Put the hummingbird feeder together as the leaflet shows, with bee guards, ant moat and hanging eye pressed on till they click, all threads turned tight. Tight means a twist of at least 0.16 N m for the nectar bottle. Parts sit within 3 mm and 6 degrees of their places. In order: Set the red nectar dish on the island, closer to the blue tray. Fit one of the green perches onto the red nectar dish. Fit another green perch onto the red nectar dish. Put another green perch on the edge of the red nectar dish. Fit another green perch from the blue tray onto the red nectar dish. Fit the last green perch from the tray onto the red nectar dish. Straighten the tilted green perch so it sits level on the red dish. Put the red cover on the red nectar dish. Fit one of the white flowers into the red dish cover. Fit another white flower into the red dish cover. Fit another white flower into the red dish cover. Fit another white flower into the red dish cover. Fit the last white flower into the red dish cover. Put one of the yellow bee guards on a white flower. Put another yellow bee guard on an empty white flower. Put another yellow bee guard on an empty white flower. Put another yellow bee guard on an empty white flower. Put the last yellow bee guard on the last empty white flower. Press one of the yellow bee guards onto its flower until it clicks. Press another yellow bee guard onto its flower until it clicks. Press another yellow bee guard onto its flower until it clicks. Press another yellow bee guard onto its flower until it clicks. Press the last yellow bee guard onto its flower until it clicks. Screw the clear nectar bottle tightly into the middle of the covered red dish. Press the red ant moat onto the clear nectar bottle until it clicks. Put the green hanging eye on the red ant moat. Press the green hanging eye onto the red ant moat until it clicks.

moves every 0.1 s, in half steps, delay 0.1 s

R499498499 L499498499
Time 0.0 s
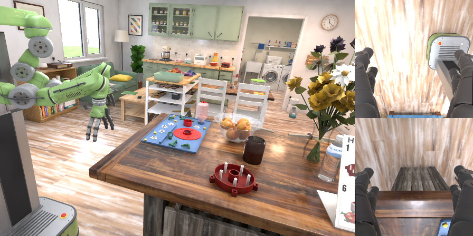C521 R415617494500600500530500595126t518426647i518574647m482574647r482426647e341570476 L391617593500600500470500405126t518574647i518426647m482426647r482574647e326581562

R497492497 L497492497
R496478499e500482500 L497478497e500482500
R496462499e500466500 L496462499e500466500
R497452500e503454500 L497450500e501454501
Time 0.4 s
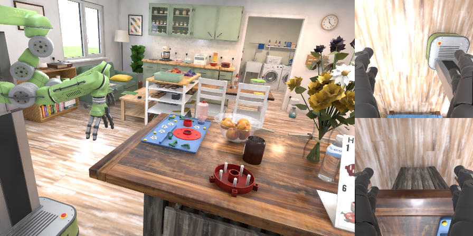C521 R415614494500600500530500595126t518426647i518574647m482574647r482426647e341568476 L391614593500600500470500405126t518574647i518426647m482426647r482574647e326580562

R497452497e503454500 L497452500e501454501
R497462497e500458500 L499460499e501462501
R499478499e500474500 L499478499e500478500
hold
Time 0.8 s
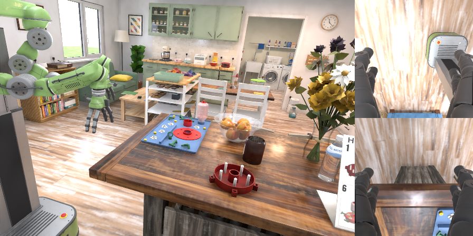C521 R415605494500600500530500595126t518426647i518574647m482574647r482426647e341559476 L391605593500600500470500405126t518574647i518426647m482426647r482574647e326571562

hold
hold
R496498499
Lt500499500i500501500m500501500r500499500
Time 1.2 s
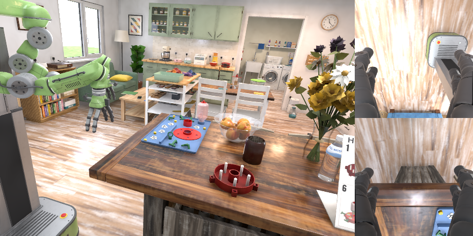C521 R415605494500600500530500595126t518426647i518574647m482574647r482426647e341558476 L391605593500600500470500405126t518574647i518426647m482426647r482574647e326570562

R486496492 L511498500500508500500t500493500i500507500m500507500r500493500
R471494481500504500500 L534498499500522500500t500488500i500512500m500512500r500488500e530492512
R449492463500506500500e483504492 L565496495500542500500t500489500i500511500m500511500r500489500e551484518
R428490448500508500500 L589494490501562499500t500491500i500511500m500511500r500489500
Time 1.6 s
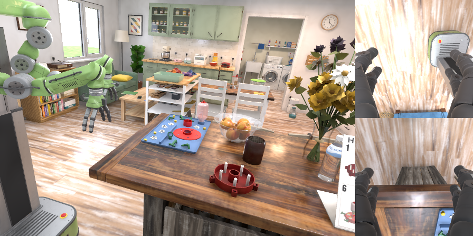C521 R411604492500600500532500595126t518426647i518574647m482574647r482426647e339559475 L396605593499600500460499408112t518564647i518436647m482436647r482564647e329569563

R413494440500510500500 L591494479500578497500t500494500i500511500m500511500r500489500
R411496437500512500500 L577492468500586497500t500496500i500511500m500511500r500489500
R428502448 L561490459500588497500t500495500i500511500m500511500r500489500
R448510465499506501500 L551490452500588497500t500493500i500511500m500511500r500489500
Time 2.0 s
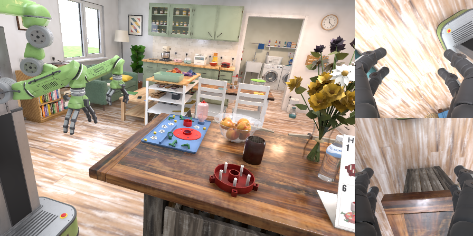C521 R395603480501600501538499592126t518426647i518574647m482574647r482426647e323563469 L414604589499600500418499443091t518556647i518449647m482449647r482551647e343565566

R471512481 L545494449500590497500t500492500i500511500m500511500r500489500
L542494449500590497500t500491500i500511500m500511500r500489500
R499502499500500503500 L542494449499588499500t500491500i500512500m500512500r500488500
L541494448499588499500t500491500i500505500m500505500r500495500
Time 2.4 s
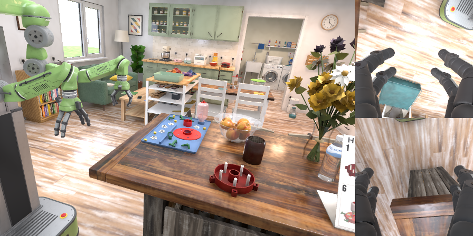C521 R390605477501600500540500592126t518426647i518574647m482574647r482426647e316565467 L423603578499600500400499503068t518546647i518462647m482462647r482538647e350561564

L538494448500588497500t500492500i500505500m500505500r500495500
L537494449500586497500t500489500i500504500m500504500r500496500
L537492449499586499500t500494499i500512498m500512498r500488498
L538492448500588500500t500499500i500501500m500501500r500499500
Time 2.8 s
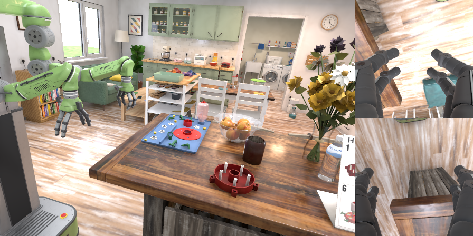C521 R390605477500600500540500592126t518426647i518574647m482574647r482426647e317565467 L432603568500600500421500561048t518533647i518469647m482469647r482531647e356558561

L538494448499588499500t500497500i500499500m500499500r500501500
L538494448500588497500t500497500
L538494448500588497500
L538494448500586500500
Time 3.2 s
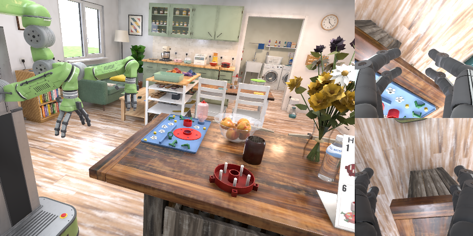C521 R390605477500600500540500592126t518426647i518574647m482574647r482426647e317565467 L440602557500600500473500596044t518530647i518471647m482471647r482529647e363553558

L538494448500586500500
L538494448499588499500
L538494448500588497500
L540494449500588497500
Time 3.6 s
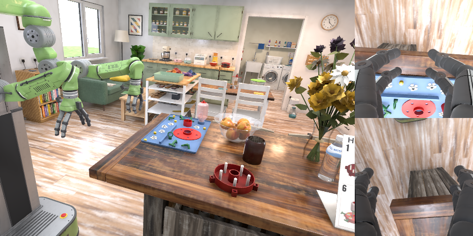C521 R390605477500600500540500592126t518426647i518574647m482574647r482426647e317565467 L449601547499600500535500594044t518530647i518470647m482470647r482529647e372548553

L538498451499586499500e540482478
L535502451499584499500e540490478
Re500494500 L529508461499568499500e532498481
L519510471500548497500
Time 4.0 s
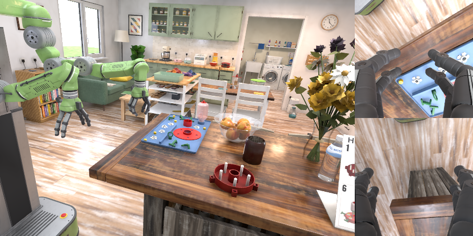C521 R390605477500600500540500592126t518426647i518574647m482574647r482426647e317565467 L457602536499600500582500557044t518530647i518470647m482470647r482529647e380543549

L511508486500526497500
hold
R496498499 L497500500499502499500
hold
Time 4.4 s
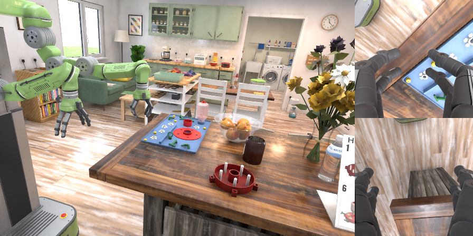C521 R390605477500600500540500592126t518426647i518574647m482574647r482426647e316564467 L459603534500600500590500543044t518530647i518470647m482470647r482529647e383543546

hold
hold
L496498499
R496498499
L493496499
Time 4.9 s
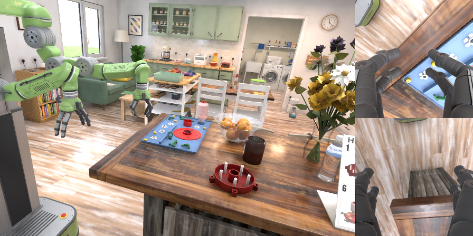C521 R390605477500600500540500592126t518426647i518574647m482574647r482426647e316564467 L459603534500600500590500543044t518530647i518470647m482470647r482529647e383543547

hold
hold
hold
hold
B503500499
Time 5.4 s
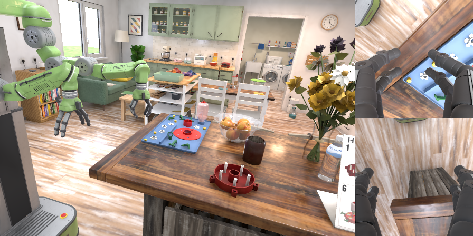C521 R390605477500600500540500592126t518426647i518574647m482574647r482426647e316564467 L459603534500600500590500543044t518530647i518470647m482470647r482529647e382543547

B508501497
R499500499 B514501494
B520502492
B525502490
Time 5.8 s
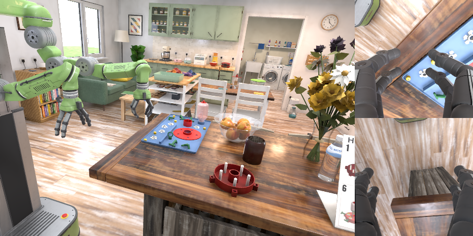C521 R391604476500600500541500591126t518426647i518574647m482574647r482426647e319564466 L461603532500600500591500542044t518530647i518470647m482470647r482529647e386543545

B530503488
L500500500 B534503486
B538503485
B542503483
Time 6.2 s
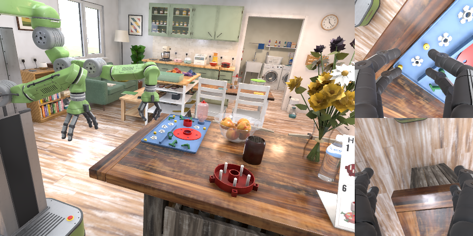C521 R401605470500600500543500590126t518426647i518574647m482574647r482426647e329564462 L472603524500600500592500539044t518530647i518470647m482470647r482529647e398543539

B546504482
B549504480
B552504479
B555504478
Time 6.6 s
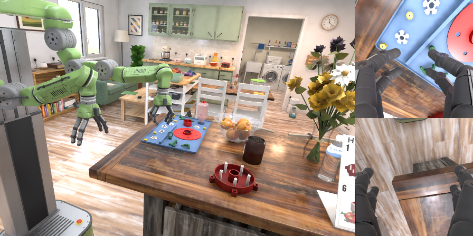C521 R418605459500600500548500588126t518426647i518574647m482574647r482426647e344564456 L492603509500600500594500534044t518530647i518470647m482470647r482529647e417543529

B556505478
B557505477
B558505477
B558504477
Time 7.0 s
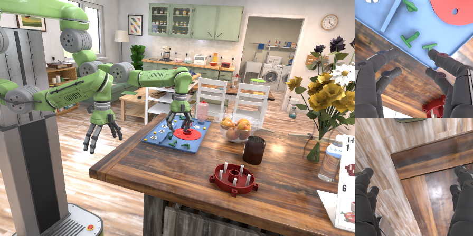C521 R436605445500600500554500584126t518426647i518574647m482574647r482426647e362564447 L514603490500600500596500528044t518530647i518470647m482470647r482529647e440543515

B557504477
B556504477
B555505478
B553504479
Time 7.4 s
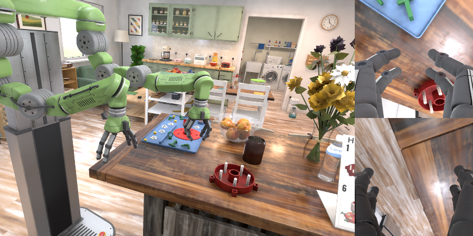C521 R454605430500600500559500581126t518426647i518574647m482574647r482426647e380564436 L535603469500600500598500522044t518530647i518470647m482470647r482529647e463543499

B550504480
B547504481
B543504482
L494496500 B540503484
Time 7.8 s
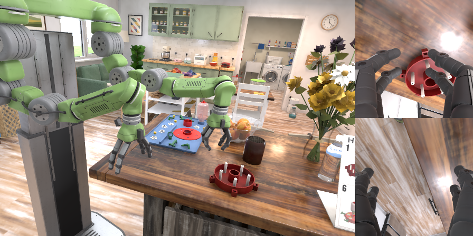C521 R470605415500600500564500577126t518426647i518574647m482574647r482426647e396564426 L552603450500600500599500516044t518530647i518470647m482470647r482529647e482543484

B536503486
B531503488
B526502489
B521502491
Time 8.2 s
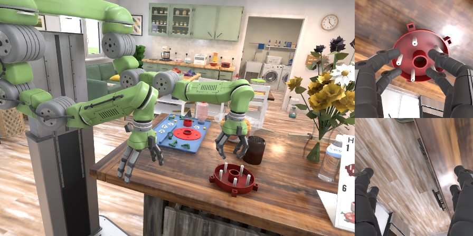C521 R480605404500600500567500574126t518426647i518574647m482574647r482426647e407564418 L564603435500600500599500512044t518530647i518470647m482470647r482529647e495543472

B516501494
B510501496
hold
hold
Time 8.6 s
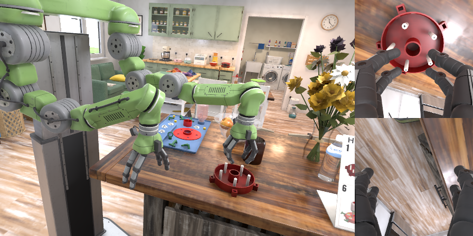C521 R485605398500600500568500573126t518426647i518574647m482574647r482426647e411564414 L569603428500600500600500510044t518530647i518470647m482470647r482529647e501543466

hold
L493514496
L493532487500502500500
L491542483
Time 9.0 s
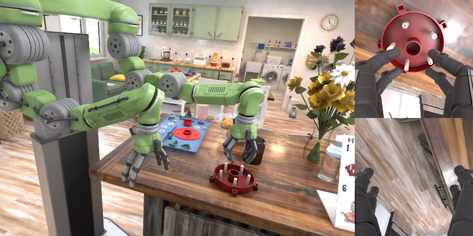C521 R484605398500600500569500573126t518426647i518574647m482574647r482426647e412564414 L568603428500600500600500510044t518530647i518470647m482470647r482529647e501544466

L493536485500502500500
L493522490
L494506497
hold
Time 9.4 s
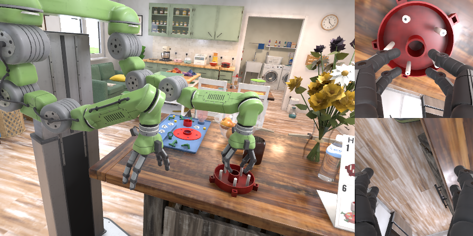C521 R485605398500600500569500573126t518426647i518574647m482574647r482426647e412564414 L567611425499600500600501508044t518530647i518470647m482470647r482530647e501547465

hold
L498502517
L501508528500498500500
L501518525
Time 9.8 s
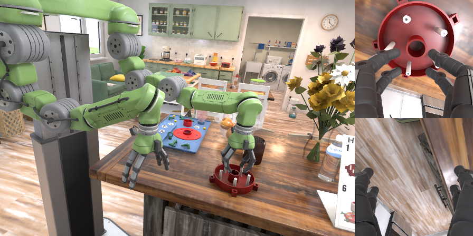C521 R484605398500600500569500573126t518426647i518574647m482574647r482426647e412564414 L567612426500600500600500508044t518530647i518470647m482470647r482530647e500547465

L499528513500498497500
L496534504
L496528502500500500500
L497516500
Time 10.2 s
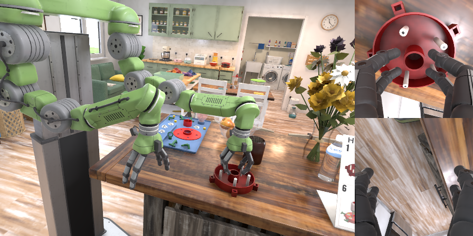C521 R484605398500600500569500573126t518426647i518574647m482574647r482426647e412564414 L568617429501600500600499510044t518530647i518470647m482470647r482530647e499551467

hold
hold
Lt500497500i500503500m500503500r500497500
Lt500492500i500508500m500508500r500492500
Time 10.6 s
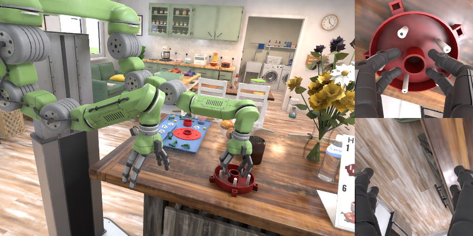C521 R484605398500600500569500573126t518426647i518574647m482574647r482426647e412564414 L568620429500600500600500510044t518530647i518470647m482470647r482529647e500552467

Lt500488500i500512500m500512500r500488500
Lt500497500i500502500m500502500r500498500
Lt500492497i500513495m500513495r500486495
Lt500482491i500528486m500530485r500469485
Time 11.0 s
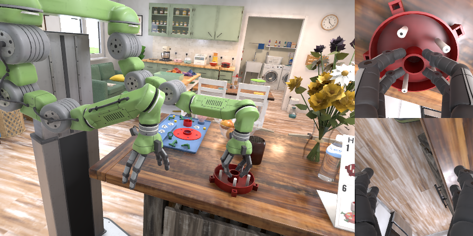C521 R484605398500600500569500573126t518426647i518574647m482574647r482426647e412564414 L568619429500600500600500510026t518521647i518479646m482477647r482523647e500552467

Lt500470484i500541474m500544473r500456473
Lt500477488i500532482m500536480r500463479
L497494500t499482491i500529484m500533483r500465482
L497484500m500532483
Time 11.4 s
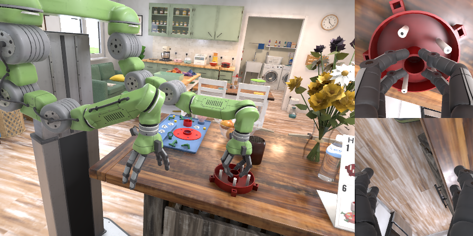C521 R484605398500600500569500573126t518426647i518574647m482574647r482426647e412564414 L568620429500600500600500510013t520514643i518485644m482482645r482520645e500552467

L497476500
L496480502
L494488500
Lt498480489i500533480m500537479r500461478
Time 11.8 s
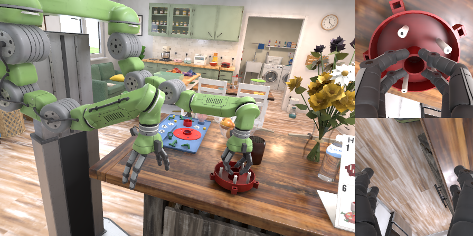C521 R484605398500600500569500573126t518426647i518574647m482574647r482426647e412564414 L568617429500600500600500510013t520514643i518485644m482481645r482521645e500551467

L497496500t498477487i500537477m500541475r500457474
R496496499 L494498503500498500500t498474484i500541472m500544470r500453469
R491480492500502500500 L479494505500494500500
R482462481500508500500 L458490510500488500500
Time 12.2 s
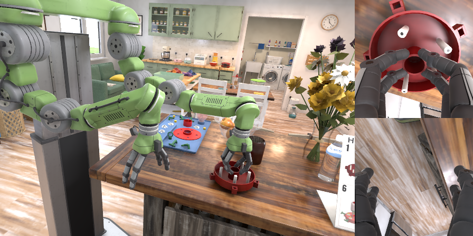C521 R484604398500600500569500573126t518426647i518574647m482574647r482426647e412564414 L567617429500600500599500511012t520513643i518485644m482482645r482520645e500551467

R460456452500518500500 L427486516500480500500
R440462421500528500500 L404484522500474500500
R427478403500534500500 L390484526500470500500
R422494396500536500500 L385482526501468501500
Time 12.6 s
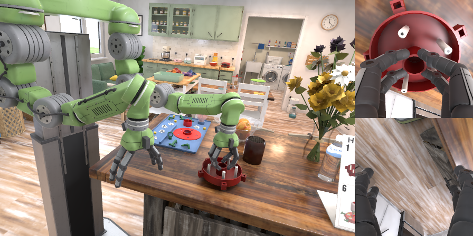C521 R476596386500600501578500562126t518426647i518574647m482574647r482426647e408560412 L552614433501600499597499525011t520513643i518485644m482482645r482521645e488557472

R422502393499538501500 L385484526501468501500
R423504392499538501500 L388486526500468503500e412514543
R422506396499538501500 L390490526500468503500e416510545
R415506400499540501500 L396494526502470504500e425514542
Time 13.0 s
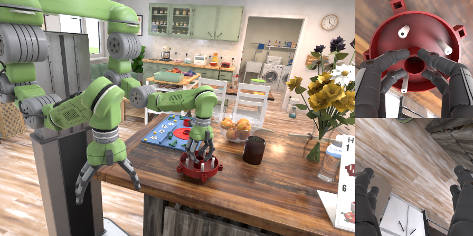C521 R460597365500600501592499539126t518426647i518574647m482574647r482426647e402560408 L529611439502600499589499546011t520512642i518486644m482482645r482521645e468563482

R410506406499540501500 L420504521503476503500e446520531
R404504412499540501500 L448510514501484501500
R399504418499540501500 L475510506
R396504424499540501500 L490504502500498503500
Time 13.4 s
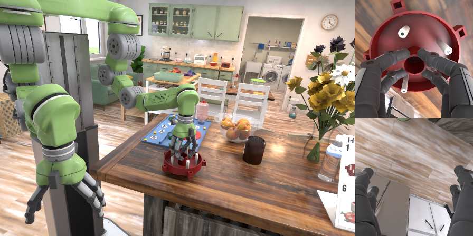C521 R441598346501600501599499512126t518426647i518574647m482574647r482426647e398561404 L515612443502600500580499559011t520512642i518486644m482482645r482521645e456566489

R391506432499540501500 L499500501
R385506441497540503500e476502488
R378504451497540503500e474500492
R377504458499540501500e473500491
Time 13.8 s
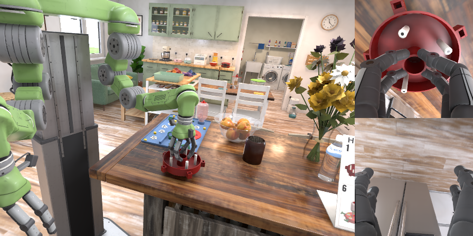C521 R422599334500600501599500487126t518426647i518574647m482574647r482426647e393561400 L515613443501600500580500559011t520512642i518486644m482482645r482521645e455567490

R373504465499540501500
R372504470499538501500
R370504471499538501500
R375506472500538503500
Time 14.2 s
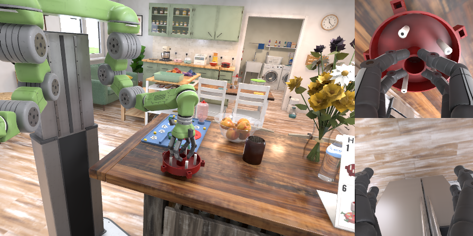C521 R393600325501600501590499457126t518426647i518574647m482574647r482426647e387562398 L515613443500600500580500559011t520512642i518486644m482482645r482521645e455566490

R375508472500538503500
R380512475500534503500e469502471
R406518483499526501500e474500481
R439520489497518503500
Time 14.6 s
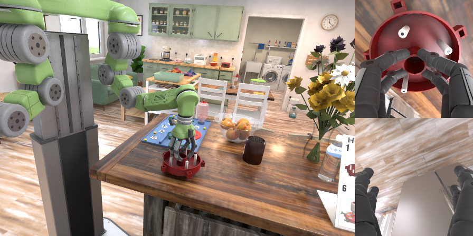C521 R368602320501600501577500436126t518426647i518574647m482574647r482426647e381562393 L515613443500600500580500559011t520512642i518486644m482482645r482521645e455566490

R470514497
hold
hold
R501498501500500500500
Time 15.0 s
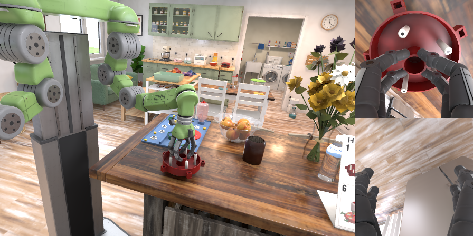C521 R363605319500600500573500432126t518426647i518574647m482574647r482426647e378563391 L515613442501600500580500559011t520512642i518486644m482482645r482521645e455566490

R499498501
hold
hold
hold
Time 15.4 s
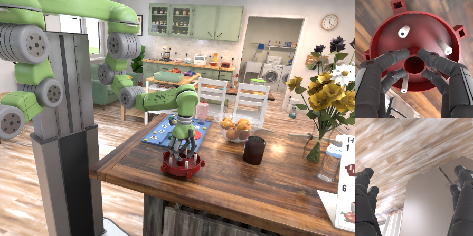C521 R363605319500600501573500432126t518426647i518574647m482574647r482426647e378563391 L515613443501600500580500559011t520512642i518486644m482482645r482521645e455566490

R502498504 L500498503
L503500503
R502496504
L500498503
R499498504
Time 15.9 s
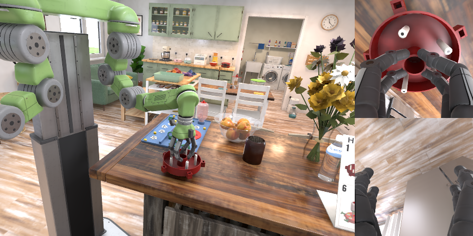C521 R363605319500600501573500432126t518426647i518574647m482574647r482426647e378563391 L515613443500600500580500559011t520512642i518486644m482482645r482521645e456566489

hold
L497498500
L498498496 B500501501
L500498492500502500500 B499502504
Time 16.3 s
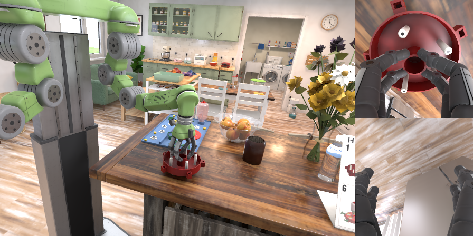C521 R363605319500600501573500432126t518426647i518574647m482574647r482426647e378563392 L515613442501600500580500559011t520512642i518486644m482482645r482521645e455566489

L500498486 B497502506
L498498482500504500500 B496503508
L495498476499504499500 B496504509
L495496470499506499500 B495505511
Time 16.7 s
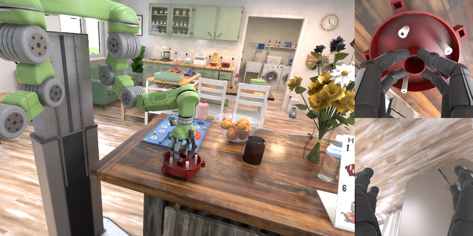C521 R366605320500600501574500433126t518426647i518574647m482574647r482426647e379563393 L515613442501600500581499559011t520512642i518486644m482482645r482521645e456566490

R500498503 L498496465500506500500 B494506513
L497498459499506501500 B493506515
L496498455499506501500 B492507517
L494498451499508499500 B492507518
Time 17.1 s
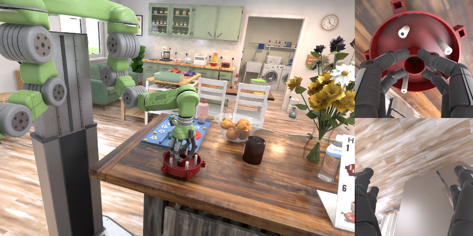C521 R370605322500600501576500435126t518426647i518574647m482574647r482426647e382563395 L515613442500600500581499559011t520512642i518486644m482482645r482521645e458566491

L494496448499508499500 B491508519
L494498445499508499500 B491509520
L493496441499508501500 B490510522
L493496438497510500500 B490510523
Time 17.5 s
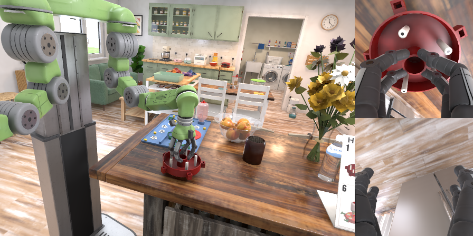C521 R377605325500600501580500440126t518426647i518574647m482574647r482426647e385563399 L515613441501600500581499559011t520512642i518486644m482482645r482521645e459566493

L494498437499510499500 B489509524
L494498434499510499500 B488510524
L492496429499510499500 B488510525
L491496428497510500500 B488511525
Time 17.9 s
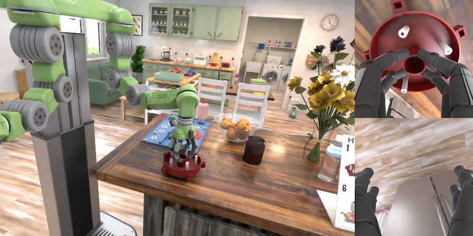C521 R387605331500600501584501446126t518426647i518574647m482574647r482426647e389563404 L515613441501600500581499559011t520512642i518486644m482482645r482521645e461564495

L491496431497510500500 B488511526
L492496432499510499500 B488511525
L492496429499510499500 B489510526
L492496429499512499500 B489510525
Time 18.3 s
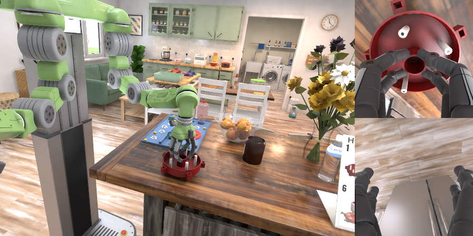C521 R396605337500600500588500452126t518426647i518574647m482574647r482426647e392563410 L515613441501600500581499559011t520512642i518486644m482482645r482521645e462562497

L494496431497510500500 B489510525
L492498432497510500500 B488510524
L491496437499510499500 B489510524
L491496439499510499500 B489510523
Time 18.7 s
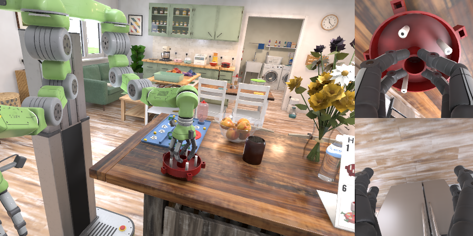C521 R404605342500600500591500458126t518426647i518574647m482574647r482426647e395563416 L515613441500600500581500559011t520512642i518486644m482482645r482521645e462558497

L493496444499508499500 B490509521
L494498445497508500500 B490509520
L496496446499508499500 B491508519
L494496451499508499500 B492507518
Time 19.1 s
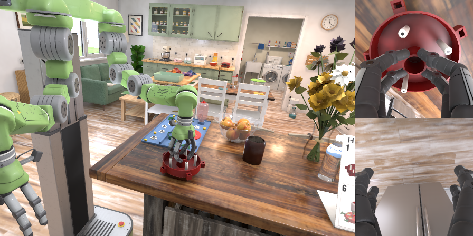C521 R410605349500600500593500464126t518426647i518574647m482574647r482426647e398563422 L515613441500600500581500559011t520512642i518486644m482482645r482521645e462553498

L495496456499508499500 B493507517
L495498459 B493507515
L495496465499504499500 B494506513
L495494470499504499500 B495504512
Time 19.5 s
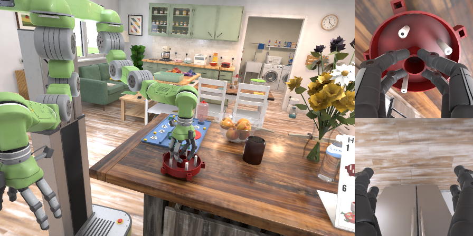C521 R416605354500600500595500469126t518426647i518574647m482574647r482426647e399563426 L515613441501600500581499559011t520512642i518486644m482482645r482521645e462548498

L495496476500506500500 B496504510
L497496480 B496503508
L497496486 B497503505
L498496493 B498501504
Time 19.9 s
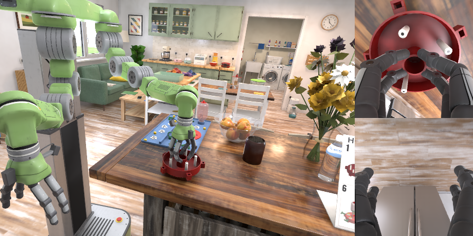C521 R419605357500600500596500471126t518426647i518574647m482574647r482426647e400563429 L515613441500600501581499559011t520512642i518486644m482482645r482521645e462543498

L496496499497502500500
L497498503
hold
hold
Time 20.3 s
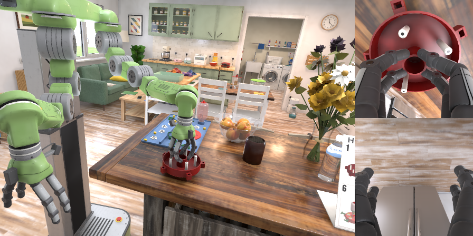C521 R419605357500600500596500472126t518426647i518574647m482574647r482426647e400563429 L515613441500600499581500558011t520512642i518486644m482482645r482521645e462543498

Lt498476486
hold
hold
L480496509
L462498517
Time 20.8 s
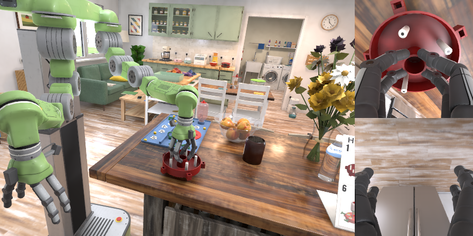C521 R419605357500600500596500472126t518426647i518574647m482574647r482426647e400563429 L515613441500600499581500558011t520512642i518486644m482482645r482521645e462543498

L436500524500498500500
L417500532
L406504535
L409508535501498501500
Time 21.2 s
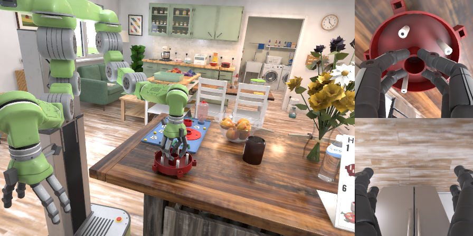C521 R420605357500600501596501472126t518426647i518574647m482574647r482426647e400563429 L506613444500600499581500559011t520512642i518486644m482482645r482521645e453554505

L431514526
L458518515
L482518508
L493516504
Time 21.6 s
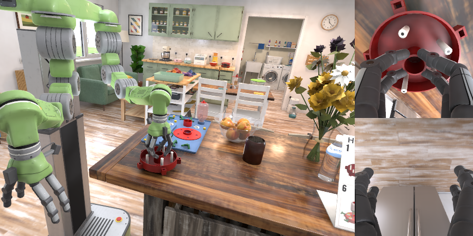C521 R419605358500600501596500472126t518426647i518574647m482574647r482426647e400563429 L490615450501600499580500560011t520512642i518486644m482482645r482521645e443562512

L497514503
L497510503
L497504503
L497500503
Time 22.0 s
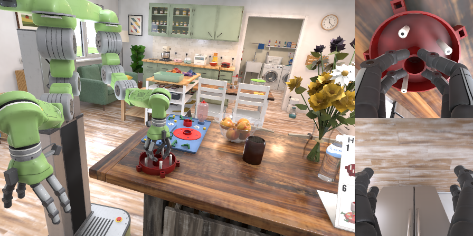C521 R420605357500600501596500472126t518426647i518574647m482574647r482426647e400563429 L489620450500600500580500560011t520512642i518486644m482482645r482521645e442564512

hold
hold
L499500501t499481490i500532481m500536480r500462479
Lt499493497i500512495m500514495r500486495
Lt500501500i500499500m500500501r500500501
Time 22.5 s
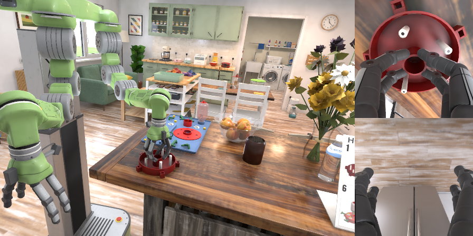C521 R419605357500600500596500472126t518426647i518574647m482574647r482426647e400563429 L489620450500600499580500560011t520512643i518486644m482482645r482521645e443564512

Lm500499500r500501500
Lt499501500i500499500m500499500r500501500
Lt499502500i500498500m500499500r500501500
Lt499507501i500492501m500495500r500504500
Lt499513502i500487501m500491500r500507500
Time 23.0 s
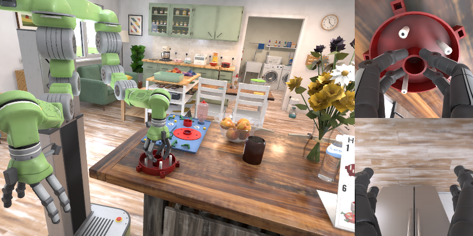C521 R419605357500600500596500472126t518426647i518574647m482574647r482426647e400563429 L489620450500600500580500560016t520516643i518483644m482479645r482524646e443564512

Lt498515503i500489502m500490501r500507500
Lt499508502m500495501r500503501
L497494503m500499501
L497476503r500499500
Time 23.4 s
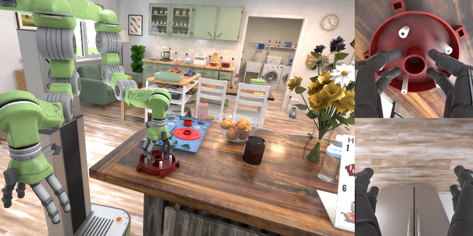C521 R419605357500600500596500472126t518426647i518574647m482574647r482426647e400563429 L489620450500600500580500560044t519531646i518471646m482469646r482531647e443564512

L500458508499504499500
L512450539499528499500
L523456574499554501500t500498500i500502500m500503500r500497500
L534472601497574503500t500492500i500508500m500508500r500492500
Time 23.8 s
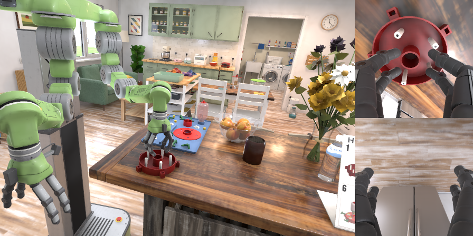C521 R419605357500600501596500472126t518426647i518574647m482574647r482426647e400563429 L491612455501600499587500549044t519530646i518470646m482470647r482530646e442562514

L538488611497584503500t500497500i500501500m500502500r500499500
L540500615496588502500t500490498i500515496m500516496r500485496
L540504615494586500500t500499500i500502500m500502500r500498500
L538506611496584499500t500497501i500503501m500504501r500497501
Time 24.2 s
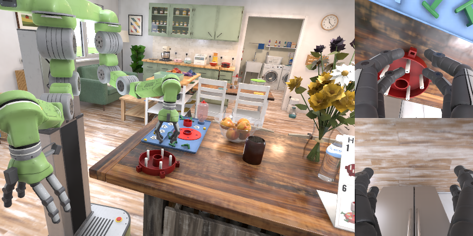C521 R419605358500600501596500472126t518426647i518574647m482574647r482426647e400563429 L498610474498600496600502500031t519524646i518477646m482477646r482523646e442561527

L534510604496580499500t500497500i500504500m500505499r500496500
Re500502500 L526516580496562499500t500480492i500527488m500528487r500473488e499486533
L517520555499540499500t500499500i500501500m500501500r500499500
L509514528500520497500i500493503m500491503r500507503
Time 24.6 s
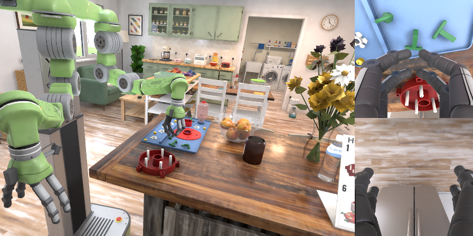C521 R419605357500600501596500472126t518426647i518574647m482574647r482426647e400563429 L505612494495600493586500448010t519514644i518488643m482490643r482512643e442559536

Lt500509504m500487505
hold
Li500498501
hold
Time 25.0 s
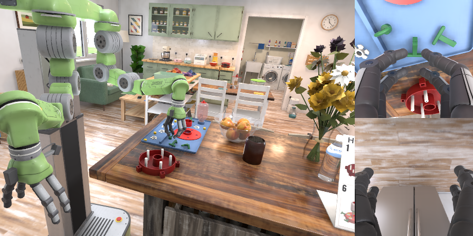C521 R419605357500600500596500472126t518426647i518574647m482574647r482426647e400563429 L507614497496600493581499441021t519519646i518482646m482482646r482518646e441559538

hold
L497498503
L496498504
hold
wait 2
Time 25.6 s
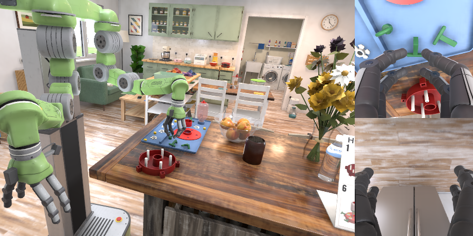C521 R419605357500600500596500472126t518426647i518574647m482574647r482426647e400563429 L506614497496600493581499441022t519519646i518481647m482481646r482518646e441559538

L501518501
L501534501500500503500
L501542501
L500536503
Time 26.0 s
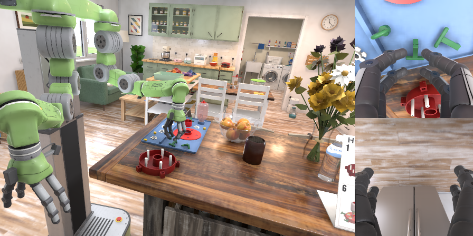C521 R419605357500600500596500472126t518426647i518574647m482574647r482426647e400563429 L506618497494600494581501441022t519519646i518481647m482481646r482518646e442560538

L500522503
L497508503
hold
Lt500498500i500503500m500502500r500498500
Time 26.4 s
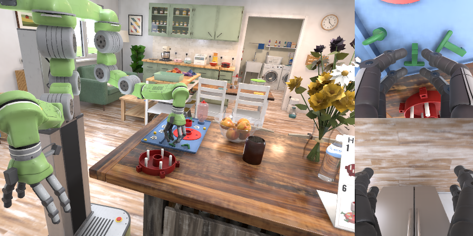C521 R419605357500600500596500472126t518426647i518574647m482574647r482426647e400563429 L507622497494600494581501441022t519519646i518481647m482481646r482518646e442562537

Lt500495500i500505500m500504500r500496500
Li500505500
Lt500495500i500505500m500504500r500496500
Lt500495500i500505500m500504500r500496500
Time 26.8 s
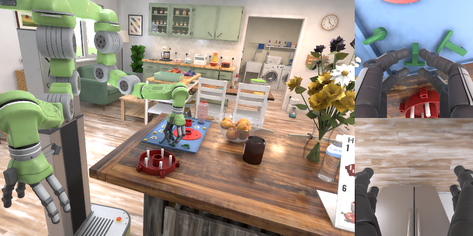C521 R419605357500600500596500472126t518426647i518574647m482574647r482426647e400563429 L507622497495600494581501441013t519515646i518486647m482485646r482515646e442563538

Lt500495500i500505500m500504500r500496500
Lt500498500i500502500m500504500r500496500
Lt500501499i500500499m500504500r500496500
Lt500501499i500500499m500504500r500496500
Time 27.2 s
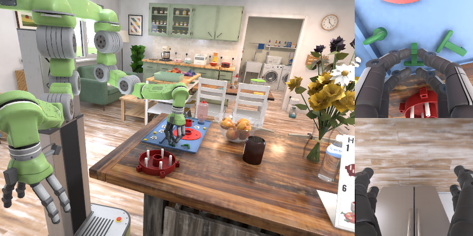C521 R419605357500600500596500472126t518426647i518574647m482574647r482426647e400563429 L507622497495600494581500441008t519512647i518488647m482489646r482511646e442562538

Lm500504500r500496500
Lm500504500r500496500
Lt500494498i500509497m500508497r500492497
Lt500480490i500529484m500527483r500473483
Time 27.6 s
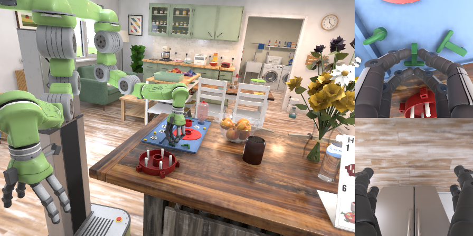C521 R419605357500600500596500472126t518426647i518574647m482574647r482426647e400563429 L507623497495600494581501441009t519513646i518488646m482493647r482507647e442563538

Lt500469480i500543468m500541466r500459466
Lt500466476i500546462m500544460r500456460
Lt500467477i500545463m500543462r500457462
Lt500468478m500543463
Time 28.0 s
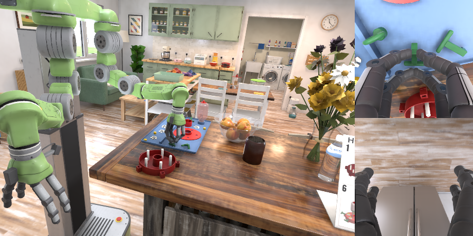C521 R419605357500600500596500472126t518426647i518574647m482574647r482426647e400563429 L507622497495600494581501441003t519509645i518491645m482495644r482504645e442563538

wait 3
L499496501
L499488501
L499478501
L499474504
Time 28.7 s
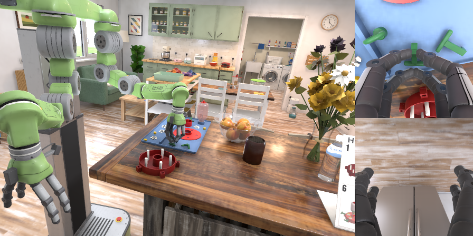C521 R419605357500600500596500472126t518426647i518574647m482574647r482426647e400563429 L507622497495600494581501441003t519509645i518491645m482496645r482504645e442562537

L499474504
L497482503
L499492501
hold
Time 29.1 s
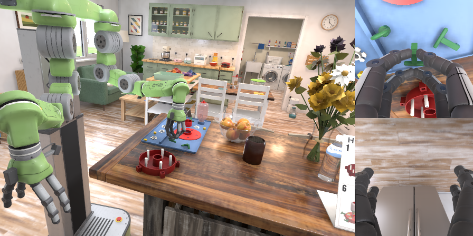C521 R419605357500600500596500472126t518426647i518574647m482574647r482426647e400563429 L507617497495600493581500441003t519509645i518491645m482496645r482504645e442560538

hold
L491486495501508501500
L480472486503522503500
L464468471506544508500
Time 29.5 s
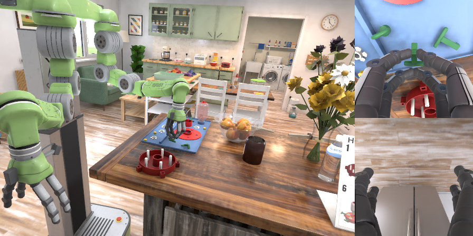C521 R419605357500600500596500472126t518426647i518574647m482574647r482426647e400563429 L506616497494600494580501440003t519509645i518491645m482496645r482504645e442560537

L446478458509564514500
L438484447508576518500
L433490445505580521500
L433492445502580524500e510474452
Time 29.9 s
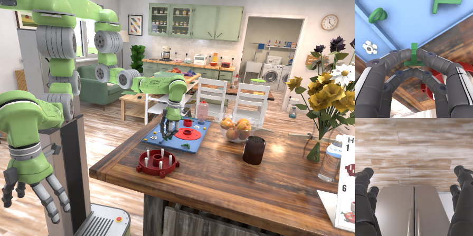C521 R419605357500600500596500472126t518426647i518574647m482574647r482426647e400563429 L498612490487599502555509417003t519509645i518491645m482496645r482504645e443553531

L433496445502578527500e511488447
L432498444498578531500e511492445
L433498445494576533500e511486442
L435500447492574534500e510484443
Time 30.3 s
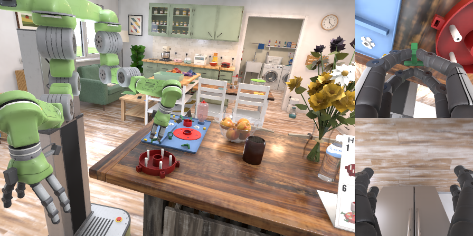C521 R419605357500600500596500472126t518426647i518574647m482574647r482426647e400563429 L484610479475595516499516401003t519509645i518491645m482496645r482504645e445549521

L439504451491568533500e510488443
Re500500497 L451510462491552527500e507500455
L468514475492534520500
L484512491496516510500
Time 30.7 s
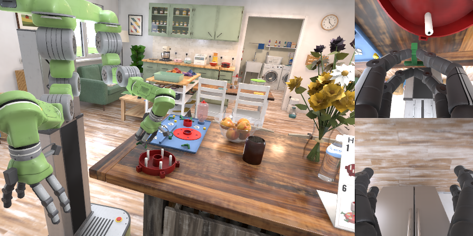C521 R419605357500600500596500472126t518426647i518574647m482574647r482426647e400563429 L471611468463589528449506414003t519509645i518491645m482496645r482504645e446547510

L494504500
hold
hold
L500510503500502500500
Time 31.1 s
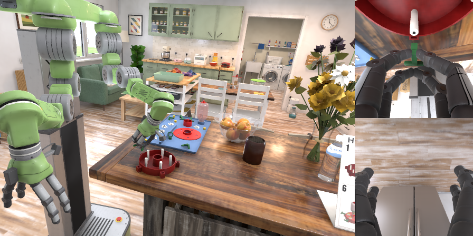C521 R419605357500600500596500472126t518426647i518574647m482574647r482426647e400563429 L468613466461587530440500420003t519509645i518491645m482496645r482504645e446547508

L501520501501504501500
L501524501501504501500
L501518501
L500510503
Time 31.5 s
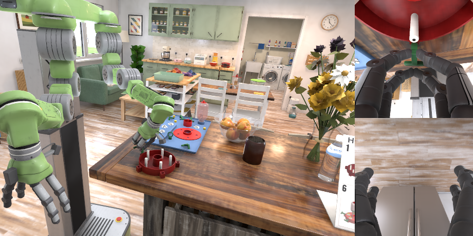C521 R419605357500600500596500472126t518426647i518574647m482574647r482426647e400563429 L469616465461586532438500422003t519509645i518491645m482496645r482504645e447549506

L497502503
hold
hold
L497480503
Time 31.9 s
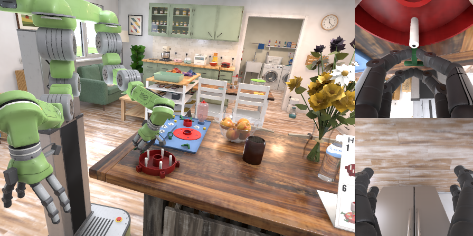C521 R419605357500600500596500472126t518426647i518574647m482574647r482426647e400563429 L469618465461586532438500422003t519509645i518491645m482496645r482504645e447550506

L497466503t499469479i501546462
L500472503
L499488504
hold
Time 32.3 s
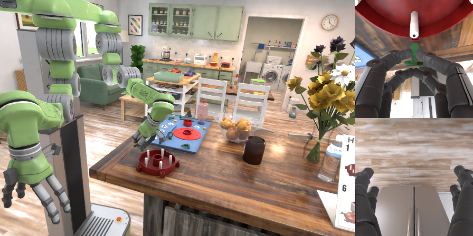C521 R419605357500600501596500472126t518426647i518574647m482574647r482426647e400563429 L469613466461587531438500422003t518509645i518491645m482496645r482504645e447547507

hold
L497510500501498499500
L497520500501496496500
L496522502501496496500
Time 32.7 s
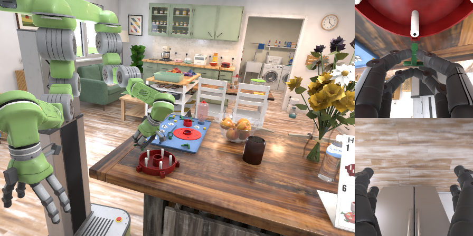C521 R419605357500600500596500472126t518426647i518574647m482574647r482426647e400563429 L469613466461586532438500422003t518509645i518491645m482496645r482504645e447547507

L497518503
L497510503
hold
hold
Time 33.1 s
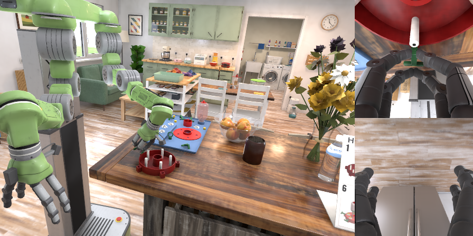C521 R419605357500600500596500472126t518426647i518574647m482574647r482426647e400563429 L468618465462587532440503420003t518509645i518491645m482496645r482504645e447550507

hold
L499504501
L499508501t500475486i500537474m500535474r500465474
L497506503t500491496i500515493m500514493r500486493
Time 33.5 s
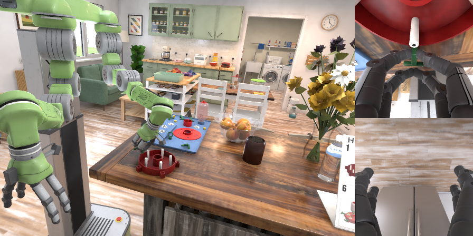C521 R419605357500600500596500472126t518426647i518574647m482574647r482426647e400563429 L468618465462587532440502420003t518509645i518491645m482496645r482504645e446551507

Lt500501500i500500501m500500501r500500501
L499500504t500501500i500499500m500499500r500501500
Lt500501499i500499499m500499499r500501499
Lt500501499i500499499m500499499r500501499
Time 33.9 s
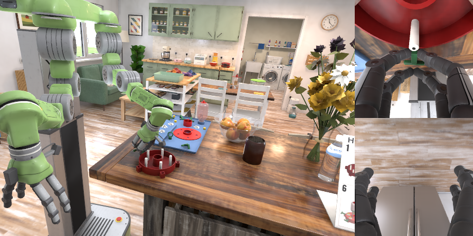C521 R419605357500600500596500472126t518426647i518574647m482574647r482426647e400563429 L469619465462587532440503420008t518512645i518489646m482493646r482507646e446551507

Lt500506500i500495500m500494500r500506500
Lt500508501i500493501m500490501r500510501
Lm500491501r500510501
Lt500501501m500494501
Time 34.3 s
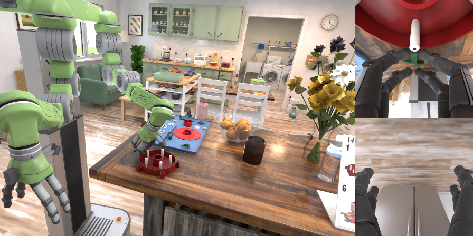C521 R419605357500600500596500472126t518426647i518574647m482574647r482426647e400563429 L469619465462587532440502420015t518516645i518486646m482490645r482510645e446551507

L499494501
L500478506501498499500m500498500
L510462515501492496500
L537462543505476489500m500499500
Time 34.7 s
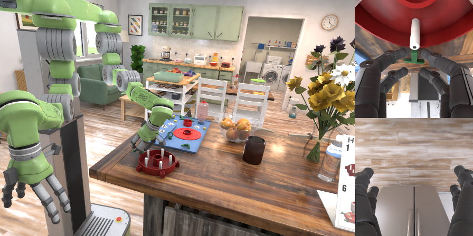C521 R419605357500600500596500472126t518426647i518574647m482574647r482426647e400563429 L469618466462587532440503420022t518519646i518481647m482482646r482518646e446550507

L561472572511460480500
L576484588512448476500
L582492594512444473500
L585496594512442473500
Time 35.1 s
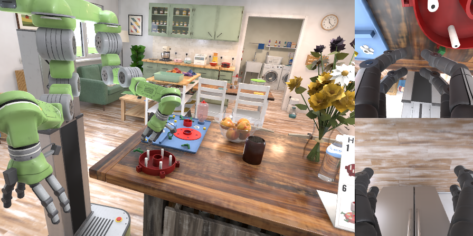C521 R419605357500600501596500472126t518426647i518574647m482574647r482426647e400563429 L480612477466590527463513408022t518519646i518481647m482481646r482518646e448548516

L583498592512442476500
L580498595511442477500e518508545
L575498598509440476500e515506548
L571498603508440474500e510506551
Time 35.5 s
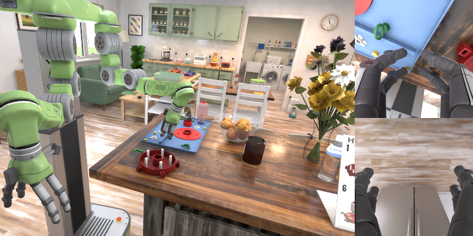C521 R419605357500600501596500472126t518426647i518574647m482574647r482426647e400563429 L498611496472594521507523403022t518519646i518481647m482481646r482518646e451551527

L562498609506438476500e507510551
L555496613504436479500
L547498616504436479500
L540500621504434482500
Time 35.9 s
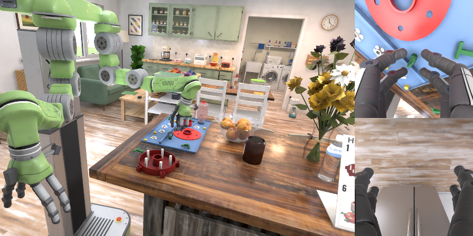C521 R419605357500600501596500472126t518426647i518574647m482574647r482426647e400563429 L512611517480597513552522417022t518519646i518481647m482481646r482518646e453553537

L530500622502434483500
L520498624500436483500
L513498626498436484500
L505498626498436487500
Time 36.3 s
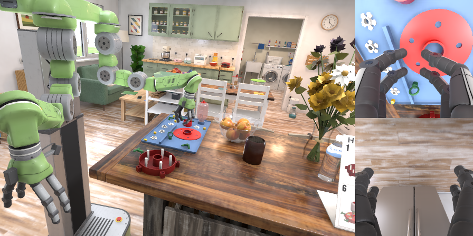C521 R419605357500600501596500472126t518426647i518574647m482574647r482426647e400563429 L520611542488599506586513451022t518519646i518481647m482481646r482518646e451559548

L499498626497438489500
L498498627497438489500
L498500627495438490500
L496502623494440492500
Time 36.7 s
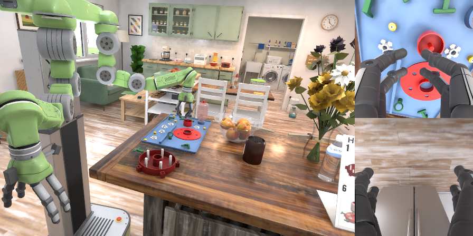C521 R419605358500600501596500472126t518426647i518574647m482574647r482426647e400563429 L521611568495600499600505494022t518519646i518481647m482481646r482518646e449564559

L498506616493444493500e500504547
L495514589494456495500
L497518558496472496500
L498512526499486499500
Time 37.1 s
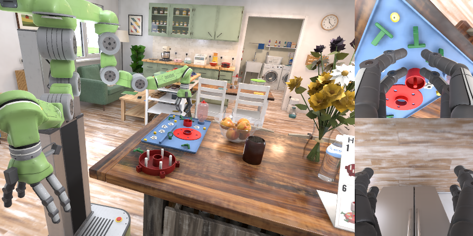C521 R419605358500600500596500472126t518426647i518574647m482574647r482426647e400563429 L521612590502600493595501532022t518519646i518481647m482481646r482518646e449565568

L497504509
hold
L499498499
L499500499
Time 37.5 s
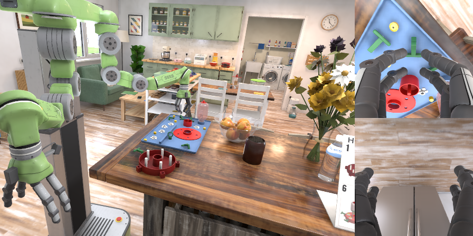C521 R419605358500600500596500472126t518426647i518574647m482574647r482426647e400563429 L521614594503600492592501538022t518519646i518481647m482481646r482518646e449566570

L496516502
L494534503
L494540503
L497536503
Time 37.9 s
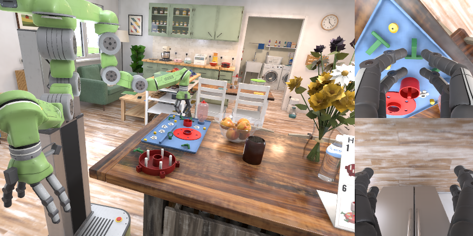C521 R419605358500600500596500472126t518426647i518574647m482574647r482426647e400563429 L521618594502600492592501538022t518519646i518481647m482481646r482518646e449568570

L496522502
hold
hold
L499498501t500498500i500503500m500502500r500498500
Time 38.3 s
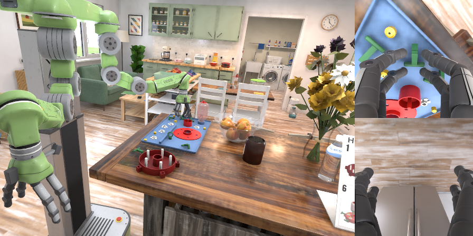C521 R419605358500600500596500472126t518426647i518574647m482574647r482426647e400563429 L520623594502600492592501538022t518519646i518481647m482481646r482518646e448570570

Lt500496500i500505500m500504500r500496500
Li500505500r500496500
Lt500496500i500505500m500504500r500496500
Lt500496500i500505500m500504500r500496500
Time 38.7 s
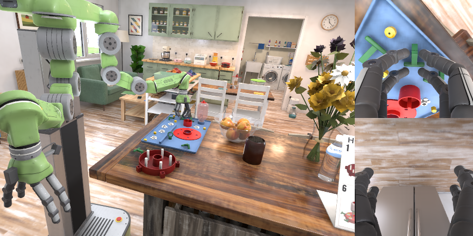C521 R419605358500600500596500472126t518426647i518574647m482574647r482426647e400563429 L520623594503600492592501538014t518515646i518485647m482484646r482515646e448570570

Lt500496500i500505500m500504500r500496500
Lt500496500i500505500m500504500r500496500
Lt500501500i500500499m500504500r500495500
Li500500499m500504500r500495500
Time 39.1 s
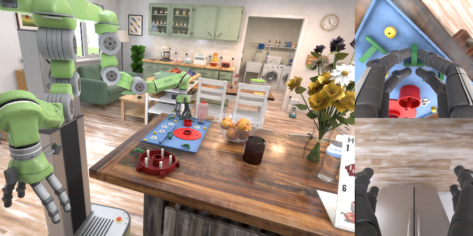C521 R419605358500600500596500472126t518426647i518574647m482574647r482426647e400563429 L520623594503600492592500538007t518512647i518489647m482489646r482511646e448570570

Lm500504500r500495500
Lm500504500r500496500
Lt500493498i500511496m500509496r500490496
Lt501478489i500530483m500529482r500471481
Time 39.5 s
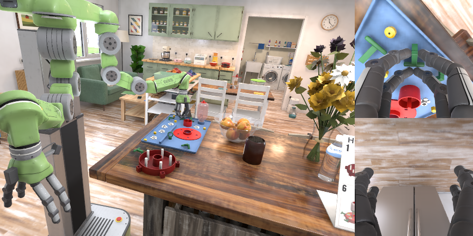C521 R419605358500600500596500472126t518426647i518574647m482574647r482426647e400563429 L520623594503600492592501538009t518513646i518488647m482493647r482506647e448570570

Lt501467479i500544467m500542465r500458464
Lt500465476i500546462m500545461r500456460
hold
Lm500544462
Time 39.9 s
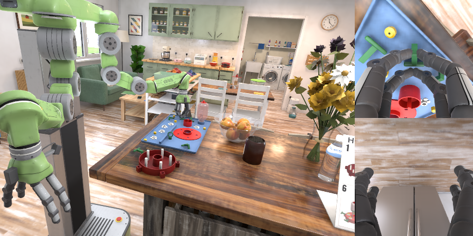C521 R419605358500600500596500472126t518426647i518574647m482574647r482426647e400563429 L520623594503600492592501538003t518510645i518491645m482495645r482504645e448570570

Lt500467477
hold
hold
hold
L497488500
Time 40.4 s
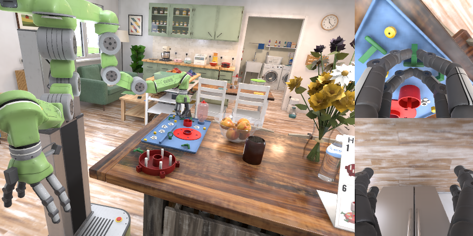C521 R419605358500600500596500472126t518426647i518574647m482574647r482426647e400563429 L520623594503600492592501538003t518510645i518491645m482495645r482504645e448570570

L497478500
L499472501
L497476500
L500482500
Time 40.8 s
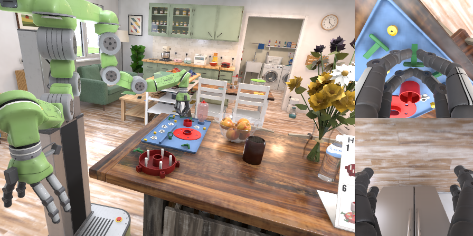C521 R419605358500600500596500472126t518426647i518574647m482574647r482426647e400563429 L520619594503600492592500538003t518510645i518491645m482495645r482504645e448569570

hold
hold
L497500500
L496496499
L493484487500502500500
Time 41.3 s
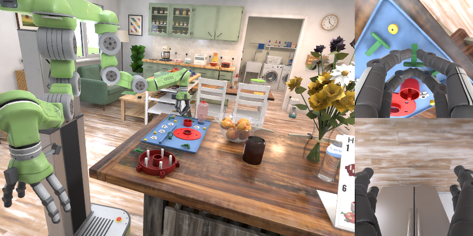C521 R419605358500600500596500472126t518426647i518574647m482574647r482426647e400563429 L521617594503600492592501538003t518510645i518491645m482495645r482504645e449568570

L488470469499508501500
L478468433497516503500
L468474400497524506500
L460484379496530507500
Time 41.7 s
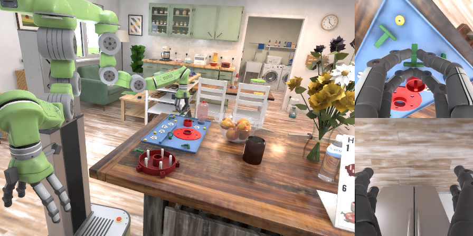C521 R419605358500600500596500472126t518426647i518574647m482574647r482426647e400563429 L519613590502600492594501535003t518510645i518491645m482495645r482504645e446566567

L460488374493532507500
Re500502500 L460492374492530509500e469484463
L458494375492530509500
L458494375490532507500
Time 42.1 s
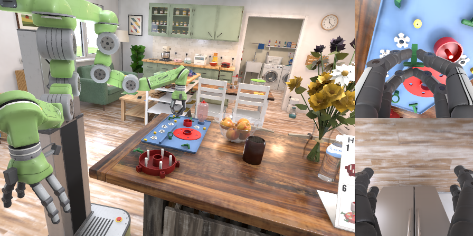C521 R419605357500600500596500472126t518426647i518574647m482574647r482426647e400563429 L510610562495599489599506512003t518510645i518491645m482495645r482504645e439565558

L458494375490532507500
L461492375489530506500
L460494374489530506500
L460494374489530506500
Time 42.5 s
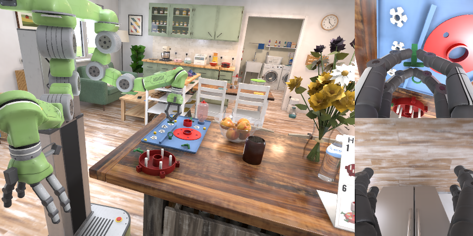C521 R419605357500600500596500472126t518426647i518574647m482574647r482426647e401563429 L502609536488598486599511490003t518510645i518491645m482495645r482504645e434563552

L458494375489530506500
Re500502500 L460492377487530505500e505494472
L458492375487530505500e509490467
L458492375486530506500e513496463
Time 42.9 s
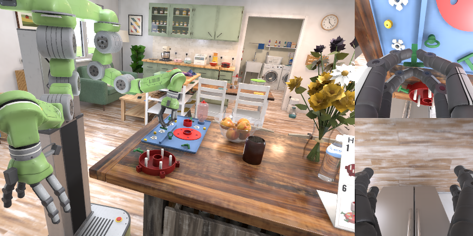C521 R419605357500600500596500472126t518426647i518574647m482574647r482426647e401564429 L493607510481597483594513468003t518510645i518491645m482495645r482504645e434563546

L458492375485528505500e517504458
Re499494501 L460492374483528503500
L460492374484530502500
L460492377484530502500
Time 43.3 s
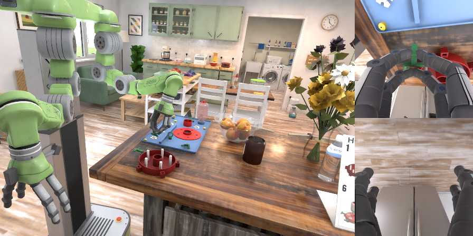C521 R419605357500600500596500472126t518426647i518574647m482574647r482426647e400564429 L484606484474594480585513448003t518510645i518491645m482495645r482504645e437563537

L460492377483528503500t500468478i501546461
L458492375483528503500
L458496375482526502500
L461510381482526502500
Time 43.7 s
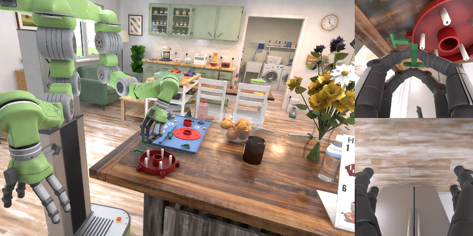C521 R419605357500600500596500472126t518426647i518574647m482574647r482426647e400563429 L477605461467592478573510433003t518510645i518491645m482495645r482504645e442562525

L464526389483524500500
L475540424486516500500
L486544462
L494530492
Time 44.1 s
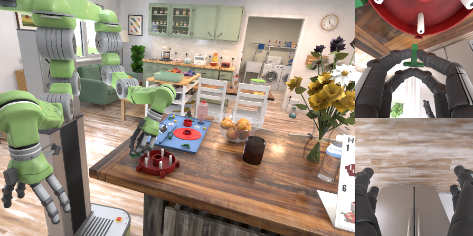C521 R419605357500600500596500472126t518426647i518574647m482574647r482426647e400563429 L469610436461589475559503419003t518510645i518491645m482495645r482504645e445562512

L497510500
hold
hold
hold
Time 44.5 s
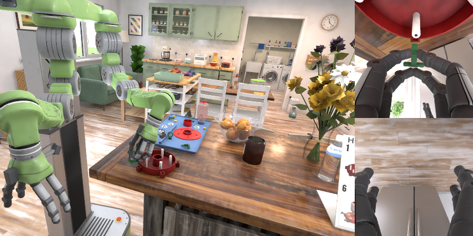C521 R419605357500600500596500472126t518426647i518574647m482574647r482426647e400563429 L468614435461588474559502419003t518510645i518491645m482495645r482504645e444564512

hold
hold
L499498501
L499498501
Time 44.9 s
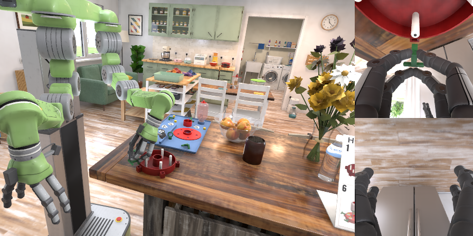C521 R419605357500600501596500472126t518426647i518574647m482574647r482426647e400563429 L468614435461588473559501419003t518510645i518491645m482495645r482504645e444564512

hold
hold
Re500498497 L499510501e504510496
L500520503501500501500
L500522503
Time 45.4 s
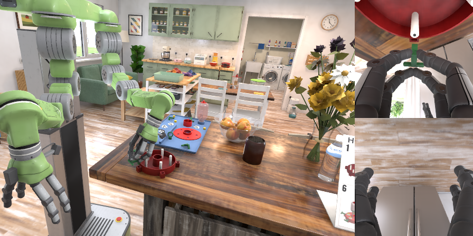C521 R419605357500600500596500472126t518426647i518574647m482574647r482426647e400563429 L468614434461588473559501419003t518510645i518491645m482495645r482504645e445564512

L500516503
L497510503
hold
hold
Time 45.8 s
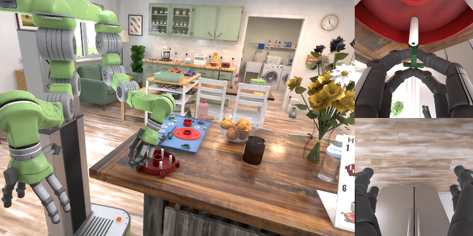C521 R419605357500600500596500472126t518426647i518574647m482574647r482426647e400563429 L469617434461588474559502419003t518509645i518491645m482495645r482504645e445565511

hold
L499500504
L497496506t501469480i501546461
L496500504
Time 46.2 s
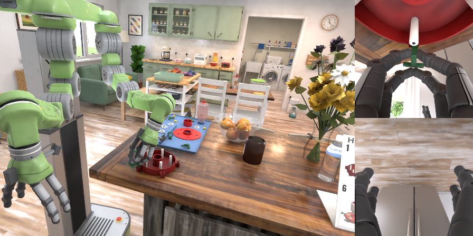C521 R419605357500600500596500472126t518426647i518574647m482574647r482426647e400563429 L469617434461588474559502419003t518509645i518491645m482495645r482504645e445565511

L496506504
L496506504
hold
hold
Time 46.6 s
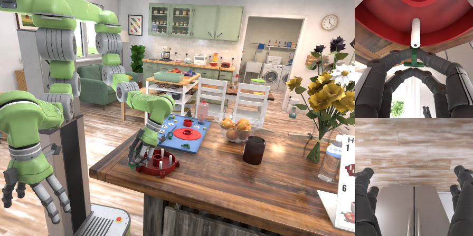C521 R419605357500600500596500472126t518426647i518574647m482574647r482426647e400563429 L468618435461588474559502419003t519510645i518491645m482495645r482504645e445566512

hold
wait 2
L499500504i501546460
hold
hold
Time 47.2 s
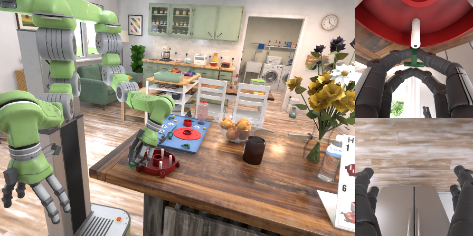C521 R419605357500600500596500472126t518426647i518574647m482574647r482426647e400563429 L468618435461588474559502419003t519510645i518491645m482495645r482504645e445566512

hold
L497502503
L497506503t500475486i501538473m500536474r500464474
Lt500491496i500515493m500514493r500486493
Lt500501500i500500501m500500501r500500501
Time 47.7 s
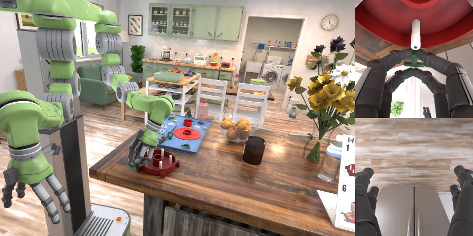C521 R419605357500600500596500472126t518426647i518574647m482574647r482426647e400563429 L468619435461588474559502419003t519510645i518491646m482495645r482504645e445567512

Li500499500m500499500r500501500
Lt500501499i500499499m500499499r500501499
Lt500501499i500499499m500499499r500501499
Lt500505500i500495500m500494500r500506500
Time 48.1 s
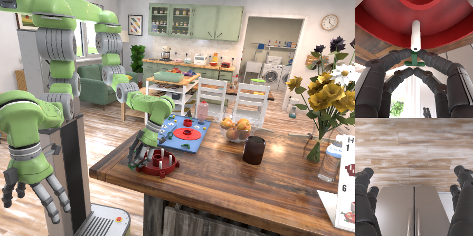C521 R419605357500600500596500472126t518426647i518574647m482574647r482426647e400563429 L468619435461588474559502419008t519512646i518488646m482492646r482506646e445567512

L500500503t500508501i500492501m500490501r500511501
Li500494501
Lt500502501i500497500r500507500
L497494503m500497500
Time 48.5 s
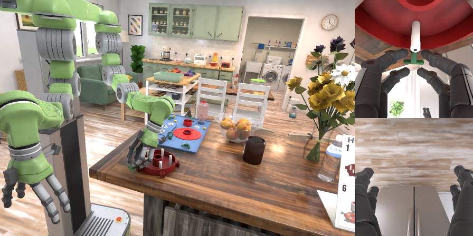C521 R419605357500600500596500472126t518426647i518574647m482574647r482426647e400563429 L468620435461588474559502419020t519519646i518483646m482485646r482514646e445567512

L497474503500498500500r500502500
L503452508503496500500
L523434530513482501500
L547432555523466502500
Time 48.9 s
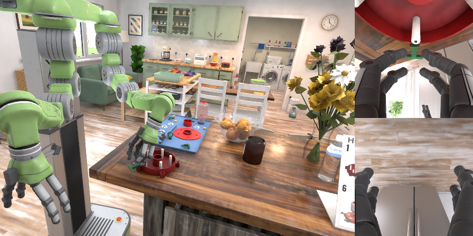C521 R419605357500600500596500472126t518426647i518574647m482574647r482426647e400563429 L468616435461588473560502420022t519519646i518481646m482481646r482518646e445566512

L567452577531452499500
L577480590535444498500
L585500597538438498500
L588508597538436495500
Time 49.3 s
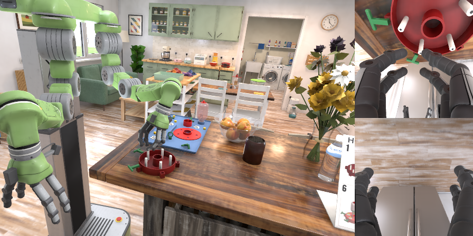C521 R419605357500600501596500472126t518426647i518574647m482574647r482426647e400563429 L482605449469593480581515444022t519519646i518481646m482481646r482519646e448562516

L585512597535436492500
L585512597532436489500
L585512597531434488500
L586512598529432486500
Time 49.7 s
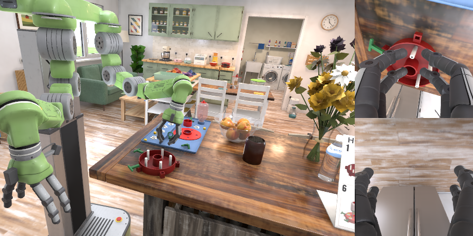C521 R419605357500600501596500472126t518426647i518574647m482574647r482426647e400563429 L500608469480598491598519490022t519519646i518481646m482481646r482519646e453560521

L585514597526434484500
L579518591522438482500
L560524570517452485500
L538524547512468490500
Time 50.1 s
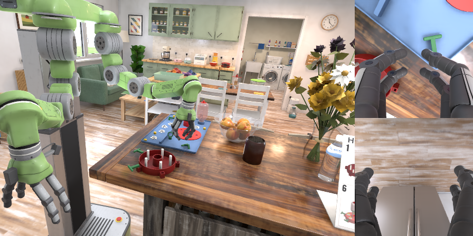C521 R419605357500600500596500472126t518426647i518574647m482574647r482426647e400563429 L518611488492600502592507537022t519519646i518481646m482481646r482519646e458562526

L518516525507484493500
Le506518500
hold
L497500503500500500500
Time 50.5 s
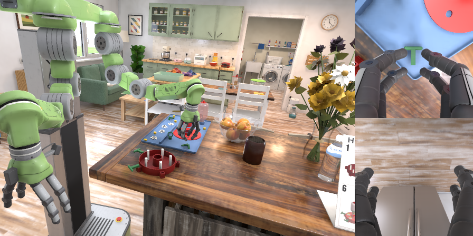C521 R419605357500600500596500472126t518426647i518574647m482574647r482426647e400563429 L524614494496600507586500551022t519519646i518481646m482481646r482519646e459564527

hold
L499502504
L499516501500498500500
L497532500
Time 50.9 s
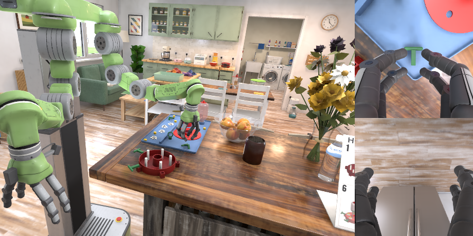C521 R419605357500600500596500472126t518426647i518574647m482574647r482426647e400563429 L523614494496600507586500551022t519519646i518481646m482481646r482519646e459565527

L497538500500498500500
L499534501
L499522501
hold
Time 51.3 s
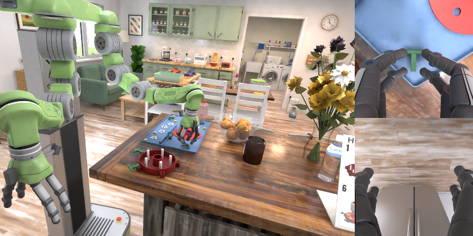C521 R419605357500600500596500472126t518426647i518574647m482574647r482426647e400563429 L523621493495600507585500552022t519519646i518481646m482481646r482519646e459567527

hold
Lt500497500i500502500m500502500r500498500
Lt500495500i500504500m500504500r500496500
Lt500495500i500504500m500504500r500496500
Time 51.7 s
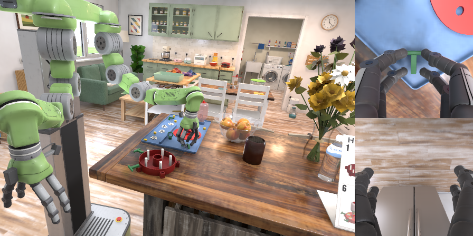C521 R419605357500600500596500472126t518426647i518574647m482574647r482426647e400563429 L523623493496600507585500552019t519518647i518482646m482482646r482518646e459568527

Lt500495500i500504500m500504500r500495500
Lt500495500i500504500m500505500r500495500
Lt500495500i500504500r500495500
Lt500495500i500504500m500505500r500495500
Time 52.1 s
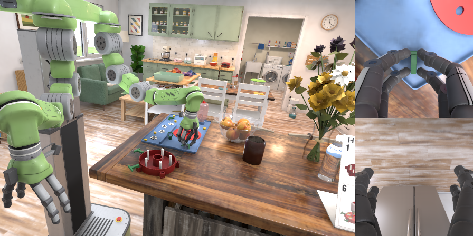C521 R419605357500600500596500472126t518426647i518574647m482574647r482426647e400563429 L523623493496600507585500552008t519511647i518487646m482487647r482512647e459568527

Lt500495500i500505500m500501500r500500499
Lt500495500i500505500m500500499r500501500
Lt500497500i500505500m500500499
Lt500499499i500501499m500503499r500498499
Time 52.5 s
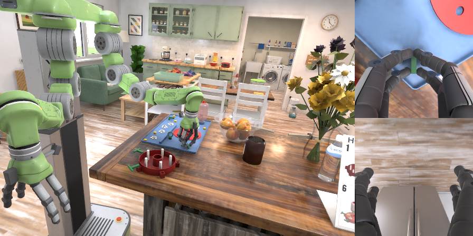C521 R419605357500600500596500472126t518426647i518574647m482574647r482426647e400563429 L523623493496600507585500552000t519506647i518491647m482488647r482512647e459568527

Lt500497498i500505497m500506498r500494498
Lm500506498
hold
hold
Lr500495498
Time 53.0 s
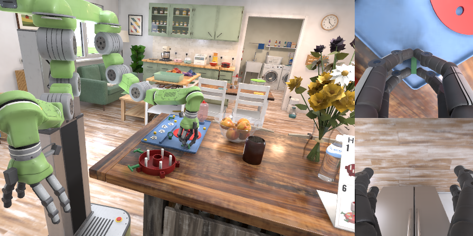C521 R419605357500600500596500472126t518426647i518574647m482574647r482426647e400563429 L523623493496600507585500552000t519505646i518492646m482489646r482512646e459568527

L497496503
L497488503
L497478503
L499472501
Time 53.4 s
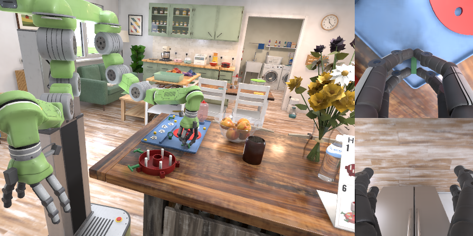C521 R419605357500600500596500472126t518426647i518574647m482574647r482426647e400563429 L523621493496600507585500552000t519505646i518492646m482489646r482511646e459568527

L499474501
L499482501
hold
hold
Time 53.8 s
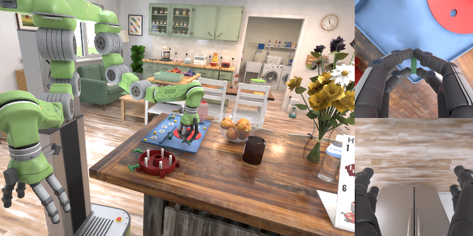C521 R419605357500600500596500472126t518426647i518574647m482574647r482426647e400563429 L523617493496600507585500552000t519505646i518492646m482489646r482511646e459566527

hold
L491482497501506499500
L480470489506516497500i500504499
L460468473515536495500
L441476458525556496500
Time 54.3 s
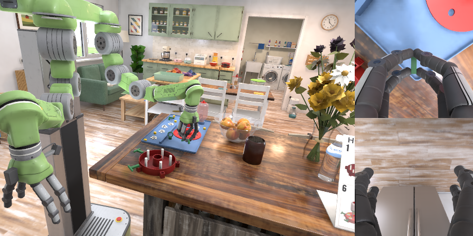C521 R419605357500600500596500472126t518426647i518574647m482574647r482426647e400563429 L523615493497600508587499550000t519505646i518492646m482489646r482511646e458565526

L429484447531566499500
L425490445534568502500
L428498448536568506500
L434504454536562509500
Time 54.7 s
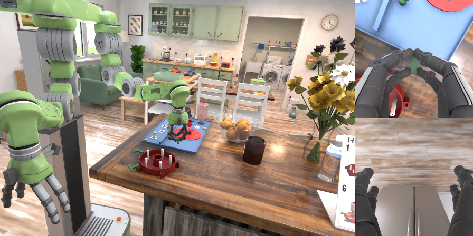C521 R419605357500600501596500472126t518426647i518574647m482574647r482426647e400563429 L509611483507596528599491505000t519505646i518492646m482489646r482511646e449561518

L448510465529546508500
L465516478519528507500
L483512492507514504500i500503498
L494504497
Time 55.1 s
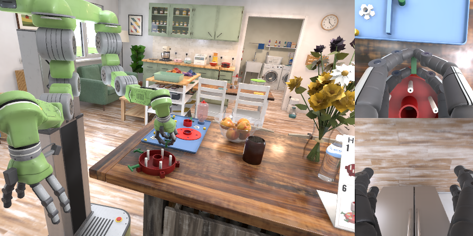C521 R419605357500600500596500472126t518426647i518574647m482574647r482426647e400563429 L498613475514589544595499470000t519505646i518492646m482489646r482511646e443558510

hold
Lt500498499
L499500504
L497510503
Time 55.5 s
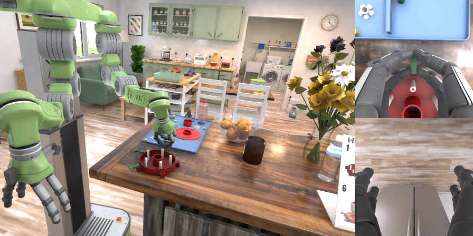C521 R419605357500600500596500472126t518426647i518574647m482574647r482426647e400563429 L498613475515589544595500468000t519505646i518492646m482489646r482511646e443558510

L497520503497502500500
L499522501
L499518504
L500508503
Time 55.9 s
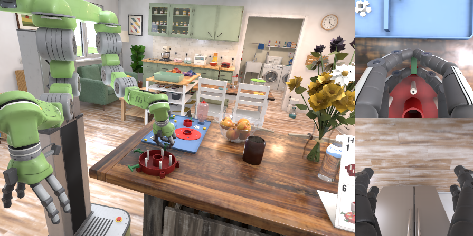C521 R419605357500600501596500472126t518426647i518574647m482574647r482426647e400563429 L498617475515589543594500467000t519505646i518492646m482489646r482511646e443561511

Li500504499
hold
L497500503
hold
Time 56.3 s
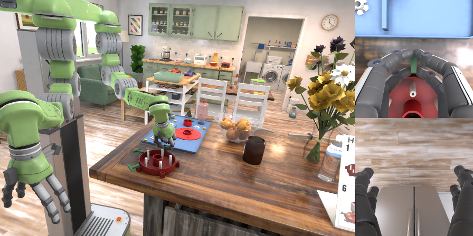C521 R419605357500600500596500472126t518426647i518574647m482574647r482426647e400563429 L498618475515589542594500467000t519505646i518492646m482489646r482511646e443561511

Lm500505499
hold
hold
hold
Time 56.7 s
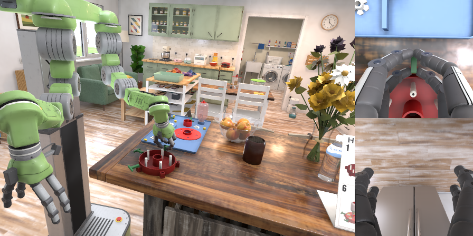C521 R419605357500600500596500472126t518426647i518574647m482574647r482426647e400563429 L498618475515589542594500467000t519505646i518492646m482490646r482511646e443561511

Lm500505498
hold
L499504501
L499510501
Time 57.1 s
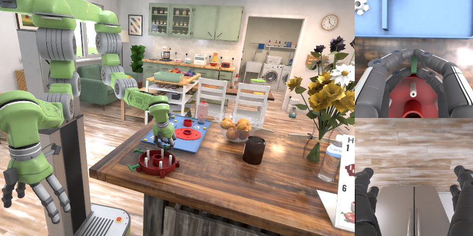C521 R419605357500600500596500472126t518426647i518574647m482574647r482426647e400563429 L498618475515589542594500467000t519505646i518492646m482489646r482511646e443561511

Lt500501499i500500499m500503499r500498499
L497504503t500508500i500494500m500497500r500503500
Lt500513500i500489500m500493500r500507500
Lt500512501i500489501m500492500r500507501
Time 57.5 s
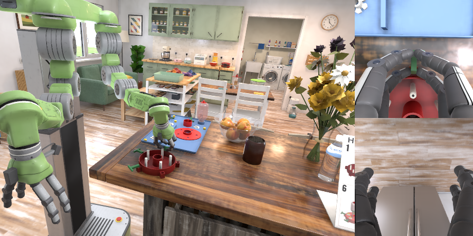C521 R419605357500600500596500472126t518426647i518574647m482574647r482426647e400563429 L498619475515589542594500467000t519507646i518492646m482489647r482512646e443562511

Lm500494500
Lt500502500i500497500
Lm500499500r500501500
L500496503
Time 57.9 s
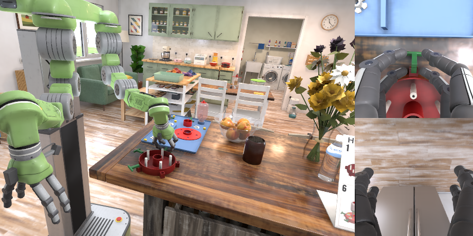C521 R419605357500600500596500472126t518426647i518574647m482574647r482426647e400563429 L498620475515589542594500467023t519519647i518481647m482481646r482519647e443562511

L500480508499496499500
L503460520497488494500
L511456555491464486500
L522464593485438478500
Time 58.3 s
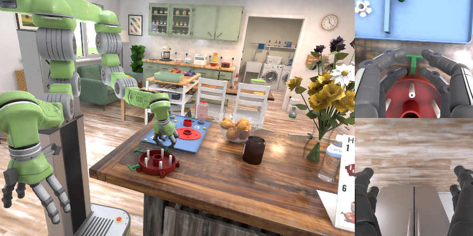C521 R419605357500600501596500472126t518426647i518574647m482574647r482426647e400563429 L499615477515590542596496473023t519519646i518481646m482481646r482519647e442561512

L530476619481422474500
L532482626481416474500e494518574
Re501500499 L530488628482414475500e493510568
L529490627484414474500e495512561
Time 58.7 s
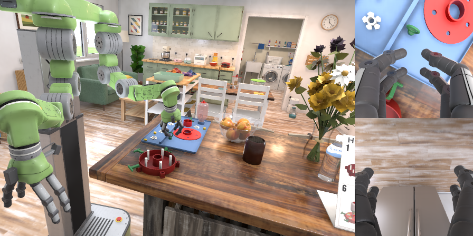C521 R419605358500600501596500472126t518426647i518574647m482574647r482426647e400562429 L505610500510593535594479528023t519519646i518481646m482481646r482519647e441565526

L523492627485412475500e493512557
L518490627485412478500e493510554
Re500502500 L511488626487412479500e490502551
Re500504500 L504490627488412481500e487500548
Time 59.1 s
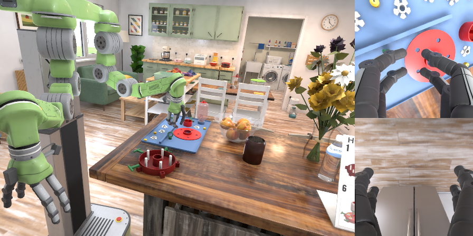C521 R419605357500600501596500472126t518426647i518574647m482574647r482426647e400563429 L510608525506596529555473579023t519519646i518481646m482481646r482519647e439567539

Re500504500 L496490629488410483500e486498544
L491490629490410485500
L485490626491410486500
L481490628493410487500
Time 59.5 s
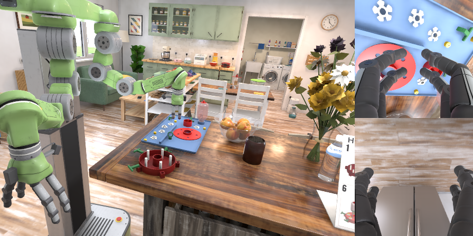C521 R419605357500600500596500472126t518426647i518574647m482574647r482426647e400563429 L509606551501597522494478597023t519519646i518481646m482481646r482519647e436567549

L477492627494410489500
L474496627493410490500
L474510621494412492500
L473526615497418494500
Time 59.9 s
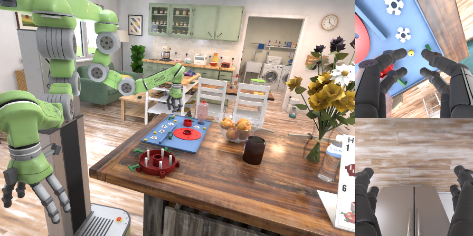C521 R419605357500600501596500472126t518426647i518574647m482574647r482426647e400563429 L505605576497599515435487575023t519519646i518481646m482481646r482519647e435569556

L481542581500442497500
L490548543500472497500
L496534513500490500500
hold
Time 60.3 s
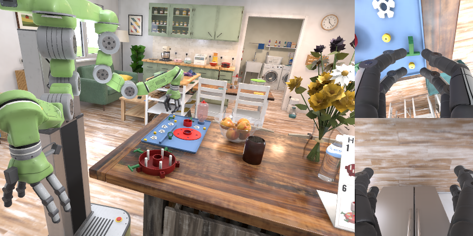C521 R419605358500600500596500472126t518426647i518574647m482574647r482426647e400563429 L502614591494599511413489548023t519519646i518481646m482481646r482519647e436575562

hold
hold
hold
L497500503
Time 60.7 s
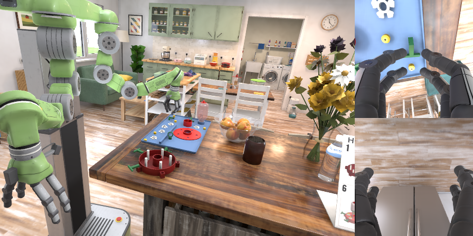C521 R419605357500600500596500472126t518426647i518574647m482574647r482426647e400563429 L502614590493599512412489547023t519519646i518481646m482481646r482519647e436576562

L499508501
L501524501
L501538501e494516497
L501540501
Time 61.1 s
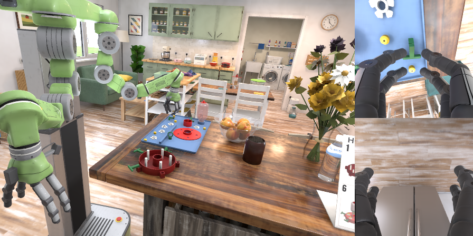C521 R419605358500600500596500472126t518426647i518574647m482574647r482426647e400563429 L502617591493599512413488547023t519519646i518481646m482481646r482519647e436578562

L499532501
L497516500
hold
hold
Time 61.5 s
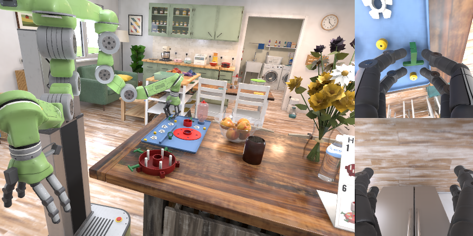C521 R419605358500600500596500472126t518426647i518574647m482574647r482426647e400563429 L502623591493599512413489547023t519519646i518481646m482481646r482519647e435580561

Lt500496500i500504500m500505500r500494500
hold
Lt500496500i500504500m500505500r500494500
Lt500496500i500504500m500505500r500494500
Lt500496500i500504500m500505500r500494500
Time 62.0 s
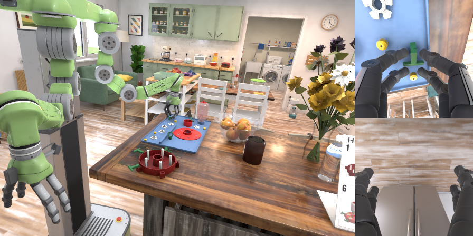C521 R419605358500600500596500472126t518426647i518574647m482574647r482426647e400563429 L502623590493599512413489547015t519515646i518484646m482485647r482514647e435580561

Lt500496500i500504500m500505500r500494499
Lt500496500i500504500m500505500r500494499
Lt500501500i500499500m500505500
Lt500501500m500505500r500497500
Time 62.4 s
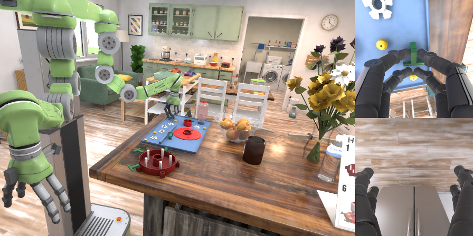C521 R419605358500600500596500472126t518426647i518574647m482574647r482426647e400563429 L502623591494599512413489547008t519511647i518487647m482491647r482507646e435580561

Lt500487494i500519491m500517491r500484491
Lt500473485i500537478m500534476r500466476
Lt500465475i500547462m500545459r500455459
Lm500544461
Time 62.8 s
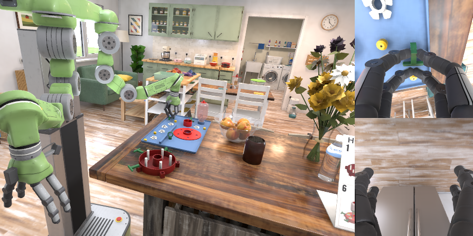C521 R419605358500600500596500472126t518426647i518574647m482574647r482426647e400563429 L502623591493599512413489547005t519510646i518489646m482494646r482505646e435580561

Lt500467476i500546463r500457461
Lt500467477m500543462r500457462
Lt500468478
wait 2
L499494501
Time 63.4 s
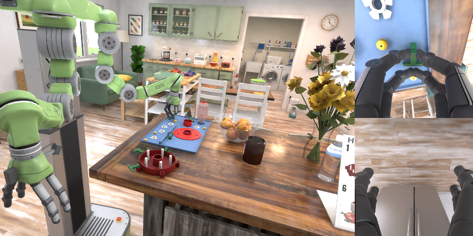C521 R419605358500600500596500472126t518426647i518574647m482574647r482426647e400563429 L502623591493599512413489547003t519508645i518490645m482495645r482504645e435580561

L499484501
L499476501
L499472501
L497478500
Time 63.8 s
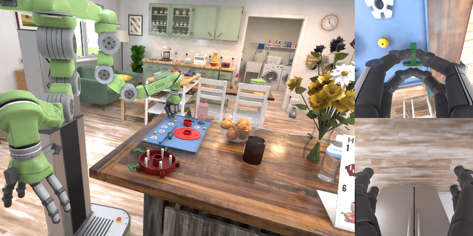C521 R419605358500600500596500472126t518426647i518574647m482574647r482426647e400563429 L502621591494599512413489547003t519508645i518490645m482495645r482504645e435579561

L497488500
hold
hold
hold
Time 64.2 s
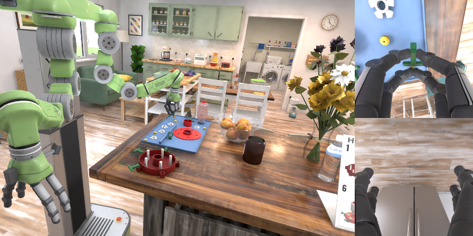C521 R419605358500600500596500472126t518426647i518574647m482574647r482426647e400563429 L502617590493599512413489547003t519508645i518490645m482495645r482504645e436578562

L501484487499506499500
L503468467496514499500
L508466430493528499500
L513474399489542500500
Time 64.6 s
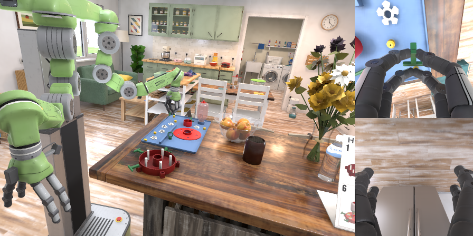C521 R419605358500600500596500472126t518426647i518574647m482574647r482426647e400563429 L503613586495599511416490553003t519508645i518490645m482495645r482504645e435576561

L516484378487550499500
L516490372486552498500
L518492371484552496500
L516492372486554495500
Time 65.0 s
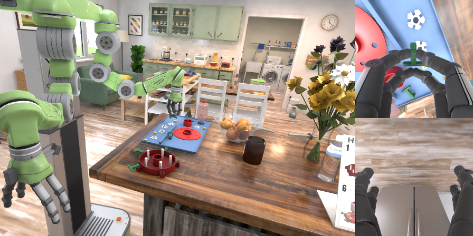C521 R419605357500600500596500472126t518426647i518574647m482574647r482426647e400563429 L506610564498600505436495577003t519508645i518490645m482495645r482504645e435573556

L516492372486554492500
L513492372486554492500
L509492371486554492500
L508492370487554490500
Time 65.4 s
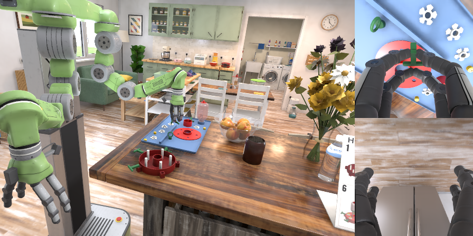C521 R419605357500600500596500472126t518426647i518574647m482574647r482426647e400563429 L509609534502600495473506596003t519508645i518490645m482495645r482504645e437574550

L503492368487554488500
L499492370488552486500
L495492371488552486500
L492492371490554485500
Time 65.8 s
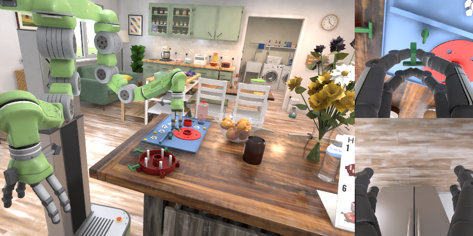C521 R419605357500600500596500472126t518426647i518574647m482574647r482426647e400563429 L510608506506599486512513598003t519508645i518490645m482495645r482504645e440576543

L488492370490554482500
L484492372490552482500
L481492372490552482500
L478490372491552480500
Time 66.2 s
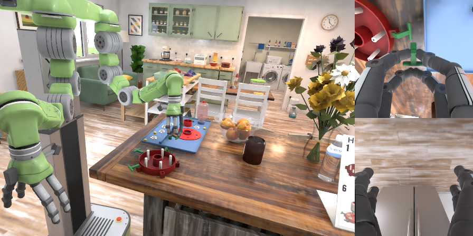C521 R419605357500600500596500472126t518426647i518574647m482574647r482426647e400563429 L508607482510597478544515588003t519508645i518490645m482495645r482504645e442577534

L477492373491550478500
L475492372492550476500
L474492373492550476500
L474496373492550476500i500547462
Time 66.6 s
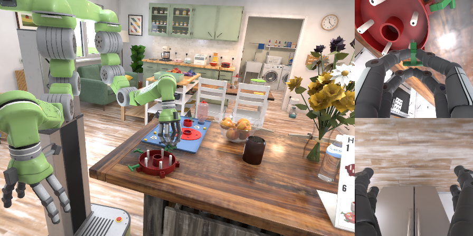C521 R419605357500600500596500472126t518426647i518574647m482574647r482426647e400563429 L503605452514594469578509562003t519508645i518490645m482495645r482504645e443575524

L475510378494548475500
L476524389495542476500
L484538424495528482500
L490544461495516490500
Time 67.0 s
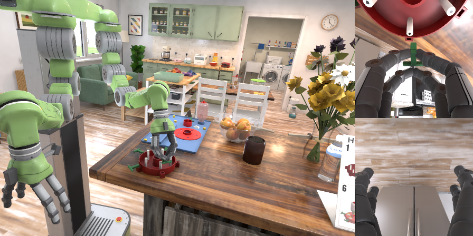C521 R419605357500600500596500472126t518426647i518574647m482574647r482426647e400563429 L498607430518591462593497537003t519508645i518490645m482495645r482504645e442572513

L495530490
L499510501
hold
hold
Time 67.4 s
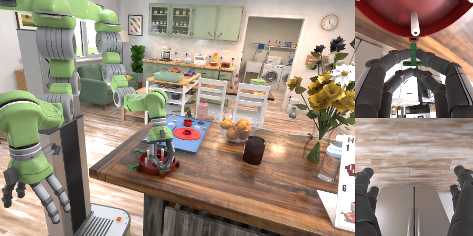C521 R419605357500600500596500472126t518426647i518574647m482574647r482426647e400563429 L497614425518590460595494530003t519508645i518490645m482495645r482504645e441573512

L500508503499500501500
L503518503496502504500
L502522504
L502516504
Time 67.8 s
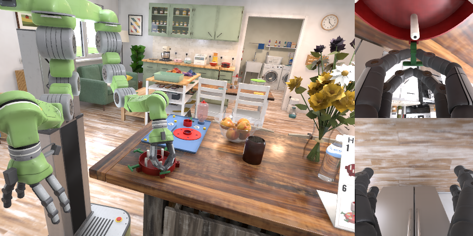C521 R419605357500600501596500472126t518426647i518574647m482574647r482426647e400563429 L498616425516589458595496530003t519508645i518490645m482495645r482504645e442574512

L499510504
hold
hold
hold
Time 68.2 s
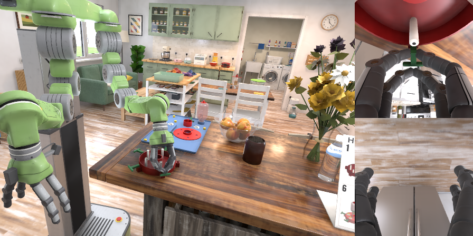C521 R419605357500600500596500472126t518426647i518574647m482574647r482426647e400563429 L498618425516589458595497530003t519508645i518490645m482495645r482504645e442574513

L497502503
L497506503t500475486i500539474m500535474r500465474
Lt500491496i500515493m500514493r500486493
Lt500501500i500500501m500500501r500500501
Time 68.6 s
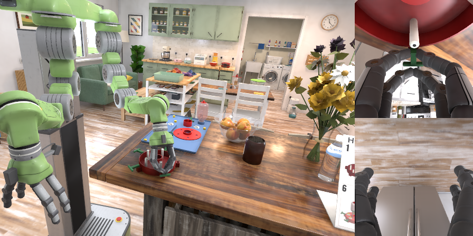C521 R419605357500600500596500472126t518426647i518574647m482574647r482426647e400563429 L498619425516589458595497530003t519509645i518490645m482495645r482504645e442575513

L499498501i500499500m500499500r500501500
Lt500501499i500499499m500499499r500501499
Lt500501499i500499499m500499499r500501499
Lt500505500i500495500m500494500r500507500
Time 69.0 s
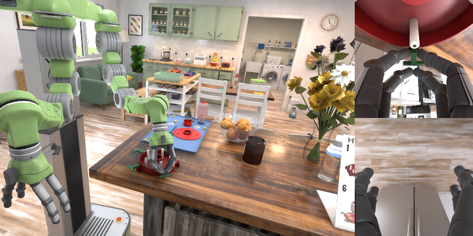C521 R419605357500600500596500472126t518426647i518574647m482574647r482426647e400563429 L498619425516589458595497530009t519511645i518487646m482492646r482506645e442574513

Lt500509501i500492501m500490501r500511501
Lt500507501i500494501r500510501
Lt500502501i500498500m500494500
L497496503m500497500r500503500
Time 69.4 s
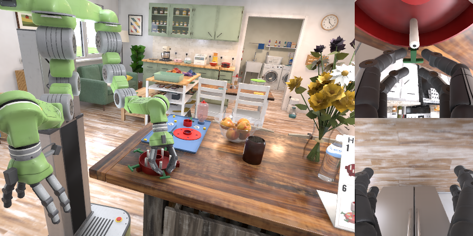C521 R419605357500600500596500472126t518426647i518574647m482574647r482426647e400563429 L498619425516589458595497530022t519519646i518481646m482484647r482515646e442574513

L499476504r500502500
L499452510t500498500i500502500m500503500r500498500
L505432538503500500500t500495500i500504500m500505500r500496500
L509432575504500501500
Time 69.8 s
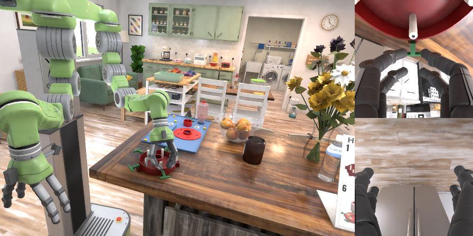C521 R419605357500600501596500472126t518426647i518574647m482574647r482426647e400563429 L498613426516589458595496530020t519517646i518482646m482483647r482517646e442574513

L516450606506500503500t500495500i500504500m500505500r500496500
L519476623506500503500t500496500i500504500m500505500r500496500
L521496630507502504500i500504500r500496500
L519506631507502504500t499500500i500502500m500501500r500499500
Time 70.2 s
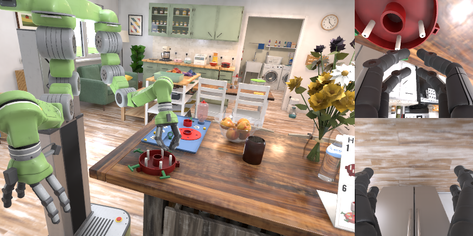C521 R419605357500600501596500472126t518426647i518574647m482574647r482426647e400563429 L501604447516590460595496530009t519511646i518486646m482489647r482512646e442576522

L519508628509500503500t500494498i500508497m500509497r500492497
L519508631509500503500t500499500i500501500m500501500r500499500
L519508631507500504500t500497499i500505499m500505498r500495499
L519508631507500504500t500502501i500499501m500497501r500502501
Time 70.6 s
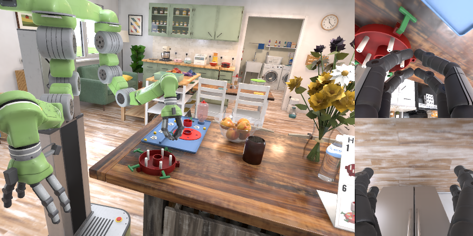C521 R419605357500600501596500472126t518426647i518574647m482574647r482426647e400563429 L505606470514592464596497529000t518508646i518491645m482493645r482508645e439579534

L521508632509500503500t500502501i500499501m500497501
L521508632509500503500r500502501
L521508632509500503500
L519508631507500504500
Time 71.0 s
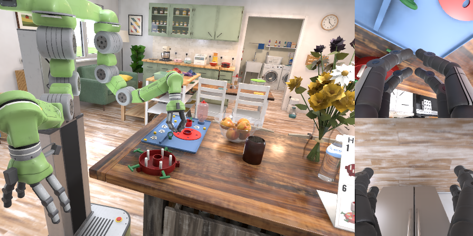C521 R419605357500600501596500472126t518426647i518574647m482574647r482426647e400563429 L510607500512594468596497529003t518510647i518491646m482491646r482510646e437580543

L519510631507502504500
L519510631509502503500
L521508632509500503500
L519508631509500503500
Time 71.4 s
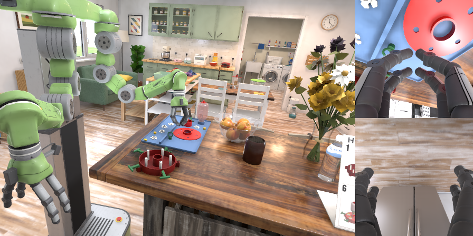C521 R419605357500600501596500472126t518426647i518574647m482574647r482426647e400563429 L515609526510596472596498527004t518510647i518490646m482490646r482510647e437579550

L519508631509500503500
L518508632509500503500
L519508634509500503500
L521508632509500503500
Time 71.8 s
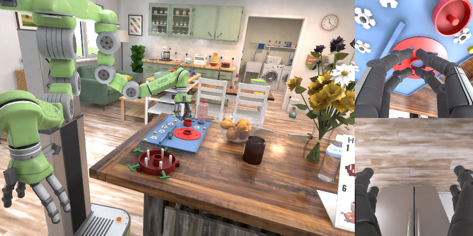C521 R419605357500600500596500472126t518426647i518574647m482574647r482426647e400563429 L519611553508597477596499527004t518510647i518490646m482490646r482510647e441575557

L521508630509500503500
L523508627509500503500
L533512617
L547518599506500503500
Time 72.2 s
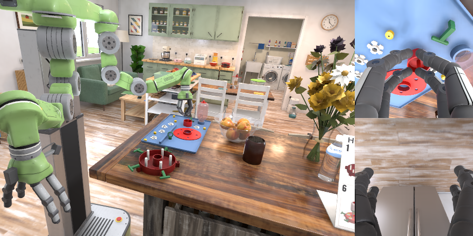C521 R419605358500600500596500472126t518426647i518574647m482574647r482426647e400563429 L525613579506598481596500527004t518510647i518490646m482490646r482510647e449571566

L551520568
L546516538
L529510516503500497500
hold
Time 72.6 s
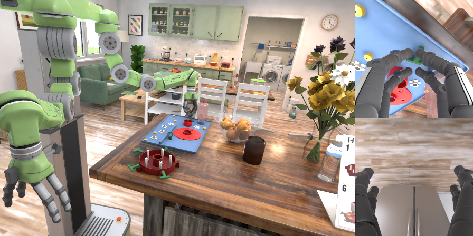C521 R420605358500600500596500472126t518426647i518574647m482574647r482426647e400563429 L535617591504598482596501527004t518510647i518490646m482490646r482510647e460566574

hold
hold
hold
hold
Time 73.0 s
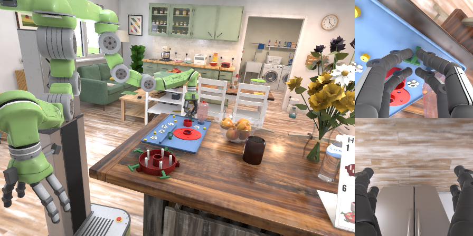C521 R419605358500600500596500472126t518426647i518574647m482574647r482426647e400563429 L535617591505598483596500527004t518510647i518490646m482490646r482510647e461566574

hold
L500500500
L499500499
hold
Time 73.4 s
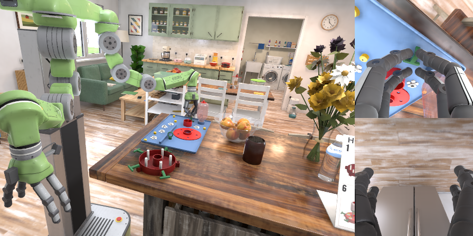C521 R420605358500600500596500472126t518426647i518574647m482574647r482426647e400563429 L536617591505598483596500527004t518510647i518490646m482490646r482510647e461566574

hold
hold
L497516500500498500500t500495500i500504500m500505500r500495500
L497532500
L499536499t500495500i500505500m500505500r500495500
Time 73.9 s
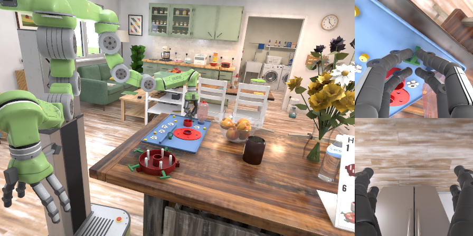C521 R419605358500600500596500472126t518426647i518574647m482574647r482426647e400563429 L535618591505598483596500527002t518509647i518491646m482491647r482509647e461566574

L500526500t500495498i500507497m500507497r500493497
L499514501t500491496i500513494m500513494r500487494
L494510503t500495498i500506498m500506498r500494498
L486508509i500506498r500494498
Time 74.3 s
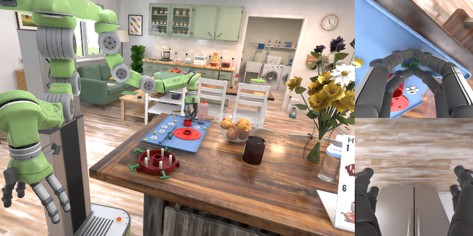C521 R419605357500600500596500472126t518426647i518574647m482574647r482426647e400563429 L536623590505598483596500527000t518505647i518494647m482494646r482506647e461568574

L476508513
L469508515t500496498i500506497r500494497
L468508514m500503499
L476508508
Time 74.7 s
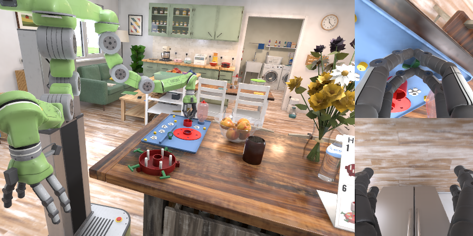C521 R420605357500600500596500472126t518426647i518574647m482574647r482426647e400563429 L533623592506598483596499528000t518505647i518493647m482496646r482508647e458569574

L487506505t500491495i500514494m500511495r500484493
L493492502t500496497i500508496m500505497r500490495
L496476502t500506499i500496499m500493500r500502498
L499462501t500513500i500488500m500486501r500511499
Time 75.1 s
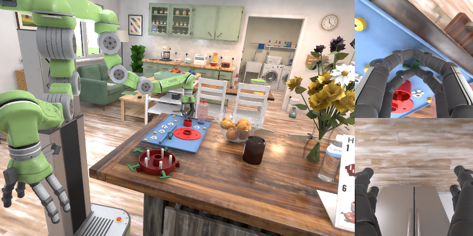C521 R419605358500600500596500472126t518426647i518574647m482574647r482426647e400563429 L530623593505598483596500528000t518505646i518494646m482496646r482507647e456570574

L497460500t500512501i500487501m500487502
L496474499m500491501r500509501
L497488500
Lt500501500m500498500
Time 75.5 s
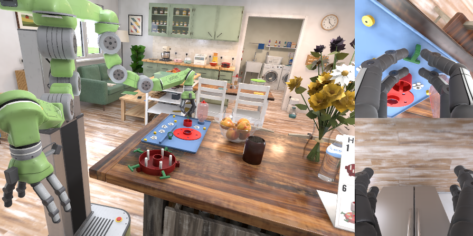C521 R420605358500600500596500472126t518426647i518574647m482574647r482426647e400563429 L530616593505598483596500528018t518518647i518483646m482484647r482516646e457568574

hold
hold
L500498497497508500500
L501494493494520500500
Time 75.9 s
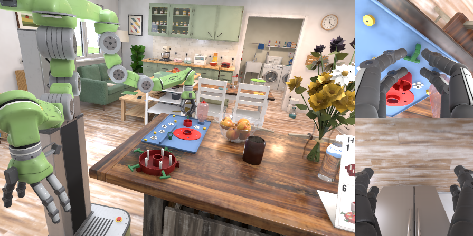C521 R419605358500600500596500472126t518426647i518574647m482574647r482426647e400563429 L530616593505598483596500528022t518519647i518481647m482481647r482519646e457567574

L504490490490534499500
L505490489486542498500
L504490490486536498500
L503492491490526499500
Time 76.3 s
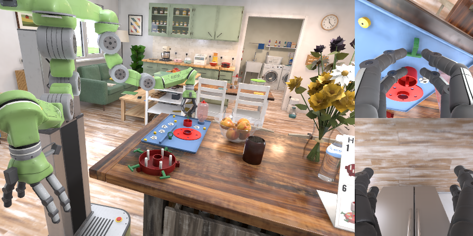C521 R419605358500600500596500472126t518426647i518574647m482574647r482426647e400563429 L531614591501597476600500506023t518519647i518481647m482481647r482519646e460564576

L500496494496514499500
hold
hold
hold
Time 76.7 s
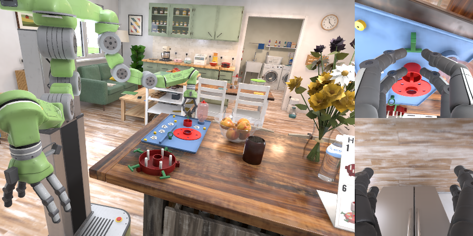C521 R419605358500600500596500472126t518426647i518574647m482574647r482426647e400563429 L531614590498596472600500494023t518519647i518481647m482481647r482519646e462561576

L499498501
hold
L499508501
L497526500
L497536500
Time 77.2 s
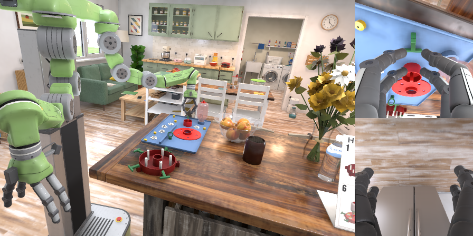C521 R419605358500600500596500472126t518426647i518574647m482574647r482426647e400563429 L532614590499596472600500494023t518519647i518481647m482481647r482519646e462562577

L496538502
L497528500
L497514500
hold
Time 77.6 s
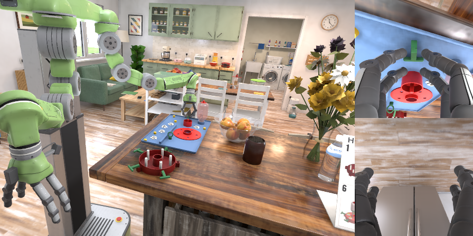C521 R419605358500600500596500472126t518426647i518574647m482574647r482426647e400563429 L531621590498596472600500494023t518519647i518481647m482481647r482519646e462565576

hold
Lt500494500i500505500m500505500r500495500
hold
Lt500494500i500506500m500505500r500495500
Lt500494500i500506500m500505500r500495500
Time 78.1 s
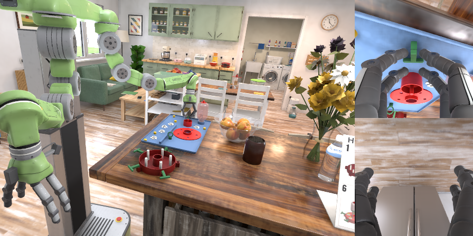C521 R419605358500600500596500472126t518426647i518574647m482574647r482426647e400563429 L531622590499596472600500494015t518515647i518484647m482484647r482516647e462565576

Lt500495500i500506500m500505500r500495500
Li500503500m500505500r500495500
Lt500500499i500501499m500506500r500495500
L497500500m500506500r500495500
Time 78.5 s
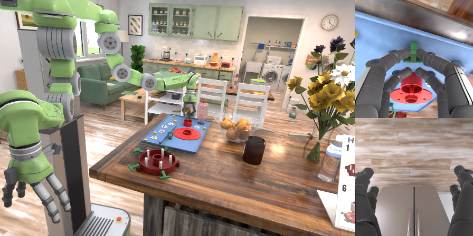C521 R419605358500600500596500472126t518426647i518574647m482574647r482426647e400563429 L531622590499596472600500494007t518511647i518488648m482490647r482510647e462565576

Lt500498499i500503499m500502500r500497500
Lt500483493i500522490m500519489r500481490
Lt500471483i500539475m500536473r500464474
Lt500464474i500549459m500545459r500456459
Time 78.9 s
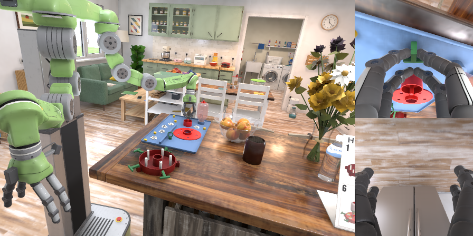C521 R419605358500600500596500472126t518426647i518574647m482574647r482426647e400563429 L531622590499596472600500494005t518510647i518489647m482494646r482506646e462565576

Lt500465475m500543461r500457461
hold
Lr500458463
Lm500543462
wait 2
L497492500
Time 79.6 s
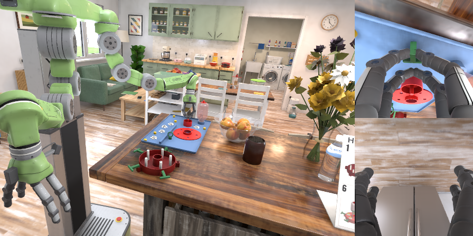C521 R419605358500600500596500472126t518426647i518574647m482574647r482426647e400563429 L531622590499596472600500494003t518507645i518489646m482496645r482505645e462565576

L497482500
L497474500
L497472500
L499478501
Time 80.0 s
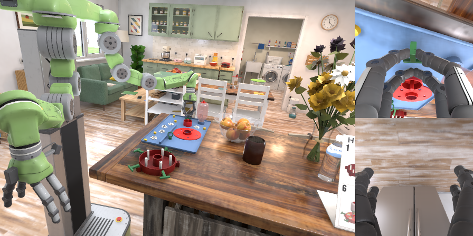C521 R419605358500600500596500472126t518426647i518574647m482574647r482426647e400563429 L531618590499596472600500494003t518507645i518489646m482496645r482505645e461564576

hold
L500496500499502501500
L497500500
hold
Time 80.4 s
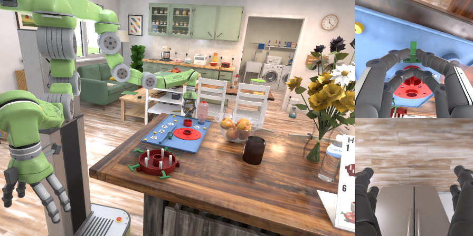C521 R419605358500600500596500472126t518426647i518574647m482574647r482426647e400563429 L531616590498596472600500494003t518507645i518489646m482496645r482505645e462563577

hold
Lt500467477
hold
L497496500
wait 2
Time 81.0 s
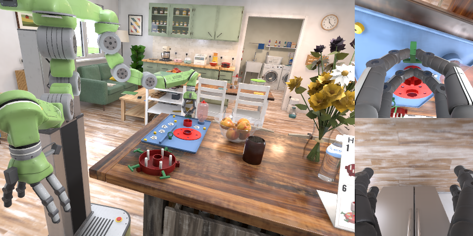C521 R419605358500600500596500472126t518426647i518574647m482574647r482426647e400563429 L531616590498596471600500494003t518508646i518489646m482496645r482505645e462562577

hold
L497478500
L497452497
L496420493501498499500
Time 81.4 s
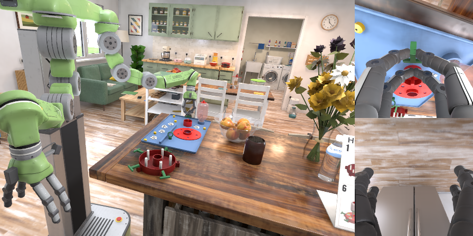C521 R419605358500600500596500472126t518426647i518574647m482574647r482426647e400563429 L531615590498596471600500494003t518508646i518489646m482496645r482505645e462562577

L495400482501494499500
L493398455501484499500
L489414424501474499500
L486450399503466497500
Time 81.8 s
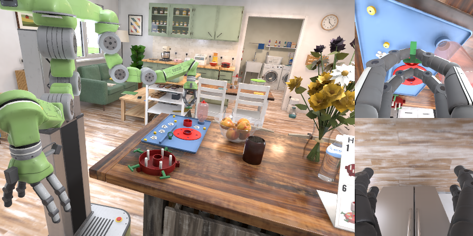C521 R419605358500600500596500472126t518426647i518574647m482574647r482426647e400563429 L531597586501596473600499499003t518507645i518489646m482496645r482505645e461555574

L484482383503462494500
L482506376500460494500
L484514377500460494500
L484520377498458493500
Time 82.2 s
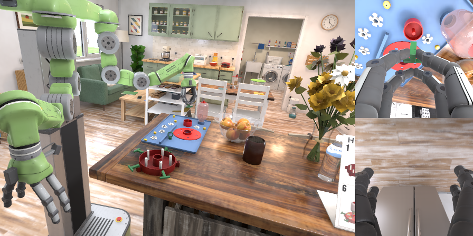C521 R419605358500600500596500472126t518426647i518574647m482574647r482426647e400563429 L528591566511597476598495521003t518507645i518489646m482496645r482505645e452563563

L485520379497458492500
L484520377494460492500
L484518377494460492500
L484518380494460492500
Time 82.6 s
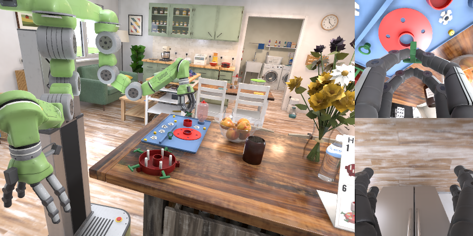C521 R419605357500600500596500472126t518426647i518574647m482574647r482426647e400563429 L526595541522596481586489549003t518507645i518489646m482496645r482505645e445577552

L484518380493460490500
L484520380491460489500
L484518380490460488500i500549458
L483518382487460488500
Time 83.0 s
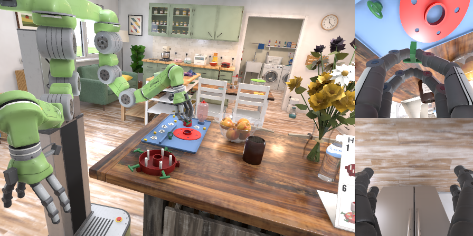C521 R419605357500600500596500472126t518426647i518574647m482574647r482426647e400563429 L523599516534593486568486572003t518507645i518489646m482496645r482505645e440583543

L484518383487460488500
L484520380485462486500
L484518380485462486500
L485520382484464485500
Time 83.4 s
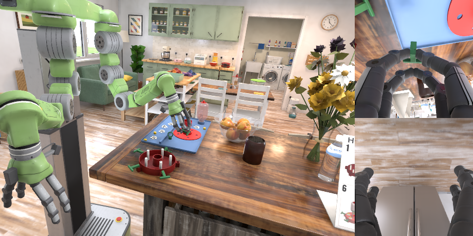C521 R419605357500600500596500472126t518426647i518574647m482574647r482426647e400563429 L519603488546588491541488591003t518508646i518489646m482496645r482505645e437585534

L487520383484464485500
L484522386483466486500
L486524393483468486500
L488528420486476489500
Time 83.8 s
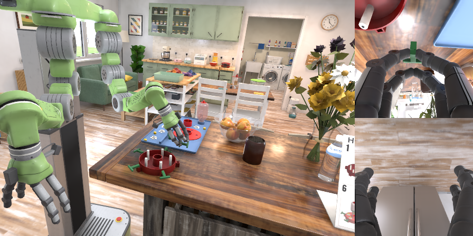C521 R419605357500600500596500472126t518426647i518574647m482574647r482426647e400563429 L517607463557582495515495599003t518508646i518489646m482496645r482505645e436583522

L494526451488484492500
L497516480
hold
hold
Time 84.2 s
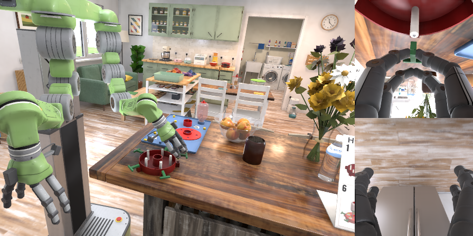C521 R419605357500600500596500472126t518426647i518574647m482574647r482426647e400563429 L515612450562578497502502600003t518508646i518489646m482496645r482505645e436581515

hold
hold
hold
L500500503
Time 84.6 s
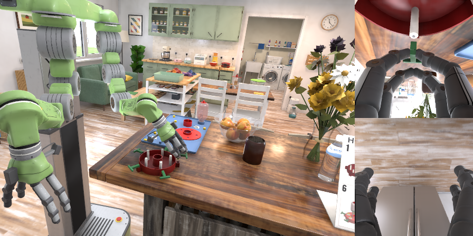C521 R419605357500600500596500472126t518426647i518574647m482574647r482426647e400563429 L515612450562578496503503600003t518508646i518489646m482496645r482505645e436581516

L502500504
hold
hold
hold
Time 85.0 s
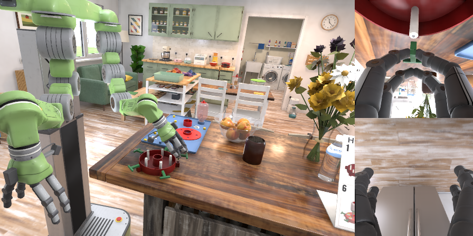C521 R419605357500600500596500472126t518426647i518574647m482574647r482426647e400563429 L516613450562578496503503600003t518508646i518489646m482496645r482505645e436581516

hold
L499508501
L499518501497502500500
L497522503496502502500
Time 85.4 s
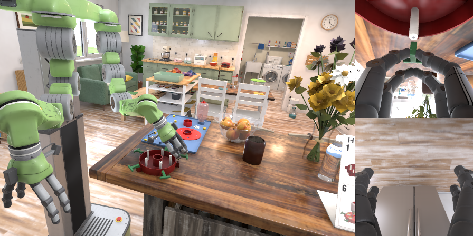C521 R419605357500600500596500472126t518426647i518574647m482574647r482426647e400563429 L516614450562578496503503600003t518508646i518489646m482496645r482505645e436581516

L499518504
L499510504t500468478
hold
hold
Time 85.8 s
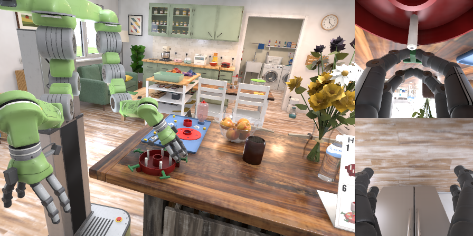C521 R419605357500600500596500472126t518426647i518574647m482574647r482426647e400563429 L516617450561579495503504600003t518508646i518489646m482496645r482505645e435582517

hold
L497504503
L497510503t500474485i500541471m500535474r500465474
Lt500491496i500516493m500514493r500486493
L499502501t500501500i500500501m500500501r500500501
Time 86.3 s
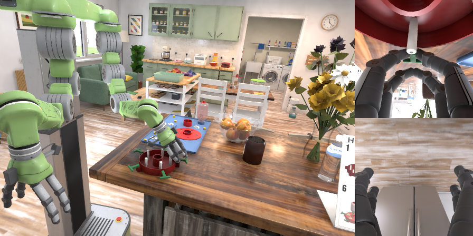C521 R419605357500600500596500472126t518426647i518574647m482574647r482426647e400563429 L515619450561579495503504600003t518508646i518489646m482495645r482505645e435582517

Lt500501500i500499500m500499500r500501500
Lt500501499i500499499m500499499r500501499
Lt500501499i500499499m500499499r500501499
Lt500505500i500495500m500494500r500506500
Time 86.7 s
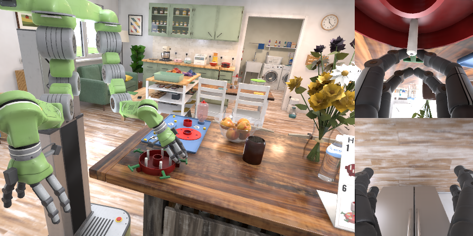C521 R419605357500600500596500472126t518426647i518574647m482574647r482426647e400563429 L516619450561579495503504600009t518511646i518486647m482493646r482507645e435582517

Lt500509501i500492500m500490501r500510501
Lt500507501i500495500m500490501r500509501
Li500498500r500506501
L497494503r500503500
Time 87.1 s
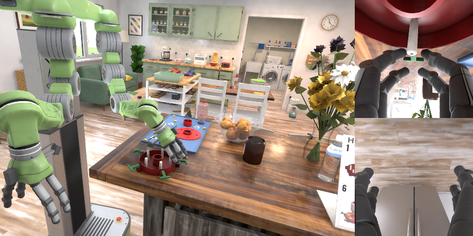C521 R419605357500600500596500472126t518426647i518574647m482574647r482426647e400563429 L516619450561579494503504600022t518519647i518480647m482485646r482515646e435582517

L496478507496496504500i500501500r500502500
L492460514488490510500m500499500
L484460534471472528500
L476472554455456545500
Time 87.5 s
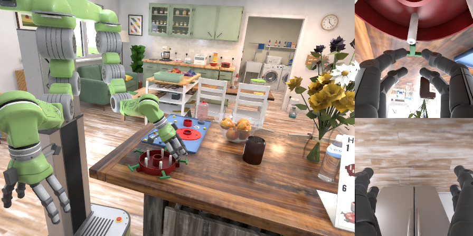C521 R419605357500600501596500472126t518426647i518574647m482574647r482426647e400563429 L515615451559581493500508600023t518519647i518481647m482482647r482519646e436582518

L474482566449444557500
L471490569452440562500
L472496567457436566500
L471500566465436569500
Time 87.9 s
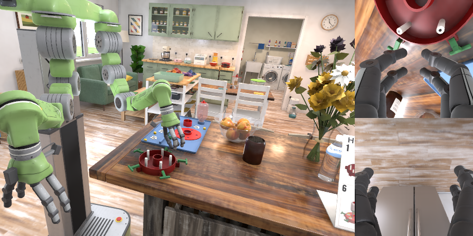C521 R419605358500600500596500472126t518426647i518574647m482574647r482426647e400563429 L508611464527594479452532582022t518519647i518481647m482481647r482519646e439583525

L472502564472438570500
L472506562478440570500
L477514550485452557500
L483520536491468541500
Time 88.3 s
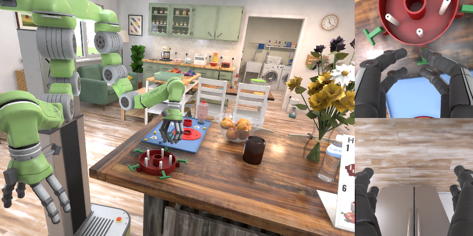C521 R419605357500600501596500472126t518426647i518574647m482574647r482426647e400563429 L503612475497594467415515551022t518519647i518481647m482481647r482519646e444584533

L489514520496484521500
hold
hold
hold
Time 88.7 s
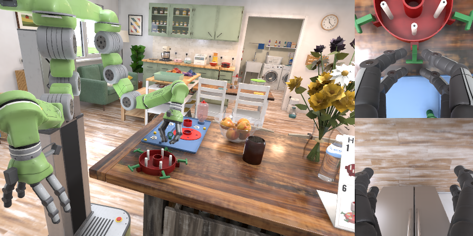C521 R419605357500600500596500472126t518426647i518574647m482574647r482426647e400563429 L500614479485591462407501537022t518519647i518481647m482481647r482519646e445584536

L497518503501500501500
L496536504501498501500
L496544504
L497536503
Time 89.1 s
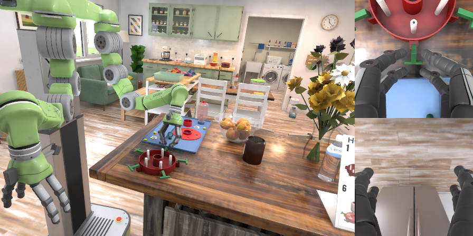C521 R419605357500600500596500472126t518426647i518574647m482574647r482426647e400563429 L500619479485591463407499536022t518519647i518481647m482481647r482519646e445585537

L497522503
L499506501
hold
Lt500497500i500503500m500503500r500498500
Lt500495500i500505500m500505500r500496500
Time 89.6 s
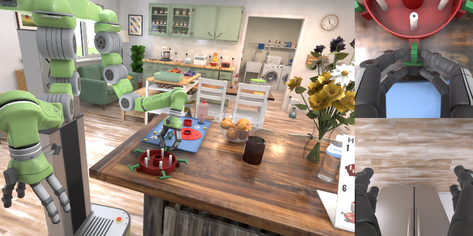C521 R419605357500600500596500472126t518426647i518574647m482574647r482426647e400563429 L500623479485591462407500536022t518519647i518481647m482481647r482519646e443586537

Lt500495500i500505500m500505500r500496500
Lt500495500i500505500m500505500r500496500
Lt500495500i500505500m500505500r500496500
Lt500495500i500506500m500505500r500496500
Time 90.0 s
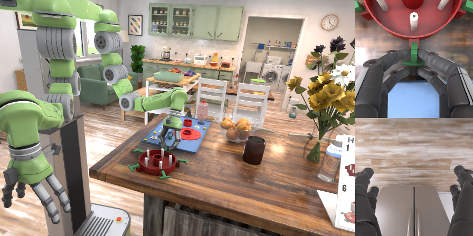C521 R419605357500600500596500472126t518426647i518574647m482574647r482426647e400563429 L500623479485591462407500536011t518513647i518486647m482486647r482515646e443586537

Lt500499500i500503500m500505500r500495500
Li500501499m500505500r500495500
Lt500500499m500505500r500495500
Lm500504500r500495500
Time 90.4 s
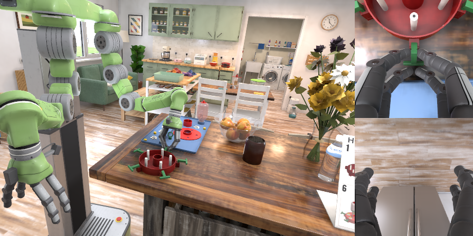C521 R419605357500600500596500472126t518426647i518574647m482574647r482426647e400563429 L500623479485591462407500536008t518512647i518488648m482491647r482510646e443586537

Lt500492497i500510496m500509496r500492496
Lt500478489i500530483m500528482r500473483
Lt500467479i500544467m500542465r500459466
Lt500465475i500548460m500545459r500456461
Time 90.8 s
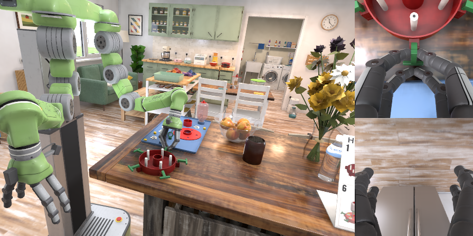C521 R419605357500600500596500472126t518426647i518574647m482574647r482426647e400563429 L500623479485591462407500536006t518510646i518489646m482495647r482506646e443586537

Li500547461m500544460r500457462
Lt500467476r500457463
Lt500467477
hold
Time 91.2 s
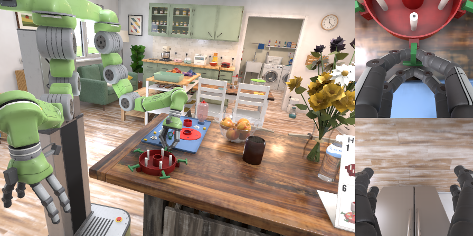C521 R419605357500600500596500472126t518426647i518574647m482574647r482426647e400563429 L500623479485591462407500536003t518508645i518490646m482496645r482505645e443586537

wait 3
L497488503
L497478503
L499472501
L499474501
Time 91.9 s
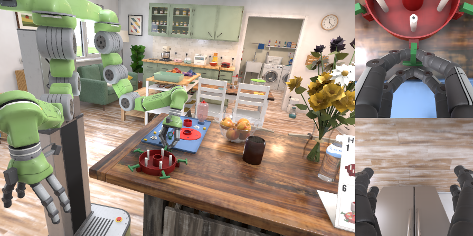C521 R419605357500600500596500472126t518426647i518574647m482574647r482426647e400563429 L500621479485591462407500536003t518508645i518490646m482496645r482505645e443586537

L499482501
hold
hold
hold
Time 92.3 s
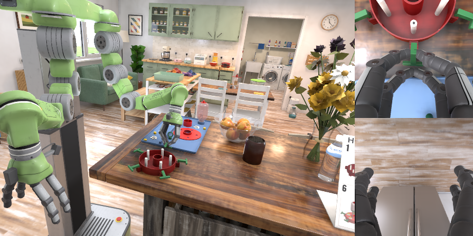C521 R419605357500600500596500472126t518426647i518574647m482574647r482426647e400563429 L500618479485591462407500536003t518508645i518490646m482496645r482505645e444585537

L497486500513498495500
L496472496528498491500
L491472486552496483500
L488484481572494477500
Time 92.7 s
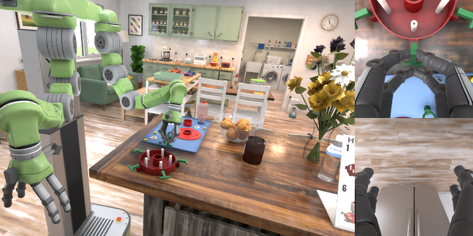C521 R419605358500600500596500472126t518426647i518574647m482574647r482426647e400563429 L500615479490596475406499535003t518508645i518490646m482496645r482505645e445583534

L487492476583492471500
L488496478581494469500
L490496485566496474500
L491498492548496479500t501468478i500548460
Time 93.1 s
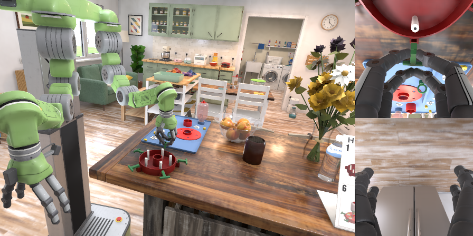C521 R419605357500600500596500472126t518426647i518574647m482574647r482426647e400563429 L498613476509595529405500530003t518508645i518490646m482496645r482505645e444572517

L494498497525498488500
hold
hold
hold
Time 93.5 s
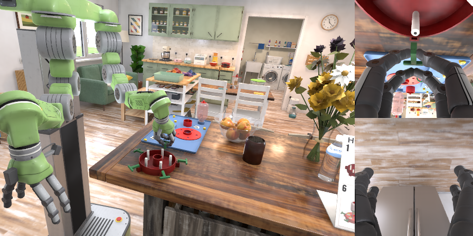C521 R419605357500600500596500472126t518426647i518574647m482574647r482426647e400563429 L498613475515589544404502529003t519508645i518490646m482496645r482505645e443567510

hold
hold
L497500503
L497500503
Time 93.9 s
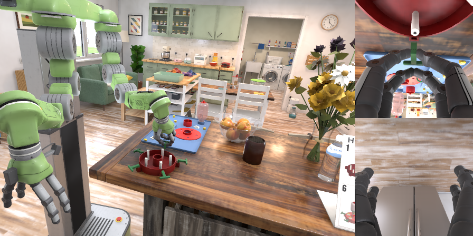C521 R419605357500600501596500472126t518426647i518574647m482574647r482426647e400563429 L498613475515589544404502529003t519508645i518490646m482496645r482505645e443567510

L497500503
hold
hold
L499508501504506498500
L500518500507512498500
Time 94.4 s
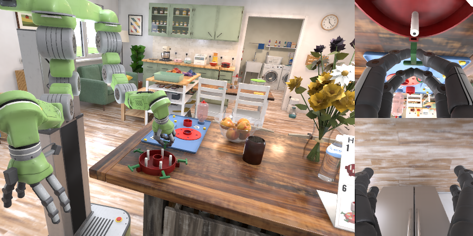C521 R419605357500600500596500472126t518426647i518574647m482574647r482426647e400563429 L497613475515589544404502529003t519508645i518490646m482496645r482505645e443568510

L499520501e496508496
L497518503501504499500e499504499
L497510503e499502499
hold
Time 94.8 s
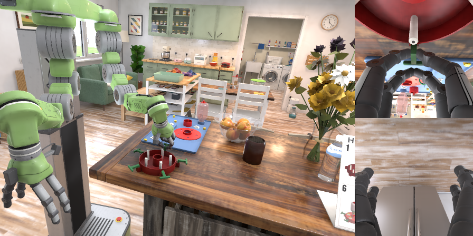C521 R419605357500600501596500472126t518426647i518574647m482574647r482426647e400563429 L498617475518587546406502534003t519508645i518490646m482496645r482505645e442569510

hold
hold
L497498503
L497494506
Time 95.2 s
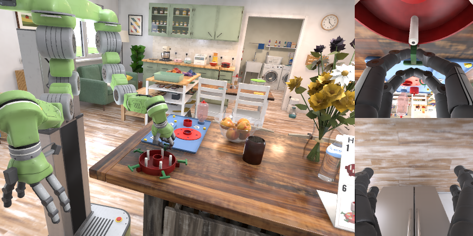C521 R419605358500600500596500472126t518426647i518574647m482574647r482426647e400563429 L498617475519587545406502535003t519508645i518490646m482496645r482505645e442569510

L497500506
L497506506
L497506503
L497502503
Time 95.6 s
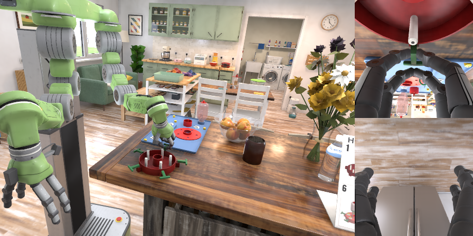C521 R419605357500600501596500472126t518426647i518574647m482574647r482426647e400563429 L498617475518587546406502535003t519508645i518490646m482496645r482505645e442570510

hold
hold
L499504501
L497508503t499475485i501540472m500536473r500465474
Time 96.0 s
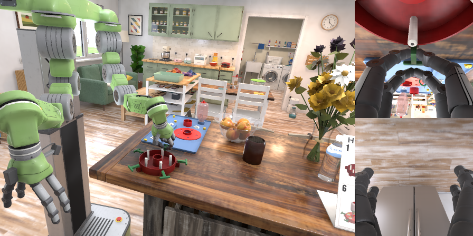C521 R419605357500600500596500472126t518426647i518574647m482574647r482426647e400563429 L498618475518587546406502535003t519508645i518490646m482496645r482505645e442570510

L497506503t500491496i500516493m500514493r500486493
Lt500501500i500500501m500500501r500500501
Li500499500m500499500r500501500
Lt500501499i500498499m500499499r500501499
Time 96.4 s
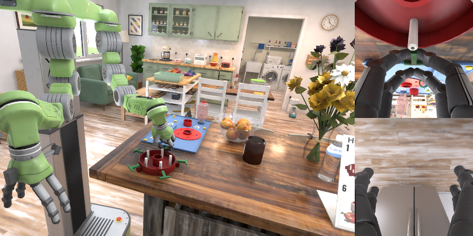C521 R419605357500600500596500472126t518426647i518574647m482574647r482426647e400563429 L498619475518587546406502535005t519510646i518490646m482495646r482506645e442570510

Lt500501499i500499499m500499499r500501499
Lt500505500i500495500m500494500r500506500
Lt500508501i500492500m500489500r500509501
Li500495500r500509501
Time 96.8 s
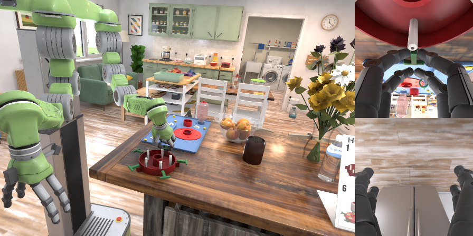C521 R419605357500600500596500472126t518426647i518574647m482574647r482426647e400563429 L498619475518587546406502535011t519513645i518486646m482492646r482509645e442570510

Lt500503501m500493501r500506501
L500496503
L500480506
L505464515497500500500t500502500i500497500m500496500r500504500
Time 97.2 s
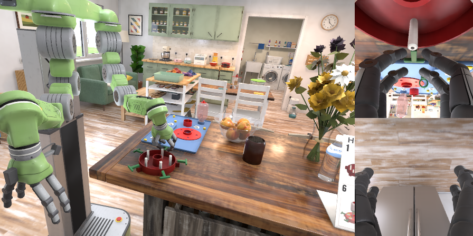C521 R419605357500600500596500472126t518426647i518574647m482574647r482426647e400563429 L498619475518587546406502535023t519519647i518481646m482482647r482518646e442570510

L520464549489498503500t500508500i500492500m500491500r500509500
L538472585482498508500t500513500i500487500m500486500r500514500
L548484609478498509500
L551492615475498509500
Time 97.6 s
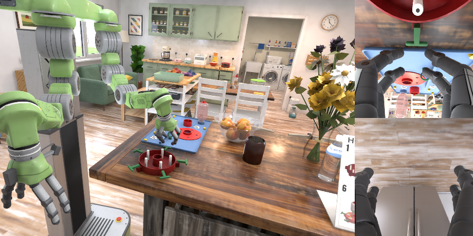C521 R419605357500600501596500472126t518426647i518574647m482574647r482426647e400563429 L502613484516591539406502534037t519527647i518474646m482474647r482526646e443571517

L553500613475496509500
L553500610475496509500
L551502609478498509500
L550502610478498509500
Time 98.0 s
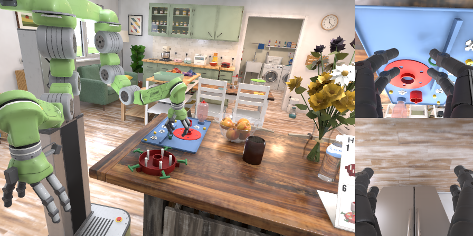C521 R419605358500600501596500472126t518426647i518574647m482574647r482426647e400563429 L513612506509597522405502532049t519533647i518468646m482467647r482533646e446575532

L550504610476496508500
L547508605476496508500
L535514580483498506500
L521518550490500505500
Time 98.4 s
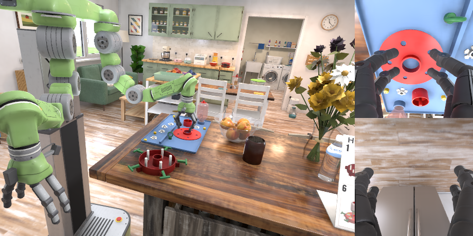C521 R419605357500600501596500472126t518426647i518574647m482574647r482426647e400563429 L524614527502600505404500530049t519533647i518467646m482467647r482533646e452576543

L509512525496500502500
L500504508
hold
hold
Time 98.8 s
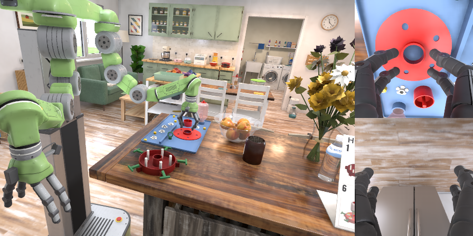C521 R419605358500600500596500472126t518426647i518574647m482574647r482426647e400563429 L527616534500600500404500529049t519533647i518467646m482467647r482533646e454576547

L499516501
L499534501
L499542501
L499536501
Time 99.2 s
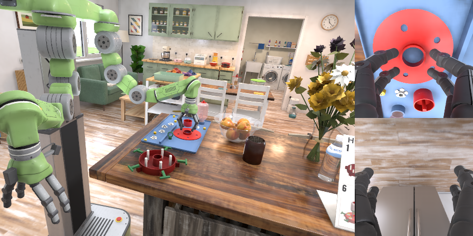C521 R419605357500600500596500472126t518426647i518574647m482574647r482426647e400563429 L527620534500600500404500529049t519533647i518467646m482467647r482533646e454578547

L499520501
L497506500
hold
Lt500497500i500502500m500503500r500497500
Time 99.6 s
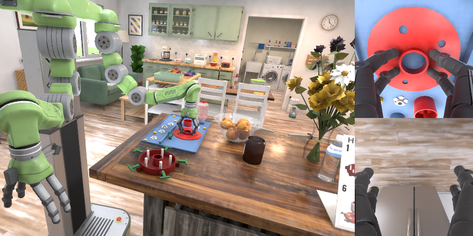C521 R419605357500600500596500472126t518426647i518574647m482574647r482426647e400563429 L527625534500600500404500529049t519533647i518467646m482467647r482533646e453580547

Lt500491500i500508500m500509500r500492500
Lt500488500i500512500m500512500r500488500
Lt500494500i500511500m500511500r500489500
Li500501500m500501500r500499500
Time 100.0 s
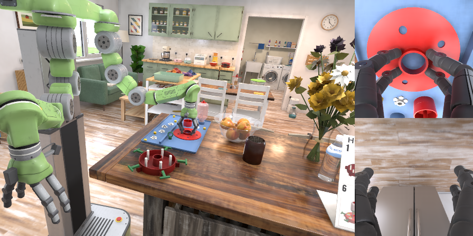C521 R419605357500600500596500472126t518426647i518574647m482574647r482426647e400563429 L527625534500600500404500529039t519527647i518472646m482472647r482528647e453580547

Lt500484494i500519493m500521492r500479492
Lt500470486i500539480m500540479r500460479
Lt500462478i500550467m500552466r500449466
Li500549468m500550468r500451468
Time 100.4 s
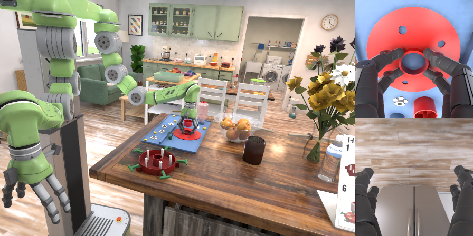C521 R419605357500600500596500472126t518426647i518574647m482574647r482426647e400563429 L527625534500600500404500529030t519522646i518476646m482475646r482524646e453580547

Lt498465480
L499496501m500549469
L499488501i500549469r500452469
L499478501
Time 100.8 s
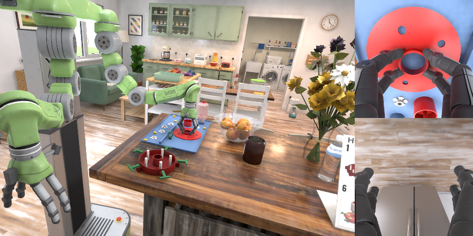C521 R419605357500600500596500472126t518426647i518574647m482574647r482426647e400563429 L527625534500600500404500529028t520521645i518477645m482476646r482523645e453580547

L499472504
L497472503
L499482501
hold
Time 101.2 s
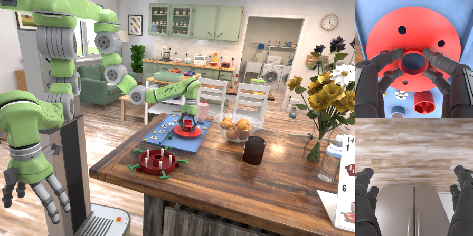C521 R419605357500600500596500472126t518426647i518574647m482574647r482426647e400563429 L527620534500600500404500529028t520521645i518477645m482476646r482523645e453578547

hold
L494478497500502500500
L491460486500506500500
L479450455500516500500
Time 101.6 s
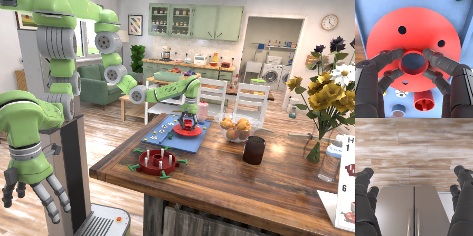C521 R419605357500600500596500472126t518426647i518574647m482574647r482426647e400563429 L527617533500600500405500530028t520521645i518477645m482476646r482523645e454578546

L464456425500526500500
L453468401500532500500
L450484392500536500500
L449492388499538501500
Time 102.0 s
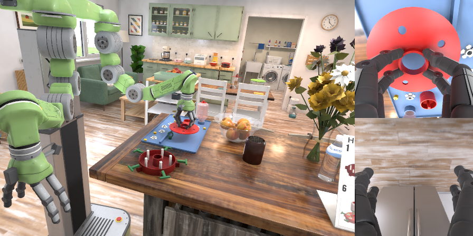C521 R419605357500600500596500472126t518426647i518574647m482574647r482426647e400563429 L519609517501600500412500548028t520521645i518477645m482476646r482523645e451574541

L449496391499538501500
L449498391499538501500
L450498392497538500500
L450496390497538500500
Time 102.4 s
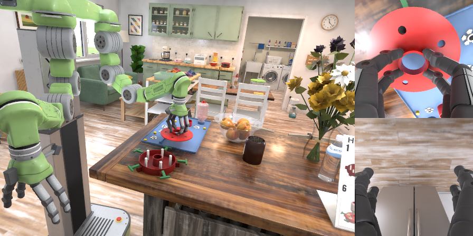C521 R419605357500600500596500472126t518426647i518574647m482574647r482426647e400563429 L510609497500600501426500567028t520521645i518477645m482476646r482523645e447573533

L449496391499538499500
L447496390499538499500
L449496391497536500500
L452498394499536501500
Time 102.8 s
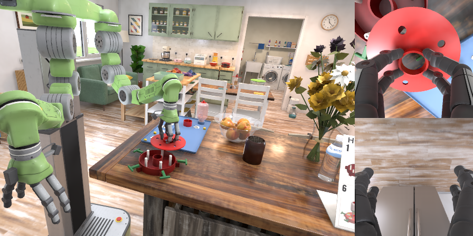C521 R419605357500600500596500472126t518426647i518574647m482574647r482426647e400563429 L498609470501600500450500587028t520521645i518477645m482476646r482523645e446572522

L455504402497534500500
L464512425497526500500
L476516453499518499500
L488510481t498466481i501549468m501549469r501452469
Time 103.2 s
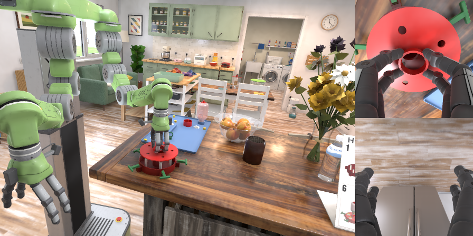C521 R419605357500600500596500472126t518426647i518574647m482574647r482426647e400563429 L490611452500600500469500595028t520521645i518477645m482476646r482523645e445570511

hold
L499498504497500500500
Li501549468m501549469r501452469
Li501549468m501549469r501452469
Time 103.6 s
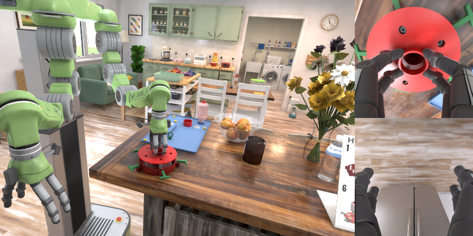C521 R419605357500600500596500472126t518426647i518574647m482574647r482426647e400563429 L489612450501600500472501596028t520521645i518477645m482476646r482523645e444570510

Li501549468m501549469r501452469
L499502501i501549468m501549469r501452469
L499506504i501549468m501549469r501452469
L499510504500498500500i501549468m501549469r501452469
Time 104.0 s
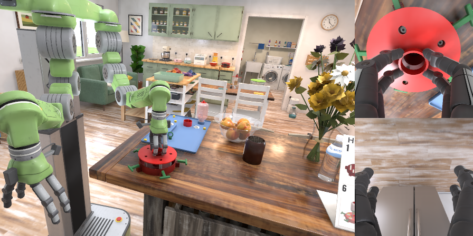C521 R419605357500600501596500472126t518426647i518574647m482574647r482426647e400563429 L489612450500600500472501596028t520521645i518477645m482476646r482523645e444570510

L499510504i501549468m501549469r501452469
L497510503i501549468m501549469r501452469
L497510503499500499500i501549468m501549469r501452469
L499510501i502549468m502549469r502452469
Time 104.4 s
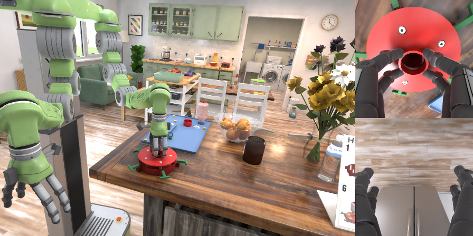C521 R419605357500600500596500472126t518426647i518574647m482574647r482426647e400563429 L489615450500600500471500596028t520521645i518477645m482476646r482523645e444571510

L497510503i502549468m502549469r502452469
L499510504i502549468m502549469r502452469
L497510503i502549468m502549469r502452469
L499506501i502549468m502549469r502452469
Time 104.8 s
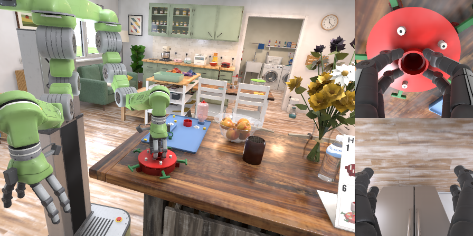C521 R419605357500600500596500472126t518426647i518574647m482574647r482426647e400563429 L489617450501600499471501596028t520521645i518477645m482476646r482523645e443572511

L499502501i502549468m502549469r502452469
Li502549468m502549469r502452469
Li502549468m502549469r502452469
Li502549468m502550469r502452469
Li502549468m502549469r502452469
L499498504i502549468m502549469r502452469
Li502549468m502549469r502452469
L499498504i502549468m502549469r502452470
Li502549468m502549469r502452470
Li502549468m502550469r502452470
Li502549468m502550469r502452470
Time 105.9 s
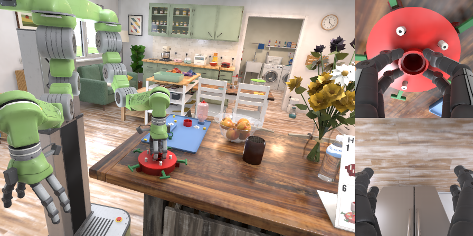C521 R419605357500600500596500472126t518426647i518574647m482574647r482426647e400563429 L489618450501600499471501596029t520521646i518476646m482475646r482523646e443573511

Lt499472487i502542477m502542478r502459478
Lt499489496i501518494m501518494r501483494
Lt500501500i500500501m500500501r500500501
Lt500501500i500499500m500499500r500501500
Lt500501500i500499500m500499500r500501500
Lt500501499i500499499m500499499r500501499
Lt499505500i500496500m500496500r500504500
Lt499509500i500493500m500493500r500508500
Lt499508501i500493500m500493500r500508501
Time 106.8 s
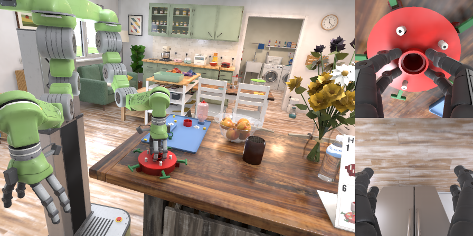C521 R419605357500600500596500472126t518426647i518574647m482574647r482426647e400563429 L489618450501600499471501596037t520525645i518473646m482472646r482527646e443573511

Lt499504501i500496500m500497500r500508501
L497496503
L497482506
L497464511r500501500
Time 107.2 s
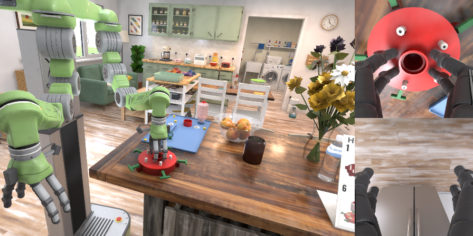C521 R419605357500600500596500472126t518426647i518574647m482574647r482426647e400563429 L489618451501600499471501596050t518533647i518467646m482466646r482536647e443573511

L496460543501504499500r500498500
L491468582500508497500t500498500i500502500m500502500
L487484609501510496500t500492500i500507500m500507500r500493500
L486494619503510497500t500488500i500511500m500512500r500488500
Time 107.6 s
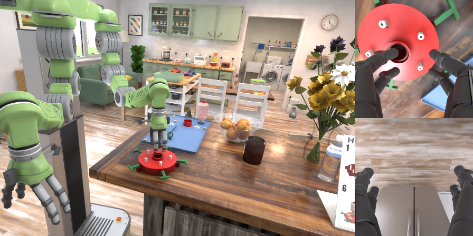C521 R419605357500600501596500472126t518426647i518574647m482574647r482426647e400563429 L488611461503600499474502597048t518531647i518468646m482467646r482535647e441574516

L486502622503512497500t500489500i500511500m500512500r500488500
L488504623503512497500t500495500i500504500m500505500r500489500
L489506622504512496500t500498500i500504500m500504500r500494500
L489508619506510497500t500497499i500503499m500504499r500496499
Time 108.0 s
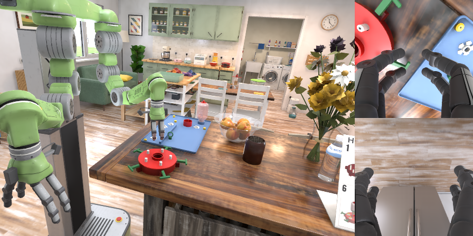C521 R419605358500600501596500472126t518426647i518574647m482574647r482426647e400563429 L486611486506600499483502598026t518520647i518478646m482479646r482521647e432579533

L488512618506510497500t500490497i500512497m500513496r500489496
L486514614504510496500t501500500i500502500m500501500r500499500
L490518589503508497500t500503501r500502501
L493522560503506500500i500496502
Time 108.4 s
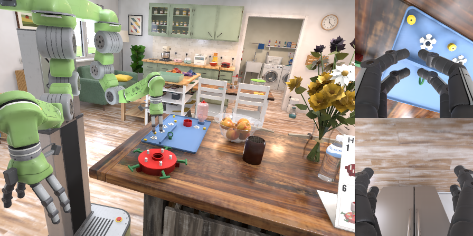C521 R419605357500600501596500472126t518426647i518574647m482574647r482426647e400563429 L484613509509600500490501599016t519516646i518484645m482485645r482515645e421581547

L497518530503502500500
L497508511
hold
hold
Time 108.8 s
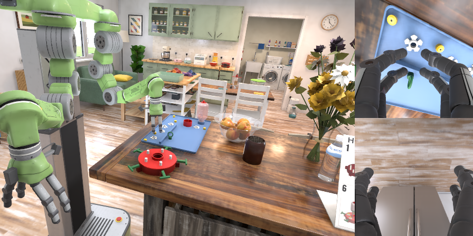C521 R419605357500600500596500472126t518426647i518574647m482574647r482426647e401563429 L484616514509600500491500600022t518519646i518481647m482482646r482518646e417583550

L500512500500516500500
L500526497500530500500
L500536497500530500500
L501538499500522500500
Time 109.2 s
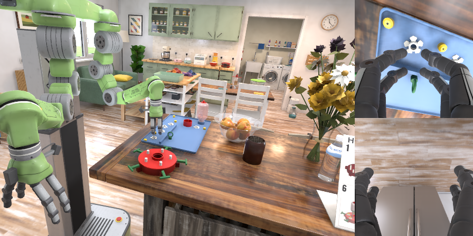C521 R419605357500600500596500472126t518426647i518574647m482574647r482426647e401563429 L484620514508600500504500600022t518519646i518481647m482481646r482518646e417584550

L500526500499512499500
hold
hold
L497498503500500500500t500497500i500503500m500502500r500498500
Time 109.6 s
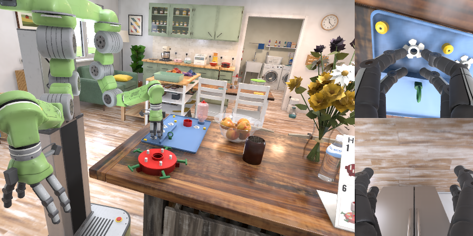C521 R419605357500600500596500472126t518426647i518574647m482574647r482426647e401563429 L484624513509600499512500599022t518519646i518481647m482481646r482518646e416586551

Lt500495500i500505500m500504500r500495500
Li500505500
Lt500495500i500505500m500504500r500495500
Lt500495500i500505500m500504500r500495500
Lt501500500i500501500m500504500r500495500
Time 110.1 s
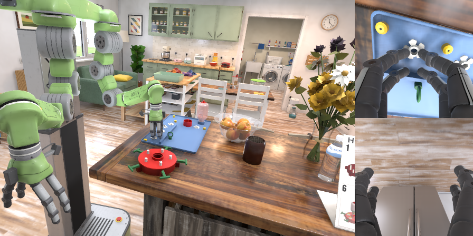C521 R419605357500600500596500472126t518426647i518574647m482574647r482426647e401563429 L484624513508600499512500599013t518514646i518485647m482485646r482514646e416586551

Lt500501500m500504501r500495500
Lm500504501r500495500
Lm500505500r500495500
Lm500506500
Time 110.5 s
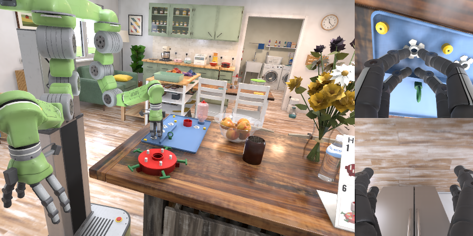C521 R419605357500600500596500472126t518426647i518574647m482574647r482426647e401563429 L484624513508600499512500599011t518513647i518486647m482490647r482508647e416586551

Lt500493497i500510496m500509496r500492496
hold
L499496501t500493498i500510497m500508496r500492496
L497482503i500508497m500509496r500491496
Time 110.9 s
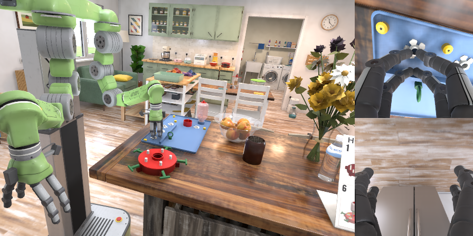C521 R419605357500600500596500472126t518426647i518574647m482574647r482426647e401563429 L484624513508600499512500599004t518510645i518490645m482493647r482505646e416586551

L499468501t500494498i500509496m500510495r500490495
L499474501t500493497i500510495m500512494r500488494
Lt500492497i500511495m500513494r500487494
Lt500491496i500513494m500514493r500486493
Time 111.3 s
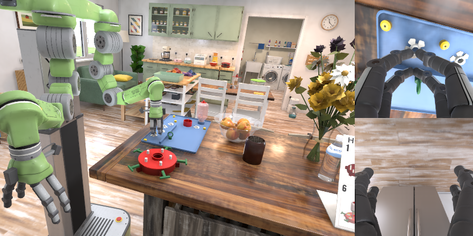C521 R419605357500600500596500472126t518426647i518574647m482574647r482426647e401563429 L484620513509600499512500599002t518510646i518492645m482494646r482505646e417585550

Lt500490495i500514493m500516492r500484492
L500496503t500489495i500515493m500517492r500483492
L503484494t500488494i500516492m500518491r500482491
L509470479500496500500t500487494i500518492m500519490r500481490
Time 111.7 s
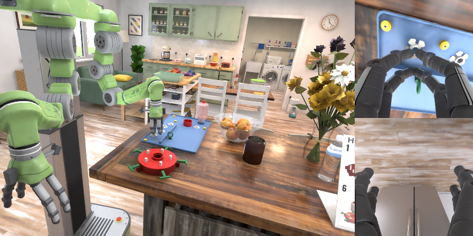C521 R419605357500600500596500472126t518426647i518574647m482574647r482426647e401563429 L484619513508600499512500599002t518510646i518492645m482494646r482505646e417585550

L520462447501492501500t500486493i500519491m500521489r500480489
L532462417502488504500i500520490m500522488r500479488
L540468397502484504500t500485492i500521488m500523487r500478487
L544474393502484504500t500484491i500523487m500524486r500477486
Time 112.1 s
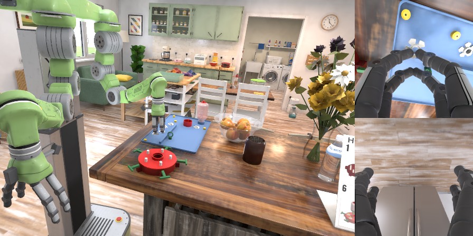C521 R419605358500600500596500472126t518426647i518574647m482574647r482426647e400563429 L488613503507600500507499600002t518509646i518492646m482494646r482504646e426580543

L544476390500484503500t500483491i500524486m500525485r500476485
L542476391500482503500t500482491i500525486m500526485r500475485
L542476391500482503500t501481490i500526485m500527484r500474484
L542476391500482503500i500527484m500528483r500473483
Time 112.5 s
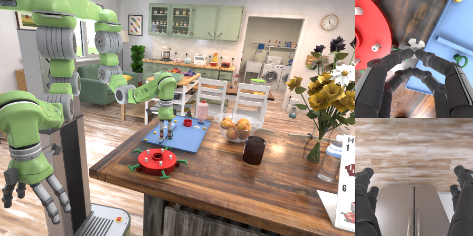C521 R420605357500600500596500472126t518426647i518574647m482574647r482426647e400563429 L496609483504600503497497600002t518509646i518492646m482494646r482504645e441573526

L542480394500484500500t500480489i500528483m500529482r500472482
L540486400500486500500t500479488i500529482m500530481r500471481
L530498424499488501500t500478488i500530481m500531480r500470480
L518506451497492500500t500478487i500531480m500532479r500469479
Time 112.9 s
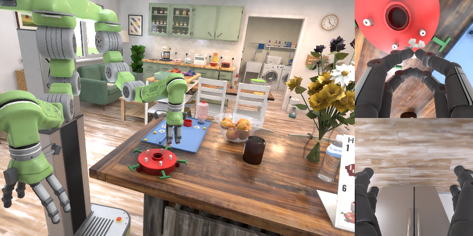C521 R419605357500600500596500472126t518426647i518574647m482574647r482426647e400563429 L506605458501600506483494598002t518509646i518491646m482494646r482504645e454562508

L506508479t500477487i500532479m500533478r500468478
L500502497497498497500t500476486i500533478m500534477r500467477
Lt500475485i500534477m500535476r500466476
Li500535475m500535474r500465474
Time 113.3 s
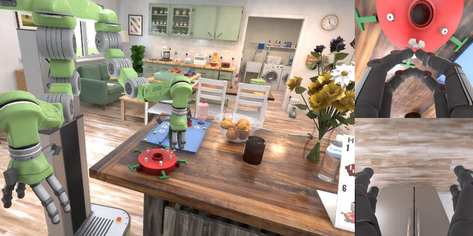C521 R419605357500600500596500472126t518426647i518574647m482574647r482426647e400563429 L508606450500600506479494598002t518509646i518491646m482495646r482504645e457558503

L499500501t500474483i500536474m500536473r500464473
Lt500473483i500537473m500537472r500463472
L499510501497498500500
L497528506494496500500t500472482i500539471m500539470r500462470
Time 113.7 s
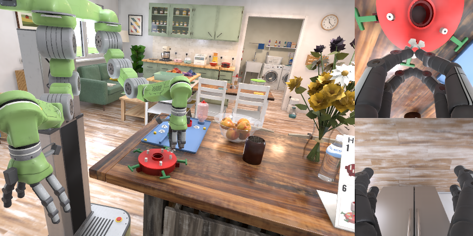C521 R419605357500600500596500472126t518426647i518574647m482574647r482426647e400563429 L509606450501600506479495598002t518509646i518491646m482495646r482504645e457558503

L497538509493496499500t500471481i500540470m500539469r500461469
L499534507i500540469m500540468r500460468
L499520504t500470480i500541468m500541467r500460467
L499508501t500469479i500542467m500542466r500459466
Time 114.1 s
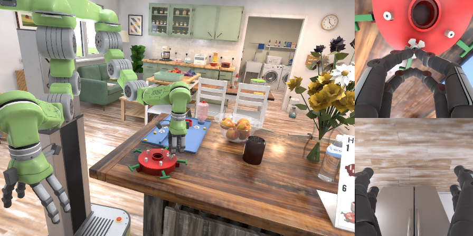C521 R419605357500600500596500472126t518426647i518574647m482574647r482426647e400563429 L509612451501600502477498597002t518509646i518491646m482495646r482504645e456562506

Lt500468478i500543465m500542464r500458464
Li500544464m500543463
Lt500467477i500544463m500544462r500457462
L499500504t500467476i500545462m500544461r500456461
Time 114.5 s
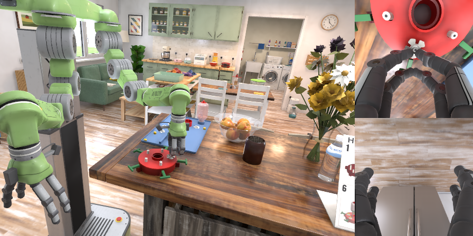C521 R419605357500600501596500472126t518426647i518574647m482574647r482426647e400563429 L509614451501600502477498597002t518509646i518491646m482495646r482504645e456562506

L499504504
L497506503t500470479i500542466m500541466r500460466
Lt500484490i500525484m500523484r500478485
Lt500503499i500500497m500497498r500505498
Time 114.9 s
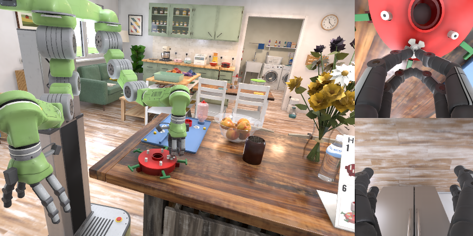C521 R419605357500600500596500472126t518426647i518574647m482574647r482426647e400563429 L509615451501600502477498597002t518509645i518491646m482495646r482504645e456563506

Lt500510501i500490500m500487501r500515501
Lt500511502i500488501m500487502r500514502
hold
Lt500502501i500496501
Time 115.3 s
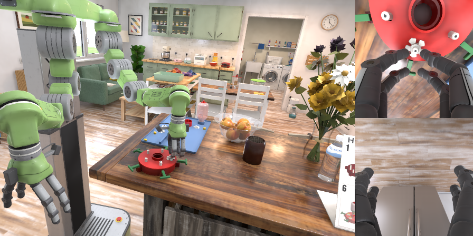C521 R419605357500600500596500472126t518426647i518574647m482574647r482426647e400563429 L509615451501600502477498597020t518519646i518483646m482484646r482516646e456563506

hold
L497488506500498500500
L497470509
L492462531503490500500
L482468571507478498500
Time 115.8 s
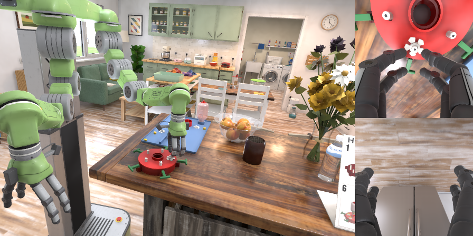C521 R419605357500600500596500472126t518426647i518574647m482574647r482426647e400563429 L509612451501600502476498597023t518519647i518480646m482481647r482519646e456563506

L476482604508466497500
L474494618510460495500
L474502624511458494500
L472506622511460494500
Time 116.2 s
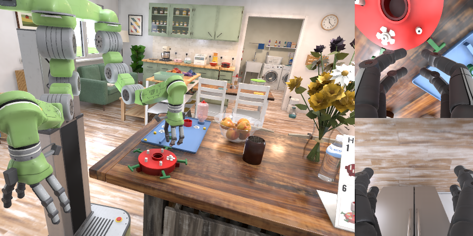C521 R419605357500600501596500472126t518426647i518574647m482574647r482426647e400563429 L505608469503600506457495590023t518519647i518480646m482481647r482519646e450570516

L472508622511460494500
L474508621511460494500
L474508621511458494500
L472508622511458491500
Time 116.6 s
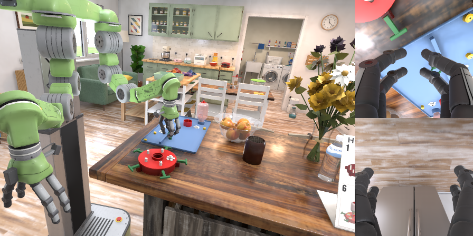C521 R419605357500600501596500472126t518426647i518574647m482574647r482426647e400563429 L500609494505599513433494574023t518519647i518480646m482481647r482519646e440572531

L472510622511460491500
L474510624511460491500
L474510621510460490500
L474514618511462488500
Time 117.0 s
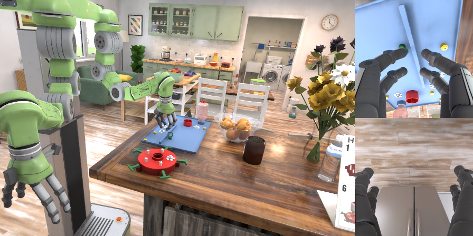C521 R419605357500600501596500472126t518426647i518574647m482574647r482426647e400563429 L495610518507598520414495552023t518519647i518480646m482481647r482519646e429575543

L477518600510468490500
L485522571507476493500
L490520543504486496500
L495512517
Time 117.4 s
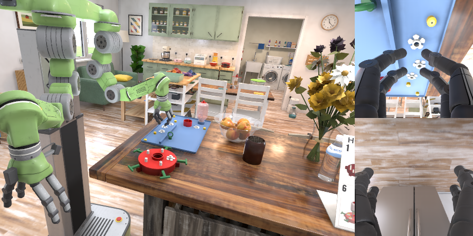C521 R419605357500600501596500472126t518426647i518574647m482574647r482426647e401563429 L491614538508596527405500531023t518519647i518480646m482481647r482519646e420580550

L497504506
hold
hold
L497516503
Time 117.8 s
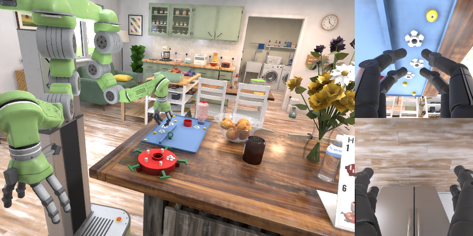C521 R419605357500600500596500472126t518426647i518574647m482574647r482426647e401563429 L491615540509596528404500528023t518519647i518480646m482481647r482519646e418581551

L500532503e496512502
L502538504
L500534503
L499520501
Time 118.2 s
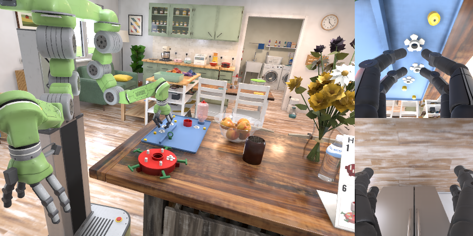C521 R419605357500600500596500472126t518426647i518574647m482574647r482426647e401563429 L491621540508596528404500528023t518519647i518480646m482481647r482519646e418583551

L499508501
L497500503
Lt500496500i500502500m500503500r500498500
Lt500494500i500505500m500505500r500496500
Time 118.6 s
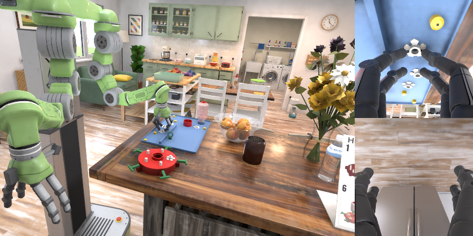C521 R419605357500600500596500472126t518426647i518574647m482574647r482426647e401563429 L491623541508596528404500528023t518519647i518480646m482481647r482519646e417585551

Lt500494500m500505500r500496500
Lt500494500i500505500m500505500r500496500
Lt500494500i500505500m500505500r500496500
Lt500500499i500500499m500505500r500496500
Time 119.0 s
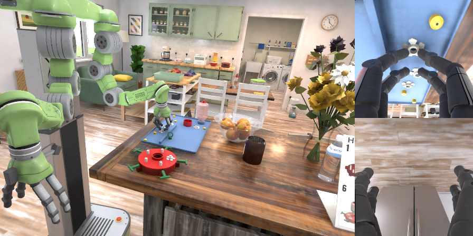C521 R419605357500600500596500472126t518426647i518574647m482574647r482426647e401563429 L491623541508596528404500529013t518513647i518484647m482485647r482515646e417585551

Lt500501499i500499500m500505500r500496500
Lm500505500r500496500
Lm500505500r500496500
Lm500504500r500495500
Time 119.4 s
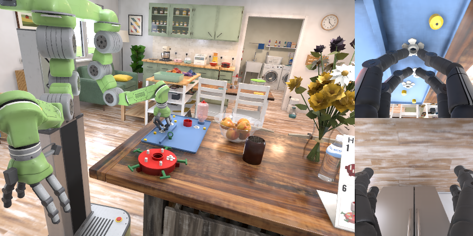C521 R419605357500600500596500472126t518426647i518574647m482574647r482426647e401563429 L491623541508596528404500529012t518512647i518484647m482492647r482510646e417585551

Lr500495500
Lt500494497i500510496m500509495r500492496
Lt500494498
Lm500510495r500493496
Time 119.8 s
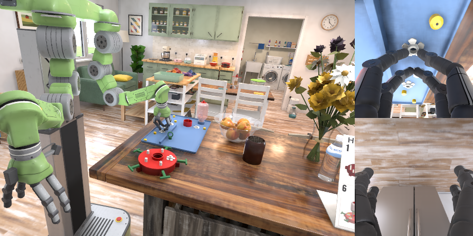C521 R419605357500600500596500472126t518426647i518574647m482574647r482426647e401563429 L491623541508596528404500529012t518512646i518484647m482494647r482507647e417585551

L499498501t500496499i500506498m500510496r500491496
L499484501t500495498i500508497m500511495r500490495
L497470503i500509497m500512494r500489495
L497474503t500494497i500509496m500513493r500487494
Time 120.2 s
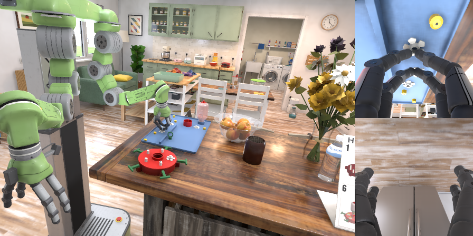C521 R419605357500600500596500472126t518426647i518574647m482574647r482426647e401563429 L491622540508596528404500529003t518508645i518490645m482495646r482507646e418584551

Lt500493497i500511496m500515493r500486494
L499498501t500492496i500512495m500516492r500485493
Lt500491496i500513494m500517491r500484492
L500496500t500490495i500514493m500518490r500483491
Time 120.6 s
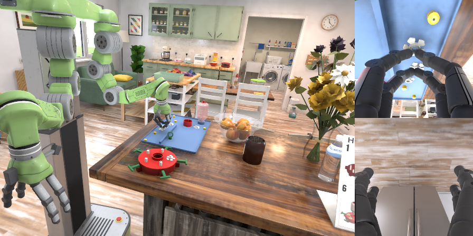C521 R419605357500600500596500472126t518426647i518574647m482574647r482426647e401563429 L491619541508596528404500529003t518509645i518490645m482496646r482507646e418583551

L500482489500504500500t500489495i500516493m500519490r500481491
L501468470500510500500i500517492m500520489r500480490
L504464432499520501500t500488494i500518491m500521488r500479489
L506468398497530503500t500486493i500519490m500523487r500478488
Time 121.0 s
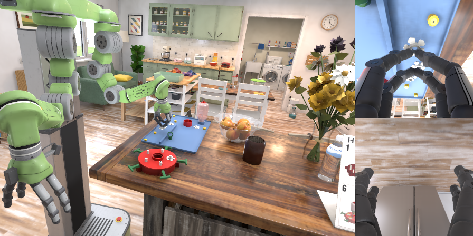C521 R419605357500600500596500472126t518426647i518574647m482574647r482426647e401563429 L491616537509596528405500532002t518509645i518490645m482496646r482506646e419581550

L508474378497536503500i500520489m500524486r500477487
L508480372497538503500t500485492i500521488m500525485r500476486
L508482370496538502500t500484491i500522487m500526484r500475485
L508482370496540502500t500483491i500523487m500527483r500474484
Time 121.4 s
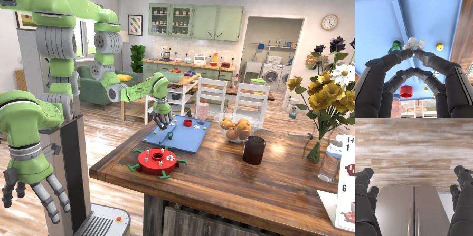C521 R419605357500600500596500472126t518426647i518574647m482574647r482426647e401563429 L493611517513596525413499550002t518509646i518491645m482496646r482506646e427576542

L508482372497540500500t500482490i500524486m500528482r500473483
L508484372497538500500i500526485m500529481r500472482
L508484370497538500500t500481489i500527484m500530480r500471482
L509482371499540499500t500480488i500528483m500531479r500470480
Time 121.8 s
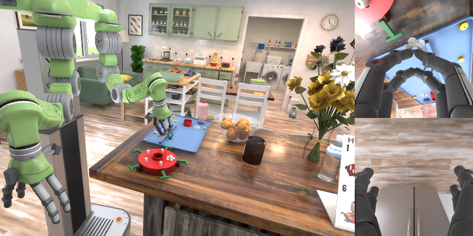C521 R419605357500600500596500472126t518426647i518574647m482574647r482426647e400563429 L494608490518596520430498572002t518509646i518491645m482496646r482506645e434573528

L509482371498540496500t500479488i500529482m500532478r500469480
L509484371498540496500t500478487i500530481m500533477r500468479
L508486372500540497500i500531480m500534476r500467478
L507490380500538497500t501477486i500532479m500534475r500466477
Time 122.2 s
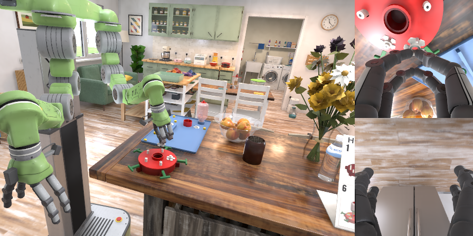C521 R419605357500600500596500472126t518426647i518574647m482574647r482426647e400563429 L497604459524596515455497589002t518509645i518491645m482497646r482506645e440568511

L504500405497530497500t501476485i500533478m500535474r500465475
L502508436497520497500t500475485m500536473r500464475
L502508472t500475484i500535476m500537471r500463473
hold
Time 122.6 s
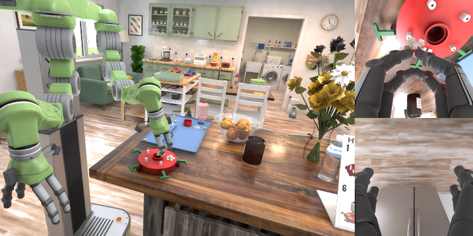C521 R419605357500600500596500472126t518426647i518574647m482574647r482426647e400563429 L498604439528595511475496597002t518509645i518491645m482497646r482506645e443560498

Lt500473482i500536474m500539469r500462471
L499500504t500478487i500530481m500533477r500468479
L499502501497502500500t500484492i500522488m500525485r500476486
L499518501t500485492i500521489m500524486r500477487
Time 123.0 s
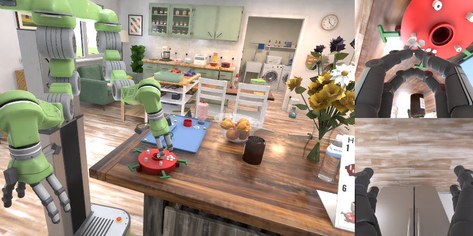C521 R419605358500600500596500472126t518426647i518574647m482574647r482426647e400563429 L498605438528595510476497597002t518509645i518490645m482497646r482506645e443560498

L500534503
L499538504499498499500
L500528503
L499514504
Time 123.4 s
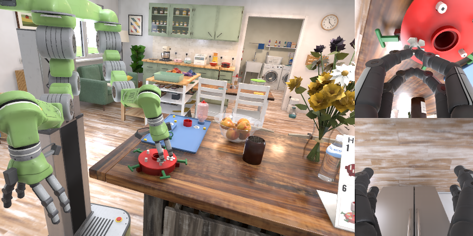C521 R419605357500600501596500472126t518426647i518574647m482574647r482426647e400563429 L498611438528596509476498597002t518509645i518490645m482496646r482506646e443563499

hold
hold
hold
L499504501
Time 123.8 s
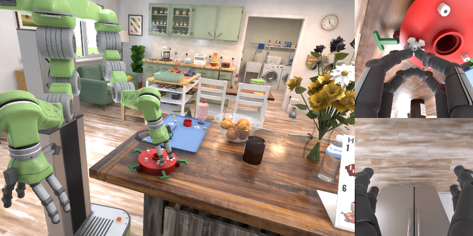C521 R419605357500600500596500472126t518426647i518574647m482574647r482426647e400563429 L498613438529595509476498597002t518509645i518490645m482496646r482506646e442563499

L499508501t500486493i500520489m500524486r500477487
Lt500491495i500514493m500515491r500485492
L497500503t500502499i500501498m500498497r500500498
Lt500509501i500492501m500486500r500511501
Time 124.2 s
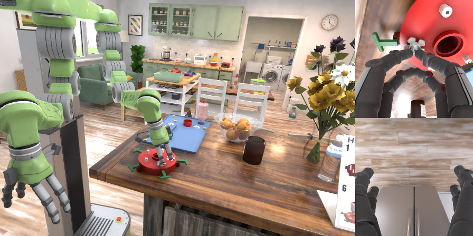C521 R419605357500600500596500472126t518426647i518574647m482574647r482426647e400563429 L498614438529595509476498597002t518509645i518491645m482496646r482507646e442564499

Lt500510502i500489502m500486501r500512501
hold
Li500496501
hold
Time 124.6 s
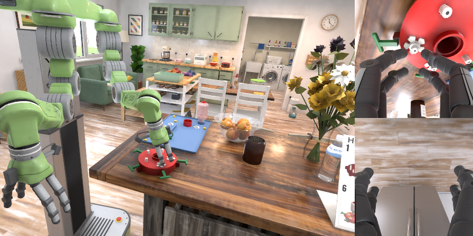C521 R419605357500600500596500472126t518426647i518574647m482574647r482426647e400563429 L498614438529595509476498597022t518519647i518481647m482482646r482518646e442564499

L499494504
L500476508501504501500
L502460521503510503500
L512462561506532508500
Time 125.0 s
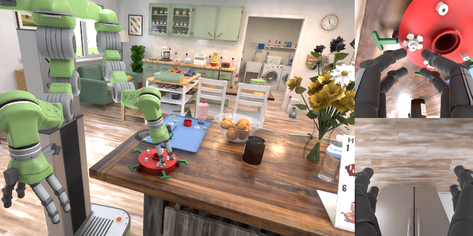C521 R419605357500600500596500472126t518426647i518574647m482574647r482426647e400563429 L499611438528596509478498597023t518519647i518481647m482481646r482519646e442564499

L521476603509554514500
L529490629512568517500
L531498634510572515500
L529504635510574515500
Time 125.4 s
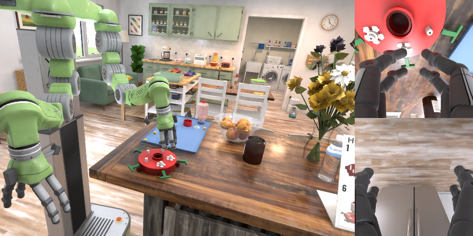C521 R419605357500600501596500472126t518426647i518574647m482574647r482426647e400563429 L503607458522597504517492598023t518519647i518481647m482481646r482519646e443569511

L526506632509572514500
L521508632509574514500
L515508635507576513500
L511506637505576513500
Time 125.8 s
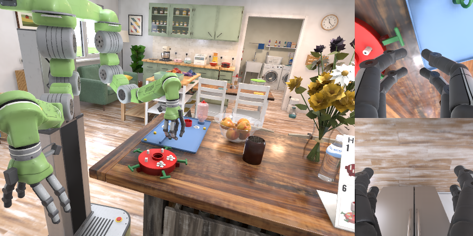C521 R419605357500600501596500472126t518426647i518574647m482574647r482426647e400563429 L508608485514599500565491576023t518519647i518481647m482481646r482519646e443572528

L505506637503576511500
L498508639502576510500
L491508637500576508500
L484508633497576509500
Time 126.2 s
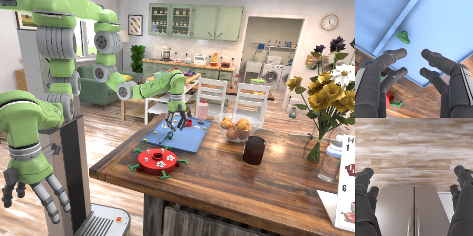C521 R419605358500600501596500472126t518426647i518574647m482574647r482426647e400563429 L509610513505600495595497532023t518519647i518481647m482481646r482519646e439572542

L478508634496576507500
L475508634495576506500
L473508634493574504500
L471510632493574504500
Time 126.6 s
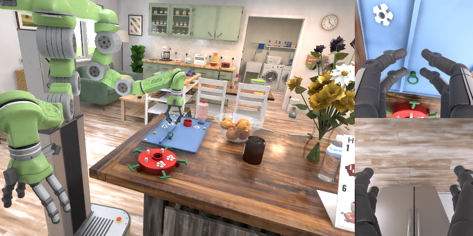C521 R419605357500600501596500472126t518426647i518574647m482574647r482426647e400563429 L506611536498600491599501485023t518519647i518481647m482481646r482519646e433568551

L472514625492570503500
L479520598492554503500
L485524565496536502500
L491518533499518501500
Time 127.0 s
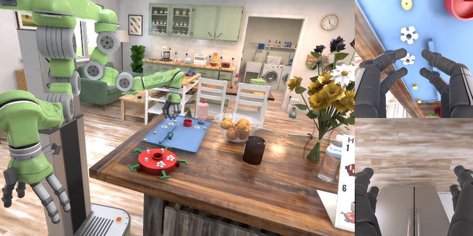C521 R419605358500600500596500472126t518426647i518574647m482574647r482426647e400563429 L501614561490598486580500440023t518519647i518481647m482481646r482519646e432563557

hold
hold
L499498501501500499500
hold
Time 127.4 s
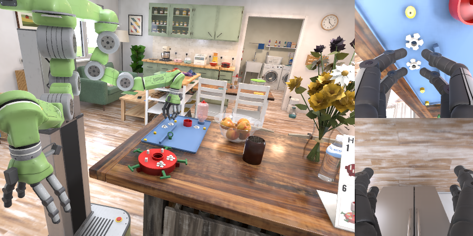C521 R419605357500600500596500472126t518426647i518574647m482574647r482426647e400563429 L500616564489598486577500436023t518519647i518481647m482481646r482519646e432563558

hold
L499516501
L499532501
L499540501
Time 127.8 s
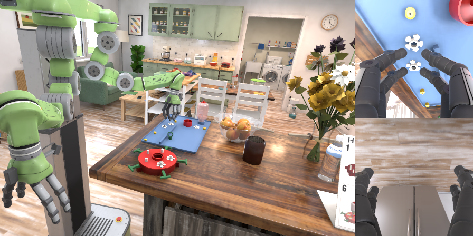C521 R419605357500600500596500472126t518426647i518574647m482574647r482426647e400563429 L500617564489599487576500436023t518519647i518481647m482481646r482519646e432563558

L499534501
L499520501
hold
hold
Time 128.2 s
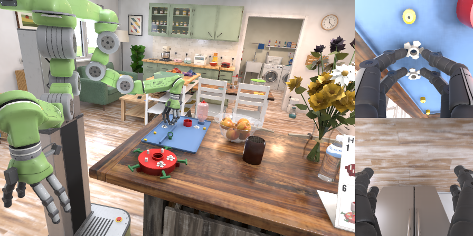C521 R419605358500600500596500472126t518426647i518574647m482574647r482426647e400563429 L500624564489598487576500436023t518519647i518481647m482481646r482519646e432567558

Lt500496499i500503500m500502500r500498500
Lt500494499i500505500m500504500r500496500
L499500501t500494500i500505500m500504500r500496500
Lt500496500i500505500m500504500r500496500
Lt500496500i500505500m500504500r500496500
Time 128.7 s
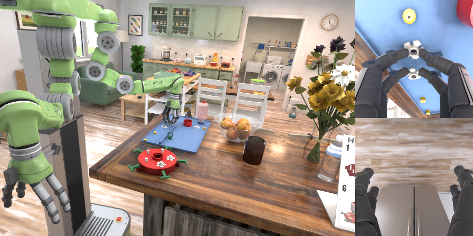C521 R419605357500600500596500472126t518426647i518574647m482574647r482426647e400563429 L500624564489599487576500436013t518514646i518485647m482484646r482516646e432567558

Lt500501500i500500499m500504500r500496500
Li500500499m500504500r500496500
Lm500504500r500496500
Lm500504500r500496500
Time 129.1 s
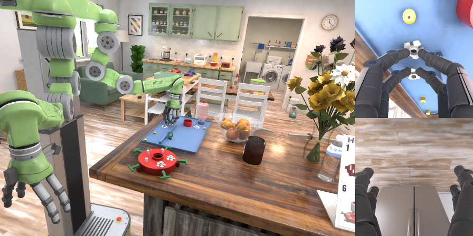C521 R419605357500600500596500472126t518426647i518574647m482574647r482426647e400563429 L500624564489599487576500436012t518514647i518486647m482489646r482511646e432567558

Lm500505500r500495500
Lm500505500r500495500
Lt500494498i500509497m500507497r500493497
Lm500507496r500493496
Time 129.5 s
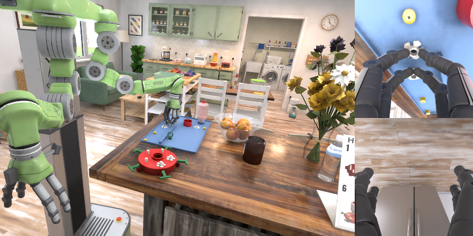C521 R419605357500600500596500472126t518426647i518574647m482574647r482426647e400563429 L500624564489599487576500436013t518514647i518485646m482493647r482507647e432567558

Lt500493498m500507496r500493496
L499498501i500507497m500508496r500492496
L499484501t500495498i500508497m500509496r500491496
L499470501i500509496m500511495r500489495
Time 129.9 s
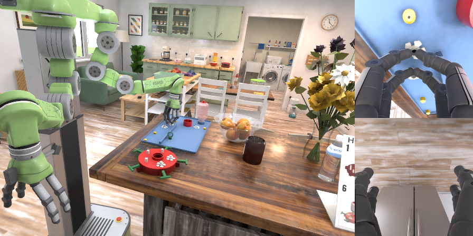C521 R419605357500600500596500472126t518426647i518574647m482574647r482426647e400563429 L500624564489599487576500436004t518509645i518490645m482494646r482506646e432567558

L499474501t500494497i500510496m500512494r500488494
Lt500493497i500511496m500513494r500487494
Lt500492496i500512495m500514493r500486493
L499498501t500491496i500514494m500515493r500485493
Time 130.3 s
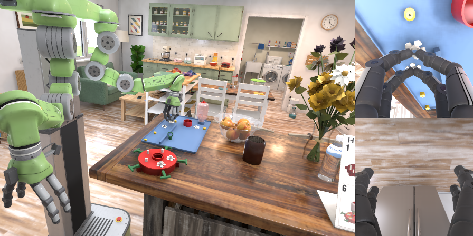C521 R419605357500600500596500472126t518426647i518574647m482574647r482426647e400563429 L500619564489599487576500436004t518510646i518490645m482494646r482506646e432565558

L499496499t500490496i500515493m500516492r500484492
L497482489500502500500t500489495i500516492m500518491r500482491
L495468470500506500500t500488494i500517491m500519490r500481490
L491464434500512500500
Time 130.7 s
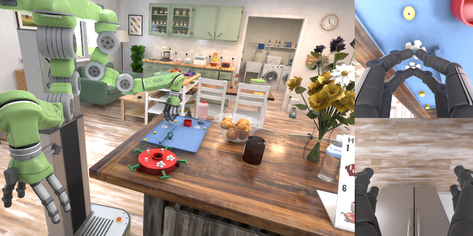C521 R419605358500600500596500472126t518426647i518574647m482574647r482426647e400563429 L500618563489599487576500435003t518510646i518491645m482495646r482505646e432564558

L490468397500516500500t500486493i500519490m500521488r500479488
L487476377500518497500t500485492i500520489m500522487r500478487
L487480372499520499500t500484492i500522488m500523486r500477486
L485484370499520499500
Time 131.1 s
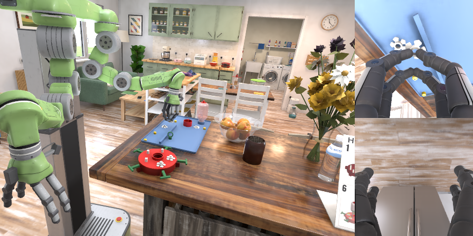C521 R419605358500600500596500472126t518426647i518574647m482574647r482426647e400563429 L499612548488599489570500429003t519510646i518491645m482495645r482505645e429562553

L488484373499520499500t500483491i500524487m500525485r500475485
L488484373499520499500t500482490i500525485m500526484r500474484
L488482373499520499500t499481490i500526485m500527483r500473483
L485484370497520500500t499480489i500527484m500528482r500472482
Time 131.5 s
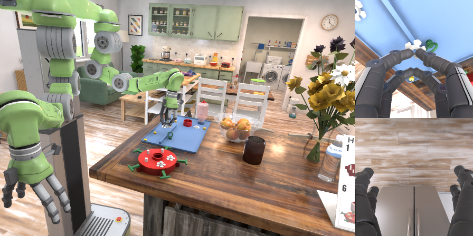C521 R419605357500600500596500472126t518426647i518574647m482574647r482426647e401563429 L496608518488599491558500418003t519510646i518491645m482495645r482505645e431562547

L486484369497520500500i500528483m500529481r500471481
L488484370497520500500t500479488i500529482m500530480r500470480
L487484372499520499500t500478487i500530481m500531479r500469479
L487486374497520497500t499477487i500531480m500532478r500468478
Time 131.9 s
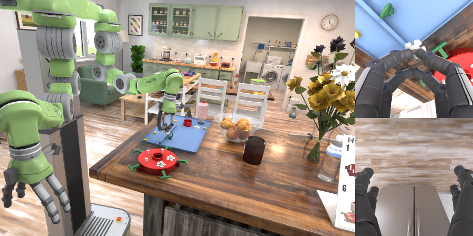C521 R419605357500600500596500472126t518426647i518574647m482574647r482426647e400563429 L493605491487599493545500411003t519510646i518491645m482495645r482505645e438560536

L488490381497520497500t499477486i500532479m500533477r500467477
L492502407496514499500t499476486i500533478m500534476r500466476
L493510438497510500500t499475485i500534477m500535475r500465475
L496510472t499474484i500535476m500535474r500464474
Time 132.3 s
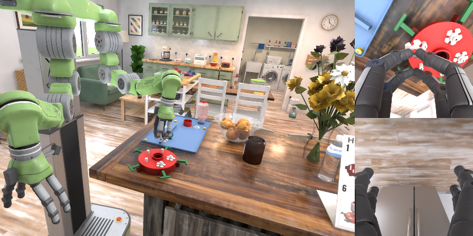C521 R419605357500600500596500472126t518426647i518574647m482574647r482426647e400563429 L490604467487599495533500406003t519509646i518491645m482495645r482505645e444557522

Li500536475m500536473r500464473
Lt499473483i500537474m500537472r500463472
Li500538473m500538471r500462471
L497502503499500499500t499472482i500539472m500539470r500461470
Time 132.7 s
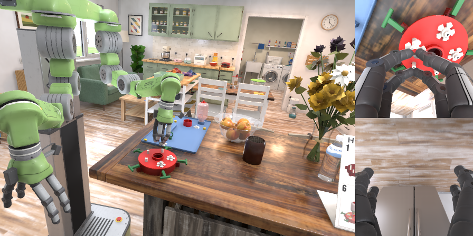C521 R419605357500600500596500472126t518426647i518574647m482574647r482426647e400563429 L490606463486599495531499405003t519509646i518491645m482495645r482505645e445558520

L497518503497508497500t499471481i500539471m500540469r500461469
L499534504496516499500t499470480i500540469m500540467r500460467
L499536504497514500500
L500526503t499469479i500542467m500542465r500458465
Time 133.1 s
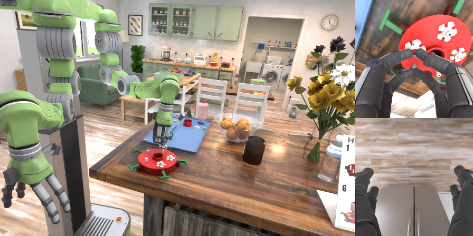C521 R419605357500600501596500472126t518426647i518574647m482574647r482426647e400563429 L490609463487599494526498403003t519509646i518491645m482495645r482505645e444560521

L500514503
Lt499468478i500543465m500543463r500457463
L497498503t499467477i500544464m500543462r500457462
hold
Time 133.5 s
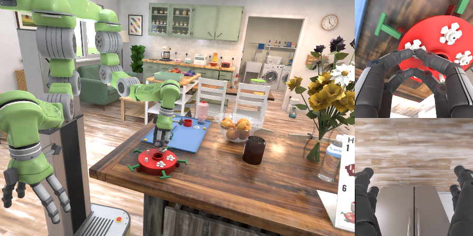C521 R419605357500600500596500472126t518426647i518574647m482574647r482426647e400563429 L490613463486599494523497403003t519509646i518491645m482496645r482504645e444562521

hold
L499504501
L500508503t499468478i500543465m500543463r500457463
L497506503t499476485i500534477m500533476r500467476
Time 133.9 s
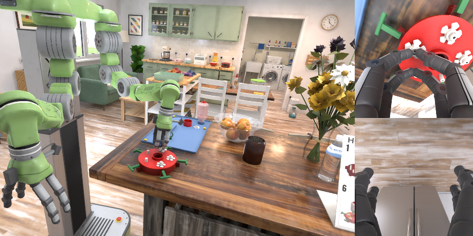C521 R419605357500600500596500472126t518426647i518574647m482574647r482426647e400563429 L490613463487599494523497403003t519509646i518491645m482496645r482504645e444562521

Lt499494496i500511494m500508494r500492494
L497500503t499508501i500493501m500488501r500512501
Lt499510501i500490501m500486501r500514501
Lt500511502i500487502m500488502r500512502
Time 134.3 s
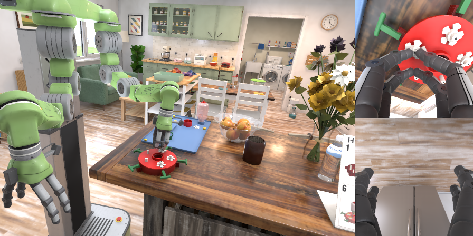C521 R419605357500600500596500472126t518426647i518574647m482574647r482426647e400563429 L490614463487599494523497403004t519511645i518491645m482493644r482507644e444562521

L499498501t500504501i500493501
Li500498501
L497496503i500501500
L499478507
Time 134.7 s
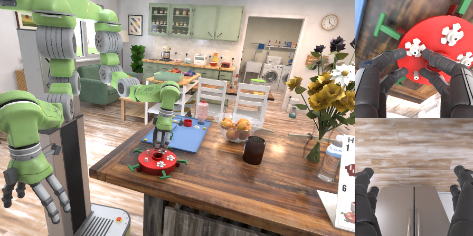C521 R419605357500600500596500472126t518426647i518574647m482574647r482426647e400563429 L490614463487599494523497403024t518520647i518480647m482482646r482518646e444562521

L502462516500498500500
L514462552499494501500
L525476590499488504500
L533490614499486504500
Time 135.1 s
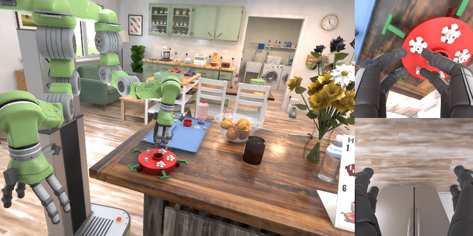C521 R419605357500600501596500472126t518426647i518574647m482574647r482426647e400563429 L491609467487599493525497403023t518519647i518481646m482482646r482518646e444560524

L532500621499486504500
L527506622499484507500
L522506622499484507500
L515508624500484506500
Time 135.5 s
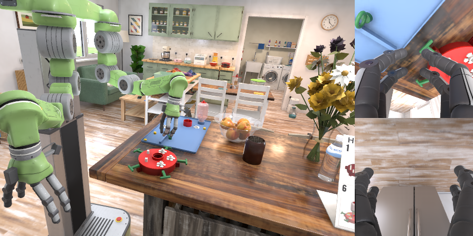C521 R419605358500600500596500472126t518426647i518574647m482574647r482426647e400563429 L498608491484598489536496407023t518519647i518481646m482482646r482518646e442561536

L503508624500484506500
L491508626502484507500
L481508625500484508500
L472510625500484508500
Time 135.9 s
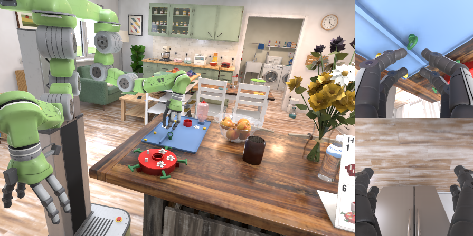C521 R419605357500600501596500472126t518426647i518574647m482574647r482426647e400563429 L500609515482597486546496412023t518519647i518481646m482482646r482518646e438561546

L467510620499486507500
L462512616500486506500e465500528
L463516609502486507500e472506523
L471522583502490507500e483508515
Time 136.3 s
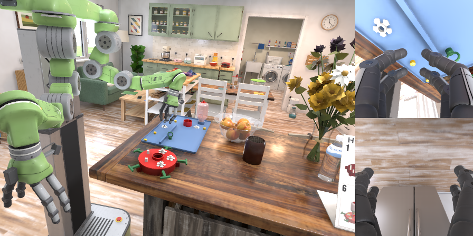C521 R419605358500600500596500472126t518426647i518574647m482574647r482426647e400563429 L494611540479596483556497417023t518519647i518481646m482482646r482518646e430560553

L480524556502494504500e492506509
L489516529e496506504
Le499502501
hold
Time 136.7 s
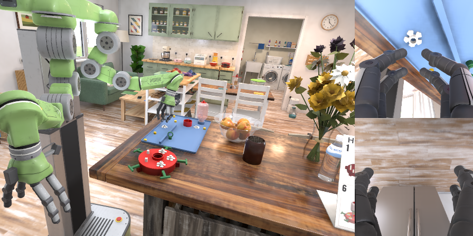C521 R419605357500600500596500472126t518426647i518574647m482574647r482426647e401563429 L490615552477596481561499421023t518519647i518481646m482482646r482518646e428561556

hold
hold
L500500503497488503500
L501500501494474503500
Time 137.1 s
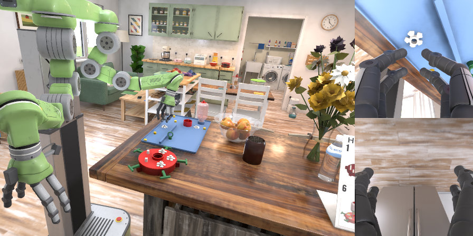C521 R419605357500600500596500472126t518426647i518574647m482574647r482426647e400563429 L490615552477596482561500420023t518519647i518481646m482482646r482518646e428561556

L503498503492460506500
L503498500489450509500
L503498500488454510500
L501498501490466507500
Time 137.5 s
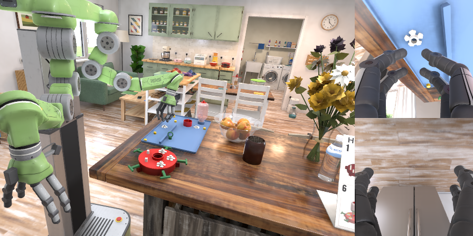C521 R419605357500600500596500472126t518426647i518574647m482574647r482426647e401563429 L490615552478594474576499435023t518519647i518481646m482482646r482518646e428564557

L500498503496482504500
hold
hold
hold
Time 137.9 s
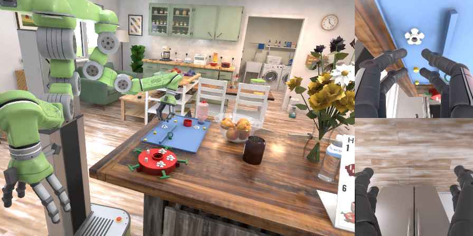C521 R419605357500600500596500472126t518426647i518574647m482574647r482426647e400563429 L491615552480591464588500452023t518519647i518481646m482482646r482518646e428565558

hold
hold
L499500499
hold
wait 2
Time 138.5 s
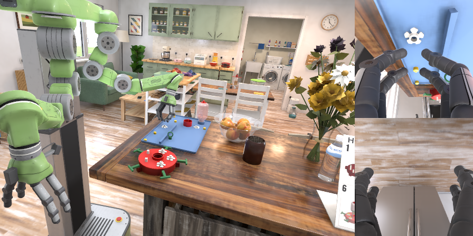C521 R419605357500600500596500472126t518426647i518574647m482574647r482426647e400563429 L491615551480591465588500452023t518519647i518481646m482482646r482518646e428566558

L499516501e499498499
L499532501e497502500
Re500498500 L499538501e497514500
L499534501
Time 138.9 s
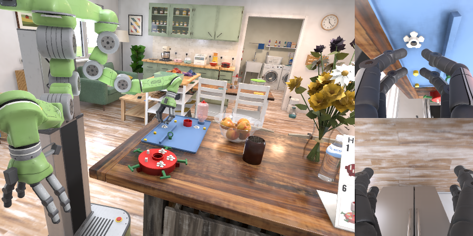C521 R419605357500600500596500472126t518426647i518574647m482574647r482426647e400563429 L491618551480591464588500452023t518519647i518481646m482482646r482518646e428565558

L499520501
hold
hold
Lt500497500i500503500m500502500r500498500
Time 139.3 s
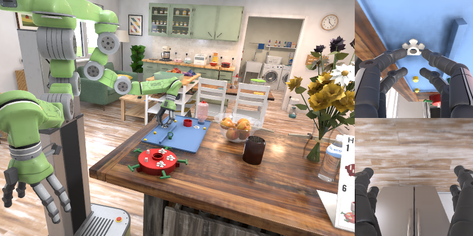C521 R419605358500600500596500472126t518426647i518574647m482574647r482426647e400563429 L491623551480591464588500452023t518519647i518481646m482482646r482518646e428568558

Lt500495500i500505500m500504500r500496500
Lt500495500
Lt500495500i500505500m500504500r500496500
Li500502500m500504500r500496500
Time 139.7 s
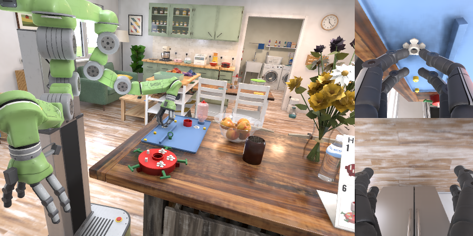C521 R419605357500600500596500472126t518426647i518574647m482574647r482426647e400563429 L491623551480591464588500452014t518515647i518485647m482485646r482515646e428568558

Lt500500499i500500499m500504501r500496501
Li500500499m500504500r500496500
Lm500505500r500495500
Lm500506500r500494500
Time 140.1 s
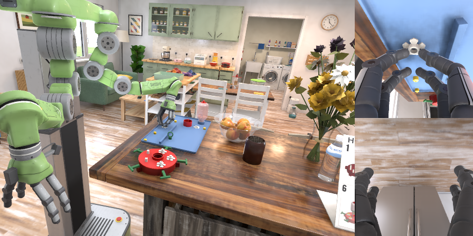C521 R419605357500600500596500472126t518426647i518574647m482574647r482426647e400563429 L491623551480591465588500452014t518514646i518485646m482489647r482511647e428568558

Lt500501500i500499500m500505500r500495500
Lt500495498i500508497m500508496r500492496
Lt500494498i500509497m500508496r500492496
hold
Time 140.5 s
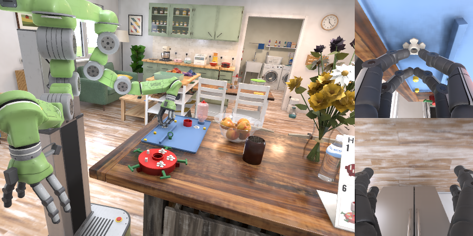C521 R419605357500600500596500472126t518426647i518574647m482574647r482426647e400563429 L491623551480591464588500452010t518513645i518487645m482494646r482506646e428568558

Lt500497499r500492496
L499498501t500497499i500506498m500509496r500491496
L499484501t500496499i500507498m500510495r500490495
L499470501t500495498i500508497m500511494r500489494
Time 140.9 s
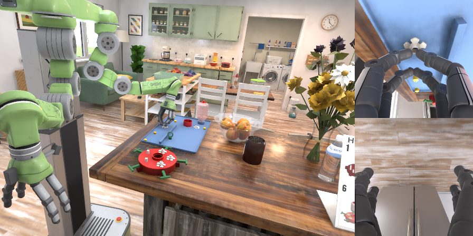C521 R419605357500600500596500472126t518426647i518574647m482574647r482426647e400563429 L491623551480591465588500452004t518510645i518490645m482494646r482506646e428568558

L499474501t500494498i500509497m500513494r500487494
Lt500493497i500510495m500514493r500486493
Lt500492497i500511495m500515493r500485493
Lt500491496i500512494m500516492r500484492
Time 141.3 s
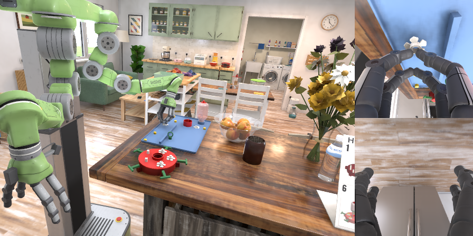C521 R419605357500600500596500472126t518426647i518574647m482574647r482426647e400563429 L491619551480591464588500452003t518510645i518491645m482494646r482505646e428566558

L499496501i500513493m500517491r500483491
L498478493t500490495i500515493m500518490r500482490
L499458477t500489494i500516492m500519489r500481489
L504452440499500499500t500488494m500521489r500480489
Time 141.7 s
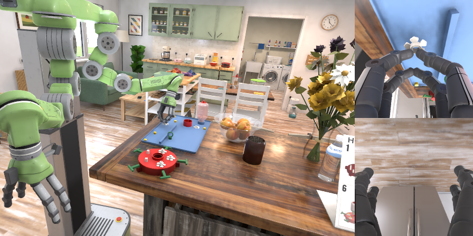C521 R419605358500600500596500472126t518426647i518574647m482574647r482426647e400563429 L491617551480591464588500452003t518510645i518491645m482495645r482505645e428565557

L510456402t500487494i500518491m500522488r500478488
L512470379t500486493i500519490m500523487r500477487
L513480372499500499500t500485492i500520489m500524486r500476486
L512486368t500484492i500521488m500525485r500475485e520516473
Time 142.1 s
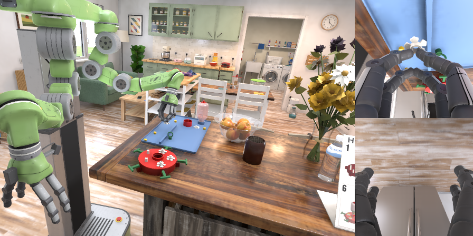C521 R419605357500600500596500472126t518426647i518574647m482574647r482426647e400563429 L493608530481592465588500452003t518510645i518492645m482495645r482505645e429564554

L509488368t500484491i500522487m500526484r500474484
L501488368t500483490i500524486m500527483r500473483
L494488370496498496500t500482490m500528482r500472482
L485488370i500526484m500529481r500471481
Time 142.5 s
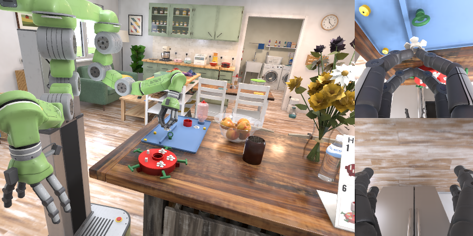C521 R419605357500600500596500472126t518426647i518574647m482574647r482426647e400563429 L495606506481592465587500451003t518510645i518491645m482495645r482505645e434567548

L478488372t500480489i500527483m500530480r500470480
L471488373
L464488372497500497500t500479488i500529482m500532478r500468478
L458488375t500478487i500530480m500533477r500467477
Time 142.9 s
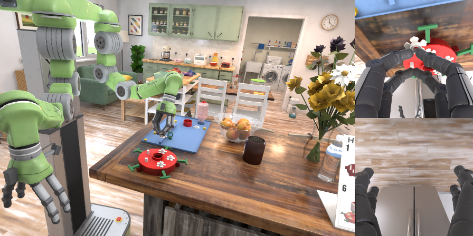C521 R419605357500600500596500472126t518426647i518574647m482574647r482426647e400563429 L489604475482592464588498452003t518510645i518491645m482495645r482505645e438571538

L454488377
L451490380496500499500t500477486i500532479m500534475r500466475
L453496387t500476486i500533478m500535474r500465474
L462506412497498497500t500475485i500534477m500536473r500464473
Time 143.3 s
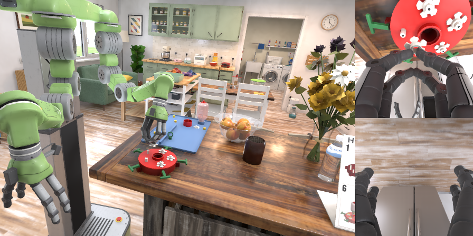C521 R419605357500600500596500472126t518426647i518574647m482574647r482426647e400563429 L480602450483592464587497451003t519510645i518491645m482495645r482505645e440570526

L474512440t500474484i500534475m500537472r500463472
L488510472i500535475m500538471r500462471
Lt500473483i500536474m500538470r500462470
L499500504497500500500i500537473
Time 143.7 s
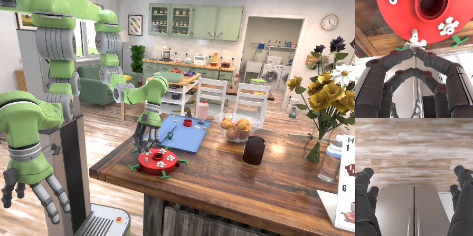C521 R419605357500600500596500472126t518426647i518574647m482574647r482426647e400563429 L476604438484592463588496452003t519510645i518491645m482495645r482505645e439570519

Lt500478487i500530480m500533477r500467477
Lt500484492i500523487m500525485r500475485
L499500501499500499500t500486494i500519490m500522488r500478488
L499516501499502499500t500486493
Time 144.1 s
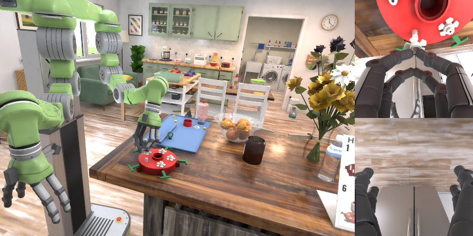C521 R419605358500600500596500472126t518426647i518574647m482574647r482426647e400563429 L476604439484591463588496452003t519510645i518491645m482495645r482505645e439570520

L497534503499506499500m500522487r500478487
L497538506
L499528504499502499500
L499516504
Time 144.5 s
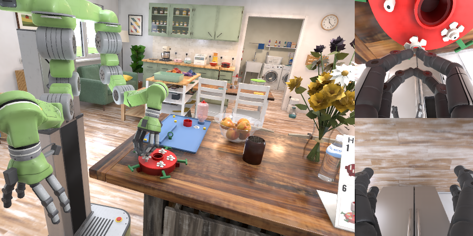C521 R419605357500600500596500472126t518426647i518574647m482574647r482426647e400563429 L475611439484591462586495450003t519510645i518491645m482495645r482505645e438572521

hold
hold
hold
hold
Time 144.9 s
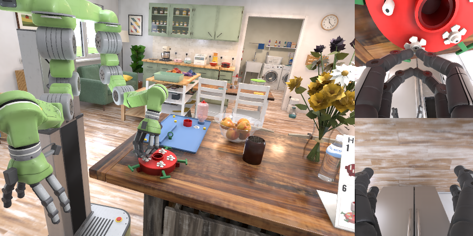C521 R419605357500600500596500472126t518426647i518574647m482574647r482426647e400563429 L475612439484591462586494450003t519510645i518491645m482495645r482505645e438573521

hold
hold
L500496503
hold
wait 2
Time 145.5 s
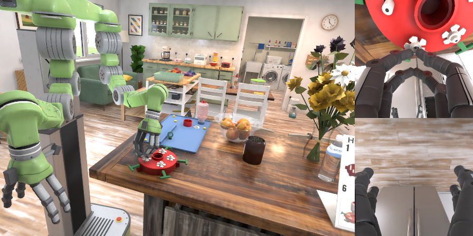C521 R419605357500600500596500472126t518426647i518574647m482574647r482426647e400563429 L476612439484591462586494450003t519510645i518491645m482495645r482505645e438573521

L499506504
L499510504t500487493
L497508503t500492496i500512494m500514492r500486492
Lt500501499i500500499m500499498r500501498
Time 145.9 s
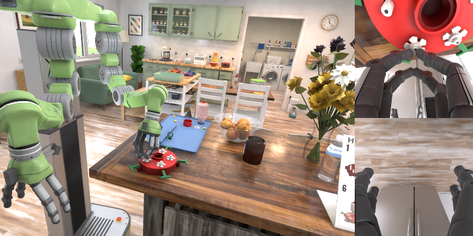C521 R419605357500600500596500472126t518426647i518574647m482574647r482426647e400563429 L476613439484591462586494450003t519510645i518491645m482495645r482505645e438573521

L497500503t499508501i500491502m500488501r500512501
Lt499509502i500489503m500487502r500513502
Li500490502m500489502
Li500496501
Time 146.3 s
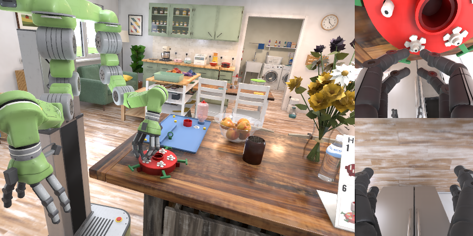C521 R419605357500600500596500472126t518426647i518574647m482574647r482426647e400563429 L476613439484591462586494450019t518518646i518483647m482484646r482516646e438574521

Li500499500r500502500
L500496503
L502478507
L506460517500498500500
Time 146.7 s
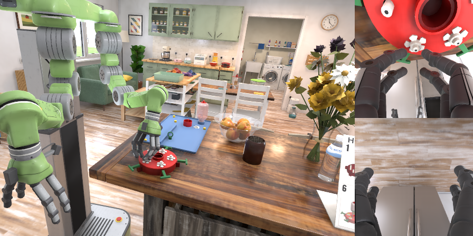C521 R419605357500600500596500472126t518426647i518574647m482574647r482426647e400563429 L476613439484591462586494450022t518519647i518481647m482481647r482519647e438574521

L525462549503490500500
L545476584508484500500
L558488607511480500500
L561498613511478500500
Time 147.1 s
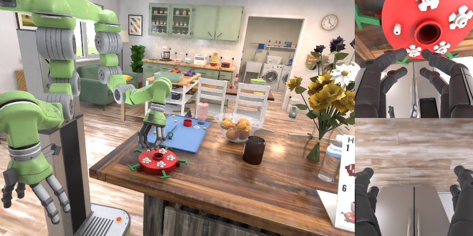C521 R419605357500600501596500472126t518426647i518574647m482574647r482426647e400563429 L481607448486592463589495455022t518519647i518481647m482481647r482519647e439572525

L563504614510478498500
L561506613510478498500
L561506610510478498500
L561506613510478498500
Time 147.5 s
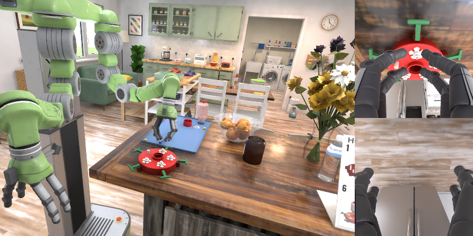C521 R419605357500600501596500472126t518426647i518574647m482574647r482426647e400563429 L496607474493594468596497471022t518519647i518481647m482481647r482519647e439573534

L563506614510478498500
L563506614510478498500
L563506614510478495500
L561506613510478495500
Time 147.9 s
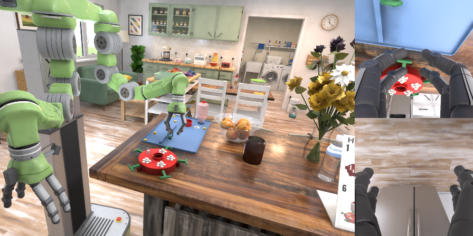C521 R419605357500600501596500472126t518426647i518574647m482574647r482426647e400563429 L508608494498596472599497484022t518519647i518481647m482481647r482519647e442573541

L561506613510476495500
L561506613507476496500
L563506614507476496500
L561506613507476496500
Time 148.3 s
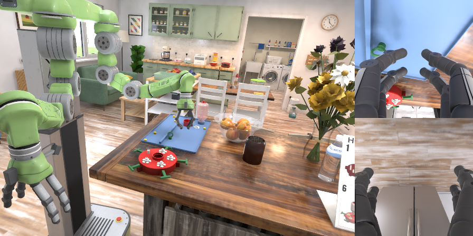C521 R419605357500600501596500472126t518426647i518574647m482574647r482426647e400563429 L522610519505597478600495503022t518519647i518481647m482481647r482519647e446572546

L561506613505478494500
L561506613507478493500
L561508610507478493500
L557512603505478494500
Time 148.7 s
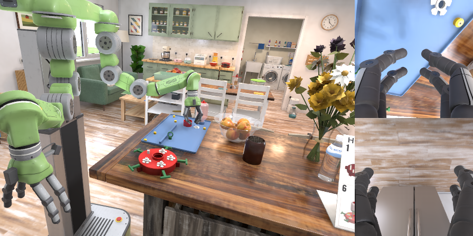C521 R419605357500600500596500472126t518426647i518574647m482574647r482426647e400563429 L534611539511598482598492516022t518519647i518481647m482481647r482519647e453570553

L543518579503482494500
L527520553503488494500
L512514525
hold
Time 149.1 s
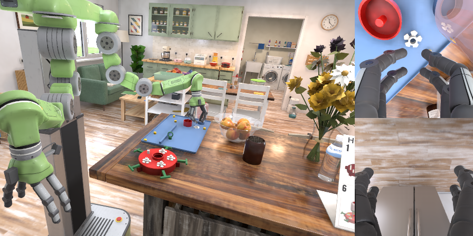C521 R420605358500600500596500472126t518426647i518574647m482574647r482426647e400563429 L545616557516598486595488528022t518519647i518481647m482481647r482519647e459569558

hold
L497498500
hold
hold
L499516501
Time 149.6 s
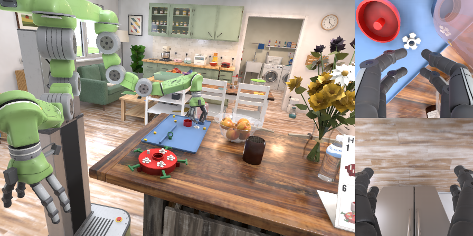C521 R419605357500600500596500472126t518426647i518574647m482574647r482426647e400563429 L545616557517598487595488529022t518519647i518481647m482481647r482519647e459570558

L499530501
L497538500500502500500
L499534501
L499522501
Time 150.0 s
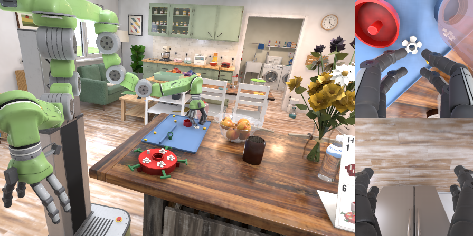C521 R419605358500600500596500472126t518426647i518574647m482574647r482426647e400563429 L545621557516598487595488528022t518519647i518481647m482481647r482519647e458571558

hold
hold
Lt500496500i500503500m500503500r500497500
Lt500494500i500505500m500505500r500495500
Lt500494500m500505500r500495500
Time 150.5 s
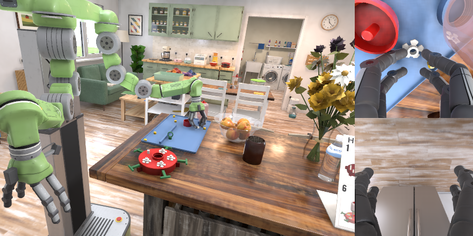C521 R419605357500600500596500472126t518426647i518574647m482574647r482426647e400563429 L545624557517598487595488528021t518519647i518482646m482481647r482519647e458572558

Lt500494500i500505500m500506500r500495500
Lt500494500i500505500m500506500r500495500
Lt500494500i500500499m500506500r500495500
Lt500493500i500499500m500506500r500495500
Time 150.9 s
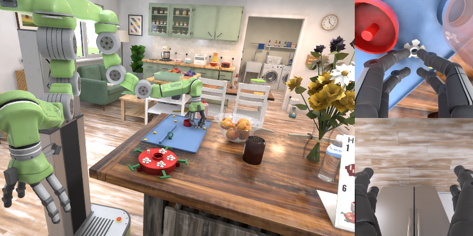C521 R419605358500600500596500472126t518426647i518574647m482574647r482426647e400563429 L545624557517598487595488528009t518511647i518486647m482488647r482512647e458572558

Li500499500m500506500r500495500
Lt501498499m500502500
Lt501493496i500510496m500509495r500492496
Lm500508495
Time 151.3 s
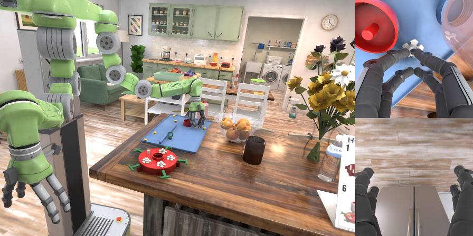C521 R419605357500600500596500472126t518426647i518574647m482574647r482426647e400563429 L545623557517598487595487528005t518506648i518485647m482493647r482508647e458572558

Lt500491497i500511497m500509496r500491496
L497500500t500491496i500511497m500510496r500490496
L497484500t500490495i500512496m500511495r500489495
L497472500t500489495i500513495m500512495r500488495
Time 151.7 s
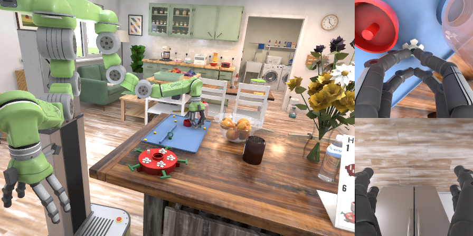C521 R419605357500600500596500472126t518426647i518574647m482574647r482426647e400563429 L545623557517598487595487528003t519507648i518488646m482495646r482506646e458572558

L500474503t500488495i500515494m500514494r500487494
L497488503t500488494i500517493m500515493r500485493
Lt500487494i500518492m500516492r500484492
Lt500486493i500520491m500517491r500483491
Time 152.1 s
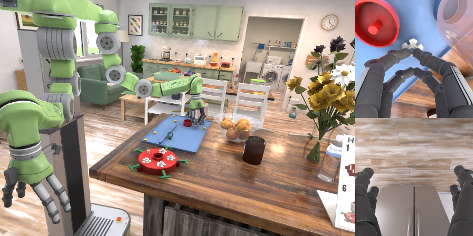C521 R419605357500600500596500472126t518426647i518574647m482574647r482426647e400563429 L545619557517598487595488528003t519505647i518486647m482495646r482506646e458571558

L499496499i500521490m500518490r500482491
L491482489499498501500t499485492i500523489m500519489r500481490
L482468472499494501500t499484491i500524488m500520488r500480489
L460464440500486503500t500483491i500525487m500521488r500478488
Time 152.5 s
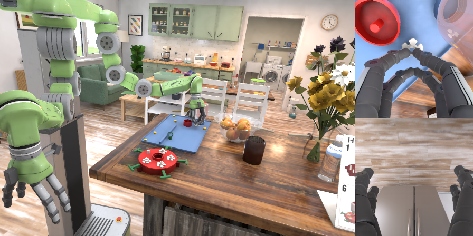C521 R419605358500600500596500472126t518426647i518574647m482574647r482426647e400563429 L544618556516598486595488528003t519505647i518486647m482496646r482506646e458571558

L442470410500480503500t500482490i500526486m500522487r500477487
L430476390499478504500i500527485m500523486r500476486
L429482386499476504500t500481489i500529484m500524485r500475485
L429486386499476504500t500480488m500526484r500474484e455506463
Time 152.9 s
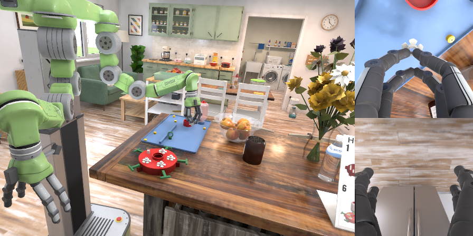C521 R419605358500600500596500472126t518426647i518574647m482574647r482426647e400563429 L534612540517598488591489540003t519505647i518486647m482496646r482506646e450573552

L430486387497476506500t500479488i500531483r500473484
L429486389497476506500t500478487i500532482m500528482r500472483
L429488389497476506500i500533481r500471482
L429486389497476503500t499477486i500534480m500530481r500470481
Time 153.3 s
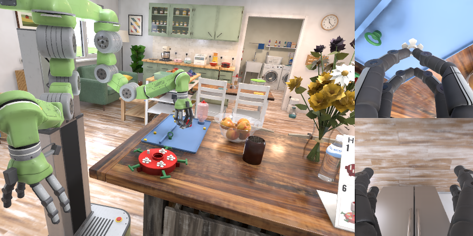C521 R419605357500600500596500472126t518426647i518574647m482574647r482426647e400563429 L521609519516598490584491553003t519505647i518486647m482496646r482506646e441575544

L429486386497476503500t499476485i500535478m500531479r500469479
L428486387499476504500i500536478r500468479
L428486387497476506500t500475484i500537477m500533478r500467478
L430486390496478504500t500474483i500538475m500533476r500466476
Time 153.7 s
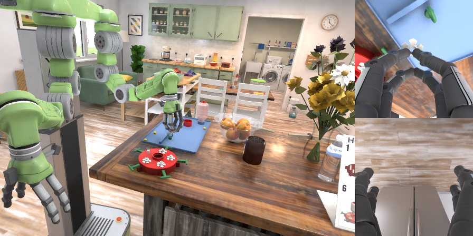C521 R419605357500600500596500472126t518426647i518574647m482574647r482426647e400563429 L507606496516598492574493567003t519505647i518486647m482496646r482506646e436575537

L430486390497478503500t500473482i500539474m500534475
L430486390497476503500i500540473m500535474r500465474
L433492396497478503500t499472481i500541472m500536473r500464473
L450502419499482501500t499471480i500542471m500537472r500463472
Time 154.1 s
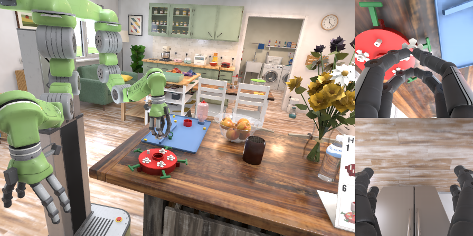C521 R419605357500600500596500472126t518426647i518574647m482574647r482426647e400563429 L490603470515599495559495580003t519505647i518486647m482496645r482505645e435573526

L465512447499488501500t499470480i500543470m500538471r500462472
L481510476t500470479i500544469m500539470r500461471
Lt500469478i500545468m500539469r500461469
Lt499471480i500543470m500537471r500463472
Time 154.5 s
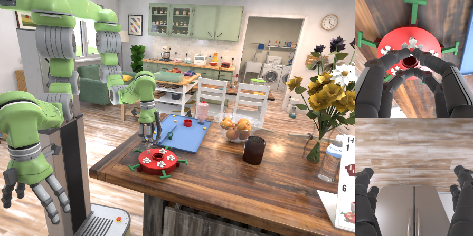C521 R419605357500600500596500472126t518426647i518574647m482574647r482426647e400563429 L482605457515599496551496586003t519505647i518486647m482496645r482505645e434573519

Lt499476485i500535478m500530479r500469480
L500502503t499482490i500528485m500523486r500477487
L500518503497506503500
L502532504496510504500
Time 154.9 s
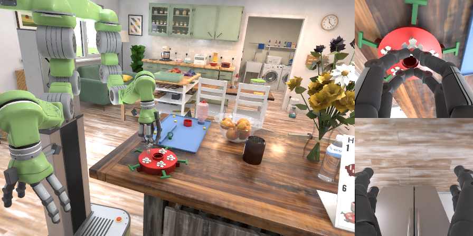C521 R419605358500600500596500472126t518426647i518574647m482574647r482426647e400563429 L482605457514599495552496586003t519505647i518486647m482496646r482506646e434573519

L503536506
L500528506
L499516504
hold
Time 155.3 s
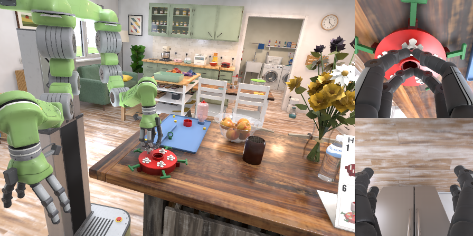C521 R419605357500600500596500472126t518426647i518574647m482574647r482426647e400563429 L483611457512599493555499583003t519505647i518486647m482496646r482506646e434576521

Lt500478487i500533481m500528482r500472482
Lt500474484i500537477m500533477r500467478
Lt500470479i500543469m500539470r500461470
L499494504t500471480i500543470m500538471r500462472
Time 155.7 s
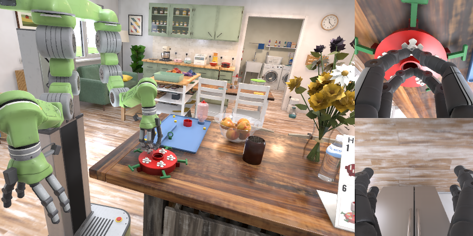C521 R419605357500600500596500472126t518426647i518574647m482574647r482426647e400563429 L483612457512599493555499583003t519505647i518486647m482496646r482505646e434576521

L497488506t499476485i500536478m500531479r500469480
L497494506t499482490i500528486m500523487r500477487
L497506503i500528485m500523486
hold
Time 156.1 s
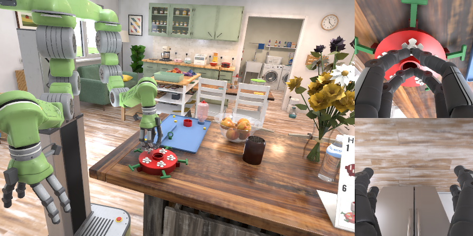C521 R419605357500600500596500472126t518426647i518574647m482574647r482426647e400563429 L483611458512599493555499583003t519505647i518486647m482496646r482506646e434576522

Lt500478487i500533481m500528482r500471482
Li500532482r500472483
Lt500482489i500528485m500524486r500476486
L497500503t499482490
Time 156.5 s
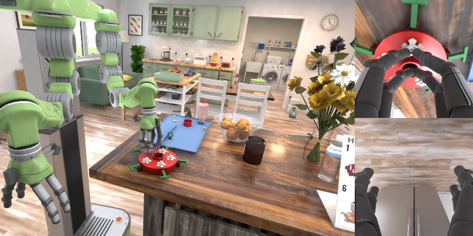C521 R419605357500600501596500472126t518426647i518574647m482574647r482426647e400563429 L483612458512599493555499583002t519504647i518486647m482496646r482505646e434577522

L497504503
L497510503m500523486r500477486
Lt500490493i500521489m500515491r500485491
Lt500504498i500506496m500499498r500501498
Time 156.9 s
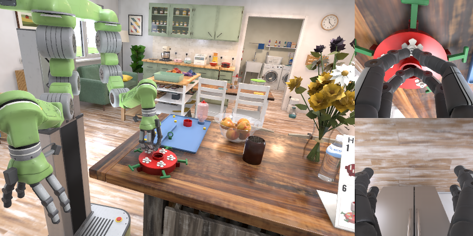C521 R419605357500600500596500472126t518426647i518574647m482574647r482426647e400563429 L483614458512599493555499583003t519504647i518486648m482496646r482506646e433577522

Lt500513500i500496499m500487501r500512501
Lt500513500i500493500m500486501r500512501
Lt500510501i500491501
Lt500504501i500496501r500505501
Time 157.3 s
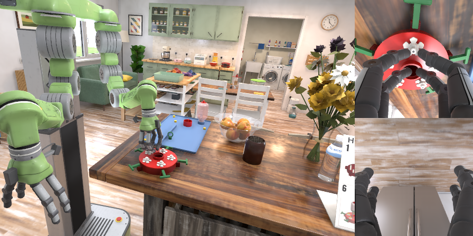C521 R419605357500600500596500472126t518426647i518574647m482574647r482426647e400563429 L483614458512599493555499583011t519513646i518487646m482489646r482512646e433577522

hold
L499496501
L502478507
L508462518
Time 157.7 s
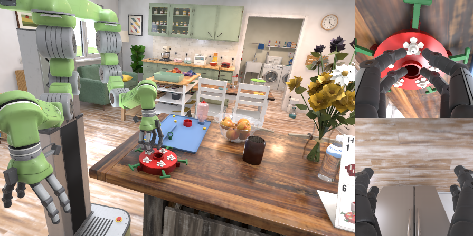C521 R419605357500600500596500472126t518426647i518574647m482574647r482426647e400563429 L483613458512599493555499583023t519520647i518481647m482481646r482519647e433577522

L524462553
L542476589
L553490613500500500500
L557500620
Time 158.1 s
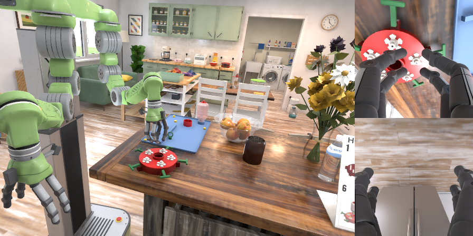C521 R419605357500600501596500472126t518426647i518574647m482574647r482426647e400563429 L489607470512599493555499583023t519520647i518481647m482481646r482519647e434576526

L556506619500500500500
L554506617
L550508619501500499500
L546508623
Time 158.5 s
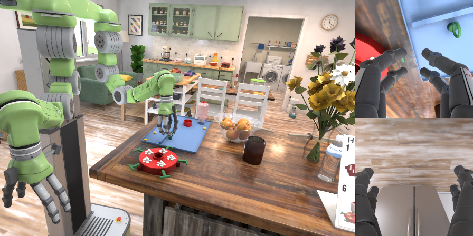C521 R419605357500600501596500472126t518426647i518574647m482574647r482426647e400563429 L501608494512599492556500583023t519520647i518481647m482481646r482519647e435577537

L539508625500500497500
L533506628
L526506629
L521508630
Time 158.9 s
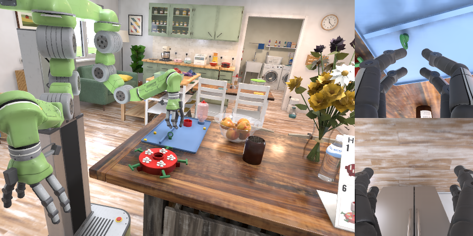C521 R419605357500600501596500472126t518426647i518574647m482574647r482426647e400563429 L509609516513599491556500583023t519520647i518481647m482481646r482519647e434579546

L515508630
L509508630500500500500
L505508631
Re500502500 L502508632501500499500e497490530
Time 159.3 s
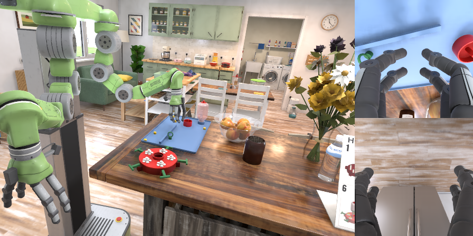C521 R419605357500600501596500472126t518426647i518574647m482574647r482426647e400563429 L513611546513599490556501583023t519520647i518481647m482481646r482519647e433579553

L501510630
L501514622
L500520593
L500522564501500499500
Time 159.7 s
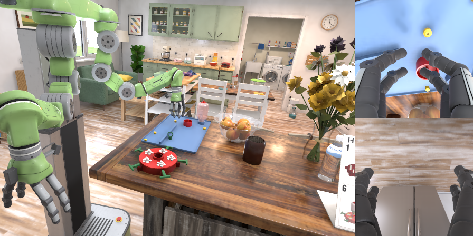C521 R419605358500600500596500472126t518426647i518574647m482574647r482426647e400563429 L513614571514599490556501583023t519520647i518481647m482481646r482519647e434577559

L501516531
L499506510
hold
L497498500
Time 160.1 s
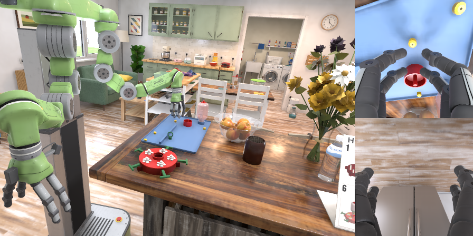C521 R419605358500600500596500472126t518426647i518574647m482574647r482426647e400563429 L514616577514598490556500583023t519520647i518481647m482481646r482519647e435578561

hold
hold
L497518500
L497536497
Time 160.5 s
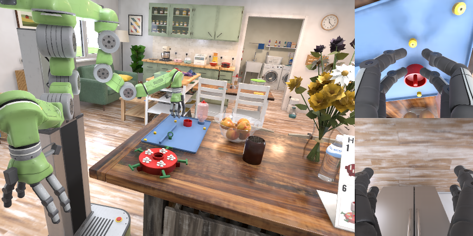C521 R419605358500600500596500472126t518426647i518574647m482574647r482426647e400563429 L514617577514598490556500583023t519520647i518481647m482481646r482519647e434578561

L497544497
L497536500
L499522501
L499508501
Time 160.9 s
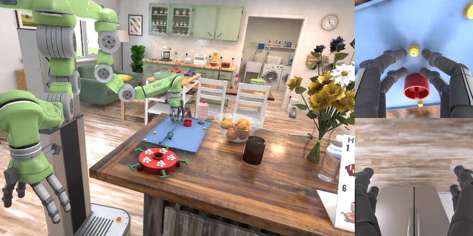C521 R419605358500600500596500472126t518426647i518574647m482574647r482426647e400563429 L513625576514599490556500583023t519520647i518481647m482481646r482519647e433580561

hold
Lt500496500i500503500m500502500r500497500
Lt500494500i500505500m500504500r500495500
Lr500494500
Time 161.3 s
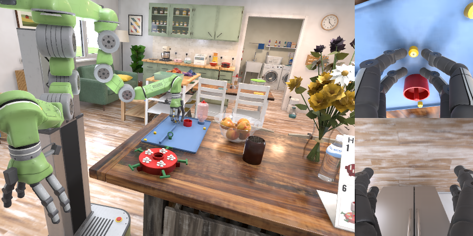C521 R419605357500600500596500472126t518426647i518574647m482574647r482426647e400563429 L514625576514599491556500583020t519518647i518482647m482482646r482518647e433581561

Lt500494500i500505500m500504500r500494500
Lt500497500i500501500m500504500r500494500
Lt500500499m500504501r500494500
Lm500504500r500494499
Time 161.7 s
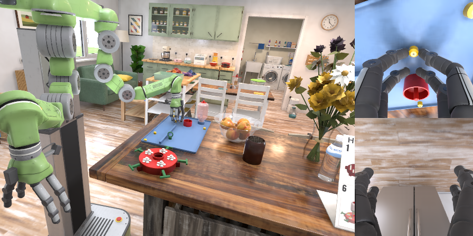C521 R419605357500600500596500472126t518426647i518574647m482574647r482426647e401563429 L514625576514599491556499583014t519514647i518484647m482487646r482511647e433581561

Lm500505500r500494500
Lm500506500r500496500
Lm500505500
Li500501500m500502499r500498499
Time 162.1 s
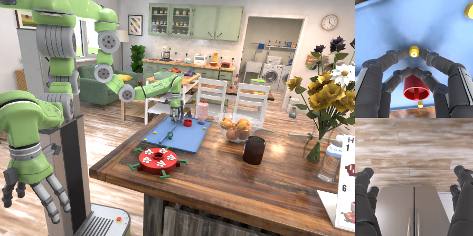C521 R419605357500600500596500472126t518426647i518574647m482574647r482426647e400563429 L514625576514599491556500583014t519515646i518485646m482491647r482505647e433581560

Lt500496498i500506498m500506496r500492496
Lt500492497i500511496m500511494r500487494
Lt500491497i500514495m500513494r500486493
Li500513495
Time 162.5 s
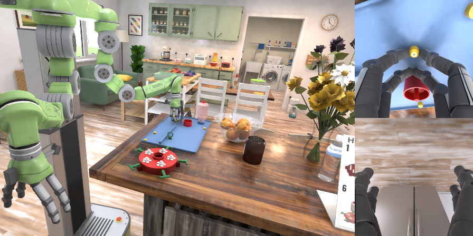C521 R419605357500600500596500472126t518426647i518574647m482574647r482426647e400563429 L514625576514599490556500583012t519514646i518486646m482492646r482504646e433581560

hold
L497498503
L497484503
L499470501
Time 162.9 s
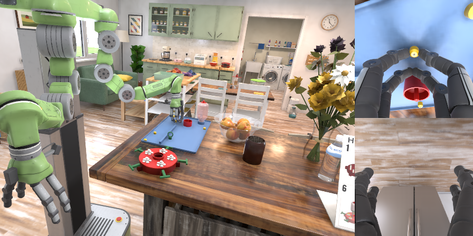C521 R419605357500600500596500472126t518426647i518574647m482574647r482426647e400563429 L513625576514599490556500583011t519514646i518486646m482492646r482504646e433581561

L499474501t500493497i500510496m500510495r500489494
L497488500t500496498i500506498m500506497r500493497
Lt500497499i500504499m500505498r500495498
hold
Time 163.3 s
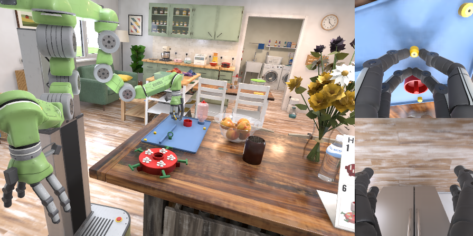C521 R419605358500600500596500472126t518426647i518574647m482574647r482426647e400563429 L513621576514598490556500583012t519514646i518486646m482492646r482504646e433579561

hold
Li500505498
hold
hold
L497500500
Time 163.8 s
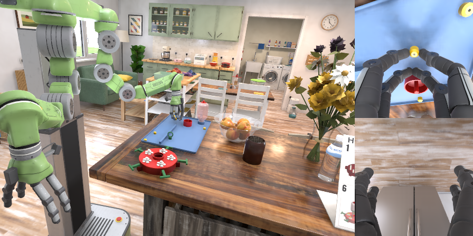C521 R419605358500600500596500472126t518426647i518574647m482574647r482426647e400563429 L513621576514599490556500583013t519514646i518486646m482492646r482504646e433579561

hold
hold
hold
L501484487
L505468469
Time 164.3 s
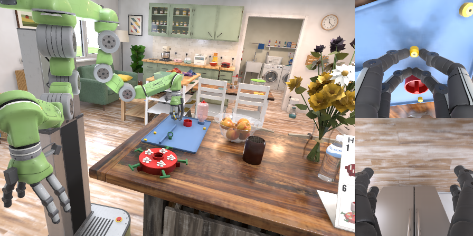C521 R419605358500600500596500472126t518426647i518574647m482574647r482426647e400563429 L513621576514599490556500583013t519514646i518486646m482492646r482504646e433579561

L512464432
L517470398
L522478378
L522484372t500495498i500506498m500507497r500493497
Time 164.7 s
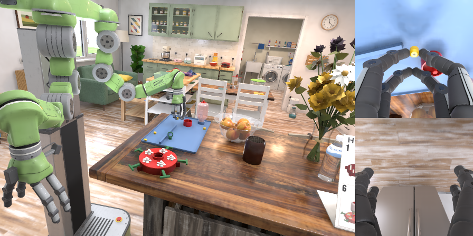C521 R419605358500600500596500472126t518426647i518574647m482574647r482426647e400563429 L516614560514599491556499583013t519514646i518486646m482492646r482504646e435578558

L520488371t500494498i500508498m500509497r500492496
L519488372t500493497i500509497m500510496r500490495
L513486372i500510496m500511495r500489494
L508488372t500492497i500512495m500512494r500488494
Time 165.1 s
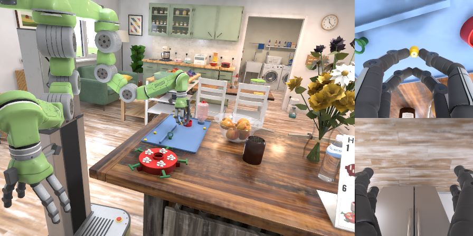C521 R419605357500600500596500472126t518426647i518574647m482574647r482426647e400563429 L520612536514599491556499583012t519514646i518486646m482492646r482504646e440577550

L504486371m500513494r500487494
L498486371i500512495
L489486372
L484488372
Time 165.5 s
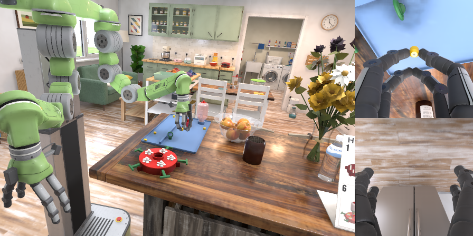C521 R419605357500600500596500472126t518426647i518574647m482574647r482426647e400563429 L521609506514599491556499583011t519514646i518486646m482492646r482504646e445575541

L480488373
L475486375
L470486375
L467488375
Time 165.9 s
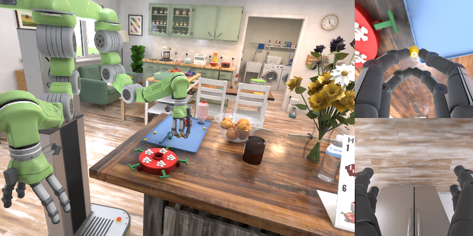C521 R419605357500600500596500472126t518426647i518574647m482574647r482426647e400563429 L516607479514599491556499583011t519514646i518487646m482492646r482504646e448572529

L467490378
L469494385499500499500
L473504409
L483512440
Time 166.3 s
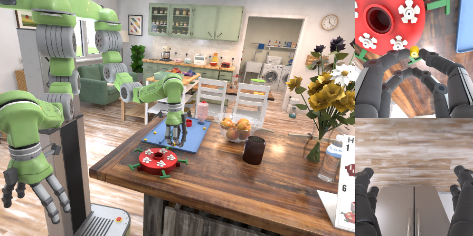C521 R419605357500600500596500472126t518426647i518574647m482574647r482426647e400563429 L509606454515599492556499583011t519514646i518487646m482492646r482504646e449567515

L492512473
L497504494
Lt500493497i500510496m500511495r500489494
Lt500496498i500506498m500506497r500493497
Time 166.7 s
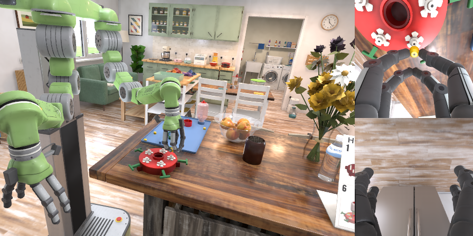C521 R419605357500600500596500472126t518426647i518574647m482574647r482426647e400563429 L508608448515599491556499583011t519514646i518487646m482492646r482504646e449565510

Lt500497499i500504499m500505498r500495498
hold
L499508501
L499524501i500505498
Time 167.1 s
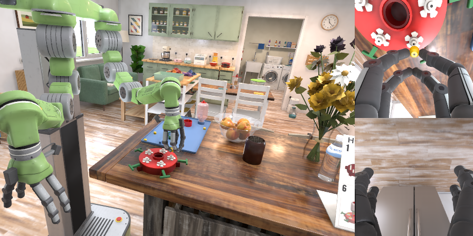C521 R419605357500600500596500472126t518426647i518574647m482574647r482426647e400563429 L508608448515598491556499583013t519515646i518486646m482492646r482504647e449565510

L499532504
L499528504
L497518503
hold
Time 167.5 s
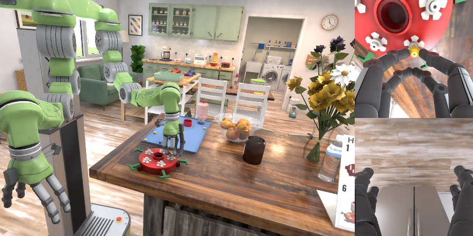C521 R419605357500600500596500472126t518426647i518574647m482574647r482426647e400563429 L508614448515599491556499583013t519515646i518486646m482492646r482504647e449567511

hold
hold
hold
hold
hold
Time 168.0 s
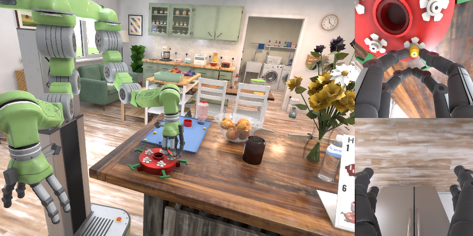C521 R419605357500600500596500472126t518426647i518574647m482574647r482426647e400563429 L508614448515598491556499583013t519514646i518486646m482492646r482504647e449567511

L499498504
hold
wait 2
Lt500498499i500503499m500503499r500497499
Lt500499500i500501500m500501500r500499500
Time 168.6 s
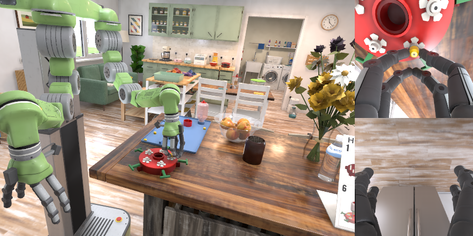C521 R419605357500600500596500472126t518426647i518574647m482574647r482426647e400563429 L508614448515598491556499583013t519514646i518486646m482492646r482504647e449568511

Lt500501500i500499500m500499500r500501500
Lt500502500i500498500m500498500r500502500
Lt500503500i500498500m500498500r500502500
L499498501t500503500i500497500m500497500r500503500
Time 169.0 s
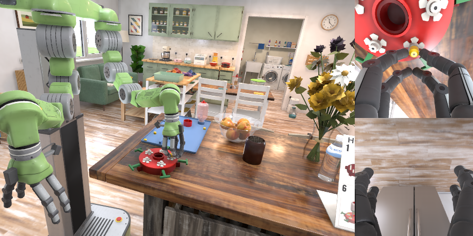C521 R419605357500600500596500472126t518426647i518574647m482574647r482426647e400563429 L508614448515598491556499583016t519516646i518484647m482490647r482505647e449567511

Lt500504500i500495500m500491500r500510500
Lt500502500i500497500r500513500
Li500499500
hold
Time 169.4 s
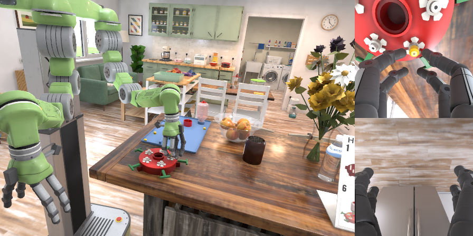C521 R419605357500600500596500472126t518426647i518574647m482574647r482426647e400563429 L508614448515598491556499583024t519520647i518480647m482482647r482516647e449567511

L497486506
L499468510
L507460534499498501500
L515468575499496501500
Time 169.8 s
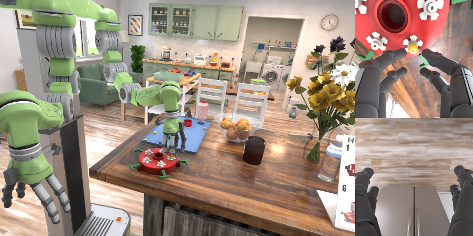C521 R419605357500600501596500472126t518426647i518574647m482574647r482426647e400563429 L508611449515598491556499583024t519520647i518480647m482481647r482520647e449567511

L520482607500494500500
L523494621500494500500
L525502625501494501500
L526506627501494501500
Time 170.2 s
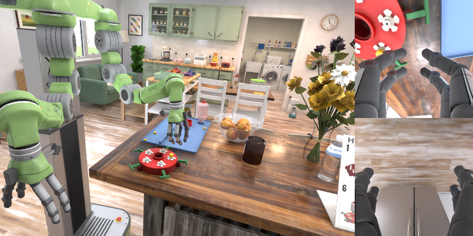C521 R419605358500600501596500472126t518426647i518574647m482574647r482426647e400563429 L513607470515598490553501585024t519520647i518480647m482481647r482520647e448571522

L529508624503492500500
L533508619503492500500
L540506618501494501500
L546506618500494500500
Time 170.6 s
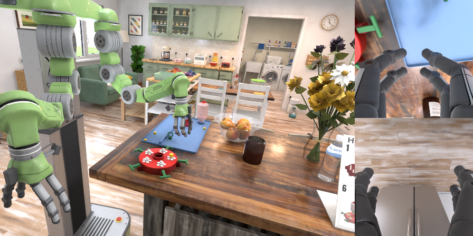C521 R419605357500600501596500472126t518426647i518574647m482574647r482426647e400563429 L520609495515598491549500587024t519520647i518480647m482481647r482520647e447575534

L553506616500494500500
L557508614503492500500
L562506609503492500500
L567506604501494499500
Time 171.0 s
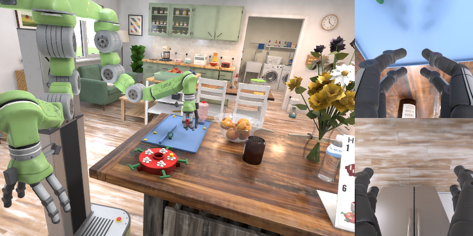C521 R419605357500600500596500472126t518426647i518574647m482574647r482426647e400563429 L532610518515599492544501590024t519520647i518480647m482481647r482520647e451574542

L572504601500494497500
L575506601501494499500
L575506598501494499500
L573510594501494499500
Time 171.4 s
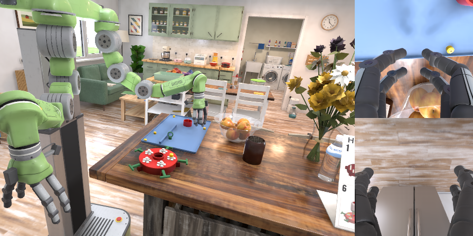C521 R419605357500600500596500472126t518426647i518574647m482574647r482426647e400563429 L547612539515599493541501591024t519520647i518480647m482481647r482520647e461570549

L562514580500494497500
L544518558
L522516532500496497500
L506508511
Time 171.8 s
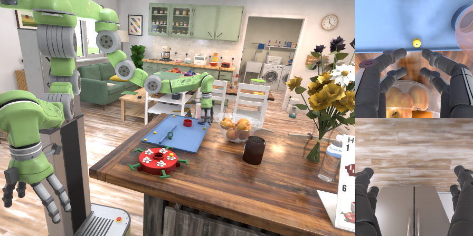C521 R420605358500600500596500472126t518426647i518574647m482574647r482426647e400563429 L559616554515599493538501593024t519520647i518480647m482481647r482520647e472563556

hold
hold
hold
hold
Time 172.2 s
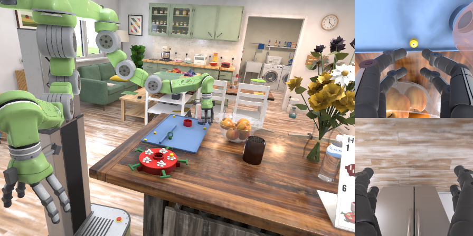C521 R419605357500600500596500472126t518426647i518574647m482574647r482426647e400563429 L559616554516598493537500593024t519520647i518480647m482481647r482520647e472563556

hold
L500500500
hold
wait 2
L497518500
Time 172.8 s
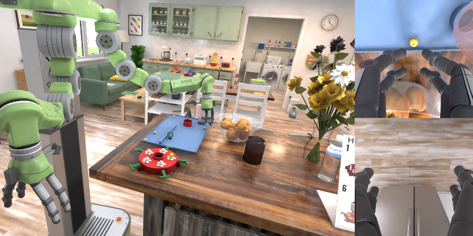C521 R419605358500600500596500472126t518426647i518574647m482574647r482426647e400563429 L560616554516598493537500593024t519520647i518480647m482481647r482520647e473563556

L497536500
L497546500
L499536501
L497522503
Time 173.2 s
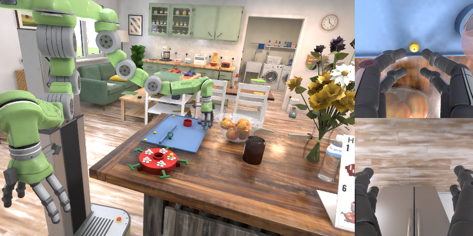C521 R419605358500600500596500472126t518426647i518574647m482574647r482426647e400563429 L560622554516598493537500593024t519520647i518480647m482481647r482520647e472564556

hold
L496502502
Lt500498500i500502500m500503500r500496500
Lt500495500i500504500m500505500r500494500
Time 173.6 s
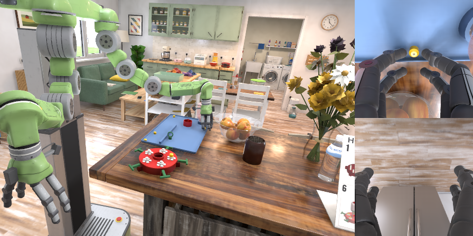C521 R419605357500600500596500472126t518426647i518574647m482574647r482426647e400563429 L560625554516598493537500593023t519520646i518480646m482481647r482520647e472565556

L499502501i500504500m500505500r500494500
Lt500495500i500504500m500505500r500494499
Lt500496500i500504500m500505500r500494499
Lt499500500i500499500m500505500r500494500
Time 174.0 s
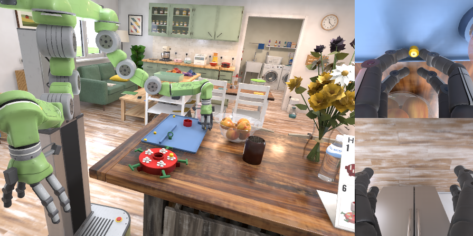C521 R419605357500600500596500472126t518426647i518574647m482574647r482426647e400563429 L560625554516598493537500593016t519515646i518484646m482485647r482514647e472565556

Lt500501500m500505500
Li500499500m500505500r500495500
Lm500506500r500496500
Lt500498499i500504499m500504498r500496498
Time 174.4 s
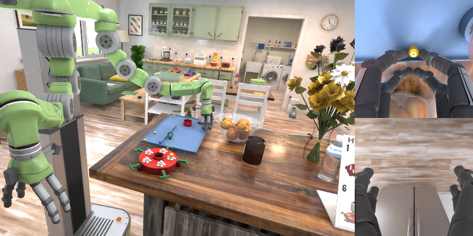C521 R419605357500600500596500472126t518426647i518574647m482574647r482426647e400563429 L560625554516598493537500593015t518514646i518484646m482492647r482507647e472565556

Lt500494498i500509497m500508496r500492496
Lt500491496i500513495m500512493r500487493
Lt500491497
hold
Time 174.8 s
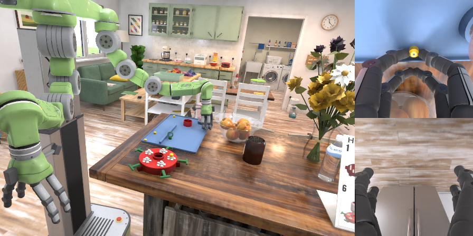C521 R419605357500600500596500472126t518426647i518574647m482574647r482426647e400563429 L560625554516598494537500593012t519513646i518486646m482494646r482505646e472565556

L497498500
L497484500
L497470500t500493498i500509497m500509496r500490496
L499472501t500496499i500505499m500505498r500494498
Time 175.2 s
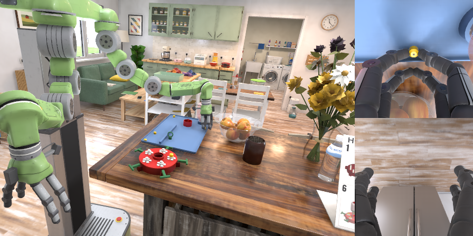C521 R419605358500600500596500472126t518426647i518574647m482574647r482426647e400563429 L559624554516598493537500593012t519513646i518486646m482494646r482505646e472565556

Lt500497499i500504499m500504498r500496498
hold
hold
L493482490r500495498
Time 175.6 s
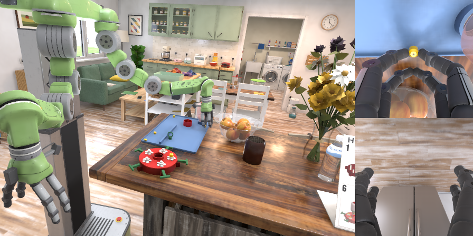C521 R419605357500600500596500472126t518426647i518574647m482574647r482426647e400563429 L560621554516598493537500593013t519513646i518485646m482493646r482506646e472564556

L484468476
L469464446t500496498i500506498m500505498
L455472416t500495498i500507497m500507497r500493497
L448480398t500494498i500508497m500508497r500492497
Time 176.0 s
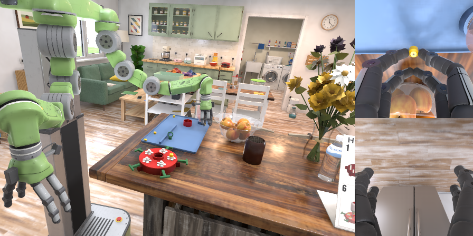C521 R420605358500600500596500472126t518426647i518574647m482574647r482426647e400563429 L557616548517598493537500593013t519513646i518485646m482493646r482506646e469566553

L443484391i500510497m500509496r500490496
L442488390t500492497i500511496m500510495r500489495
L442490390i500512495m500512494r500488494
L443490391t500491496
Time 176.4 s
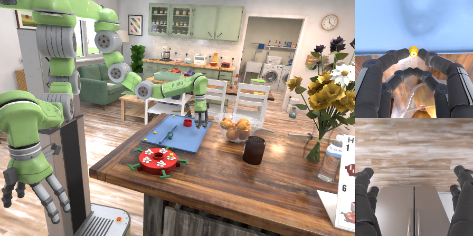C521 R419605357500600500596500472126t518426647i518574647m482574647r482426647e400563429 L545613527517598494537500593012t519513646i518485646m482493646r482505646e461571545

L443488394r500488494
L443490394
L443488391500502500500t500493497i501510496m500510495r500490495
L442488393t500496499i501506499m500506498r500494498
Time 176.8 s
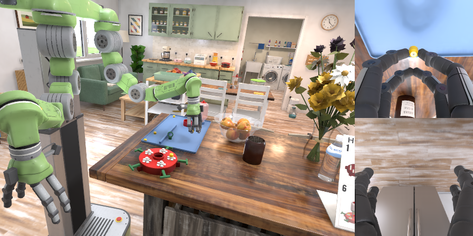C521 R419605357500600500596500472126t518426647i518574647m482574647r482426647e400563429 L534611504517598494537500593011t519513646i518485646m482494646r482505646e455572536

L443488394i501505499m500505498r500495498
L443490394
L443490394i501506498
L443488394i501507497
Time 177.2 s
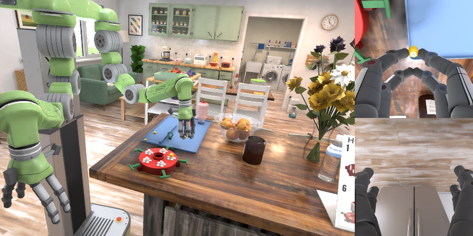C521 R419605357500600500596500472126t518426647i518574647m482574647r482426647e400563429 L522609481517598494537499593012t519513647i518485647m482493646r482505646e451572527

L443488394i501506498
L443488394499500501500i501506498
L445488395t500495498i501507498m500507497r500493497
L443490397500500500500t500494498i501509497m500508497r500492497
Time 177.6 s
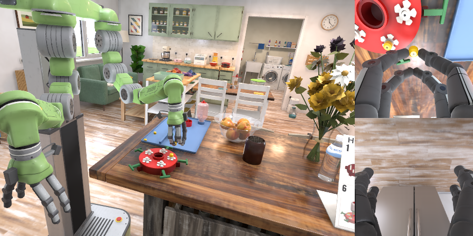C521 R419605357500600500596500472126t518426647i518574647m482574647r482426647e400563429 L510607459516598495537499593012t519513647i518485646m482493646r482505646e449568515

L446496402t500493497i501510496m500510496r500491496
L458506425t500492497i501511496m500511495r500489495
L473512453t500491496i501512495m500512494r500488494
L485510481i501513495
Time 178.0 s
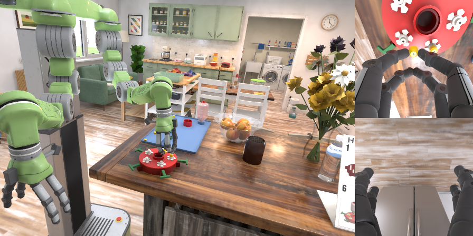C521 R419605357500600500596500472126t518426647i518574647m482574647r482426647e400563429 L500606439516599496537498593012t519513646i518485646m482494646r482505646e446563504

Li501513495m500512494
Lt500494498i501509497m500508497r500492496
Lt500497499i501505498m500505498r500495498
L500498503i501506498
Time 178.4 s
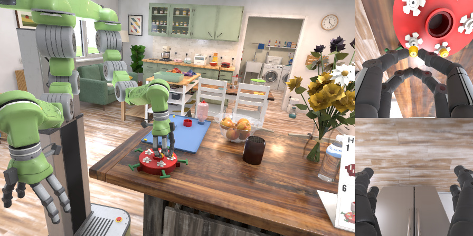C521 R419605357500600500596500472126t518426647i518574647m482574647r482426647e400563429 L498608436516599495537499593012t519512646i518485646m482494646r482505646e446563502

Li501506498
L499506501i501506498
L500522503
L500532503
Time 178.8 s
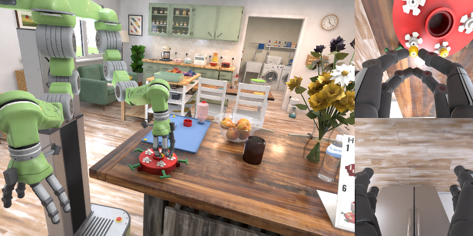C521 R419605357500600501596500472126t518426647i518574647m482574647r482426647e400563429 L498608436516599495537499593012t519513647i518485646m482493646r482505646e446563503

L500528503
L497518503
hold
hold
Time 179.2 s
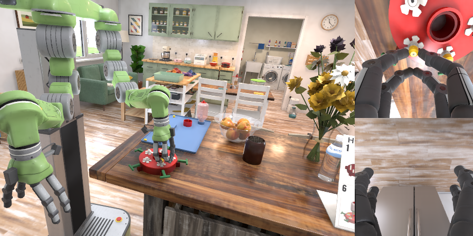C521 R419605357500600500596500472126t518426647i518574647m482574647r482426647e400563429 L499614436516599495537499593012t519513647i518485646m482493646r482505646e446564503

hold
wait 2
L499498504
hold
Li501506498
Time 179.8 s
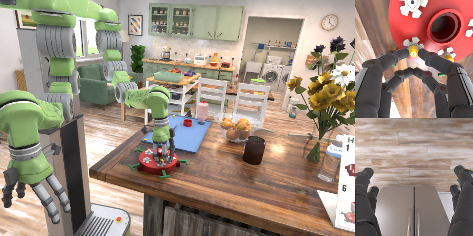C521 R419605357500600500596500472126t518426647i518574647m482574647r482426647e400563429 L498614436516599495537499593012t519513647i518485646m482493646r482505646e445565503

Li501506498
Li501506498
Lt500497499i501504499m500504499r500496499
Lt500499500i500501500m500501500r500499500
Lt500501500i500499500m500499500r500501500
Lt500501500i500499500
Lt500502500i500498500m500498500r500502500
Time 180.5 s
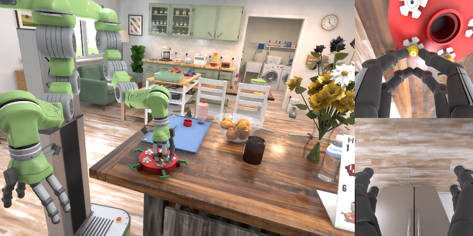C521 R419605357500600500596500472126t518426647i518574647m482574647r482426647e400563429 L499614436516599495537499593014t519514647i518484647m482492647r482506647e445565503

Lt500503500i500498500m500497500r500503500
Lt500506500i500495500m500493500r500507500
Lt500504500m500490500r500511500
Li500498500
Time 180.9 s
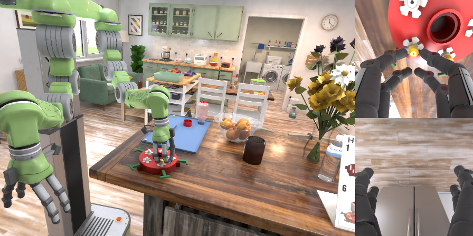C521 R419605357500600500596500472126t518426647i518574647m482574647r482426647e400563429 L499614436516599495537499593021t519518647i518481647m482489647r482510647e445565503

Li500501500r500506500
L499494504
L497476509500498500500
L495460520499490501500i500501500
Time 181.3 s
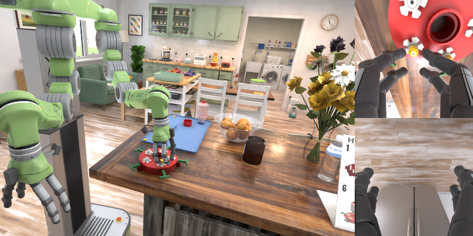C521 R419605357500600500596500472126t518426647i518574647m482574647r482426647e400563429 L499614437516599495537499593024t519520647i518480647m482481647r482519647e445565503

L489462555500468503500
L480478597503446506500
L475492620504434507500
L474500627504428507500
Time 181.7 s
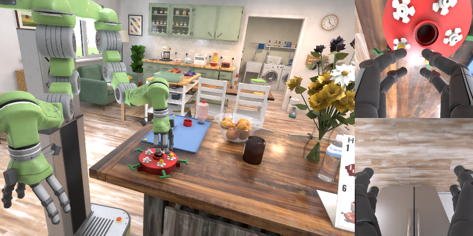C521 R419605357500600501596500472126t518426647i518574647m482574647r482426647e400563429 L497608444516599497523500597024t519520647i518480647m482481647r482519647e444568509

L472506625504426504500
L472510625506426503500
L474510624509428503500
L475510625510428501500
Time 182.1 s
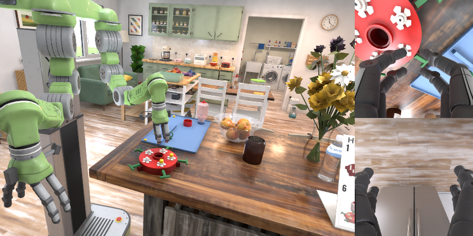C521 R419605358500600501596500472126t518426647i518574647m482574647r482426647e400563429 L492608473512599506467498594023t519520647i518481647m482481647r482519647e437574523

L474510627510426498500
L474510629510426495500
L474510629511428494500
L475510628513428493500
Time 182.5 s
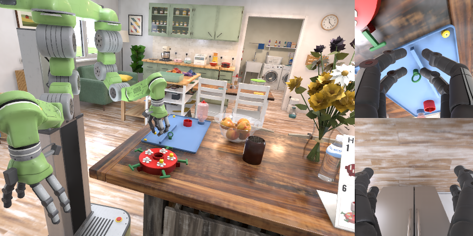C521 R419605357500600501596500472126t518426647i518574647m482574647r482426647e400563429 L487610495508599514429495571023t519520647i518481647m482481647r482519647e428573538

L475514625514428491500
L475516617512434490500
L480522591511450491500
L486524561508466494500
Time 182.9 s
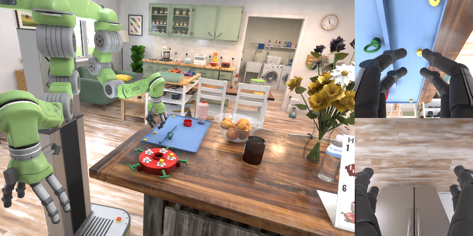C521 R419605357500600501596500472126t518426647i518574647m482574647r482426647e400563429 L482612523504597525403498522023t519520647i518481647m482481647r482519647e418573549

L494518533506482497500
L496508513
hold
hold
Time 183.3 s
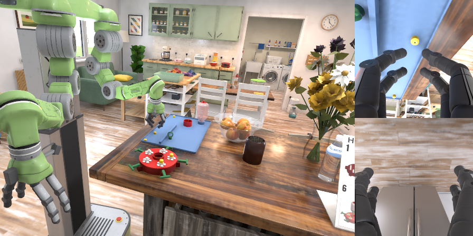C521 R419605357500600500596500472126t518426647i518574647m482574647r482426647e400563429 L481615531502596529400500507023t519520647i518481647m482481647r482519647e415575551

hold
hold
hold
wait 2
L496516502500482500500
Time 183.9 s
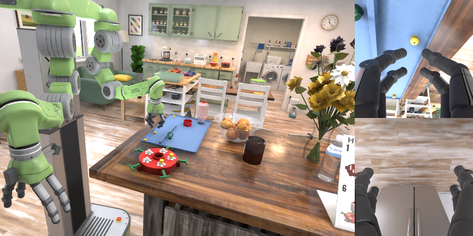C521 R419605357500600500596500472126t518426647i518574647m482574647r482426647e400563429 L481616531502596529400500507023t519520647i518481647m482481647r482519647e415575551

L494532503500468500500
L494542503500468500500e506514497
L496542504499480499500t500496500i500503500m500503500r500497500e500514500
L497528503499490499500t500494500i500505500m500505500r500495500e499510501
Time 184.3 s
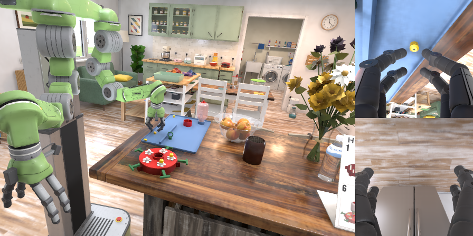C521 R419605357500600500596500472126t518426647i518574647m482574647r482426647e400563429 L480622532496596529401500489023t519520647i518481647m482481647r482519647e416577551

Re500498500 L497510503t500494500i500505500m500505500r500495500e500506500
Lt500494500i500505500m500505500r500495500
L497504503500500500500t500494500i500505500m500505500r500495500
Lt500499500i500501500m500505500r500495500
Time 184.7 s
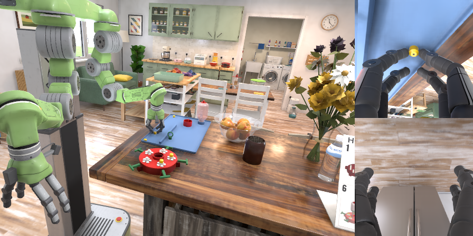C521 R419605357500600501596500472126t518426647i518574647m482574647r482426647e400563429 L479624531496596529401500486014t518514647i518484647m482487647r482513647e416578551

Lt500500499m500505500r500494500
Lm500505500r500494500
Lm500506500r500495500
Lt500495498i500505498m500504498r500497498
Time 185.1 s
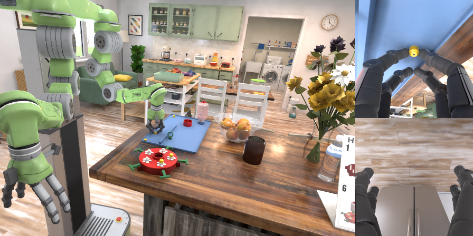C521 R419605357500600500596500472126t518426647i518574647m482574647r482426647e400563429 L480624532496596528401500486014t518515647i518485647m482492647r482507647e416578551

Lt500492497i500510496m500508495r500492495
Lt500489496i500515494m500512493r500488493
hold
hold
L499500504
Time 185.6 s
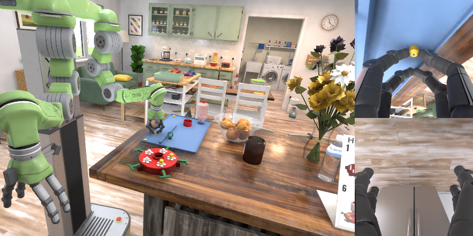C521 R419605357500600500596500472126t518426647i518574647m482574647r482426647e400563429 L480624531496596529401500486011t518513646i518486646m482494645r482505646e416578551

L499486504
L499470501
L499472501t500493498i500510497m500507497r500493497
Lt500495499i500506499m500503499r500497499
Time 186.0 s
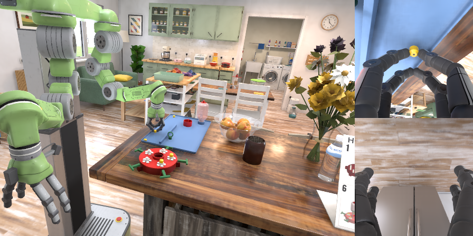C521 R419605357500600500596500472126t518426647i518574647m482574647r482426647e400563429 L480622532496596529401500486011t518513646i518486646m482494645r482505645e416576551

Li500506498
Lr500496498
L500496500i500508497
Re500502500 L503484491500504500500e506476497
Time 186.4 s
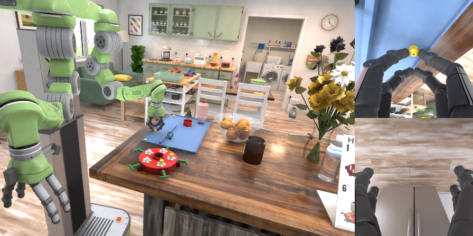C521 R419605357500600500596500472126t518426647i518574647m482574647r482426647e400563429 L479620532496596529401500486012t518513647i518485647m482493646r482506646e416575551

L505470477499510501500
L514464447497520500500
L522466419497530500500
L527468399497536500500
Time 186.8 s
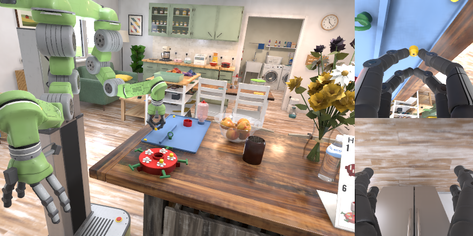C521 R419605357500600500596500472126t518426647i518574647m482574647r482426647e401563429 L482615524499596528400500496012t518513647i518485647m482494646r482506646e419570549

L530472390497538500500t500494497i500509497m500505498r500494498
L531478389496540499500t500493497i500510496m500507497r500493497
L530480390496540499500t500492496i500511495m500508496r500492496
L530478390497542500500i500513495m500509495r500491495
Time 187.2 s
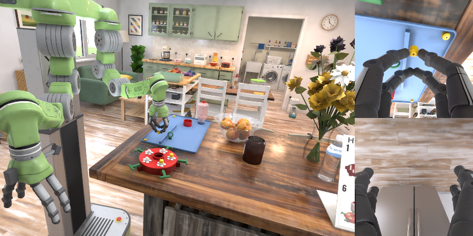C521 R419605357500600500596500472126t518426647i518574647m482574647r482426647e401563429 L488610501506596527403499523012t518513647i518485647m482494646r482506646e429567538

L528478389499542499500t500491496i500514495m500510495r500490495
L530482390500540497500t500490496m500511495r500489495
L528488397500538497500
L522498422499530499500i500514494
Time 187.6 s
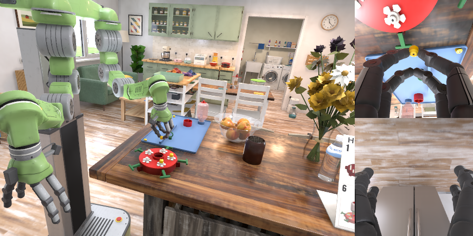C521 R419605357500600500596500472126t518426647i518574647m482574647r482426647e400563429 L494606478513596525413499550011t518513646i518486647m482494645r482505645e438563522

L514508450497520497500
L505510480497510497500
L500502497
Lt500492497i500512495m500509496r500491496e497464503
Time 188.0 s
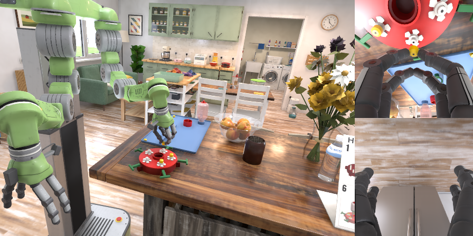C521 R419605357500600501596500472126t518426647i518574647m482574647r482426647e400563429 L497607468517596524420499560011t518513646i518486647m482494645r482505645e441562514

Lt500495498i500508497m500505498r500495498
L499502501t500496499i500507498m500503499r500497499
L499516501496500496500
L499530504493502493500
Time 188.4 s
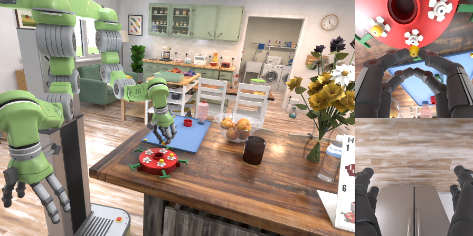C521 R419605357500600500596500472126t518426647i518574647m482574647r482426647e400563429 L497607468517596523420500560012t518513647i518485647m482494646r482506646e441563514

L497534506r500496498
L499524504
L499512501
hold
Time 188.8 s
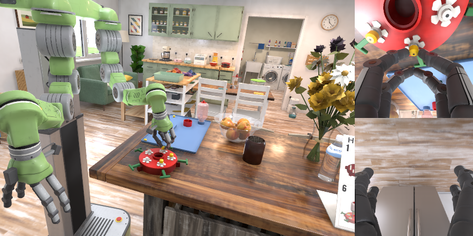C521 R419605357500600500596500472126t518426647i518574647m482574647r482426647e400563429 L497614468520596520421504561012t518513647i518485647m482493646r482506646e439568517

L497500503
hold
Lt500496498i500505498m500503499r500497499
Lt500499500i500502500m500501500r500499500
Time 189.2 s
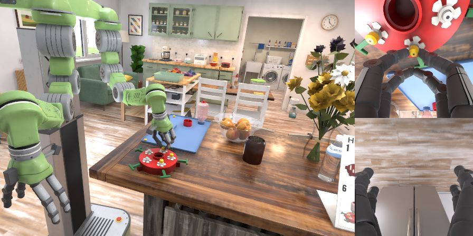C521 R419605357500600500596500472126t518426647i518574647m482574647r482426647e400563429 L497614468520596520421504561012t518513647i518485647m482493646r482506646e439568517

Lt500501500i500499500m500499500r500501500
Lt500502500i500499500m500499500r500501500
Lt500502500i500498500m500498500r500502500
Lt500503500i500498500m500497500r500503500
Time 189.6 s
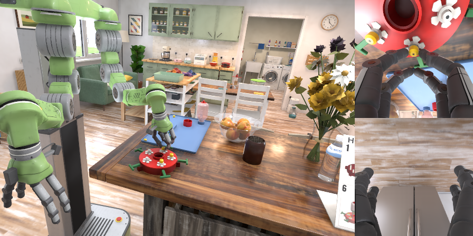C521 R419605357500600500596500472126t518426647i518574647m482574647r482426647e400563429 L497614468520596520421504561016t518515647i518483647m482492646r482508646e439568517

Lt500505500i500495500m500492500r500508500
Lm500490500r500510500
Li500499499
hold
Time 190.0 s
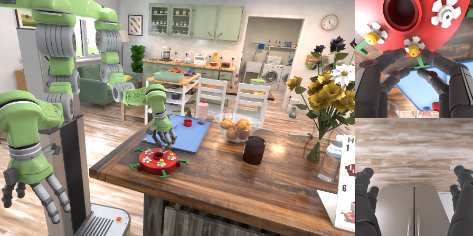C521 R419605357500600500596500472126t518426647i518574647m482574647r482426647e400563429 L497614468520596520421504561025t518520647i518479647m482484646r482516646e439568517

L497496503r500502501
L495478506t500499499
L488462516496502504500t500496499i500502500m500502500r500498500
L460466545488506513500t500494500i500504501m500504501r500495500
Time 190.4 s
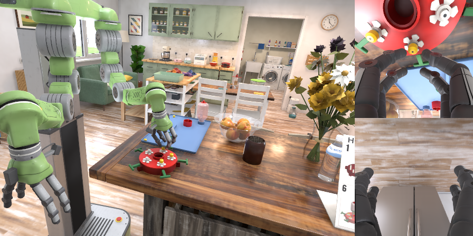C521 R419605357500600501596500472126t518426647i518574647m482574647r482426647e400563429 L497611468520596519421504561023t518519647i518480646m482481646r482519647e439568517

L433486577479510525500i500504500r500495500
L416504597474514530500t500495500i500505500m500505500r500495500
L414512600473514532500t500495500i500506500m500506500r500495500
L414522597474514530500i500505500
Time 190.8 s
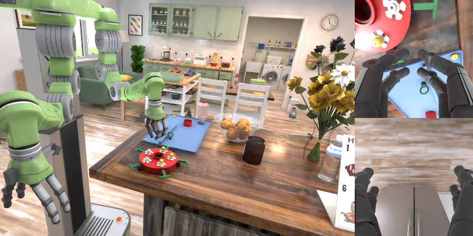C521 R419605357500600501596500472126t518426647i518574647m482574647r482426647e400563429 L483609483505600503425502567011t518513647i518485647m482486647r482513647e431571532

L419526589475512529500t500496499i500506498m500506498r500494498
L437530567481510523500t501500500i500502500m500501500r500499500
L459530544488506516500
L479522522495504509500
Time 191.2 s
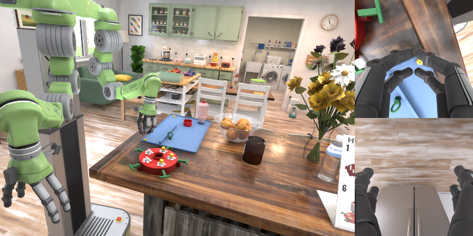C521 R419605358500600500596500472126t518426647i518574647m482574647r482426647e401563429 L468614499488598487431501572003t519509646i518490646m482491646r482509646e418576549

L492508509499502504500
hold
Lt499500500
L497504503t499497500i500503500m500503500r500497500
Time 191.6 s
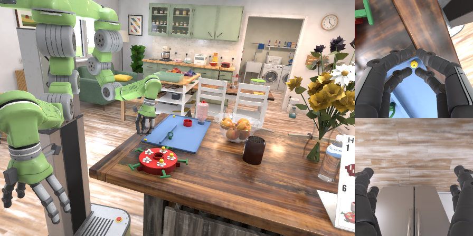C521 R419605357500600501596500472126t518426647i518574647m482574647r482426647e401563429 L467616500485598486432500573004t519510647i518490647m482490647r482510647e415577551

L497518503t500495500i500506500m500506500r500495500
L496530504t500495500r500495500e493510504
L497534503t500495498i500508497m500508497r500493497e492506506
L497526503t500483491i500525486m500525486r500476486
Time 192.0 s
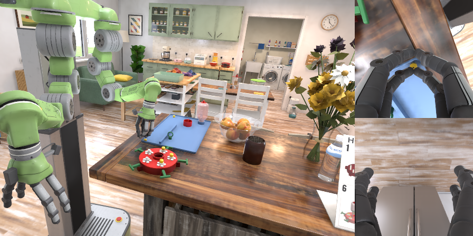C521 R419605357500600501596500472126t518426647i518574647m482574647r482426647e400563429 L466620500485598486432500573000t518506647i518493648m482493648r482507647e415578551

L497516503t500488494i500518491m500518491r500482491
L499510504t500496498i500507497m500507497r500493497
L507508507t500497499i500505498m500505498r500496499
L514508508t500497499
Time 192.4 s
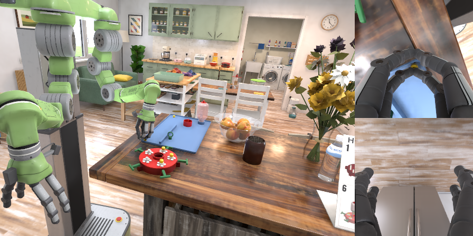C521 R419605357500600500596500472126t518426647i518574647m482574647r482426647e401563429 L467622500485598486432500573000t518506646i518494647m482494647r482505645e414579552

L521508509t500497498
L521508509i500505497m500506497r500497499
hold
L504502504m500505497
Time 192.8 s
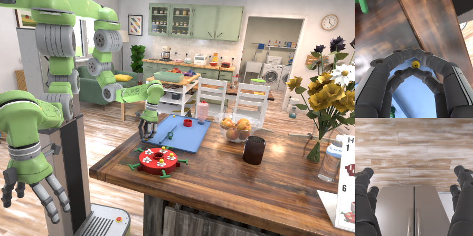C521 R419605357500600500596500472126t518426647i518574647m482574647r482426647e400563429 L470622501485598486432500573000t518507646i518494647m482493647r482505645e416578551

L500484503t500501500i500500499m500500499r500501500
L499466501t500509500i500491500m500492500r500509501
L497460503t500514500i500486500m500487500r500514500
L496462502r500513501
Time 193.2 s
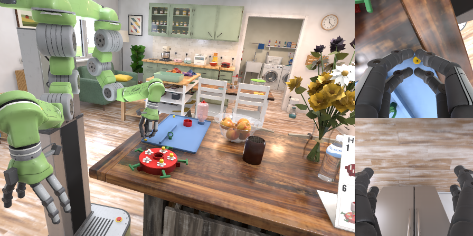C521 R419605357500600500596500472126t518426647i518574647m482574647r482426647e401563429 L471619501485598486432500573006t518512646i518490646m482489646r482510646e417577550

L499474501r500508500
Lt500501500r500503500
hold
hold
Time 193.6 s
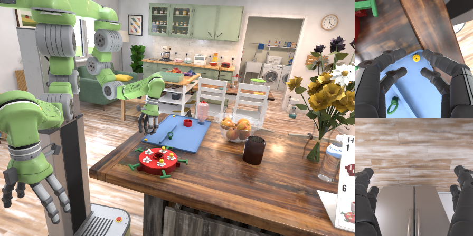C521 R419605357500600500596500472126t518426647i518574647m482574647r482426647e400563429 L471615501485598486432500573025t518520646i518480646m482480646r482520646e418575550

L499504504507500493500t500499500i500502500m500502500r500499500
L495510506515500484500t500496500i500504500m500505500r500496500
L493516507526500472500i500504500
L493520507532500467500t500496500i500504500m500505500r500496500
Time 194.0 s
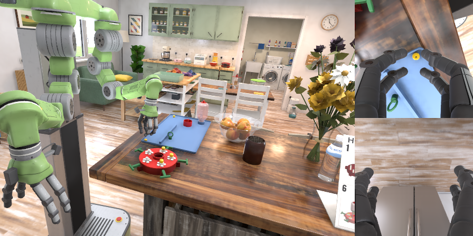C521 R419605357500600500596500472126t518426647i518574647m482574647r482426647e400563429 L471616502492599493432500573020t518518646i518482646m482483647r482518646e416575550

L495518506529500469500t500496500i500504500m500505500r500496500
L496512507521500475500t500496500i500504500m500505500r500496500e487502507
L497506506511500486500t500496500i500504500m500505500r500496500e492498506
Lt500496500i500505500m500505500r500496500
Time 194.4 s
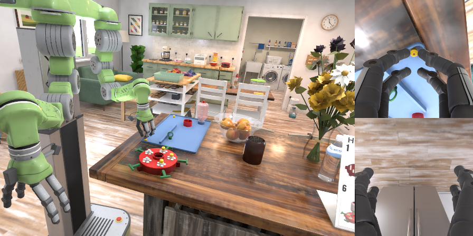C521 R419605357500600501596500472126t518426647i518574647m482574647r482426647e401563429 L471619503511599510432500573011t518513646i518486646m482488647r482514646e413577552

L500500503500500500500t500496500i500505500m500505500r500496500
Lt500496500i500505500m500505500r500496500
Lt500496500i500505500m500504500r500496500
Lt500496500i500504500r500496500
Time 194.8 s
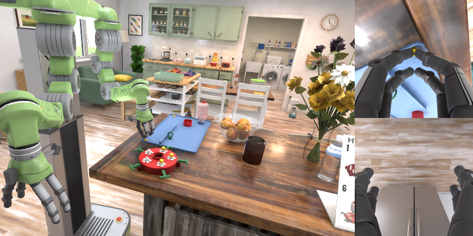C521 R419605357500600500596500472126t518426647i518574647m482574647r482426647e400563429 L471620504513598512432500573001t518508646i518492647m482493647r482510646e413577552

Lr500495500
Lt500492496i500513494m500513494r500488495
Lt500495498i500509497m500508497r500493497
Lt500496498i500507497m500507497r500495497
L497506503
L497512503
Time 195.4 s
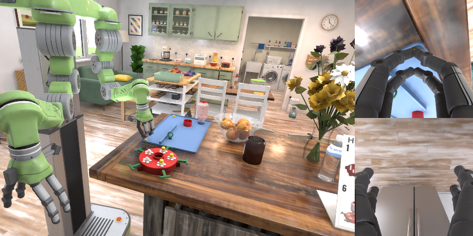C521 R419605357500600500596500472126t518426647i518574647m482574647r482426647e400563429 L471620504513598512432500573000t518506647i518494647m482495647r482507647e413577552

L499514501t500497498i500506497m500506497r500495498
L499514501i500505497
L503510506
L510506512i500505498m500505498r500495498
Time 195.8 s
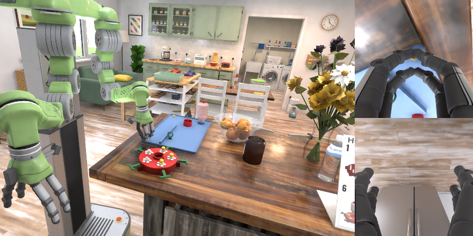C521 R419605357500600500596500472126t518426647i518574647m482574647r482426647e400563429 L471622504513598512432500573000t518507646i518494647m482495647r482508647e413578552

L515506517
L515508517t500497499
L513506515
L513500515t500492497i500511495m500511494r500489495
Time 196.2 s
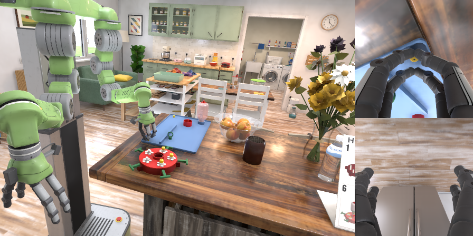C521 R419605357500600500596500472126t518426647i518574647m482574647r482426647e400563429 L474624506513599512432500573000t518507646i518494647m482495647r482508647e413579552

L509488511t500478488i500530481m500530480r500470481
L504472507t500472481i500539470m500539469r500461471
L507468510t500481487i500530479m500529479r500470480
L513472518t500499496i500507493m500506494r500492494
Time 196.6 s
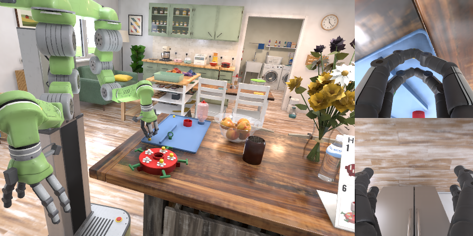C521 R419605357500600500596500472126t518426647i518574647m482574647r482426647e400563429 L476621508513599511432500573000t518504645i518495646m482497646r482506646e413578552

L512482517t500513501i500489500m500487500r500510500
Lt500513502i500485502m500485502r500513502
Lm500487502r500512502
L499500501
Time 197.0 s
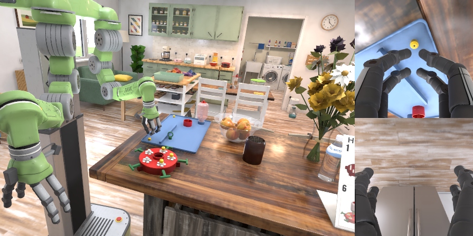C521 R419605357500600500596500472126t518426647i518574647m482574647r482426647e400563429 L478618510513599511432500573011t518515646i518488645m482488645r482513645e414576552

Li500497500
Lt500501500
hold
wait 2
L497514503
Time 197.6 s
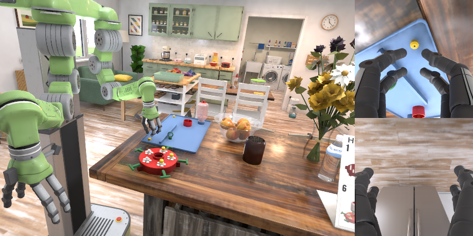C521 R419605357500600500596500472126t518426647i518574647m482574647r482426647e400563429 L478618510513598512432500573023t518520647i518481646m482481646r482519646e414576551

L497530503
L497536503
L499532504
L497520503
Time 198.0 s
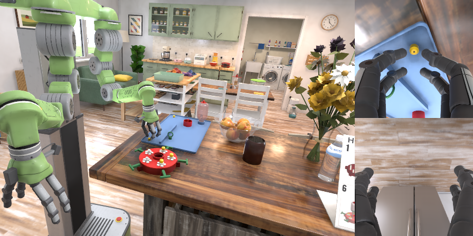C521 R419605357500600500596500472126t518426647i518574647m482574647r482426647e400563429 L478624510513598512432500573023t518520647i518481646m482481646r482519646e413578552

hold
hold
Lt500497500i500502500m500502500r500498500
Lt500495500i500504500m500504500r500496500
Lm500504500
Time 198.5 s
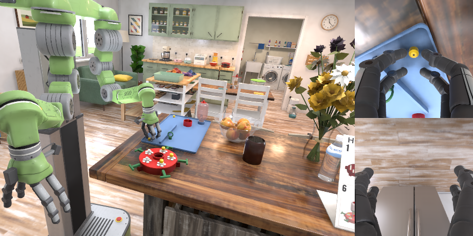C521 R419605357500600500596500472126t518426647i518574647m482574647r482426647e400563429 L478625510513599512432500573022t518519646i518481646m482481646r482519646e413579552

L500502503t500495500i500504500m500504500r500496500
Lt500495500i500504500m500504500r500496500
Lt501500500i500499500m500504500r500496500
Lt500501500i500499500m500504500r500496500
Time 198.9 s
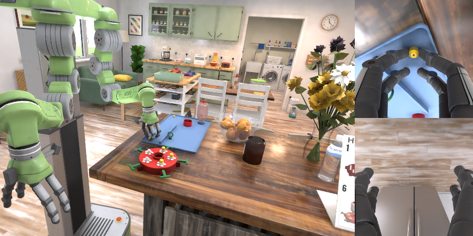C521 R419605357500600500596500472126t518426647i518574647m482574647r482426647e400563429 L478625510513599512432500573014t518514647i518484647m482486646r482513646e413579552

Lm500504500r500496500
Lm500504500r500496500
Lm500505500r500496500
Lm500505500r500495500
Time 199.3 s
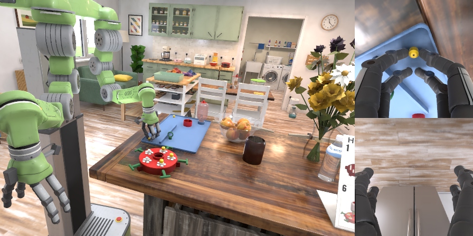C521 R419605357500600500596500472126t518426647i518574647m482574647r482426647e400563429 L478625510513599511432500573015t518515646i518484646m482491646r482509646e413579552

Lt500499500i500501500m500501500r500499500
Lt500496498i500506498m500504497r500495497
Lt500493497i500511496m500509495r500491495
Lt500491497i500513495m500512494r500488494
hold
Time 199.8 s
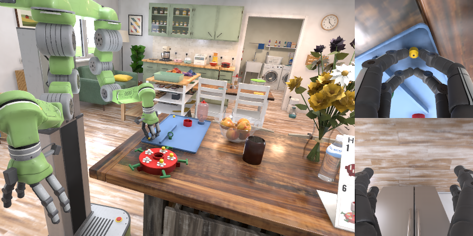C521 R419605357500600500596500472126t518426647i518574647m482574647r482426647e400563429 L478625510513599512432500573013t518514646i518485646m482494646r482506646e413579552

L497498503
L499484501
L500470503t500494497i500509497m500509496r500492496
L500474503t500496498i500505498m500505498r500496498
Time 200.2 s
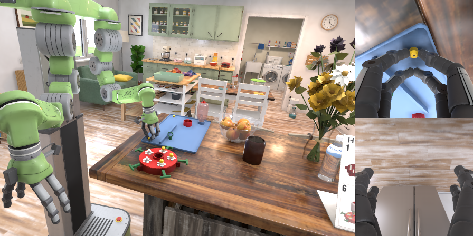C521 R419605357500600500596500472126t518426647i518574647m482574647r482426647e400563429 L478624510513599512432500573011t518513646i518486646m482494645r482506645e413579552

Lt500497499i500504499m500503499r500497499
hold
L499498501
L499496499
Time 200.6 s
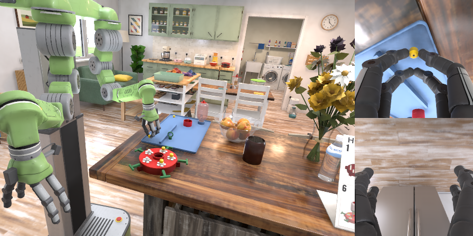C521 R419605357500600500596500472126t518426647i518574647m482574647r482426647e400563429 L478621510513598512432500573013t518514646i518485646m482494646r482507646e413578552

L500480489
L502464472
L505456436
L509458404501500501500
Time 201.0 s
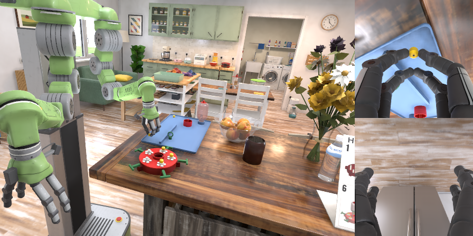C521 R419605357500600500596500472126t518426647i518574647m482574647r482426647e400563429 L478616506513598512432500573013t518514646i518485646m482494646r482507646e415576550

L512460379
L512466374i500506498m500505498r500494498
Re500502500 L511472375t500495498i500508497m500507497r500493497e551462408
L509478382499500501500t500494498i500509497m500508497r500492497
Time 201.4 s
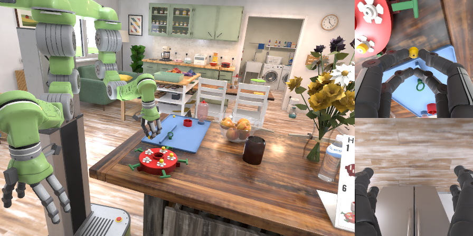C521 R419605357500600500596500472126t518426647i518574647m482574647r482426647e400563429 L480609481512598514431498573013t518514646i518485646m482494646r482506646e427570534

L507490408t500493497i500510496m500509495r500491495
L504502438t500492497i500511496m500510495r500490495
L502506472i500512496m500511495r500489495
Lt500492497
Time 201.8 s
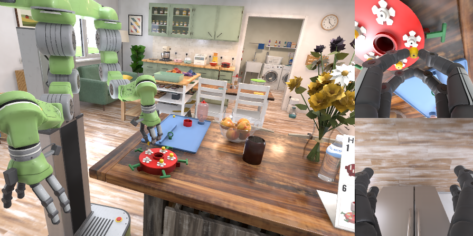C521 R419605357500600500596500472126t518426647i518574647m482574647r482426647e400563429 L482608463511598514431497573012t518513646i518486646m482494645r482506645e434564518

Lt500493497i500510496m500509496r500491496
Lt500496498i500506498m500505498r500495498
Lt500497499i500504499m500504499r500496499
hold
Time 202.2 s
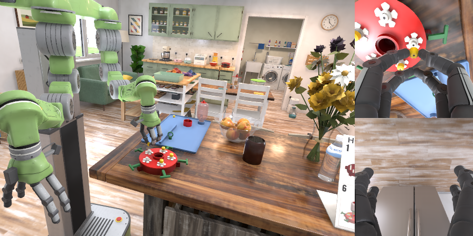C521 R419605358500600500596500472126t518426647i518574647m482574647r482426647e400563429 L482608463511598513431498573012t518513646i518486646m482494646r482506646e434565518

L499508501
L497524503
L499532504
L499528504501500499500
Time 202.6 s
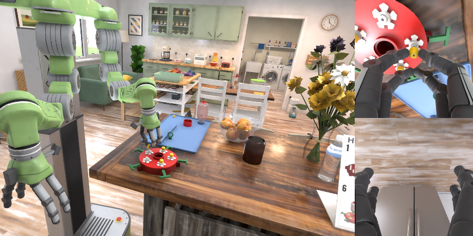C521 R419605357500600501596500472126t518426647i518574647m482574647r482426647e400563429 L482611463511598513432498573013t518514646i518485646m482494646r482506646e434566518

L500518503
L497508503
hold
L497500503
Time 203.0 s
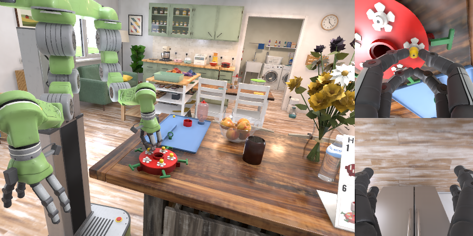C521 R419605357500600500596500472126t518426647i518574647m482574647r482426647e400563429 L482615463512598514431498573013t518514646i518485646m482494646r482506646e434568518

hold
Lt500498499i500503499m500502499r500498499
Lt500499500i500500501m500501500r500499500
Lt500501500i500499500m500499500r500501500
Lt500502500i500498500m500498500r500502500
Lt500503500i500498500m500497500r500503500
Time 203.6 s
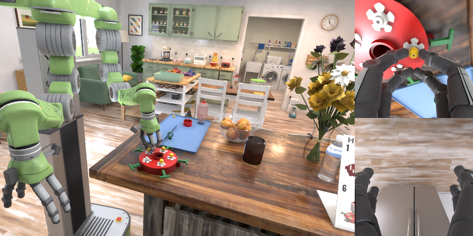C521 R419605357500600500596500472126t518426647i518574647m482574647r482426647e400563429 L482615463512598514432498573014t518514646i518484647m482493647r482507646e434569518

Lt500503500i500497500m500497500r500503500
Lt500505500i500495500m500490500r500510500
Lt500502500i500497500m500490500
Lt500501500i500499500r500508500
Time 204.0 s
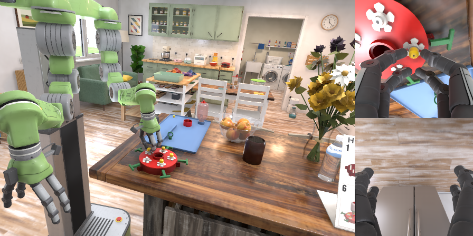C521 R419605357500600500596500472126t518426647i518574647m482574647r482426647e400563429 L482615463512598514432498573022t518518647i518481647m482488646r482512646e434569518

Li500501500
L499488504
L502468507500502500500
L516460529499512501500
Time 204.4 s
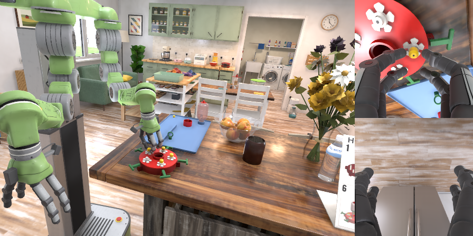C521 R419605357500600500596500472126t518426647i518574647m482574647r482426647e400563429 L482614463512598514432498573024t518520647i518480647m482481647r482519646e434568518

L539466564499526504500
L556482595497538506500
L565492606497544506500
L567500607499546504500
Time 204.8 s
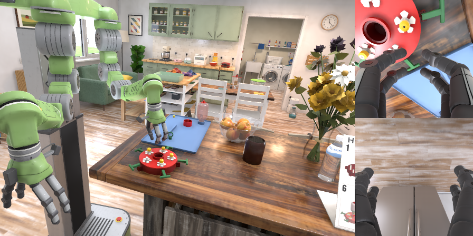C521 R419605357500600501596500472126t518426647i518574647m482574647r482426647e400563429 L489608474511599510444498583023t518519647i518480647m482481647r482520646e435567525

L565504606502544504500
L562504606500544503500
L560504609500546503500
L555504613499548501500
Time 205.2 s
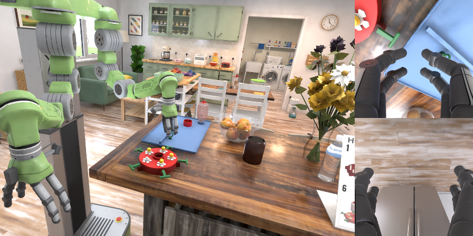C521 R419605357500600501596500472126t518426647i518574647m482574647r482426647e400563429 L503608495510599505474498596023t518520647i518480647m482481647r482520646e437568535

L549506617499548501500
L539504619499548501500
L530506622499548501500
L522504625499548499500
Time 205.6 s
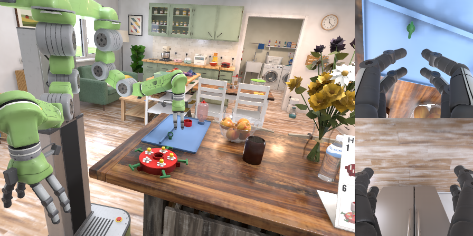C521 R419605357500600501596500472126t518426647i518574647m482574647r482426647e400563429 L513609515510600500504499600023t518519647i518480647m482481647r482520646e438567544

L513504626499548499500
L503504624499548499500
L495506625499548499500
L486504625498548496500
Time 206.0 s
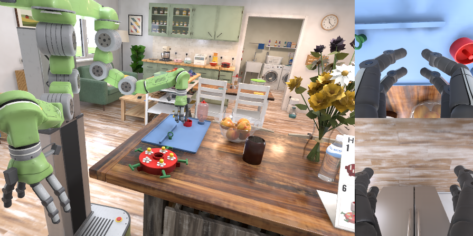C521 R419605357500600501596500472126t518426647i518574647m482574647r482426647e400563429 L518611544509599494541502591023t518520647i518480647m482481647r482520646e437567552

L479504624498546496500
L475504625498546496500
L474506624500546497500
L474508621498546496500
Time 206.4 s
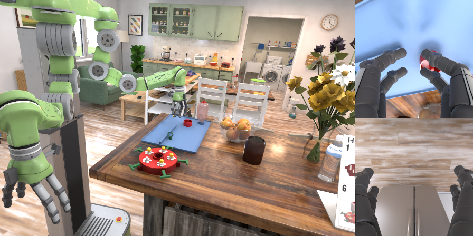C521 R419605357500600501596500472126t518426647i518574647m482574647r482426647e400563429 L515611566509599490566502575023t518520647i518480647m482481647r482520646e436565560

L475510620498544496500
L480514600498536496500
L485520571500526497500
L490518540501514499500
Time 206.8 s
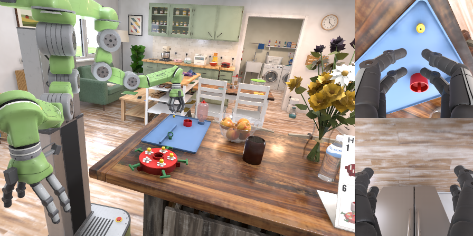C521 R419605358500600500596500472126t518426647i518574647m482574647r482426647e400563429 L510614593507598484587501548023t518520647i518480647m482481647r482520646e438562568

hold
L497500503
L499498499501500499500
hold
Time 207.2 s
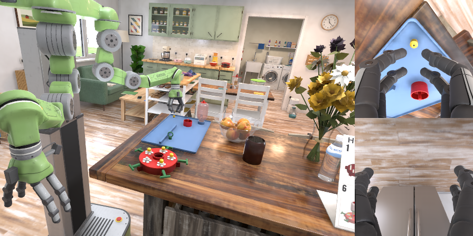C521 R419605358500600500596500472126t518426647i518574647m482574647r482426647e400563429 L509616598507598484590501543023t518519647i518480647m482481647r482520646e438562570

L499500501
L499510501
L500528500
L499540499
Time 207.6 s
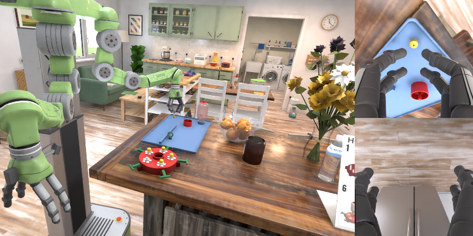C521 R419605358500600500596500472126t518426647i518574647m482574647r482426647e400563429 L509617598508598484590500543023t518520647i518480647m482481647r482520646e438563570

L499540499
L497530500
hold
L499502501
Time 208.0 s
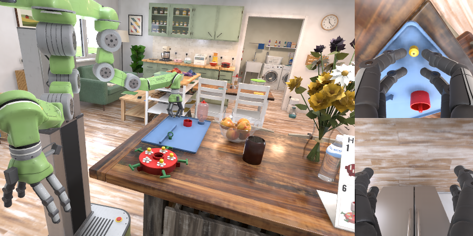C521 R419605358500600500596500472126t518426647i518574647m482574647r482426647e400563429 L509625598507598484590500543023t518519647i518480647m482481647r482520646e438566569

Lt500497500i500503500m500503500r500498500
Lt500495500i500505500m500505500r500495500
Lt500495500
Lt500495500i500505500m500505500r500495500
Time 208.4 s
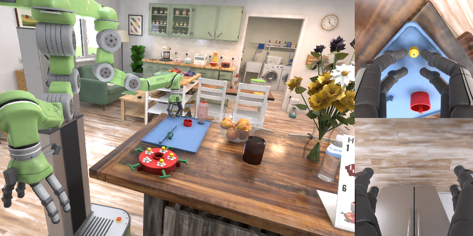C521 R419605357500600500596500472126t518426647i518574647m482574647r482426647e400563429 L509625598507598484590500543019t518517647i518482647m482483647r482518646e438566569

Lt500495500i500505500m500505500r500495500
Lt500501500i500500499m500505500r500495500
Lt500501500i500500499m500505500r500495500
Lm500505500r500495500
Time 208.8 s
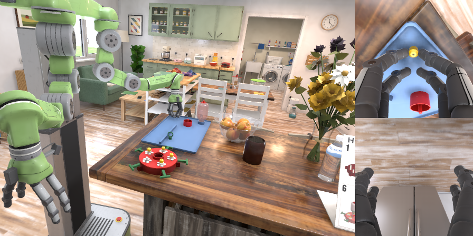C521 R419605357500600500596500472126t518426647i518574647m482574647r482426647e401563429 L509625598507598484590500543014t518514647i518484647m482489647r482512647e438566569

Lt500501500m500505500r500495500
Li500499500m500504500r500495500
Lt500497499i500504499m500504498r500496498
Lt500493497i500509497m500508495r500492495
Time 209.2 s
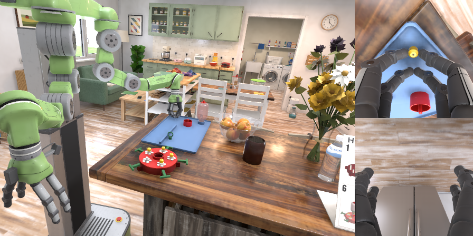C521 R419605358500600500596500472126t518426647i518574647m482574647r482426647e400563429 L509625598508598484590500543015t518514646i518483646m482493647r482507647e438566569

L497502500t500490496i500513495m500513493r500488493
Lt500491497m500512494
L499498501r500489495
L499484501i500512496
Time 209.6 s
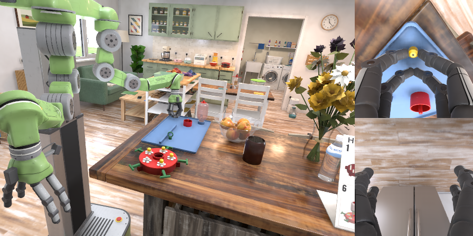C521 R419605358500600500596500472126t518426647i518574647m482574647r482426647e400563429 L509625598508598484590500543012t518512646i518485646m482495646r482506645e438566569

L499470501
L499472501t500495498i500508498m500507497r500493497
L497488500t500498499i500505499m500504499r500497499
Lm500504498
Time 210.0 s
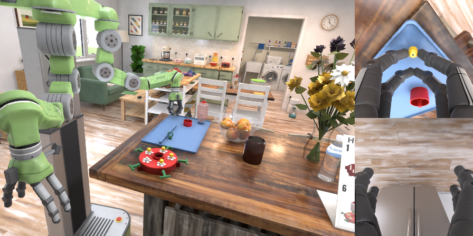C521 R419605358500600500596500472126t518426647i518574647m482574647r482426647e400563429 L509621598508598484590500543012t518512646i518484646m482494646r482506646e438565569

hold
L499496499
L500484489
L499470472
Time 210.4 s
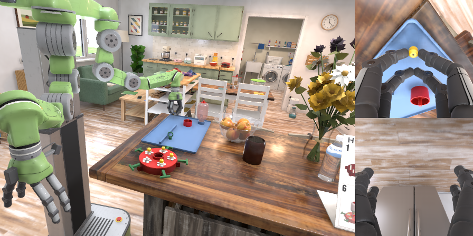C521 R419605358500600500596500472126t518426647i518574647m482574647r482426647e400563429 L509620597508598484590500543013t518513646i518484646m482494646r482507646e438564569

L498468435
L499472402
L498482383t500495499i500506498m500506498r500494498
L499486376t500494498i500508497m500507497r500493497
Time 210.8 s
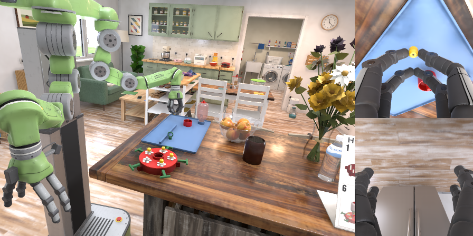C521 R419605358500600500596500472126t518426647i518574647m482574647r482426647e400563429 L509615582508599485590499543013t518513646i518484646m482494646r482507646e435564564

L498490374i500509496m500508496r500492496
L498492377t500493497i500511496m500510496r500491496
L498492377t500492497i500512496m500511495r500490495
L497492376r500489495
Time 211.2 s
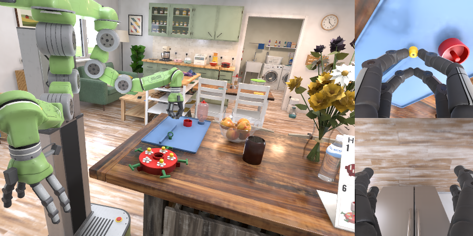C521 R419605357500600500596500472126t518426647i518574647m482574647r482426647e400563429 L509612556508599485590499543012t518512646i518485646m482494646r482506646e430566557

L492492377
L489492374t500492496i500512495
L487490374
L482490376e508498474
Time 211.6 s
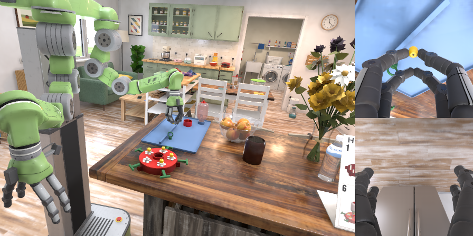C521 R419605357500600500596500472126t518426647i518574647m482574647r482426647e400563429 L507611530508599485590499543011t518512646i518485646m482495646r482506646e429568552

L480490379496500502500e509496473
L477490379
L471492379
L470490381
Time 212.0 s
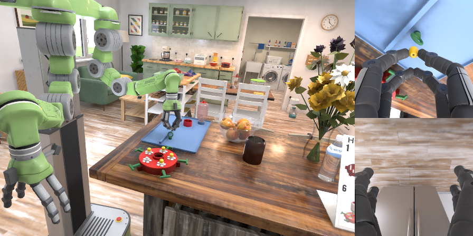C521 R419605357500600500596500472126t518426647i518574647m482574647r482426647e400563429 L503609505507599485590500543011t518513646i518485646m482495646r482506646e430568546

L467490381
L463490382
L459490381
L459490384
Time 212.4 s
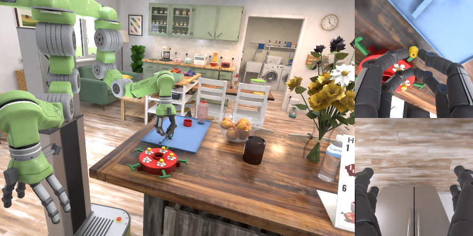C521 R419605357500600500596500472126t518426647i518574647m482574647r482426647e400563429 L495607480507599485590500543011t518513646i518485646m482495646r482506646e433567538

L459490384
L459490384
L457494385
L459498392
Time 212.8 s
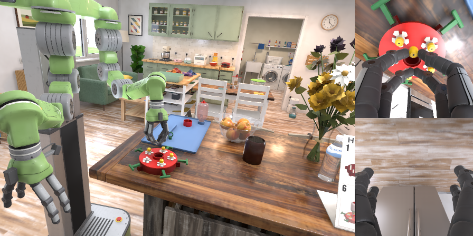C521 R419605357500600500596500472126t518426647i518574647m482574647r482426647e400563429 L487606456507599485590500543011t518513646i518485646m482495646r482506646e435565525

L468506417
L480512445
L491510475
hold
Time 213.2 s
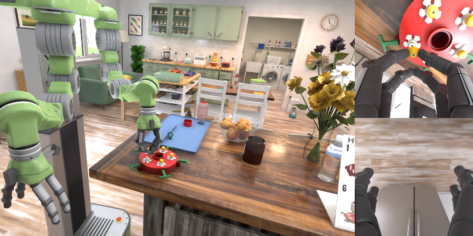C521 R419605357500600500596500472126t518426647i518574647m482574647r482426647e400563429 L481608440507599485590501543011t518513646i518485646m482495646r482506646e436563514

Lt500493498i500509497m500509496r500491496
Lt500496499i500505498m500505498r500495498
Lt500497499i500504499m500504499r500497499
Lm500504498
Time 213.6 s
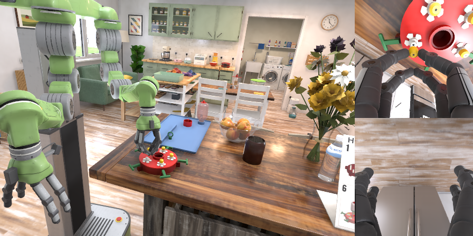C521 R419605358500600500596500472126t518426647i518574647m482574647r482426647e400563429 L481608440507598484590501543012t518513647i518485646m482494646r482506646e436563514

Lr500496498
hold
hold
L499514501
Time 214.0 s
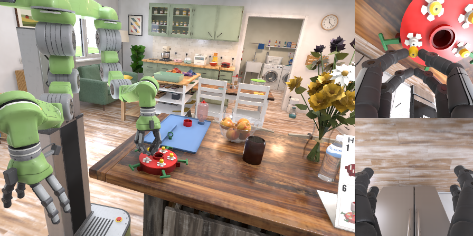C521 R419605357500600501596500472126t518426647i518574647m482574647r482426647e400563429 L481608440507598484590501543013t518513646i518484646m482494646r482507646e436563514

L499530501500500497500
L497532503
L497524503
L497514503
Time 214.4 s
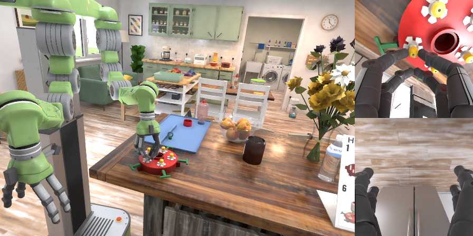C521 R419605357500600500596500472126t518426647i518574647m482574647r482426647e400563429 L481613440508598484590500543013t518513646i518484646m482494646r482507646e436565514

hold
L499498501
hold
Lt500497499i500504499m500503499r500497499
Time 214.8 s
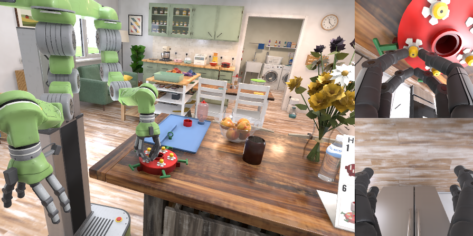C521 R419605357500600500596500472126t518426647i518574647m482574647r482426647e400563429 L481615440508598484590500543013t518513646i518484646m482494646r482507646e436566515

Lt500499500i500501500m500501500r500499500
Lt500501500i500499500m500499500r500501500
Lt500501500i500499500m500499500r500501500
Lt500502500i500498500m500498500r500502500
Lt500503500i500497500m500497500r500503500
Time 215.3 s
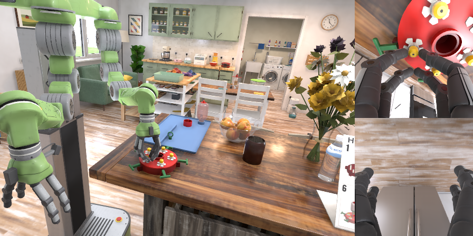C521 R419605357500600500596500472126t518426647i518574647m482574647r482426647e400563429 L481615440508598484590500543016t518514647i518483647m482493646r482508646e436566515

Lt500506500i500494500m500492500r500508500
Lt500504500i500496500m500490500r500510500
Li500499500m500491500
Li500502500
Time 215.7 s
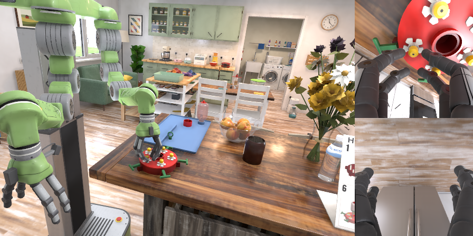C521 R419605357500600500596500472126t518426647i518574647m482574647r482426647e400563429 L481615440508598484590500543025t518519647i518478647m482486646r482515646e436566515

L497496503
L497488503
L499478501501500501500t500497500i500503500m500502500r500498500
L499474501504500501500t500495500i500505500m500504500r500496500
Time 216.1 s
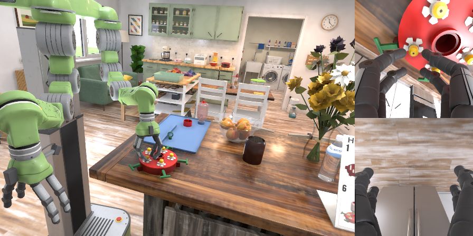C521 R419605357500600500596500472126t518426647i518574647m482574647r482426647e400563429 L481614440508598484590500543024t518520647i518480647m482481646r482519646e436566515

L499474501507500504500t500495500i500505500
L499482501t500495500i500505500m500504500r500496500
L499490501t500495500i500505500m500504500r500496500
Lt500495500i500505500m500504500r500496500
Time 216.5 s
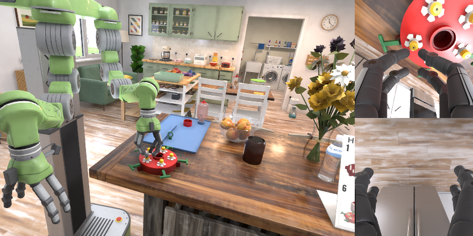C521 R419605357500600500596500472126t518426647i518574647m482574647r482426647e400563429 L481609439506599487590500543013t518514647i518485647m482485646r482515646e437562512

L497498503t500495500i500505500m500504500r500496500
Lt500495500i500505500m500504500r500496500
Lt500495500i500505500m500504500r500496500
Li500505500m500504500r500496500
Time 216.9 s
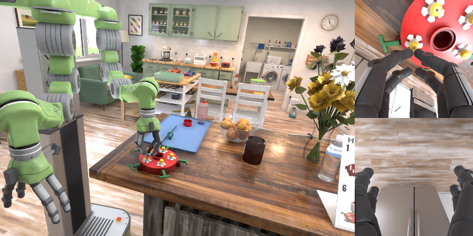C521 R419605357500600500596500472126t518426647i518574647m482574647r482426647e400563429 L481609440506599487590500543000t518507647i518491647m482489646r482510646e437562512

Lm500504500r500496500
Lt500498499i500503499m500502500r500498500
Lt500494498i500508497m500505498r500495498
hold
L497504503t500495498
L497518503
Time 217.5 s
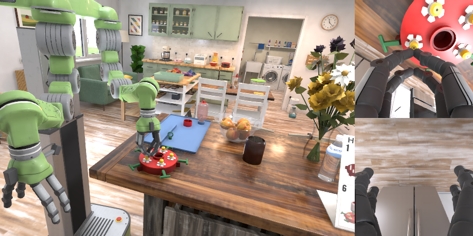C521 R419605357500600500596500472126t518426647i518574647m482574647r482426647e400563429 L481609440506599487590500543000t518505647i518493648m482493646r482506646e437562512

L497530503
L500530503
L499528504t500492497i500511495m500508497r500492497
L499528504
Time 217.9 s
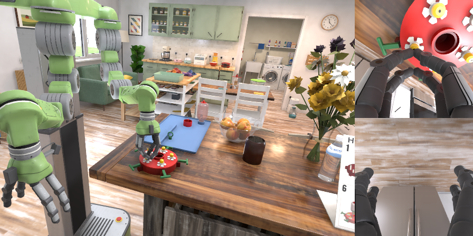C521 R419605358500600500596500472126t518426647i518574647m482574647r482426647e400563429 L481612439506599487590500543000t518505647i518493647m482493646r482506646e437563512

L500518503t500492497
L501496501
Re500502500 L520482497e511478491
L553478484i500512495
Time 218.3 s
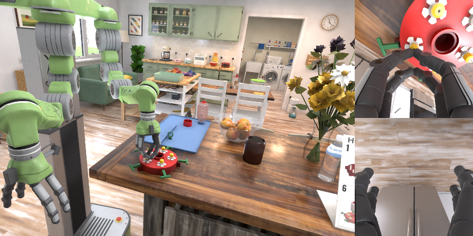C521 R419605357500600501596500472126t518426647i518574647m482574647r482426647e400563429 L481612439506599488590500543000t518504647i518493647m482494646r482506646e437563512

L572482480
L566490483t500493496i500513495m500508496r500492496
L548492487t500492496i500514494m500509495r500491495
Lt500491495i500515493m500511494r500489494
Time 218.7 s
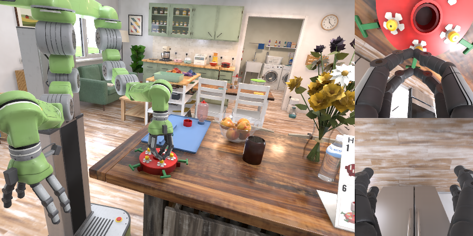C521 R419605357500600500596500472126t518426647i518574647m482574647r482426647e400563429 L495609435505599488590500543000t518505647i518493647m482494646r482506646e445555506

L504496501t500489494i500518491m500513493r500486493
Lt500490495i500515493m500511495r500489495
Lt500497498i500506497m500503499r500497499
Lm500502499r500498499
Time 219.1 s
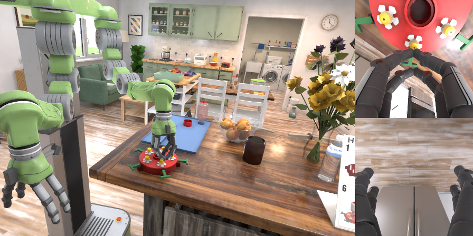C521 R419605357500600500596500472126t518426647i518574647m482574647r482426647e400563429 L496609434506599487590500543000t518504647i518493647m482494646r482506646e447554505

L499502501t500497498
L499512501
L499526501t500497498
L499530504i500505497
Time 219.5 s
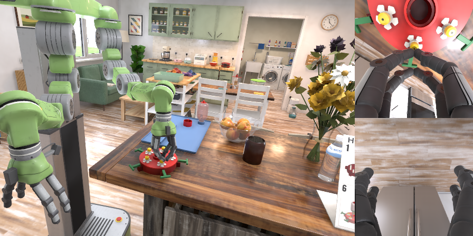C521 R419605357500600500596500472126t518426647i518574647m482574647r482426647e400563429 L496610434506599487590500543000t518506647i518494647m482493646r482506646e447554505

L499528504i500505498
L499526504t500493497i500509496m500507497r500493497
L499522504i500510497
L500504506t500492498
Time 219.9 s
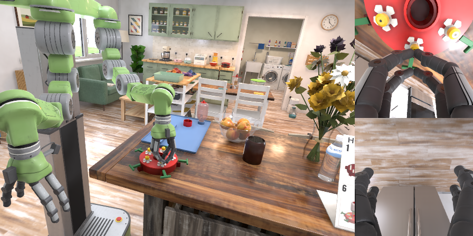C521 R419605358500600500596500472126t518426647i518574647m482574647r482426647e400563429 L496612434506599487590500543000t518506646i518493646m482493646r482506646e447555504

L503482511
L522476535i500511496
L543476560t500494497m500507497r500493497
L543488568t500492497i500513495m500509497r500491497
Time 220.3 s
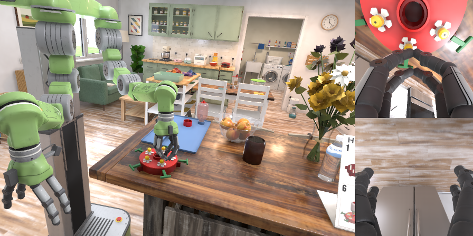C521 R420605357500600501596501472126t518426647i518574647m482574647r482426647e401563429 L500610438506599487590500543000t518505647i518493647m482494646r482506646e448555506

L534494557t500491496i500514494m500510496r500490496
L519498535t500490496i500515493m500511495r500489495
Lt500489495i500517492m500513494r500487494
Lt500489494i500518491m500514493r500486493
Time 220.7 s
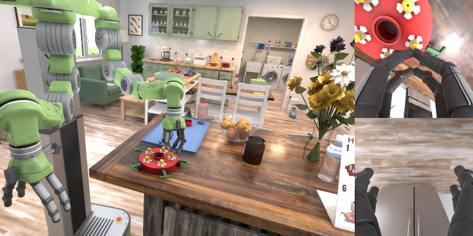C521 R419605358500600500596500472126t518426647i518574647m482574647r482426647e400563429 L506609448506599487590500543000t518504647i518493647m482494646r482506646e450556512

Lt500495497i500509496m500506497r500494497
L499500501t500497498i500506497m500503498r500497498
L499510504t500497498m500502498r500498498
L500524503t500497498
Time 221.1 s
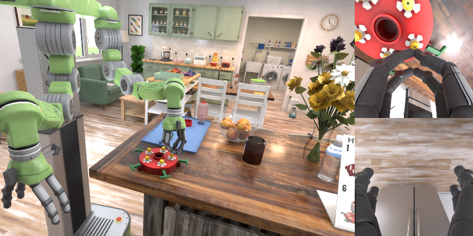C521 R419605357500600501596500472126t518426647i518574647m482574647r482426647e400563429 L506609447506599487590500543000t518505647i518493647m482494646r482506646e450556512

L500532503m500503499r500497499
L499528501i500505498
L497526503t500493497i500510496m500507497r500493497
L497522503m500507497r500493497
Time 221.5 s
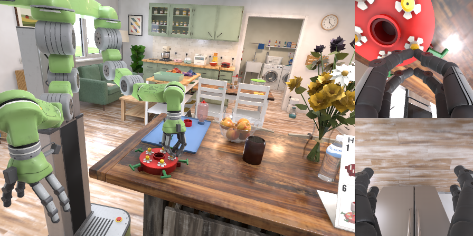C521 R419605358500600500596500472126t518426647i518574647m482574647r482426647e400563429 L507612447506599487590500543000t518506646i518493646m482493646r482506646e451557511

L497504506
L493484510t500492498
L477476533t500493498i500509496
L456476561t500493497i500511496m500508497r500492497
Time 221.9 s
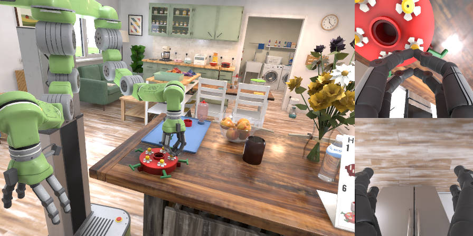C521 R420605357500600501596500472126t518426647i518574647m482574647r482426647e400563429 L506612447506599488590500543000t518505646i518493646m482494645r482506645e450557512

L447490571t500492497i500513495m500509497r500491497
L455494559t500491496i500514494m500510496r500490496
L475498535t500490496i500516493m500512495r500488495
L493500513t500489495i500517492m500513494r500487494
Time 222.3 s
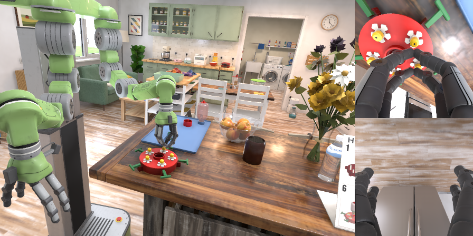C521 R419605358500600500596500472126t518426647i518574647m482574647r482426647e400563429 L498609459507599486590500543000t518505647i518494647m482494646r482506646e442563522

L501502501t500488494i500518491m500514493r500486493
L500502500t500494497i500510496m500506497r500494497
Lt500497498i500506498m500502499r500498499
Li500506497
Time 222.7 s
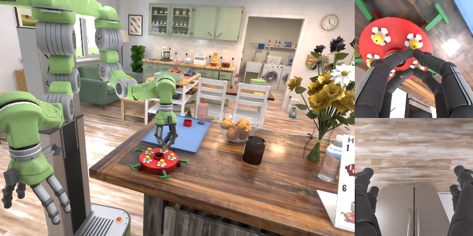C521 R420605357500600501596501472126t518426647i518574647m482574647r482426647e401563429 L498609460506599487590500543000t518505647i518494647m482494646r482506646e441564523

L495496506t500497498i500506497
L493498507
hold
hold
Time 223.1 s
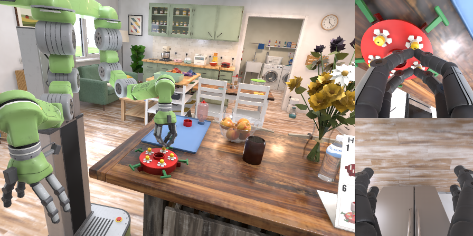C521 R419605358500600500596500472126t518426647i518574647m482574647r482426647e400563429 L496609461506599487590500543000t518506647i518494647m482493646r482506646e441564523

Lt500497498i500505497
hold
L497500503i500505498
L499512504
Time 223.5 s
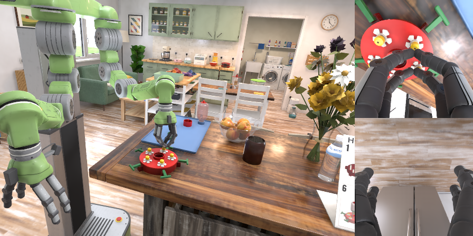C521 R419605357500600501596500472126t518426647i518574647m482574647r482426647e400563429 L497609461506599487590500543000t518506646i518494646m482493646r482506646e441564523

L500526503i500504498
L500532503
L500526503
L497524503t500494498i500509497m500507497r500493497
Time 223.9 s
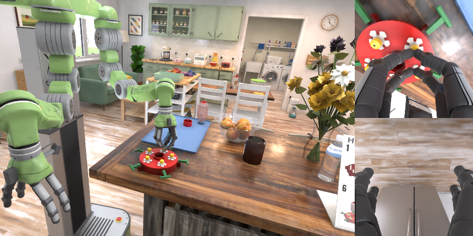C521 R419605358500600500596500472126t518426647i518574647m482574647r482426647e400563429 L497612461506599487590500543000t518506646i518493646m482493646r482506646e441565523

L497518503t500493498i500510497
L496498502
L487480499i500510497
L456474488500502500500t500492497i500510496
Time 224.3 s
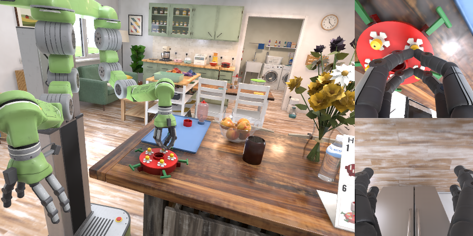C521 R419605357500600501596500472126t518426647i518574647m482574647r482426647e400563429 L497612461506599488590500543000t518505646i518494646m482494646r482506646e441565523

L426480482t500493497i500511495m500508496r500492496
L420490482500500500500t500492497i500513495m500509496r500491496
L436496486t500491496i500514494m500510495r500490495
L466498492t500490496i500516493m500512495r500488495
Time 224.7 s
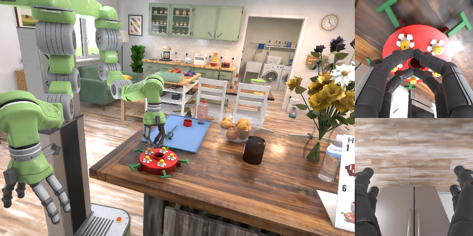C521 R419605357500600500596500472126t518426647i518574647m482574647r482426647e400563429 L484609457506599488591500542000t518505647i518494647m482494646r482506646e435566524

Lt500489495i500517492m500513494r500487494
Lt500488494i500518491m500514493r500486493
Lt500496498i500507497m500504498r500496498
Lt500497498i500506498m500502499r500498499
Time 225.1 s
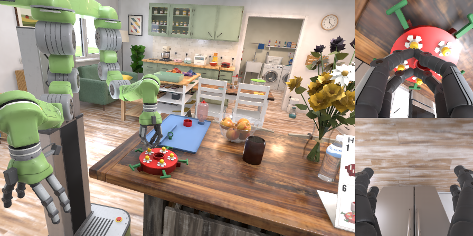C521 R419605357500600500596500472126t518426647i518574647m482574647r482426647e400563429 L481609456506599488591500543000t518505647i518494647m482494646r482505646e433566524

hold
L496498502i500506498
Li500505497
L500500500t500497498
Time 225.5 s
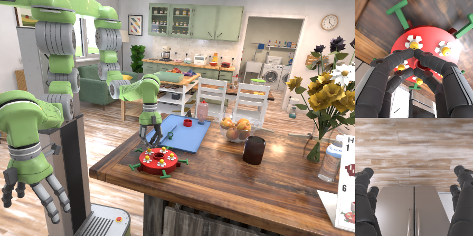C521 R419605357500600500596500472126t518426647i518574647m482574647r482426647e400563429 L481609456506599488591500542000t518506647i518494647m482493646r482506646e433566524

hold
hold
L499500504
L497512503
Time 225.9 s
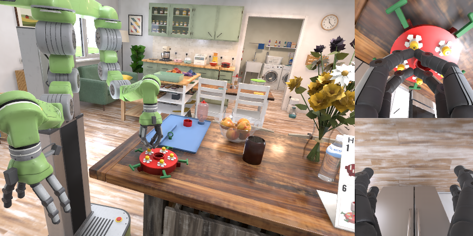C521 R419605357500600501596500472126t518426647i518574647m482574647r482426647e400563429 L481609456506599488591500542000t518506646i518494646m482493646r482506646e433566524

L499526501
L499532501
L499528501i500504498
L499526504t500493498i500509497m500507497r500493497
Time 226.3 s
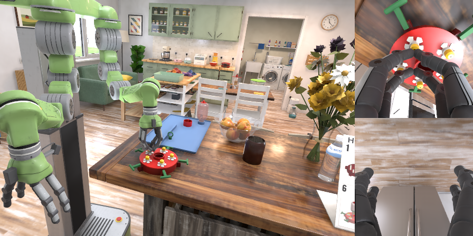C521 R419605358500600500596500472126t518426647i518574647m482574647r482426647e400563429 L481612456506599487591500542000t518506646i518493646m482493646r482506646e433568524

L499522504
L499512504i500510497
L499498504t500493498
L499486504t500492497
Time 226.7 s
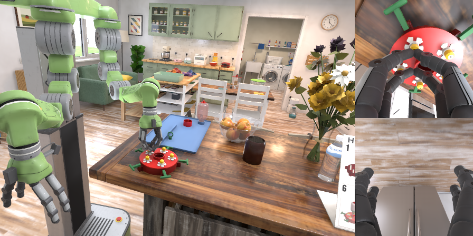C521 R419605357500600500596500472126t518426647i518574647m482574647r482426647e401563429 L481612456506599488591500543000t518505646i518493646m482494646r482506646e433568524

L499476504i500511496r500493497
L496478504i500512496m500508497r500492497
L496488504t500492496i500514494m500510496r500490496
Lt500491496i500515493m500511495r500489495
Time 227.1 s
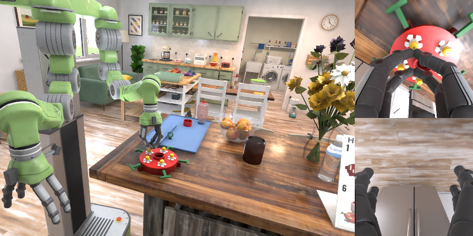C521 R419605357500600500596500472126t518426647i518574647m482574647r482426647e400563429 L481609456506599488591500542000t518505647i518493647m482494646r482506646e433567524

Lt500490495i500516492m500512494r500488494
Lt500489495i500517492m500513494r500487494
Lt500488494i500518491m500514493r500486493
L500500500t500495498i500509496m500505498r500495498
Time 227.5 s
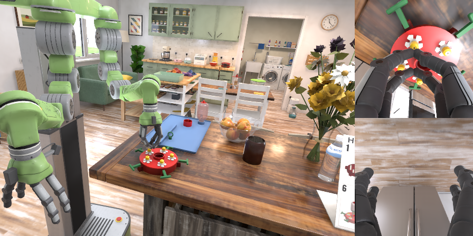C521 R419605357500600501596500472126t518426647i518574647m482574647r482426647e400563429 L481609456506599488591500542000t518505647i518494647m482494646r482505646e433566524

L501500501t500497499i500506498m500502499r500497499
Lr500498499
Lt500497498
Li500506497
hold
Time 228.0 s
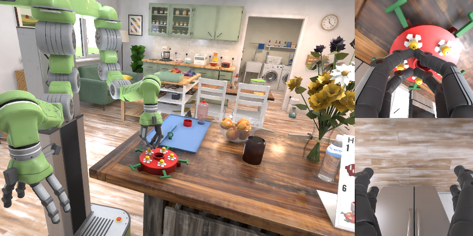C521 R419605357500600500596500472126t518426647i518574647m482574647r482426647e400563429 L482609456506599488591500542000t518506647i518494647m482493646r482506646e434566524

L503496514t500501499i500501499m500499500r500501500
L514492532500498500500t500518502i500483502m500483502r500517502
L530484559501496501500t500535501i500464501m500466502r500535502
L546478585501496501500t500538499i500461499m500463500r500537500
L555474605503496503500t500524498i500473498
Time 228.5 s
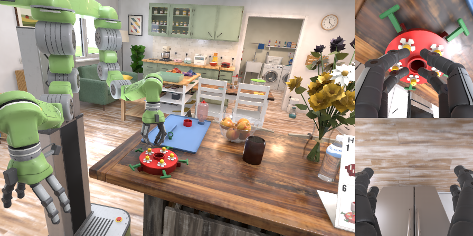C521 R419605357500600501596500472126t518426647i518574647m482574647r482426647e400563429 L485608461506599488590500544030t518524649i518479649m482478648r482522648e434566526

L560474612504494501500
L563472614504494501500i500496499
L563472614504494501500
L561472613506494503500t500499500
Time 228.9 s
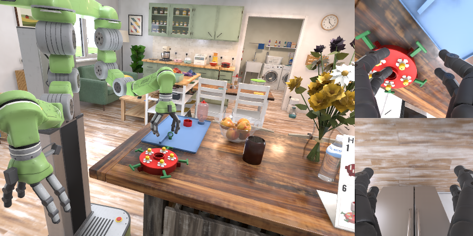C521 R419605358500600501596500472126t518426647i518574647m482574647r482426647e400563429 L498602483505599489588501547080t518548647i518452647m482453647r482547647e436564534

L563472614i500501500
L563472614504496501500
L561472616504494501500m500501500
L561470616506494503500
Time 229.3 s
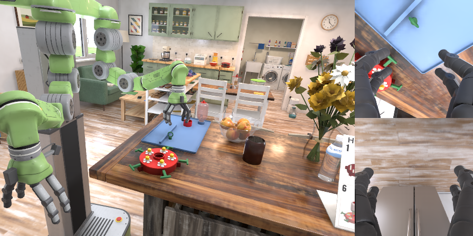C521 R419605357500600501596500472126t518426647i518574647m482574647r482426647e400563429 L511597506504600492587501550079t518547647i518453647m482452647r482547647e442559541

L563472614506494503500
L563472614504494501500
L563472614504494501500
L561470613506494500500
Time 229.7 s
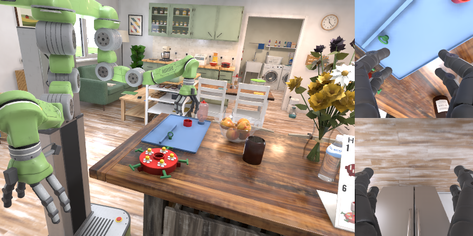C521 R419605357500600500596500472126t518426647i518574647m482574647r482426647e400563429 L524591529502600494585502553078t518547647i518453647m482453647r482547647e451552546

L561470613506494500500
L560472614
L561470616503494500500
L561474613504494498500
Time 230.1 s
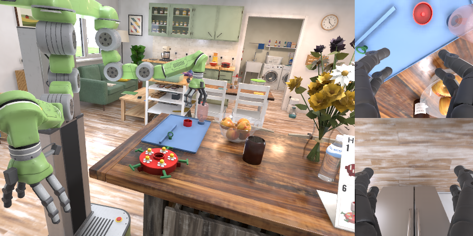C521 R419605357500600500596500472126t518426647i518574647m482574647r482426647e400563429 L537586552500600497583501556078t518547647i518453647m482453647r482547647e463544554

L560476612506494500500
L551486595
L537498571504496498500
L521506542
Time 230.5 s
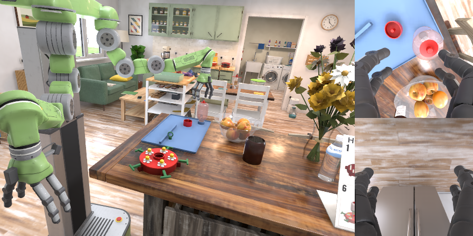C521 R419605358500600500596500472126t518426647i518574647m482574647r482426647e400563429 L550581574499600499580502559078t518547647i518453647m482453647r482547647e476535564

L507504515
hold
hold
hold
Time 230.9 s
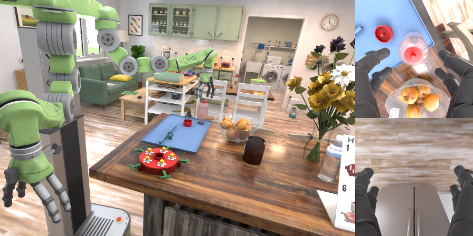C521 R419605358500600500596500472126t518426647i518574647m482574647r482426647e400563429 L553582580499600500580500560078t518547647i518453647m482453647r482547647e478534566

hold
L500518500
L500538500
L499548499
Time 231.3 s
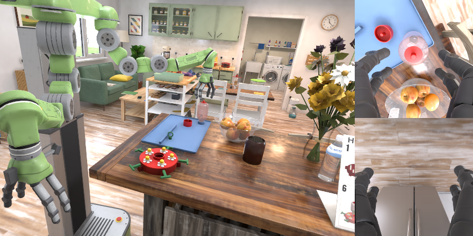C521 R419605358500600500596500472126t518426647i518574647m482574647r482426647e400563429 L553583579500600500580500560078t518547647i518453647m482453647r482547647e478535566

L499544499
L497544500
L497544500
L496544502
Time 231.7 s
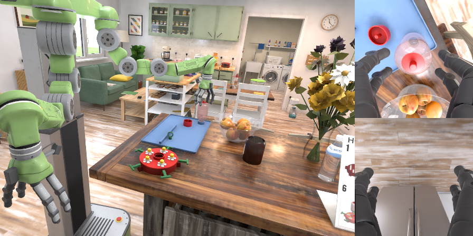C521 R419605358500600500596500472126t518426647i518574647m482574647r482426647e400563429 L553593579500600500580500560078t518547647i518453647m482453647r482547647e478541566

L497538500
L499522501
hold
hold
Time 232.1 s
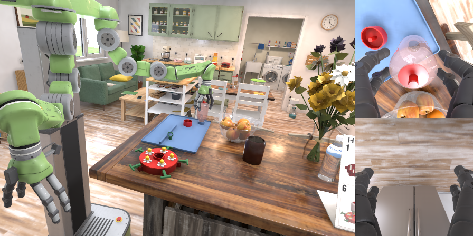C521 R419605358500600500596500472126t518426647i518574647m482574647r482426647e400563429 L553601579500600500580500560078t518547647i518453647m482453647r482547647e477545566

Lt500498500i500503500m500503500r500498500
Lt500492500i500508500m500508500r500492500
Lt500489500i500512500m500512500r500488500
L497500500t500489500i500512500m500512500r500488500
Lt500488500i500512500m500512500r500488500
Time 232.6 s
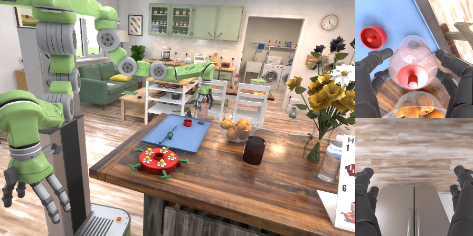C521 R419605358500600500596500472126t518426647i518574647m482574647r482426647e400563429 L553601579500600500580500560064t518540647i518460647m482460647r482541647e477545566

Lt500493498i500511498m500510498r500490498
Lt500478494i500533490m500532490r500469490
Lt500464486i500551476m500550476r500451477
Lt500461484i500554473m500553473r500447474
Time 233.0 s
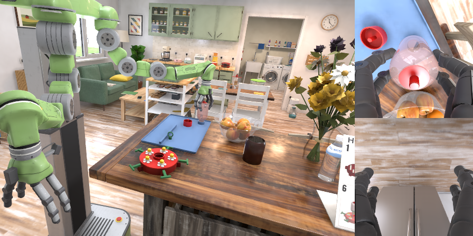C521 R419605358500600500596500472126t518426647i518574647m482574647r482426647e400563429 L553601579500600500580500560056t519536646i518464646m482465646r482535646e477545566

hold
L496496502m500552474
L496484502
L499472501t499463485
L499466501
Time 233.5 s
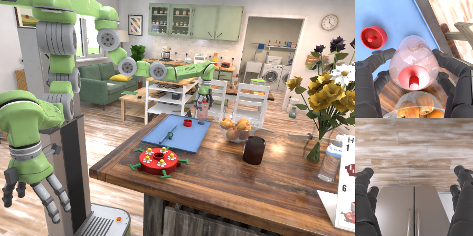C521 R419605358500600500596500472126t518426647i518574647m482574647r482426647e400563429 L553600579500600500580500560054t519535646i518464646m482465646r482534646e477545566

L497468500
L497480500
hold
hold
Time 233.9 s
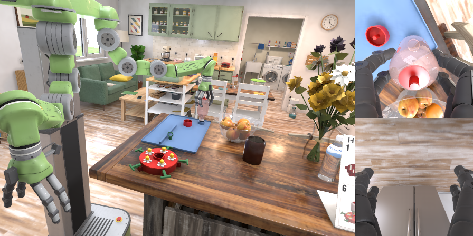C521 R419605358500600500596500472126t518426647i518574647m482574647r482426647e400563429 L553595579500600500580500560054t519535646i518465646m482465646r482534646e477542566

hold
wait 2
L494498500
hold
hold
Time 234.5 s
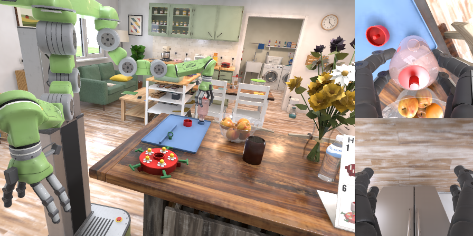C521 R419605358500600500596500472126t518426647i518574647m482574647r482426647e400563429 L553595579500600500580500560054t519535646i518465646m482465646r482534646e478542566

hold
L494482486500494500500
L488468466500486500500
L481464430500470500500
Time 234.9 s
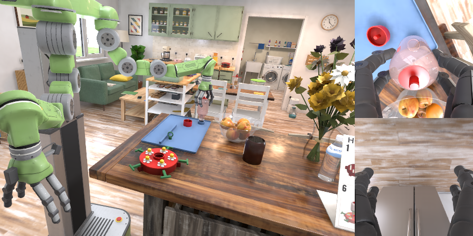C521 R419605358500600500596500472126t518426647i518574647m482574647r482426647e400563429 L553594578500600500579500561054t519535646i518465646m482465646r482534646e477542565

L470476398499456501500
L467484378500448500500
L464490372500446500500
L465494371499444501500
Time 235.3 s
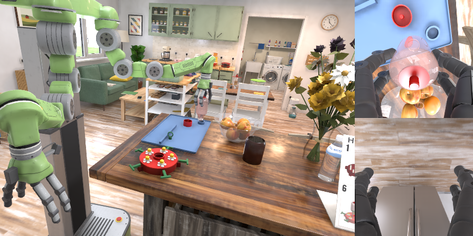C521 R419605358500600500596500472126t518426647i518574647m482574647r482426647e400563429 L548588560501600500559499581054t519535646i518465646m482465646r482534646e473545556

L464496372499444501500
L461496375499444501500
L457494377499446501500
L453494378499444501500
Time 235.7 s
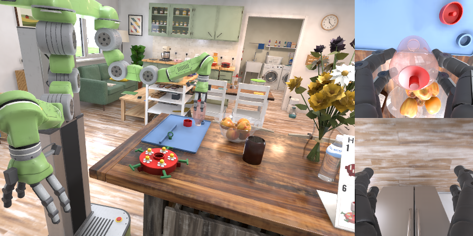C521 R419605357500600500596500472126t518426647i518574647m482574647r482426647e400563429 L540587533501600501523499597054t519535646i518465646m482465646r482534646e468549545

L447494378499444501500
L442494381499444501500
L439494384497444500500
L435494389497446500500i501553473m501552474r501449474
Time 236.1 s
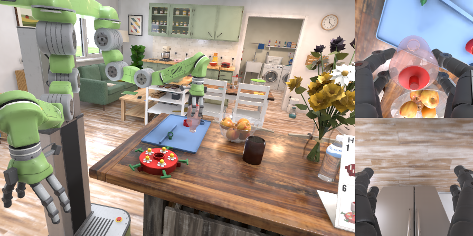C521 R419605357500600500596500472126t518426647i518574647m482574647r482426647e400563429 L532586511500600501488499599054t519535646i518464646m482465646r482534646e463551534

L432492392499446501500i501553473m501552474r501449474
L426494395499446501500i501553473m501552474r501449475
L424494395499444501500
L421494397497444500500i501554473m501552474r501449475
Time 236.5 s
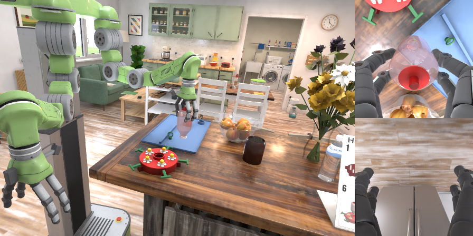C521 R419605357500600500596500472126t518426647i518574647m482574647r482426647e400563429 L516585484500600501447499585054t519535646i518464646m482465646r482534646e456550524

L421494397497444500500i501553473m501552474r501449475
L421496400499446501500i501553473m501552474r501449475
L425500404499450501500i501553473m501552474r501449475
L441510428499460501500i501553473m501552474r501449475
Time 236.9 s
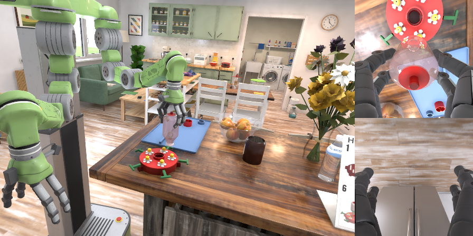C521 R419605357500600500596500472126t518426647i518574647m482574647r482426647e400563429 L500585463500600500418500557054t519535646i518464646m482465646r482534646e450550514

L462516453499472499500i501553473m501552474r501449475
L481512479i501553473m501552474r501449475
L493502496497496500500i501553473m501552474r502449475
Li502553473m502552474r502449475
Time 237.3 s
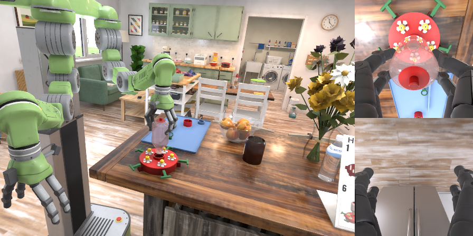C521 R419605357500600500596500472126t518426647i518574647m482574647r482426647e400563429 L491587451500600501408500539054t519535646i518464646m482465646r482534646e447552508

Li502553473m502552474r502449475
Li502553473m502552474r502449475
Li502553473m502552474r502449475
Li502553473m502552474r502449475
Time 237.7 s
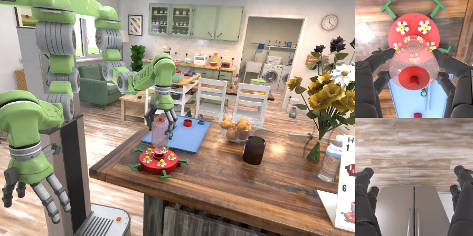C521 R419605358500600500596500472126t518426647i518574647m482574647r482426647e400563429 L491587451500600500408500539054t519535646i518464646m482465646r482534646e447553508

L499498504i502553473m502552474r502449475
Li502553473m502552474r502449475
Li502553473m502552474r502449475
Li502553473m502552474r502449475
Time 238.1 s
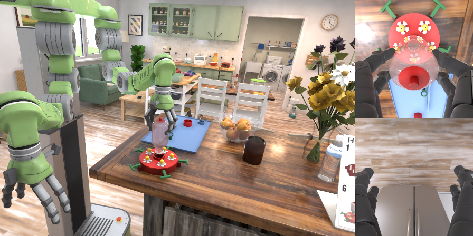C521 R419605357500600501596500472126t518426647i518574647m482574647r482426647e400563429 L491587451500600500408500539054t519535646i518464646m482465646r482534646e447553508

Li502553473m502552474r502449475
L497504503i502553473m502552474r502449475
L497516503i502553473m502552474r502449475e500508500
L497524503501500499500i502553473m502552474r502449475e497510503
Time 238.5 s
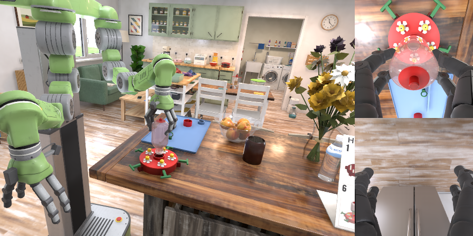C521 R419605357500600500596500472126t518426647i518574647m482574647r482426647e400563429 L491588451500600500408500539054t519535646i518464646m482465646r482534646e447553508

L496524504i502554473m502552474r502449475e496510504
L497514503i502553473m502552474r502449475e497506503
Li502553473m502552474r502449475
L499500504t499463486i502553473m502552474r502449475
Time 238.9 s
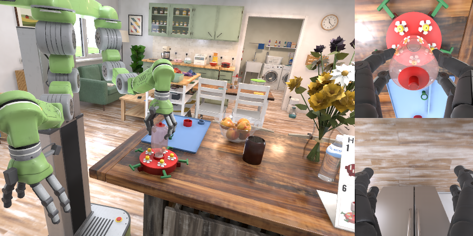C521 R419605357500600500596500472126t518426647i518574647m482574647r482426647e400563429 L491592451500600500408500539054t519535646i518464646m482465646r482534646e446555509

Li502554473m502552474r502449475
Li502554473m502552474r502449475
L499500504499524499500i502554473m502552474r502449475
L499500504499568499500i502554473m502552474r502449475
L497502503499602499500i502554473m502552474r502449475
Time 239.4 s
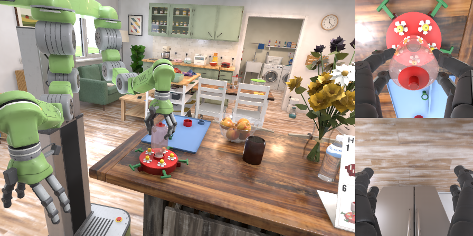C521 R419605357500600500596500472126t518426647i518574647m482574647r482426647e400563429 L491592451500600500410500544054t519535646i518464646m482465646r482534646e446554509

L497502503500614500500i502554473m502552474r502449475
L497502503500614500500i502554473m502552474r502449475
L497502503499614499500i502554473m502553474r502449475
L497502503499614499500i502554473m502552474r502449475
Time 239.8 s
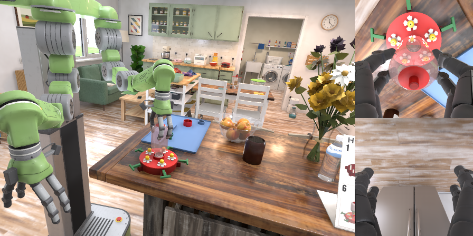C521 R419605357500600500596500472126t518426647i518574647m482574647r482426647e400563429 L491592451499600500456499590054t519535646i518464646m482465646r482534646e446551510

L497502503499614499500i502554473m502553474r502449475
L497502503499614499500i502554473m502553474r502449475
L497502503500614500500i502554473m502552474r503449475
L499502504500614500500i502554473m503552474r503449475
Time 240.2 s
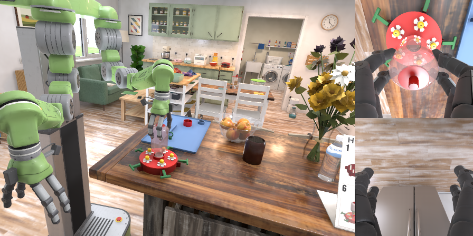C521 R419605357500600501596500472126t518426647i518574647m482574647r482426647e400563429 L491592451500600500545500589054t519535646i518464646m482465646r482534646e445548511

L499502504500614500500i503554473m503553474r503449475
L499502504500614500500i503554473m503553474r503449475
L499502504499614501500i503554473m503553474r503449475
L499502504499614501500i503554473m503552474r503449475
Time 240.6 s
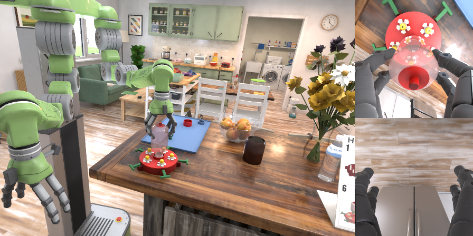C521 R419605357500600500596500472126t518426647i518574647m482574647r482426647e400563429 L491593451501600501596499529054t519535646i518464646m482465646r482534646e444544511

L499502504500614500500i503554473m503553474r503449475
L497502503500614500500i503554473m503553474r503449475
L497502503500614500500i503554473m503552474r503449475
L499504504500614500500i503554473m503552474r503449475
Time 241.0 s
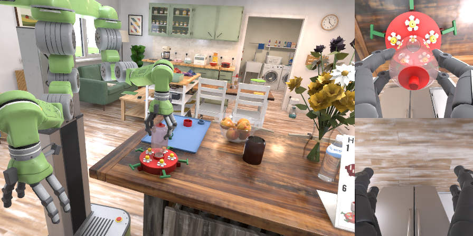C521 R419605357500600500596500472126t518426647i518574647m482574647r482426647e400563429 L491593451501600500586500450054t519535646i518464646m482465646r482534646e444541512

L500502503500614500500i503554473m503553474r503449475
L500502503501614501500i503554473m503553474r503449475
L500502503501614501500i503554473m503553474r503449475
L500504503500614500500i503554473m503552474r503449475
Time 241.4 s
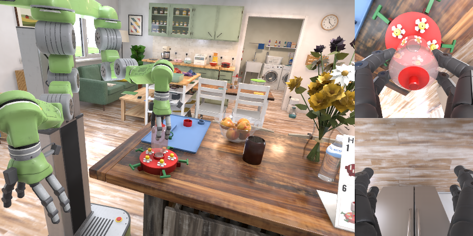C521 R419605357500600500596500472126t518426647i518574647m482574647r482426647e400563429 L491593451500600500522500403054t519535646i518464646m482465646r482534646e443537512

L500502503500614500500i503554473m503553474r503449475
L497502503501614499500i503554473m503553474r503449475
L499502501501614499500i503553473m503552474r503449475
L499502501500590500500i503554473m503553474r503449475
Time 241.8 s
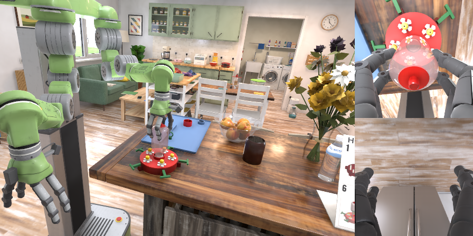C521 R419605357500600500596500472126t518426647i518574647m482574647r482426647e400563429 L491593451500600500445500417054t519535646i518464646m482465646r482534646e443533513

L497502503500546500500i503554473m503553474r503449476
L497502503i503554473m503553474r503449475
Li503554473m503552474r503449475
Li503554473m503552474r503449476
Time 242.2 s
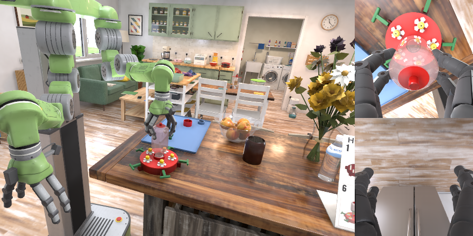C521 R419605357500600500596500472126t518426647i518574647m482574647r482426647e400563429 L491593451500600499416500446054t519535646i518464646m482465646r482534646e443533513

L497498503500500500500i503554473m503553474r503449476
Li503554473m503553474r503449476
Li503554473m503552474r503449475
Li503554473m503552474r503449475
Lt499477494i502536488m502535489r502466489
Lt500496499i500507499m500507499r500494499
Lt500501500i500499500m500499500r500501500
Lt500501500i500499500m500499500r500501500
Lt500501500i500499500m500499500r500501500
Lt500502500i500499500m500499500r500502500
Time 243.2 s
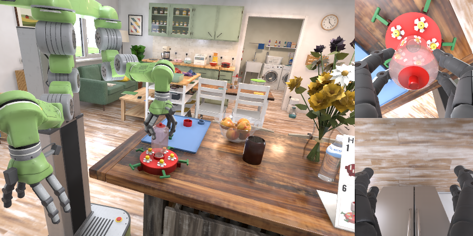C521 R419605357500600500596500472126t518426647i518574647m482574647r482426647e400563429 L491593451500600499416500446061t519538646i518461646m482462646r482537646e443533513

Lt500507500i500495500m500494500r500507500
Li500494500m500493500r500508500
Lm500495500r500505500
Lt499501500i500499500m500499500
Re501498499 L499500501501482499500e503512494
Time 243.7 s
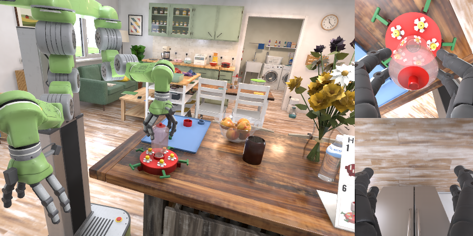C521 R419605357500600500596500472126t518426647i518574647m482574647r482426647e400563429 L491593451500600499416500446072t519544646i518456646m482456646r482544646e443533513

L499500501503438500500t500500501
L497500503503400500500
L499498504500382500500
L497500503499380499500
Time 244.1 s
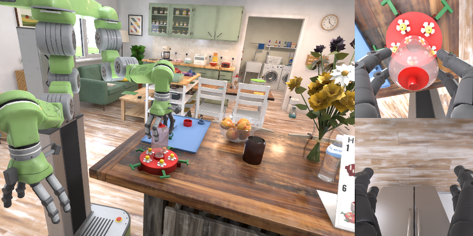C521 R419605357500600500596500472126t518426647i518574647m482574647r482426647e400563429 L491593451500600501442501419072t519544647i518456646m482456646r482544646e444536512

L499500504499380499500
L497498503500382500500
L497498503500382500500
L499498501501380499500
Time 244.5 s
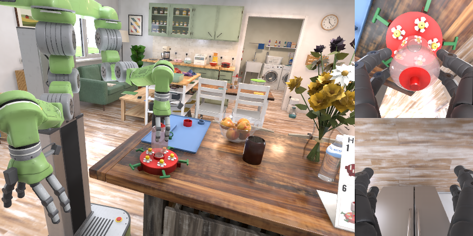C521 R419605357500600500596500472126t518426647i518574647m482574647r482426647e400563429 L491593452500600500534500406072t519544647i518456646m482456646r482544646e444541512

L499500501501380499500
L499498501500380500500
L497498503499382499500
L499498504499382499500
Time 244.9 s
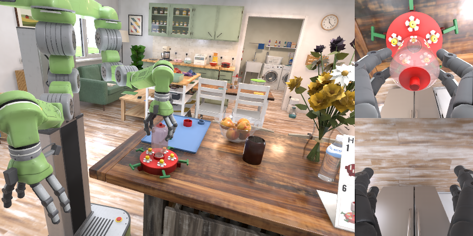C521 R419605357500600500596500472126t518426647i518574647m482574647r482426647e400563429 L491593451500600501589501454072t519544647i518456646m482456646r482544646e444546511

L499500504500380500500
L500498503500380500500
L499500501500380500500
L499498501500382500500
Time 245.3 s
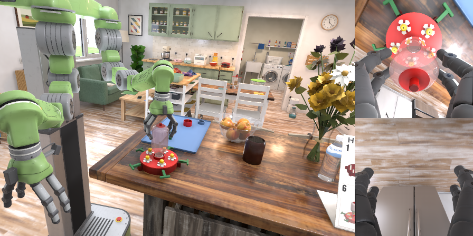C521 R419605357500600500596500472126t518426647i518574647m482574647r482426647e400563429 L491593452500600500589500546072t519544647i518456646m482456646r482544646e445551510

L497498503500382500500e503506494
L497498503501382499500e500498497
L497498503501380499500
L497498503499380499500e503504497
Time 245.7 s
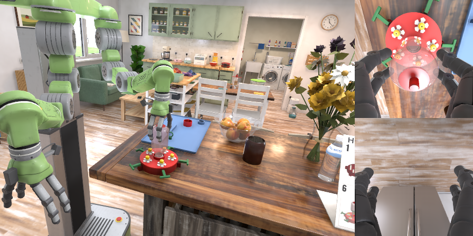C521 R419605357500600501596500472126t518426647i518574647m482574647r482426647e400563429 L491593451500600501524499597072t519544647i518456646m482456646r482544646e445553510

L500498503499382499500e501500499
L499500504500382500500t500496499i500505500m500505500r500495500e501496499
L497500503500380500500t500490499i500510500m500510500r500489500e503500497
L497498503499398499500t500488500i500512500m500512500r500488500e501498499
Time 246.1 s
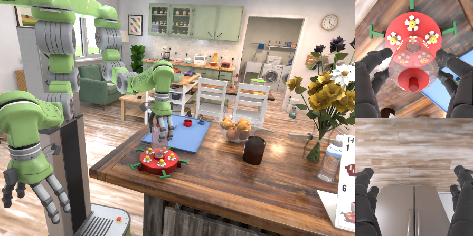C521 R419605357500600500596500472126t518426647i518574647m482574647r482426647e400562429 L491593452500600501442499582067t519542646i518459646m482459646r482541646e446553509

L497498503499442499500t500489500i500507500m500503500r500489500
Lt500490498i500517497m500517497r500483497
Lt500476493i500538487m500539487r500463488
L500498503500500500500t499463485i500555473m500556473r500448474
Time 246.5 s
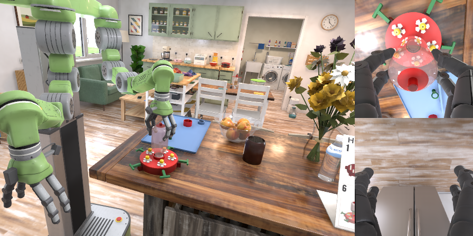C521 R419605357500600500596500472126t518426647i518574647m482574647r482426647e400562429 L491593452500600501417500556056t519534646i518463647m482462646r482535646e445553510

Li500555473m500555473r500448474
Li500553474
L497498503m500553474
L497498503499504499500
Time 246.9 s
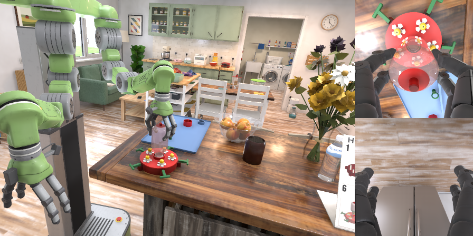C521 R419605357500600500596500472126t518426647i518574647m482574647r482426647e400562429 L491593451500600501417499556053t519534646i518465646m482464646r482535646e446553510

L497498503500536500500
L497500503500578500500
L499502501500604500500
L497504503500610500500
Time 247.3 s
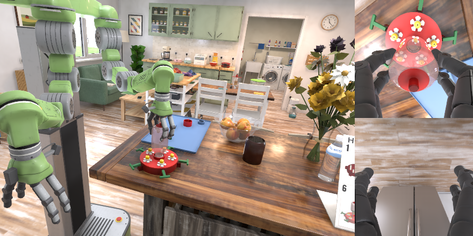C521 R419605357500600500596500472126t518426647i518574647m482574647r482426647e400562429 L491593451500600501442499581053t519534646i518465646m482464646r482535646e445552510

L497506503500612500500
L497506503500612500500
L497506503501612501500
L497504503501612501500
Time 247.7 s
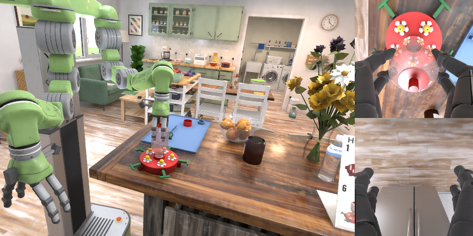C521 R419605357500600500596500472126t518426647i518574647m482574647r482426647e400562429 L491594452501600500508499600053t519534646i518465646m482464646r482535646e445549511

L497504503500612503500
L497506503499612501500
L496504502500610500500
L496504502500610500500
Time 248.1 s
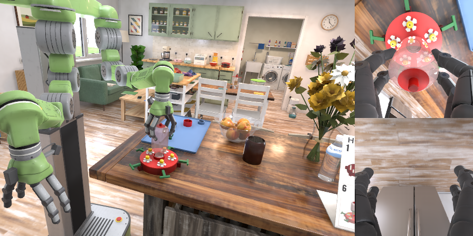C521 R419605357500600500596500472126t518426647i518574647m482574647r482426647e400562429 L491594452500600500583500556053t519534646i518465646m482464646r482535646e444546511

L496504502501612501500
L497504503501612501500
L497506503501612501500
L496504504501612501500
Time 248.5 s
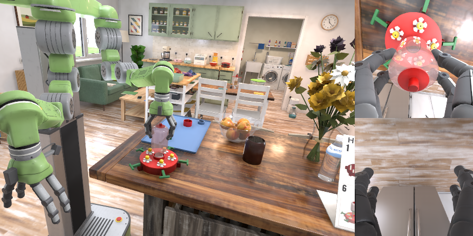C521 R419605357500600500596500472126t518426647i518574647m482574647r482426647e400562429 L491594451500600501598500480053t519534646i518465646m482464646r482535646e444542512

L496504504501612501500
L496504504500610503500
L496506504500612503500
L496506504501612501500
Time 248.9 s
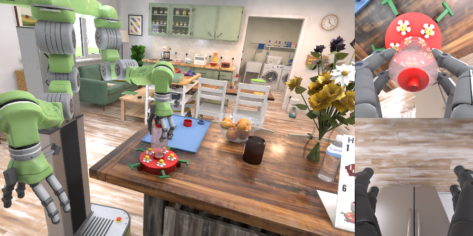C521 R419605357500600500596500472126t518426647i518574647m482574647r482426647e400562429 L491594451500600500562500421053t519534646i518465646m482464646r482535646e444539512

L496504504501612501500
L496506504501612501500
L499506504501610501500
L499504504501612501500
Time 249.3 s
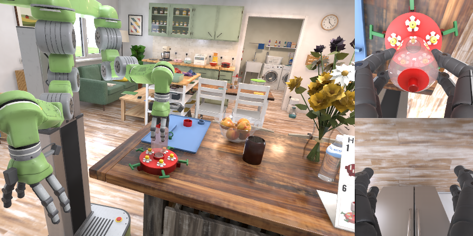C521 R419605357500600500596500472126t518426647i518574647m482574647r482426647e400562429 L491594451500600500477500403053t519534646i518465646m482464646r482535646e443535512

L499504504500612500500
L499506504501608499500
L499504504501574499500
L499504504501534501500
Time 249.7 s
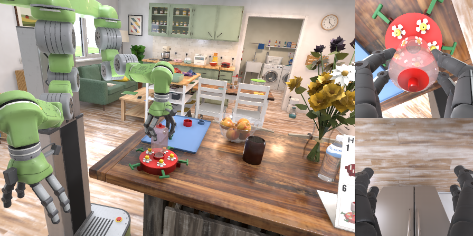C521 R419605357500600500596500472126t518426647i518574647m482574647r482426647e400562429 L491594451500600500420500440053t519534646i518465646m482464646r482535646e443533513

hold
hold
L499498501500500500500
hold
hold
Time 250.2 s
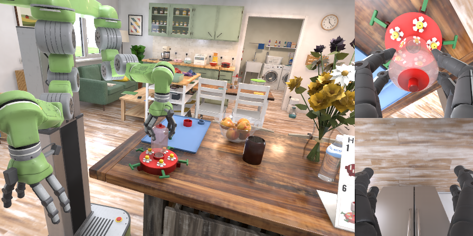C521 R419605357500600500596500472126t518426647i518574647m482574647r482426647e400562429 L491594451499600500412500453053t519534646i518465646m482464646r482535646e444533512

hold
Lt499465486i500551476m500551476r500450476
Lt500482495i500527493m500528493r500473493
Lt500501500i500500501m500500501r500500501
Li500499500m500499500r500501500
L499500504t500501500i500499500m500499500r500501500
Lt500501500i500499500m500499500r500501500
Lt500502500i500498500m500498500r500502500
L497500503t499507500i500493500m500493500r500506500
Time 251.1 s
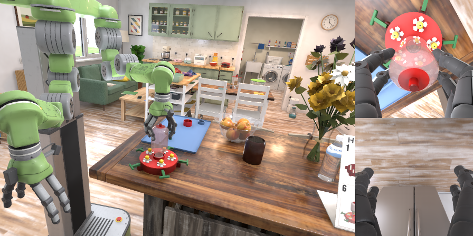C521 R419605357500600500596500472126t518426647i518574647m482574647r482426647e400562429 L491594451499600500412500453060t520537646i518462647m482461647r482538647e444533512

Lt499508500i500494500r500507500
Lt499505500i500497500m500497500r500504500
Lt500501500
L497498503501468499500
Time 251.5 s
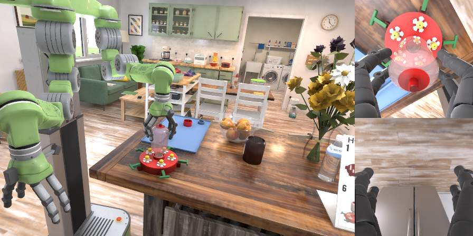C521 R419605357500600500596500472126t518426647i518574647m482574647r482426647e400562429 L491594451499600500412499453072t518544646i518456647m482456647r482544647e444533512

L499498504500422497500
L499500504500390497500
L499500504500380497500
L499498504499380499500
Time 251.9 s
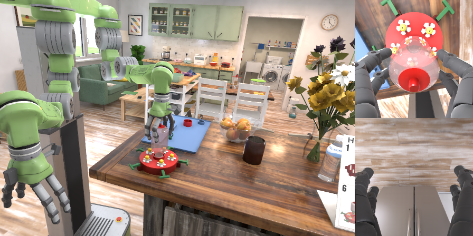C521 R419605357500600500596500472126t518426647i518574647m482574647r482426647e400562429 L491594451500600501451501413072t519544646i518456647m482456647r482544647e443536512

L497500503499380499500
L497500503500380500500
L499498501500380500500
L500498503499378499500
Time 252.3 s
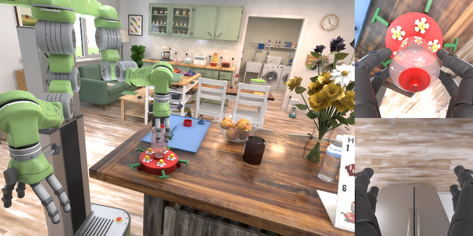C521 R419605357500600500596500472126t518426647i518574647m482574647r482426647e400562429 L491594451501600501535500406072t519544646i518456647m482456647r482544647e443541512

L497498503499380499500
L497498503499378499500
L497498503500378500500
L497500503500380500500
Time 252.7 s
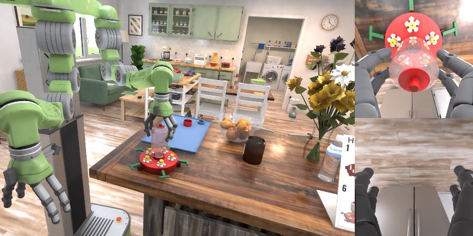C521 R419605357500600500596500472126t518426647i518574647m482574647r482426647e400562429 L491594451501600501594499466072t519544646i518456647m482456647r482544647e444546512

L499500501499380499500
L499498501499380499500
L497498503499380499500
L497498503499380499500
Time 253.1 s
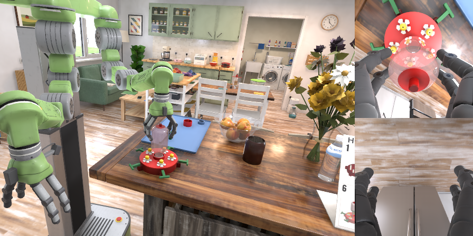C521 R419605357500600500596500472126t518426647i518574647m482574647r482426647e400562429 L491594451501600501587499549072t519544646i518456647m482456647r482544647e444550511

L497498503497380500500
L499498501497378500500
L499500504500378500500e505508494
L499498504500380500500e503498497
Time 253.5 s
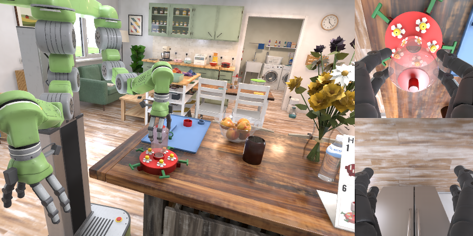C521 R419605357500600500596500472126t518426647i518574647m482574647r482426647e400562429 L491594451501600500529499596072t519544646i518456647m482456647r482544647e445555510

L497498503499380499500t500499501r500499500e501496499
L497498503499380499500t500493501i500506500m500506500r500494500
L497498503499380499500t500488500i500512500m500512500r500488500
L500498503499410499500t500488500i500512500m500512500r500488500
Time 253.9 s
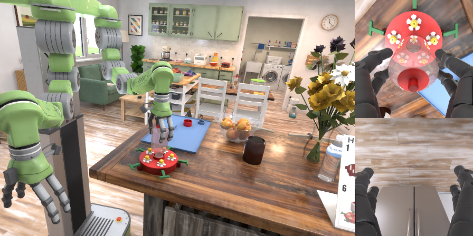C521 R419605357500600500596500472126t518426647i518574647m482574647r482426647e400562429 L491594451501600501438500578064t519540647i518459647m482459647r482541647e445555509

L500500503499456499500t500497500i500501500m500507500r500493500
Lt500484496i500523495m500523495r500478495
Lt500469489i500543483m500543484r500458484
Lt500460482i500555472m500555472r500446472
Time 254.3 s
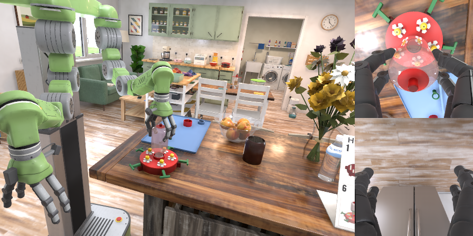C521 R419605357500600500596500472126t518426647i518574647m482574647r482426647e400562429 L491594451501600501417501556057t519536647i518463647m482463647r482536647e446557509

Lt499461483m500554473r500447473
L497498503500510500500i500554473r500448474
L497500503501548501500
L497502503501588501500
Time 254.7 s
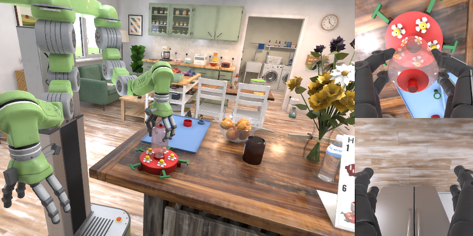C521 R419605357500600500596500472126t518426647i518574647m482574647r482426647e400562429 L491595451501600501421500561053t520533646i518464646m482464646r482534646e446557509

L497504503501606501500
L497506503501610501500
L497504503501610501500
L497504503501610501500
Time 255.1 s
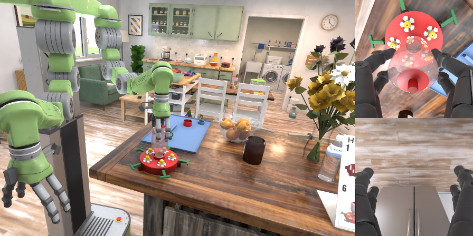C521 R419605358500600500596500472126t518426647i518574647m482574647r482426647e400562429 L491595452501600500483500599053t519533646i518464646m482464646r482534646e445555510

L497504503501610501500
L496504502503610500500
L496504502503610500500
L496504502503610500500
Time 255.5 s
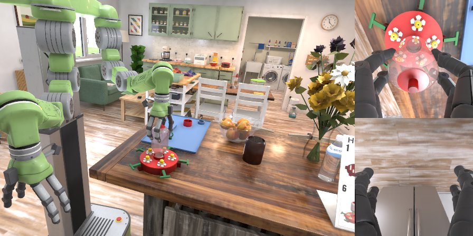C521 R419605357500600500596500472126t518426647i518574647m482574647r482426647e400562429 L491595451501600500558500582053t519534646i518464646m482464646r482534646e445552511

L497504503503610500500
L496504504503610500500
L496504504503610500500
L496504504503610500500
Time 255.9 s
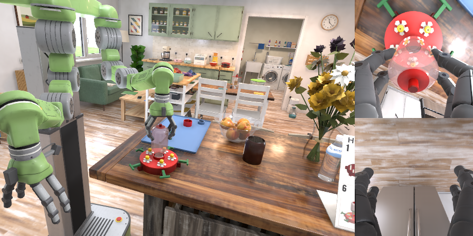C521 R419605357500600500596500472126t518426647i518574647m482574647r482426647e400562429 L491595451500600500599500517053t519534646i518464646m482464646r482534646e444549511

L497504503501610499500
L497504503501610499500
L496504504501610499500
L496504504501610499500
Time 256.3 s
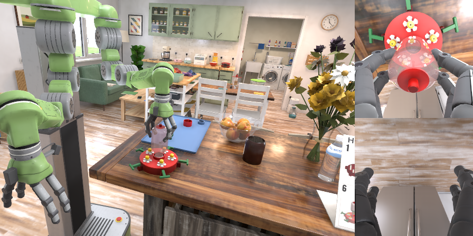C521 R419605357500600500596500472126t518426647i518574647m482574647r482426647e400562429 L491595451500600500587500450053t519534646i518464646m482464646r482534646e444545512

L497504503501610499500
L497506503501610499500
L499504504500610500500
L499504504500610500500
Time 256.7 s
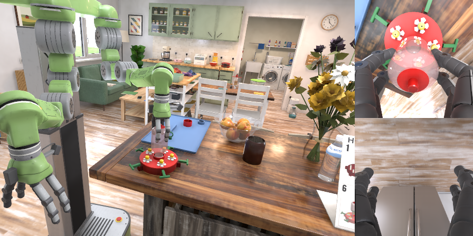C521 R419605357500600500596500472126t518426647i518574647m482574647r482426647e400562429 L491595451500600500516500401053t519533646i518464646m482464646r482534646e444541512

L499504504501610499500
L499504504501610499500
L499504504500610500500
L499504504500600500500
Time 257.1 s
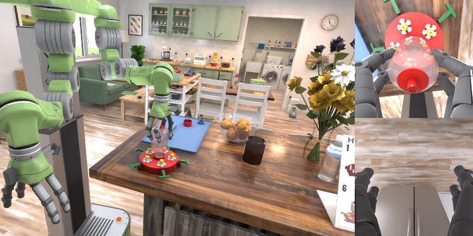C521 R419605357500600500596500472126t518426647i518574647m482574647r482426647e400562429 L491595451501600501442501419053t519533646i518464646m482464646r482534646e443538512

L499504504500562500500
hold
hold
L499498501500500500500
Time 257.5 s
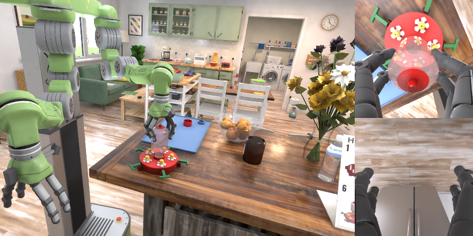C521 R419605357500600500596500472126t518426647i518574647m482574647r482426647e400562429 L491595451500600500416501446053t519533646i518464646m482464646r482534646e443535512

hold
hold
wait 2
Lt499478494i501533490m501533490r501468490
Lt500498500i500504500m500504500r500497500
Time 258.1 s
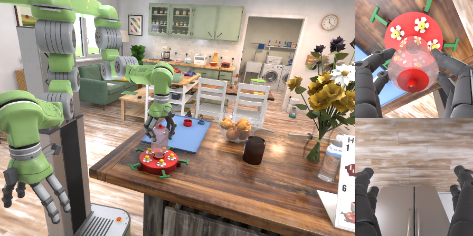C521 R419605357500600500596500472126t518426647i518574647m482574647r482426647e400562429 L491595451500600501416501446053t519533646i518464646m482464646r482534646e443535512

Lt500501500i500499500m500499500r500501500
Lt500501500i500499500m500499500r500501500
Lt500501500i500499500m500499500r500501500
Lt500502500i500499500m500499500r500501500
L499500504t499507500i500494500m500494500r500507500
Lt499507500i500493500m500493500r500508500
Li500496500m500495500r500506500
Lm500499500r500501500
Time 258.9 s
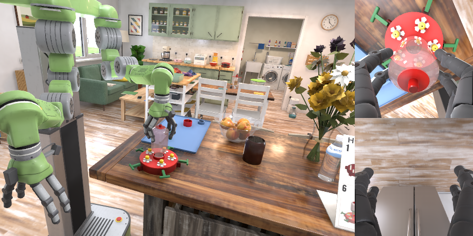C521 R419605357500600500596500472126t518426647i518574647m482574647r482426647e400562429 L491595451500600501416501446067t519541646i518458647m482458646r482541646e443535512

L497498503500480500500i500501500m500501500e501512499
L497496503500436500500
L499496504499402499500
L500496503499388499500
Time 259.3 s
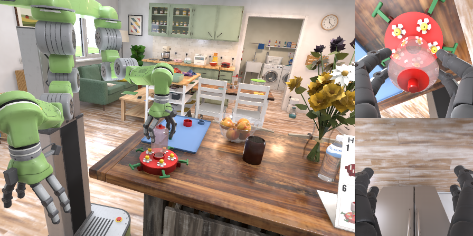C521 R419605357500600500596500472126t518426647i518574647m482574647r482426647e400563429 L491595451500600501422500437072t519544646i518456647m482456646r482544646e443538512

L499500504500386500500
L497498503500386500500
L497498503500386500500
L497500503500386500500
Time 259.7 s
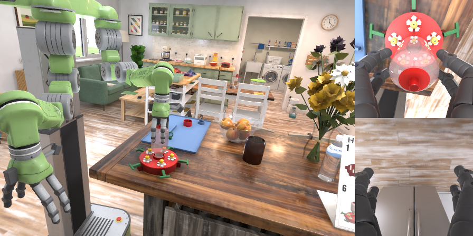C521 R419605357500600500596500472126t518426647i518574647m482574647r482426647e400563429 L491595452500600500500500400072t519544646i518456647m482456646r482544646e444542512

L499498501499384499500
L499498501499386499500
Re501498499 L497500503500386500500e504512496
L497500503500386500500
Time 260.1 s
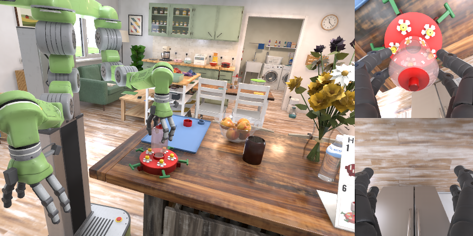C521 R419605357500600500596500472126t518426647i518574647m482574647r482426647e400563429 L491595451501600500573500432072t519544646i518456647m482456646r482544646e444547512

L497498503500386500500
L499498501500386500500
L500498503500386500500
L500500503499386499500
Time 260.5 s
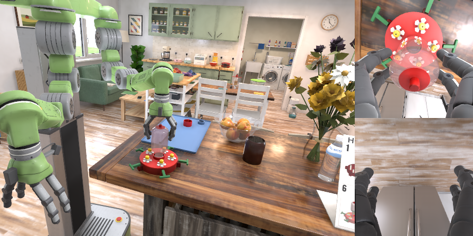C521 R419605357500600500596500472126t518426647i518574647m482574647r482426647e400562429 L491595451500600500600500507072t519544646i518456647m482456646r482544646e445550511

L497500503499386499500
L497498503500386500500
L497498503500386500500t500495500i500505500m500505500r500495500
L497498503500386500500t500489500i500511500m500511500r500489500e501506499
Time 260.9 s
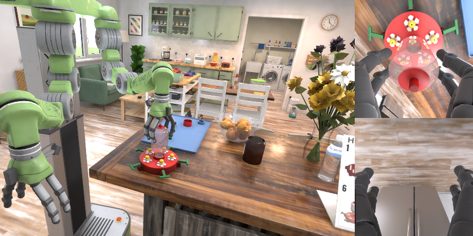C521 R419605357500600500596500472126t518426647i518574647m482574647r482426647e400562429 L491595451501600500571499571072t519544646i518456647m482456646r482544646e445554510

L499498501499406499500t500488500i500512500m500512500r500488500
L499498501499450499500t500489500i500511500m500511500r500489500
Lt500488497i500519496m500519496r500481496
Lt500473491i500540485m500540486r500461486
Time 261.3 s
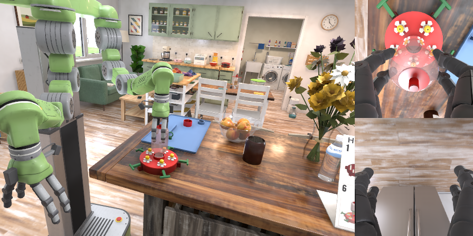C521 R419605357500600501596500472126t518426647i518574647m482574647r482426647e400562429 L491595451501600500507499600058t519536647i518463647m482463647r482537647e445556510

L497500503499500501500t500461483i500555471m500555472r500446472
Li500554473m500554473r500447473
hold
Lt498463485r500448474
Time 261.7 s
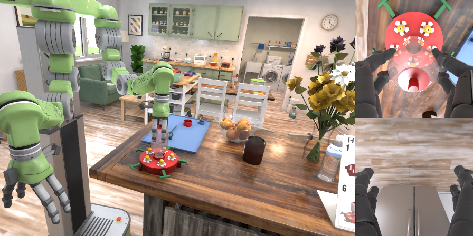C521 R419605357500600500596500472126t518426647i518574647m482574647r482426647e400562429 L491595451500600500504500600053t520534646i518465646m482464646r482535646e445556510

hold
L497496503
hold
L497496503
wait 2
L497498503500520500500
L497504503500562500500
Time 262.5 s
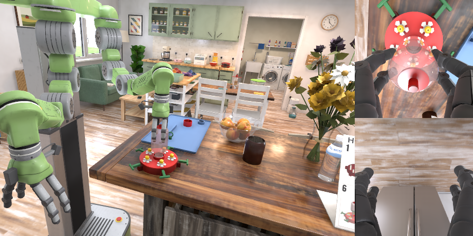C521 R419605357500600500596500472126t518426647i518574647m482574647r482426647e400562429 L491595451500600500504500600054t519534646i518464646m482464646r482535646e445556510

L497508503500598500500
L497514503500612500500
L497514503501614501500
L497514503503614500500
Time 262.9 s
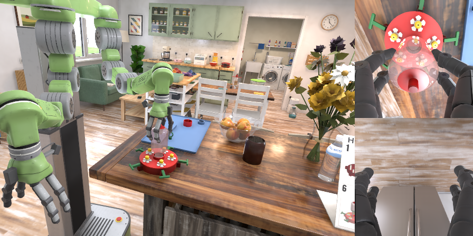C521 R419605358500600500596500472126t518426647i518574647m482574647r482426647e400562429 L491595451501600500559500581054t519534646i518465646m482464646r482535646e445554510

L497512503501614501500
L497512503501614501500
L496512504500614500500
L496512504500614500500
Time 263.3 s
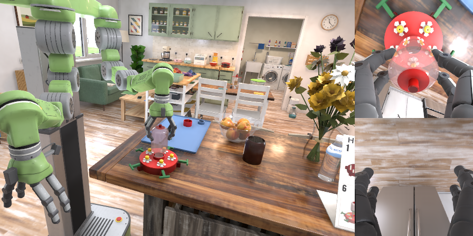C521 R419605357500600500596500472126t518426647i518574647m482574647r482426647e400562429 L491596451500600500599500513054t519534646i518465646m482464646r482534646e445550511

L496512504503614500500
L496512504503614500500
L496512504500612500500
L497512506500612500500
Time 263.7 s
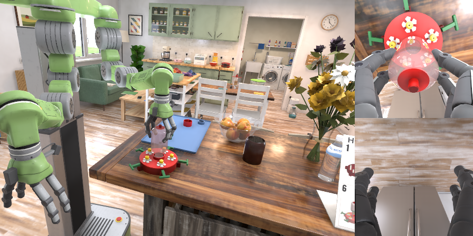C521 R419605357500600500596500472126t518426647i518574647m482574647r482426647e400562429 L491596451501600500578500438054t519534646i518465646m482464646r482535646e444547511

L497512506500612500500
L497512506503614500500
L497512506503600500500
L497512506500572500500
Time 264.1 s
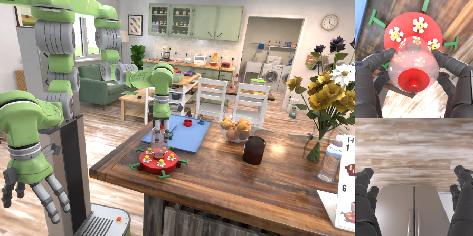C521 R419605357500600500596500472126t518426647i518574647m482574647r482426647e400562429 L491596451500600500509500400054t519534646i518465646m482464646r482535646e444543512

L497512506500550500500
L497512506501542501500
L497512506501540501500
L497514506500538500500
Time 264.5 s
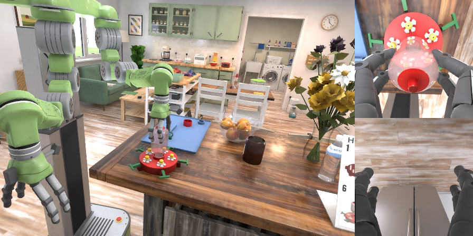C521 R419605357500600500596500472126t518426647i518574647m482574647r482426647e400562429 L491596451501600500470500404054t519534646i518465646m482464646r482535646e444542512

L497512506501538499500
L497512506503540500500
L497514506501540501500
L497514506501540501500
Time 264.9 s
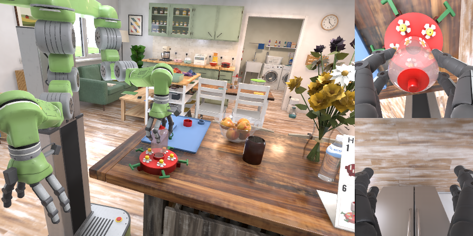C521 R419605357500600500596500472126t518426647i518574647m482574647r482426647e400562429 L491596451501600500443500418054t519534646i518465646m482464646r482535646e443540512

L497514506500534500500
L497514506500520500500
hold
hold
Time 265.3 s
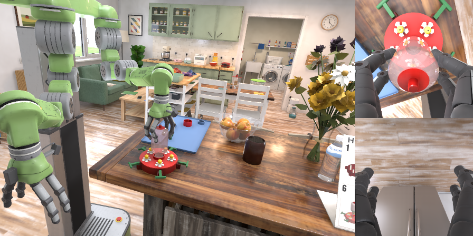C521 R419605357500600500596500472126t518426647i518574647m482574647r482426647e400562429 L491596451501600499427500432054t519534646i518465646m482464646r482535646e443540513

L497512506
L497510506t499471491i501543484m501543484r501459485
Lt500490498i500516497m500516497r500485497
Lt500501500i500500501m500500501r500500501
Lt500501500i500499500m500499500r500501500
Lt500501500i500499500m500499500r500501500
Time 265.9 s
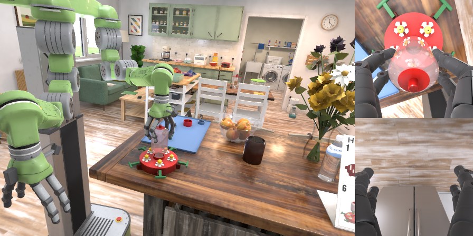C521 R419605357500600500596500472126t518426647i518574647m482574647r482426647e400562429 L491596451500600499427500432056t519536646i518463646m482463646r482536646e443539513

Lt500501500i500499500m500498500r500501500
Lt499505500i500496500m500495500r500504500
Lt499511500i500490500m500490500r500510500
Lm500492500
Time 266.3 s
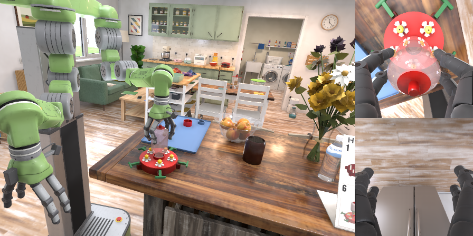C521 R419605357500600501596500472126t518426647i518574647m482574647r482426647e400562429 L491597451500600500426500432065t519540646i518459647m482459646r482540646e443540513

Lt500505501i500495500m500496500r500505501
hold
hold
Lt500499500
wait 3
Lt500498500i500503500m500503500r500498500
L497498503501500501500t500492500i500508500m500509500r500492500
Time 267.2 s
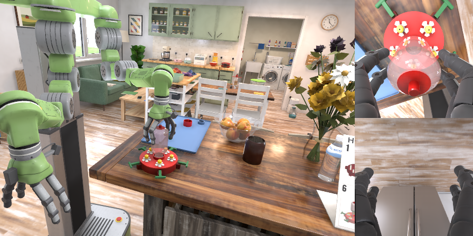C521 R419605357500600500596500472126t518426647i518574647m482574647r482426647e400562429 L491597451500600500426500432078t519547647i518453647m482453646r482547647e443540513

Lt500489500i500512500m500512500r500489500
L499498501t500489500i500512500m500512500r500489500
L499498501501502499500t500488500i500512500m500511500r500488500
L499500501500508500500t500493498i500511498m500510498r500490498
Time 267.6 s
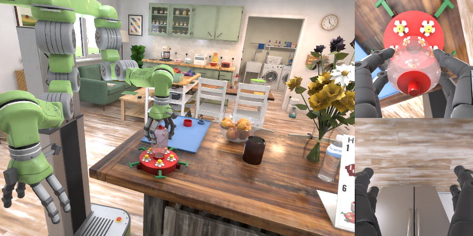C521 R419605357500600500596500472126t518426647i518574647m482574647r482426647e400562429 L491597451500600501426500433060t519538647i518462647m482463647r482537647e443540512

L499506504500512500500t500477494i500533490m500532490r500469490
L499512504500516500500t500464486i500551477m500550477r500451477
L499516504500518500500t499460484i500554473m500553473r500447473
L497516503500518500500m500552474r500449475
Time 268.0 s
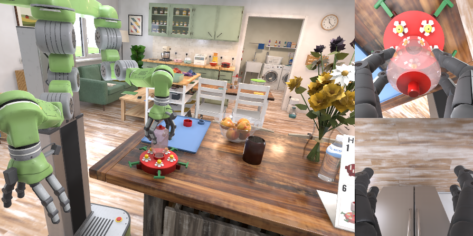C521 R419605357500600500596500472126t518426647i518574647m482574647r482426647e400562429 L491598451500600501421500439055t520535646i518464646m482465646r482534646e444539512

L497516506501518501500t499462485
L497518506501520501500
L497518506501518501500
L496518504501512501500
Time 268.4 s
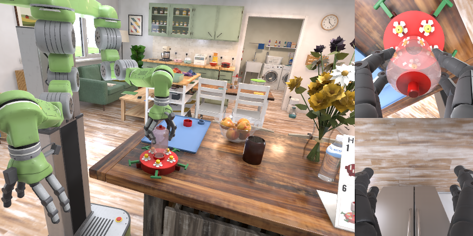C521 R419605357500600500596500472126t518426647i518574647m482574647r482426647e400562429 L491598451500600500414500449055t520535646i518464646m482466645r482534646e444539512

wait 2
L497516506
L497514506t498471490i500543484m500542484r500459484
Lt499490498i500516497m500515497r500485497
Lt500501500i500500501m500500501r500500501
L496514504501504501500i500499500m500499500r500501500
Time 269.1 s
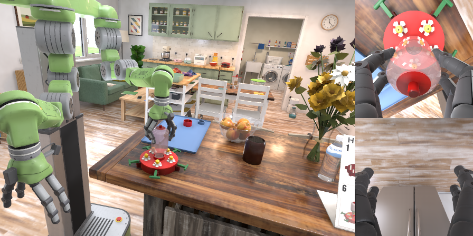C521 R419605357500600500596500472126t518426647i518574647m482574647r482426647e400562429 L491598451500600500413500451056t520535646i518463646m482465646r482535646e444539512

Lt500501500i500499500m500499500r500501500
Lt500501500i500499500m500499500r500501500
Lt500505500i500496500m500495500r500506500
Lt499511500i500490500m500489500r500512500
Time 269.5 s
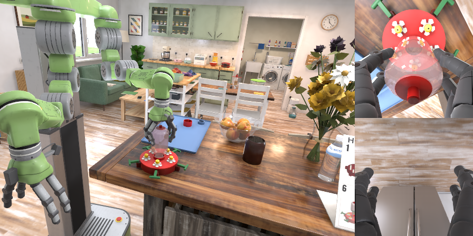C521 R420605357500600500596500472126t518426647i518574647m482574647r482426647e400562429 L491600451500600501412500452062t520538646i518460646m482463646r482537646e444539512

Lt499509500i500492500r500510500
Lt499504500i500496500m500495500r500505500
hold
Lt499499501
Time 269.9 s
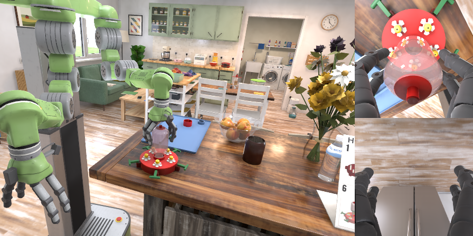C521 R419605357500600500596500472126t518426647i518574647m482574647r482426647e400562429 L491600451500600501412500452079t519547646i518452646m482453646r482547646e443540512

L499494504
L499474504e503500497
L497448503e504490496
L499414501e505470491
L502394510500498500500e508458494
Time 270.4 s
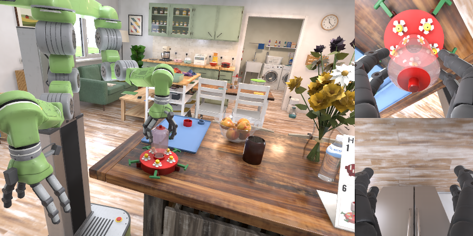C521 R419605357500600500596500472126t518426647i518574647m482574647r482426647e400562429 L491596452500600501412500452078t518547647i518452646m482453646r482547646e444539512

L516424551501482499500
L530474597503466497500
L537514623503458497500
L540528629503456497500t500498500i500503500m500504501r500497500
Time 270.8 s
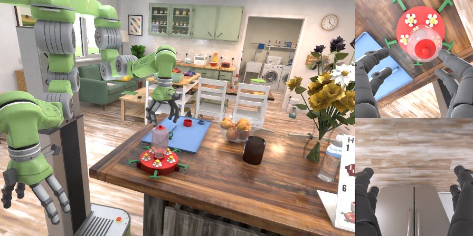C521 R419605357500600501596500472126t518426647i518574647m482574647r482426647e400562429 L494580460501600501418501442078t518547647i518452646m482453646r482547646e444535517

L540534626503454497500t500492500i500509500m500509501r500491500e493544560
L540536623501454496500t500499500i500502500m500502500r500498500
L539538622501456496500t500489499i500517499m500517498r500483499
L539534622503456497500t500498500i500502500m500502500r500498500
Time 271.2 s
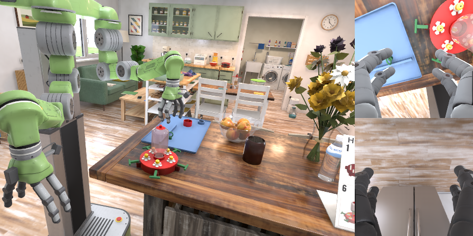C521 R419605358500600501596500472126t518426647i518574647m482574647r482426647e400563429 L503587486503600501441503420068t518542647i518458646m482459647r482542646e442544531

L539536625503456497500t500495500i500504500m500503500r500496500
L539536628501456496500
L537536626500456494500
L539536625500456494500
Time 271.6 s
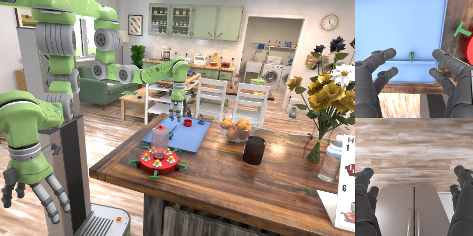C521 R419605357500600501596500472126t518426647i518574647m482574647r482426647e400563429 L512594511505600503468504405058t518537647i518463646m482464646r482536646e440549540

L539536622500456494500
L540536623500456494500
L539536625500456494500
L539536622501456493500
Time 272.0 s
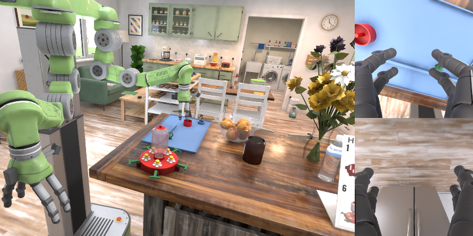C521 R419605357500600500596500472126t518426647i518574647m482574647r482426647e400563429 L519600533507600503495503400057t518536647i518464646m482464646r482536646e442555548

L537538621501458493500
L536538614498460493500
L526538588500470494500
L517534558501480496500
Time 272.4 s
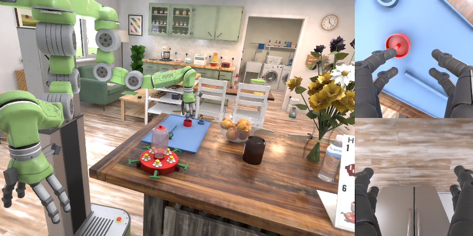C521 R419605357500600500596500472126t518426647i518574647m482574647r482426647e400563429 L529609560509599505529502404057t518536647i518464646m482464646r482536646e447559555

L508522527500490497500
hold
hold
hold
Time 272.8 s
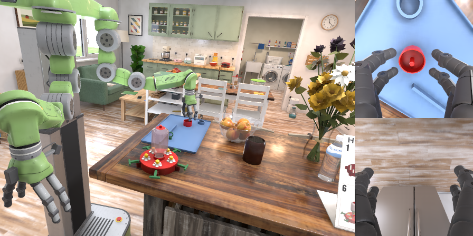C521 R419605358500600500596500472126t518426647i518574647m482574647r482426647e400563429 L531614567510599505538501408057t518536647i518464646m482464646r482536646e449561557

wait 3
L499500501
hold
L499500501
hold
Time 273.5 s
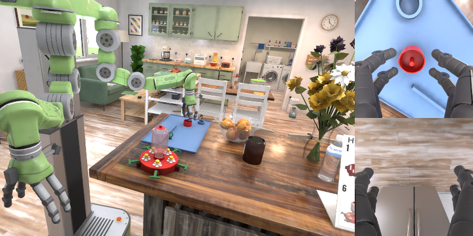C521 R419605358500600500596500472126t518426647i518574647m482574647r482426647e400563429 L531614567510599505538501408057t518536647i518464646m482464646r482536646e448561557

hold
L490516502
L486534503499500499500
L487544502
L493540502
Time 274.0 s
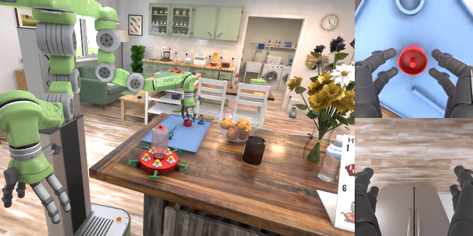C521 R419605357500600500596500472126t518426647i518574647m482574647r482426647e400563429 L530618567511599505538501407057t518536647i518464646m482464646r482536646e447563557

L497526500
L499510501
hold
Lt500497500i500503500m500503500r500497500
Lt500492500i500508500m500508500r500492500
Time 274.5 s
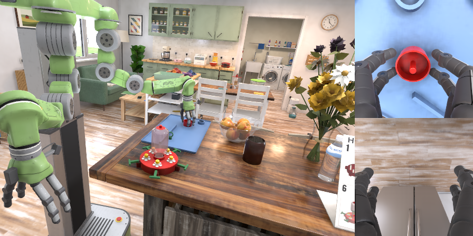C521 R419605358500600500596500472126t518426647i518574647m482574647r482426647e400563429 L530623567511599505538500408057t518536647i518464646m482464646r482536646e446565557

Lt500488500i500512500m500512500r500488500
Lt500492500i500508500m500508500r500492500
Lt500490497i500515496m500516496r500485496
Lt500476490i500534485m500536485r500465485
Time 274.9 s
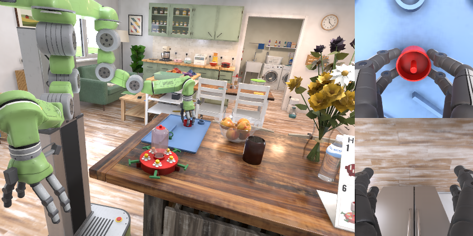C521 R419605357500600500596500472126t518426647i518574647m482574647r482426647e400563429 L530623567511599505538500408041t518528647i518471647m482470647r482529647e446565557

Lt500464481i500549471m500551470r500450470
Li500549471m500551469r500450469
Lt499469485i500545476m500548473r500452473
Lt498477491i500536484m500541481r500460481
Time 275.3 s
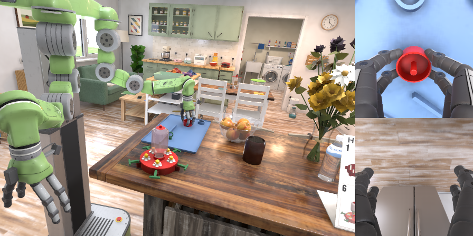C521 R419605357500600500596500472126t518426647i518574647m482574647r482426647e400563429 L530623567511599505538500408032t520523645i518475645m482472646r482527646e446565557

L499498501t498480492i500533486m500539483r500462483
L499488501m500539482
L499478501r500461482
L499472501
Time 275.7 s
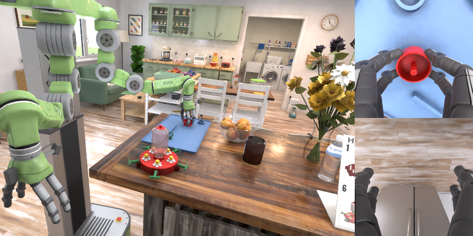C521 R419605358500600500596500472126t518426647i518574647m482574647r482426647e400563429 L530622567511599505538500407033t519524645i518475645m482472646r482528646e446565557

L499474501
L497484500
hold
L499498501
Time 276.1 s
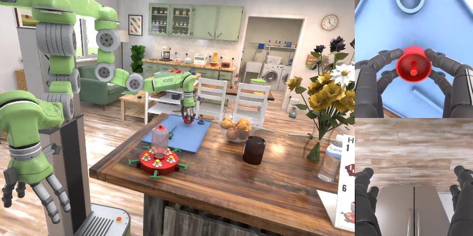C521 R419605357500600500596500472126t518426647i518574647m482574647r482426647e400563429 L530618567511599505538500408033t519524645i518475645m482472646r482528646e446563557

hold
L497496500
L494480492
L488462475
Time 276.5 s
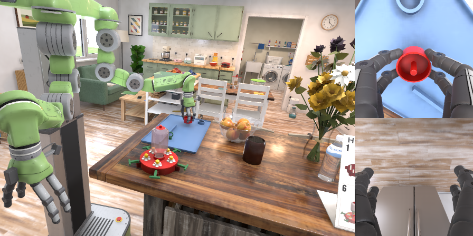C521 R419605358500600500596500472126t518426647i518574647m482574647r482426647e400563429 L530617567511599505538500408033t519524645i518475645m482472646r482528646e446563557

L479450441
L469448410t499477491i501535484m501541480r501459480
L464450389500500503500t499474488i501540480m501546475r501455475
L461454384499500504500t499470486i501544476m501549471r501451471
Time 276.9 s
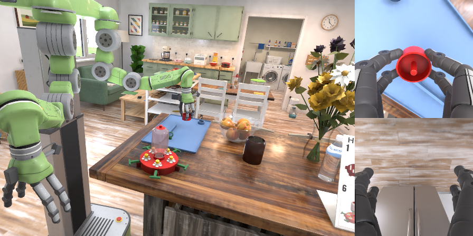C521 R419605358500600500596500472126t518426647i518574647m482574647r482426647e400563429 L525607554512599505538500408032t520523645i518475645m482472646r482528646e443561554

L463458382t498469485i501546474m501551469r501449469
L461458381497500503500i501546474m501551469r501449469
L460460382i501545474m501550470r501450470
L460458382497500503500
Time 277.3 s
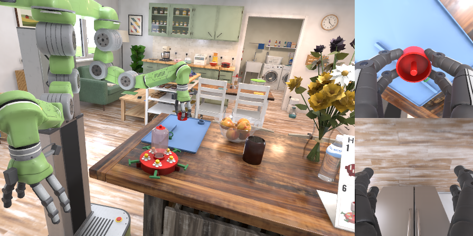C521 R419605357500600500596500472126t518426647i518574647m482574647r482426647e400563429 L517599529510599505538501408032t520523645i518476645m482472646r482528646e440558547

L460458382499500504500
L461456384499500504500i501545474m501550470r501450470
L461458384497500503500i501545474m501550470r501450470
L461456384497500503500i501545474m501550470r501450470
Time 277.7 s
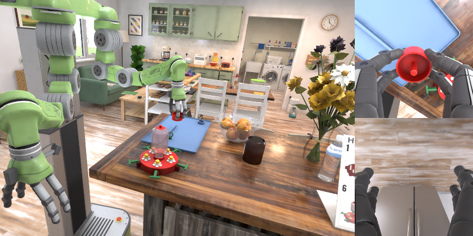C521 R419605357500600500596500472126t518426647i518574647m482574647r482426647e400563429 L510591508508600505538501408032t520523645i518476645m482472646r482528646e440553539

L460458385497500503500i501545475m501550470r501450470
L461458384i501545475m501550470r501450470
L461458384497500503500i501545475m501550470r501450470
Re501502499 L461456386i502545475m501550470r501450470e511452436
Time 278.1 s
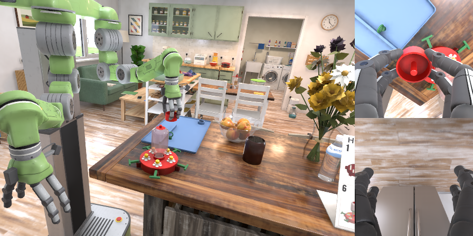C521 R419605357500600500596500472126t518426647i518574647m482574647r482426647e400563429 L501582480507600504538501408032t520523645i518476645m482472646r482528646e442546528

L461460386496500502500i502545475m502550470r502450470
L463466391496500502500i502545475m502550470r502450470
L469484416i502545475m502550470r502450470
L479496444i502545475m502550470r502450470
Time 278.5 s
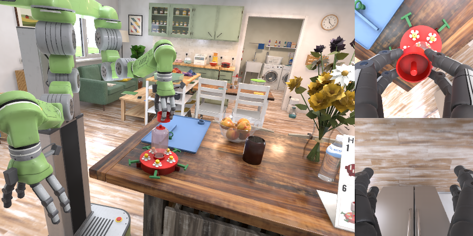C521 R419605357500600500596500472126t518426647i518574647m482574647r482426647e400563429 L493575457505600504538502408032t520523645i518476645m482472646r482528646e444537514

L488504475i502545475m502550470r502450470
Li502545475m502550470r502450470
Lt498475489i502539481m502544477r502456476
Lt498480493i502532487m502538483r502462483e500486500
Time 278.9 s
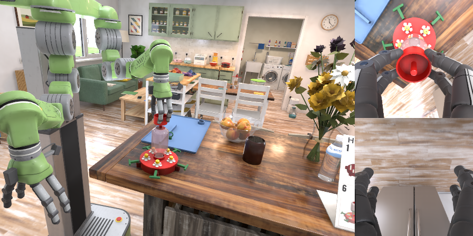C521 R419605357500600500596500472126t518426647i518574647m482574647r482426647e400563429 L491575451505600503539501408032t520523645i518476645m482472646r482528646e445537509

L499498501i502532487m502539482r502461482
Li502532486m502539481r502461481
L499502501t498479492i502532487m502539482r502461481
L500510503i503532486m502539481r502461481
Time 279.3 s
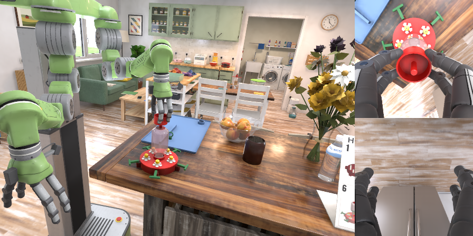C521 R419605357500600501596500472126t518426647i518574647m482574647r482426647e400563429 L491575451505600503538501408033t519524645i518475645m482472646r482528646e444536509

L500520503499500501500i503532486m502539481r502461481
L500522503i503532487m503539482r502461481
L500520503i503532487m503539482r503461481
L497512503i503532487m503539482r503461481
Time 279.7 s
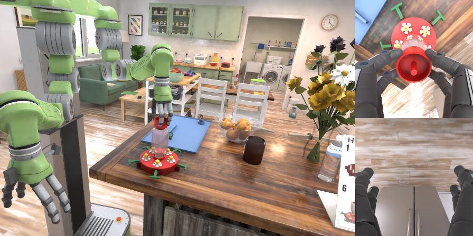C521 R419605357500600500596500472126t518426647i518574647m482574647r482426647e400563429 L492579451504600502538501408033t519524645i518475645m482472646r482528646e445538509

Li503532487m503539482r503461481
Lt498477491i503535485m503541480r503458479
Lt498479492i503532487m503539482r503461481
Li503532487m503539482r503461481
L499508501i503532487m503539482r503461481
L499516501i503532487m503539482r503461481
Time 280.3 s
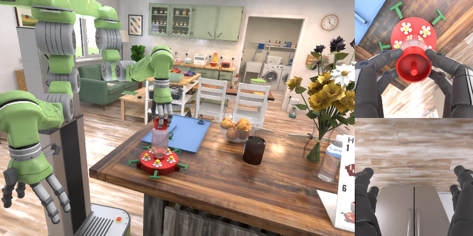C521 R419605357500600500596500472126t518426647i518574647m482574647r482426647e400563429 L492580451504600502538500408033t519524645i518475645m482472646r482528646e445540509

L497522503t499477491i503535485m503542479r503459479
L497528503t499474488i503539481m503546475r503455475
L499528501t499469484i500544475m500548474r500452474
L499526501t499468483i500546473m500550471r500450471
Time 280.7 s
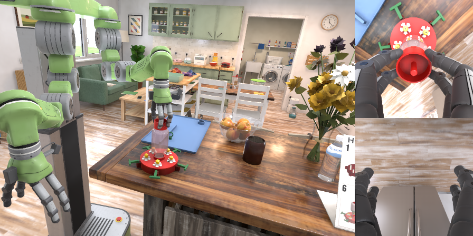C521 R419605358500600500596500472126t518426647i518574647m482574647r482426647e401563429 L492581451505600501538499408032t519523645i518475645m482472645r482528645e445541509

hold
Lm500550472
L497524503
L497512503
L499500501t499476490i500537483m500540482r500460482
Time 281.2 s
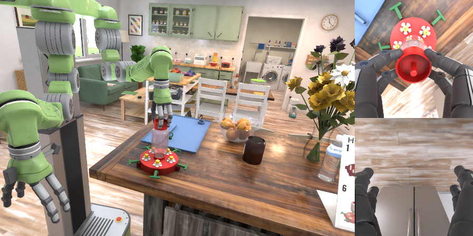C521 R419605358500600500596500472126t518426647i518574647m482574647r482426647e401563429 L492581451505600502538500408031t520522644i518476645m482472645r482527645e445541509

L499498501500500500500t499491497i500514496m500515496r500485496
Lt500501500i500500501m500500501r500500501
Lt500501500i500499500m500499500r500501500
Lt500501500m500499500r500501500
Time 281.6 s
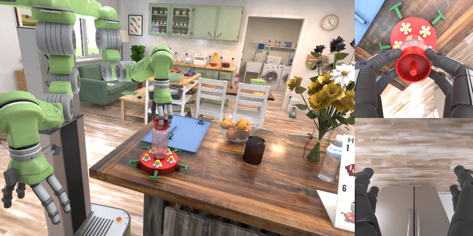C521 R419605357500600501596500472126t518426647i518574647m482574647r482426647e400563429 L492580451505600502538500407035t520524645i518473646m482470646r482529646e445540509

Lt500501499i500499499m500499499r500501499
Lt499506500i500495500m500495500r500504500
L497500503t499510501i500491501m500493500r500506500
Lt498510502i500491502m500495501r500506501
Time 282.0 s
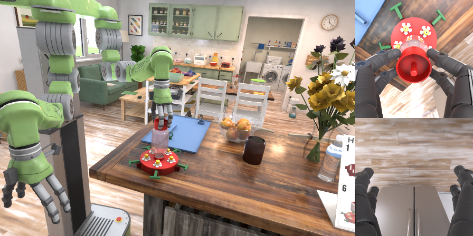C521 R419605357500600500596500472126t518426647i518574647m482574647r482426647e400563429 L492581451505600502538500408040t520527644i518471645m482468646r482532646e445540509

Lt499505501i500495501m500499500r500503500
L499494504i500499500
L499476504m500501500r500499500
L502458507500496500500
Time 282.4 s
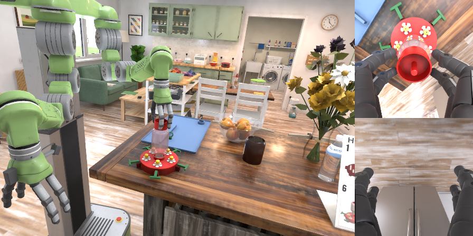C521 R419605357500600500596500472126t518426647i518574647m482574647r482426647e400563429 L492580451505600502538500408056t519536646i518464646m482464646r482536646e444540509

L513460524499474499500
L528476543496446496500
L540504560494426495500
L546526568493416496500t500498500i500503500m500503500r500497500
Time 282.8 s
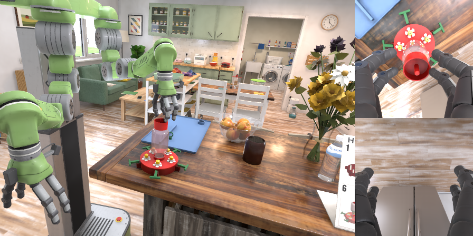C521 R419605357500600501596500472126t518426647i518574647m482574647r482426647e400563429 L496574456506600501560497420056t519536646i518464646m482464646r482536646e446537511

L546542571493414496500t500492500i500508500m500508500r500492500
L543546571491414495500t500489500i500512500m500512500r500488500
L535548571491414495500t500489500i500512500m500512500r500488500
L527548573490412496500t500497500i500505499m500505499r500495499
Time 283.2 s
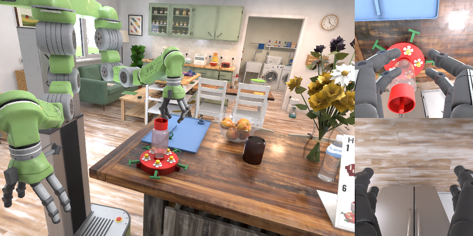C521 R419605358500600500596500472126t518426647i518574647m482574647r482426647e400563429 L505581469509600500592492463042t519529646i518471646m482471647r482529646e448548518

L519546576490412496500t500485495i500522492m500522492r500478492
L513546579490412496500t500497500i500503500m500503500r500497500
L505548579489414497500t500491498i500512497m500512497r500488497
L498548581489414497500t500482492i500525488m500525488r500475488
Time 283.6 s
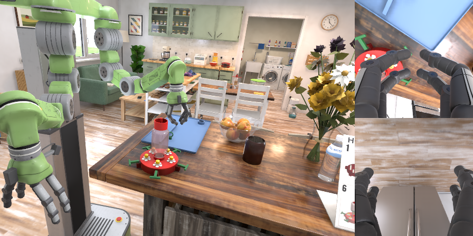C521 R419605357500600501596500472126t518426647i518574647m482574647r482426647e400563429 L510592486512599499594489533016t519517645i518486644m482486644r482514644e447561527

L491548582489412497500t500503502i500494503m500494503r500506503
L485548582486412498500
L482550583486416498500r500514505
L484550578487422499500
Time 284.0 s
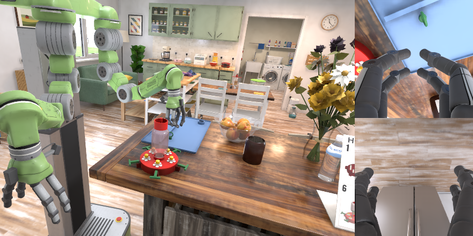C521 R419605357500600501596500472126t518426647i518574647m482574647r482426647e400563429 L509602502515599497557494582018t519518646i518484646m482484646r482516646e440574537

L488548560490438499500m500498500
L493540540493458499500
L495524520497480500500
hold
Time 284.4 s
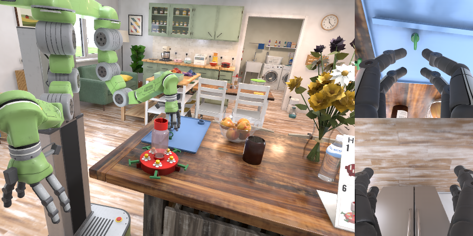C521 R419605358500600500596500472126t518426647i518574647m482574647r482426647e400563429 L507611512517598496523499597024t519520647i518480647m482480647r482520647e433583544

L499500501500500500500
hold
hold
L497516503
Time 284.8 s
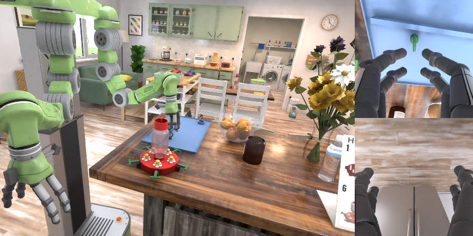C521 R419605357500600501596500472126t518426647i518574647m482574647r482426647e400563429 L507612513517598497520500598024t519520647i518480647m482480647r482520647e433583544

L497536503
L499544501
L499542501
L499542501
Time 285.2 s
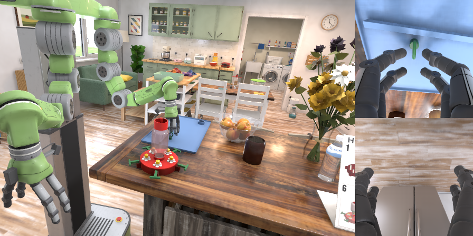C521 R419605357500600500596500472126t518426647i518574647m482574647r482426647e400563429 L507618513517599497520500598024t519520647i518480647m482480647r482520647e431585545

L497538503
L497522503
hold
Li500499500
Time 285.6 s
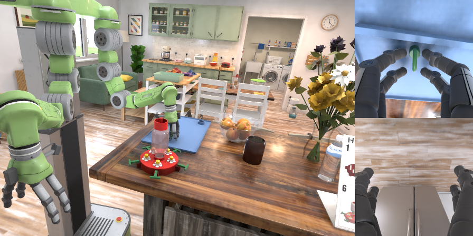C521 R419605357500600500596500472126t518426647i518574647m482574647r482426647e400563429 L507625513517598497521500598023t519520647i518481646m482480647r482520647e429587546

L499502501500498500500t500497500i500502500m500503500r500497500
Lt500495500i500505500m500505500r500495500
Lt500495500m500505500r500495500
L499502504t500495500i500505500m500505500r500494500
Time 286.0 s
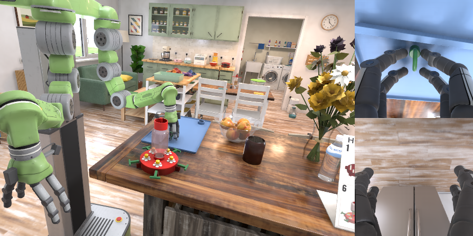C521 R419605357500600500596500472126t518426647i518574647m482574647r482426647e400563429 L507625513517598497520500598018t519517647i518483646m482483647r482517647e429587546

Lt500497500i500502500m500505500r500494500
Lt500500499i500499500m500505500r500494500
Lt500501500m500505500r500494500
Lm500505500r500494500
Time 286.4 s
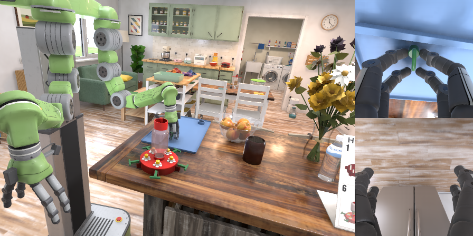C521 R419605357500600500596500472126t518426647i518574647m482574647r482426647e401563429 L507625513517598497520500598016t519516647i518484646m482489647r482510647e429587546

L497502503m500505500r500495500
Lt500499500i500502500m500502499r500498499
Lt500495498i500507498m500506497r500494496
Lt500492497i500512496m500511494r500489494
Lt500491496i500513495m500512494r500488494
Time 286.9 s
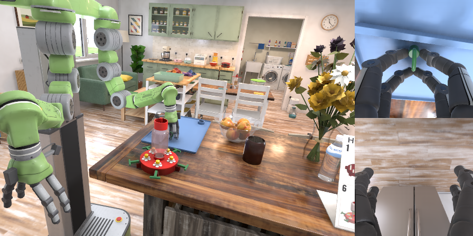C521 R419605357500600500596500472126t518426647i518574647m482574647r482426647e401563429 L507625513517598497520500598014t519515646i518485646m482493646r482506646e429587546

Lt500491497
L497498503
L497484503
L497470503
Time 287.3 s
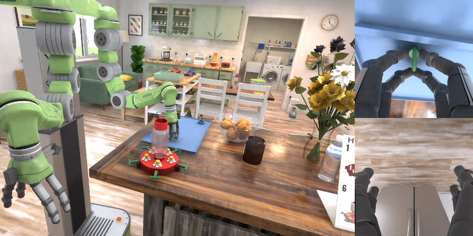C521 R419605357500600500596500472126t518426647i518574647m482574647r482426647e400563429 L507625513517599497520500598013t519514646i518486646m482494646r482505646e429587546

L499472501
hold
Lt500495498i500508498m500507497r500492497
Lt500497499i500504499m500504498r500496498
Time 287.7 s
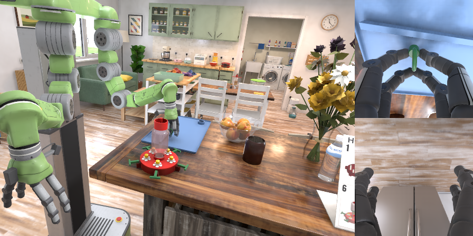C521 R419605357500600500596500472126t518426647i518574647m482574647r482426647e400563429 L507621513517598497520500598013t519514646i518486646m482494646r482505646e430586545

L500496503
L500478500i500505498
L501456493499496501500r500495498
L505430472496486504500
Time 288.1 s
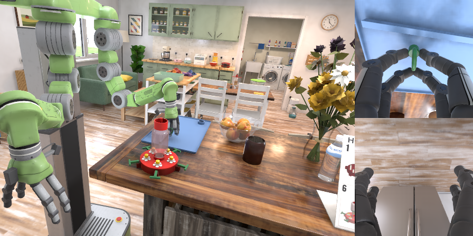C521 R419605357500600500596500472126t518426647i518574647m482574647r482426647e400563429 L507618513517598497519500598014t519514646i518485646m482493646r482506646e431585545

L511414447496476507500i500506498m500506498r500494498
L519412424495466511500t500495498i500507497r500493497
L522418410493458513500i500508497m500508497r500492497
L516424405493454513500t500493498i500509497m500509496r500491496
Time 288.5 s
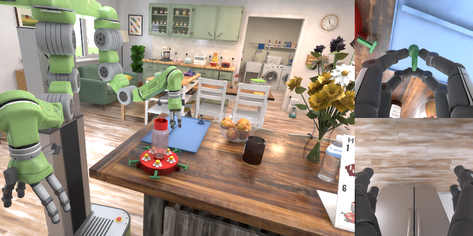C521 R419605357500600500596500472126t518426647i518574647m482574647r482426647e400563429 L510602500512599496500504600013t519514646i518485646m482493646r482505646e441577538

L504424402493452513500t500493497i500510496m500510495r500490495
L492426404493452513500t500492497i500512496m500511495r500488495
L479424406495452514500
L462426409495452514500t500492497m500512495
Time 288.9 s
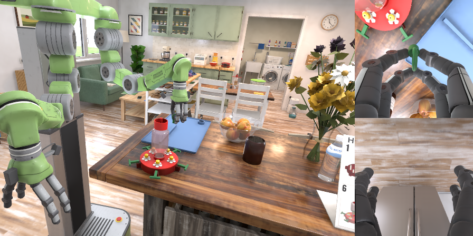C521 R419605357500600500596500472126t518426647i518574647m482574647r482426647e400563429 L511588482505600496470505595012t519514646i518485646m482494646r482505646e451558526

L451428415498452514500r500488494
L443434418498454514500
L443440424498456514500
L452462441497464511500
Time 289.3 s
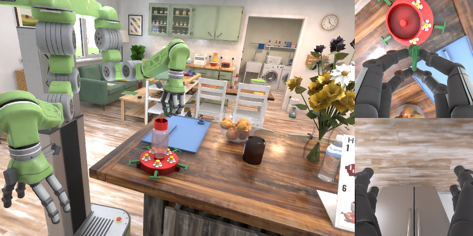C521 R419605357500600500596500472126t518426647i518574647m482574647r482426647e400563429 L500572461495600495436501577012t519514646i518486646m482493646r482505646e451540516

Re501502499 L466484460499476507500e495472479
L483498484499488504500e500490489
L494496497499496501500e503498494
L499500504e503504497
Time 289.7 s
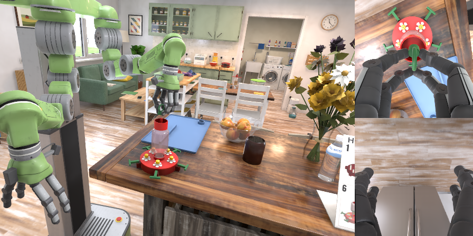C521 R419605357500600500596500472126t518426647i518574647m482574647r482426647e400563429 L494569454491599494425498567012t519514646i518486646m482493646r482505646e450533511

Le503500497
hold
hold
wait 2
L496498504
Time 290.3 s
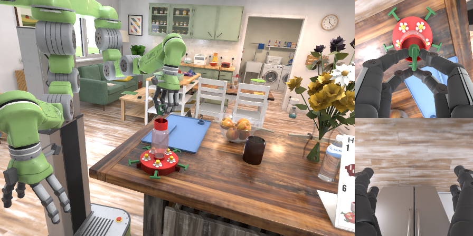C521 R419605357500600500596500472126t518426647i518574647m482574647r482426647e400563429 L494569454491599493425498566012t519514646i518486646m482493646r482505646e450533511

hold
hold
hold
L500500503512500490500
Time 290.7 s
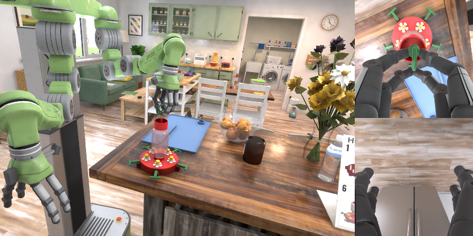C521 R419605357500600500596500472126t518426647i518574647m482574647r482426647e400563429 L494569454491599493425498567012t519514646i518486646m482493646r482505646e450533512

L500500503522500480500
Re501502499 L499498501528500474500e477474475
L497498503526500475500
L499496504518500484500
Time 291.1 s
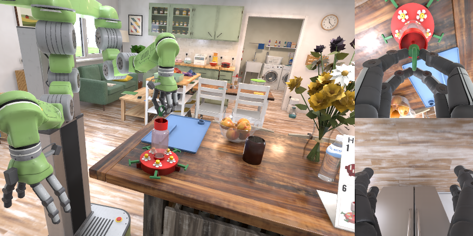C521 R419605357500600501596500472126t518426647i518574647m482574647r482426647e400564429 L494569454502600506425498566012t519514646i518486646m482493646r482505646e447530508

hold
L500498506501500499500
hold
L497502503
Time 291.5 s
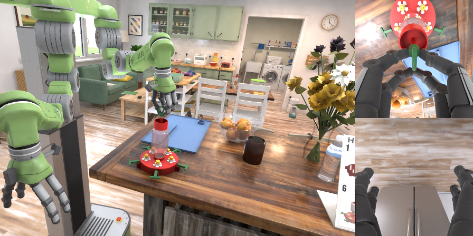C521 R419605357500600500596500472126t518426647i518574647m482574647r482426647e400564429 L495569455509599514425498566012t519514646i518486646m482493646r482505646e445528507

L497510503
L497520503
L499516501
hold
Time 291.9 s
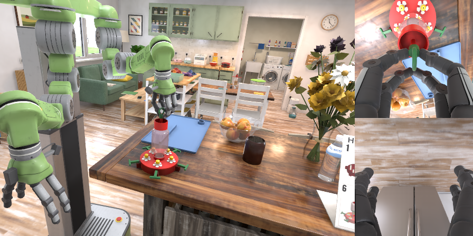C521 R419605357500600500596500472126t518426647i518574647m482574647r482426647e400564429 L495572455509599514425498566012t519514646i518486646m482493646r482505646e445530507

hold
hold
hold
hold
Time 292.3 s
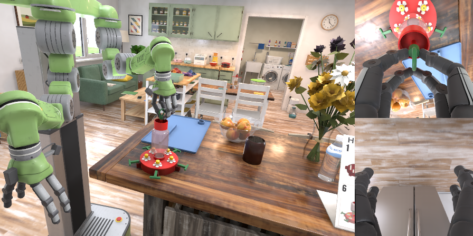C521 R419605357500600500596500472126t518426647i518574647m482574647r482426647e400564429 L495572455509599514425498566012t519514646i518486646m482493646r482505646e445531507

L497502503t500483492i500524488m500524486r500476486
L497506503t500482491i500525487m500525485r500476485
Lt500494498i500508497m500509496r500491496
Lt500502500i500499500m500499500r500501500
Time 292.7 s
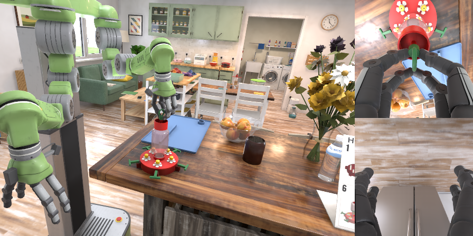C521 R419605357500600500596500472126t518426647i518574647m482574647r482426647e400564429 L495573455509599514425498566010t519513646i518487645m482494646r482504646e445532507

L499500504t500502500i500498500m500498500r500502500
Lt500502500i500498500m500498500r500502500
Lt500502500i500497500m500498500r500502500
L497498503t500506500i500494500m500493500r500507500
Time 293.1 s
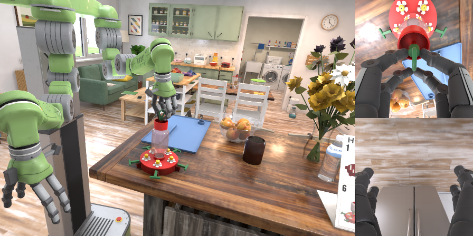C521 R419605357500600500596500472126t518426647i518574647m482574647r482426647e400564429 L495573455509599514425498566016t519516646i518484646m482491646r482507646e445532507

Lm500489500r500512500
Lt500502500r500511500
Li500500501
L497496503
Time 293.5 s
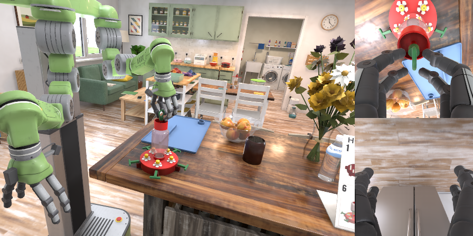C521 R419605357500600500596500472126t518426647i518574647m482574647r482426647e400564429 L495573455509599514425498566026t519521646i518479646m482482646r482517646e445532507

L497482503
L497466503
L497454503
L497452503t500498501i500503500m500502501r500498501
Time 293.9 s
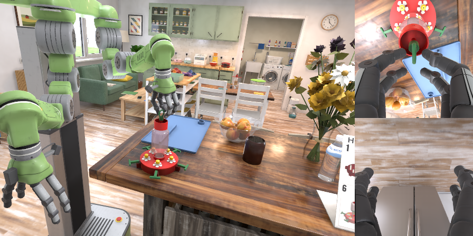C521 R419605357500600500596500472126t518426647i518574647m482574647r482426647e400564429 L495569455509599514425498566025t519520646i518479647m482480646r482520646e445529507

L497452500t500496501i500505500m500504501r500496501
L494460497500498500500t500495500i500505500m500504500r500496500
L493476499t500494500i500505500m500506500r500494500
Lt500494500i500505500m500506500r500494500
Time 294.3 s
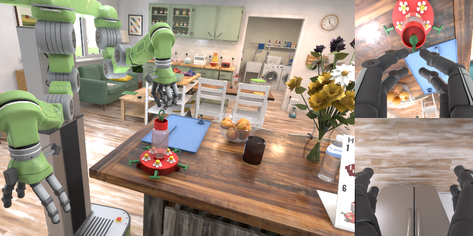C521 R419605357500600500596500472126t518426647i518574647m482574647r482426647e400564429 L494560454509599514424498565015t519515647i518484647m482484647r482516647e445522506

L497498503t500495500i500505500m500505500r500495500
Lt500494500i500505500m500506500r500494500
Lt500494500i500506500m500506500r500494500
Lt500495500i500506500m500506500r500494500
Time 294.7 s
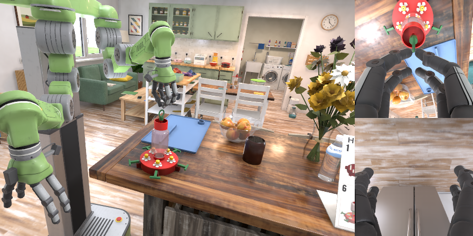C521 R419605357500600500596500472126t518426647i518574647m482574647r482426647e400564429 L494560454509599514424498565002t519508647i518490647m482490647r482509647e445521506

Lt500499499i500502499m500502499r500498499
Lt500490495i500514493m500514493r500486493
Lt500493497i500510496m500510496r500490496
Lt500490496i500514494m500514494r500486494
Lt500496499i500506498m500506498r500494498
L497512503i500505498m500505498r500495498
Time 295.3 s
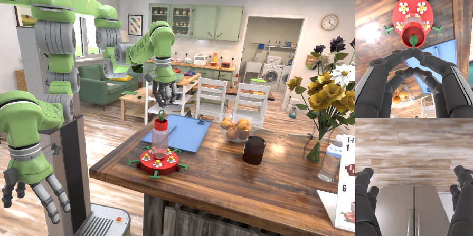C521 R419605357500600500596500472126t518426647i518574647m482574647r482426647e400564429 L494560454509599514424498565000t519505647i518493647m482494647r482506647e445521506

L497526503499500499500t500497498
L497532503i500505498
L497528503m500505498
L499522504t500495498i500507497m500508496r500491496
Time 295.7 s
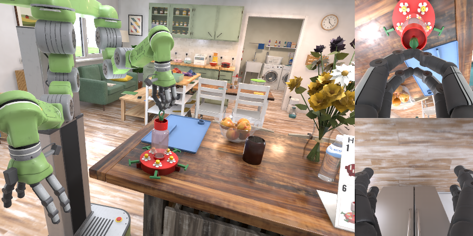C521 R419605357500600500596500472126t518426647i518574647m482574647r482426647e400564429 L494564454510599513424499565000t518504646i518494646m482494647r482506647e445525506

Lm500509496
L500506503
L500494503
L500482503
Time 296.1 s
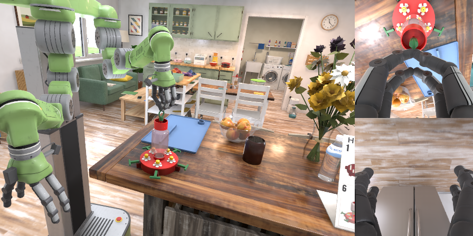C521 R419605358500600500596500472126t518426647i518574647m482574647r482426647e401564429 L494564454510599512424499565000t518503645i518494646m482494647r482506647e445526506

L497472503t500494498i500508497m500509496
L496476504i500509496m500510495r500490495
L495486506t500493497i500511496m500511495r500488495
Lt500491496i500512494m500513494r500487494
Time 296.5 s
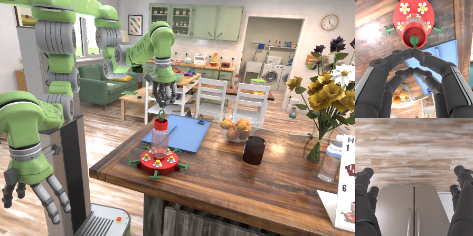C521 R419605357500600501596500472126t518426647i518574647m482574647r482426647e400564429 L494560454510599513424499565000t518504647i518493646m482494646r482506647e445522506

Li500514493m500514493r500486493
L501498501t500490495i500515493
L510484504t500500498i500505497m500504497r500496497
L523470511t500521501i500482501m500482501r500519501
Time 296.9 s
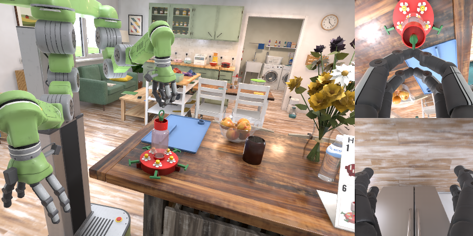C521 R419605357500600500596500472126t518426647i518574647m482574647r482426647e400564429 L494559454510599514424499565000t518504646i518493647m482494646r482505646e445521506

L557468521t500534501i500465501m500465501r500535501
L589478534t500534501i500465501m500465501r500535501
L599488558t500520499i500478499
L589494584t500507499
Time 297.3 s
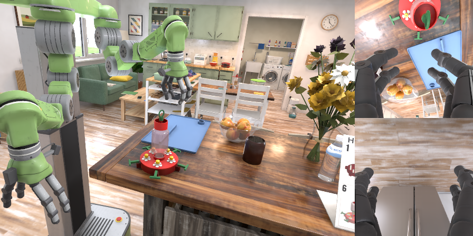C521 R419605357500600500596500472126t518426647i518574647m482574647r482426647e400564429 L505555457510599514424498565054t518536648i518466648m482466648r482534648e452517505

L560500606m500497499r500503499
L529502615
L507510597
L499516565
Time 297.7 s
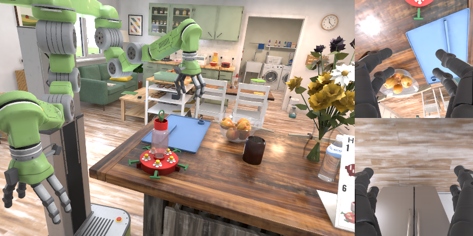C521 R420605357500600501596500472126t518426647i518574647m482574647r482426647e400564429 L520555479510599513424499565070t518543647i518457647m482457647r482543647e457518515

L498516531
hold
hold
hold
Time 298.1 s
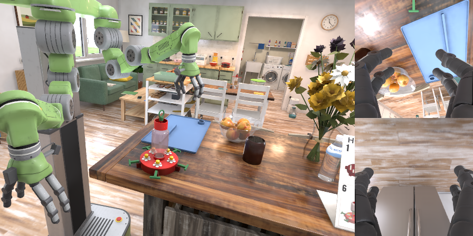C521 R419605357500600501596500472126t518426647i518574647m482574647r482426647e400564429 L520557484510599513424499565070t518543647i518457647m482457646r482543647e456522520

hold
hold
hold
hold
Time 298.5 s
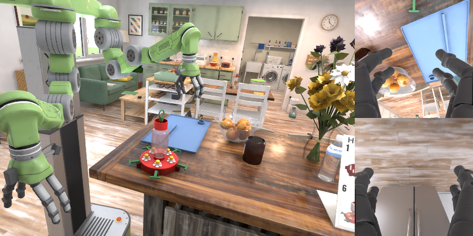C521 R419605357500600500596500472126t518426647i518574647m482574647r482426647e400564429 L520557484510599513424499565070t518543647i518457647m482457646r482543647e456522520

hold
hold
hold
hold
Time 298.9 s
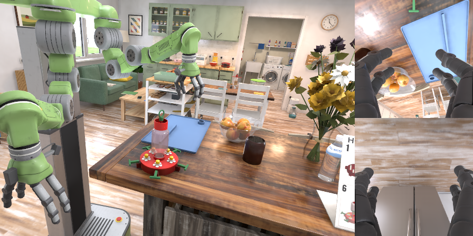C521 R419605357500600501596500472126t518426647i518574647m482574647r482426647e400564429 L520557484510599514424499565070t518543647i518457647m482457646r482543647e456522520

hold
hold
hold
hold
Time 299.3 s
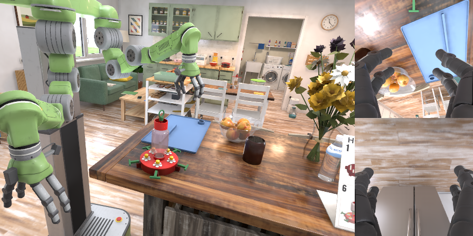C521 R419605357500600500596500472126t518426647i518574647m482574647r482426647e400564429 L520557484510599513424499565070t518543647i518457647m482457646r482543647e456522520

done
